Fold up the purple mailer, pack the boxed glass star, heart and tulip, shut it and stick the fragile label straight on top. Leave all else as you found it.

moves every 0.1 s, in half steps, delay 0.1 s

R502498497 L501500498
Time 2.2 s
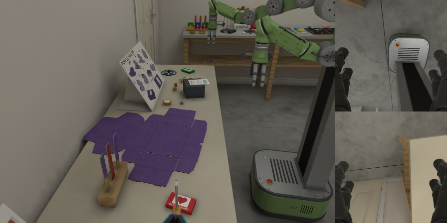C529 R583625741500600500478500402126t518426647i518574647m482574647r482426647e636574687 L608625547500600500522500598126t518574647i518426647m482426647r482574647e679590532

B500502500
B499509500
B497519501
L501500491 B496529501
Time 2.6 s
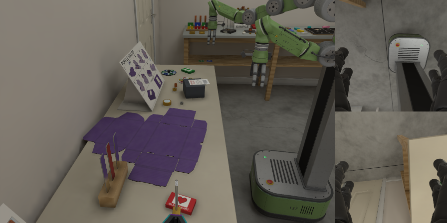C529 R583626740500600499478499402126t518426647i518574647m482574647r482426647e636574685 L608625546500600499522501598126t518574647i518426647m482426647r482574647e678590531

B495537502
B494546502
B493553502
B492559502
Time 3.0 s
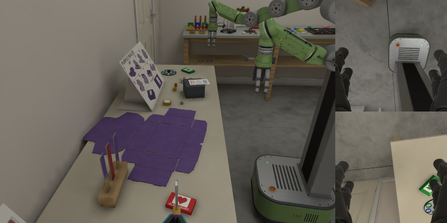C529 R580625722500600499479499402126t518426647i518574647m482574647r482426647e635574670 L607625528500600500521500598126t518574647i518426647m482426647r482574647e678590517

B491564503
B491568503
B491572503
B490572503
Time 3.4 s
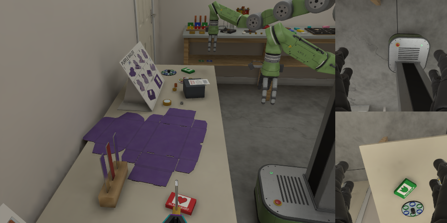C529 R577626695500600499480499402126t518426647i518574647m482574647r482426647e632574644 L605625501500600500520500598126t518574647i518426647m482426647r482574647e676590491

B490573503
B490572503
R504498501 B491571503
B491567503
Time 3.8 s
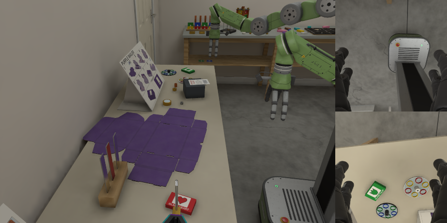C529 R574625663500600500480500402126t518426647i518574647m482574647r482426647e629574614 L603625470500600500519500598126t518574647i518426647m482426647r482574647e674590461

B492561503
B493555502
B494548502
B494541502
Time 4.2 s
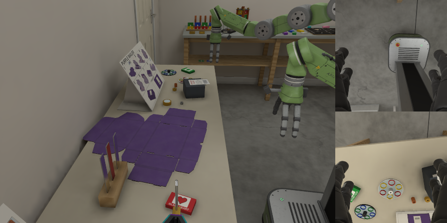C529 R571625635500600500481500402126t518426647i518574647m482574647r482426647e626574583 L601625442500600500519500598126t518574647i518426647m482426647r482574647e673590430

B495532502
B497523501
B499514500
hold
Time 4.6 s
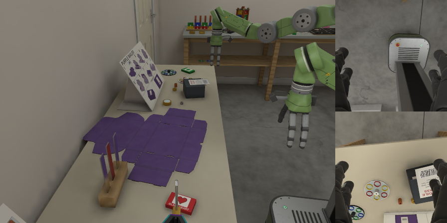C529 R570625624500600500482500402126t518426647i518574647m482574647r482426647e625574572 L601625431500600500518500598126t518574647i518426647m482426647r482574647e672590419

hold
hold
hold
hold
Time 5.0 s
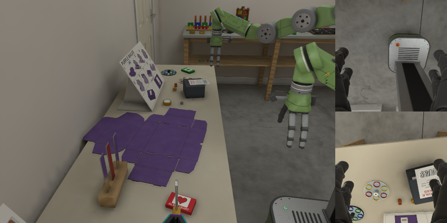C529 R570626625500600499482499402126t518426647i518574647m482574647r482426647e625574572 L601625432500600500518500598126t518574647i518426647m482426647r482574647e672590419

hold
hold
hold
hold
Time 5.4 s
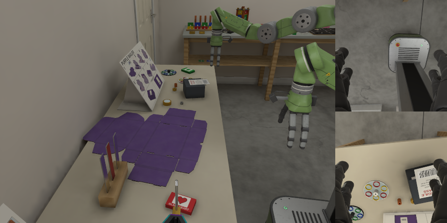C529 R570625624500600500482500402126t518426647i518574647m482574647r482426647e625574572 L601625431500600500518500598126t518574647i518426647m482426647r482574647e672590419

hold
R502504497e500506500 L501506498e497508500
R502518497e498520499 L502522497e497522500
R502536497e498536499 L502540497e500538500
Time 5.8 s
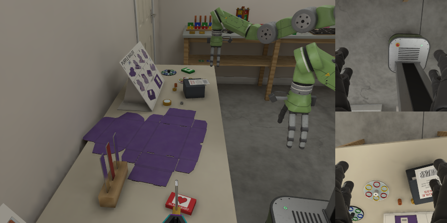C529 R570626625500600499481499402126t518426647i518574647m482574647r482426647e625574572 L601626432500600500518500598126t518574647i518426647m482426647r482574647e672591419

R502550497e500544500 L502550497e500550500
R502552497e500544500 L501552498e497552500
R502546497e500542500 L501546498e497548500
R501540498e500542500 L501544498e497544500
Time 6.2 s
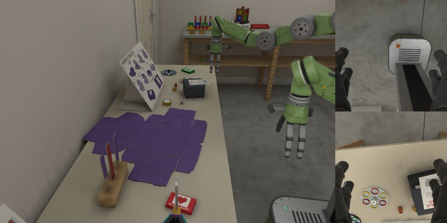C529 R570637624500600499482499402126t518426647i518574647m482574647r482426647e625583572 L601636432500600500518500598126t518574647i518426647m482426647r482574647e672600419

R501538498e497542500 L502542497e497542500
R502532497e497542500 L502534497e497536500
R502518497e497528500 L501518498e497522500
L501506498
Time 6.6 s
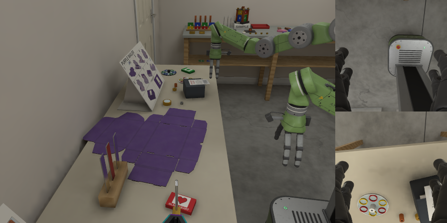C529 R570645624500600500481500402126t518426647i518574647m482574647r482426647e625592572 L601644432500600500518500598126t518574647i518426647m482426647r482574647e672609419

hold
hold
R502498497
Rt500501500i500499500m500499500r500501500 Lt500499500i500501500m500501500r500499500
R500492524522496501500t500507500i500494500m500494500r500506500 L482502474490486507500t500493500i500507500m500507500r500493500
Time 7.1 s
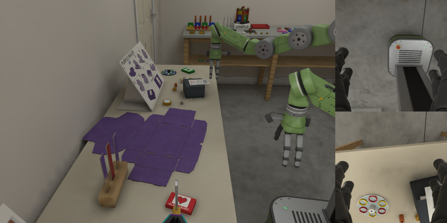C529 R570645625500600499481499402126t518426647i518574647m482574647r482426647e625593572 L601644432500600500518500598126t518574647i518426647m482426647r482574647e672610419

R498484560548490502500t500512500i500488500m500488500r500512500 L452506443473466517500t500488500i500512500m500512500r500488500
R502468583566488501500t500511500i500489500m500489500r500511500 L430496422463454527500t500489500i500512500m500512500r500488500
R505452588573490498500t500509499i500489499m500489499r500511499 L421482418461452533500t500491500i500511500m500511500r500489500
R509432583575490495500t500506500i500489500m500489500r500511500 L422468421465452539500t500494500i500511500m500511500r500489500e455526507
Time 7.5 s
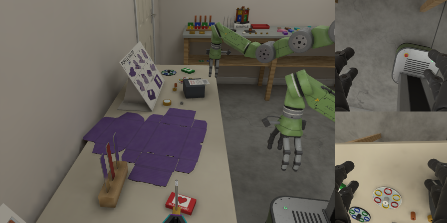C529 R570642636499597526487525404110t518437647i518563647m482563647r482437647e626599569 L593645422492598484499516599110t518563647i518437647m482437647r482563647e668614420

R509416576576490491500t500505500i500489500m500489500r500511500 L422464426467452543500t500495500i500510500m500510500r500490500
R509400563574492490500t500505500i500488500m500488500r500512500 L426460432470452545500t500495500i500504500m500504500r500496500
R506386554574492490500t500506500i500489500m500489500r500511500 L427454437472454549500t500493500i500504500m500504500r500496500
R501376536575490488500t500508500i500489500m500489500r500511500 L430448440474458553500t500501500i500506500m500506500r500494500
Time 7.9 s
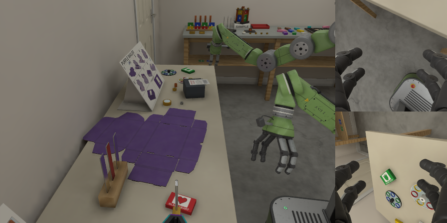C529 R571623655500567574496574433088t518445647i518549647m482549647r482451647e627609562 L574637405475585454455532583092t518555647i518448647m482448647r482552647e656621422

R496368519574488487500t500509500i500495500m500495500r500505500 L434442445474462556500t500504500i500500499m500500499r500500499
R489360502574486487500t500509500i500495500m500495500r500505500 L439436448478464558500t500499500i500501500m500501500r500499500
R482356484573484484500t500509500i500496500m500496500r500504500 L441428452478466561500t500493500i500507500m500507500r500493500
R473356463572484483500t500498500i500498500m500498500r500502500 L443422459479472564500t500497499i500500501m500500501r500500501
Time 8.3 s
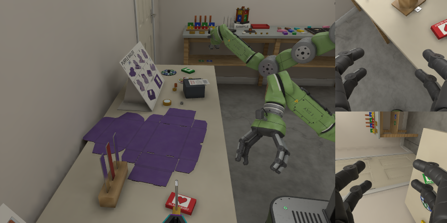C529 R570599659497529596507595471071t518454647i518542647m482542647r482458647e628613558 L562626394464566435427524564090t518556647i518450646m482450646r482550646e650625423

R463360446570482482500t500506499i500485498m500485498r500515498 L449416465479476566500t500497500i500499500m500499500r500501500
R454368430568478481500t500503500i500499500m500499500r500501500 L450412474481482568500
R449378416567476479500t500508500i500492499m500492499r500508499 L452410480481486568500
R443390402562476479500t500502501i500506501m500506501r500494501 L454406489481492570500t500499500
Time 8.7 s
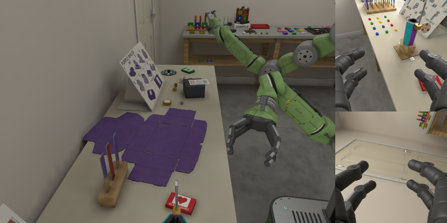C529 R561567648482479596521595525057t518460646i518533646m482533646r482467646e629619551 L549607386453533419412491547084t518550647i518450647m482451647r482550647e641629425

R438402391561474477500t500501500r500496500 L455402497483498571500
R435416381558474478500 L456400510484506570500
R433432375555472476500 L455398522482514569500
R433446367552472476500 L455402534483520567500
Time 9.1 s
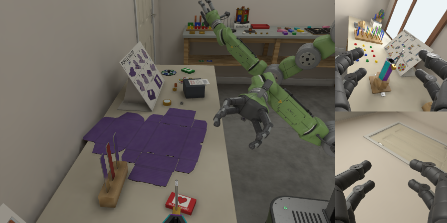C529 R547547625462448576526573563059t518462647i518537647m482537647r482463646e629621546 L540586387445499416425456550084t518550647i518450647m482450647r482550647e636630426

R434458363552472476500 L453406545485526565500
R436470360550472475500 L451414558487534562500
R439480357550472472500 L448420568489542559500
R444490353549472474500 L443428585488550551500
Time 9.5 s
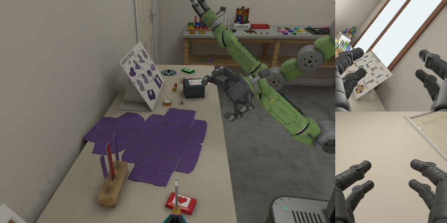C529 R535540601442436550523546586060t518462647i518538647m482538647r482462646e629623542 L530569395440469427455437563084t518550647i518450647m482450647r482550647e632630427

R448500351550472475500 L437434600484556543500
R454512348550472475500 L432448614480558530500
R459524349549472474500 L431462623477558518500
R465536351549472474500 L430482630474556506500
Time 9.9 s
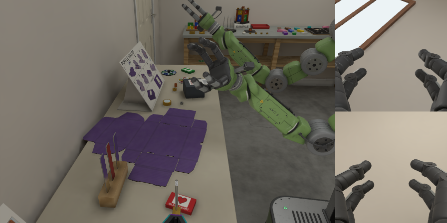C529 R522542567423437512510506599060t518462647i518538647m482538647r482462646e630624536 L515554418430442458505438579084t518550647i518450647m482450647r482550647e623629430

R468544353549472474500 L431500633470554498500
R475556358550472472500 L435518631464548489500
R478568360551472470500 L438534630459542482500
R489586376553474467500 L445550623452536478500
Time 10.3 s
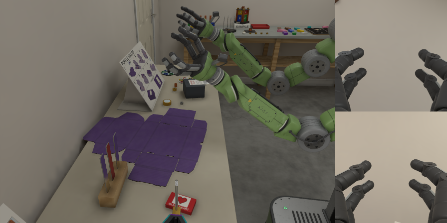C529 R515550540414452482492477597060t518462647i518538647m482538647r482462646e630625533 L502554443422438493529453583084t518550647i518450647m482450647r482550647e619627431

R499600393555476461500 L448568616446530473500
R511610414556478457500 L453588599443524469500
R516618427557480455500 L459608584444518462500
R518624444558484453500e494492495 L467626565448514455500e497444500
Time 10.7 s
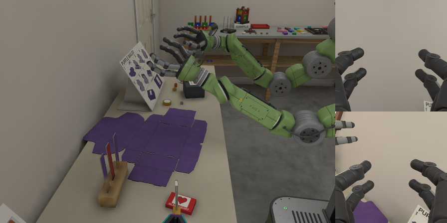C529 R514571517411486456468449580060t518462647i518538647m482538647r482462646e630625530 L491567467414457528541476588084t518550647i518450647m482450647r482550647e615621432

R519626460558490451500e494492495 L472636552453514449500e493448503
R524626478558494451500e484494481 L477644532457510444500e485452504
R525626493558498451500e483494483 L481644513458504442500
R530622507556502449500e482494477 L486644495461496442500
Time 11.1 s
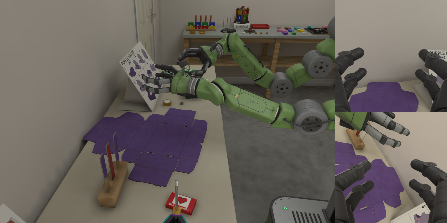C529 R519602508420539455441436549060t518462647i518538647m482538647r482462646e629624526 L483600479410505544544493590084t518550647i518450647m482450647r482550647e613609433

R535614520555506451500 L490636480463490441500
R541608535555510451500 L496632465467484437500
R544598542555512451500 L500622456471478437500
R533566533540510465500 L501584464481482454500
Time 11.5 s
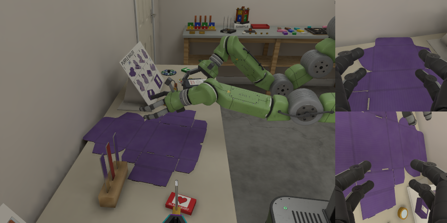C529 R526626514438576481422444529060t518462647i518538647m482538647r482462646e627624521 L481629474420551530535499594084t518550647i518450647m482450647r482550647e605599436

R517530517520506482500 L503536482491490479500
L504504495
hold
R504496498
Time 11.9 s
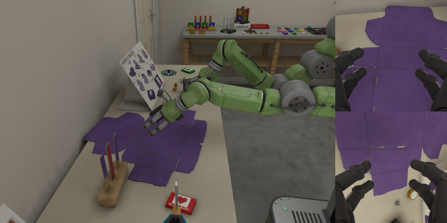C529 R529633518447585494417450525060t518462647i518538647m482538647r482462646e627623519 L481638470426564522528500596084t518550647i518450647m482450647r482550647e603596437

hold
hold
R501498498 L503496500
hold
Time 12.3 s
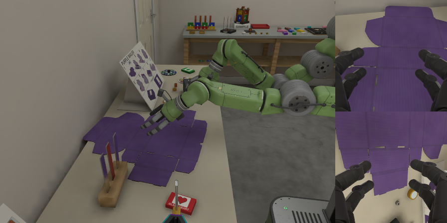C529 R530633518447585494417450525060t518462647i518538647m482538647r482462646e627623519 L481638470426564522528500596084t518550647i518450647m482450647r482550647e603596437

L504496501
R504498498
hold
R503500500 L503500500
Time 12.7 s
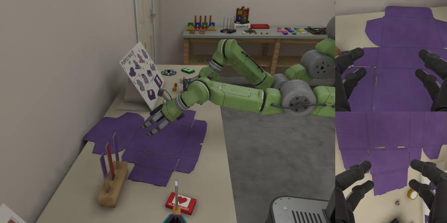C529 R530633517447585494417450525060t518462647i518538647m482538647r482462646e627623519 L482637470426564522528500596084t518550647i518450647m482450647r482550647e603596437

R502512501e497512500 L503510500e494514501
R502528501e496530502 L503528500e494532501
R503546500e496546502 L503546500e494548501
R500550500e497550500 L500550500e494550501
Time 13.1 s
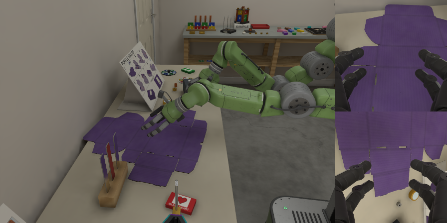C529 R530636517447585494417450525060t518462647i518538647m482538647r482462646e627626519 L482640470426564522528500596084t518550647i518450647m482450647r482550647e603599437

R501552498e499550502 L503550500e494550501
R503544500e497546500 L503542500e497546500
R504532501e497536500 L503532500e497536500
R503514500e496516502
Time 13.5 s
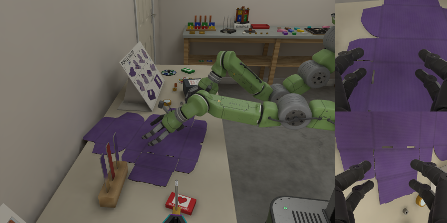C529 R530646517447585494417450525060t518462647i518538647m482538647r482462646e627636519 L482651470427564522528500596084t518550647i518450647m482450647r482550647e603610437

L503500500
R503498500
hold
hold
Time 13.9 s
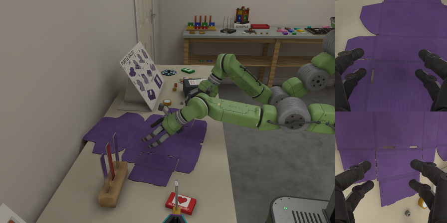C529 R530648517447585494417450525060t518462647i518538647m482538647r482462646e626639519 L482653470426564522528500596084t518550647i518450647m482450647r482550647e603612437

R524496495500498500500 L485510517
R547494490502496501500e511506498 L467522533e455488522
R559494486500494503500e535524496 L460526538498502499500e446482527
R559494486500494503500e537524497 L468526534e452480525
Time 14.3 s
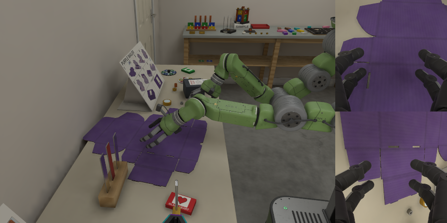C529 R534647516447585494417450524060t518462647i518538647m482538647r482462646e629640519 L478655473426564522528500596084t518550647i518450647m482450647r482550647e599610439

R559494486500494500500e534522497 L483522520e469490515
R561490485500494500500 L497522508e487504508
R561492485500494500500 L503520500
R559492483502494501500 L504518498
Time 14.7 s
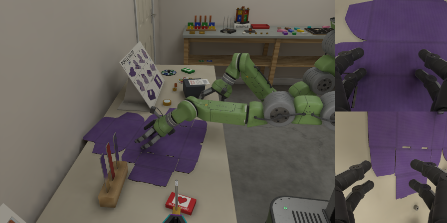C529 R547646513446584491417448520060t518462647i518538647m482538647r482462646e639646518 L473661478427565522529500596084t518550647i518450647m482450647r482550647e593609442

R558494485 L511518495
R557494487500496500500 L522518494
R555494486500494500500 L540518492497498493500
R558494485500494500500e531514498 L560518492495494486500
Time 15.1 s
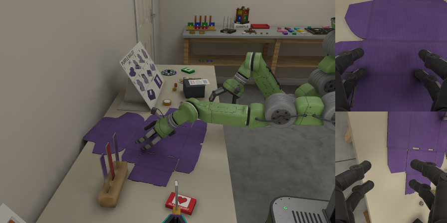C529 R558645511445583490417447517060t518462647i518538647m482538647r482462646e645648517 L474661478426564522529500596084t518550647i518450647m482450646r482550646e594611441

R558494485500494500500 L570516489496494482500
R557494487500494500500 L571516490494494481500
R557492487500494500500 L569516491494494481500
R558494485500496500500 L570516492496492482500
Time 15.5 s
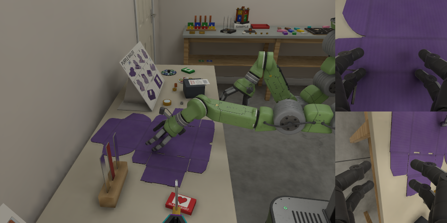C529 R571643507445583488416447513060t518462647i518538647m482538647r482462646e655651517 L488661476432571517525500597084t518550647i518450647m482449646r482550646e604617440

R555496486502496501500 L570516489496494482500m500501500
R553498484502496501500e551502498 L571516490494494481500
R548506485500496503500e556502498 L569516491495494479500e531514498
R542516483500498503500e557508499 L569518491497494480500e530516497
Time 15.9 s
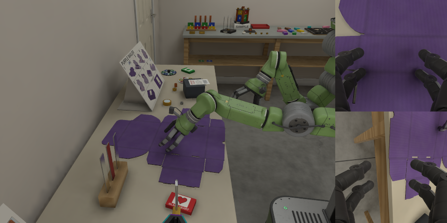C529 R582642504444582487417445510060t518462647i518538647m482538647r482462646e665652516 L501661474439578512520500598084t518550647i518450647m482450646r482550646e612618440

R533530482502500504500e554518500 L567518489496494482500m500501501e531510495
R524538480505500504500e530510500 L570518489496494482500e531502495
R520548480506502505500 L570518489497494480500
R515552479505502506500e565516510 L570518489497494480500
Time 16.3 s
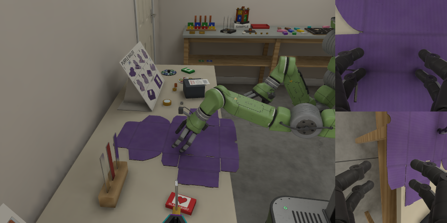C529 R587648501443581488418444509060t518462647i518538647m482538647r482462646e673655516 L512661472446584509517500599084t518550647i518450647m482450646r482550646e617619439

R514554481504504508500e576504518 L570518489497492480500
R513550482504504508500 L567518489497492480500
R511532488504502505500 L545518493r500500501
R506512495
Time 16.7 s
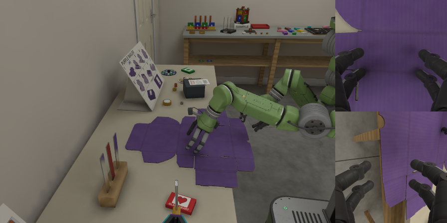C529 R590658498439579493421439509060t518462647i518538647m482538647r482462646e686657519 L525662471455589505512500599084t518550647i518450647m482450647r482550646e623619438

L507516497m500502500
hold
L507516497
hold
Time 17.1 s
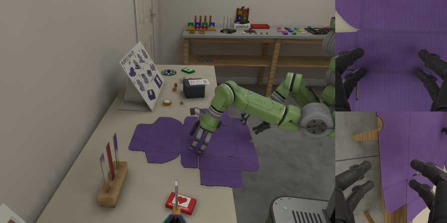C529 R591660497438578493422439509060t518462647i518538647m482538647r482462646e688657520 L527662470457590505511500599084t518550647i518450647m482450647r482550647e623618438

R500498500
hold
hold
Lm500502501
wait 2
R500502500 L507514497
Re508490503 L507508497r500499500e500502500
Re515480503 L507498497e500492500
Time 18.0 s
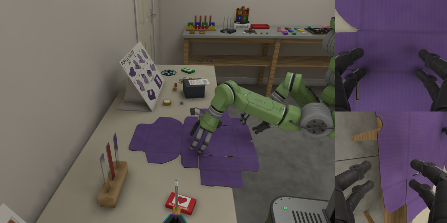C529 R591660497438578493422439509060t518462647i518538647m482538647r482462646e688657520 L527662470457590505511500599084t518550647i518450647m482450647r482550647e623618438

Re520472507 L506484499e500478500
Re523468506 L503468500m500501500e500468500
Re523464506 L503460500m500499500e497464500
Re523464506 L503464500m500499499e497464500
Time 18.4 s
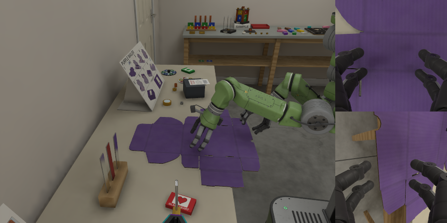C529 R590660497438578493422439509060t518462647i518538647m482538647r482462646e692650521 L527657470458591504511500599084t518550647i518450647m482452647r482550647e624613438

R503498500e518468506 L503468500e497468500
Re512476504 L501476498e497474500
Re508486503 L501484498m500499500e497484500
hold
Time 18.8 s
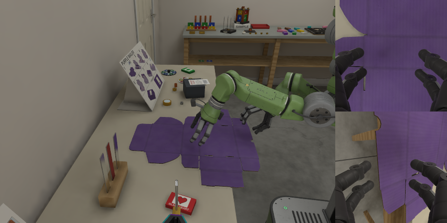C529 R591660497438578493422439509060t518462647i518538647m482538647r482462646e695646522 L527652470458591504511500599084t518550647i518450647m482451646r482550647e624608438

hold
hold
L534518500t500503500i500498500m500497500r500503500
R500502500 L563538501
R491520496 L562548500i500498500m500498500
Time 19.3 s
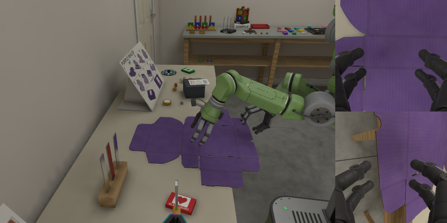C529 R590660497438578493422439509060t518462647i518538647m482538647r482462646e695645522 L531655470458591504511500599086t518551647i518449647m482449647r482551647e629610436

R477538491 L539544501503500500500
R462536495 L517546500i500499500
R454518499500498500500 L504542501
R461494499 L501532498498500499500
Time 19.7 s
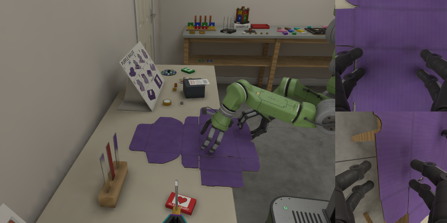C529 R586666496438578493422439509060t518462647i518538647m482538647r482462646e693646521 L538662471458590505511499599088t518553647i518448647m482447646r482552647e634614435

R471476496500498497500 L502532497
R478460496497498493500
R480448498496498492500
R473442500494500491500t500505500 Lm500502502
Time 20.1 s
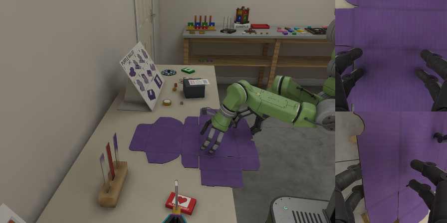C529 R580661496440580491420441508065t518457647i518538647m482538647r482462646e682646518 L538662471457590505511500599089t518553647i518448647m482446646r482552646e634614435

R463444503494500491500t500507500 L502532497
R457448508493498490500t500508500 Lr500502501
R452452512491496489500t500505500i500492499m500492499r500509499
R449462515489496487500t500508499i500484497m500484497r500521497
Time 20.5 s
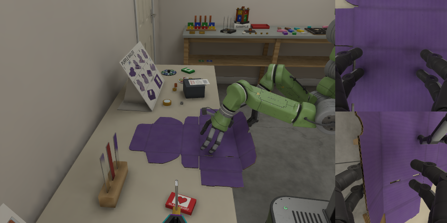C529 R574651497446583487416447509063t518459647i518538647m482538647r482459647e667643515 L538662471457590505510500599089t518553647i518448647m482447646r482552646e633614435

R449474515491496489500t500512498i500478495m500478495r500527495 Lm500502502
R451488514493496490500t500507499i500488498m500488498r500519497
R453498510494498491500t500507499i500494499m500494499r500516497
R453504510494498491500t500494501i500518503m500518503r500491501
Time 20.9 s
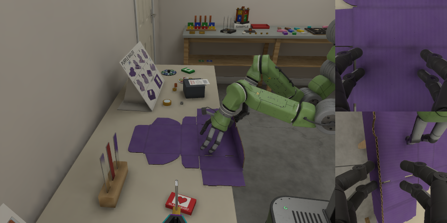C529 R566647499453586481412453509035t518469646i518520643m482520643r482472645e657639516 L538662471457590504510500600089t518553647i518448647m482448646r482554646e633613435

R457504511494498491500t500493501r500487501 Lr500499501
R473486513r500486501
R492468511r500491501 Lr500498501
R500452510r500498500
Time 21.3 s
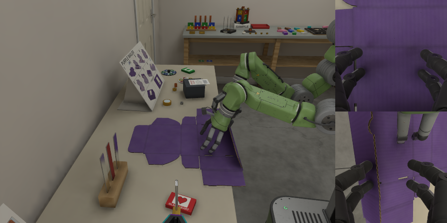C529 R559646502458588477409459510057t518462647i518536646m482536646r482456647e647634517 L538662471457590504510500600089t518553647i518448647m482448647r482554646e633613435

R500450507r500502500 Lm500500502r500498501
R493460503i500501500m500501500r500506500 Lr500497501
R490474497r500508500 L504530495
R492488497r500506500 L504514495
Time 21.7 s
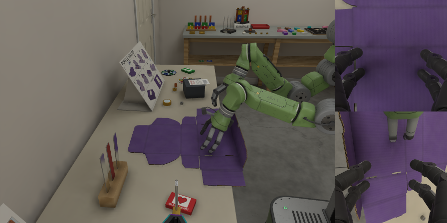C529 R558637503458588477409459510059t518462647i518537646m482537646r482457647e643630517 L538662471457590504510500600089t518553647i518448647m482448647r482554647e633613435

L504496495m500500501r500497501
Re488508499 L504476495
L502458497r500497500
L504462498m500499499r500500499
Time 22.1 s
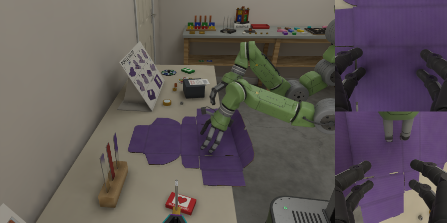C529 R557636503458588477409459510059t518462647i518538646m482538646r482461647e642631517 L538659470458591504511500599089t518553647i518448647m482448648r482552647e634612435

Lr500501499
hold
hold
hold
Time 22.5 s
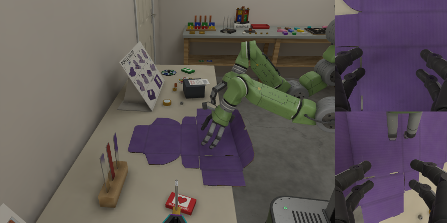C529 R558636503458588477409459510059t518462647i518538646m482538646r482461647e643631517 L538656470458591505511500599089t518553647i518448647m482448647r482552647e634611435

L500498500
R501502496504492498500t500505500i500495500m500495500r500505500 L492494484508498499500t500494500i500505500m500504500r500494500
R497506488510480493500 L476490458522496494500t500488500i500511500m500510500r500489500
R493510483513472489500r500505500 L461486437531494491500t500488500i500512500m500511500r500488500
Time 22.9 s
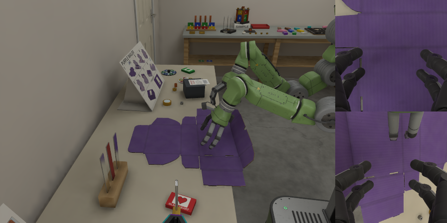C529 R557636502460589477409460506056t518464647i518536646m482536646r482463647e641630517 L537655469459591508510496599084t518550647i518450647m482449647r482550647e632611433

R491512479515470489500t500506499i500492499m500492499r500509499 L456486428536494491500i500512500m500511500r500488500
R492514480517468487500t500501500i500499500m500499500r500501500 L456488428537492490500t500496500i500505500m500504500r500495500
R494512481517468487500 L459486431537492490500t500497500i500505500m500505500r500495500
R494510481515468489500 L459482431536492491500t500496500m500504500
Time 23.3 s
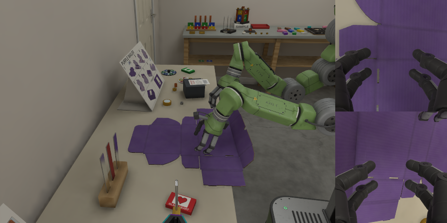C529 R556639499471593480407467485045t518469646i518530646m482530646r482470646e636626515 L529653457464590526505474596063t518540647i518461647m482460647r482538647e627609427

R494512481515468489500 L459486431534494490500t500497499i500506499m500506499r500494499
R495512484515468489500t500499500e477468484 L459488433534494490500t500490498i500515497m500515497r500485497e464488474
R494512481515468489500e480466483 L463492441536492491500t500499500i500500499m500501500r500501500e472498474
R498518479515470489500e488482489 L468500452536492491500i500496501r500504501e452486458
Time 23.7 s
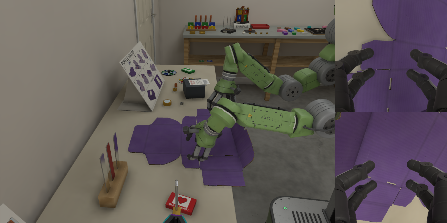C529 R554642495484598486412480458049t518467647i518532646m482532646r482467647e630618511 L520650442468582548497448585046t518533646i518471645m482469646r482529645e616605416

R502528474515470489500 L471510462537494490500e451484459
R503536472515468489500e486496485 L474516471534494490500i500496501m500497500e453492463
R503542468514468488500e487486473 L478522479534492490500e459508465
R507546470513472489500e494486478 L479520482536492491500e459508468
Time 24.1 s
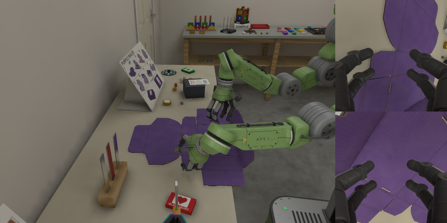C529 R554648490493600493421490440049t518467647i518532646m482532646r482467647e627617507 L514652435471571565490431571055t518536647i518464647m482465647r482536647e608603410

R505550479510480493500e497492488 L480522483536492491500e457508467
R505554489507488497500e500496493 L485516487527494493500e466504473
R502552497
R503546500 L502500501503498500500
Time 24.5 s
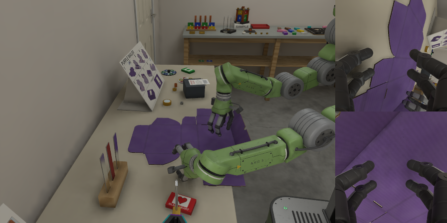C529 R555658485500600500431500428049t518467647i518532646m482532646r482467647e627615504 L509656432472555578481417552056t518536647i518464647m482464647r482536647e600605403

R504538501
R504524501499500504500
R506520502500500510500 L502498501
R509518501501500518500i500502501r500501501
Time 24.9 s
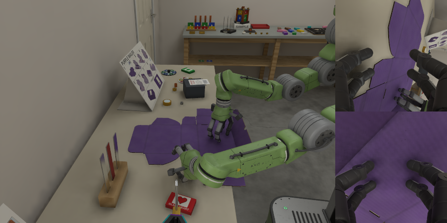C529 R555664485497600501431499428049t518467646i518532646m482532646r482466646e629618504 L510656432471554579481416551056t518536647i518464647m482464647r482536647e600605403

R509518501502500528500
R509516501503500534500t500500501
R510518503501500536500
R508518503502500531500i500503501r500502500 L500500520500504500500
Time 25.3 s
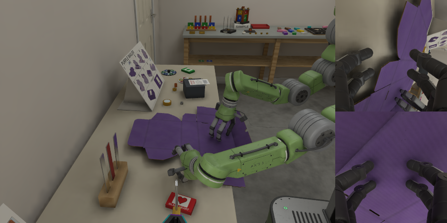C529 R555663485482598503432490427049t519467646i518532646m482532646r482466647e637624504 L510656432471554579481416551056t518536647i518464647m482464647r482536647e600605403

R505520504500500520500t500500502 L501500553500508500500
Rt500500502 L504500580500512500500
L506500591500514500500
Re509508504 L505500585500516500500e490504535
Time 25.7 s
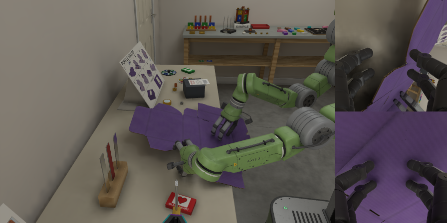C529 R556662485468595504434481427049t519467646i518532646m482532646r482467647e644629505 L510656441475554580484416552056t518536647i518464647m482464647r482536647e599605407

Ri500503501 L504500577500516500500
L503502567500514500500
L503500557500512500500
Re509508504 L505496541503508507500e505514516
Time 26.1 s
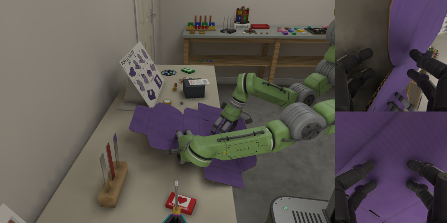C529 R556662485469595504434481427049t519467647i518532646m482532646r482467646e644629505 L512656456484554582489416553056t518536647i518464647m482463646r482536647e596604413

Rt499499501 L508484520506502519500
L514478505509500529500
R496524502500500497500 L516472499511498535500
R496526502499500494500i500504501 L514476498510502534500
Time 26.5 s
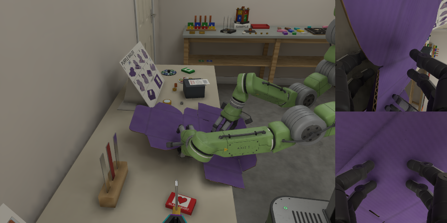C529 R556662485469595504434481427049t519467647i518532646m482532646r482467646e643628505 L514652461479548585504413550056t518536647i518464647m482464647r482536647e604612415

R496526502497500493500i500504502 L511488498503508527500
R498526503497500493500r500502501 L508494499499512522500
R498526503499500494500 L508498499498514520500
R498526503499500494500i500505502 L510500497496514519500
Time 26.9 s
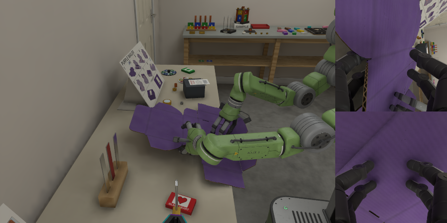C529 R556662485474596503433484427049t519467647i518532646m482532646r482467646e641627505 L516649461475542587521414547057t518536647i518463647m482463647r482536647e608615415

R498526503500500493500t499500501 L511500498497512518500i500502500
R499526504499500492500i500506502 L511500498497512518500
R499526504499500492500 L511502498496514519500i500504499m500502500
R499528504499500492500i500507502m500501501 L511502498496514519500i500505499
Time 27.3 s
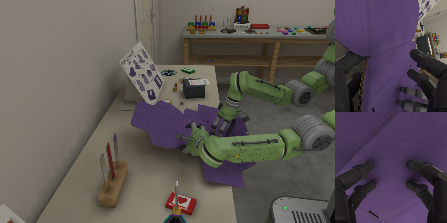C529 R555663485479598502433487427049t518466648i518531646m482532646r482466647e638625505 L519649460478540589539420546059t518536647i518461647m482463647r482536647e608617414

R499528504499500492500 L514502498499512519500i500506499
R499528504499500492500t500501500i500508502 L514504498499512519500i500508499m500503500
R499528504499500492500m500502501r500503501 L516504499498512520500i500509499
R500528503500500490500t500501499r500504500 L514504498498512520500i500510499
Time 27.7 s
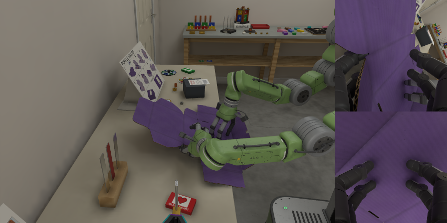C529 R555663485483599502432490427049t518466648i518531646m482532646r482466647e636623504 L521650460481538590554427543060t518536647i518459647m482463647r482536647e610618413

R500528503500500490500i500509501 L514506498499512519500i500511499
R500528503498500489500 L514508498499512519500m500504499
R502526504498500489500m500503501 L516508499498512520500i500512498
R502526504500502490500i500510502 L516508499498510520500i500513498
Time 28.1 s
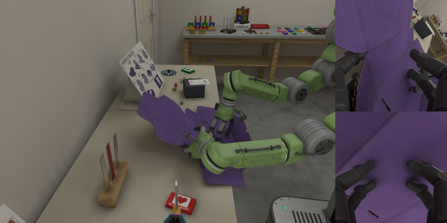C529 R555663485488599501432492427049t518467647i518532646m482532646r482466646e634621504 L524651459483537591565435539060t518536647i518460647m482463647r482536647e610619413

R502526504499502492500r500504501 L516510499499510519500i500513498m500504499
R502526504499500492500 L517512497499512519500
R502526501500500490500i500510502r500504501 L517512497499512519500i500512499
R502526501500500490500m500502501 L514512498499510522500
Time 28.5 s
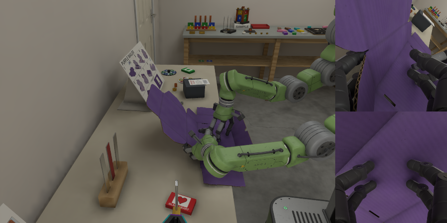C529 R555664485493600501431496427049t518467646i518532646m482533647r482467646e630618504 L527653459485535592578447533056t518536647i518463646m482464646r482536647e612622413

R503524502499500492500i500510502r500504501 L514514498499510522500
R503524502499502494500 L512514497499510522500i500510498m500503500
R503524502499502494500t501500500i500510502 L511514498499510522500
Ri500510502 L513514499501510523500m500502500
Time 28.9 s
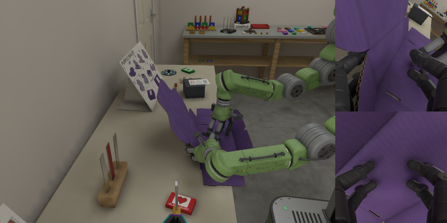C529 R554664485498600501431499428049t518467646i518533646m482534647r482467647e628616504 L529655458486533593588460528055t518536647i518465647m482466646r482536647e613624412

R504524501500500497500 L513512499501510523500m500501500
L513512499501508523500i500509499
Rt499499500 L510512500501508523500m500498500
Ri500511502m500501500 L513512499502506521500i500509499
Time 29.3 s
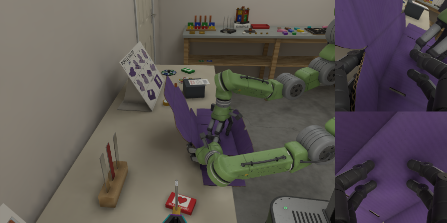C529 R554664485499600500431499428049t519468646i518533646m482534647r482467647e628616504 L531657458486531594594474522055t518536647i518465646m482467646r482536647e614625412

R504526501 L516508499503506517500
L517510500501504513500
L516512499501504513500
L514514498498506516500
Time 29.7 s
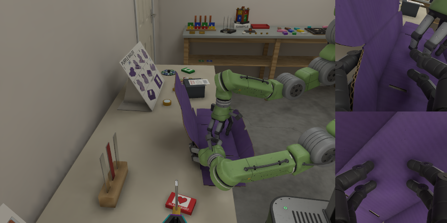C529 R554664485499600500431499428050t518467646i518533646m482534647r482467647e628616504 L533658457486528595597486518056t518536647i518464647m482465646r482536647e616627412

L511514498497506518500
Rm500501500 L508514499496508522500
Rm500500501 L505516496496508526500
R506522502m500500501 L501514496495510531500
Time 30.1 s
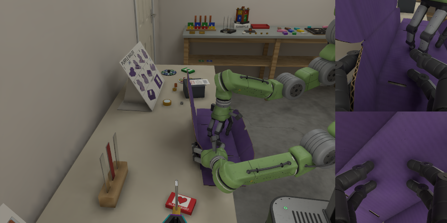C529 R554664485499600500431499428050t518467646i518533646m482534647r482467647e628616504 L535660457486527595599499515056t518536647i518464647m482465646r482536647e617628412

R506518502i500512502m500499500 L498516496494510533500
R504514501m500499500 L500518497494508528500i500509498
Lr500495500
Ri500509501r500500501 L502526497r500492500
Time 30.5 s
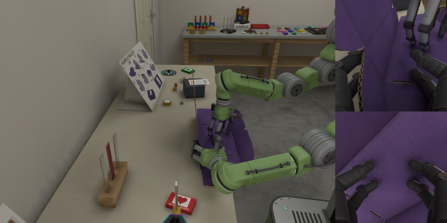C529 R555664486499600500431499428052t518467646i518535647m482534647r482470647e628616504 L534659456486526596598520509054t518536647i518465647m482465646r482542647e616628411

Ri500507501r500499500 Lr500492500
Rr500498500 Li500506499r500490500
R499512504500492497500t500499500i500508501m500501500r500496500 Lr500489499
R500504517498476499500r500495500 Li500505499r500488499
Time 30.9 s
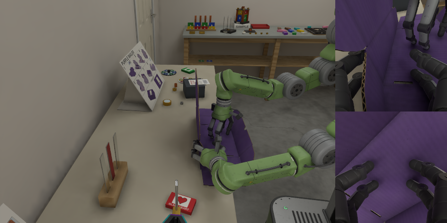C529 R555664486499600500431499428053t518467646i518536647m482533647r482470647e628616504 L534659456486525596598520509053t518536647i518466646m482465646r482542647e616628411

R499496529499464502500r500494500 Lr500487499
R495490534499460502500i500502500 Li500504499r500486499
R494484533498460503500i500495499 Lr500485499
R494482533498460503500i500492498r500500501 Lr500484498
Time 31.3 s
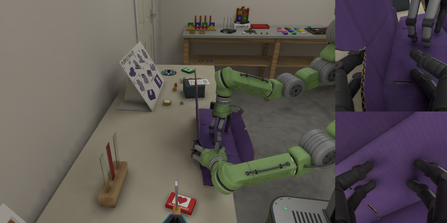C529 R555662491498600498451497413061t518466646i518543648m482534647r482465646e629618508 L534659456487525596598519509054t518536647i518466646m482465646r482541647e616628411

R495482534498460503500i500493499r500501500 Li500504500r500483498
R495482534498460503500 Lr500482498
R494484535498462503500i500498500 Lr500482498
R492488541496466505500 Lr500481498
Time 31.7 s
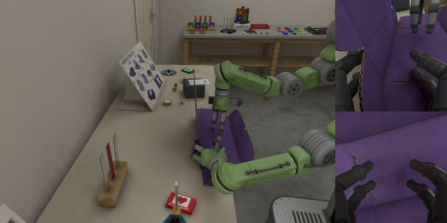C529 R554659497496600495474494403054t518466646i518536647m482534647r482465647e629618510 L534659456487525596598519509056t518536647i518464647m482465646r482541647e616628411

R487490559493476507500
R481498588489488509500 Lr500485498
R474500607483498513500
R472504613481502513500
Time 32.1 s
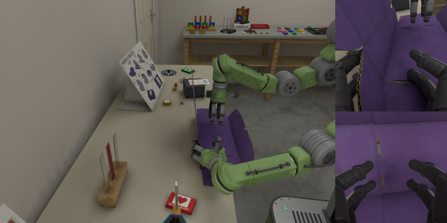C529 R552656509492599489492488401053t518466646i518535647m482534647r482466647e629619517 L534659456487526596598520508057t518536647i518463647m482465646r482535646e616628411

R472502613481502513500 Li500507499
R472502613482502514500
R462504603482504514500
R446504582483504513500 Li500507498r500487498
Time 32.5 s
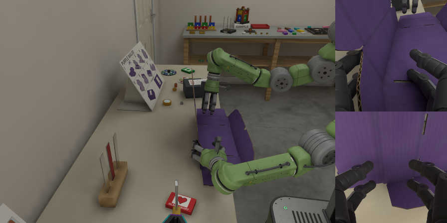C529 R546657532483595475494474404053t518466646i518535647m482534647r482466647e628619530 L534659456487526596598520508057t518536647i518463647m482465646r482535646e616628411

R424504554485504511500
R405506525486504512500
R413504494490504510500 Li500508499
R448502462 Lr500488499
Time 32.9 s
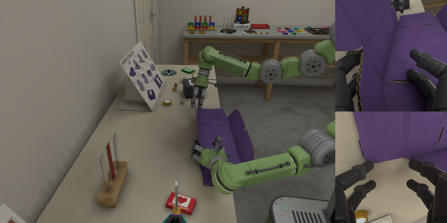C529 R532657545475590464494461408053t518466646i518535647m482534647r482466647e619611541 L534659456487526596598520508057t518536647i518463646m482465646r482535646e616628411

R493502445499502504500
R528502448 Lr500489499
R549502459500502503500e551562470
R557500465503502502500e556560471
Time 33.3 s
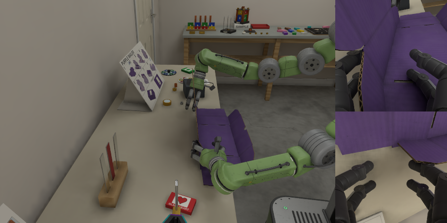C529 R528657537471588463494459409053t518466646i518535647m482534647r482466647e619612538 L534659456487526596598520508055t518536647i518464646m482465646r482535646e616628411

R557502462507500500500e551552470 Lr500490499
R551500458511498498500
R539498447514498495500 Li500504499r500491499
R525496439516500495500
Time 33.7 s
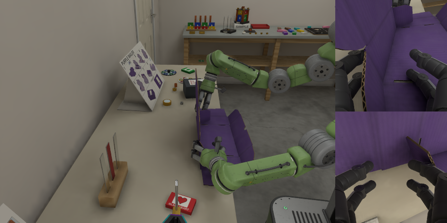C529 R541657529470590468494465407052t518466646i518534647m482534647r482466647e631624530 L534659456487526596598520508054t518536647i518466646m482465646r482534646e616628411

R511496434516500495500
R501498434514498495500 Li500504500r500492500
R494498436511498495500 Li500504500
R491498437511498495500m500503499 Li500504500
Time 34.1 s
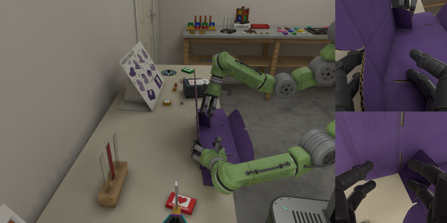C529 R543656516473594478493475403052t518466646i518534647m482533647r482466647e631624522 L534659456487526596598520508056t518536647i518464647m482465646r482534646e616628411

R500498470506498495500 Lr500493500
R516500529503498492500
R532502578500498493500m500503500 Lr500493499
R538502594500498493500 Li500506499
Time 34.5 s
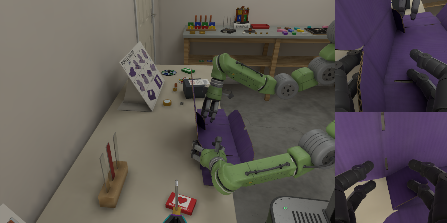C529 R544656513476595481493479402052t518466646i518534647m482535646r482466647e631623521 L534659456487526596598520508056t518536647i518463647m482465646r482535647e616628411

R549502590504500495500m500500501
R562502585512502501500
R575504574519502509500m500498500 Lr500494500
R584504568522502514500e583552498 Li500506499e506504502
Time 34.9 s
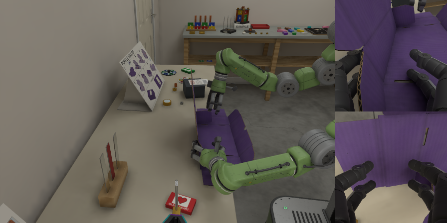C529 R555656532478596484493482402052t518466646i518534647m482536647r482466647e637625527 L534659456487526596598520508056t518536647i518464647m482465646r482535646e616628411

R592510550521502515500m500499500
R601516524520502517500
R609520503519500519500 Lr500495500
R612520492519500519500
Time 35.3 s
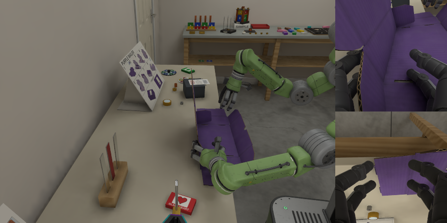C529 R576658543465594500493497400052t518466646i518534647m482535647r482466647e665638523 L534659456487526596598520508056t518536647i518464647m482465646r482535647e616628411

R588518477513500517500
R543514457503500512500
R500512448496500509500 Li500507499r500496500
R473510456491500506500 Lr500497500
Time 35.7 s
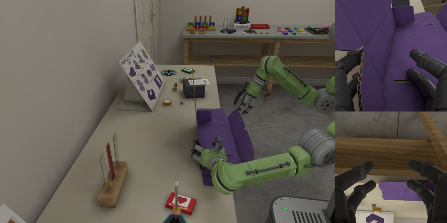C529 R590660537455589506493503400052t518466646i518534647m482535647r482466647e684642517 L534659456486526596598521508056t518536647i518464647m482465646r482534647e616628411

R456506473490500503500
R444502489490500500500 Li500507499r500497500
R440502498486500495500 Li500507498r500497500
R438500497483498490500 Lr500498500
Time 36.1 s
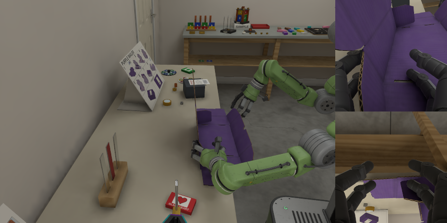C529 R582661532453588500493496400052t518466646i518534647m482535647r482466647e675642519 L534659456486526596598521508056t518536647i518464647m482465646r482535647e616628411

R439494488480498483500
R441486479480496476500 Li500506499
R444484472481496469500 Lr500499500
R447484464483494465500 Li500505499
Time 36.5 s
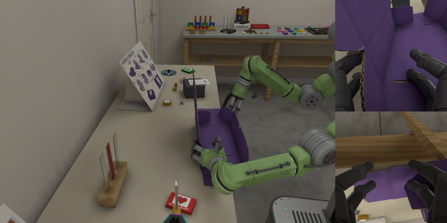C529 R572660530463592488493485401052t518466646i518534647m482534647r482466647e661638522 L534659456486526596597521508055t518536647i518465646m482465646r482534646e616628411

R455488457490494466500 Lr500499500
R460496449495494469500 Li500505500r500499500
R468502442496494475500e434464489 Lr500499500e504504501
R475506442496496482500 Lr500500501
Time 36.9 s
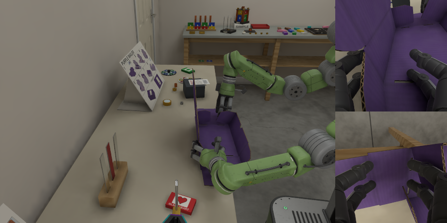C529 R562658520489597479493478403051t518466646i518533646m482534647r482466647e638624523 L534659456486526596597521509055t518536647i518465646m482465646r482535646e616628411

R483506445497496488500 Li500505500
R487508446497498490500i500503500 Li500504500
R492506457
R496504478498500499500
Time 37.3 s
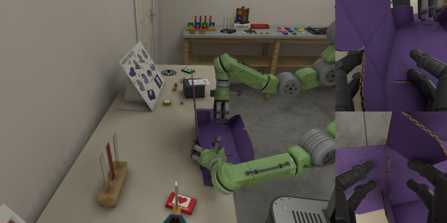C529 R559659510497597477494476403051t518466646i518533646m482534647r482466647e633622520 L534659456486526596597521509055t518536647i518465647m482465646r482535646e616628411

hold
hold
Ri500502501 Lr500500501
hold
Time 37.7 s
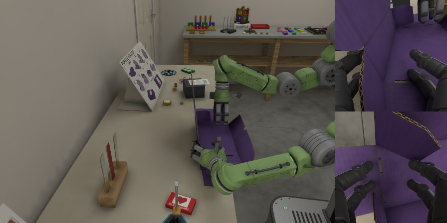C529 R559659507498597476493476403053t518466646i518535646m482534647r482466647e633621520 L534659456486526596597521509055t518536647i518464647m482465646r482535646e616628411

R497502500
hold
Ri500500499 Lr500501501
Ri500499500
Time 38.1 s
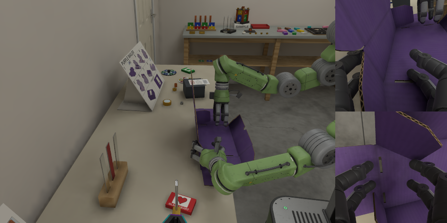C529 R558660507498597476493476403054t518466646i518536647m482534647r482466647e633621520 L534659456486526596597521509055t518536647i518464647m482465646r482535647e616628411

hold
hold
R503496540500500503500 Li500504499
R504492580501500506500
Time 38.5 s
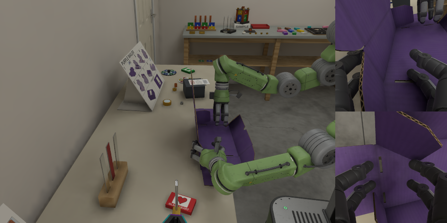C529 R558660507498597476493476403053t518466646i518535647m482534647r482466647e633621520 L534659456486526596597521509055t518536647i518464647m482465646r482535647e616628411

R503488601500500507500
R496488598497500510500
R471486585493502517500 Lr500502500
R444484570488506526500
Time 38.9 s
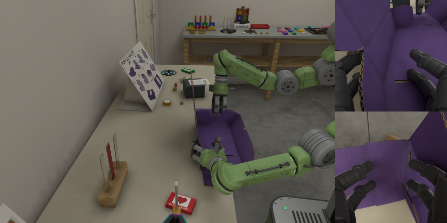C529 R558657527491596474495474404053t518466646i518535647m482534647r482466647e634622529 L534659456486526596597521509056t518536647i518464646m482465646r482535647e616628411

R418486552490508525500
R404494537491506519500
R392502520
R390510509 Lr500502501
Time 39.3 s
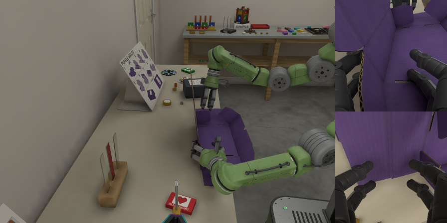C529 R544655537478592468495466406053t518466646i518535647m482534647r482466647e627619535 L534659456486526596597521509056t518536647i518464646m482465646r482536646e616628411

R412516503
R443520501502502504500 Lr500502501
R472526497
R491526496
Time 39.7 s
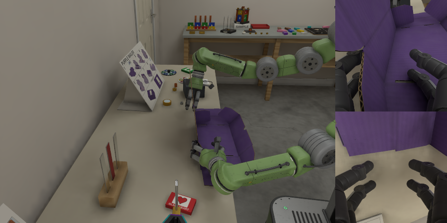C529 R526658539476592467496465406053t518466646i518535647m482534647r482466647e614608537 L533659456486526596598520509056t518536647i518464646m482465646r482536646e616628411

R511520495500502500500 Li500505500
R524508498500504500500
R533506499500506500500
R534504500500508500500t501498501
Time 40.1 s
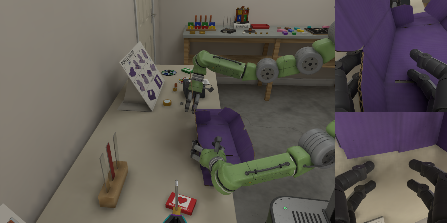C529 R527661539475591468494466406052t518467646i518535647m482534647r482466647e616611537 L534659456486526596597521509056t518536647i518463647m482465646r482536646e616628411

R532504501500508500500t501497501
R527502500500508497500
R520482500 Lr500502501
R517464500t501497501
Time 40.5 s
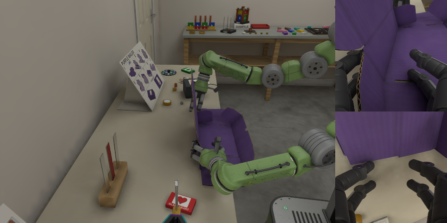C529 R533661539473591470490466406052t518467647i518535647m482534647r482466647e622617536 L534659456486526596597521508056t518536647i518464647m482465646r482536646e616628411

R544466507495500496500t501498500
R582490513490496493500t500501500e547532510 Le506506502
R606504518486494492500
R612508519484494491500
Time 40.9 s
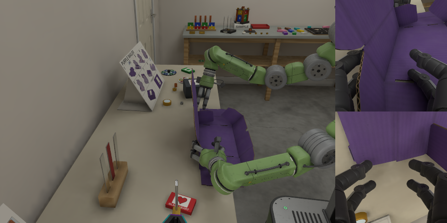C529 R545655541475591466489463408055t519464647i518535647m482534647r482466647e631622537 L534659456487526596597521508056t518536647i518464647m482465646r482536646e616627411

R612510519485496489500 Li500506499r500501502
R612510519485494489500
R610510518485494489500
R604508516485494489500e565480495 Le508510503
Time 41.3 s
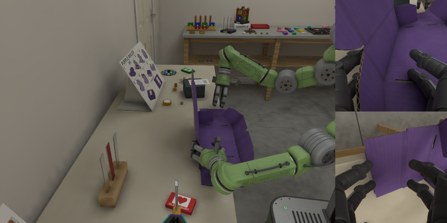C529 R568657545481588456490454412054t519465647i518535647m482534647r482466647e646625537 L534659456487526596597521508056t518536647i518464647m482465646r482536647e616627411

R567506509e540478497
Re516484499 Lr500502501e508508503
R503504500 Li500506498
Lr500502500
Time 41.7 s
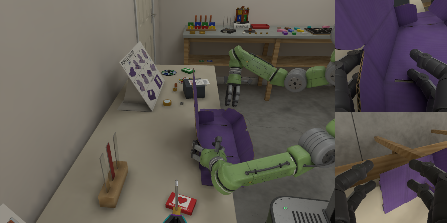C529 R580657546485586452490450414054t519465647i518535647m482534647r482466647e652623537 L534659456487526596597521508056t518536647i518464647m482465646r482536647e615627411

hold
R500506500497500498500t500498500i500502500m500503500r500498500
R516538509484500501500t500492500i500507500m500508500r500492500
R530572520471500506500t500488500i500512500m500512500r500488500
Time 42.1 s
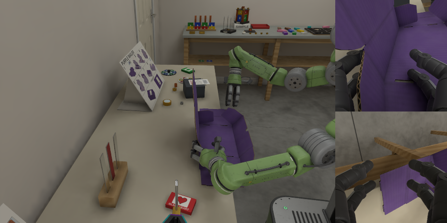C529 R580658546486586451490450414054t519465647i518535647m482535647r482465647e652622537 L534659456487526596597521508056t518536647i518464646m482465646r482536647e616627411

R537594524464500509500r500489500
R529598521464500509500
R513606512471504509500
R492604501480508510500 Li500506500
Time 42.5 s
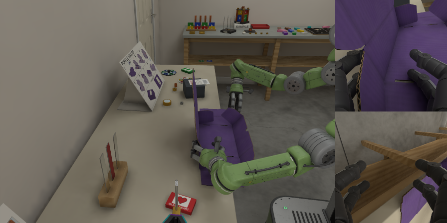C529 R587674550482572433493431428076t519454647i518546647m482546647r482454647e655629541 L534659456487526596597521508056t518536647i518464646m482465646r482536646e616627411

R469584492490510510500m500501500 Lr500501501
R452554488497512510500
R451516486502512511500
R459484488503512510500
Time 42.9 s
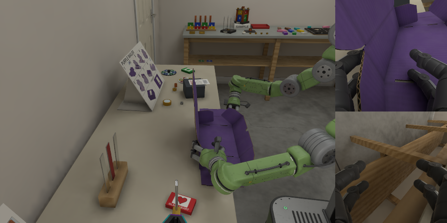C529 R582691549474562426494423437077t519453647i518547647m482546647r482453647e653634544 L534659456486526596597521508055t518536647i518464647m482465646r482536646e616627411

R475454494 Li500505499
R491438496
R498428496504502498500
R500426493507502497500
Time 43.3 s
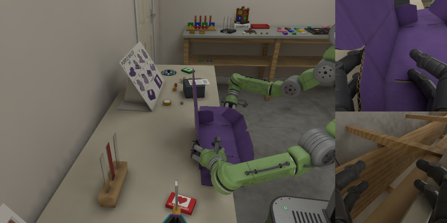C529 R576682548467562429494424436077t519453647i518547647m482547647r482453647e654634542 L534659456486526596597521508055t518536647i518464647m482465646r482536646e616627411

R499426487511502498500 Lr500500501
R499428484514502498500
R496432478518500499500
R494434471523496499500
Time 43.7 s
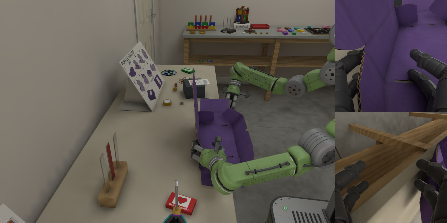C529 R576667546467569436491430429077t519453647i518547647m482546647r482453647e657632537 L534659456487526596597521508056t518536647i518464647m482465646r482536647e616627411

R488440469523490502500m500501499
R483448473524486505500
R471460482520480507500m500502499
R458470489513478509500m500503500
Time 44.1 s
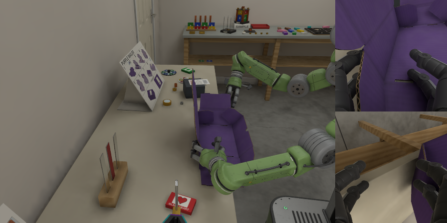C529 R575657541469577445496441419077t519453647i518547647m482545646r482453647e656629535 L534659456487526596597521508056t518536647i518464647m482465646r482536647e616627411

R447478488506484505500m500503500
R446478483501492498500m500503500
R464480479497508490500
R489482477493522485500
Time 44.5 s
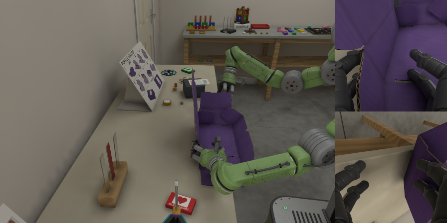C529 R565652539472580446507446416077t519453647i518547647m482547646r482453647e647625537 L534659456487526596597521508056t518536647i518464647m482465646r482536647e616627411

R506486477490530483500
R510486475489534482500
R512486474491534481500i500501499m500500501
R516484472496536482500m500499500 L506524502496500505500r500500501
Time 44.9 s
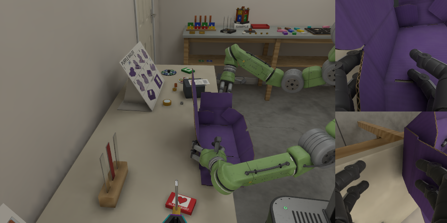C529 R565648533471580447482441421077t519453647i518546647m482548646r482453647e649623534 L534659456487526596597521508056t518536647i518464647m482465646r482536647e616627411

R518482469499536484500 L507524500497500510500
R520482465502536487500 L509522501498500513500
R520484462504536488500i500503500 L509522501498500516500
R519488460503538490500 L507522500498500516500
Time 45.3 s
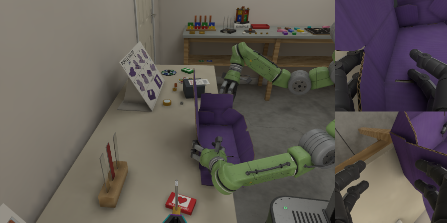C529 R569645528468582454459444428076t519453647i518545646m482547646r482453647e654624530 L534659456486526596597524508056t518536647i518464647m482465646r482536647e616628411

R520494455501540491500i500504500 L507522500498500513500
R518500451502538494500
R518508449500534497500
R519512447496530502500i500503500
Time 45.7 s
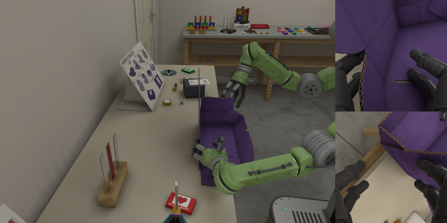C529 R573643520461585465438448442077t519453647i518546646m482547646r482453647e662626523 L534658456484525596595529508056t518536647i518464647m482465646r482536647e618629411

R519518447493526507500
R516522447493522510500
R505522449495514506500
R491516454499508502500
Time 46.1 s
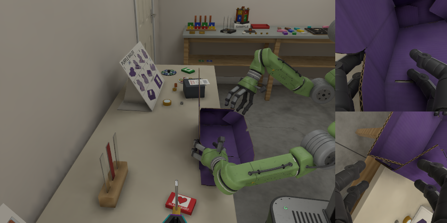C529 R577646509450582471429443459080t519453647i518549646m482547646r482453647e676631518 L534658456484525596595529508056t518536647i518464647m482465646r482536647e618629411

R475508470504502495500i500500501 Li500507499r500501500
R465502487506500492500
R458498497505500489500i500499501
R457498498504500491500i500497500
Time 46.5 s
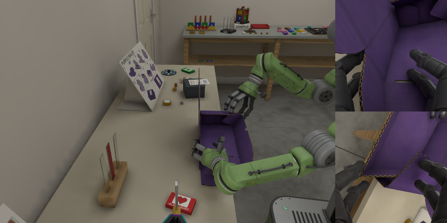C529 R572647504452584474427445459082t519452647i518550647m482547646r482453647e669629518 L534658456484525596595529508056t518536647i518464647m482465646r482536647e618629411

R457500501i500499500m500498500r500502500 Li500507500
R460502501t500506499i500493500m500492500r500508500
R473502500t500508500i500490500m500488500r500511500
Ri500491500m500491500r500509500
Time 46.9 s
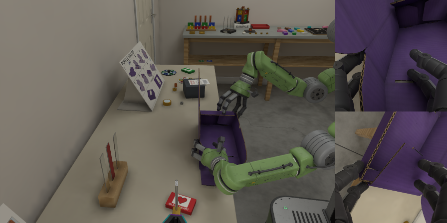C529 R565646504455586475425448459079t519452647i518547647m482543646r482457647e661627518 L534658456484525596595529509056t518536647i518464647m482465646r482536647e618629411

R496502499i500495500r500505500
Rt499504500i500499500m500501500r500502500 Li500506499
Rt499505500i500497500m500499500r500504500
R496504499502498497500t500506499i500495500m500498500r500506499
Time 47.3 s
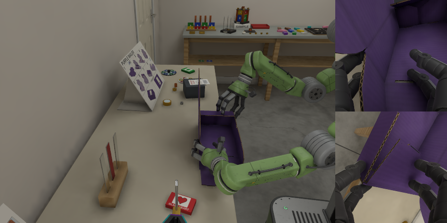C529 R565646504455586475425448459073t519454647i518544647m482537646r482459647e661627518 L534658456484525596595529509056t518536647i518464647m482465646r482536647e618629411

R496506499505498494500t500509499i500492500m500495500r500509499 Lr500501500
R496508499507498490500t500509499m500495499
R497508498507496487500t500509499i500491499m500494499r500508499 Li500506499
R498508496508496486500t500509499i500492499m500495499r500508499
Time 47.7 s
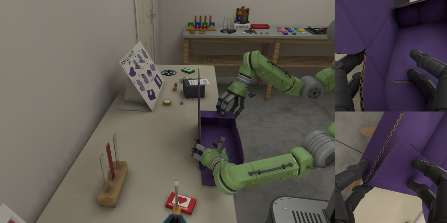C529 R564648504461589478423455455064t519459646i518539647m482532646r482464646e658626518 L534658456484525596595529509056t518536647i518464647m482465646r482536646e618629411

R500510497509498484500t500509500i500492499m500495500r500508499
R500512497512498479500t500509500m500494500r500509500
R498516496513498475500t500509500i500493500m500489499r500510499 Li500506499
R498522496517498470500t500509499i500492499m500485498r500511499
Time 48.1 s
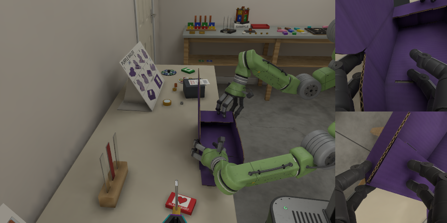C529 R565649504471594483419467451052t519465646i518532646m482533646r482468646e654623517 L534658456484525596595529509056t518536647i518464647m482465646r482536646e618629411

R498528496519498467500t499510499i500490499m500483497r500512498 Lr500502501
R500536497521500464500t499511498i500491498m500481496r500513498
R500542497519500467500
R501542498512500477500t500508499i500495499r500511498
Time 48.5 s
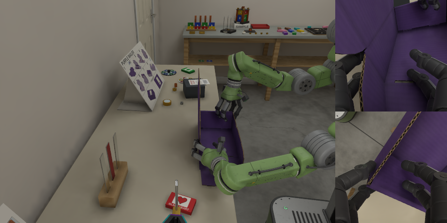C529 R566653505493600497415492448034t519472646i518522644m482524645r482475645e644616514 L534658456484525596595529509056t518536647i518464647m482465646r482535647e618629411

R504542501505498489500t500509498i500496499m500490498r500512497
R509548504501496496500i500496499m500488498r500514497
R510548507498494496500t500509497i500495498m500486497r500515496
R508542506499496494500t500508498i500495499m500483496r500516496
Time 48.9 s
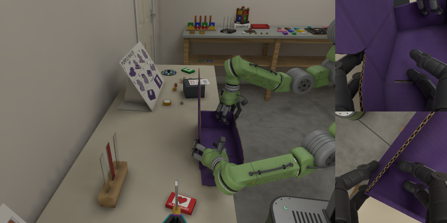C529 R567657504497600500418498443025t519476645i518517643m482527645r482475645e641614513 L535658456484525596595529509056t518536647i518463647m482465646r482535647e618629411

R509536509499500494500t500507498i500495498m500480495r500517495 Lr500503501
R509530509499502494500t500506498m500478494r500518495 Li500507499
R509526509t500506498i500496498m500476493r500518495 Li500507498r500504500
R510524507t499505498i500496499m500474493r500518495 Lr500504500
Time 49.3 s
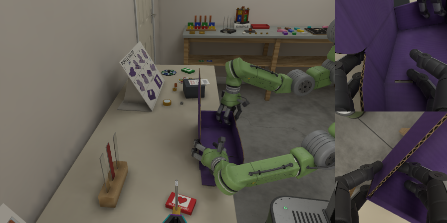C529 R567658505497600500420497440015t519481643i518512641m482529645r482478643e642616513 L535658456484525596595529509056t518536647i518464647m482465646r482535647e618629411

R510524507t499505499i500496499m500473492r500518495
R508522506t499505498i500496499m500471491r500518494 Li500507499
Rt500505498i500496499m500469490r500519494
Rt500506498i500496498m500467489r500519493
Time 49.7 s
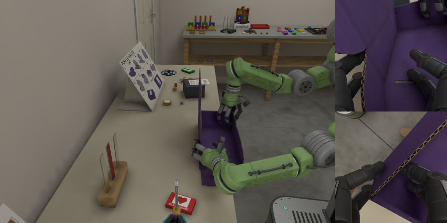C529 R568659505497600499420497440006t519484642i518506640m482531646r482481643e643617514 L534658456484525596595529509055t518536647i518465646m482465646r482536647e618629411

R506520505i500496498r500521492
Rt500507497i500496498m500465488r500522492 Li500506500
Ri500496498m500464487r500523491 Lr500504501
Rt500508497i500495498m500462486 Li500505500
Rr500524490
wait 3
Li500504499
hold
hold
R505524504t500504498i500498499m500480495r500512496
R505526504t500499500i500499500m500499500r500501500 Lr500504500
R505530504i500501500m500501500r500499500
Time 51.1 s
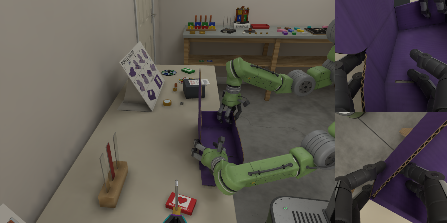C529 R568659505497600499420497440004t519486642i518506639m482531646r482482643e643617514 L534658456484525596595529509055t518536647i518464646m482465646r482536647e618629411

R505532504t500498500i500502500m500501500r500498500
Rt500498500i500503500m500499500r500498500
R501508506t500497500i500503500m500498500r500498500
R501488506t500488502i500519504m500504501r500489502e493498500 Li500504500
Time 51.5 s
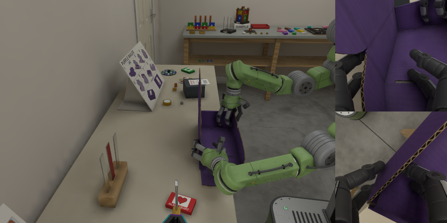C529 R569662505498600500419498441009t519483643i518508639m482538646r482479643e644618514 L534658456484525596595529509055t518536647i518465646m482465646r482536646e618629411

R501462506t499481503i500528506m500511501r500479503e493480500 Le504512501
R499434504t499479504i500528506m500514501e494450501 Lr500504501e504512501
R499418504501500498500i500520504m500513500 Li500503500
R490426510501490498500t500492501m500508499r500496500e486436502 Le506508502
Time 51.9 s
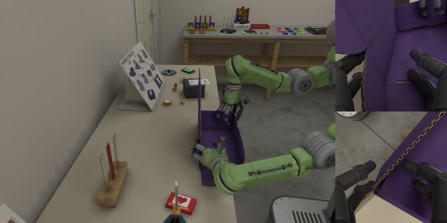C529 R569654506499600500419499442049t519466646i518531645m482548647r482463646e643613514 L534658456484525596595529508055t518536647i518465647m482465646r482536646e618630411

R479446519501478498500r500499500e476452505 Le506510502
R465472531500464500500i500502500e467468511
R455492539500452500500i500502500m500496500e459482512
R450500545500448500500m500492501e457486515 Li500504499
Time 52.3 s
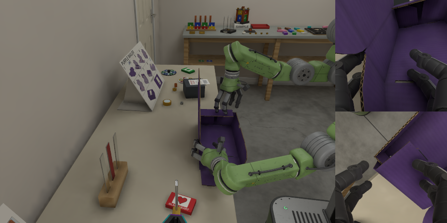C529 R566642510500600500428500431066t518458647i518540647m482556646r482459646e639603515 L534658456484525596595529509056t518536647i518464647m482465646r482536647e618631411

R451502544500450500500m500491501e458488517
R466508530500464500500m500492501e472494512
R484516515502482501500i500501500m500494500e489504505
R495520504502494501500m500494500
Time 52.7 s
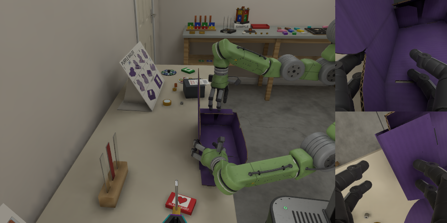C529 R556643518500600499454500411067t519458647i518542647m482548647r482459646e630600518 L534658456484525596595529509056t518536647i518464647m482465646r482536647e618631411

R499526502
hold
hold
hold
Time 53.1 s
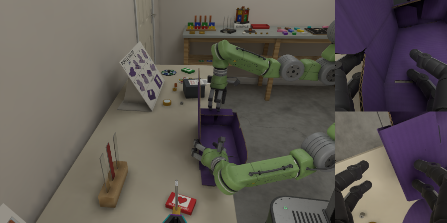C529 R556644518499600498457498410068t519458647i518543645m482543647r482459646e630601518 L534658456484525596595529509056t518536647i518463646m482465646r482535647e618631411

R520522497496514502500t500495500i500505502m500504500r500494501 Lr500506501
R540524489490526507500i500506502m500505500 Li500505500
R553522484485532511500i500505502m500505500r500495500
R551514480485532511500t500498500m500502500
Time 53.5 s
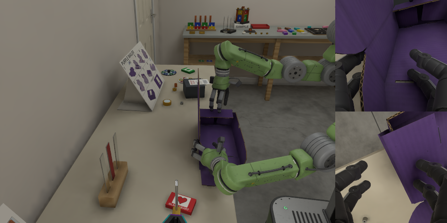C529 R559645517496600494450492414076t518455647i518547647m482547646r482455647e636604519 L534658456484525596595529508056t518536647i518464647m482465646r482536647e618631411

R542512479482532511500
R530510475482530511500i500498500 Li500505499
R517510473482530514500m500499500
R507510470484528515500i500497499 Li500506499
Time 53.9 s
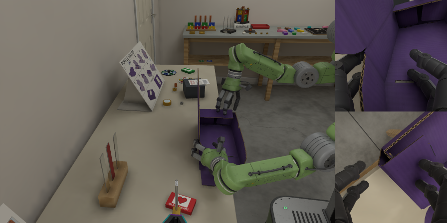C529 R567647513484597483434477428081t518453647i518550648m482549647r482453647e650610519 L534658456484525596595529508056t518536647i518463647m482465646r482536647e618631411

R502506470484520515500i500497499m500498500
R499500467485514517500
R494496471487512518500m500499500
R490496476488514516500
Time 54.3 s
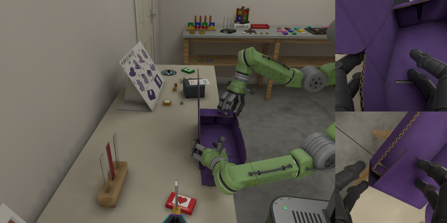C529 R568648507469592476428461442078t518453647i518547647m482547647r482453646e659615519 L534658456484525596595529508056t518536647i518464647m482465646r482536647e618631411

R484496488489518515500 Lr500505500
R478496496491522513500r500502500
R482498501494516508500r500503500
Rt500503500
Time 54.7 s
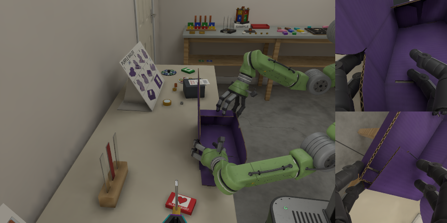C529 R565647504457587474426450455080t519451647i518547647m482547647r482451646e664618518 L534658456484525596595529508056t518536647i518464647m482465646r482536646e618631411

R496502499499502502500t500504500r500504501
Rr500504501 Lr500505501
Rt500505500r500505501 Li500506499
hold
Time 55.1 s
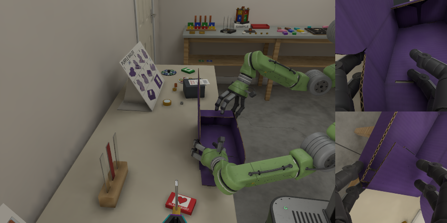C529 R564647504455586475425448458080t519451646i518547647m482547647r482452647e665619518 L534658456484525596595529509056t518536647i518464647m482465646r482536646e618631411

Rt500502500i500497500m500497500r500501500e491512499 Le500492500
R490502497502498497500t500501500i500491500m500492500r500499500
R488504496503498492500i500488500m500488500
R490506497505496489500t500501500i500488500m500488500 Lr500506501
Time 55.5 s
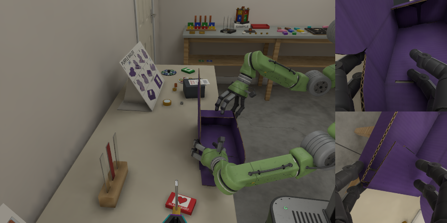C529 R564647504456587475425450457075t519450646i518542647m482543647r482451647e662619518 L534658456484525596595529509055t518536647i518464646m482465646r482535646e618630411

R494508498507496487500i500488500m500488500r500500499
R496510499508496486500i500488500m500488500
R497512500509498484500i500488500m500488500
R500514500512498479500i500488500m500488500r500500501
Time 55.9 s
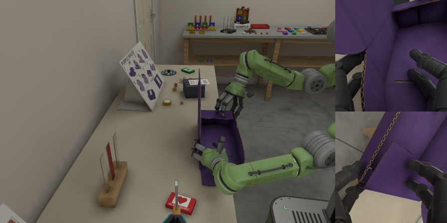C529 R563648504464591478422458453064t519450646i518530647m482531647r482451646e658617518 L534658456484525596595529509055t518536647i518464646m482465646r482536647e618630411

R500516500515496476500i500488500m500487500r500500501
R497520500518496471500t500507500i500495498m500494498r500509500 Li500505500
R499528502521498468500t500509501i500495498m500492497r500512500
R500532503522500466500t500507501i500498498
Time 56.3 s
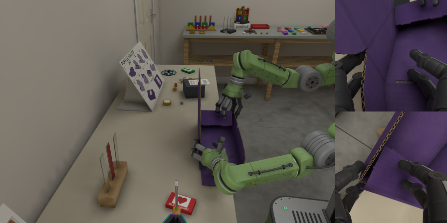C529 R564651504479597487418475448049t519452646i518517646m482524648r482452647e650612516 L534658456484525596595529509055t518536647i518465646m482465646r482536647e618630411

R502532501521500468500t500504500
R503530502512500479500t500502499i500499499m500494498r500503500
R505530504504498491500t500503499i500498499m500493498r500504500 Li500504499
R507530507501494498500t500503500i500496499m500492498r500505500
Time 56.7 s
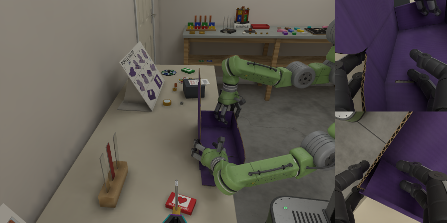C529 R565657504499600500416499446040t519460647i518515645m482521645r482462647e640607513 L534658456484524596595529509055t518536647i518465647m482465646r482536647e618630411

R507526510501494498500t500503500i500496498m500490497r500505499
Rt500503500i500495498m500488497r500505499
Rt500503499i500496498m500486496r500505499 Li500504500
Rt500504499i500496498m500485495r500506499
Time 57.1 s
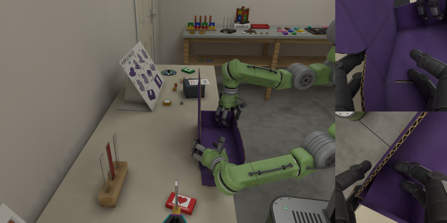C529 R566660504499600500418499442031t519463646i518511642m482523645r482467646e641609513 L534658456484524596595529509055t518536647i518464647m482465646r482536647e618630411

R498502503500500500500t500504499i500496498m500483495r500507499 L499502502500500500500
Rt500504500i500496499m500482495r500507499
Rt500503500i500496499m500482495r500509499
R503500502t500505500i500496499m500483495r500512498 L503502502i500502499
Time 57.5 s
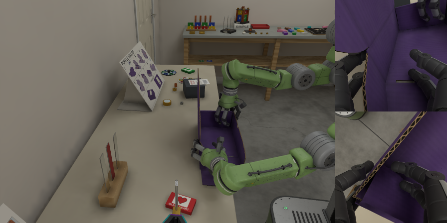C529 R565660504499600500419499442025t519466645i518507641m482520645r482466646e641609513 L534658456484524596596527509054t518536647i518466647m482465646r482539647e618630411

Rt500506499i500496498m500482494r500514497 Lr500501500
R505504504t500506499i500496498m500481493r500515497 L506508502498500503500i500501499r500501500
R510512510498502499500t500507498i500496498m500480492r500517496 L509520501496502505500r500499500
R517518515t500507498i500496498m500478491r500518496 L513530502495502506500
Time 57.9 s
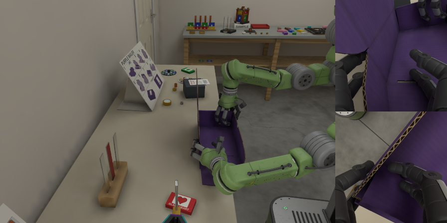C529 R565660504499600500419499442019t519467646i518503639m482520645r482467646e642609513 L534658456484524596595529509055t518536647i518465646m482465646r482540647e618630411

R517520515500502497500t500507498i500496498m500476490 L512532501495502506500i500502500r500499500
R511518513i500496498m500473489r500515496
R509514511t500504500m500470488r500514497 Lr500502500
R507512510i500497498m500469487r500514496 Li500506499
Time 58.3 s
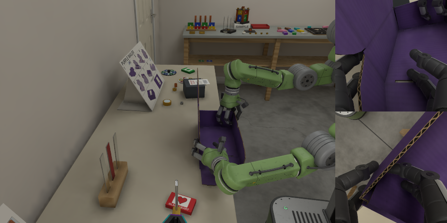C529 R567660505498600499420498440007t519475644i518498637m482524645r482475644e643610514 L535658456483524596595531509059t518536647i518461647m482465646r482535647e619630411

R507510510t500503499i500496498m500468486r500514496 Li500507499
R506508509t500503499i500494497m500467486r500514496
R504506508t499503499i500493496m500468485r500514496 Li500507499
Rm500471487
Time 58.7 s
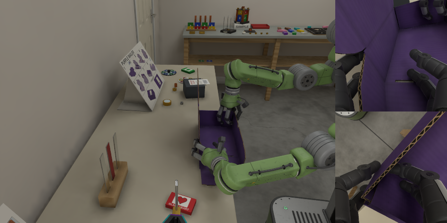C529 R568661505499600499419498441005t519477643i518499637m482520645r482478644e644610514 L535658456484524596595530509058t518536647i518462647m482465646r482536647e619630411

Ri500492495m500475488 Li500507499
Rm500478490 Li500508499r500502500
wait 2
R501510506i500491495 Li500508499
R499516504
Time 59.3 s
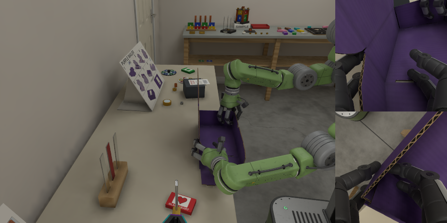C529 R568661505500600499419499441005t518478643i518499637m482516644r482478644e644609514 L534658456484524596595530509057t518536647i518463647m482465646r482536647e618630411

R498520503501506498500t500503499m500479490 Li500509499
R498524503500510500500i500493496m500480491
R498524503496514505500m500481492
R500522503492516511500t500504499i500497499m500478489
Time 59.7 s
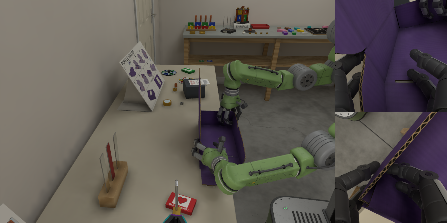C529 R567662505498600499416498445003t519476644i518496635m482513642r482478643e644610514 L535658456484524596595530509056t518536647i518463647m482465646r482535647e618630411

R500518503489516515500 Li500509499
R502516501489516515500m500480490
R500514500493512510500 Lr500503500
R498516499495508504500r500511497
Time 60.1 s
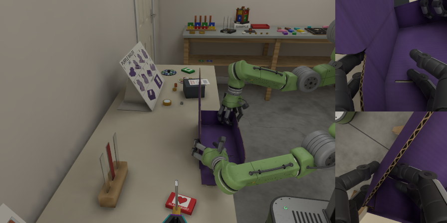C529 R568662506488599495413487452003t519476644i518495636m482513643r482479643e650613515 L535658456484525596595530508056t518536647i518464647m482465646r482535647e618630411

Rm500478489r500512497
Li500509499r500504500
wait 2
R496516499501506491500
R494518498507506480500 Li500509499
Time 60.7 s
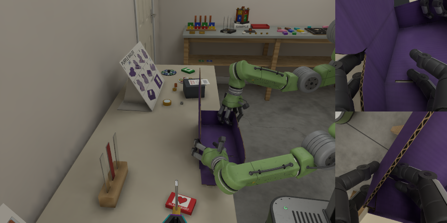C529 R568662506488599495413487452003t519476644i518495636m482513643r482479643e650613515 L535658456484525596595530509056t518536647i518464647m482465646r482535647e618630411

R494520498510504473500
R494520498510504473500i500500499m500480491
R496520499509502477500i500501500m500481491r500514496
R497518500507502483500i500499500m500482492 L506530499r500504500
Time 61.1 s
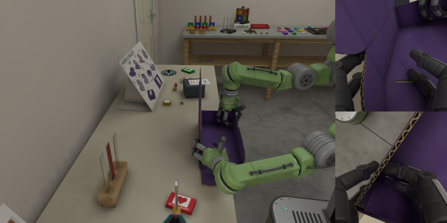C529 R567663505503600502413504450003t519475644i518494635m482512642r482477643e640608513 L535658456483524596595530509055t518536647i518464647m482465646r482535647e619630411

Rt500506498
R499516502501504496500i500499500m500483493 Lr500505500
hold
Ri500499499
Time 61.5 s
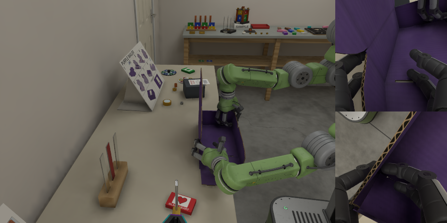C529 R567663505510599506415512449003t519475644i518494635m482511641r482477643e636606512 L535658456483524596595531509055t518536647i518465647m482465646r482535647e619630411

hold
hold
R500512503496504502500t500504499m500487495r500512497 Li500507498
R502510504494502505500t500501500i500499500m500496499r500504500
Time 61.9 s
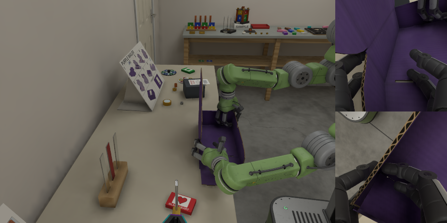C529 R567663505510599506415512449003t519476644i518495635m482511641r482477643e636606512 L535658456483524596595531509055t518536647i518465647m482465646r482535647e619630411

R501506506494500508500t500499500i500501500m500501500r500499500 Li500507499r500505500
R503504507493498510500t500498500m500501500 Li500506499
R504502505493496510500t500497500i500501500m500502500r500498500
R504496505494494508500t500497500i500502500m500502500r500497500
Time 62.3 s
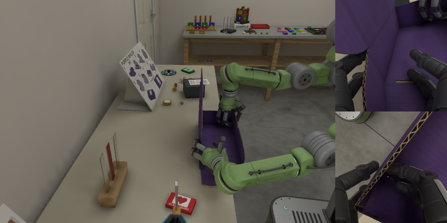C529 R568663506503600502415504447007t519474644i518497636m482513642r482476643e640608513 L534658456484525596595530509054t518536647i518466646m482465646r482536646e619630411

R510484507496492505500t500494501i500509503m500508501r500493501 Li500505500r500505501
R513468509498492503500t500487502i500529507m500522503r500486502
R508440506499494502500t500484502i500546507m500530503r500483502 Li500504500
R500420503500496500500i500542505m500530502r500488502e494466501
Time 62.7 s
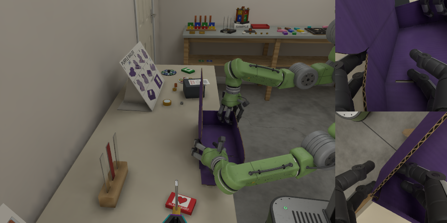C529 R570658507500600500418500443033t519465645i518514642m482527645r482467645e645609514 L535658456484525596595530508054t518536647i518466646m482465646r482536647e619630411

R491418506500492500500t500495501i500522503m500513501e482468501
R481434513500482500500t500501501i500504501m500500501e473474503 Li500504499r500506500
R466462527500466500500m500494500e463480507
R453486540501454498500m500495500e456486513 Li500503499
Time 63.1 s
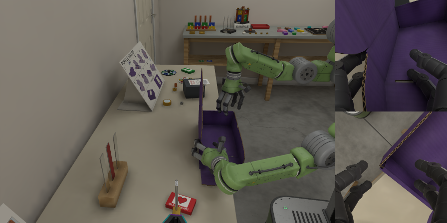C529 R568643509499600500424499435070t519458647i518544646m482545647r482458646e642602515 L535658456484525596595530509055t518536647i518465647m482465646r482535647e619630411

R449500547501446498500t499500500
R448502544500448500500 Li500503500
R462508532500462500500 Lr500507501
R478516516500478500500
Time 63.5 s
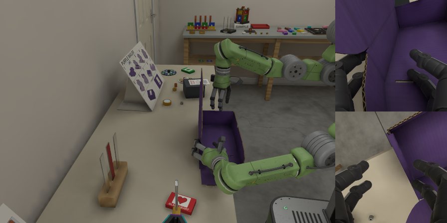C529 R558642518501600499451500413068t518458647i518542647m482542646r482458646e633600518 L535658456484525596595530508055t518536647i518465646m482465646r482536646e619630411

R491522506
R494520501 Li500502500
R498514499
hold
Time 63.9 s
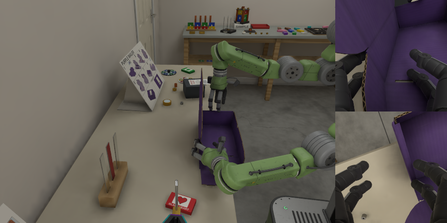C529 R557645519500600499457499410068t518458647i518542647m482541646r482458646e630603519 L535658456484525596595530509055t518536647i518465647m482465646r482535647e619630411

Rm500501501
R498510499501500498500
Li500502500
L497502500500500500500r500508500
Rm500502502
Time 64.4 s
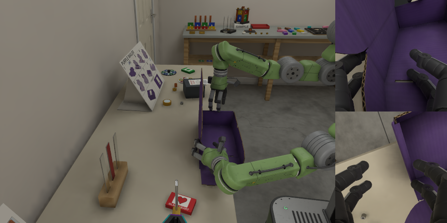C529 R556645519499600499457499410068t518458647i518542647m482541646r482458646e631603519 L535658456484525596595530508055t518536647i518464647m482465646r482535647e619630411

hold
R504510501 L503504500i500499500
Rm500505502 Li500498500r500502500
Lr500501500
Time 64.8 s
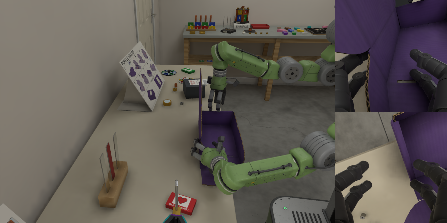C529 R556645519499600499457498410068t518458647i518542647m482540647r482458646e631603519 L534658456483524596595530509054t518536647i518465647m482465646r482540647e619630411

Rm500504501 Lr500501500
Rm500504501 L500500500500500500500r500501500
Rm500505501 Lr500499500
hold
Lr500498500
Rr500499500 L502500501t500501500i500499500m500499500
R501502488t500496500i500504500m500510501r500496500 Lt500502500i500498500m500497500r500499500
R497486473m500511500
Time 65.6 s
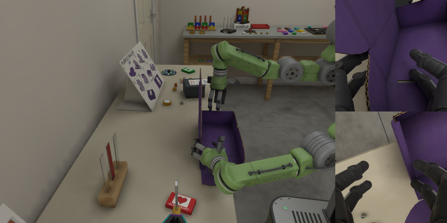C529 R556645519499600499457498410068t518458647i518542647m482541647r482458646e631603518 L534658456483524596595530509056t518536647i518464647m482464646r482538647e619630411

R492480447m500512500 Li500498500
R485484422501502498500m500503499r500498500 Lt500501500
R483494408m500497499
R480498404m500495500
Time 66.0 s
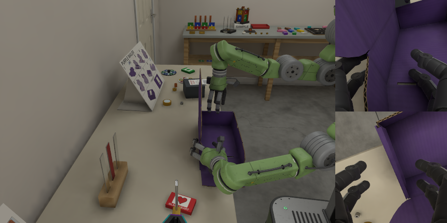C529 R554642510500600500457500410075t518454647i518545647m482551647r482455646e628599515 L534658456483524596595530509059t518537647i518462647m482462646r482538647e619630411

R482512420m500496500
R487532443
R494556471499502502500
R500572490
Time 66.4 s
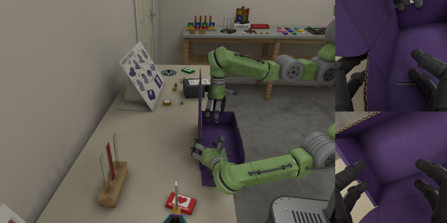C529 R550647493501600500456501410075t518454647i518546647m482547647r482454646e624599507 L534658456483524596595530509060t518538647i518462647m482462646r482538647e619630411

R501576498
R502568501e502544501 Le496496499
R502554501
R503538502
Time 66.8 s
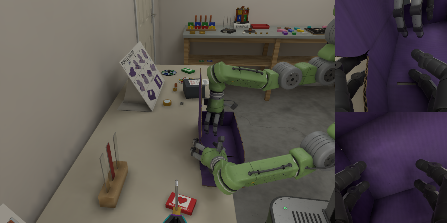C529 R549661492501600500456500410075t518454647i518546647m482546647r482454646e624607507 L534658456483524596595530509060t518538647i518462647m482462646r482538647e619630411

R503528502 L506500502498500503500
R502526504 L510502500496502505500r500500499
R502530504 L503496492494502491500
L487488481495504469500
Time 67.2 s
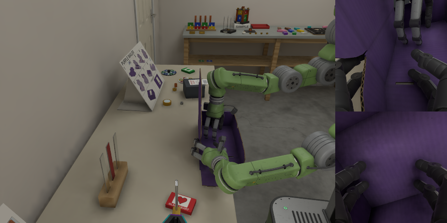C529 R549664492499600500456499410075t518454647i518545646m482546646r482453646e624608507 L535658456484526595595532508062t518538647i518460647m482462646r482537646e619630411

R504530505t501500500r500501501 L475484467491508469500r500501500
Ri500502501 L476486458485514487500
L481490451477522511500
L483492448474526528500
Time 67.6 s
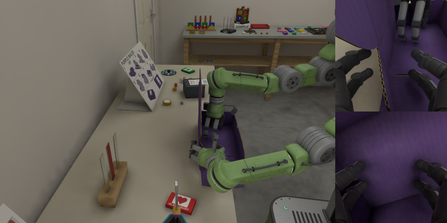C529 R549664492499600500456499410075t519454647i518545646m482545646r482453646e624608507 L532656449493533594599517501060t518538647i518461647m482462646r482538646e610622408

Rm500501501r500502502 L485494449473530534500
Ri500503501 L484496454473530537500
Rm500502501 L485496467473532537500
L485500479473530537500
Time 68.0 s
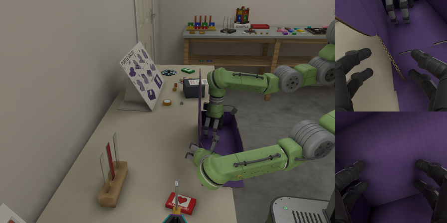C529 R549664492499600500456499410075t519454647i518545646m482545646r482453646e624609507 L530655439502549587590536478060t518538647i518462647m482462646r482538646e602614404

Rt499500500 L484500491473530537500
Rr500502502 L484502495473530537500
Ri500503502 L485502497474530536500
L487502498474530536500
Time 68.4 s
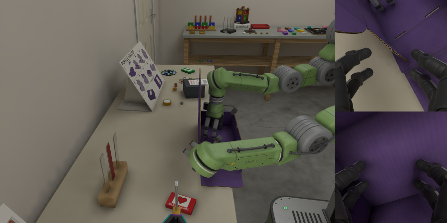C529 R549664492499600500456499410075t518454647i518546646m482546647r482454646e624609507 L527655435505565576571551452060t518538647i518462647m482462646r482538646e598611405

L487502498473530537500
Ri500503501 L485500497473530537500
Rm500502500 L487502498473530537500
L488502496474530536500
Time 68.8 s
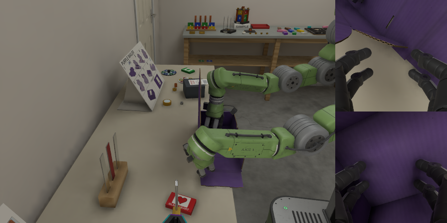C529 R549664492499600500456499410075t518454647i518546647m482546647r482454647e624608507 L524656433501578562544556429060t518538647i518462647m482462646r482538646e599613409

Ri500504501 L487502498474530536500
L487502498476530537500
L488504496475530538500
L488504496473530537500
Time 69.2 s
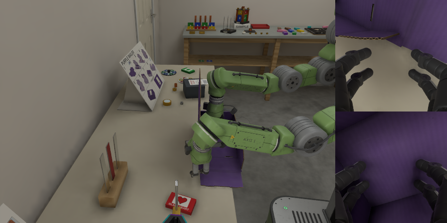C529 R548664492499600500456499410076t518454647i518546647m482546647r482454647e624608507 L521656432491587548513549414060t518538647i518462647m482462646r482538646e601617412

L490502497480522528500
Rm500501499 L494500501491510513500
L499502502
hold
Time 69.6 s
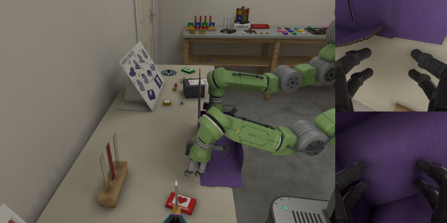C529 R548664492499600500456499410076t518454647i518546647m482547647r482454647e624608507 L519657431480590538491537408060t518538647i518462647m482462646r482538646e605621415

Rm500499500r500500501
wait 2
L498502503
L498504503
hold
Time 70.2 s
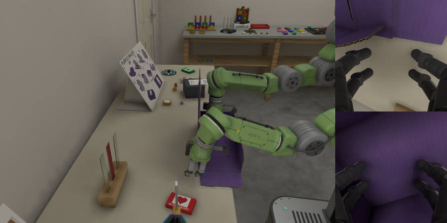C529 R548664492499600500456499410076t518454647i518546647m482546646r482454646e624608507 L519657431480590538491537408060t518538647i518462647m482462646r482538646e605621415

hold
L503500502
L524504505505500504500
L547508507506498505500
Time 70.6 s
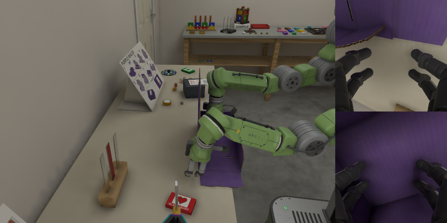C529 R548664492499600500456499410076t518454647i518546647m482546646r482454646e624608507 L520657431480590538491537408060t518538647i518462647m482462646r482538646e605622415

Rr500500502 L558506512502498504500
L555500523496498502500
L547498537490500500500
L540496544486502499500
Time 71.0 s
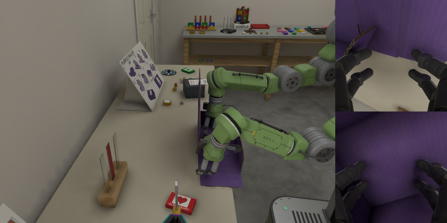C529 R548664492499600500456499410076t518454647i518546647m482546646r482454647e624608507 L531658434476589538491537408060t518538647i518462647m482462646r482538646e616629416

L528496553484502498500
L521496557484502498500
L512496558487502498500
Re504510501 L507498559490502497500e493502530
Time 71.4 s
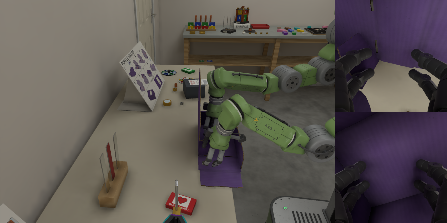C529 R548664492499600500456499410076t518454647i518546647m482546646r482454647e624608507 L537657444477593528490527404060t518538647i518462647m482464646r482538646e620631422

Rr500499501 L501498557491500499500
L500498544492500497500m500497501
L506498495493502493500
L511498437495504486500
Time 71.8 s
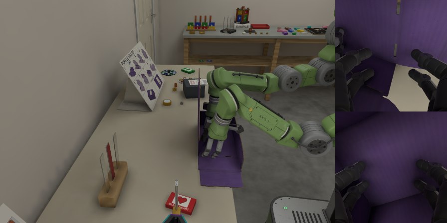C529 R548664492499600500456499410076t518454647i518546647m482546646r482454646e624608507 L537656454479595523490521403060t518538647i518462647m482463647r482538646e619631428

L516500403496504482500
L520500398494504481500
L530500404490502483500
L543496407486502482500m500501500
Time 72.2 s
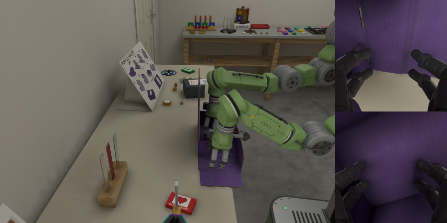C529 R548664492499600500456499410076t518454647i518546647m482546646r482454646e624608507 L542656435491598520490519402060t518538647i518462647m482461647r482538646e617627422

Rr500499502 L553496413483502483500
L564496423483502483500
L582496445485502484500
L596496470486502485500
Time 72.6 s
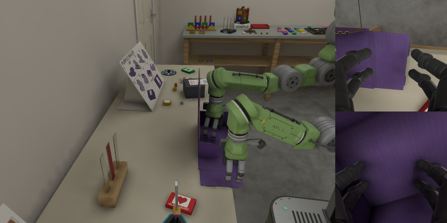C529 R548664492499600500456499410076t518454647i518546647m482546646r482454647e624608507 L556655416503600508490509401060t518538647i518462647m482462647r482538646e626618417

Rr500498501 L597498492489502487500
L587500506493502490500
L557502534
L522502558501500498500
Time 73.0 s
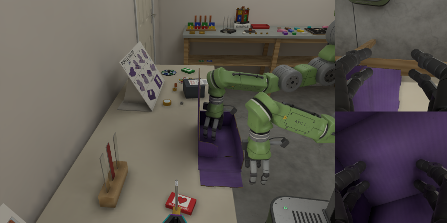C529 R548664492499600500456499410076t518454647i518546647m482546646r482454647e624608507 L572655415508600503490504401060t518538647i518462647m482462647r482538646e639614419

L482504559505498504500
L457504545509498509500
L441504534509500511500e469506505
L438502531511500513500e468498504
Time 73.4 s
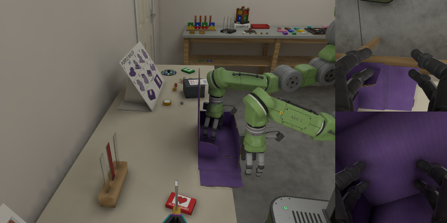C529 R548664492499600500456499410076t518454647i518546647m482546646r482454646e624608507 L567655427504600508490508401060t518538647i518462647m482463647r482538646e638615421

L441502537509500509500m500499499e465490507
Re504510501 L450502545506498505500e463494510
Rr500497501 L463500557
L479502564m500498500
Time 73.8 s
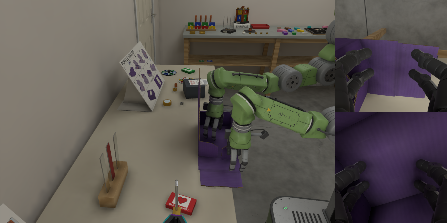C529 R548664492499600500456499410076t518454647i518546647m482546646r482454646e624608507 L556655435500599512490512401060t518538647i518462647m482464646r482538646e630613423

L492500566500500500500m500497500
L502500566m500499500
L509502566i500496500
Ri500505500 L511500560
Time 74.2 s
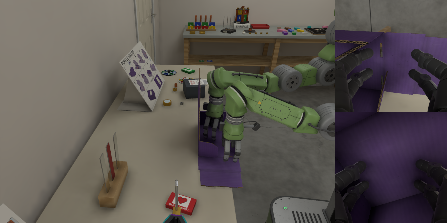C529 R548664492499600500456499410075t518454647i518546647m482546646r482454646e624608507 L556656447500599512490512401058t518538647i518464647m482461646r482538646e629613426

Rr500498502 L507500537i500496500
Ri500505501 L502500514
hold
Li500499500
hold
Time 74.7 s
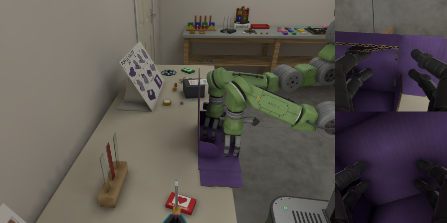C529 R548664492499600500456500410076t518454647i518546646m482546646r482454647e624608506 L557655453500599512490512401061t518538647i518460647m482462646r482538646e629612429

hold
L498502462507500500500t500495500i500505500m500505500r500495500
Rr500497501 L498502422513500502500
L497504399516500502500
Rr500496501 L500504401517502500500
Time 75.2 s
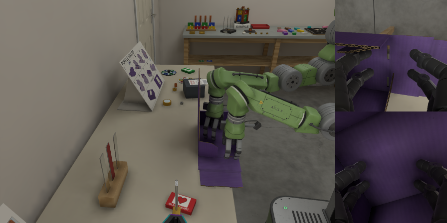C529 R548664492499600500456500410076t518454647i518546646m482546646r482455647e624608506 L557656446499599517490517402056t518535647i518463647m482464646r482535646e631613425

L509504405523500499500t500493499i500510499m500509499r500491499
L520506411530498500500t500499500i500502500m500501500r500499500
L529510415534498500500t500501500
L535518421536498501500r500504501
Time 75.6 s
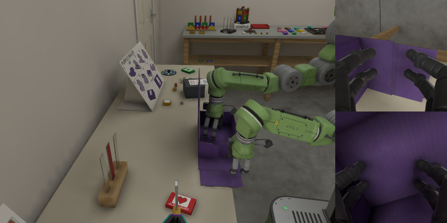C529 R548664492499600500456499410076t518454647i518546647m482546646r482454646e624608507 L560656424499593536490536407045t518530646i518469646m482470646r482530646e635614414

L537534433537498500500
L538552444537498500500
L537568455537498500500
L536580464537496500500
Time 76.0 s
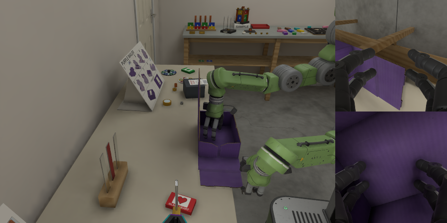C529 R548664492499600500456499410076t518454647i518546647m482546646r482454646e624608507 L566662412498582557491557418050t518533647i518467647m482467646r482533647e637616409

L522592479530496500500
L505598494523494502500
L483588507515492506500
L465572517509488509500
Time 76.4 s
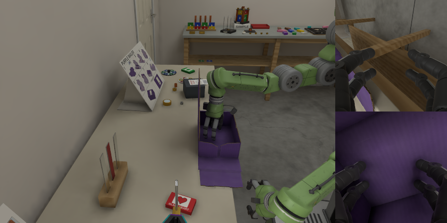C529 R548664492499600500456499410076t518454647i518546647m482546646r482454646e624608507 L571680408495567574493574433050t518533647i518467647m482467646r482533647e637623403

L454542523503488510500
L450512525500488510500
L463474517497490508500e505508511
Rr500496502 L483448510498494503500
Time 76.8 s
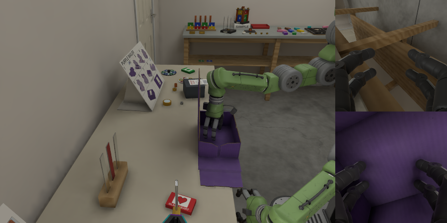C529 R548664492499600500456499410076t518454647i518546647m482546646r482454646e624608507 L562688412485562577493577437050t518533647i518467647m482467646r482533647e635629403

Ri500506501 L498434506
L500430507
L501430508500500497500
L501430513498500496500
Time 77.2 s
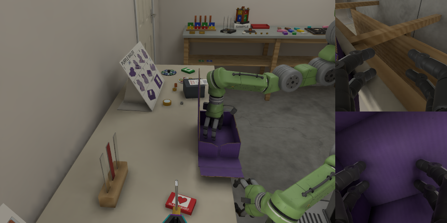C529 R548664492499600500456499410076t518454647i518546647m482546646r482454647e624608507 L561677413483563576493576436050t518533647i518467647m482467646r482533647e637627405

Rr500496501 L502434521494500498500m500499501
L502436528490502500500
L501438536488506503500
L499442536484508505500
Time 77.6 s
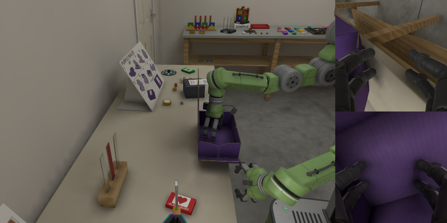C529 R548664492499600500456500410076t518454647i518546647m482546646r482454647e624608507 L562663416483566573494573432050t518533647i518467647m482467647r482533647e639622407

L489454529485514511500
L476468522489520515500
L459474522493520513500
Rr500495501 L450476531496512505500m500498499
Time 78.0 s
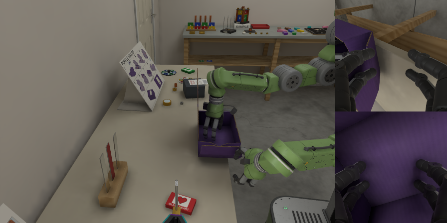C529 R548664492499600500456499410076t518454647i518546647m482546646r482454647e624608507 L560654422485572568483565426050t518533647i518467647m482468647r482533647e639619410

L452474539496500495500
L460470548492492487500
L470468555487488483500
L475468561483488485500m500498500
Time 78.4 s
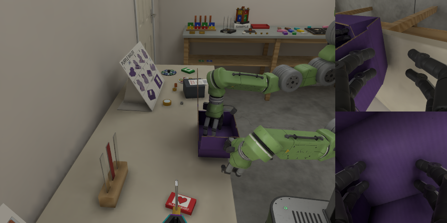C529 R548664492499600500456499410075t518454647i518546647m482546646r482454647e624608507 L551648429488575565482563425050t518533647i518467647m482468646r482533647e630615410

L482476566478492489500
L487484569473498493500m500501500
L488498571468504497500
Ri500507500 L488508568465504497500
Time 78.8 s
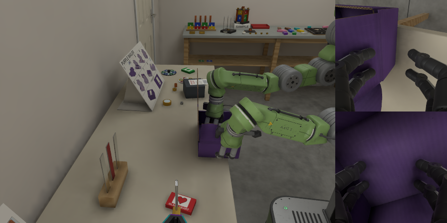C529 R548664492499600500456499410075t518454647i518546647m482546646r482454646e624608507 L547644443492586551491550414049t518533647i518468646m482466646r482533647e624610418

L489518556462502497500i500496501
L490528547461500499500i500492502m500499501
Ri500507501 L492532539460500501500i500489503
L495532531463502500500i500490502
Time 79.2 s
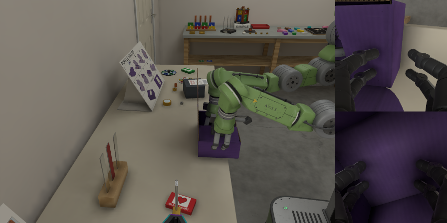C529 R548664492499600500456500410076t518454647i518546646m482546646r482454646e624608507 L545646451494595530490530405045t518533647i518472645m482467646r482533647e621608425

L497522518476500500500i500493501
L498510506490500500500
Li500499501
Li500501500
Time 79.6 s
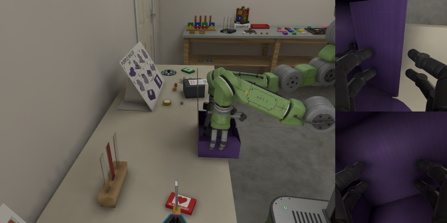C529 R548664492499600500456500410076t518454647i518546646m482546646r482454646e624608507 L544650455495599513489512401055t518533647i518462647m482467647r482533647e619609431

L500504503497500500500t500497500m500503500r500497500
L501516513486498502500t500495500i500505499m500506500r500495500
L500528520475498504500i500505500
L499536514479498502500t500495500i500505500m500501500r500495500
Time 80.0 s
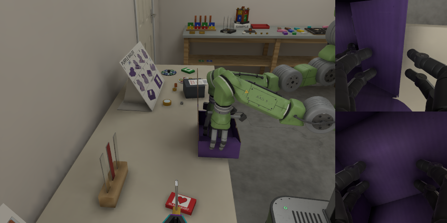C529 R548664492499600500456499410076t518454647i518546646m482546646r482454646e624608507 L544652456494600508490507401049t518530647i518464647m482469647r482530647e620610433

L500538503490500500500t500499500i500505500r500499500
L501540496t500499500i500505500r500499500
Rr500494501 L499538494t500495498i500507498m500509498r500493498
L499532494t500493498i500509498m500511498r500490498
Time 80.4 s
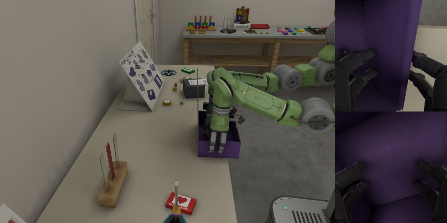C529 R548664492499600500456499410076t518454647i518546646m482546646r482454646e624608507 L544658456493600501490500401044t518529647i518468647m482469647r482529647e620612434

L497524493
L499514494t500494499i500506499m500507499r500492498
L499506494t500494499i500506499m500507499r500491498
L499502494t500493499i500507499m500508498r500490498
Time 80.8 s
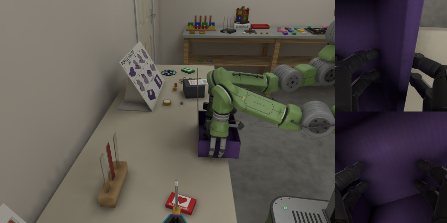C529 R548664492499600500456499410076t518454647i518546646m482546646r482454646e624608507 L544662455493600501490500401030t518523645i518476645m482478645r482522645e620614433

L499502494t500493499i500509499m500510498r500490498
L500500493t500494499i500510498m500512497r500490498
L499500492t500494498i500512497m500514496r500489497
L499502492t500494498i500513496m500515495r500489496
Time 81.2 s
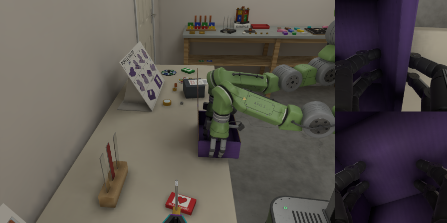C529 R548664492499600500456499410076t518454647i518546646m482546646r482454646e624608507 L544662454493600501490500401024t518518645i518478646m482479646r482518645e621614433

Ri500506501 L498502489500500500500t500493498i500515495m500517494r500488496
L498502489506500499500t500493497i500517494m500519493r500488495
Ri500506502 L498502489514500498500t500493497i500518493m500520492r500487494
L500502490517500497500t500493497i500519493m500521492r500487495
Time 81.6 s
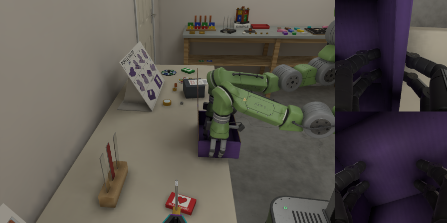C529 R548664492499600500456499410076t518454647i518546646m482546646r482454646e624608506 L544662453493600503490502401022t518516645i518478645m482479645r482516645e621615432

L499502492518500499500t500493497i500517493m500520492r500487495
Rr500494501 Lt500494498r500488495
L500500500503500500500t500494498i500512495r500488495
Ri500507501 L500502503487500501500t500495498m500513494r500488495
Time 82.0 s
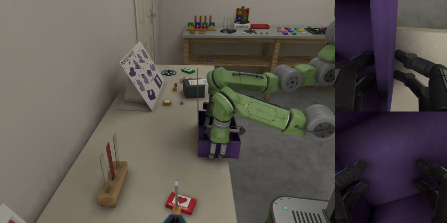C529 R548664492499600499456499410075t518454647i518545647m482546646r482454646e624608507 L544663452494599514490513401006t518511642i518489642m482489643r482510642e621615429

L499504504473500503500t500494497i500510496m500514493r500487494
L500506507468500504500t500494497i500511495m500515492r500487494
L500508507468500504500t500493497i500512495m500516492r500485493
Ri500508500 L501506506479500502500t500492496i500513494m500516492r500484492
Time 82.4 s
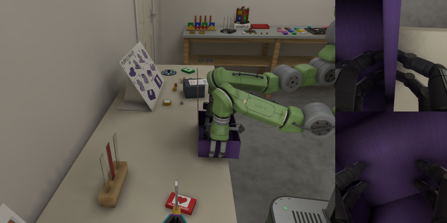C529 R548664492499600499456499410075t518454647i518546647m482546646r482454646e624608507 L544663452493600500490499401005t518510642i518490642m482490642r482510642e621615432

L500506503t500491496m500517492r500482491
Lt500490495i500513494m500517492r500480490
Rr500494502 Lt500489495i500514494m500518491
L499506502498500499500
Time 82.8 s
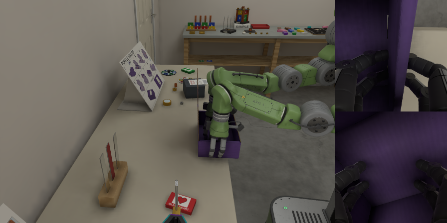C529 R548664492499600500456499410076t518454647i518546647m482546646r482454646e624608507 L544663452492599490490490401004t518510642i518490641m482491642r482510642e620615435

L500510503494500501500r500480489
L500516503489500502500
Rr500493501 L499520504484500501500
L499524504486500499500i500513495m500517492
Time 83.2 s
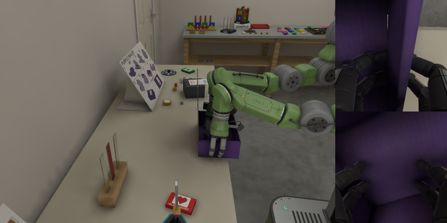C529 R548664492499600500456500410076t518454647i518547647m482546646r482455647e624608506 L544664452491598485490484402004t518510642i518491641m482491641r482510642e621615436

L500524503491500499500r500479489
Rr500492501 Lt500489494i500515493m500517491
hold
Ri500506500
Rr500491500 Lt500490496i500512496m500515494r500481491
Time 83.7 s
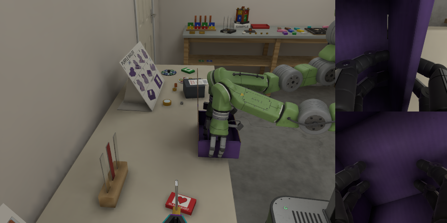C529 R548664492498600500456500410077t518454647i518547646m482546646r482455647e624608506 L544664452490597480491479403004t518511642i518492640m482492640r482511642e620615438

Lt500493497i500508498m500511496r500484493
Ri500505501 Lt500495498i500505499m500508498r500487495
L500522500501500498500t500496499i500503500m500506499r500489496
Rr500491501 L500520500504500498500t500497499i500502500m500505499r500490496
L500518500507500497500i500501501m500504500r500491497
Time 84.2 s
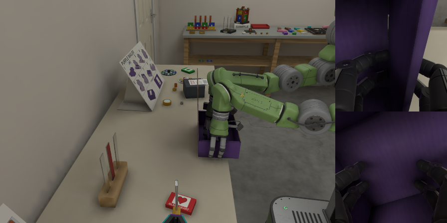C529 R548664492498600500456499410076t518454647i518546646m482546646r482454646e624608506 L544665453490598481491480403005t518512643i518491640m482492641r482512643e620615437

L501512498510502497500t500497499m500504499r500492497
Li500500501m500503499
L500512500t500498499r500493497
hold
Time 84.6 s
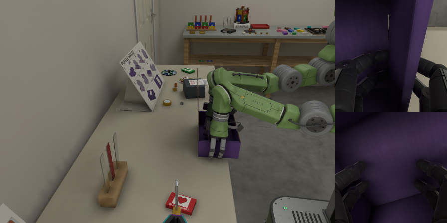C529 R548664492499600500456499410076t518454647i518546646m482546646r482454646e624608507 L544665452491598485490484402005t518512643i518491640m482491641r482512643e621615436

Rr500491501 Li500500501
Li500499502r500494498
L500510500501500498500t500499500m500502500
L500510500504500498500
L501508498507500497500
L501506498508500499500i500498501m500503499
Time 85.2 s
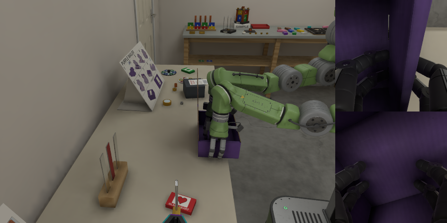C529 R548664492499600500456499410076t518454647i518546646m482546646r482454646e624608507 L544665453491599487490486401006t518513643i518491641m482491642r482512643e620615436

L500504497510500500500i500498501r500495498
L500504500510500500500m500503499r500496499
L500502500
Lt500500499r500497499
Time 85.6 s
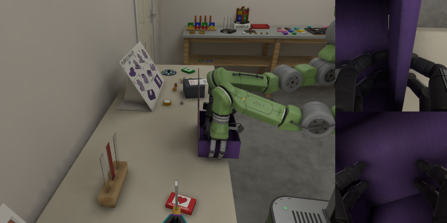C529 R548664492499600500456499410076t518454647i518546646m482546646r482454646e624608507 L544665452492599493490492401007t518513643i518489641m482490642r482512643e621615434

L500504500501500498500t500495499i500505500m500508498r500492498
hold
Ri500507501 Lm500509497r500492498
L500504500t500497499i500504499m500507497r500494498
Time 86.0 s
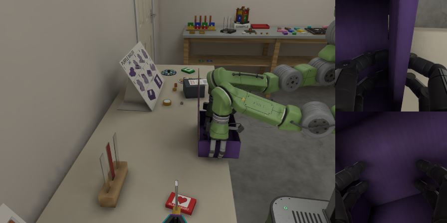C529 R548664492499600500456499410076t518454647i518546646m482546646r482454646e624608507 L544664452492600494490493401006t518512644i518490642m482490643r482511644e621615434

L500502500503500500500t500499499i500501499m500502499r500498499
L500500500508500499500t500501500i500499500m500499500r500501500
L500498500510500500500t500502500i500498500m500499500r500501500
L500492500508500499500t500502500i500498500m500498500r500502500
L499476502506500499500t500503500i500497500m500498500r500503500
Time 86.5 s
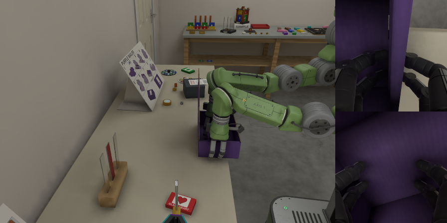C529 R548664492499600500456499410075t518454647i518546646m482546646r482454646e624608507 L544664452493600499490498401009t518513644i518488642m482489643r482513644e621615432

L499456504t500507501i500493501m500492501r500507501
L499428504t500510502i500489503m500487502r500511502
Re503510502 L500410500t500510502i500489503m500487502r500511502e485462504
Re504516501 L500416483499500494500t500508502i500491503m500491502r500509502e480456498
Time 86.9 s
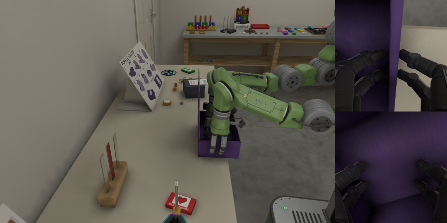C529 R548664492499600500456499410075t518454647i518546646m482546646r482454646e624608507 L544656453493600501490500400021t518519645i518483643m482482644r482519645e620611433

L500440466498500489500i500494502m500495502
L501476464498500489500m500497501
Ri500508501 L502504474499500492500t500501500
L501520486i500499500r500501500
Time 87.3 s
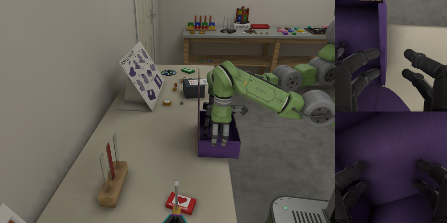C529 R548664492499600500456499410076t518454647i518546646m482546646r482454646e624608507 L544643447498600500490500400038t518527647i518474646m482473647r482527646e617603431

L499520494i500499500e501504498
L499516502e502502501
Le502502501
Li500498501m500499501
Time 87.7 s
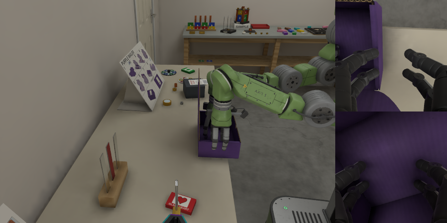C529 R548664492499600500456499410076t518454647i518546647m482546646r482454647e624608507 L544645446499600500490500401038t518528646i518474646m482473646r482528647e617603430

Rr500491501 L500512500
R508528503t500498500i500510501m500502500r500489501 L500510500t500503500i500494501m500495501r500503500
R508518503r500488501 L501494496500500500500t500509500i500487501m500488501r500509500
R506508502500498497500i500511501 L498478489502500504500t500514500i500479501m500480501r500514500
R501500498500494500500i500510500r500488500 L498468469507498515500t500517500i500476500m500476500r500517500
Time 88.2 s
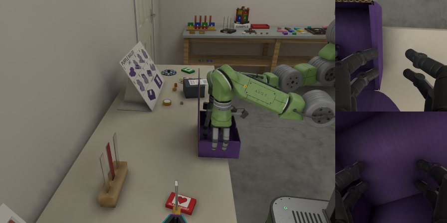C529 R548664492499600500456499410078t518453647i518547647m482547646r482454647e624608507 L544645445500600501490501401044t518531647i518470646m482470646r482530647e617603430

R497494493501490506500 L500470446512498524500t500518500i500481500m500481500r500519500
R487492488503480512500i500502499 L503476431516498529500t500513500i500490500m500489500
R477490484505472516500i500497499r500501499 L504480434514498528500t500508500i500496500m500496500r500509500
R472494480506468519500i500493499r500507499 L503486458509500519500
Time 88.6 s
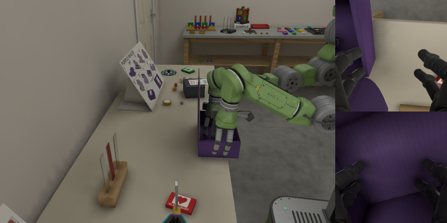C529 R547663491496600501463499407088t518452647i518556647m482548646r482443647e625609506 L543639436485599509490507401089t518551647i518446647m482447647r482550647e624606424

R470498480504470518500i500493499r500509499
R466500485503474517500i500495500
R463500490502478514500
R460498498 L502500501
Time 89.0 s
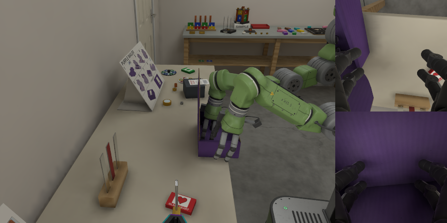C529 R540662487484599502483499401081t518452647i518549646m482548646r482450646e624611504 L543638430477597513490511401092t518554647i518446647m482446647r482554647e628609421

R453496503
R450498508500502503500
R455498507
R489486505
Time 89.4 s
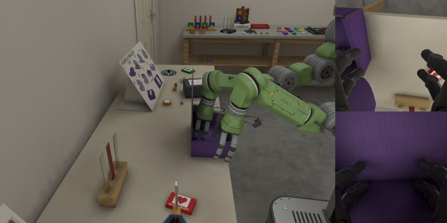C529 R530662487480598502489500401080t518452647i518548647m482548646r482451646e618606503 L543638430477597512490510401092t518554647i518446647m482446647r482554647e627609421

R526466499
R547446497e532518501
R547426497
R544416497
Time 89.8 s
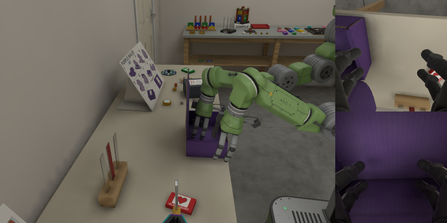C529 R532655486479598502488500401080t518452647i518548647m482548646r482451646e621606503 L543638430477597512490510401092t518554647i518446647m482446647r482554647e628609421

R540418497
R524446498
hold
R504498501
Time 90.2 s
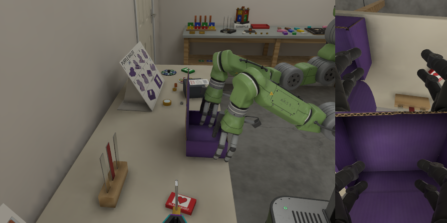C529 R538642486479598502488499401080t518452647i518548647m482548646r482451646e623604503 L543638430478597512490510401092t518554647i518446647m482446647r482554647e627609421

hold
hold
hold
R504496501
R506496502 L504496501
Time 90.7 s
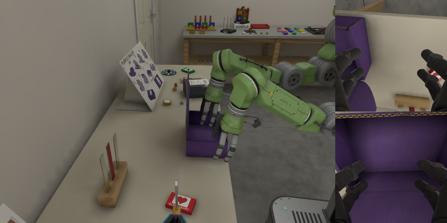C529 R539642486479598502488500401080t518452647i518548647m482548646r482451646e623603503 L543638430477597512490510401092t518554647i518446647m482446647r482554647e627609421

hold
R503498502
hold
hold
R527492534500502500500 L516488482
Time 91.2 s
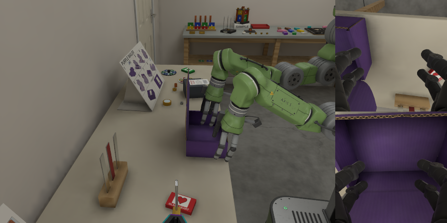C529 R539641486479598502488500401080t518452647i518548647m482548646r482451646e623603503 L543637430477597512490510401092t518554647i518446647m482446647r482554647e628609421

R552484568 L529474460
R572480594500504503500 L543464445e521496481
R578480601 L543462445e515502483
R578482606502504501500 L529476464
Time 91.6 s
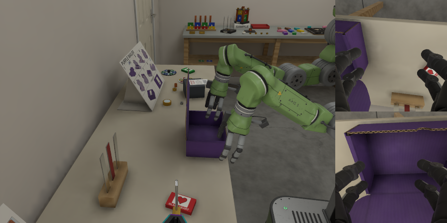C529 R549638499478597503486500401080t518452647i518548647m482548646r482451646e635608511 L549632422477596513490510401092t518554647i518446647m482446647r482554647e632609418

R577482605 L511490485
R577486605501504498500
R577486605
R580484605500504500500e558508532
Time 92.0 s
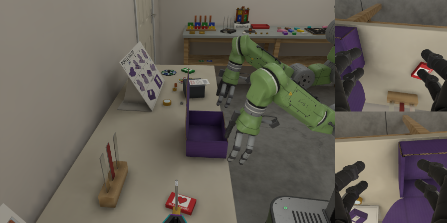C529 R562635518477597503485499401080t518452647i518548647m482548646r482451646e645610517 L551630418477597513490510401092t518554647i518446647m482446647r482554647e632608417

R581482603502504501500e556506526
R580482600e551504522
R573482590501502498500e540500517
R548490557501502498500e522502511
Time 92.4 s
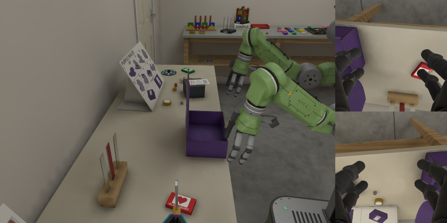C529 R578632538476597504483499402080t518452647i518548647m482548646r482451646e657612523 L551630419477597512490510401092t518554647i518446647m482446647r482554647e632608417

R520494524e506500505
Re498500499
hold
R503500500
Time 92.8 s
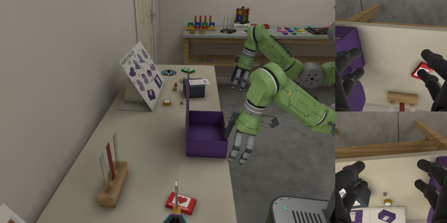C529 R584630546476597504482500402080t518452647i518548647m482548646r482451646e660612524 L551630419478597512490510401092t518554647i518446647m482446647r482554647e632608417

hold
B501498501
B503493505
B506485511
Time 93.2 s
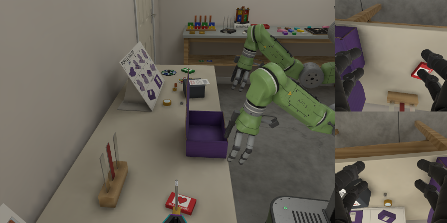C529 R584630546476597504482500402080t518452647i518548647m482548646r482451646e660612524 L551630419477597512490510401092t518554647i518446647m482446647r482554647e632608418

B510476517
B513468523
B516461528
B519454534
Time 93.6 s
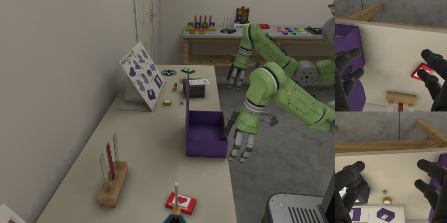C529 R578630550476597504486500401080t518452647i518548647m482548646r482451646e655612532 L551631421477597512494511401092t518554647i518446647m482446647r482554647e632608424

B522448538
B525443542
B527440544
B528436547
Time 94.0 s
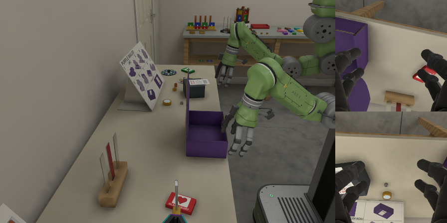C529 R565630559476597501497500400080t518452647i518548647m482548646r482451646e643612550 L552630429476597509504510401092t518554647i518446647m482446647r482554647e631608440

B529433549
B530432550
B531431551
B530433550
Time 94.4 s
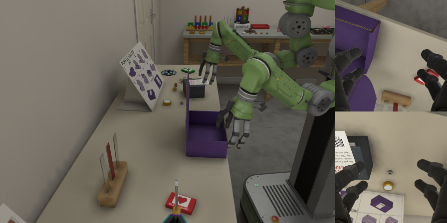C529 R546630570476597498510500401080t518452647i518548647m482548646r482451646e625612571 L551630438475597506518510402092t518554647i518446647m482446647r482554647e628608460

B529434549
B528436547
B526440544
B524444541
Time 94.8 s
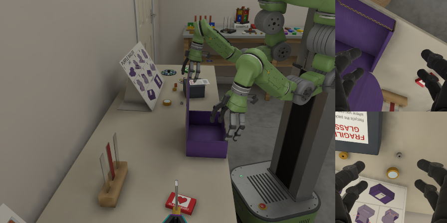C529 R522631578477597494526500403080t518452647i518548647m482548646r482451646e598612593 L548630449474597501533510406092t518554647i518446647m482446647r482554647e620608484

B522449537
B519455533
B516463527
B512470522
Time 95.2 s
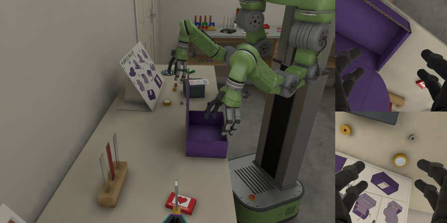C529 R508631581478597492535500406080t518452647i518548647m482548646r482451646e585612601 L545630455474597499542510410092t518554647i518446647m482446647r482554647e615608495

B509478516
B506485511
hold
hold
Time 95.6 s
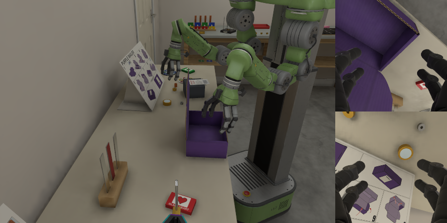C529 R500631582478597490539500408080t518452647i518548647m482548646r482451646e576612606 L544630458474597498546510412092t518554647i518446647m482446647r482554647e612608502

hold
hold
hold
hold
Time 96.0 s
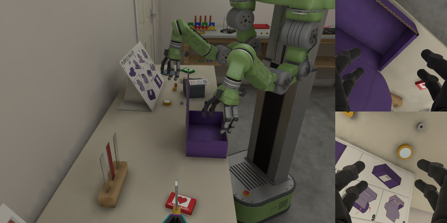C529 R501630581478597491539500408080t518452647i518548647m482548646r482451646e576612606 L544630457474597498546510412092t518554647i518446647m482446647r482554647e612608502

hold
B501500501
B502501502
hold
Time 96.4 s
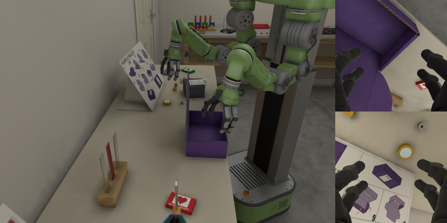C529 R500631582478597491539500408080t518452647i518548647m482548646r482451646e576612606 L544630458474597498546510412092t518554647i518446647m482446647r482554647e611608502

hold
hold
hold
R488508541502514501500t500497500i500503500m500504500r500497500
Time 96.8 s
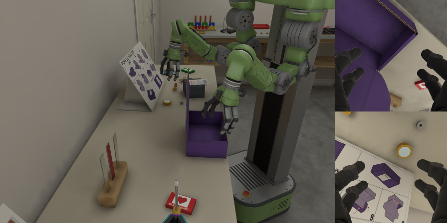C529 R500631580478597491540500408080t518452647i518548647m482548646r482451646e575612605 L544631457474597498547510412092t518554647i518446647m482446647r482554647e611608501

R472520579505528504500t500494500i500506500m500506500r500495500
R468528605506538502500
R473528616504540501500
R481526622503540500500
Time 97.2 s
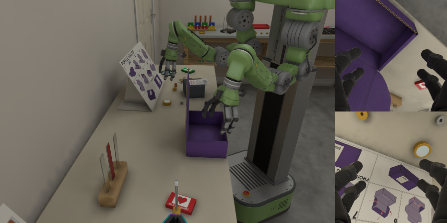C529 R495634594476597496525503403089t518447647i518553647m482552646r482448646e574615608 L544630457474597498547510412092t518554647i518446647m482446647r482554647e611608501

R491524625503540500500
R501522624500540500500
R510522626500540500500
R521522624500538497500
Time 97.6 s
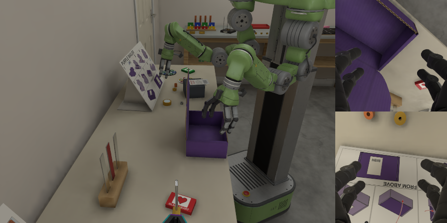C529 R492639619477597504497503400091t518446647i518554647m482553646r482447646e573617613 L544630457474597498547510412092t518554647i518446647m482446647r482554647e611608501

R532520622498538496500
R543516618496538495500
R551514616495536494500
R558512614496534492500
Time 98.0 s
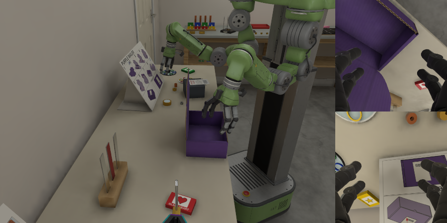C529 R499644647482598507467500406091t518446647i518554647m482553646r482447646e576618620 L544630457474597498547510412092t518554647i518446647m482446647r482554647e611608501

R565512611494534491500
R569508607494534491500
R574506603494534491500
R580504598493534490500
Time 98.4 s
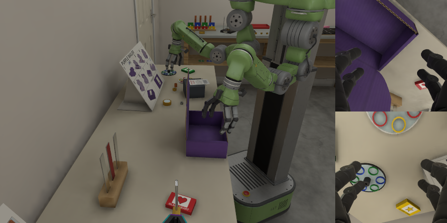C529 R511647667488599505448499415091t518446647i518554647m482553646r482447646e577616625 L544630457474597498547510412092t518554647i518446647m482446647r482554647e611608501

R586504592494532488500
R592500584494530488500
R589498572494528488500e509484531
R559496545496518492500
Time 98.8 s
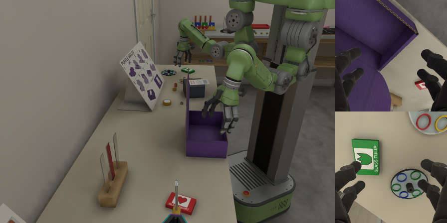C529 R528648686497600501430499429091t518446647i518554647m482553646r482447646e579611632 L544630457474597498547510412092t518554647i518446647m482446647r482554647e611608501

R524498518
hold
hold
hold
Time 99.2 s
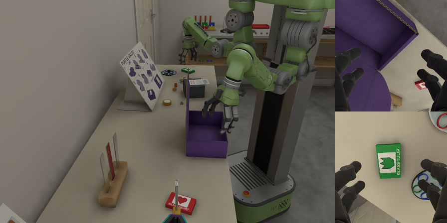C529 R535647692500600499424500435091t518446647i518554647m482553646r482447646e579610635 L544630457474597498547510412092t518554647i518446647m482446647r482554647e611608501

hold
R501500498
hold
hold
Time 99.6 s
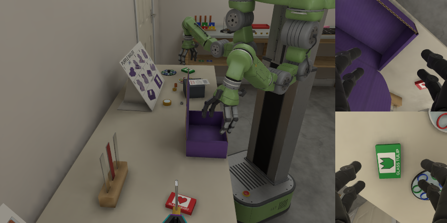C529 R535647691500600500425500434091t518446647i518554647m482553646r482447646e579610634 L544630457474597498547510412092t518554647i518446647m482446647r482554647e611608501

R501498498
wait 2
R503520502t501509500i500495500m500494500r500506500
R504540508500496500500
R503552510t500507500i500495500r500506500e504530498
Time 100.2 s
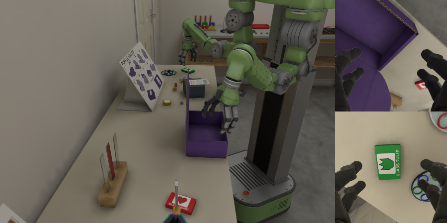C529 R535650692500600500425500434086t518450647i518552647m482551646r482449646e579611634 L544630457474597498547510412092t518554647i518446647m482446647r482554647e611608501

R503552510502496501500t500501500i500495500m500494500r500506500e505522496
R504548505t500499500i500495500m500494500r500506500e507518493
R503542502i500495500r500506500e504520495 Le498498499
R503528500t500501500i500495500m500495500r500506500
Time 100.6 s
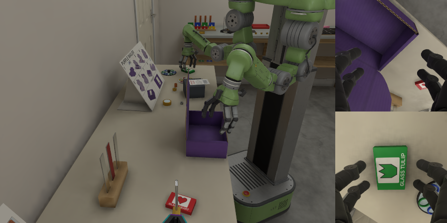C529 R535661693500600500426500432076t519454647i518546647m482544646r482456646e580616634 L544630457474597498547510412092t518554647i518446647m482446647r482554647e611608501

R501520498t500503500i500495500m500495500r500505500
Rt500504500i500495500m500495500r500505500
Rt500504500i500495500m500495500r500505500
Rt500505500i500495500m500495500r500505500
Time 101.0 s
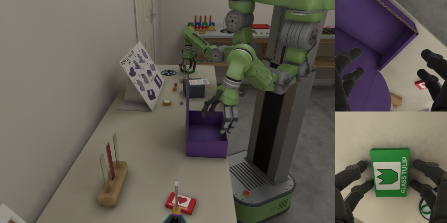C529 R535664693500600500426500432068t519457647i518541647m482539646r482462646e580619633 L544630457474597498547510412092t518554647i518446647m482446647r482554647e611608501

R503500500t500505500i500495500m500495500r500505500
Rt500505500i500495500m500495500r500505500
R503498500t500505500i500495500m500495500r500504500
R503488500t500505500i500495500m500501500r500499500
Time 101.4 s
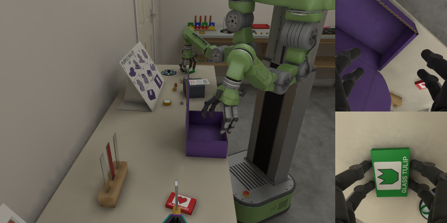C529 R535664693500600500426500432057t519462647i518536647m482535646r482466646e581619633 L544630457474597498547510412092t518554647i518446647m482446647r482554647e611608501

R502478501t500505500i500495500m500501500
R502460501t500505500i500499500
R503444500t500503499i500495499m500494499r500505499
R501432498t500506499i500489498m500489499r500511499
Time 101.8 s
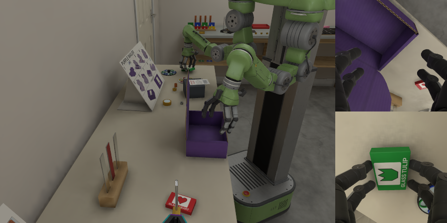C529 R535657693500600500426500432052t519466647i518534647m482535646r482465646e580615634 L544630457474597498547510412092t518554647i518446647m482446647r482554647e611608501

R501432498i500487497m500488498r500511498e495460506
R503454500t500508499i500487498m500491499r500509499e495474506
R503482500t500509498m500494499r500506499e498490503
Re499498502
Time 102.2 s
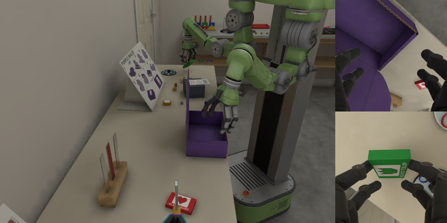C529 R535648693500600500426500432050t519466647i518532646m482524645r482476645e580609635 L544630457474597498547510412092t518554647i518446647m482446647r482554647e611608501

hold
R502502501
R502518501
R503534500
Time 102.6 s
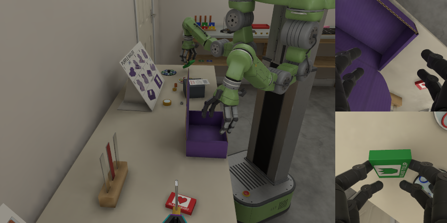C529 R535649693500600500426500432050t519467646i518533647m482521645r482478644e579609635 L544630457474597498547510412092t518554647i518446647m482446647r482554647e611608501

R503540500
R501534498
R503528500
R503524500
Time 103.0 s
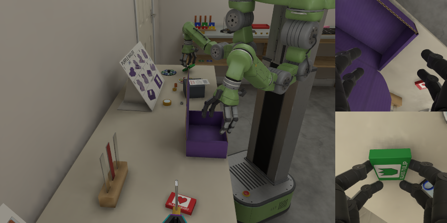C529 R535656693500600500426500432050t519467646i518533647m482521645r482479644e580614634 L544630457474597498547510412092t518554647i518446647m482446647r482554647e611608501

R503514500
hold
hold
hold
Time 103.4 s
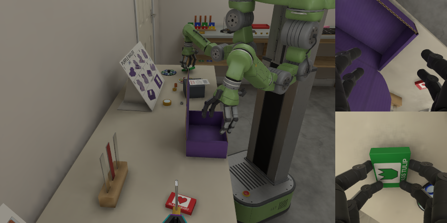C529 R535659693500600500426500432050t519467646i518533647m482521645r482479644e580616634 L544630457474597498547510412092t518554647i518446647m482446647r482554647e611608501

Rm500505501r500495501
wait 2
Rm500505501r500495501
Rm500505501r500495501
Rr500495501
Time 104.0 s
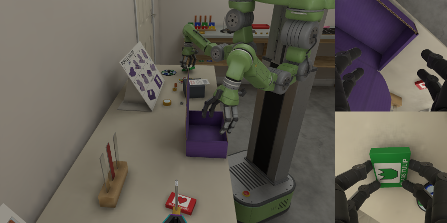C529 R535659693500600500426500432050t519467646i518533647m482526646r482473646e580616634 L544630457474597498547510412092t518554647i518446647m482446647r482554647e611608501

Rm500505501r500495501
Rm500505501r500495501
Rm500505501r500495501
Rm500505501r500495501
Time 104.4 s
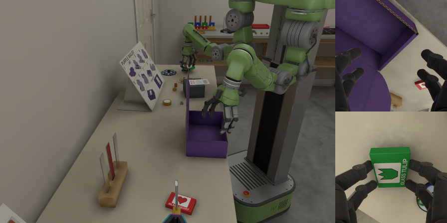C529 R535659693500600500426500432050t519467646i518533647m482532647r482466647e580616634 L544630457474597498547510412092t518554647i518446647m482446647r482554647e611608501

Rm500505500r500496500
Rm500504500r500496500
R502500501m500504500
R502510501
R502522501
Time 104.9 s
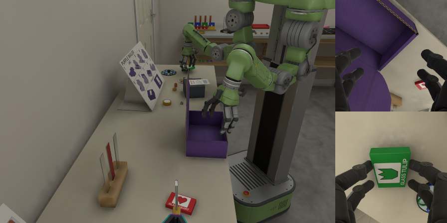C529 R535659693500600500426500432050t519467646i518533647m482537647r482462647e580616634 L544630457474597498547510412092t518554647i518446647m482446647r482554647e611608501

R501526498
R501522498
R501514498
R502508501
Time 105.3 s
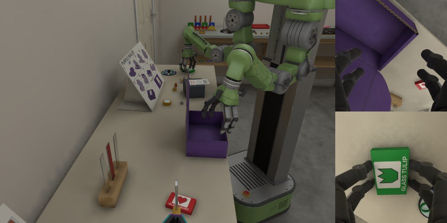C529 R535664693500600500426500433050t519467646i518533647m482538647r482462647e580619633 L544630457474597498547510412092t518554647i518446647m482446647r482554647e611608501

hold
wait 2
Rt500499500i500499500m500495499r500505499
hold
Ri500499500m500495500r500505500
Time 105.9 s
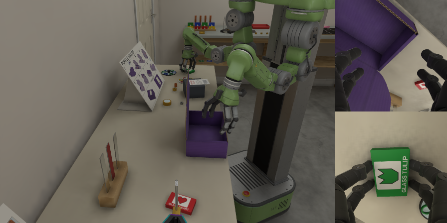C529 R535664693500600500426500432051t519466646i518533647m482536647r482463647e580619634 L544631457474597498547510412092t518554647i518446647m482446647r482554647e611608501

Ri500499500m500495500r500505500
Ri500498500m500499500r500501500
Rt500505500i500492499m500493499r500506499
Rt500509499i500487498m500488498r500512498
Rt500510498i500484497m500486497r500514497
R503502500
hold
Ri500486497
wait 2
R503490500
R503476500t500507499i500488498m500489498r500511498
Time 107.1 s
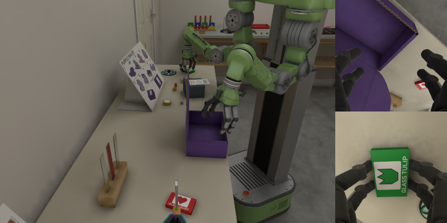C529 R535665693500600500426500432050t519467646i518532646m482533646r482467646e580619634 L544630457474597498547510412092t518554647i518446647m482446647r482554647e611608501

R502456501
R503442500m500490498r500510498
R501432498i500489498
R501432498t500507499
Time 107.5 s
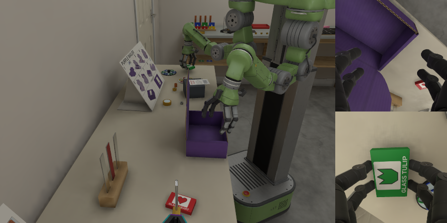C529 R535655693500600500426500433050t519466646i518532647m482533646r482467646e580615634 L544630457474597498547510412092t518554647i518446647m482446647r482554647e611608501

R503456500
R503482500m500491498r500510498
hold
hold
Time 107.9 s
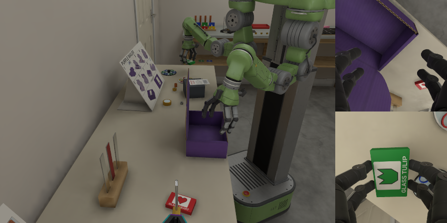C529 R535648693500600500426500432050t519466647i518532647m482533646r482467646e580609635 L544630457474597498547510412092t518554647i518446647m482446647r482554647e611608501

R469488465499498502500e494498488 L489496467495518496500
R436478429499498504500e486502478 L474492434487534493500e476490475
R416472405501498506500e482500470 L461492410484546491500
R419472404501498506500e483498473 L459494403483548490500e464480461
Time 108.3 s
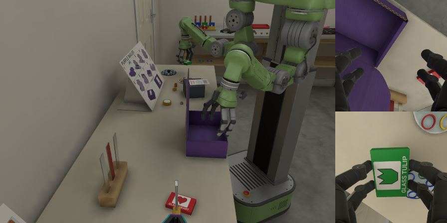C529 R527646684498600500427499432050t519466647i518532647m482533646r482467646e578609632 L540630449477597496533504406092t518554647i518446647m482446647r482554647e607606497

R422472404500498507500e483496473 L458490401481550491500
R423472405500496510500 L464488410483548493500
R427472403500496510500 L481488441488532496500
R428472401499496512500 L495492476
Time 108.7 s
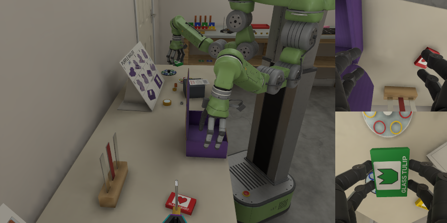C529 R508639662493600502429496430050t519466647i518532647m482533646r482467646e574608625 L532628429482598493498493400092t518554647i518446647m482446647r482554647e595599482

R432474399501496513500
R435476399501494513500
R438476395502494514500
R441476391501494516500
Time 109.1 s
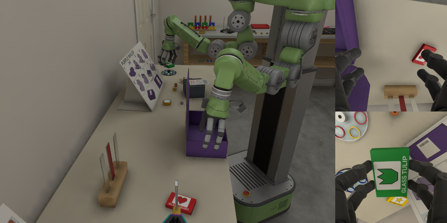C529 R496635644486599502431492428050t519466647i518532647m482533646r482467646e571607621 L532628429481598492497491400092t518554647i518446647m482446647r482554647e595599482

R446478387501494516500
R455480386501494516500
R467482382502492514500
R481486380502492514500
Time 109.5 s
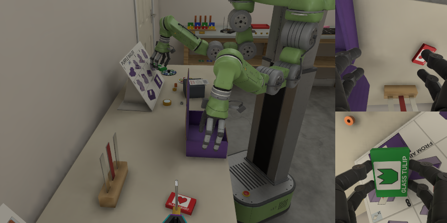C529 R484631617475597504436486424050t519466647i518532647m482533646r482467646e567608613 L532628429481598492497491400092t518554647i518446647m482446647r482554647e595599482

R499490378504492515500
R519496378504492515500
R543502386502490514500
R565510397502490514500
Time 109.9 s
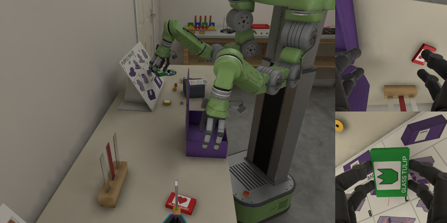C529 R486630595466594505441483421050t519466647i518532647m482533646r482467646e570610607 L532628429481598492497491400092t518554647i518446647m482446647r482554647e595599482

R586516412503490512500
R598520426505490511500
R605522433504490508500
R604524432505490506500
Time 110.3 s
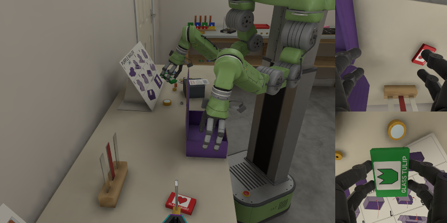C529 R506633575456590506449481416050t519466647i518532647m482533646r482467646e589617607 L532628429481598492497491400092t518554647i518446647m482446647r482554647e595599482

R602524428506490505500
R598522423505488504500
R591520415504488501500
R585518411506488499500
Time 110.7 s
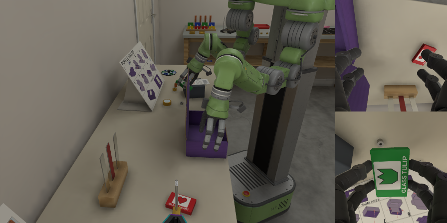C529 R523637562452588506456482412050t519466647i518532647m482533646r482467646e596618611 L532628429481598492497491400092t518554647i518446647m482446647r482554647e595599482

R574514401508488496500
R565512394506488492500
R552506387504486491500
R539502382504486488500
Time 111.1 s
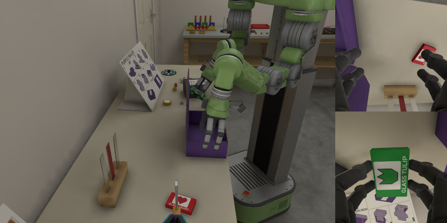C529 R539640538454589506464488407050t519466647i518532647m482533646r482467646e593614601 L532628429481598492497491400092t518554647i518446647m482446647r482554647e595599482

R522498378503486482500
R506494376502484480500
R494492375500484476500
R489492376500484473500
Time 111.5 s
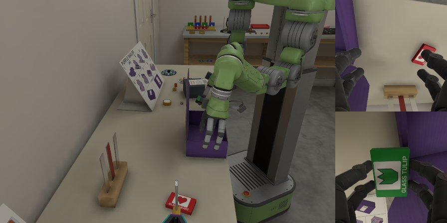C529 R542640512466594505472495404050t519466647i518532647m482533646r482467646e586606579 L532628429481598492497491400092t518554647i518446647m482446647r482554647e595599482

R485494378497482466500
R484502379495480462500
R483524394494482461500
R487552416494486464500
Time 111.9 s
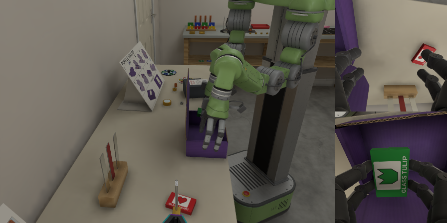C529 R540642487489599503484501401050t519466647i518532647m482533646r482467646e575594557 L532628429481598492497491400092t518554647i518446647m482446647r482554647e595599482

R490576453495490476500
R493584485
R498574503
R498554506
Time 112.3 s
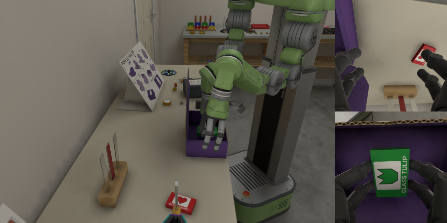C529 R539656481500600501488501401050t519466647i518532647m482533646r482467646e571596551 L532628429481598492497491400092t518554647i518446647m482446647r482554647e595599482

R499536504
R498524503
R498512503
hold
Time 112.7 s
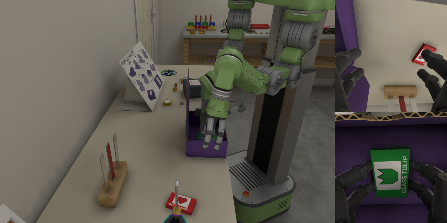C529 R539664481500600500488500401050t519466647i518532646m482533646r482467646e570601552 L532628429481598492497491400092t518554647i518446647m482446647r482554647e595599482

hold
Rt500505499i500492499m500493499r500507499
Rt500502500i500497500m500498500r500502500
Rt500499500i500501500m500501500r500499500
Rt500499500i500501500m500501500r500499500
Rt500498500i500502500m500502500r500498500
Rt500498500i500502500m500502500r500498500
Rt500494500i500507500m500506500r500495500
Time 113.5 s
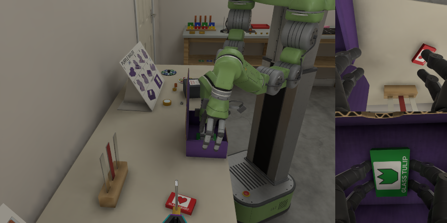C529 R539664481500600500488500401054t519464647i518534647m482535647r482464647e570601552 L532628429481598492497491400092t518554647i518446647m482446647r482554647e595599482

Rt500494500i500510500m500507500r500494500
Ri500511500
Ri500509500m500503500
hold
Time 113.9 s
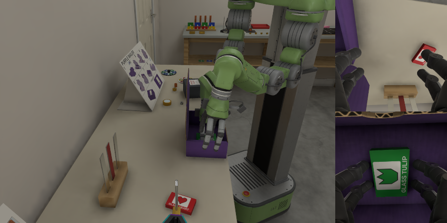C529 R539664481500600500488500401069t519458647i518544646m482541647r482459647e570601552 L532628429481598492497491400092t518554647i518446647m482446647r482554647e595599482

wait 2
Ri500501500
R502492501i500499500
R503458502i500498500
R503418507499500502500i500497500
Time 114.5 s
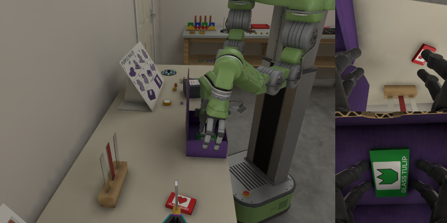C529 R539664481500600500488500401072t519458647i518546646m482542647r482459647e570601552 L532628429481598492497491400092t518554647i518446647m482446647r482554647e595599482

R502398524500498510500i500497500
R502404548502496521500i500497500
R503424581503494534500
R503448608505494541500
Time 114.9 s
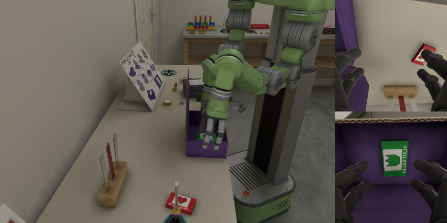C529 R539644487490599500490499401069t519458647i518543646m482542647r482459647e576597560 L532628429481598492497491400092t518554647i518446647m482446647r482554647e595599482

R504464624508494540500e551552596 Le497498498
R500468629509492536500
R499474628507492532500
R496474628507494527500
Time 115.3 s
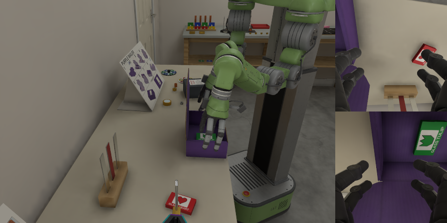C529 R539637508466594501495499400068t519458647i518542646m482542647r482459647e584605576 L532628429481598492497491400092t518554647i518446647m482446647r482554647e595599482

R494478627508494523500
R487478627508494520500
R477478627508496516500
R467476624508496513500
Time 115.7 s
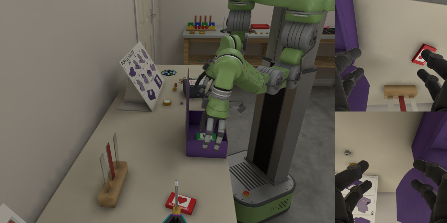C529 R537632533450587501501501400068t519458647i518542646m482542647r482459647e591613597 L532628429481598492497491400092t518554647i518446647m482446647r482554647e595599482

R453478619507496510500
R441478613507496507500
R426480602506496505500
R413480593506496502500
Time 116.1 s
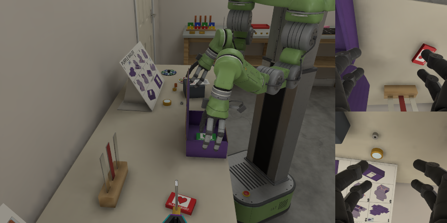C529 R525626559444583502505505400068t519458647i518542646m482542647r482459647e596619611 L532628429481598492497491400092t518554647i518446647m482446647r482554647e595599482

R402482580506496499500
R394484571505494496500
R390486566504494495500
R391488569502496494500
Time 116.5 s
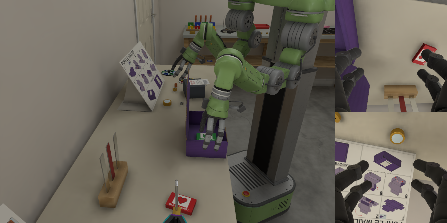C529 R508624573445584502508508401068t519458647i518542646m482542647r482459647e591619608 L532628429481598492497491400092t518554647i518446647m482446647r482554647e595599482

R406492582503496492500
R424498601501496491500
R445504616503494490500
R464508625501494488500
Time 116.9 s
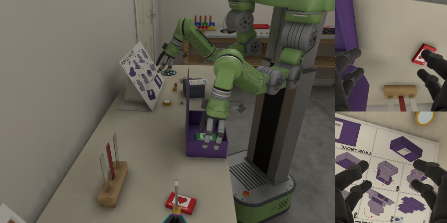C529 R489622588451587502512509401068t519458647i518542646m482542647r482459647e578615606 L532628429481598492497491400092t518554647i518446647m482446647r482554647e595599482

R482510628502496487500
R490512629501496486500
R499512628502496484500
R507516626502496484500
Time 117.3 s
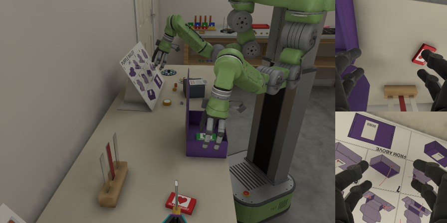C529 R483625617461592500518507402068t519458647i518542646m482542647r482459647e570610614 L532628429481598492497491400092t518554647i518446647m482446647r482554647e595599482

R514516627502496484500
R518516625500496483500
R521516624501496481500
R524516624501498481500
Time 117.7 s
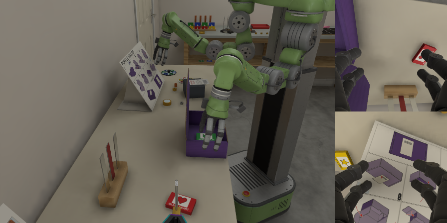C529 R486628639471596499521505402068t519458647i518542646m482542647r482459647e567607621 L532628429481598492497491400092t518554647i518446647m482446647r482554647e595599482

R528518624501498481500
R531518621501496481500
R532518620501496481500
R531516611500498483500
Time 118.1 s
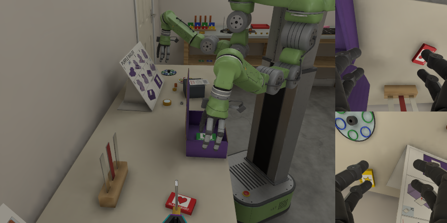C529 R492633668486599498525501403068t519458647i518542646m482542647r482459647e560601635 L532628429481598492497491400092t518554647i518446647m482446647r482554647e595599482

R522510572501500488500e484480535
hold
R504498501
hold
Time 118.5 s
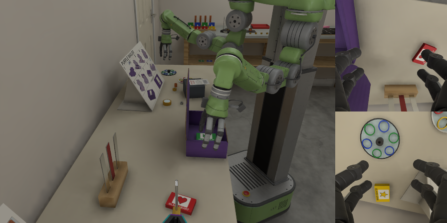C529 R495635680493600497526499403068t519458647i518542646m482542647r482459647e559598639 L532628429481598492497491400092t518554647i518446647m482446647r482554647e595599482

R495498496t500497500i500503500m500503500r500497500
R467508498t500492500i500508500m500509500r500491500e479488502
R436520500t500488500i500512500m500512500r500488500
R411528500t500491500
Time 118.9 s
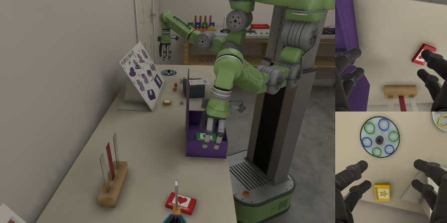C529 R493635680493600498526500403073t519455647i518544647m482544647r482456647e557598640 L532628429481598492497491400092t518554647i518446647m482446647r482554647e595598482

R399534496500502500500
R393532494
R393530494
R397528492502502504500
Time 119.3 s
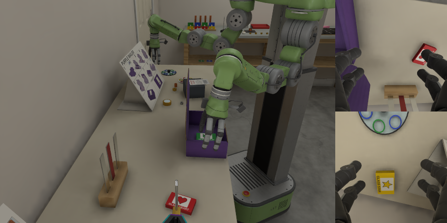C529 R473642679495600497525498403091t519446647i518554647m482553647r482447647e542595643 L532628429481598492497491400092t518554647i518446647m482446647r482554647e595598482

R406524493
R441514497502502504500
hold
hold
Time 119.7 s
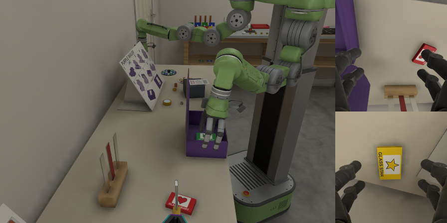C529 R455648679495600498524499403091t519446647i518554646m482554647r482447647e528587646 L532628429481598492497491400092t518554647i518446647m482446647r482554647e595598483

hold
hold
R501498498
R500510497t500506500i500495500m500495500r500505500
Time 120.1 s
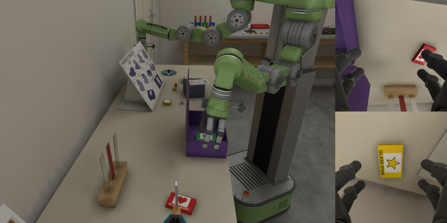C529 R455647679493600498524500403091t519446647i518554646m482554647r482447647e528588646 L532628429481598492497491400092t518554647i518446647m482446647r482554647e595598482

R497530498
R496548499i500495500m500495500
R494552498i500495500m500495500r500505500
R497550498i500495500m500495500r500505500
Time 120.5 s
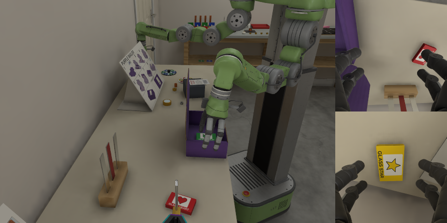C529 R454653678494600498524499403082t519452647i518550646m482549647r482451647e527589646 L532628429481598492497491400092t518554647i518446647m482446647r482554647e595598482

R498544499t500501500i500495500m500495500r500505500
R501534498t500502500i500495500m500495500r500505500
R501522498t500503500i500495500m500495500r500505500
R501514498t500503500i500495500m500495500r500505500
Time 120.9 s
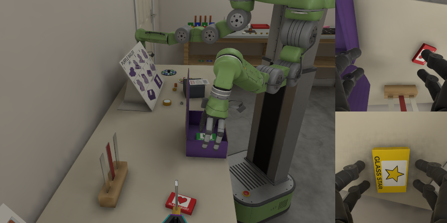C529 R453663678494600498524499403075t519453647i518544646m482544647r482456647e526591646 L532628429481598492497491400092t518554647i518446647m482446647r482554647e595598482

Rt500504500i500495500m500495500r500505500
Rt500504500i500495500m500495500r500505500
Rt500505500m500495500r500505500
Rt500505500i500495500m500495500r500505500
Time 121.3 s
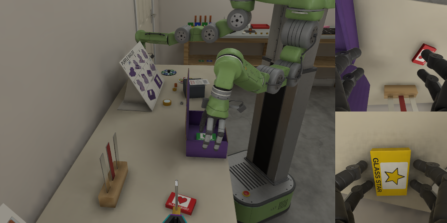C529 R453664678493600498524499403069t519457647i518542646m482539647r482461647e526591646 L532628429481598492497491400092t518554647i518446647m482446647r482554647e595598482

Rt500505500i500495501m500495500r500505500
Rt500505500i500495501m500495500r500505500
Rt500505500m500499500r500501500
Rt500505500i500495500
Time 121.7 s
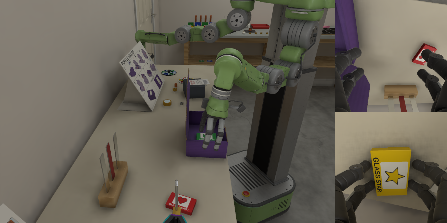C529 R452664678493600498524500403062t519462647i518540646m482534647r482466647e526591646 L532628429481598492497491400092t518554647i518446647m482446647r482554647e595598482

Rt500505500i500495500m500501500
Rt500505500
Rt500505500i500495500
Rt500501500i500495500
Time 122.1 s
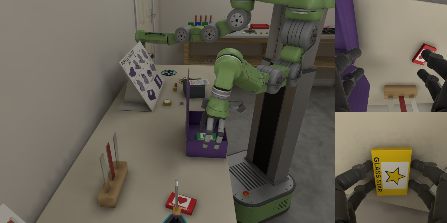C529 R452664678493600498523500403055t519467647i518538647m482536647r482466647e526591646 L532628429481598492497491400092t518554647i518446647m482446647r482554647e595598482

hold
Ri500495500
hold
Rt500501500i500499500m500499500r500501500
Rt500505499i500494499m500493499r500507499
Rt500509498i500489498m500488498r500512498
Rr500511498
Ri500489499
Ri500490499
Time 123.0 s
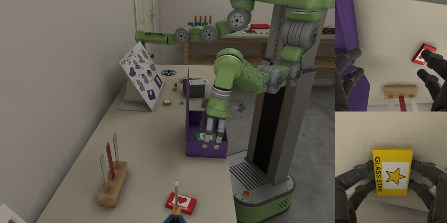C529 R452664678493600498523500403050t519469646i518536646m482534647r482468647e526591646 L532628429481598492497491400092t518554647i518446647m482446647r482554647e595598482

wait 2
R504492498
R504478498
R503456500
R504440498
R504428498
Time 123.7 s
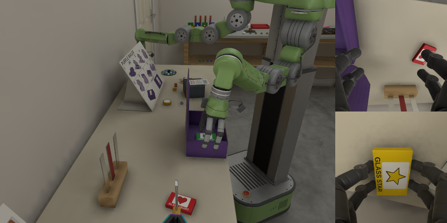C529 R452661678493600498524500403050t519469646i518536646m482534647r482468647e526590646 L532628429481598492497491400092t518554647i518446647m482446647r482554647e595598482

R504430498
R503452500
hold
hold
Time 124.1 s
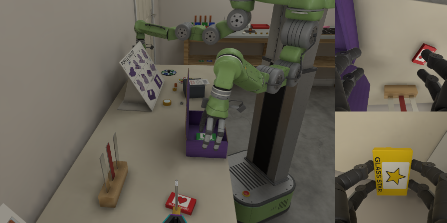C529 R452648678493600498524500403050t519469646i518536646m482534647r482468647e527585646 L532628429481598492497491400092t518554647i518446647m482446647r482554647e595598482

hold
hold
hold
R507496497
R507494497
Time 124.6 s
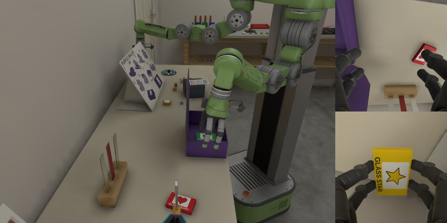C529 R452648678493600498524500403050t519469646i518536646m482534647r482468647e527585646 L532628429481598492497491400092t518554647i518446647m482446647r482554647e595598482

hold
hold
hold
R537490497499498502500e531538491
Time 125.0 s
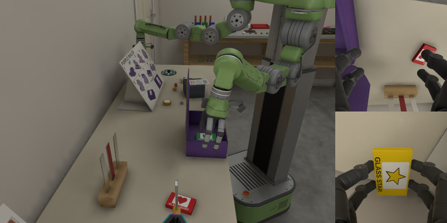C529 R453648678493600498524500403050t519469646i518536646m482534647r482468647e527586646 L532628429481598492497491400092t518554647i518446647m482446647r482554647e595598482

R574482494499496504500
R603476491499496504500
R615470485498494503500
R616468473498494503500
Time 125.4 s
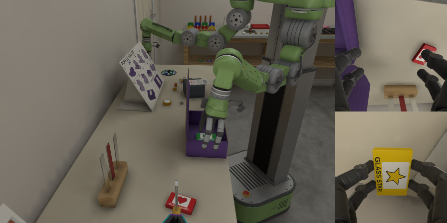C529 R464645677491600498525500403050t519469646i518535646m482534647r482468647e538596643 L532628429481598492497491400092t518554647i518446647m482446647r482554647e595598483

R613470461498494503500
R598470443498494503500
R585470423496494502500
R559474405496494502500e560512447 Le498498499
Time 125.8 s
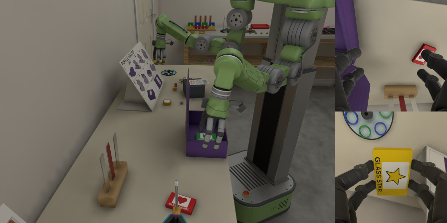C529 R486639670487599497529501404050t519469646i518535646m482534647r482468647e557602635 L532628429481598492497491400092t518554647i518446647m482446647r482554647e595598483

R533478393496494502500
R512484385495494504500
R500484381495494504500
R495488380496494505500
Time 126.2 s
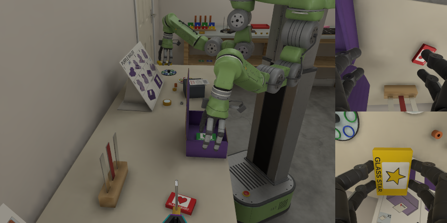C529 R494634649483598495533500405050t519469646i518535646m482534647r482468647e569604624 L532628429481598492497491400092t518554647i518446647m482446647r482554647e595598483

R494488379496494505500
R494488379496494505500
R491488380496494505500
R491490383496494505500
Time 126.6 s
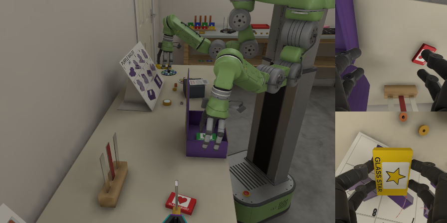C529 R492632625480598493536500407050t519469646i518535646m482534647r482468647e572607617 L532628429481598492497491400092t518554647i518446647m482446647r482554647e595598483

R491492390496494505500
R495494425
R499496467
hold
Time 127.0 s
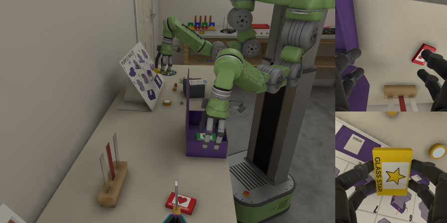C529 R490631603478597491539501408050t519469646i518535646m482534647r482468647e572607611 L532628429481598492497491400092t518554647i518446647m482446647r482554647e595598483

hold
hold
hold
R500500503
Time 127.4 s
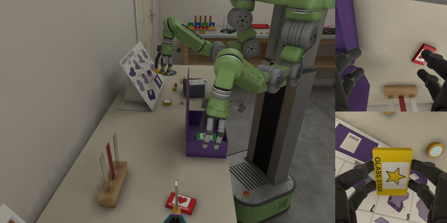C529 R490631603478597490539500408050t519469646i518535646m482534647r482468647e572607611 L532628429481598492497491400092t518554647i518446647m482446647r482554647e595598483

R499502504
hold
hold
hold
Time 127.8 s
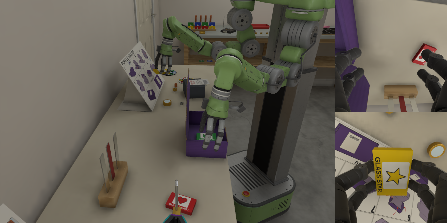C529 R490631603478597490540500408050t519469646i518535646m482534647r482468647e572608611 L532628429481598492497491400092t518554647i518446647m482446647r482554647e595598483

hold
B499505497
B497513492
B495522486
R506494495 B493530481
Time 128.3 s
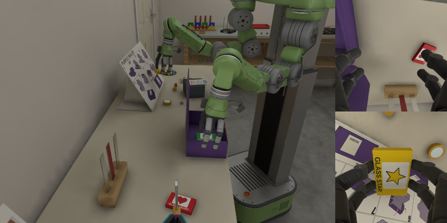C529 R492632603478597490538500408050t519469646i518535646m482534647r482468647e573608610 L531628429481598492496491401092t518554647i518446647m482446647r482554647e596598481

B491538476
B489546471
B488552467
B488557464
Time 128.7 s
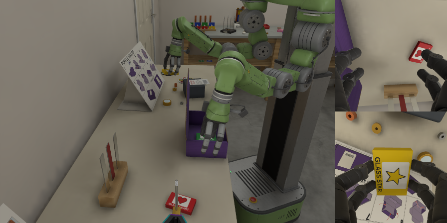C529 R505631599477597492532500405050t519469646i518535646m482534647r482468647e585607602 L531628422480598493489491401092t518554647i518446647m482446647r482554647e599598472

B487562461
B486565458
B485569456
B485570455
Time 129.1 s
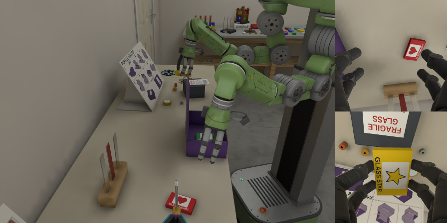C529 R525631591476597495519500402050t519469646i518535646m482534647r482468647e607607581 L529628412480598496476491403092t518554647i518446647m482446647r482554647e602598451

B485571455
B485571455
B485570456
B486567457
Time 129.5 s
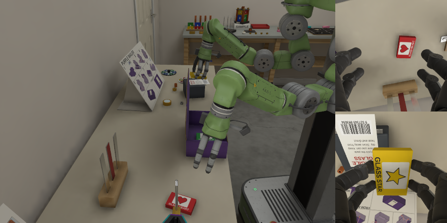C529 R545631580476597498506500400050t519469646i518535646m482534647r482468647e625607560 L526628402479598499464491407092t518554647i518446647m482446647r482554647e603598431

B487563460
B487559463
B488554466
B489548469
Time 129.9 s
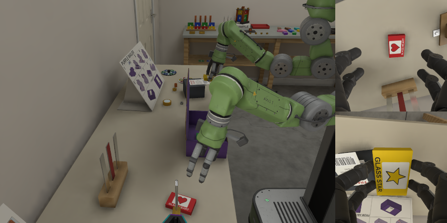C529 R560631569476597501495500400050t519469646i518535646m482534647r482468647e637607541 L522628394479598501454491412092t518554647i518446647m482446647r482554647e602598415

B491541473
B492533479
B494525484
B496517489
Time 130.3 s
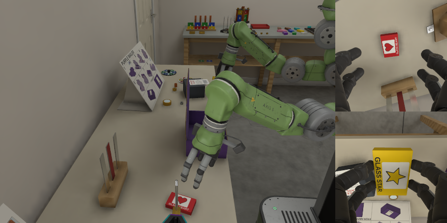C529 R569631561476597503489500401050t519469646i518535646m482534647r482468647e644608529 L519628389479598503448491415092t518554647i518446647m482446647r482554647e601598405

B498508494
hold
hold
hold
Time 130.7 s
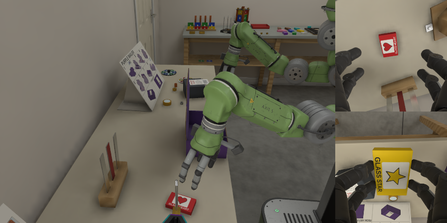C529 R570631561476597503488500401050t519469646i518535646m482534647r482468647e645608527 L519628389479598503448491415092t518554647i518446647m482446647r482554647e600598404

hold
hold
hold
hold
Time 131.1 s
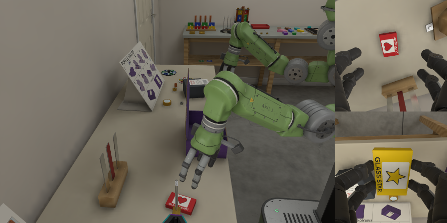C529 R570631561476597503488500401050t519469646i518535646m482534647r482468647e645607527 L519628389479598503448491415092t518554647i518446647m482446647r482554647e600598404

hold
R485504462500500497500e487510493 L483532510500492493500e497498500
R467508419499500494500 L463566517502484484500
R454512393499500494500 L448592521502478480500
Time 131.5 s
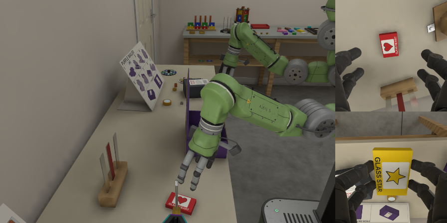C529 R567632553478597503488500401050t519469646i518535646m482534647r482468647e643609525 L516634391484599502452494413092t518554647i518446647m482446647r482554647e597597405

R451512388499500494500 L446592520502478480500
R452512386497498493500 L467562515502486487500
R453512384497498493500e479488485 L488522506e480508500
R458514388497500493500 Le497516500
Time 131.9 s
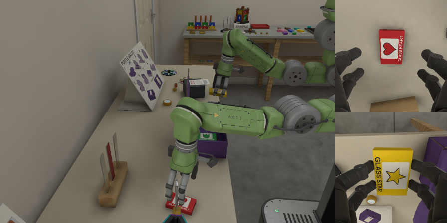C529 R557635530483598502488500401050t519469646i518535646m482534647r482468647e637606519 L508647394495600503460500408092t518554647i518446647m482446647r482554647e587595405

R459516386497500493500
R457512385497500493500 L504496501
R457512385
R456504384496498495500
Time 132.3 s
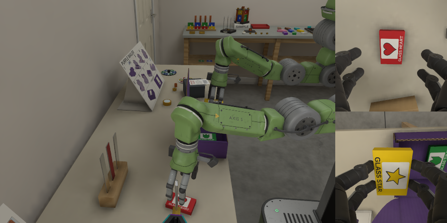C529 R549638510488599502488500401050t519469646i518535646m482534647r482468647e631603514 L508647394494600503460500408092t518554647i518446647m482446647r482554647e587596405

R456504387496498495500
R460516395497500493500
R467540409498500496500
R481566444
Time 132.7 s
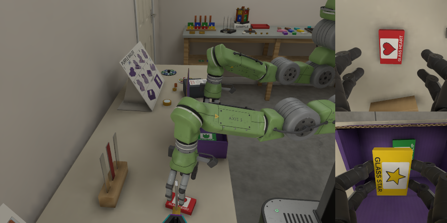C529 R540642484493600501488500401050t519469646i518535646m482534647r482468647e617598502 L508647394494600503460500408092t518554647i518446647m482446647r482554647e588596405

R494582481497500500500
R500574503
R503556507
R502536504
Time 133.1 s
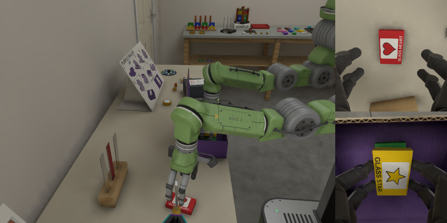C529 R539655482493600500488500401050t519469646i518535646m482534647r482468647e617604501 L508647394494600503460500408092t518554647i518446647m482446647r482554647e588596405

R503524502
R502510501
hold
hold
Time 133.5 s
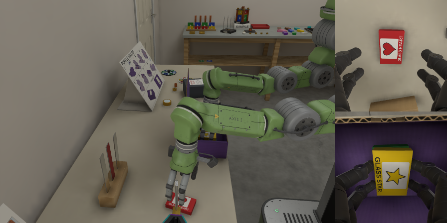C529 R539660482493600500488499401050t519469646i518535646m482534647r482468647e618607502 L508647394494600503460500408092t518554647i518446647m482446647r482554647e588596405

hold
hold
R502500504
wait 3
L500520503t500493500i500504500m500504500r500496500
L500542503
L500554503i500504500r500496500
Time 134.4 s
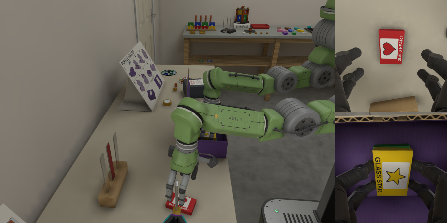C529 R539660482493600500488499401050t519469646i518536646m482534647r482468646e618607502 L508648394494600503460500408091t518553647i518446647m482446647r482554647e587597405

L500552503t500499500i500505500m500504500r500496500
L500548503m500504500r500496500
L500540503t500499500i500505500m500504500r500496500
L499528504t500498500i500505500m500504500r500495500
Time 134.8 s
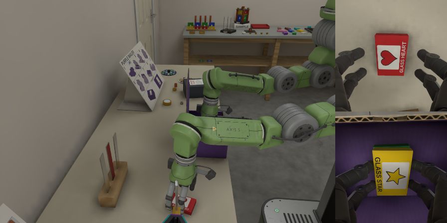C529 R539660482493600500488499401050t519469646i518536646m482534647r482468646e618607502 L508660394494600503460500408080t518548647i518452647m482451647r482548647e588602405

L500520503t500497500i500505500m500504500r500495500
Lt500497500i500505500m500504500r500495500
Rt500506499 L502502501i500505500m500504500r500495500
Lt500497500i500505500m500505500r500495500
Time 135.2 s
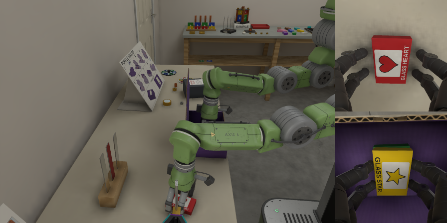C529 R539660482493600500488499401050t519469646i518536646m482534647r482468646e618607502 L507664394494600503460500408072t518545647i518457647m482456647r482543647e587603405

Lt500496500i500505500m500505500r500495500
Lt500495500i500505500m500505500r500495500
Lt500495500i500505500m500505500r500495500
Lt500495500i500505500m500505500r500495500
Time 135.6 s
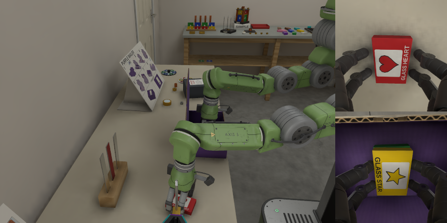C529 R539660482493600500488499401050t519469646i518535646m482534647r482468646e617607502 L507664394494600503460500408066t518540647i518458646m482461647r482537647e587603405

Lt500495500i500505500m500505500r500495500
Lt500495500i500505500m500505500r500495500
Lt500495500i500505500m500501500r500499500
Lt500495500
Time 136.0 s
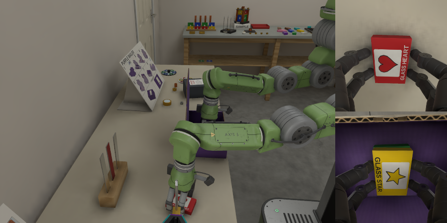C529 R539660482493600500488499401050t519469646i518535646m482534647r482468646e617607502 L507664394494600503460500408058t518535647i518461646m482465647r482534647e587603405

Lt500495500i500505501
Lt500499500
Li500505500
Lt500497499i500503499m500504499r500497499
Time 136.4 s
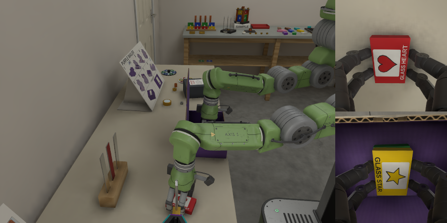C529 R539660482493600500488499401050t519469646i518535646m482534647r482468646e617607502 L507664394494600503460500408053t518533647i518463647m482464647r482534647e587603405

Lt500493498i500507498m500509498r500491498
Lt500490498i500510499m500512498r500488498
Li500510499
L503498502t500492499i500510499r500490498
L503488502t500493499
L504476501
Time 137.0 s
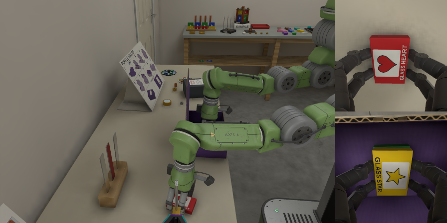C529 R539660482493600500488499401050t519469646i518535646m482534647r482468646e617607502 L507664394494600503460500408050t518531646i518465646m482465647r482531646e587603405

L502456501
L503442502
L503430502
L503430502
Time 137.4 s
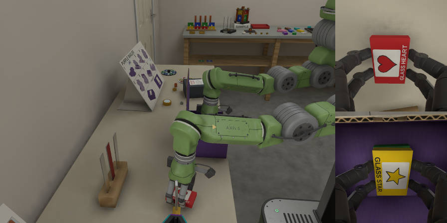C529 R539660482493600500488499401050t519469646i518535646m482534647r482468646e618607502 L507655394494600503460500408050t518531647i518465646m482465647r482531646e587600405

L502452501
L502480501
hold
hold
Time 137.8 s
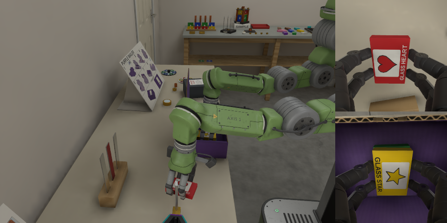C529 R539660482493600500488499401050t519469646i518535646m482534647r482468646e618607502 L507648394494600503460500408050t518531647i518465646m482465647r482531646e587596405

Rt500503500i500495500m500495499r500505499
Rt500501500i500500501m500500501r500501500
Rt500499500i500501500m500501500r500499500
Rt500498500i500501500m500502500r500498500
Rt500497500i500502500m500502500r500498500
Rt500497500i500503500m500503500r500497500
Rt500492500i500507500m500506500r500493500
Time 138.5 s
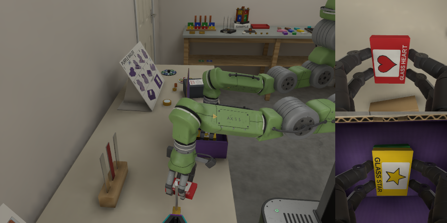C529 R539660482493600500488499401056t519466647i518538647m482537647r482465647e618607502 L507648394494600503460500408050t518531647i518465646m482465647r482531646e587596405

Ri500505500m500504500
Ri500502500
Ri500499500
L516494522500498500500
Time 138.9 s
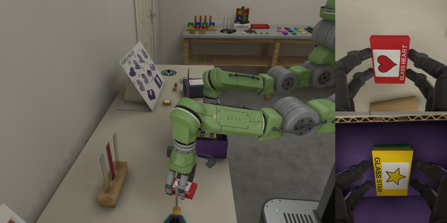C529 R539660482493600500488499401067t519459647i518542647m482541647r482459647e618607502 L507648394494600503460500408050t518531647i518465646m482465647r482531646e587596405

L537488559500494500500
R503478502 L556482593500490500500
R505442504 L566478610500488500500
R507414510501492506500 L568476614500488500500
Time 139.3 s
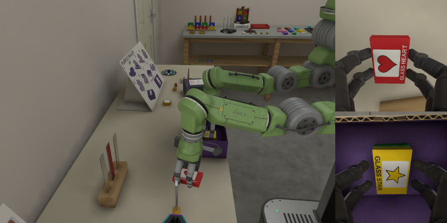C529 R539657482493600500488499401067t519459647i518542647m482541647r482459647e618607502 L514646407493600502465500406050t518531647i518465646m482465647r482531646e593599410

R511408523501480513500 L569476612501490498500
R518424543499468519500 L565476614501490498500
R525444565498460523500e526504519 L559478617501488498500e536496546
R527460582497456528500e528510523 L548480624501488498500e525492548
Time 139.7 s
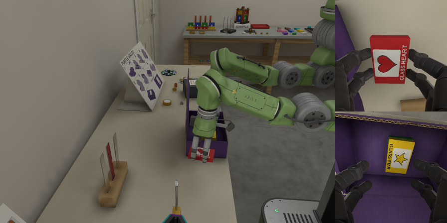C529 R541641488483599498505499400067t519459647i518542647m482541647r482459647e622603504 L527641429492600502472500404050t518531647i518465646m482465647r482531646e605600420

R527468586492456531500e533512526 L539484627501490498500e514488549
R523472588488456533500 L530490628501490498500
R517470586488456533500 L525494629501488498500
R508468585488456531500 L523498628501488498500
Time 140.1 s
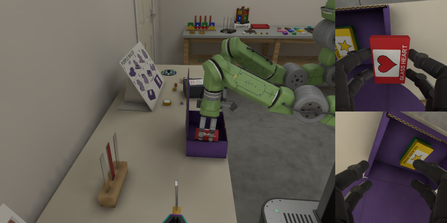C529 R545633507463591482539497408067t519459647i518542647m482541647r482459647e637610516 L535638459493600501481500402050t518531647i518465646m482465647r482531646e609597433

R499468583484456528500 L523504628501490498500
R492470583482456529500 L519526607502492501500
R485470583480458528500 L513556571502494501500
R475468576478458526500 L508574533
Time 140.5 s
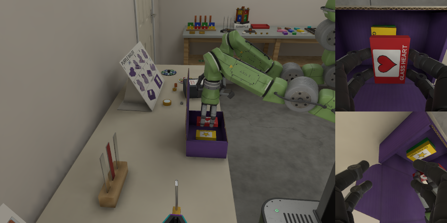C529 R544627522455581461563497422066t519459647i518542647m482541647r482459647e638611523 L538642479493600500487499401050t518531647i518465646m482465647r482531646e609595442

R461464563477458525500 L504566508
R445466542477456525500 L503550500
R429472516475456524500 L502534497
R440480498480466518500 L501518498
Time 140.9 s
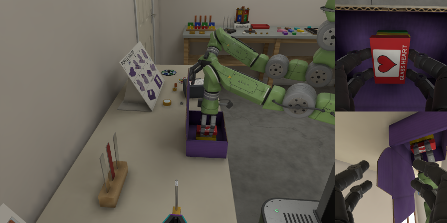C529 R534620533459564435584499446067t519459647i518542647m482541647r482459647e627605536 L539655482493600501488500401050t518531647i518465646m482465647r482531646e609602443

R469488492489484509500
R494496491498498503500 L504500495
hold
R504498495
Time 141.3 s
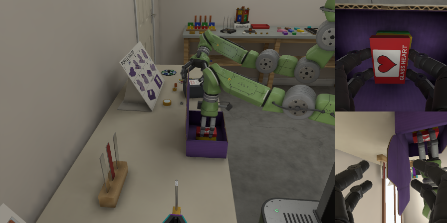C529 R528618532463557426590501456067t519459647i518542647m482541647r482459647e617600542 L539656482493600501488500401050t518531647i518465646m482465647r482531646e610603443

Rt500506500i500494500m500494500r500506500 L501500498500498500500t500496499i500505499m500506499r500495499
Rt500511500i500489500m500489500r500511500 Lt500499500i500501500m500501500r500499500
Rt500512500i500488500m500488500r500512500 Lt500501500i500499500m500499500r500501500
Rt500511500i500488500m500488500r500512500 Lt500502500i500498500m500498500r500502500
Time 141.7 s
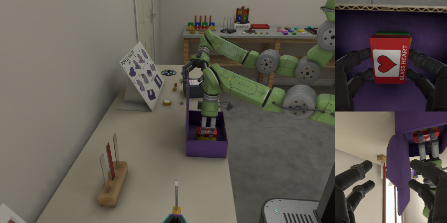C529 R528618532463557427589501455049t519468647i518533647m482533647r482467647e617601542 L539656482493600501488500401052t518532647i518464646m482464647r482533647e610603443

Rt500503499i500495499m500495499r500505499 Lt500502500i500498500m500498500r500502500
Rt500507499i500490498m500490498r500510498 Lt500503500i500497500m500497500r500503500
Rt500502500i500497500m500498500r500502500 Lt500508500i500493500m500494500r500507500
Rt500504499i500496499m500495499r500504499 Lt500507500i500495500m500495500
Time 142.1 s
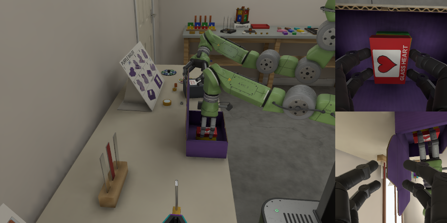C529 R528618532463557427589501455032t519476646i518524646m482523646r482477645e617601542 L539656482493600501489500401059t518536647i518460646m482461647r482536647e610603443

Rt500499501i500501501m500502501r500498501 Li500498500m500498500
Li500501500
Rt500499501
Rm500501500
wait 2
L501492498
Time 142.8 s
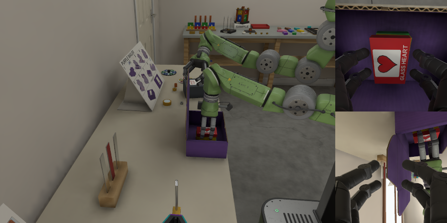C529 R528618532463557427589501455034t519475647i518525647m482525646r482475646e617601542 L539656482493600501488500401066t518541647i518459646m482459647r482540647e610603443

L502482497
L502462497
L502442497
L501426491
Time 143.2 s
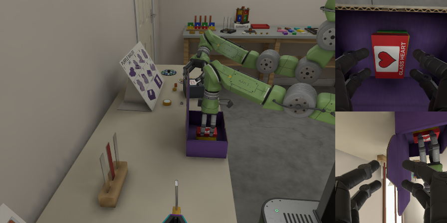C529 R528618532463557427589501455034t519475647i518525647m482525646r482475646e617601542 L539651482493600501488500401066t518541647i518459646m482459647r482540647e610602443

L505422479
L506438475
L506468482
hold
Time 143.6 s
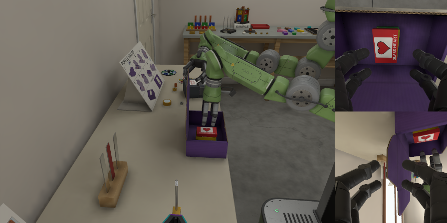C529 R528618532463557427589501455034t519475647i518525647m482525646r482475646e617601542 L540638478493600501488500401066t518541647i518459646m482459647r482540647e610594442

hold
hold
hold
hold
R504496495 L501498496
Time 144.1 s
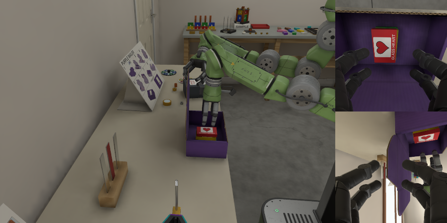C529 R528618532463557427589501455034t519475647i518525647m482525646r482475646e617601542 L539638478493600501488500401066t518541647i518459646m482459647r482540647e610594442

R503496492
hold
L502500497
hold
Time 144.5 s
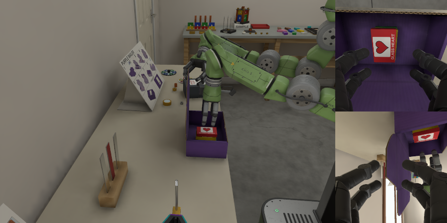C529 R528618531463557427589501455034t519475647i518525647m482525646r482475646e618601541 L539638478493600501488500401066t518541647i518459646m482459647r482540647e610594442

L502496497500502500500t500498500i500502500m500502500r500498500
R502498497 L507472493494516505500t500493500i500507500m500507500r500493500
R503498492502502501500e497498500 L513442485489534512500t500488500i500512500m500512500r500488500e512494504
L516418482484548515500t500488500i500512500m500512500r500488500e516490505
L513412482480552518500t500488500i500512500m500512500r500488500
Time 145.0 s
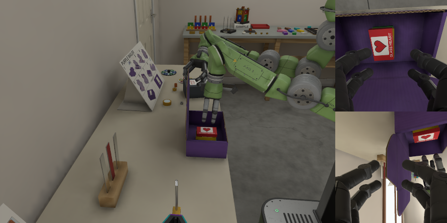C529 R528618531462557427589501455034t519475647i518525647m482525646r482475646e618601541 L540630476488599497473494404050t518532647i518466646m482466647r482533647e612593442

Re489518505 L507408487477552518500t500489500i500512500m500512500r500488500
R501498498 L502410494477550515500t500495500i500510500m500505500r500495500
Re490512503 L493410503477550515500t500495500i500505500m500505500r500495500
L485410507477552515500t500498499m500503499r500498499
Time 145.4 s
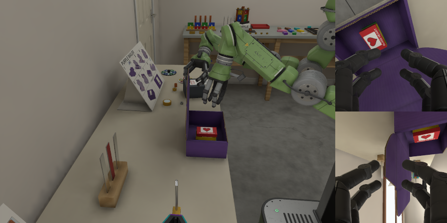C529 R528618531462557427589501454034t519475647i518525647m482525646r482475646e618603541 L541612474474596489443475422026t518521647i518479646m482477647r482522647e614588444

L478414514479552515500t500494498i500505498m500508498r500492498
L469416522479552515500t500499500i500500501m500501500r500499500e479470529
Re496504502 L459426529482552514500t500497499i500505499m500504499r500496499e477464525
L449432532484554515500t500502501i500499501m500499501r500502501e474462523
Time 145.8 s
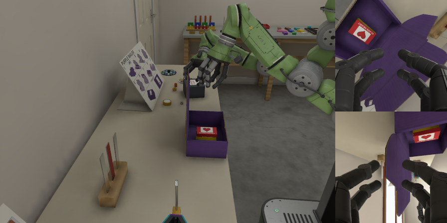C529 R528618531462557427589501454034t519475647i518525647m482525646r482475646e618603541 L536597477462591487424461448019t518517646i518482646m482482646r482517646e611584448

L434448529485556514500e461476519
L420462526489556512500e452484512
Re497500500 L411490514491556509500e443504501
L410512504494556508500
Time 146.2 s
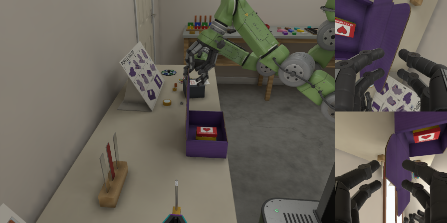C529 R528618531462557427589501454034t519475647i518525647m482525646r482475646e618604541 L520585485450587496414450490021t518519646i518481646m482481647r482519646e601577452

L436518496497540508500
L472508494501518506500
hold
L506500499
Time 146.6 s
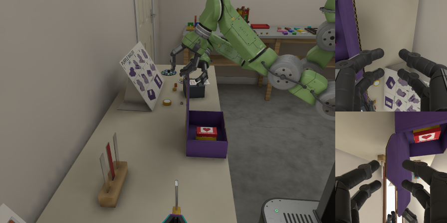C529 R528618530462557427589501454034t519475647i518525647m482525646r482475646e618604541 L509587485448585506416447510022t518519646i518481646m482481647r482519646e596579450

hold
hold
L500502497
R500500497 L500502497
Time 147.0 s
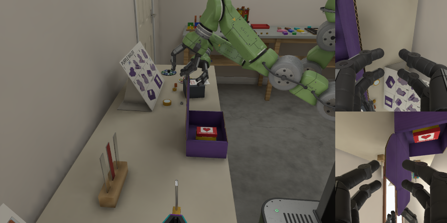C529 R528618531462557427589501454034t519475647i518525647m482525646r482475646e618604541 L509587485447585506416447510022t518519646i518481646m482481647r482519646e597580450

hold
hold
hold
R496508485t500505500i500496500m500496500r500504500e497494493
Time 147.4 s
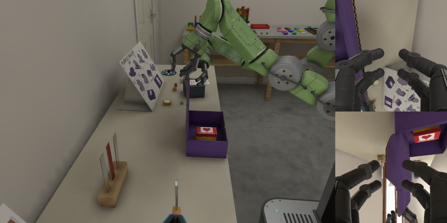C529 R528618531462557427589501454034t519475647i518525647m482525646r482475646e618604541 L509588485447585506416447510022t518519646i518481646m482481647r482519646e596580450

R488518472t500506500i500495500m500495500
R485526462i500495500r500505500
R484528461t500506500i500495500m500495500r500505500
R488520469t500506500i500495500m500495500r500504500
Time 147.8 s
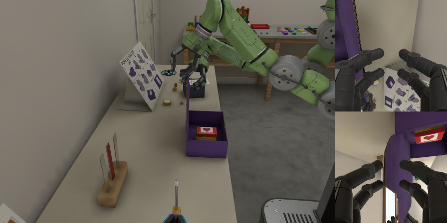C529 R525622525462557427589501455024t519481647i518520647m482521646r482479646e617604539 L509588485447585506416447510022t518519646i518481646m482481647r482519646e597580450

R492514480t500506500i500495500m500495500r500505500
R497504490t500506500i500495500m500495500r500505500
R501500496t500506500i500495500m500495500
R502498497t500506500i500495500m500495500r500505500
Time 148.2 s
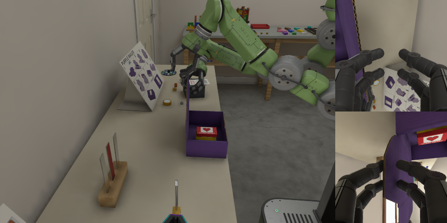C529 R523625522462557427589501454011t519488647i518515647m482515647r482484646e617606537 L509588485447585506416447510022t518519646i518481646m482481647r482519646e597580450

Rt500501499i500495500m500495500r500505500
R502498497i500495500m500500499
Ri500495500m500501499r500505500
Ri500495500m500501500r500505500
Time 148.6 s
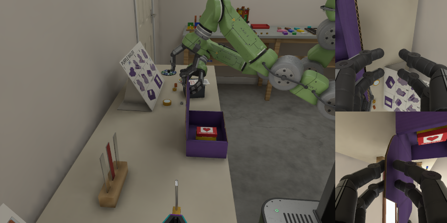C529 R523625522462557427589501454004t519489647i518509647m482513646r482490647e617606537 L509588485447585506416447510022t518519646i518481646m482481647r482519646e597580450

Ri500495500r500505500
Ri500499500r500502500
Rt500505498i500493496m500493497r500506497
Rt500511495i500486492m500485493r500513493
Rt500514493i500481489m500481491r500517490
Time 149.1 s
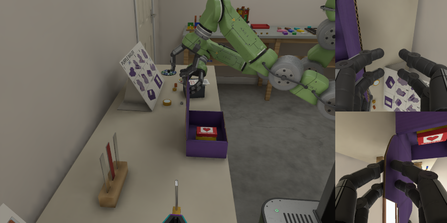C529 R523625522462557427589501454000t519490646i518505646m482511646r482495645e617606537 L509588485447585506416447510022t518519646i518481646m482481647r482519646e597580450

Rt500513494i500482491m500484493
Ri500483491r500515492
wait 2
R504496498
R504494498 L505496496
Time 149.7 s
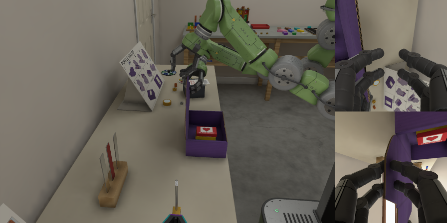C529 R523625522462557427589501455000t519491646i518505646m482510645r482496645e617606537 L509588485447585506416447510022t518519646i518481646m482481647r482519646e597580450

hold
hold
hold
L524518495501500496500
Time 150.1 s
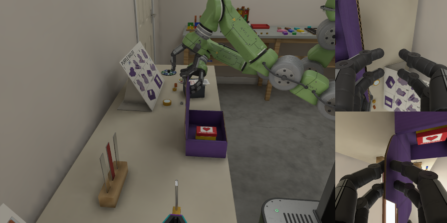C529 R524625522462557427589501454000t519491646i518505646m482510645r482496645e617606537 L509587485447585506416447510022t518519646i518481646m482481647r482519646e597580450

L546536491499500492500
L556540491498500489500
L549544491498500486500m500495502
L534556490497500480500i500491503m500490503
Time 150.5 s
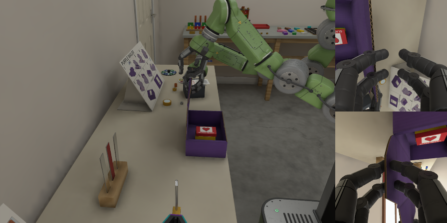C529 R524625522462557427589501455000t519490646i518505646m482511645r482496645e617606537 L518591485451587506414451510014t518519646i518489643m482490644r482519646e601583449

L523566492496500478500i500488505m500487504
L507574493496500475500i500485505m500485504
Rm500488494r500517491 L496560495498500476500i500490503m500490503
L490550497496500478500i500495501
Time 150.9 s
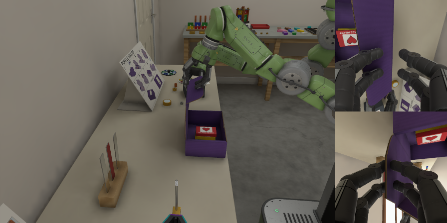C529 R523625522462557427589501455000t519491646i518505646m482510645r482496645e616606537 L522602484465594504407465511024t518519646i518479647m482479647r482519646e602583448

Rt500513494m500486493r500514492 L490546500497500480500i500496501
L493552500499500484500i500497501
L494554498500500490500i500498501m500497501
L498552496499500494500i500498501m500498501
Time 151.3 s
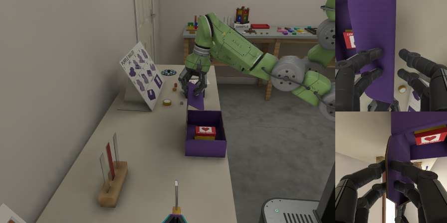C529 R524625522462557427589501455000t519491646i518505646m482510645r482496645e617606537 L521610484478597503403478511024t518519647i518479647m482477648r482519646e597580448

L500548497m500503499
L501538498i500501500m500505498
L502532497i500502500m500506498
L502518497i500503500m500505499
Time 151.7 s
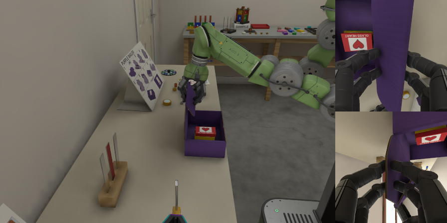C529 R524625522462557427589501454000t519491646i518505646m482510645r482495645e617606537 L520619484480598502403479512026t518519647i518477648m482478647r482519647e597585448

Li500503500m500505500
Rm500487495r500515492 Li500504500m500504500
Li500503499
Li500503499r500499500
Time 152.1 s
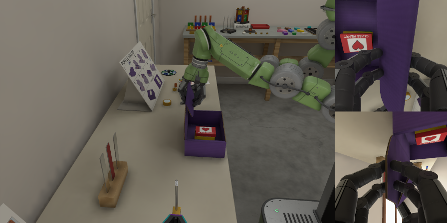C529 R524625522462557427589501454000t519491646i518505646m482510645r482495645e617606537 L520620484479598502403479512024t518519647i518479648m482481647r482520647e597586448

Lt500502500i500500499m500499500r500502500
Lt500507500i500494499m500494500r500507500
Lt500508500i500493499m500493500r500508500
Lt500505500i500493499m500493500r500505500
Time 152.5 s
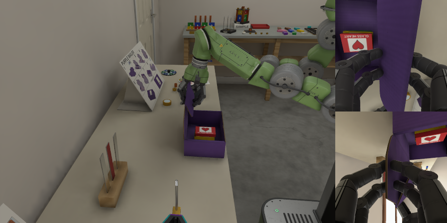C529 R524625522462557427589501454000t519491646i518505646m482510645r482495645e617606537 L520620484479598502403479512030t518523647i518478647m482478647r482523647e597586448

Lt500501500i500497500m500495500
hold
L502494497
L507466497500500503500i500501500
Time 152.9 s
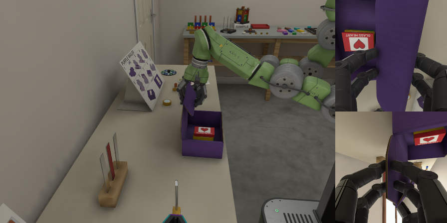C529 R524625522462557427589501454000t519491646i518505646m482510645r482495645e617606537 L520620484479598502403479512037t518526647i518473646m482471646r482526647e597586448

L512434494m500501500
L512412479501500508500i500502500
L511414458504498508500m500503499
L504438426516496505500m500503500
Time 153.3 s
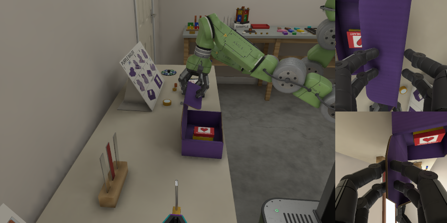C529 R524625522462557427589501455000t519491646i518505646m482510645r482496645e617606537 L522608482476597503404475511037t518527647i518474646m482471647r482527647e598581447

L498464397533494499500
L492492375546492494500
L487504365554490490500
L487514367557490487500
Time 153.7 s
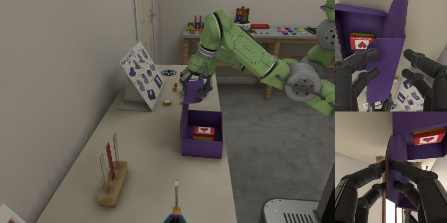C529 R524625522462557427589501455000t519491646i518505646m482510645r482496645e617606537 L521601462476594525403475501036t518526647i518474646m482474647r482527647e601581433

L490522381558490488500
L491540410558488488500
L491558437558488488500
L491570454558490488500
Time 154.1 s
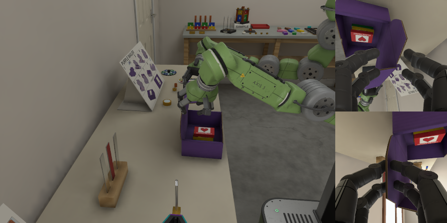C529 R524625522462557427589501455000t519491646i518505646m482510645r482496645e617606537 L518609440480575563402489483036t518526647i518474646m482474647r482527647e602588410

L493570463555490488500
L496544478536492494500
L501516491514496498500
Rt500513493
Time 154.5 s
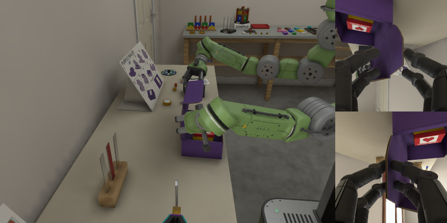C529 R523625522462557427589501454000t519491646i518505646m482510645r482496645e617606537 L517618435480557580403499477036t518526647i518474646m482474647r482527647e603595404

L503498502
L499500502t500497500i500503500m500503500r500497500
L485502504500504503500t500495500i500505500m500505500r500495500
L473504510502506504500t500495500m500505500r500495500
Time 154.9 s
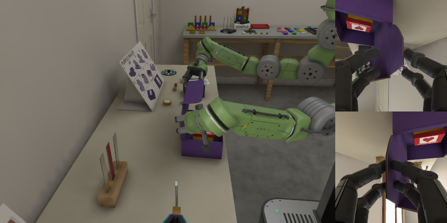C529 R524625522462557427589501455000t519491645i518505646m482510645r482496645e617606537 L516618435480557580403499477033t518525647i518476646m482475647r482525647e603596404

L475512521500504503500t500495500i500505500m500505500r500495500
L486518529t500495500i500505500m500505500r500495500
L493522537t500495500i500505500m500505500r500495500
L497524538t500495500i500505500m500505500r500495500
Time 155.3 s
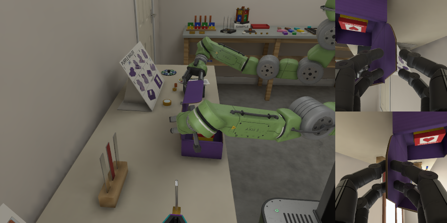C529 R523625522462557427589501455000t519491645i518505646m482510645r482496645e617606537 L511621440482557580402498480021t518519647i518481647m482481647r482520647e598595405

L497520532t500495500i500505500m500505500r500495500
L498514520t500499500i500505500m500505500r500495500
L500506510i500505500m500505500r500495500
Lt500502500i500505500m500505500r500495500
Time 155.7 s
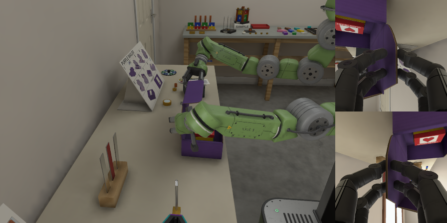C529 R524625522462557427589501455000t519491645i518505646m482510645r482496645e617606537 L510625446482557580402497480012t518514647i518487647m482486647r482514647e598598407

L503498500i500505500m500505500r500495500
Li500505500m500505500r500495500
Li500505500m500500499r500494500
Lt500498499i500501499m500502499r500499499
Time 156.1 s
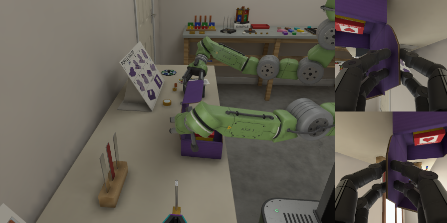C529 R524625522462557427589501454000t519491645i518505646m482510645r482496645e617606537 L510625446482557580402497479007t518516647i518493647m482490647r482508647e598598408

Lt500494498i500506497m500509496r500493496
Lt500490496i500511494m500515494r500488493
Lt500488495i500514493m500519491r500484492
Lt500490496i500511494
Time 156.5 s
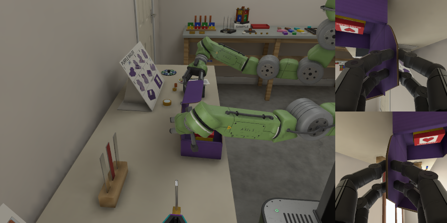C529 R524625522462557427589501454000t519492645i518505646m482510645r482496645e617606537 L510625446482557580402497479000t518513646i518497644m482491646r482507646e598598408

Li500510495
Lm500517492
hold
R504498501502508501500 L504498498500496500500
R507500497500520503500 L508498499500492500500
R514500495499530504500 L516498499500482500500
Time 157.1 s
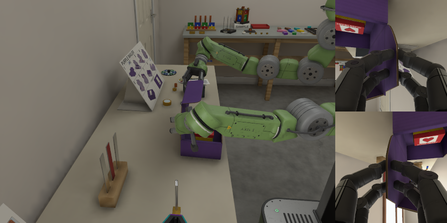C529 R523625522461558428588502453000t519491645i518505646m482510645r482496645e617607537 L510625446481557580402497479000t518512646i518498644m482491646r482506646e598599408

R520498492499536504500 L523498499502470501500
R524496490499536502500 L526498502502466501500
R520496490499530502500 L523498502503472500500
R514498491499524502500 L516498505503476500500
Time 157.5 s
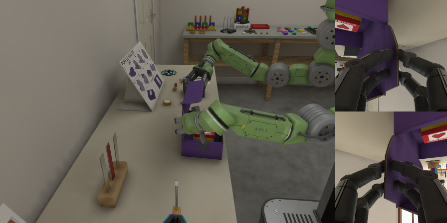C529 R526625521444556439575503434000t519491645i518505646m482510645r482496645e629615531 L513625446467556576407497462000t518512646i518498644m482492646r482506646e609605410

R510502490500522500500t499514493m500488495 L513500507503478500500
R510500490498522499500 L514500508500478500500
R512498487497522500500 L516500509500478500500
R512498487499522502500 L517498510502478501500
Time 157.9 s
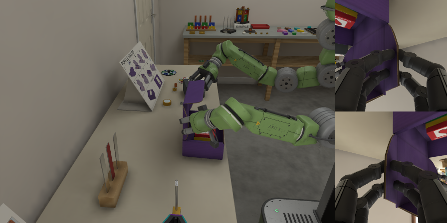C529 R528625520435556449563503423000t518491645i518505645m482510645r482495645e636619526 L516625446455556570415497448000t518512646i518498644m482492646r482506646e618609412

R512500484499522502500 L516498512503480500500
R509500484499522502500 L513500512503480500500
R507500483499520502500 L512502514503478500500r500486493
R507500483500520500500 L512500514502478501500
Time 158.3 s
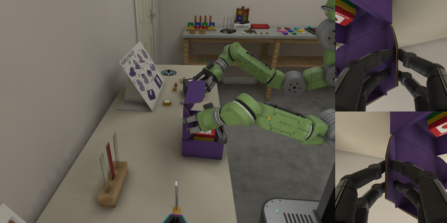C529 R530625518426555461548503412000t518491645i518505645m482509645r482495645e645622521 L519625447444556561425498434000t518512646i518498644m482493646r482507646e628613415

R509498481498520499500 L514498515502480501500
R509500481499522502500 L514500515502480501500
R509502481499520504500t500514493m500490496 L514502515500480503500
R509504481499520504500 L514504515502480504500t500492497m500512494
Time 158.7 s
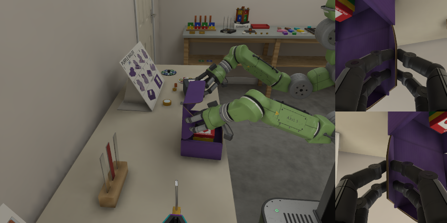C529 R531625516422555471536502407000t518491645i518505645m482508645r482494645e649623519 L520625449436555554435498424000t518512645i518498644m482495645r482509646e634614416

R510502480499520504500 L514502515502480504500
R509504477500524507500 L516504519503476507500
R511506471500532510500 L521506522503468510500t500493497i500512494
R511506471499532512500 L520506524505466511500
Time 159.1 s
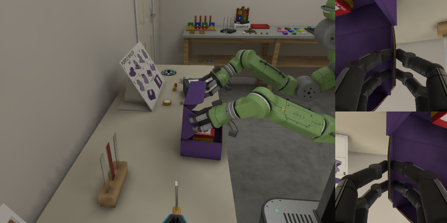C529 R533626513416552484521503402000t518492645i518506646m482508645r482494646e655625516 L522626451426552543448498414000t519511645i518497645m482495645r482510646e642616418

R509504474500526510500t500512494m500493497 L516504522504474508500
R504504478500522507500 L511504518503480507500m500509495r500481492
R502506480498520506500 L510506517504480505500
R502506480498520506500 L509508519504478505500i500513493m500507496
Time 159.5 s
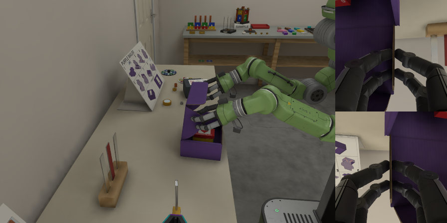C529 R535626509411546503498502400000t519493645i518506646m482507645r482492646e661628514 L525626454415546527469498405000t519511645i518496645m482497644r482512647e650619418

R504506478499524509500 L510506520505476506500
R505508479499524512500 L514508518505478511500
R510512483501518518500 L516514512504482518500
R517516487504512522500 L520518507506488522500m500506497r500479490
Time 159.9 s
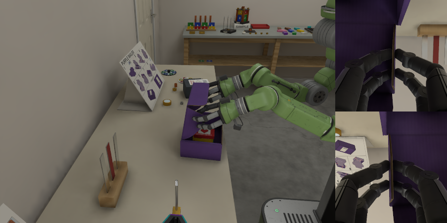C529 R535627507410541515483500401000t519493645i518507646m482506645r482492646e661629514 L527627456410542515484501401000t519511645i518496645m482497644r482512647e652620418

R517520490502510524500i500481490m500495498r500520490 L522522504505492524500
R517522490501508526500r500521489 L520522502505492524500
R516524492502506524500r500522488 L518522503505492524500
R516524495504506525500 L516524502507494525500
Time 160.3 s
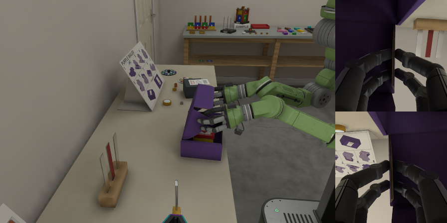C529 R538630505406526523475497403000t519493645i518506646m482507645r482492646e667633515 L530630456404526509492503400000t519511645i518496645m482497644r482512647e658626415

R515526496504504525500 L516524499505496524500
R514526498504502525500 L515526496504500525500t500494498m500505498r500479490
R513526502507498525500 L514526495501502526500
R512528504508498523500 L512526494501502526500
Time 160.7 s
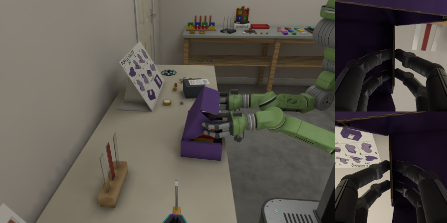C529 R542634505404506527473493404000t519493645i518506646m482508645r482493646e673639518 L533634455400507507494507400000t519511645i518497645m482497645r482511647e663635412

R512528504508498523500 L511526495502502524500
R509524501504498518500 L508522499501502518500
Rm500492497 L504512501500502510500
hold
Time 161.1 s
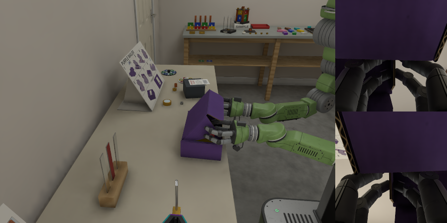C529 R544637506403492525475493403000t519493645i518506646m482508645r482494645e676642519 L535637454401493508492507401000t519511646i518497645m482496645r482510647e665640411

L499502502
Li500514492r500480490
Lt500497499i500507497m500503499r500489496
Lt500501500i500500501m500501500r500499500
Li500499500m500499500r500501500
Lt500501500i500498500m500498500r500501500
Lt500502500i500498499m500497500r500501499
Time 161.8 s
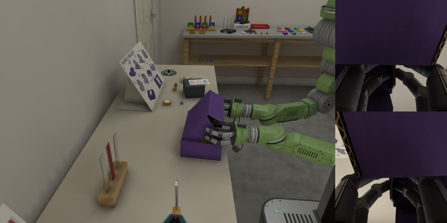C529 R544637506403491525476493403000t519493645i518506646m482509645r482495645e676642519 L535638454401492508491507401001t519513646i518496645m482496645r482512648e665641411

Lt500502500i500497500m500497500r500502499
Lt500509500i500487501m500487501r500509499
Lt500517500i500481502m500482502r500516499
Lt500523499i500477501m500478501r500522498
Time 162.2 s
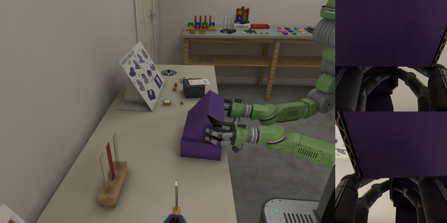C529 R544637506403491525476493403000t519493645i518506646m482509645r482495645e676642519 L535638454401492508491507401009t519517646i518492645m482491645r482516647e665641411

Rt500511495i500480490 Li500483501r500513500
Lt500504500m500490500r500505500
Lt500495501
hold
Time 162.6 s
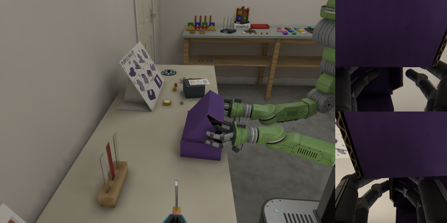C529 R544637506403491525476493403000t519493645i518506646m482509645r482495645e676642519 L535638454401492508491507401051t519537646i518470647m482470646r482533646e665641411

hold
hold
hold
Ri500480489
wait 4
L499500502
hold
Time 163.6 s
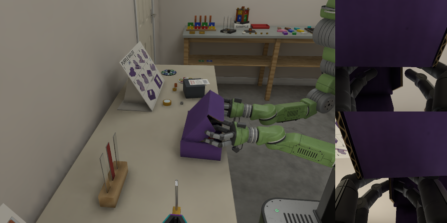C529 R544637506403491525476493403000t519493645i518506646m482509645r482495645e676642519 L535638454401492508491507401047t519532647i518469647m482469647r482532646e665641411

hold
hold
L526502494
L551504490
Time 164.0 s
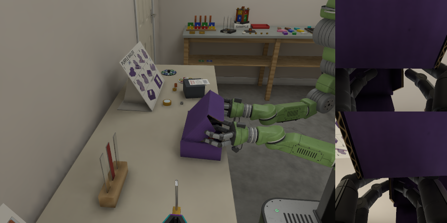C529 R544637506403491525476493403000t519492645i518506646m482509645r482495645e676642519 L535638454401492508491507401047t519532647i518469647m482469647r482532646e664641412

L565504488497502500500
L562498486494506498500
L559488483480514490500
L555476483466520485500
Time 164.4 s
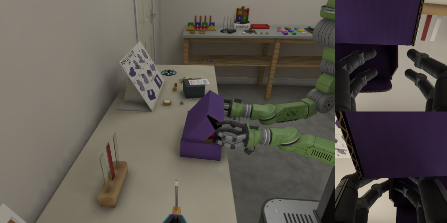C529 R544637506403491525476493403000t519492645i518506646m482509645r482495645e676642519 L548639452401494511488504401047t519532647i518469647m482469647r482532646e674639405

L542472486468520487500e557438489
L526478492477514491500
L516484495482510494500
L512490494482508494500
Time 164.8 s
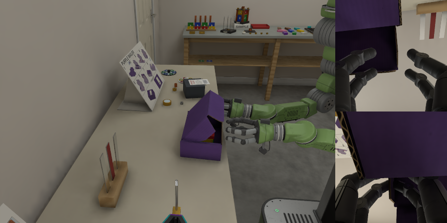C529 R544637506404491525476493403000t519492645i518506646m482509645r482495645e676641519 L556634450403507524475484404047t519532647i518469647m482469647r482532646e686624402

L513488492485510494500
L514486495485510494500
L514482498477512491500
L514478505469518488500e507508515
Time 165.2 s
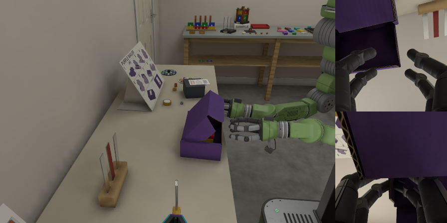C529 R544637506404491525476493403000t519492645i518506646m482509645r482495645e676641519 L558632449405514528470476408047t519532647i518469647m482469647r482532646e689622403

Re500504500 L512474511465524484500e495514521
Re500500500 L508470520460528481500e468524524
Re498494499 L500464527454530479500e435530525
L495464531449530478500e404530527
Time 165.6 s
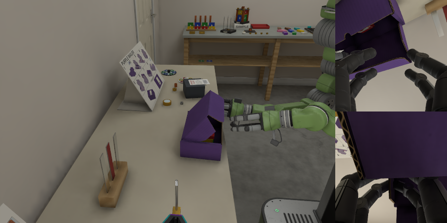C529 R544637506404491525476493403000t519492645i518506646m482509645r482495645e676642519 L560627451413533537452458423047t519532647i518469647m482469647r482532646e688625407

L493466530448530477500e387514529
Re498504499 L490468530447530474500
L487470532446530476500
L479476539446530476500
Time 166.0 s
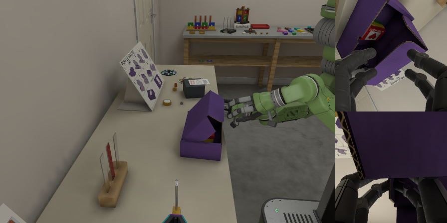C529 R544637506404491525476493403000t519492645i518506646m482509645r482495645e676642519 L559620459430562536429444458047t519532647i518469647m482469647r482532646e661626415

L471480543446530478500
L463486547445530480500e381448562
L455490552447530481500e383450573
L454494553450528481500
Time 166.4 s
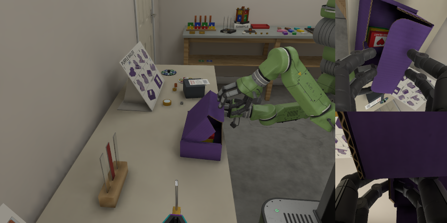C529 R544637506404492525476493403000t519492645i518506646m482509645r482495645e676641519 L552617468447582522416447496047t519532647i518469647m482469647r482532646e637616427

L456498550456524483500
R500504500 L467510543471516486500
L475522534487506488500
L487522518496502492500
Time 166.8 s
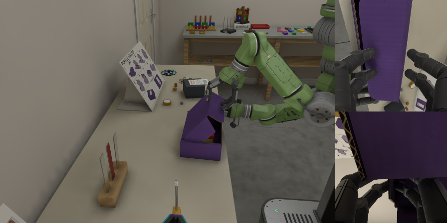C529 R544638506404492525476493403000t518492645i518506646m482509645r482495645e676641519 L545619476458590508411457517047t519532647i518469647m482469647r482532646e625607436

L494510505500500497500
hold
hold
Rt500510495i500482491m500492497r500515492 L500500497
Rt500504498i500492497m500497499r500507497 L497500498
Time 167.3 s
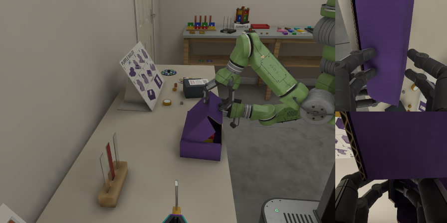C529 R544638506404492525476493403000t518492645i518506646m482509645r482495645e676641519 L544620478460591508410460517047t519532647i518469647m482469647r482532646e622606438

Rt500499500i500501500m500501500r500499500
Rt500499500i500501500r500499500
R506502499t500498500i500502500m500502500r500498500 L501500498
R512502497t500498500i500502500m500502500r500498500
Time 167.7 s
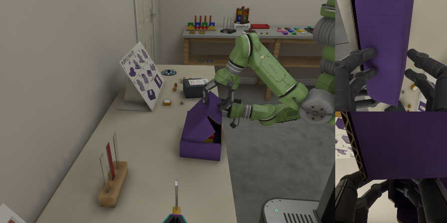C529 R544638506403492525476493403001t518490646i518507646m482511646r482493646e676641519 L543621478460591508410460517047t519532647i518468647m482468647r482532646e622606438

R533502492502500501500t500496500i500505500m500504500r500495500
R555502486t500491500i500511500m500508500r500489500 L504500498
R571504480t500492501m500507501r500489501 L506506499
R577504479 L507512497
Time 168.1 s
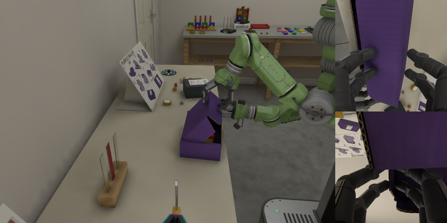C529 R552639504403492525476494403014t518484646i518514646m482516646r482487646e682640523 L543621477460591508410459517047t519532647i518469647m482468647r482532646e622606438

R577504479 L510524497500500503500
R567504482i500502500 L510534497501500506500
R543502489m500501500r500499500 L511546498501500506500
R518502496 L510548497501500508500t500499500
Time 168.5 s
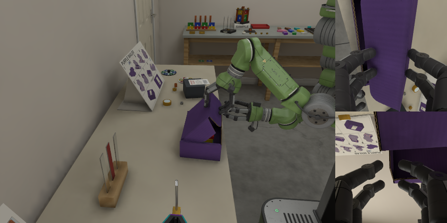C529 R566640500403492525476494403023t518481647i518519646m482519647r482481647e688638531 L545626477458590508411457517048t519532647i518469647m482468647r482532646e626611436

L510548497503500510500
L507544497502500511500i500500499
L507542497502500511500t500498499r500498500
R501498498 L510538497502500511500
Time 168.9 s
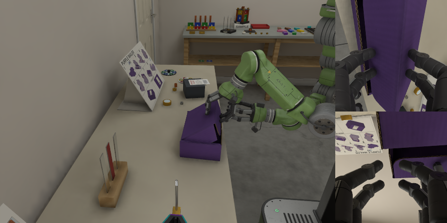C529 R567640500404491525476494403023t518480647i518520646m482520647r482480647e688638531 L546634477453588509414452516049t519533647i518468647m482468647r482532646e630617434

L511534498503500512500r500498501
L511528498m500502499r500498500
L510520497499500492500t500496500i500506500m500508499r500493499
L507512497494500474500t500494499i500508499m500510498r500491498
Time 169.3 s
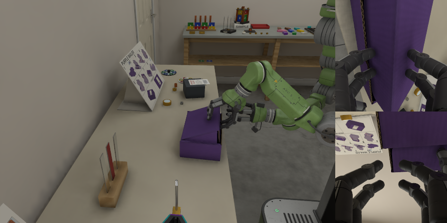C529 R567640500404491525476494403023t518480647i518520646m482520647r482480647e688638531 L548640477446584510418445516048t519532646i518468646m482467647r482532647e636623430

L503506500493500463500i500508499m500508499r500491498
L503506500492500460500t500494499i500506499r500491498
L503506500492500460500t500498500i500502500m500501500r500495499
L501508498491502461500t500500501i500499501r500497500
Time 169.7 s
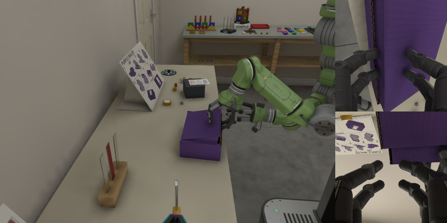C529 R567640500404491525476494403023t518480647i518520646m482520647r482480647e688638531 L549643476469595506407469518035t519526645i518475645m482475646r482528646e626614435

L498508499493502463500t500503501i500497501m500497501r500500501
L498510499493500465500t500504501i500494501m500495501r500503501
L498510499493500468500t500505501i500494501m500494501r500505501
L498510499494500471500r500506501
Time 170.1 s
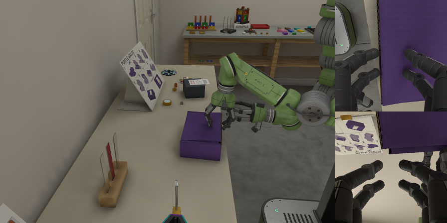C529 R567640500404491525476494403023t518480647i518520646m482520647r482480647e688638531 L549644476492600502402491519039t519528646i518473646m482473646r482528646e618606438

L500508500496500482500t500502500r500506501
L501504498i500499500r500505501
Lt500502500
Lr500504501
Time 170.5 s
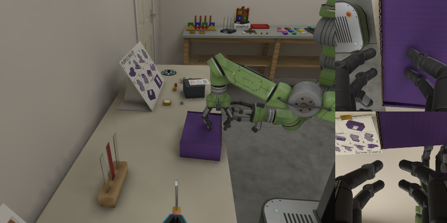C529 R567640500404491525476494403023t518480647i518520646m482520647r482480647e688638531 L549645476505600499402505519046t519531647i518469647m482469647r482531646e612600441

hold
Lt500499500
R498500499 Lt500499500
R498502499
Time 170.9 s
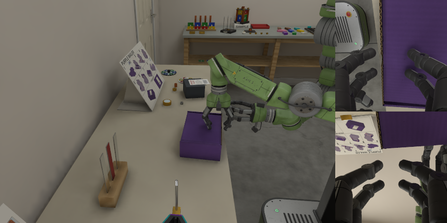C529 R567640500404491525476494403023t518480647i518520646m482520647r482480647e688638531 L549645476505600499402505519047t519531647i518469647m482469647r482531646e612600441

hold
hold
hold
L508480486500498503500t500503500i500497500m500497500r500507501
L518460469501498508500
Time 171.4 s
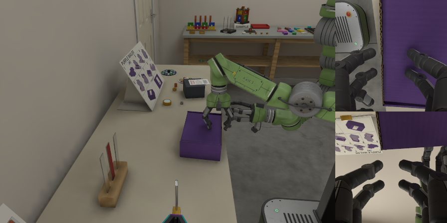C529 R567640500404491525476494403023t518480647i518520646m482520647r482480647e688638531 L549645476505600499402505519047t519531647i518469647m482469647r482531646e612600441

L535464439504498515500i500498500r500502500
Re500502500 L551484413503496520500r500498499e581546443
Re500500500 L560496400504496522500e590568437
Re498498499 L560496400504496522500e589570441
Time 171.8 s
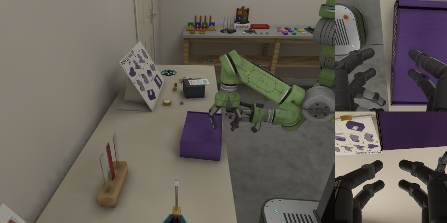C529 R566640500404491525476494403023t518480647i518520646m482520647r482480647e688638531 L555640466496600501402496518052t519534647i518466647m482466647r482536647e623603433

L558494399502496521500r500499500
L557492401502496521500r500499500
L559490402502496521500
R503500500 L562492401502496521500
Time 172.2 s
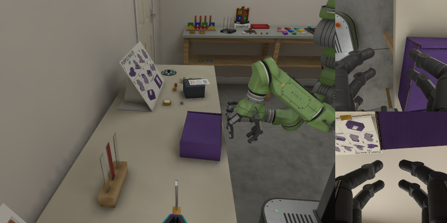C529 R567640500404491525476494403023t518480647i518520646m482520647r482480647e688638531 L568638443477597504404477514052t519534647i518466647m482466647r482534646e647618419

L562494404502496521500
L556496412500496520500
L536498444
L514498478
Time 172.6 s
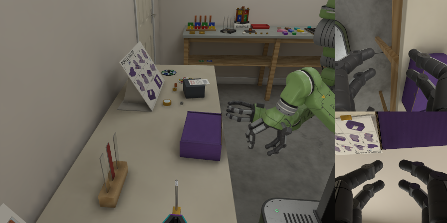C529 R567640500404491525476494403023t518480647i518520646m482520647r482480647e688638531 L578637427464593505407464511052t519534647i518466647m482466647r482534647e662624416

L502500497500500500500
hold
hold
B500500499
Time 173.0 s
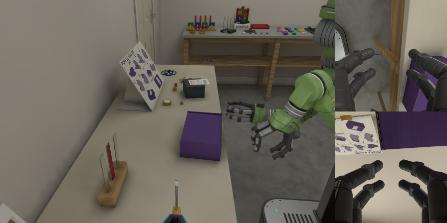C529 R567640500404491525476494403023t518480647i518520646m482520647r482480647e688638531 L579637424463593505408462511052t519534647i518466647m482466647r482534647e664625416

B500500492
B499500479
B499500464
B499500450
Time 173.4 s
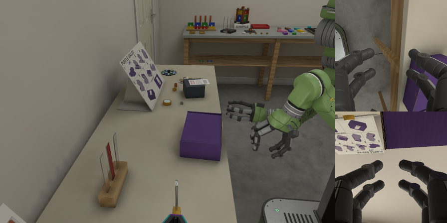C529 R568640502404491527473494404023t518480647i518520646m482520647r482480647e689638531 L579637426463593506408462513052t519534647i518466647m482466647r482534647e663625417

B498499438
B498499429
B498500424
B498500423
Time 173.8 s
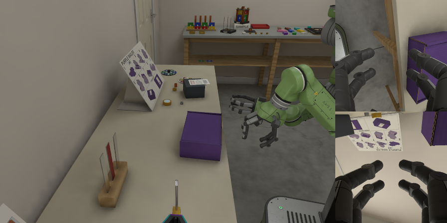C529 R576640521410491543458494410023t518480647i518520646m482520647r482480647e701638529 L575637444464593512412463528052t519534647i518466647m482466647r482534647e656625420

B497500425
B498499430
B498500438
B499500450
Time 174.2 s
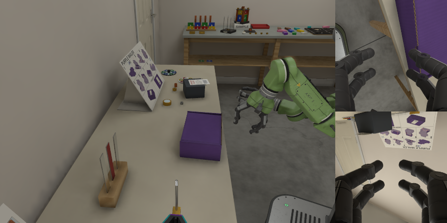C529 R592640541421491561440494421023t518480647i518520646m482520647r482480647e715638523 L574637467468593519420463546052t519534647i518466647m482466647r482534647e649625426

B499500464
B499499479
hold
hold
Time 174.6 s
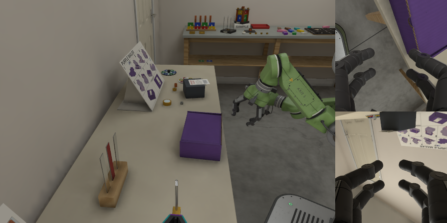C529 R602640551428491569431494428023t518480647i518520646m482520647r482480647e722638519 L575637479470593522425463555052t519534647i518466647m482466647r482534647e645625430

hold
hold
R470498498483492507500
R439496495463484513500
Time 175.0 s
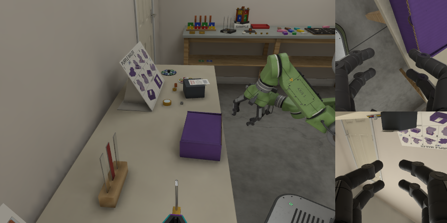C529 R602641551428492569431493428023t518480647i518520646m482520647r482480647e721638518 L575637479470593523425462555052t519534647i518466647m482466647r482534647e645625430

R424484499453482518500
R428474504450482518500
R435460515449482520500
R445448522448484517500
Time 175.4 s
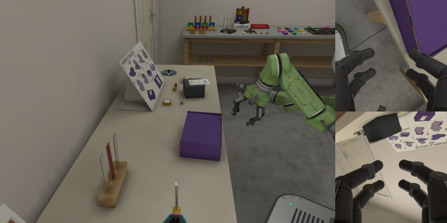C529 R588638551421502562441465427023t518480647i518520646m482520647r482480647e714639516 L575637479470593523425462555052t519534647i518466647m482466647r482534647e645625430

R458436531448486517500
R468434541447486516500
R472448556445486514500
R474468570446486513500
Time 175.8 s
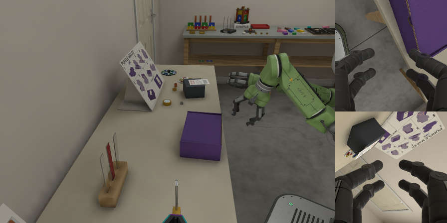C529 R578627557415513551454434440023t518480647i518520646m482520647r482480647e706635513 L575637479470593523425462555052t519534647i518466647m482466647r482534647e645625430

R477500580447484511500
R479524586447482508500
R483544589446480506500
R483556589448478504500
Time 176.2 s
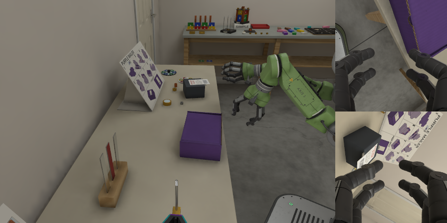C529 R573626572409522535465413465023t518480647i518520646m482520647r482480647e696631515 L575637479470593523425462555052t519534647i518466647m482466647r482534647e645625430

R484566587450474501500
R485572588455472497500
R487572587466470493500
R488568578474472491500
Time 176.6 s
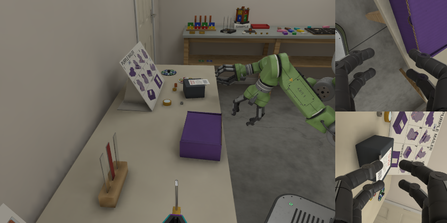C529 R569642592405531506469405493023t518480647i518520646m482520647r482480647e679630535 L575637479470593523425462555052t519534647i518466647m482466647r482534647e645625430

R493540547486482492500
R500514517495494496500
hold
hold
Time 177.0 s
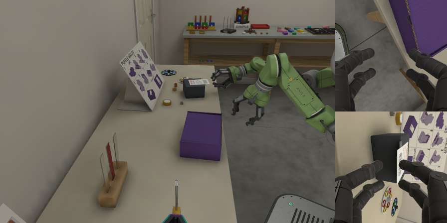C529 R567649601406534493466406498023t518480647i518520646m482520647r482480647e674627544 L575637479470593522425463555052t519534647i518466647m482466647r482534647e645625430

R501496496
hold
R484498501t500505500i500496500m500495500r500505500
R460498503
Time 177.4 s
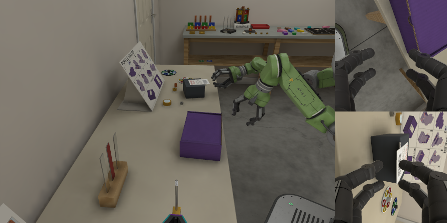C529 R568649600406534494466406498023t518480647i518520646m482520647r482480647e674628544 L575637479470593523425463555052t519534647i518466647m482466647r482534647e645625430

R449498502500498500500t500505500i500496500m500495500r500505500
R454498499t500505500i500496500m500495500r500505500
R470498498t500505500i500496500m500495500r500505500
R485498497t500505500i500496500m500495500r500505500
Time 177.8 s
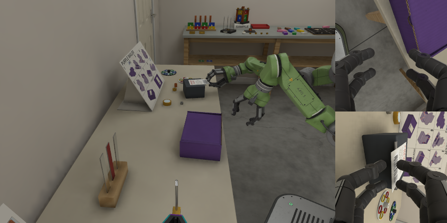C529 R559649601406534492466406498014t518486647i518516646m482515647r482486647e668625547 L575637479470593523425463555052t519534647i518466647m482466647r482534647e645625430

Rt500505500i500496500m500495500r500505500
Rt500505500i500496500m500495500r500505500
Rt500505500i500496500m500495500r500505500
Ri500495500m500495500r500505500
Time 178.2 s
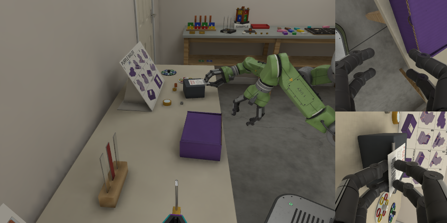C529 R557649601406534493466406498003t518493647i518511646m482509647r482491647e667625548 L575637479470593523425463555052t519534647i518466647m482466647r482534647e646625430

Rt500501500i500499500m500498500r500502500
Rt500505497i500494497m500492496r500507496
Rt500509495i500488494m500486493r500513493
Rt500512494i500484492m500482491r500517491
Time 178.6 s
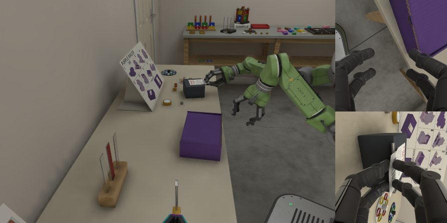C529 R557649601406534493466406497000t518494647i518510647m482508648r482493647e667625548 L575637479470593523425463555052t519534647i518466647m482466647r482534647e645625430

Rm500482491
Ri500486493r500515492
Rt500510495
Rr500514493
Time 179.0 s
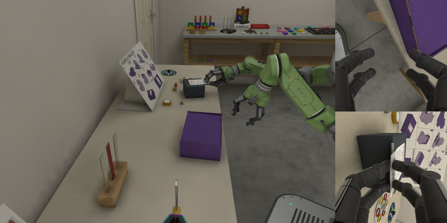C529 R557649601406534493466406497000t518496646i518508646m482507647r482495646e667625548 L575637479470593523425463555052t519534647i518466647m482466647r482534647e645625430

hold
R503494500
R503482500
R507466500
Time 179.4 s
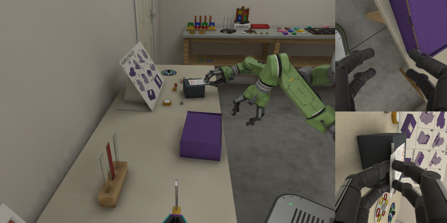C529 R557649601406534493466406497000t518496646i518508646m482507647r482495646e667625548 L575637479470593523425463555052t519534647i518466647m482466647r482534647e645625430

R513450499
R520438500
R530424500
R543418502
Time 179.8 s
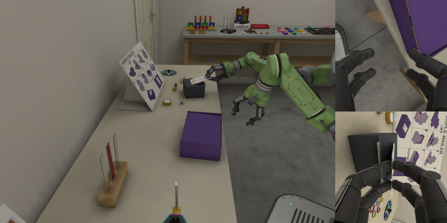C529 R559638601406534493466406497000t518497646i518508645m482507646r482495646e669622547 L575637479470593523425463555052t519534647i518466647m482466647r482534647e646625430

R559420503
R555438503
R532468501
hold
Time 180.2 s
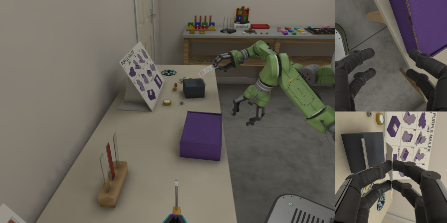C529 R569625602406534493466406497000t518497646i518508645m482507646r482495646e673621546 L575637479470593523425463555052t519534647i518466647m482466647r482534647e645625430

R500500500500500500500
hold
hold
R502498497
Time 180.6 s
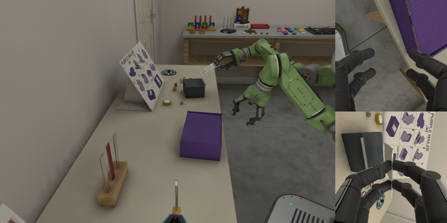C529 R570624602406534493466406498000t518497646i518508645m482507646r482495646e673621546 L575637479470593523425463555052t519534647i518466647m482466647r482534647e645625430

hold
R502498497
R504498498
hold
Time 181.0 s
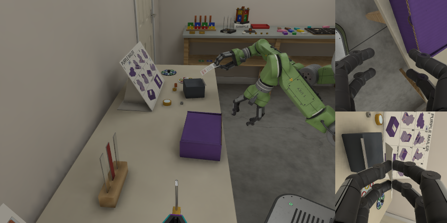C529 R570624602406534493466406498000t518497646i518508645m482507646r482495646e673621546 L575637479470593523425463555052t519534647i518466647m482466647r482534647e645625430

hold
hold
R474498501
R450498504
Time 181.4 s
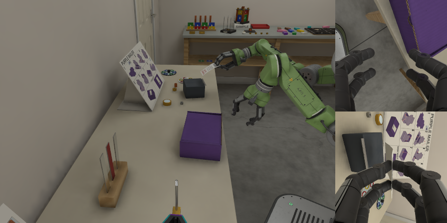C529 R570624602406534493466406498000t518497646i518508645m482507646r482495646e673621546 L575637479470593523425463555052t519534647i518466647m482466647r482534647e645625430

R446498500
R460498498
R478498496
R492496497
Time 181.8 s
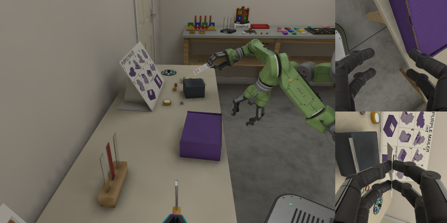C529 R560624602406534493466406497000t518497646i518508645m482507646r482495646e667618549 L575637479470593523425463555052t519534647i518466647m482466647r482534647e645625430

hold
hold
hold
hold
hold
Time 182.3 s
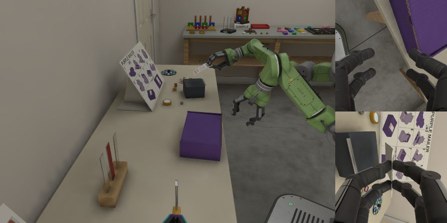C529 R559624602406534493466406498000t518497646i518508645m482507646r482495646e667618549 L575637479470593523425463555052t519534647i518466647m482466647r482534647e645625430

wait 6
R500500500
hold
hold
hold
R503486500
R504472498
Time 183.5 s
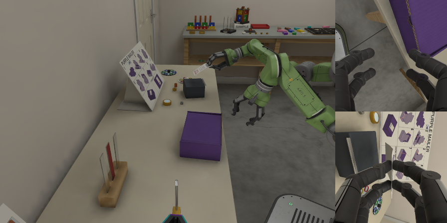C529 R559624602406534493466406498000t518497646i518508645m482507646r482495646e667618549 L575637479470593523425463555052t519534647i518466647m482466647r482534647e645625430

R508456499
R513446499
R524430500
R536420501
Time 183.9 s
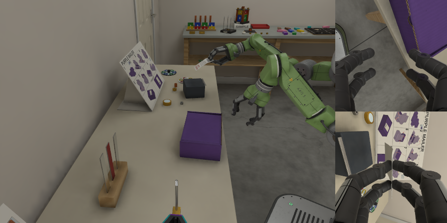C529 R561615602406534493466406498000t518497646i518508645m482507646r482495646e667616550 L575637479470593523425463555052t519534647i518466647m482466647r482534647e645625430

R553420502
R562426503
R545454503
R519480501500498500500
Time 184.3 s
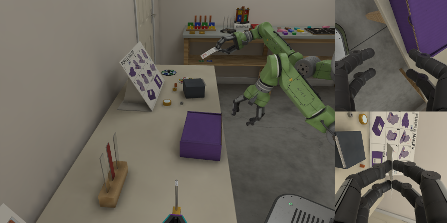C529 R572600603406534494466406498000t518497646i518508645m482507646r482495646e670612551 L575637479470593523425463555052t519534647i518466647m482466647r482534647e645625430

R501498498
Rt500508496m500482491
hold
hold
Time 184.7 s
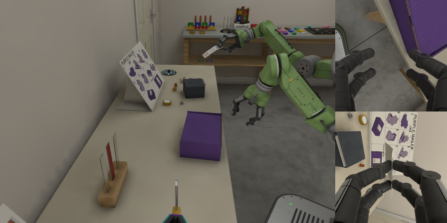C529 R572599603406534493466406497000t518497646i518508645m482506646r482495646e671611551 L575637479470593523425463555052t519534647i518466647m482466647r482534647e645625430

B498503500
B493511500
B486524500
B478536500
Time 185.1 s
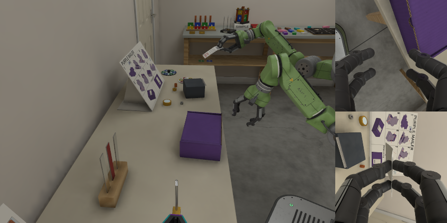C529 R572600602406534492466406498000t518497646i518508645m482506646r482495646e671611549 L575637477470593522425463555052t519534647i518466647m482466647r482534647e645625428

B472546500
B468552500
B467556500
B468554500
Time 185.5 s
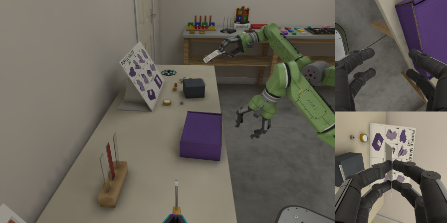C529 R570598577406534493466406497000t518497646i518508645m482506646r482495646e669611529 L573637453470593523425462555052t519534647i518466647m482466647r482534647e644625408

B470550500
B474542500
B481532500
B488520500
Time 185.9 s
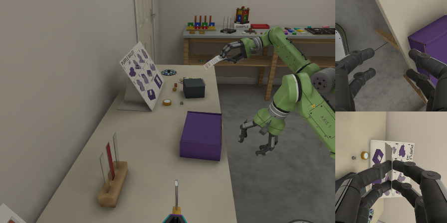C529 R567599554406534493466406497000t518497646i518508645m482506646r482495646e666611505 L571637430470593523425462555052t519534647i518466647m482466647r482534647e641625384

hold
hold
hold
hold
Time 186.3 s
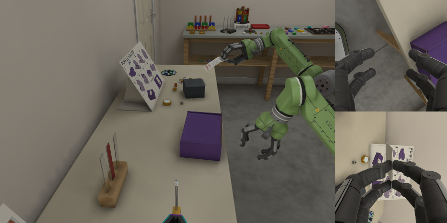C529 R567599552406534493466406498000t518497646i518508645m482506646r482495646e666611500 L571637428470593522425463555052t519534647i518466647m482466647r482534647e640625378

hold
hold
hold
hold
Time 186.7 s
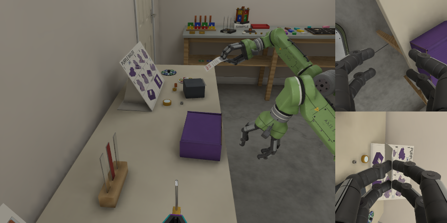C529 R567599551406534493466406497000t518497646i518508645m482506646r482495646e666611500 L571637427470593523425462555052t519534647i518466647m482466647r482534647e641625378

hold
hold
R487510461500504500500
R470522419501508498500
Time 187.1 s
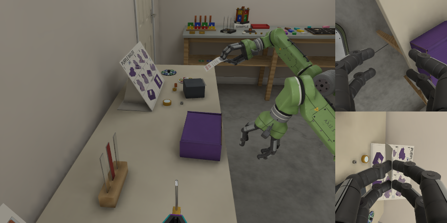C529 R566600550406534493466406498000t518497646i518508645m482506646r482495646e666612498 L570637428470593522425463555052t519534647i518466647m482466647r482534647e641625378

R458530388501512498500
R453530382500514500500
R451532380498514499500
R453534382498512499500
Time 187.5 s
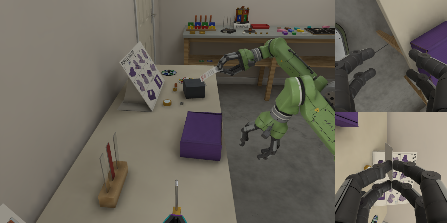C529 R558605530406535501465406500000t518497646i518508645m482506646r482495646e668618486 L571637427470593523425463555052t519534647i518466647m482466647r482534647e641625378

R453534384501512498500
R453534384501512498500
R451534383501514498500
R454534383498514499500
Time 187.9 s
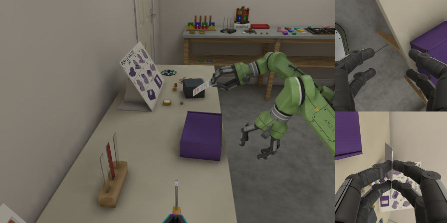C529 R548613506407537510464407504000t518497646i518508645m482506646r482495646e670622473 L570637427470593522425463555052t519534647i518466647m482466647r482534647e640625378

R455534386498512499500
R459530396500510500500
R475518435
R493508475500504500500
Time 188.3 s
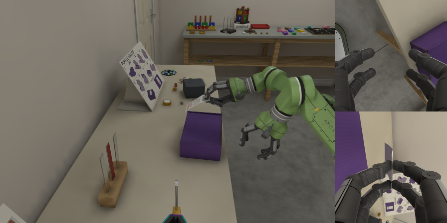C529 R538620483409537517463407507000t518497646i518508645m482506646r482495646e667624465 L570637427470593523425463555052t519534647i518466647m482466647r482534647e640625378

hold
R503498502500500500500
R503502502 Lt500497500i500503500m500503500r500497500
R504520501501500496500 Lt500492500i500509500m500508500r500492500
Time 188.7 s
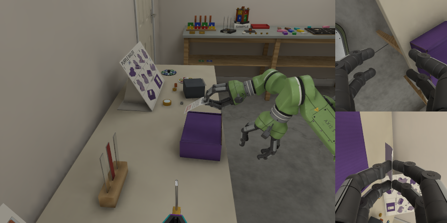C529 R538620483409537518463407508000t518497646i518508645m482506646r482495646e667624465 L570637427470593523425463555052t519534647i518466647m482466647r482534647e640625378

R506538499500500493500 Lt500488500i500512500m500512500r500488500
R510544497499500494500 Lt500488500i500512500m500512500r500488500
R514540498 Lt500488500i500513500m500512500r500488500
R517530497498500499500 Lt500488500i500513500m500512500r500488500
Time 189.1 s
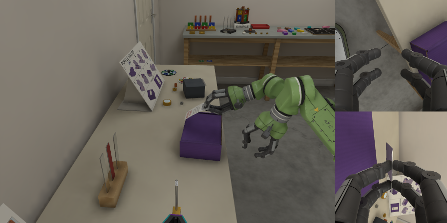C529 R539627483410541518460409508000t518497646i518508645m482506646r482495646e668625465 L570637427470593523425463555028t519522647i518478647m482478647r482523647e640625378

R520528497500500497500 Lt500498499i500503499m500503499r500497499
R520524497498500496500 Lt500494498i500509497m500509497r500491497
R518524496499500494500 Lt500497500i500503500m500504500r500496500
R517522497499500492500 Lt500497499i500504499m500503499r500497499
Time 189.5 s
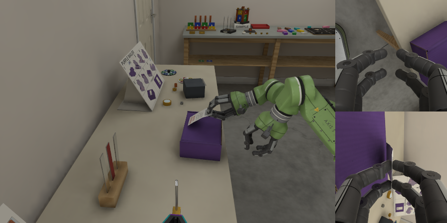C529 R543633482411543518458410509000t518497646i518508645m482506646r482495646e672627465 L570637427470593523425463555010t519514646i518488645m482487645r482514645e640625378

R515522496498500489500 Lt500495499i500508498m500507498r500493498
R514524498496500485500 Lt500500501i500500501m500501501r500499501
R512522497497500483500 Lt500498500i500504499m500504500r500497500
R510518497496500485500 Lt500502501i500496502m500497502r500503502
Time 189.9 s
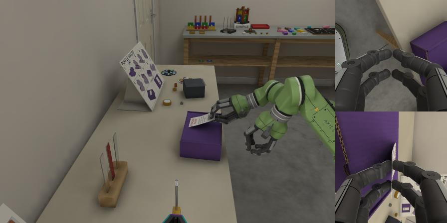C529 R546639482415551517450414510000t518497646i518508645m482506646r482495646e673627465 L570637427470593523425463555002t519510646i518492645m482491645r482509645e640625378

R508516499498500486500 Lm500498501r500501501
R506510499 Lt500501501
hold
hold
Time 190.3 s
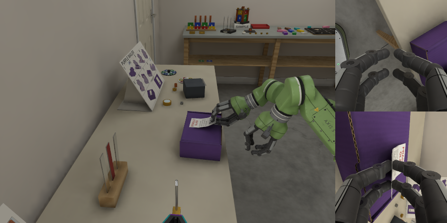C529 R547642481420557516444418511000t518497646i518508645m482506646r482495646e672625465 L570637427470593523425463555006t519511646i518490647m482489647r482511647e640625378

hold
hold
hold
hold
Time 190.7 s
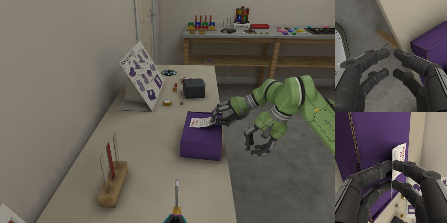C529 R547642481420557516444418511000t518497646i518508645m482506646r482495646e672625465 L570637427470593523425463555006t519511647i518489647m482489647r482511647e640625378

L503498500
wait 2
Rt500506498i500489496m500484492r500511495 L475496531499494492500
Rt500504498i500491496m500486493r500509496 L444494563500486483500
Ri500493497m500488494r500508497 L421490586501482478500
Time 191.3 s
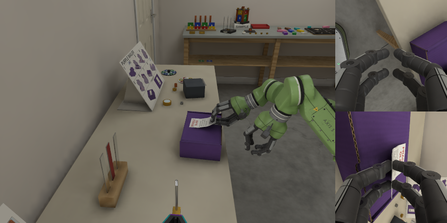C529 R547642481420557516444418511000t518496646i518508646m482506646r482495646e672625465 L567637431473594521423466553006t519511647i518489647m482489647r482511647e633621384

Rt500503498m500489494r500507497 L410490590501480478500
R502500501i500494498m500490495 L405488587501480478500
Rt500503499i500495498r500506497 L405488584505480479500
Rt500503499m500491496 L406488585507480480500
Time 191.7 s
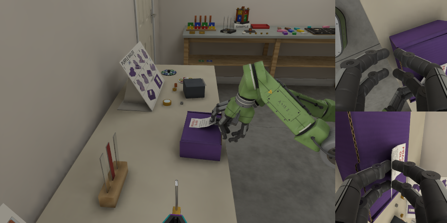C529 R547642481420557516444418511000t518495646i518508646m482506646r482494646e672625465 L551636446485597518413478544006t519511647i518489647m482489647r482511647e616613396

Rr500506498 L409490587506480482500
Ri500496498m500492496r500506498e500498500 L421492598507480483500e402458574
L440496607509480484500
L462504611509480484500
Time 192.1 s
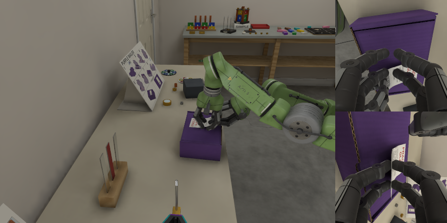C529 R547642481420557516444418511000t518495646i518508646m482506646r482494646e672625465 L532635467499598521405493529006t519511647i518489647m482489647r482511647e590600415

L482516603509482487500
L496536566
L501548526
L503546502502498501500
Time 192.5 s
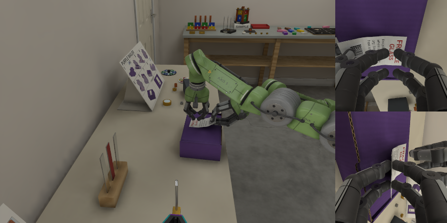C529 R547642482420557516444418511000t518496646i518508646m482506646r482494646e672625465 L528640485505597525402500520006t519511647i518489647m482489647r482511647e584598422

L501532498
L501516498
hold
Lt500502501
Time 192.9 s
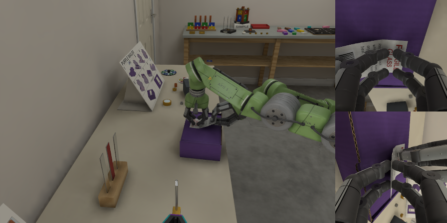C529 R547642481420557516444418511000t518495647i518508646m482506646r482494646e672625465 L528644485504597525402499519004t519510646i518489646m482489647r482511647e585600422

L501510498501500498500
hold
Lt500503501
hold
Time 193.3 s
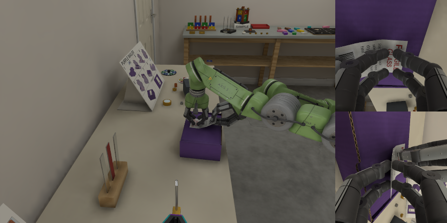C529 R547642481420557516444418511000t518495647i518508646m482506646r482494646e672625465 L528644485504597526402499519004t519509646i518489646m482489647r482511647e585600422

R500500500m500493497
hold
Lt500504502
hold
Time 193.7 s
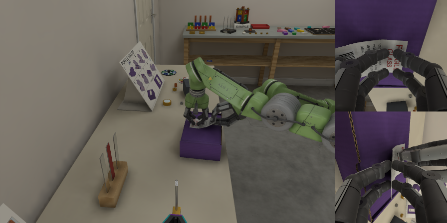C529 R547642481420557516444418511000t518495646i518508646m482506646r482494646e672625465 L528644485504597526402499519005t519510646i518489646m482489647r482511647e585600422

hold
Rt500502499i500498499m500496498r500503499
R499498502t500499500i500499500m500499500r500501500 Lt500505502
Ri500501500m500501500r500499500
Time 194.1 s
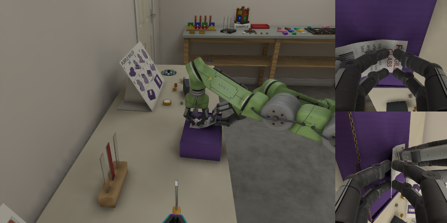C529 R547642481420557516444418511000t518495646i518508646m482507646r482494646e672625465 L528644485504597526402499519005t519510646i518489646m482489647r482511647e585600422

R499498502t500498500i500502500m500502500r500498500
R497496500t500498500i500503500m500502500r500497500 Li500499501
Rt500497500i500504500m500503500r500496500 Lt499506502
R497494500t500489500i500509500m500508500r500490500
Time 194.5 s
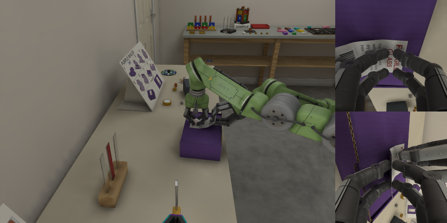C529 R547641481420557516444418511001t519493647i518510646m482508646r482493646e671625465 L528644485504597526402499519005t519510646i518489646m482489647r482511647e585600422

Rt500483500i500513501m500512500r500484500 Lt499506503
R497494500t500483499i500510501r500484500
R497496500t500488499i500504501r500487500
Rt500494499r500492500 Lt500506502
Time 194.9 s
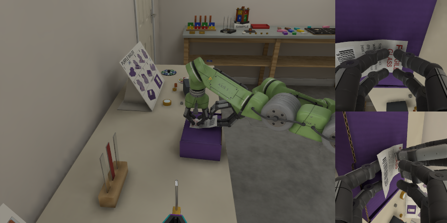C529 R546641482420557516444418511027t518478647i518521646m482518647r482479646e671625465 L528644485504597526402499519005t518510646i518489647m482489647r482511647e585600422

R500496500m500498500r500497500
Rt500506499i500496499m500493498r500507499 Lt501507502
Rm500492498r500509499
R503500500t500507500
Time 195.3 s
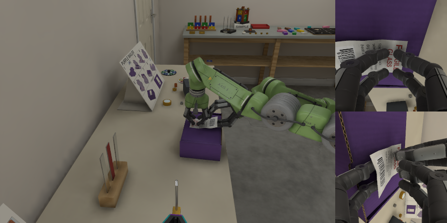C529 R545640482420557516444418511031t518473646i518519646m482519646r482475646e670624465 L528644485504597526402499519005t518511646i518489647m482489647r482511647e585600422

Ri500496499
Rt500503500i500496499m500497500r500503500
R503496500m500498500 Lt501506503
R504496498r500501500 Li500498501
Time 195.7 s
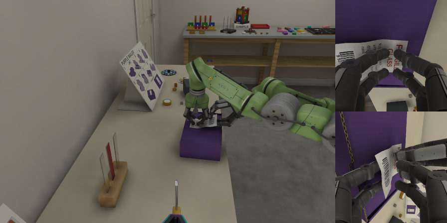C529 R546640482420557516444418511019t518480646i518515645m482513645r482483645e670625465 L528644485504597526402499519005t518511646i518490647m482489647r482511647e585600422

R508496499
R515494496t500500501i500501501m500501501r500499500
R524492495m500502501
R534494495
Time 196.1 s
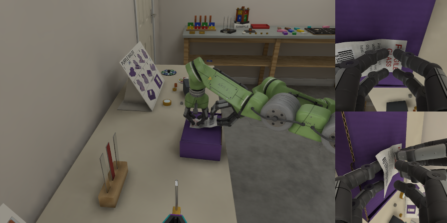C529 R546640481420557516444418511017t518480646i518514645m482512645r482482646e671625465 L528644485504597526402499519006t519510647i518488647m482489647r482511647e585600422

R544496495m500500501r500501500 Lt501507502
R551498498 Li500501500
R558498505 Lt500506502i500502500
R560498516t500502499
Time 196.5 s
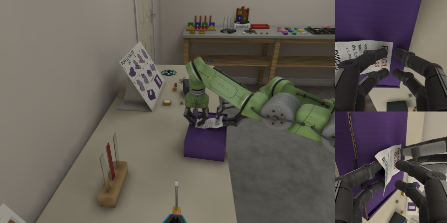C529 R554639481419557516444418511019t518480647i518515646m482513646r482482647e678625464 L528644485504597526402499519009t519512647i518487647m482489647r482511647e585600422

R554498534m500501500 Lt500504502i500502500
R545500547t500498500i500506501m500508500r500496500
R531500550
R516500529m500507500
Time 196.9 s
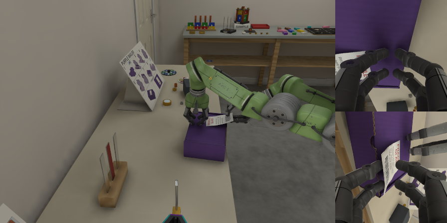C529 R565639487419557516444418511018t518481646i518515646m482514646r482482647e688626464 L528644485503597526402498519007t519512647i518489647m482489647r482511647e585600422

hold
R500500500 Lt500504502
hold
L500500500500500500500t500504501i500499499
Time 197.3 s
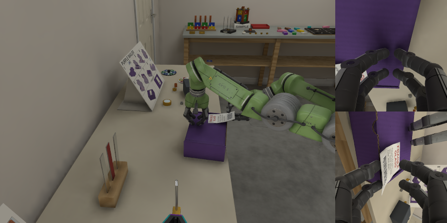C529 R567639491419557516444418511025t518479647i518520647m482521646r482479647e689626464 L528644485503597526402498519006t519511647i518489647m482489647r482511647e585600422

hold
Li500499500
Rr500501500
Lt500502501
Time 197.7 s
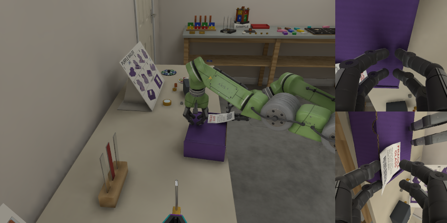C529 R566639491420557516444418511025t518479647i518520647m482521646r482479647e689626464 L528644485503597525402498519008t519513647i518489646m482489647r482511647e585600422

Li500501500
Lt500501501
hold
R505498504 L502506497t500500501
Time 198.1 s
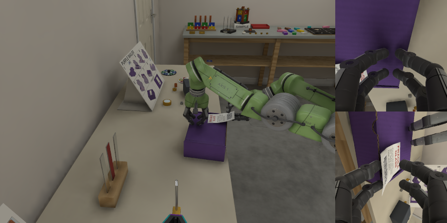C529 R567639491420557516444418511025t518479647i518520647m482521646r482479647e689626464 L528644485503597526402498519008t519513647i518489647m482489647r482511647e585600422

R510498510 L504512495500500497500
R509498511 L504514495t499500500
Rr500499500 Lt500500499
hold
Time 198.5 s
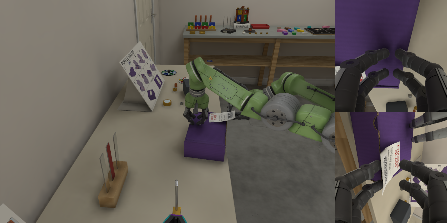C529 R568639492419557516444418511025t518479647i518520647m482521646r482479647e690626464 L528644485503597526402498519007t517513647i518489646m482489647r482511647e585600422

L504514498t501499500
hold
Rt500501500i500499500m500499500r500501500 Lt501498500i500502499m500503499r500497499
R501500498t500505500i500495500m500495500r500505500 Lt501495498i500507497m500507497r500493497
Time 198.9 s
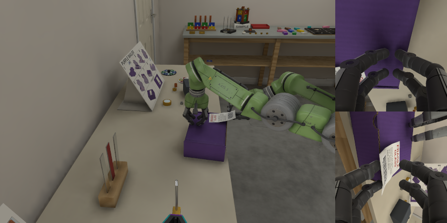C529 R568639493420557516444418511025t518479647i518520647m482521646r482479647e689626464 L528644485503597526402498519007t517513647i518489646m482489647r482511647e585600422

R501502498
R504504498t500505500i500495500m500495500r500505500 Lt501499500i500498501m500498501r500502501
R507504497t500505500i500495500m500495500r500505500 Lr500504502
R507504497t500505500i500495500m500495500r500505500 Lt501501502
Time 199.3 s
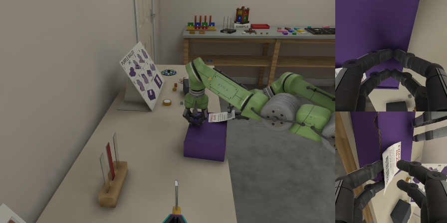C529 R568640492420557516444418511015t518484647i518516647m482516646r482484647e690626463 L527644485503597526402498519001t518510645i518493645m482492646r482508646e585600422

R504504498t500505500i500495500m500495500r500505500
R503506500t500505500i500494500m500495500r500505500 Li500497501m500499500
R503506500t500505500i500494500m500495500r500505500
Rt500505500i500494500m500495500r500505500 Li500499501
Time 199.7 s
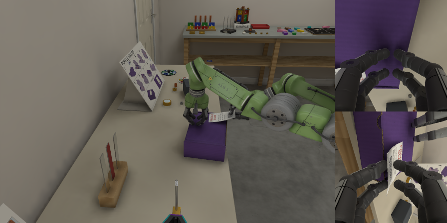C529 R569641492419557516444418511005t518490647i518511647m482511647r482488647e691626463 L528644485503597526402498519005t518511646i518490646m482490647r482510647e585600422

Rt500505500i500495500m500495500r500505500 Lt502501502
Rt500501499i500497498m500498499r500502499
R501500498t500504498i500492496m500494497r500506497
Rt500506496i500489494m500491495r500509495
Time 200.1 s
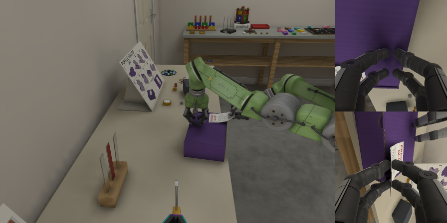C529 R569641492419557516444418511000t518493647i518507648m482507647r482492647e691626463 L528644485503597526402498519005t518510647i518489647m482489647r482510647e585600422

hold
Lt501501500
Ri500491496 Lt501502500
hold
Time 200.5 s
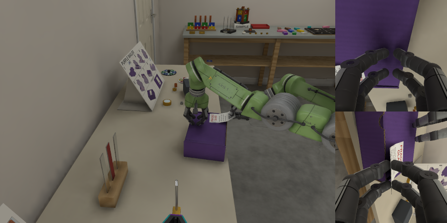C529 R569641492420557516444418511000t518493646i518506646m482506646r482493646e691626463 L528644485503597526402498519005t519510647i518489647m482489647r482510647e585600422

hold
R498492499500500503500
R496486499501500506500 Li500499500
R494482501502500511500
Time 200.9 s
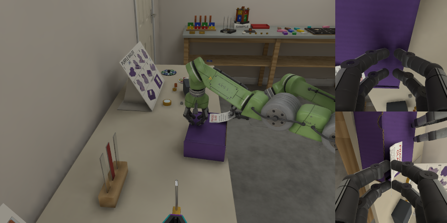C529 R569640492419556516445417511000t518494646i518506646m482506646r482493646e691626463 L528644485503597526402498519006t519511647i518489647m482489647r482510647e585600422

R494482501503500512500
R494482501503500512500
R493480500502498511500
R490480500502500511500 Lt500501501
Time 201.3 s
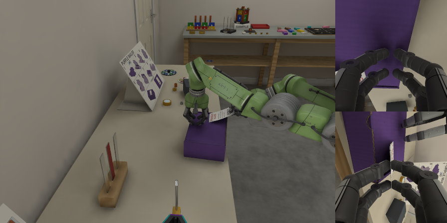C529 R567636493414548517453412509000t518494646i518506646m482506646r482493646e693627463 L528644485503597526402498519006t519511646i518489646m482489647r482510647e585600422

R490480500503500510500
R490480500501500508500
R492480501500500507500
R492480501501500506500
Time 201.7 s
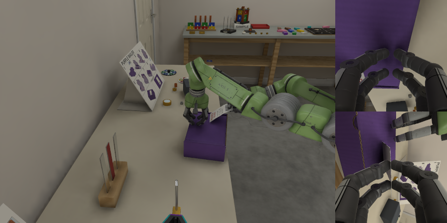C529 R565632493412543517458410509000t518494646i518506646m482506646r482493646e692628463 L528644485503597526402498519006t518511646i518489646m482489647r482510647e585600422

R490480500502500504500
R490476500502500504500
R494474501501500506500
R498470499
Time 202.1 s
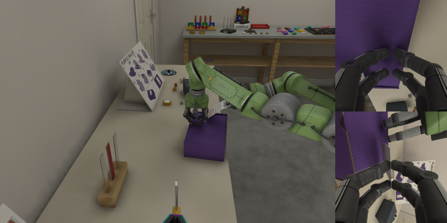C529 R563628493410540518460409508000t518494646i518506646m482506646r482493646e690627463 L528644485503597526402498519006t518511646i518489646m482489647r482510647e585600422

R501466498500500503500
R504462498500500503500
R506464499502500504500 Lt501501502
R504478498
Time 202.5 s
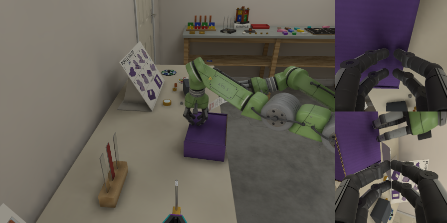C529 R564620493409538518463407507000t518494646i518506646m482506646r482493646e690626464 L528644485503597526402498519006t518511646i518489646m482489647r482510647e585600422

R501490498
Lt501502501
hold
L502514497
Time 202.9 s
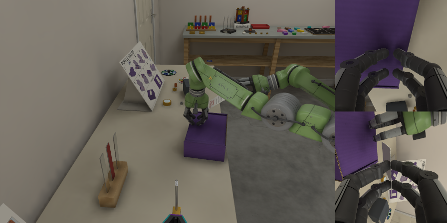C529 R564619493409537518463407507000t518494646i518506646m482506646r482493646e689626464 L528644485503597526402498519006t518510647i518489647m482489647r482510647e585600422

L497514498
L491514499
L486514499i500501500
L481514499501500498500t501505502
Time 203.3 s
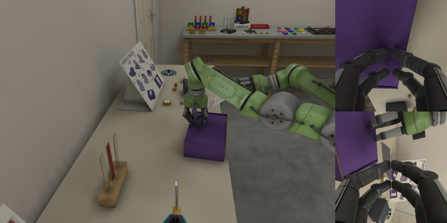C529 R564619493409537518464407507000t518494646i518506646m482506646r482493646e689626464 L527644485504597525402499519005t518508646i518487647m482489647r482510647e584600422

L478514499
L481512499t501506502i500503500
L487502498t500506502i500504500
L493488493t500506501i500505500
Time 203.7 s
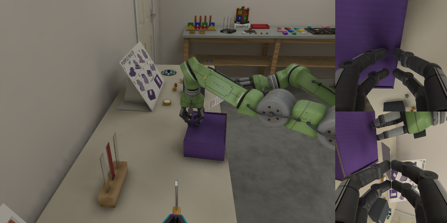C529 R564619493409537518464407507000t518494646i518506646m482506646r482493646e689626464 L523644485504597526402499519008t519511647i518487647m482489647r482510647e581598423

L492478470508502499500t499501500
L493470441517506497500t499498499i500501500
L492474420521506495500t499497499i500499500
L489474413521506495500t500497499i500498500
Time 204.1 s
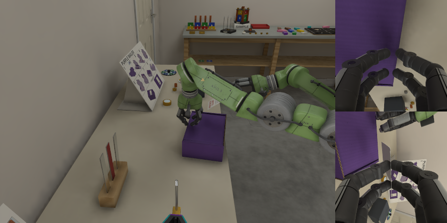C529 R564619493409537518463407507000t518494646i518506646m482506646r482493646e689626464 L521640478506595532402499521006t518513647i518491647m482489647r482510647e581598418

L486478413521506495500
L486480421521508495500
L493488448
L500494480504502498500
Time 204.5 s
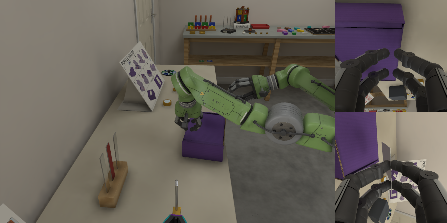C529 R564619493409537518463407507000t518494646i518506646m482506646r482493646e689626464 L518635460511588546403499525006t519511647i518489647m482489647r482510647e581601404

hold
hold
L503498502500500500500
L503498500
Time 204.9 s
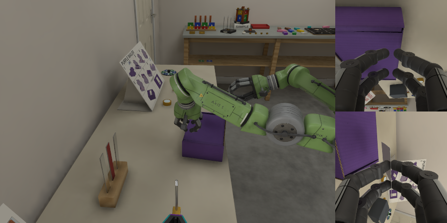C529 R564619493409537518463407507000t518494646i518506646m482506646r482493646e689626464 L519635460511588545403499525006t519511647i518489647m482489647r482510647e581600404

R490500493
R467502481500504500500
R448506472500506500500
R442506471500506500500
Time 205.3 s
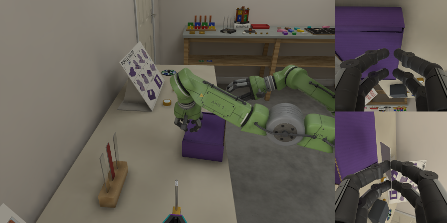C529 R559619491409537520463407507000t518494646i518506646m482506646r482493646e687626464 L519635460511588546403499525006t519511647i518489647m482489647r482510647e581600404

R443506469500504500500
R443504469499504502500
R451508472498504499500i500492497
R462516477500504497500
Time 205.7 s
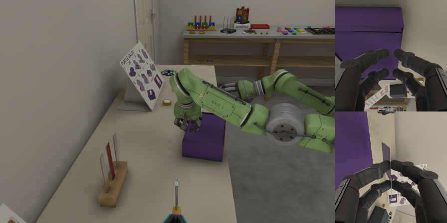C529 R547621485410537523464407509000t518494646i518506646m482506646r482493646e677625464 L519635460511588546403499525006t519511647i518489647m482489647r482510647e581600404

R477528484498504496500
R496538492498502496500
R511536495
R520534497500498497500
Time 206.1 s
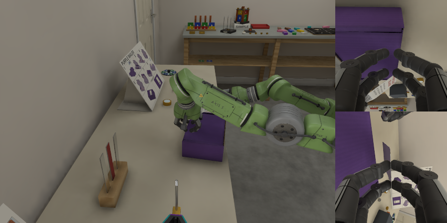C529 R543628482412540524461409511000t518494646i518506646m482506646r482493646e672626464 L518635460511588546403499525006t519511647i518489647m482489647r482510647e581600404

R521528495500500497500
R521526495499500494500
R518526496497500493500
R517524497497500490500
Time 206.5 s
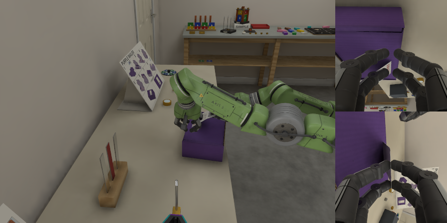C529 R547633481413543524458410511000t518494646i518506646m482506646r482493646e675627464 L519635460511588546403499525006t519511647i518489647m482489647r482510647e581600404

R517524497497500488500
R514524498496500485500
R511522498496500485500
R510520497496500485500
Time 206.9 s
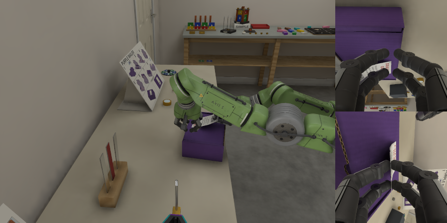C529 R549639480417551522451414513000t518493646i518506646m482506646r482493646e676627464 L519635460511588546403499525006t519511647i518489647m482489647r482510647e581600404

R508514499497500488500
hold
R503500500
R503500500
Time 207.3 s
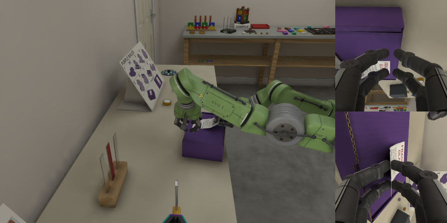C529 R550642480421557522445418515000t518493646i518506646m482506646r482493646e675625464 L518635460511588546403499525006t519511647i518489647m482489647r482510647e581600404

hold
hold
hold
hold
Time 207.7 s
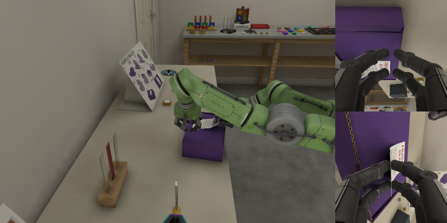C529 R550642480421557522445418515000t518494646i518506646m482506646r482494646e675625464 L519635460511588546403499525006t519511647i518489647m482489647r482510647e581600404

hold
L517502535
L534506569
L543508588500498500500
L543506588
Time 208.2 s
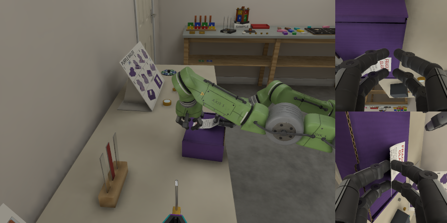C529 R550642480421557522445418515000t518494646i518506646m482506646r482494646e675625464 L521636467511588546403499526006t519511647i518489647m482489647r482510647e582601407

L539506585
L536508576
L524514549
L512520521
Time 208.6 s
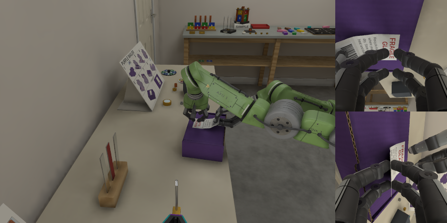C529 R550642480421557522445418515000t518494646i518506646m482506646r482494646e675625464 L529638484511588546403500525006t519511647i518489647m482489647r482510647e585602415

L505524504
L504522498
L503518500
L503512500
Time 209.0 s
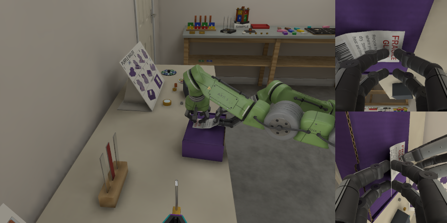C529 R550642480421557522445418515000t518494646i518506646m482506646r482494646e675625464 L530643487511588546403500525006t519511647i518489647m482489647r482510647e586604416

R503500500 L501516498
L501520498
L501520498
hold
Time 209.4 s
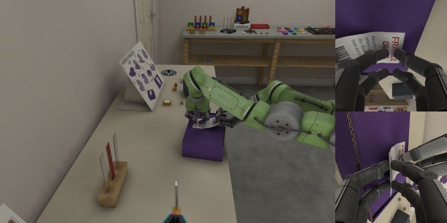C529 R551642480421557522445418515000t518493646i518506646m482506646r482493646e675625464 L530643487510588546403499524006t518510646i518488646m482489647r482510647e586605416

Lt500501501
hold
R502498501498500499500 Lt500502501
R500494500497500490500 Li500502501
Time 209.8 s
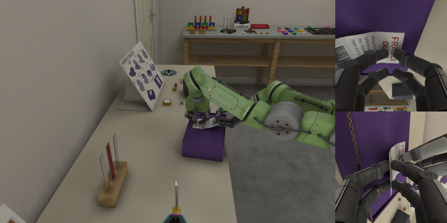C529 R551642480421557522445418515000t518493646i518506646m482506646r482493646e675626464 L530643487510588546403499524006t518510646i518488646m482489647r482510647e586605416

R499492502496500485500
R496490502494500481500
R497492500494500478500 Lt501502502
R496490502494500478500
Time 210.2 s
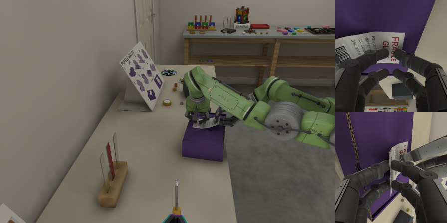C529 R550641480426564520438423517000t518493646i518506646m482506646r482494646e670623464 L530643487510588546403499524006t518510646i518489646m482489647r482510647e586605416

R496490502495500479500 Lt501502502
L503520500
Lt501503501
Lt501504501i500503500
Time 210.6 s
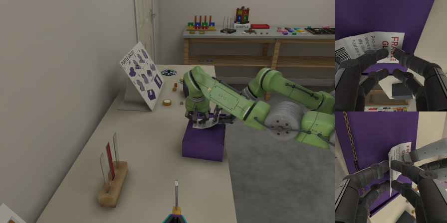C529 R550640480435574518429432519000t518494646i518506647m482506646r482493646e663618465 L530643487510588546403498524005t518510647i518488647m482489647r482510647e586605416

hold
Rt500497499
Ri500495498m500495498r500505498
Ri500496498 Lt501504502
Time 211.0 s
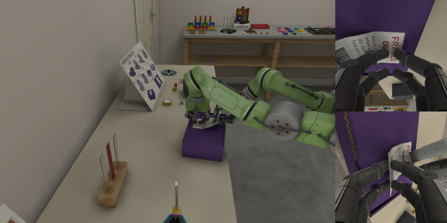C529 R550640480435574518429433519000t518491646i518505646m482506646r482493646e663618465 L530643487510588546403499524006t518510646i518489647m482489647r482510647e586605416

Rt500497499i500498499
hold
Rt501497499
Rt501497500i500499500r500504499
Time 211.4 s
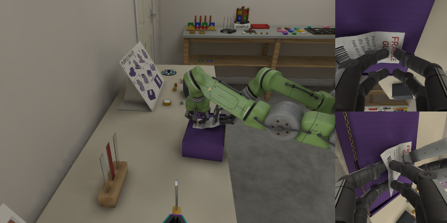C529 R550640480435574518429433519000t518488645i518504646m482506646r482493646e663618465 L530643487510588546403499524005t518510646i518489647m482489647r482510647e586605416

hold
Lt501505502
Rt500495500
Rt499496500
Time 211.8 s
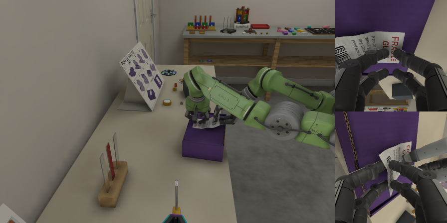C529 R550640480435574518429433519002t519486645i518504646m482505645r482492647e663618465 L530643487510588546403498524005t518510646i518489647m482489647r482510647e586605416

hold
Rt499496500
Rt500491501
R503500500498494499500t501491501 Lt501506502
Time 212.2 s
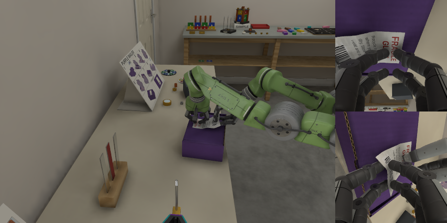C529 R550640480435574518429432519005t517483645i518504646m482505645r482492647e663618465 L530643487510588546403498524005t518510646i518489647m482489647r482510647e586605416

R503500500498488499500t502490501m500497499
R503500500500484500500t502490501
R503500500500484500500t500494501
R503500500500486500500t499498501
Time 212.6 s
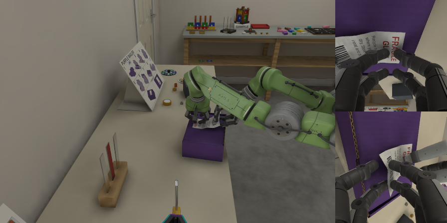C529 R550640480434574513427433514016t519472646i518504646m482505645r482492647e664618466 L530643487510588546403498524005t519511646i518490647m482489647r482510647e586605416

R502500501500486500500
R502500501500486500500 Lt500506503i500501501
R502500501500486500500
Li500500501
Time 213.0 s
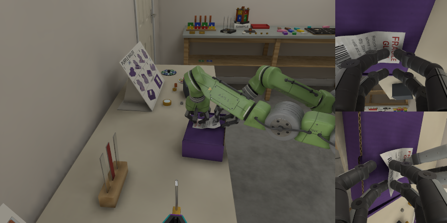C529 R551640480433574505426433506018t518470647i518505646m482505646r482492647e665618467 L530643487510588546403498524005t518511646i518490647m482489647r482510647e586605416

hold
R500500500
hold
Li500499500
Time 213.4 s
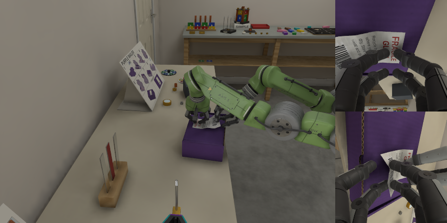C529 R551640480433574504426433504019t518470647i518505647m482505646r482492647e665618467 L530643487510588546403498524005t518511647i518490647m482489647r482510647e586605416

hold
hold
hold
hold
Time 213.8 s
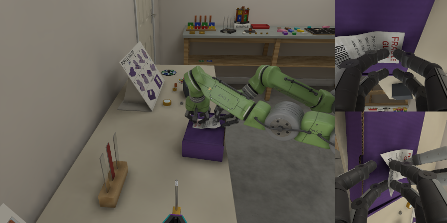C529 R551640480433574504426433504019t518470647i518505647m482505646r482492647e665618467 L530643487510588546403498524005t518510646i518489646m482489647r482510647e586605416

R500502500
L504520498500500497500t501507503
Lt501508503
hold
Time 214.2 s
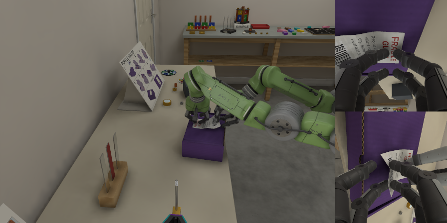C529 R551640480433574504426433504019t518470647i518505647m482505646r482492647e665618467 L530643487510588546403498524005t518510646i518489646m482489647r482510647e586605416

hold
Ri500504500m500504500r500501500
Rr500501500
Rr500501500 Lt501508503
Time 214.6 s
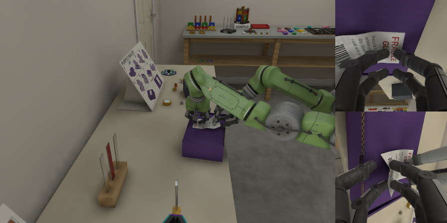C529 R551640480433574504426433504020t518470647i518506646m482506645r482492647e665618467 L530643487510588546403498524005t518510646i518489646m482489647r482510647e586605416

Ri500505501m500505501r500499500 Li500499501
Ri500506501m500506501r500499500
Ri500505501m500505501
Rm500503501 Lt501508503i500498501
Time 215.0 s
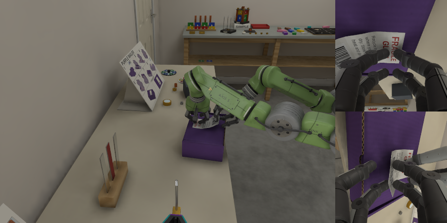C529 R551640480433574504426433504026t518470647i518512647m482512646r482491647e665618467 L530643487510588546403498524005t518511646i518490646m482489647r482510647e586605416

hold
hold
hold
R503500500
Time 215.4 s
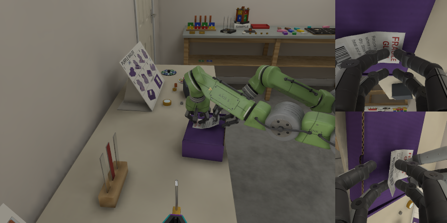C529 R551640480433574504426433504027t518470647i518514648m482514647r482491647e665618467 L530643487510588546403498524005t518511646i518490646m482489647r482510647e586605416

R506502499 Li500497501
R507502500
R507500500
R507498500
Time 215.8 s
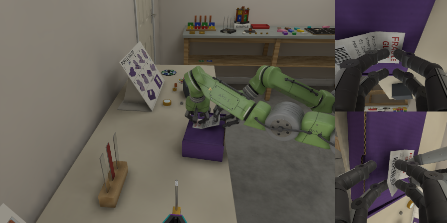C529 R551641480433574504426433504027t518470647i518514648m482514647r482491647e666619467 L530643487510588546403498524005t518510646i518489646m482489647r482510647e586605416

R510498500
R510498500
R509498501501500498500
hold
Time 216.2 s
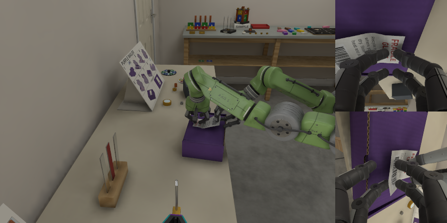C529 R552641480433574504426433504027t518470647i518514648m482514647r482491648e667619467 L530643487510588546403498524005t518510646i518489646m482489647r482510647e586605416

L501520498
hold
R502498501
R500498503500500493500 Lt502509504
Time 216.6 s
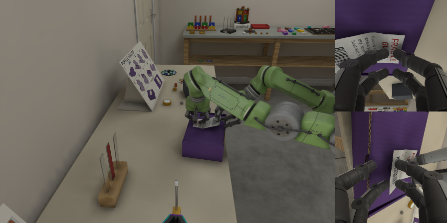C529 R553641480433574504426433504027t518470647i518514648m482514647r482491648e667619467 L530643487510588546403498524005t518510646i518489646m482489647r482510647e586605416

R499498502499500484500
R499496502499500482500 Li500498502
R500500500500500480500
R500500500500500480500
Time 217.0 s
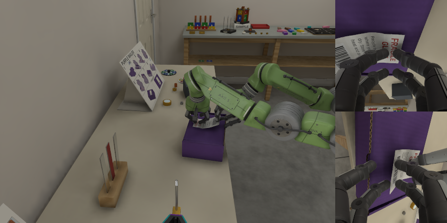C529 R553641480441580503420441504027t518470647i518514648m482514647r482491647e661615468 L530643487510588546403498524005t518510646i518489647m482489647r482510647e586605416

R500498500500500480500 Lt501510503
R499500502498500479500i500501499
R500500500499500482500
R502500501499500487500
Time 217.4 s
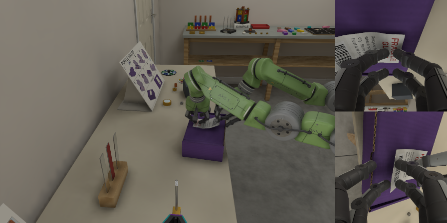C529 R553641480451587503413451504028t518470647i518514647m482514647r482491647e656611468 L530643487510588546403498524005t519510646i518489647m482489647r482510647e586605416

Rm500501500 Li500497501
hold
hold
hold
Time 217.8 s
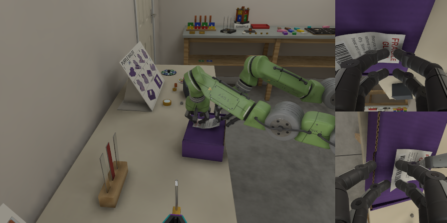C529 R554641480456590502410456504028t518470647i518515647m482515647r482491647e653608468 L530643487510588546403499524005t519510646i518489647m482489647r482510647e586605416

R507500500
R513500499
R517498500
R518498499
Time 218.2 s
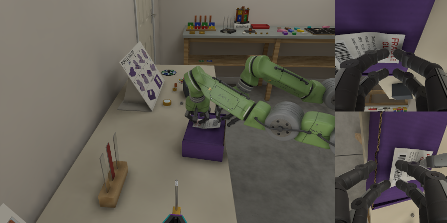C529 R555641480456590502410456504028t518470647i518515647m482515647r482491647e655609468 L530643487510588546403498524005t519510646i518489646m482489647r482510647e586605416

R527494500
R536492499e530514497 L502518497e501506498
R541492498500502503500e516510499 L502512497i500497502e501506498
R542496496501504506500 L501506498
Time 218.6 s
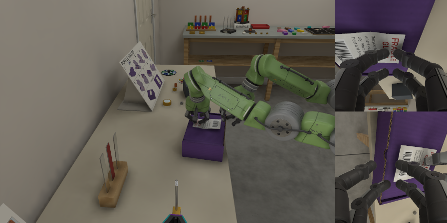C529 R561639480456590503410456504028t518470647i518515647m482515647r482491647e659610468 L530643487510588546403498524005t519510646i518489646m482489647r482510647e586605416

R537504493503506517500 L501498498497500498500
R530512490503510527500 L504490495493500500500t501508503
R524518490505512531500 L504480491485500504500i500499500
R523518489505512534500 L504472488478500506500t500498500i500502499
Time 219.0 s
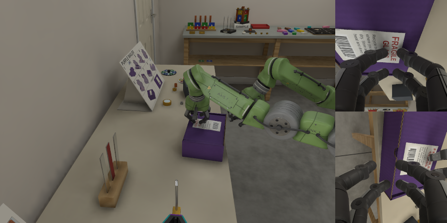C529 R567640479447584506416446508028t518470647i518515647m482515647r482491647e672616466 L530642487511589544403500524014t519517649i518487648m482489647r482510647e585604416

R523520489507512535500 L503476492481500506500t499494498
R523520489505512534500 Lt499493498i500502499
R523520489504512535500 Lt499495498
R520518490505512534500
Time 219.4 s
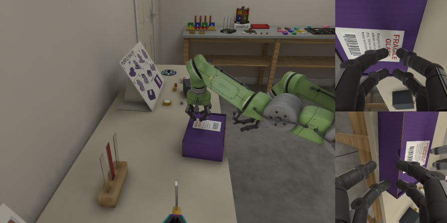C529 R571643477430569514432428512028t518470647i518515647m482515647r482491647e688625463 L531638485508594533403499524009t519514648i518488647m482489647r482510647e585599419

R513512492504508522500
hold
R501500498
hold
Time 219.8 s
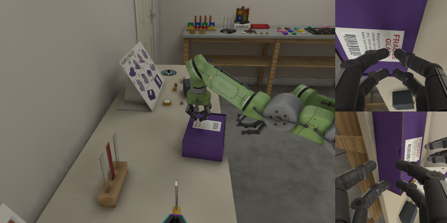C529 R573645476420557520445418514028t518470647i518515647m482515647r482491647e698628463 L531639485508594533403499524007t518511647i518489647m482489647r482510647e585599419

hold
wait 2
R504498498
hold
hold
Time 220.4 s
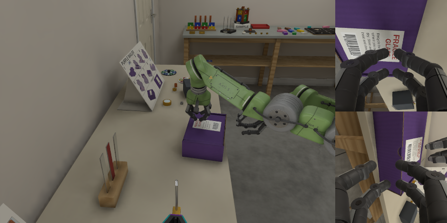C529 R574645476420557520444418514028t518470647i518515647m482515647r482491647e698628463 L530639485508594533403499524007t518511647i518489647m482489647r482510647e585599419

hold
R507502497e507486500
R514504498e514486501
R518506496e517492500
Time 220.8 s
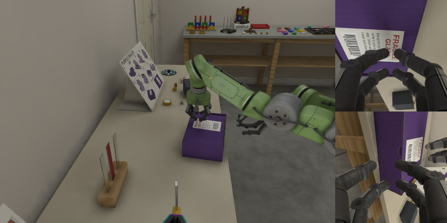C529 R575646476420557520444418514028t518470647i518515647m482515647r482491647e700626463 L530638485508594533403499524007t518511647i518489647m482489647r482510647e585598419

R521510495e517502500
R527506493e526500502
R537508490
R541512488500500503500 L503492500
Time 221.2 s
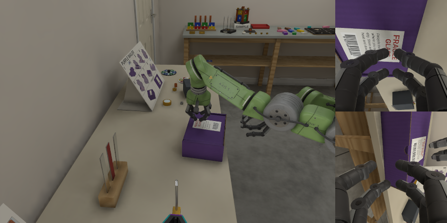C529 R579647475420557520444418514028t518470647i518515647m482515647r482491647e704626463 L530639485508594533403500524007t518511647i518489647m482489647r482510647e585599419

R539516487501502508500 L503484500
R530520490503508517500 L503480500499500502500
R520524490504512525500 L503478500493500503500
R511526488507512532500 L505474496483500503500
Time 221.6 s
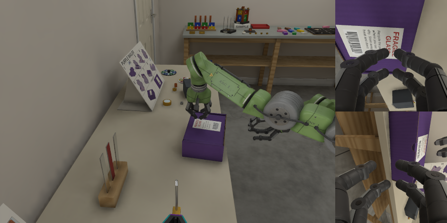C529 R586651473417551523451414515028t518470647i518515647m482515647r482491647e713626465 L531636485507594533403499524007t518511647i518489647m482489647r482510647e585598420

R507526487507512535500 L505470494476500505500
R507526487506512536500 L504478495482500504500
R508526489504512535500
R508526486504512535500 L501498498499500502500
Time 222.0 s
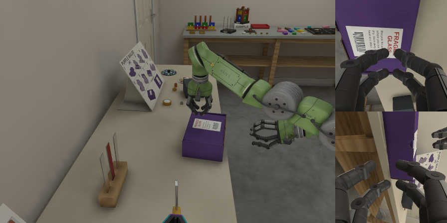C529 R587656471410529532474404515028t518470647i518515647m482515647r482491647e718632470 L531632484505598521403500524007t518511647i518489647m482489647r482510647e585592423

R507524487505512534500
R504512491504508522500
hold
hold
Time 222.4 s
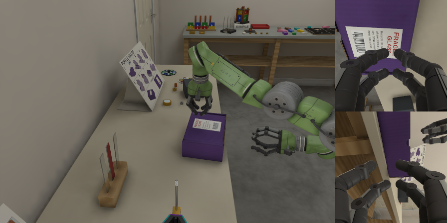C529 R588659469408511539493401513028t518470647i518515647m482515647r482491647e716638473 L531632484504598521403499524007t518511647i518489647m482489647r482510647e585592423

hold
R488510499504500508500t500507500i500496500m500496500r500498500
R477520498505502514500t500512500
R471526499507502515500t500513500
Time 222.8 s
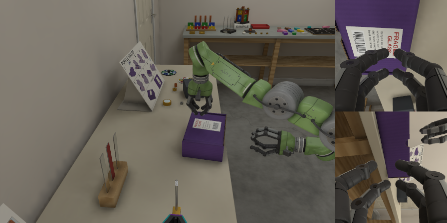C529 R586661469408508539497401512024t518473647i518513647m482514647r482491647e715639472 L531632484504598521403499524007t518511647i518489647m482489647r482510647e585592423

R471524499507502515500t500513500
R474520498508500513500t500503498i500494498m500494497r500505497
R476514500505500511500t500503499i500501500m500500499r500500499
R479506502t500503500i500501500r500499500 L504498498
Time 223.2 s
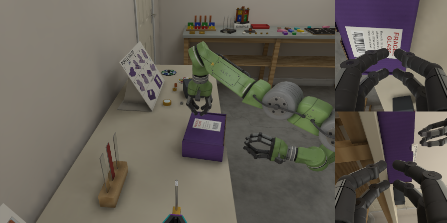C529 R580665469408496540507401507007t518485646i518508646m482508645r482492645e706643468 L531632484504598521403499524007t518511647i518489647m482489647r482510647e585592423

R480500503
R483498503m500501501
R483498503
R484496505
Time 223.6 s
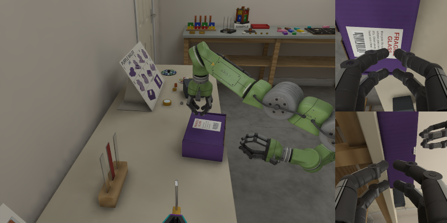C529 R576665470408496540508401507006t518489647i518511646m482511646r482489647e704644467 L531632484504598521403499524007t518511647i518489647m482489647r482510647e585592423

R484494505
R486492505
R488490506
R487490508
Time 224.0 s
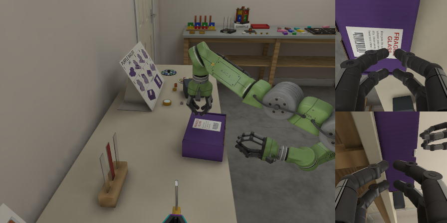C529 R573664471408496540508401507005t518489647i518511646m482511647r482489647e701644466 L531632484504598521403499524007t518511647i518489647m482489647r482510647e585592423

R487488508
R486490505
R488490506
R492494504
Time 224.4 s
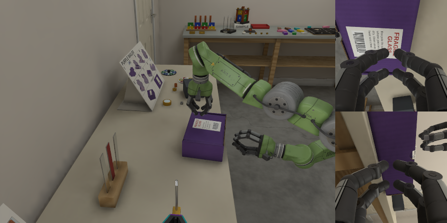C529 R570662472408496540508401507005t518489647i518511646m482511647r482489647e699644465 L531632484504598521403499524007t518511647i518489647m482489647r482510647e585592423

hold
hold
hold
R499494502499494484500
R494486505497488470500
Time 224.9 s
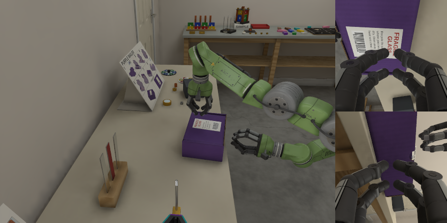C529 R569662473408496540508401507005t518489647i518511646m482511647r482489647e699644465 L531632484504598521403499524007t518511647i518489647m482489647r482510647e585592423

R491480506496484465500e515476496
R491480506497484463500
R489480505499484464500
R489482502497484466500
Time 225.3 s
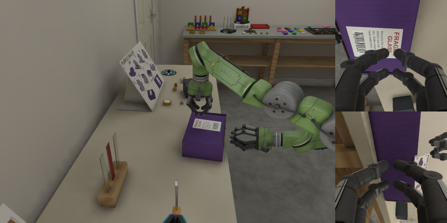C529 R567659474407520530481402509006t518489647i518511646m482511647r482489647e701637464 L531632484504598521403499524007t518511647i518489647m482489647r482510647e585591423

R487486501498488476500
R486492502499492487500
R485498504
R483498503
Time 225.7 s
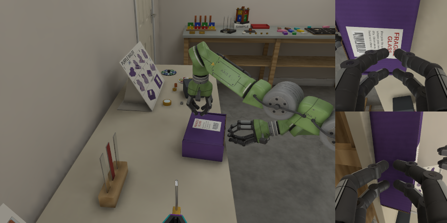C529 R564657475409534523467406508006t518489647i518511646m482511647r482489647e698633463 L531632484504598521403499524007t518511647i518489647m482489647r482510647e585591423

R483500503
R482500504
R482500504
R485498504
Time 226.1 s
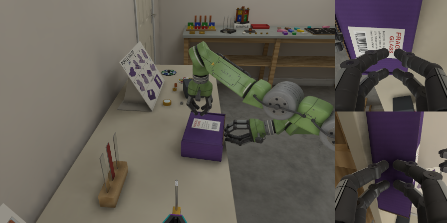C529 R560657475409534523467406508005t518489647i518511646m482510646r482489647e695633463 L531632484504598521403499524007t518511647i518489647m482489647r482510647e585591423

R492500501m500501500
R497498500i500501501
hold
hold
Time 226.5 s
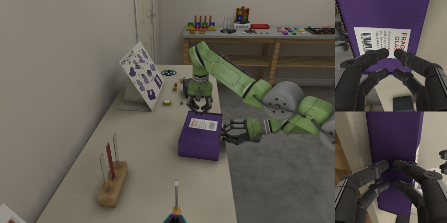C529 R558657476409534523467406508005t518489647i518510646m482511646r482489647e692633463 L531632484504598521403499524007t518511647i518489647m482489647r482510647e585591423

L496514499492500501500
L490528500485500504500
L487538501480500503500
L488536499482498504500
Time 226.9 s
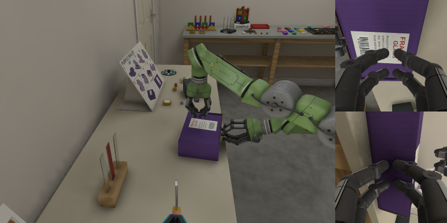C529 R558657476409534523467406508005t518489647i518511647m482511646r482489647e692633463 L529637484503599512403500524007t518511647i518489647m482489647r482510647e584591427

L488536499481498506500
L491534499482500504500
L493526500488500503500
L496518499
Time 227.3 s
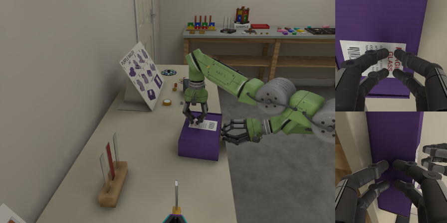C529 R558657476409534523467406508005t518489647i518511647m482511646r482489647e692633463 L527644484501600500403501524007t518511647i518489647m482489647r482510647e582591431

L500514500
L504512498
L516510495
L531508491r500501500
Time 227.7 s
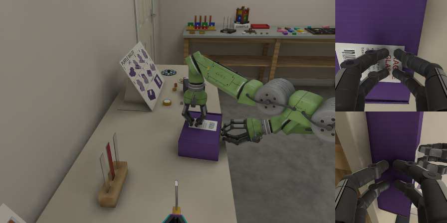C529 R558657476409534523467406508006t518489647i518511647m482511646r482489647e692633463 L526645484500600500403500524006t518511647i518489647m482489647r482510647e582592431

L540508489r500501500
L541508488
L540508489
L541508488t500499500
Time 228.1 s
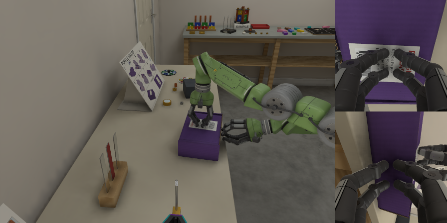C529 R558657476409534523467406508006t518489647i518511647m482511646r482489647e692633463 L533645482499600500403499524006t518511647i518489647m482489647r482511647e587595429

L543508489
L543506489
L540506489
L537506490
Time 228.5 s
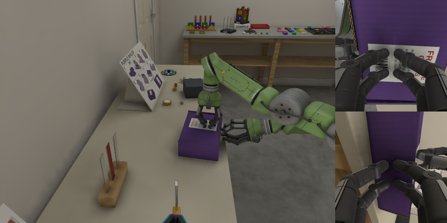C529 R558657476409534523467406508005t518489647i518511647m482511646r482489647e692633463 L542646480499600500403499524006t518511647i518489647m482489647r482511646e594598425

Ri500500499 L526506492
hold
L504504498
Ri500500501 Lt501499500r500499500
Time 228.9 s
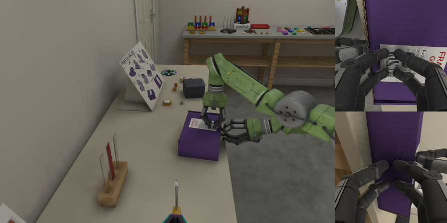C529 R558657476409534523467406508005t518489647i518511646m482511646r482489647e692633463 L544646479499600500403499524006t518511647i518489647m482489647r482511646e596599424

Ri500500501
L506506505498500499500
L509506511497500498500
L510506517495500496500r500501501
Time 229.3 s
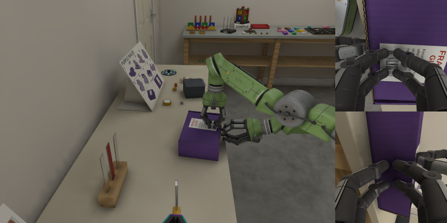C529 R558657476409534523467406508005t518489647i518510647m482511646r482489647e692633463 L545646480499600499403500524004t519510646i518489647m482489647r482510646e596599424

R500500500 L506506519t499501500
L500506517498500496500
L492508514t499502501
L480508510r500504502
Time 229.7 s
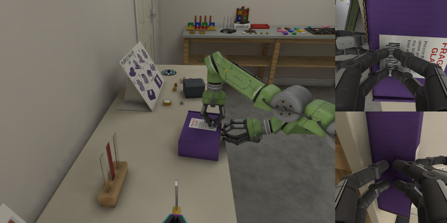C529 R558657476409534523467406508005t518489647i518511647m482511646r482489647e692633463 L544646484502600497403502524004t518509646i518489647m482489646r482507645e594596428

L471508509t500503501m500499501r500506502
L465508507
L464508506r500507503
L465508504t500504501
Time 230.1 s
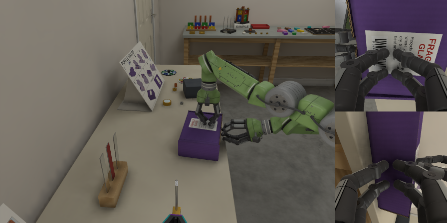C529 R558657476409534523467406508005t518489647i518511647m482511646r482489647e692633463 L539646486502600498403503524005t518510646i518489647m482488647r482509646e590594431

L466510505r500507502
L466510505m500502500
L466510505m500503500
L466510503t500502502r500507503
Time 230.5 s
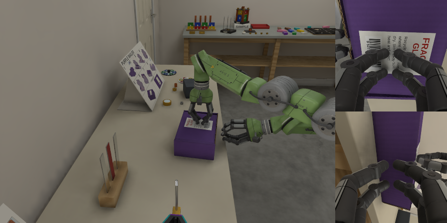C529 R558657476409534523467406508005t518489647i518511647m482511646r482489647e692633463 L532646488502600498403503524006t518511646i518489647m482487647r482510646e585591434

L468510504
L480510500m500504499
L491510499
hold
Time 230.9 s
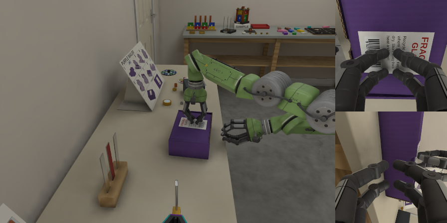C529 R558657476409534523467406508005t518489647i518511647m482511646r482489647e692633463 L527645489502600498403502524005t518510647i518489647m482489647r482510646e580587436

Lt500504501m500500499
Lt500505501m500499500r500508503
L497502498499498504500m500498500
L493494500502496511500r500509503
L484488501504494515500t500503501
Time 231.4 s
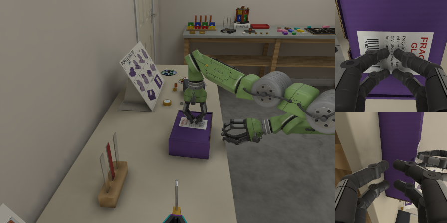C529 R558657476409534523467406508005t518489647i518511647m482511646r482489647e692633463 L526645489500600498403500523008t518513647i518489647m482490646r482511647e581589435

L479486502505496516500t500499500
L468486504504498518500t500497499r500498499
L458490507505498521500r500494498
L454494509505500524500
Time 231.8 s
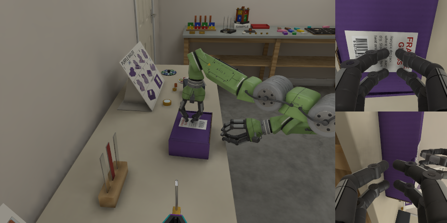C529 R558657476409534523467406508005t518489647i518511647m482511646r482489647e692633463 L520643490488599501403488520007t518512647i518489647m482489646r482517648e582591435

L460496508505500521500
L475504504502500514500r500498499
L490512500
L501518498
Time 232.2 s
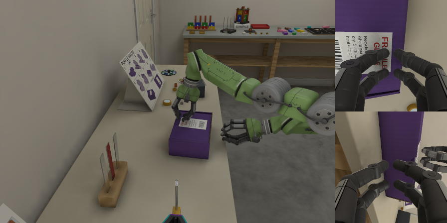C529 R558657476409534523467406508005t518489647i518511647m482511646r482489647e692633463 L513643491477597503405477520006t518511647i518489647m482489646r482512647e581593435

L503518500
hold
L501510498m500499501
Li500498501m500498502
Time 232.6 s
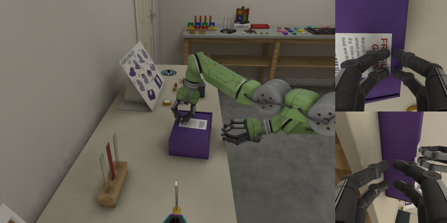C529 R558657476409534523467406508005t518489647i518511647m482511646r482489647e692633463 L513645491476597503405476520004t518511646i518491646m482491645r482511646e582594435

Li500497501m500497502
hold
L501502498
L504492498i500497501m500496502
L511486495i500497501
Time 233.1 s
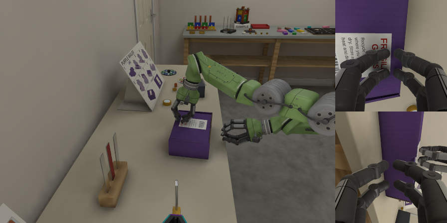C529 R558657476409534523467406508005t518489647i518511647m482511646r482489647e692633463 L512645491476597503405476520006t518511646i518489646m482490646r482511646e582594435

L523484492500500497500i500499500m500496502
L543486485499500494500i500501500m500501500
L561492480497500490500
L569498476498500489500m500502499
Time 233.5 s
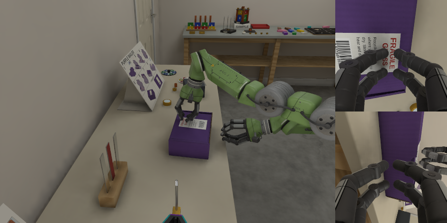C529 R558657476409534523467406508005t518489647i518511647m482511646r482489647e692633463 L520642489479598502404479520006t518511646i518489647m482488647r482511646e586596433

L569500476497500488500e529522481
L562502479497500488500
L555504483497500490500
L535508489
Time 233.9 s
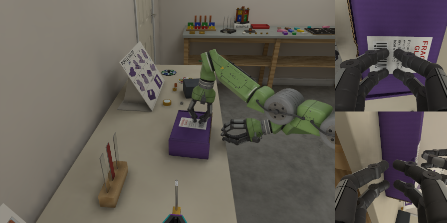C529 R558657476409534523467406508005t518489647i518511647m482511646r482489647e692633463 L533643485486599501403486520006t518511646i518489647m482489647r482511646e592601429

L516514495
L504516498500500497500
L501518498
L501510498
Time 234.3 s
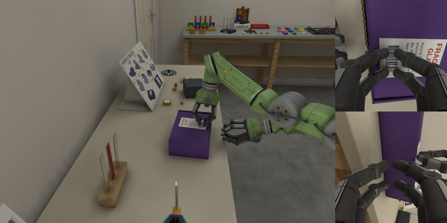C529 R558657476409534523467406508005t518489647i518511647m482511646r482489647e692633463 L535646484488599501403488520006t518511646i518489647m482490646r482511646e593602428

hold
hold
hold
R513494507t500495500i500505500m500505500r500495500 L498494499t500506500i500492500m500491501r500506500
R525488516t500489500i500511500m500511500r500489500 L501480496t500512500i500484500m500484501r500511500
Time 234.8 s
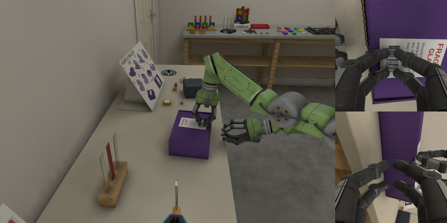C529 R559657477409534523467406508006t518489647i518511647m482512646r482489647e693633463 L535646484488599501403488520007t518512646i518489646m482489646r482512646e593602428

R535486520t500484500i500516500m500515500r500484500 L508466479506498502500t500516500i500480500m500477500r500516500
R535484520t500487500i500514500m500513500r500486500 L519462457514498505500i500487500m500486500
R536484519 L528464431521498508500i500494500m500494500
R535484520 L534464416525498510500
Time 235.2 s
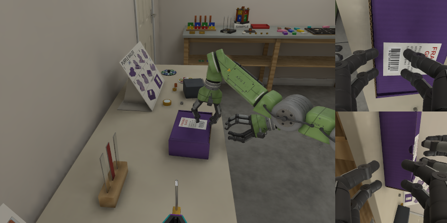C529 R565654481409534523467406508038t518473647i518526647m482526646r482473647e700631463 L538639477485598509403483518040t518527646i518472646m482470647r482527646e598605420

R533486519 L534466409526498509500
R530486520 L535466411526498509500m500501500
R521492512 L533468413527498507500
L533468417524498508500
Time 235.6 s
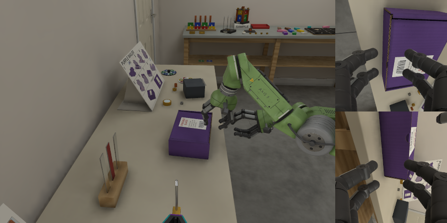C529 R571652484409534523467406508040t518472647i518528647m482528646r482472647e704629462 L543633462478594525404474513040t518528646i518472646m482471647r482528646e607611406

L522478446515500503500
L511492478504500501500
hold
hold
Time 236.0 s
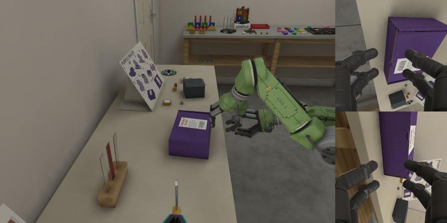C529 R571652485409534523467406508040t518472647i518528647m482528646r482472647e705629462 L547629453475591533405470510040t518528646i518472646m482472647r482528646e615615396

L500498500500500500500
hold
hold
L503500500
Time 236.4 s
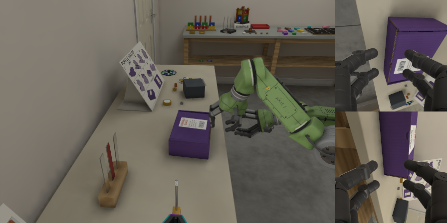C529 R571652485409534523467406508040t518472647i518528647m482528646r482472647e705629462 L547629453475591533405470510040t518528646i518472646m482472647r482528646e615615396

hold
hold
hold
hold
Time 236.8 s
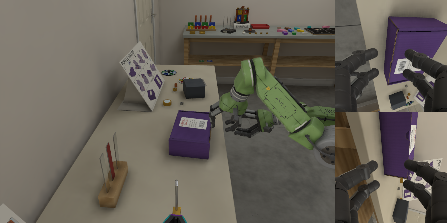C529 R571652485409534523467406508040t518472647i518528647m482528646r482472647e705629462 L547629453475591533405471510040t518528646i518472646m482472647r482528646e615615396

hold
hold
hold
hold
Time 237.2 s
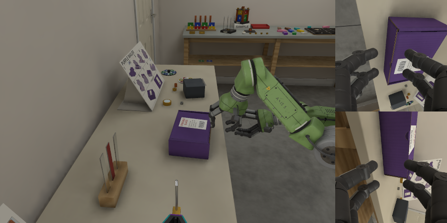C529 R571652485409534523467406508040t518472647i518528647m482528646r482472647e705629462 L547629453475591533405471510040t518528646i518472646m482472647r482528646e615615396

hold
hold
hold
hold
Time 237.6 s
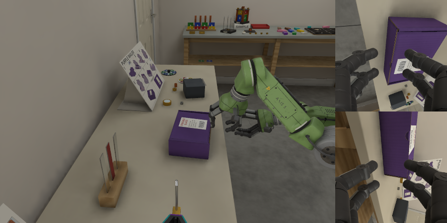C529 R571652485409534523467406508040t518472647i518528647m482528646r482472647e705629462 L547629453475591533405471510040t518528646i518472646m482472647r482528646e615615396

done
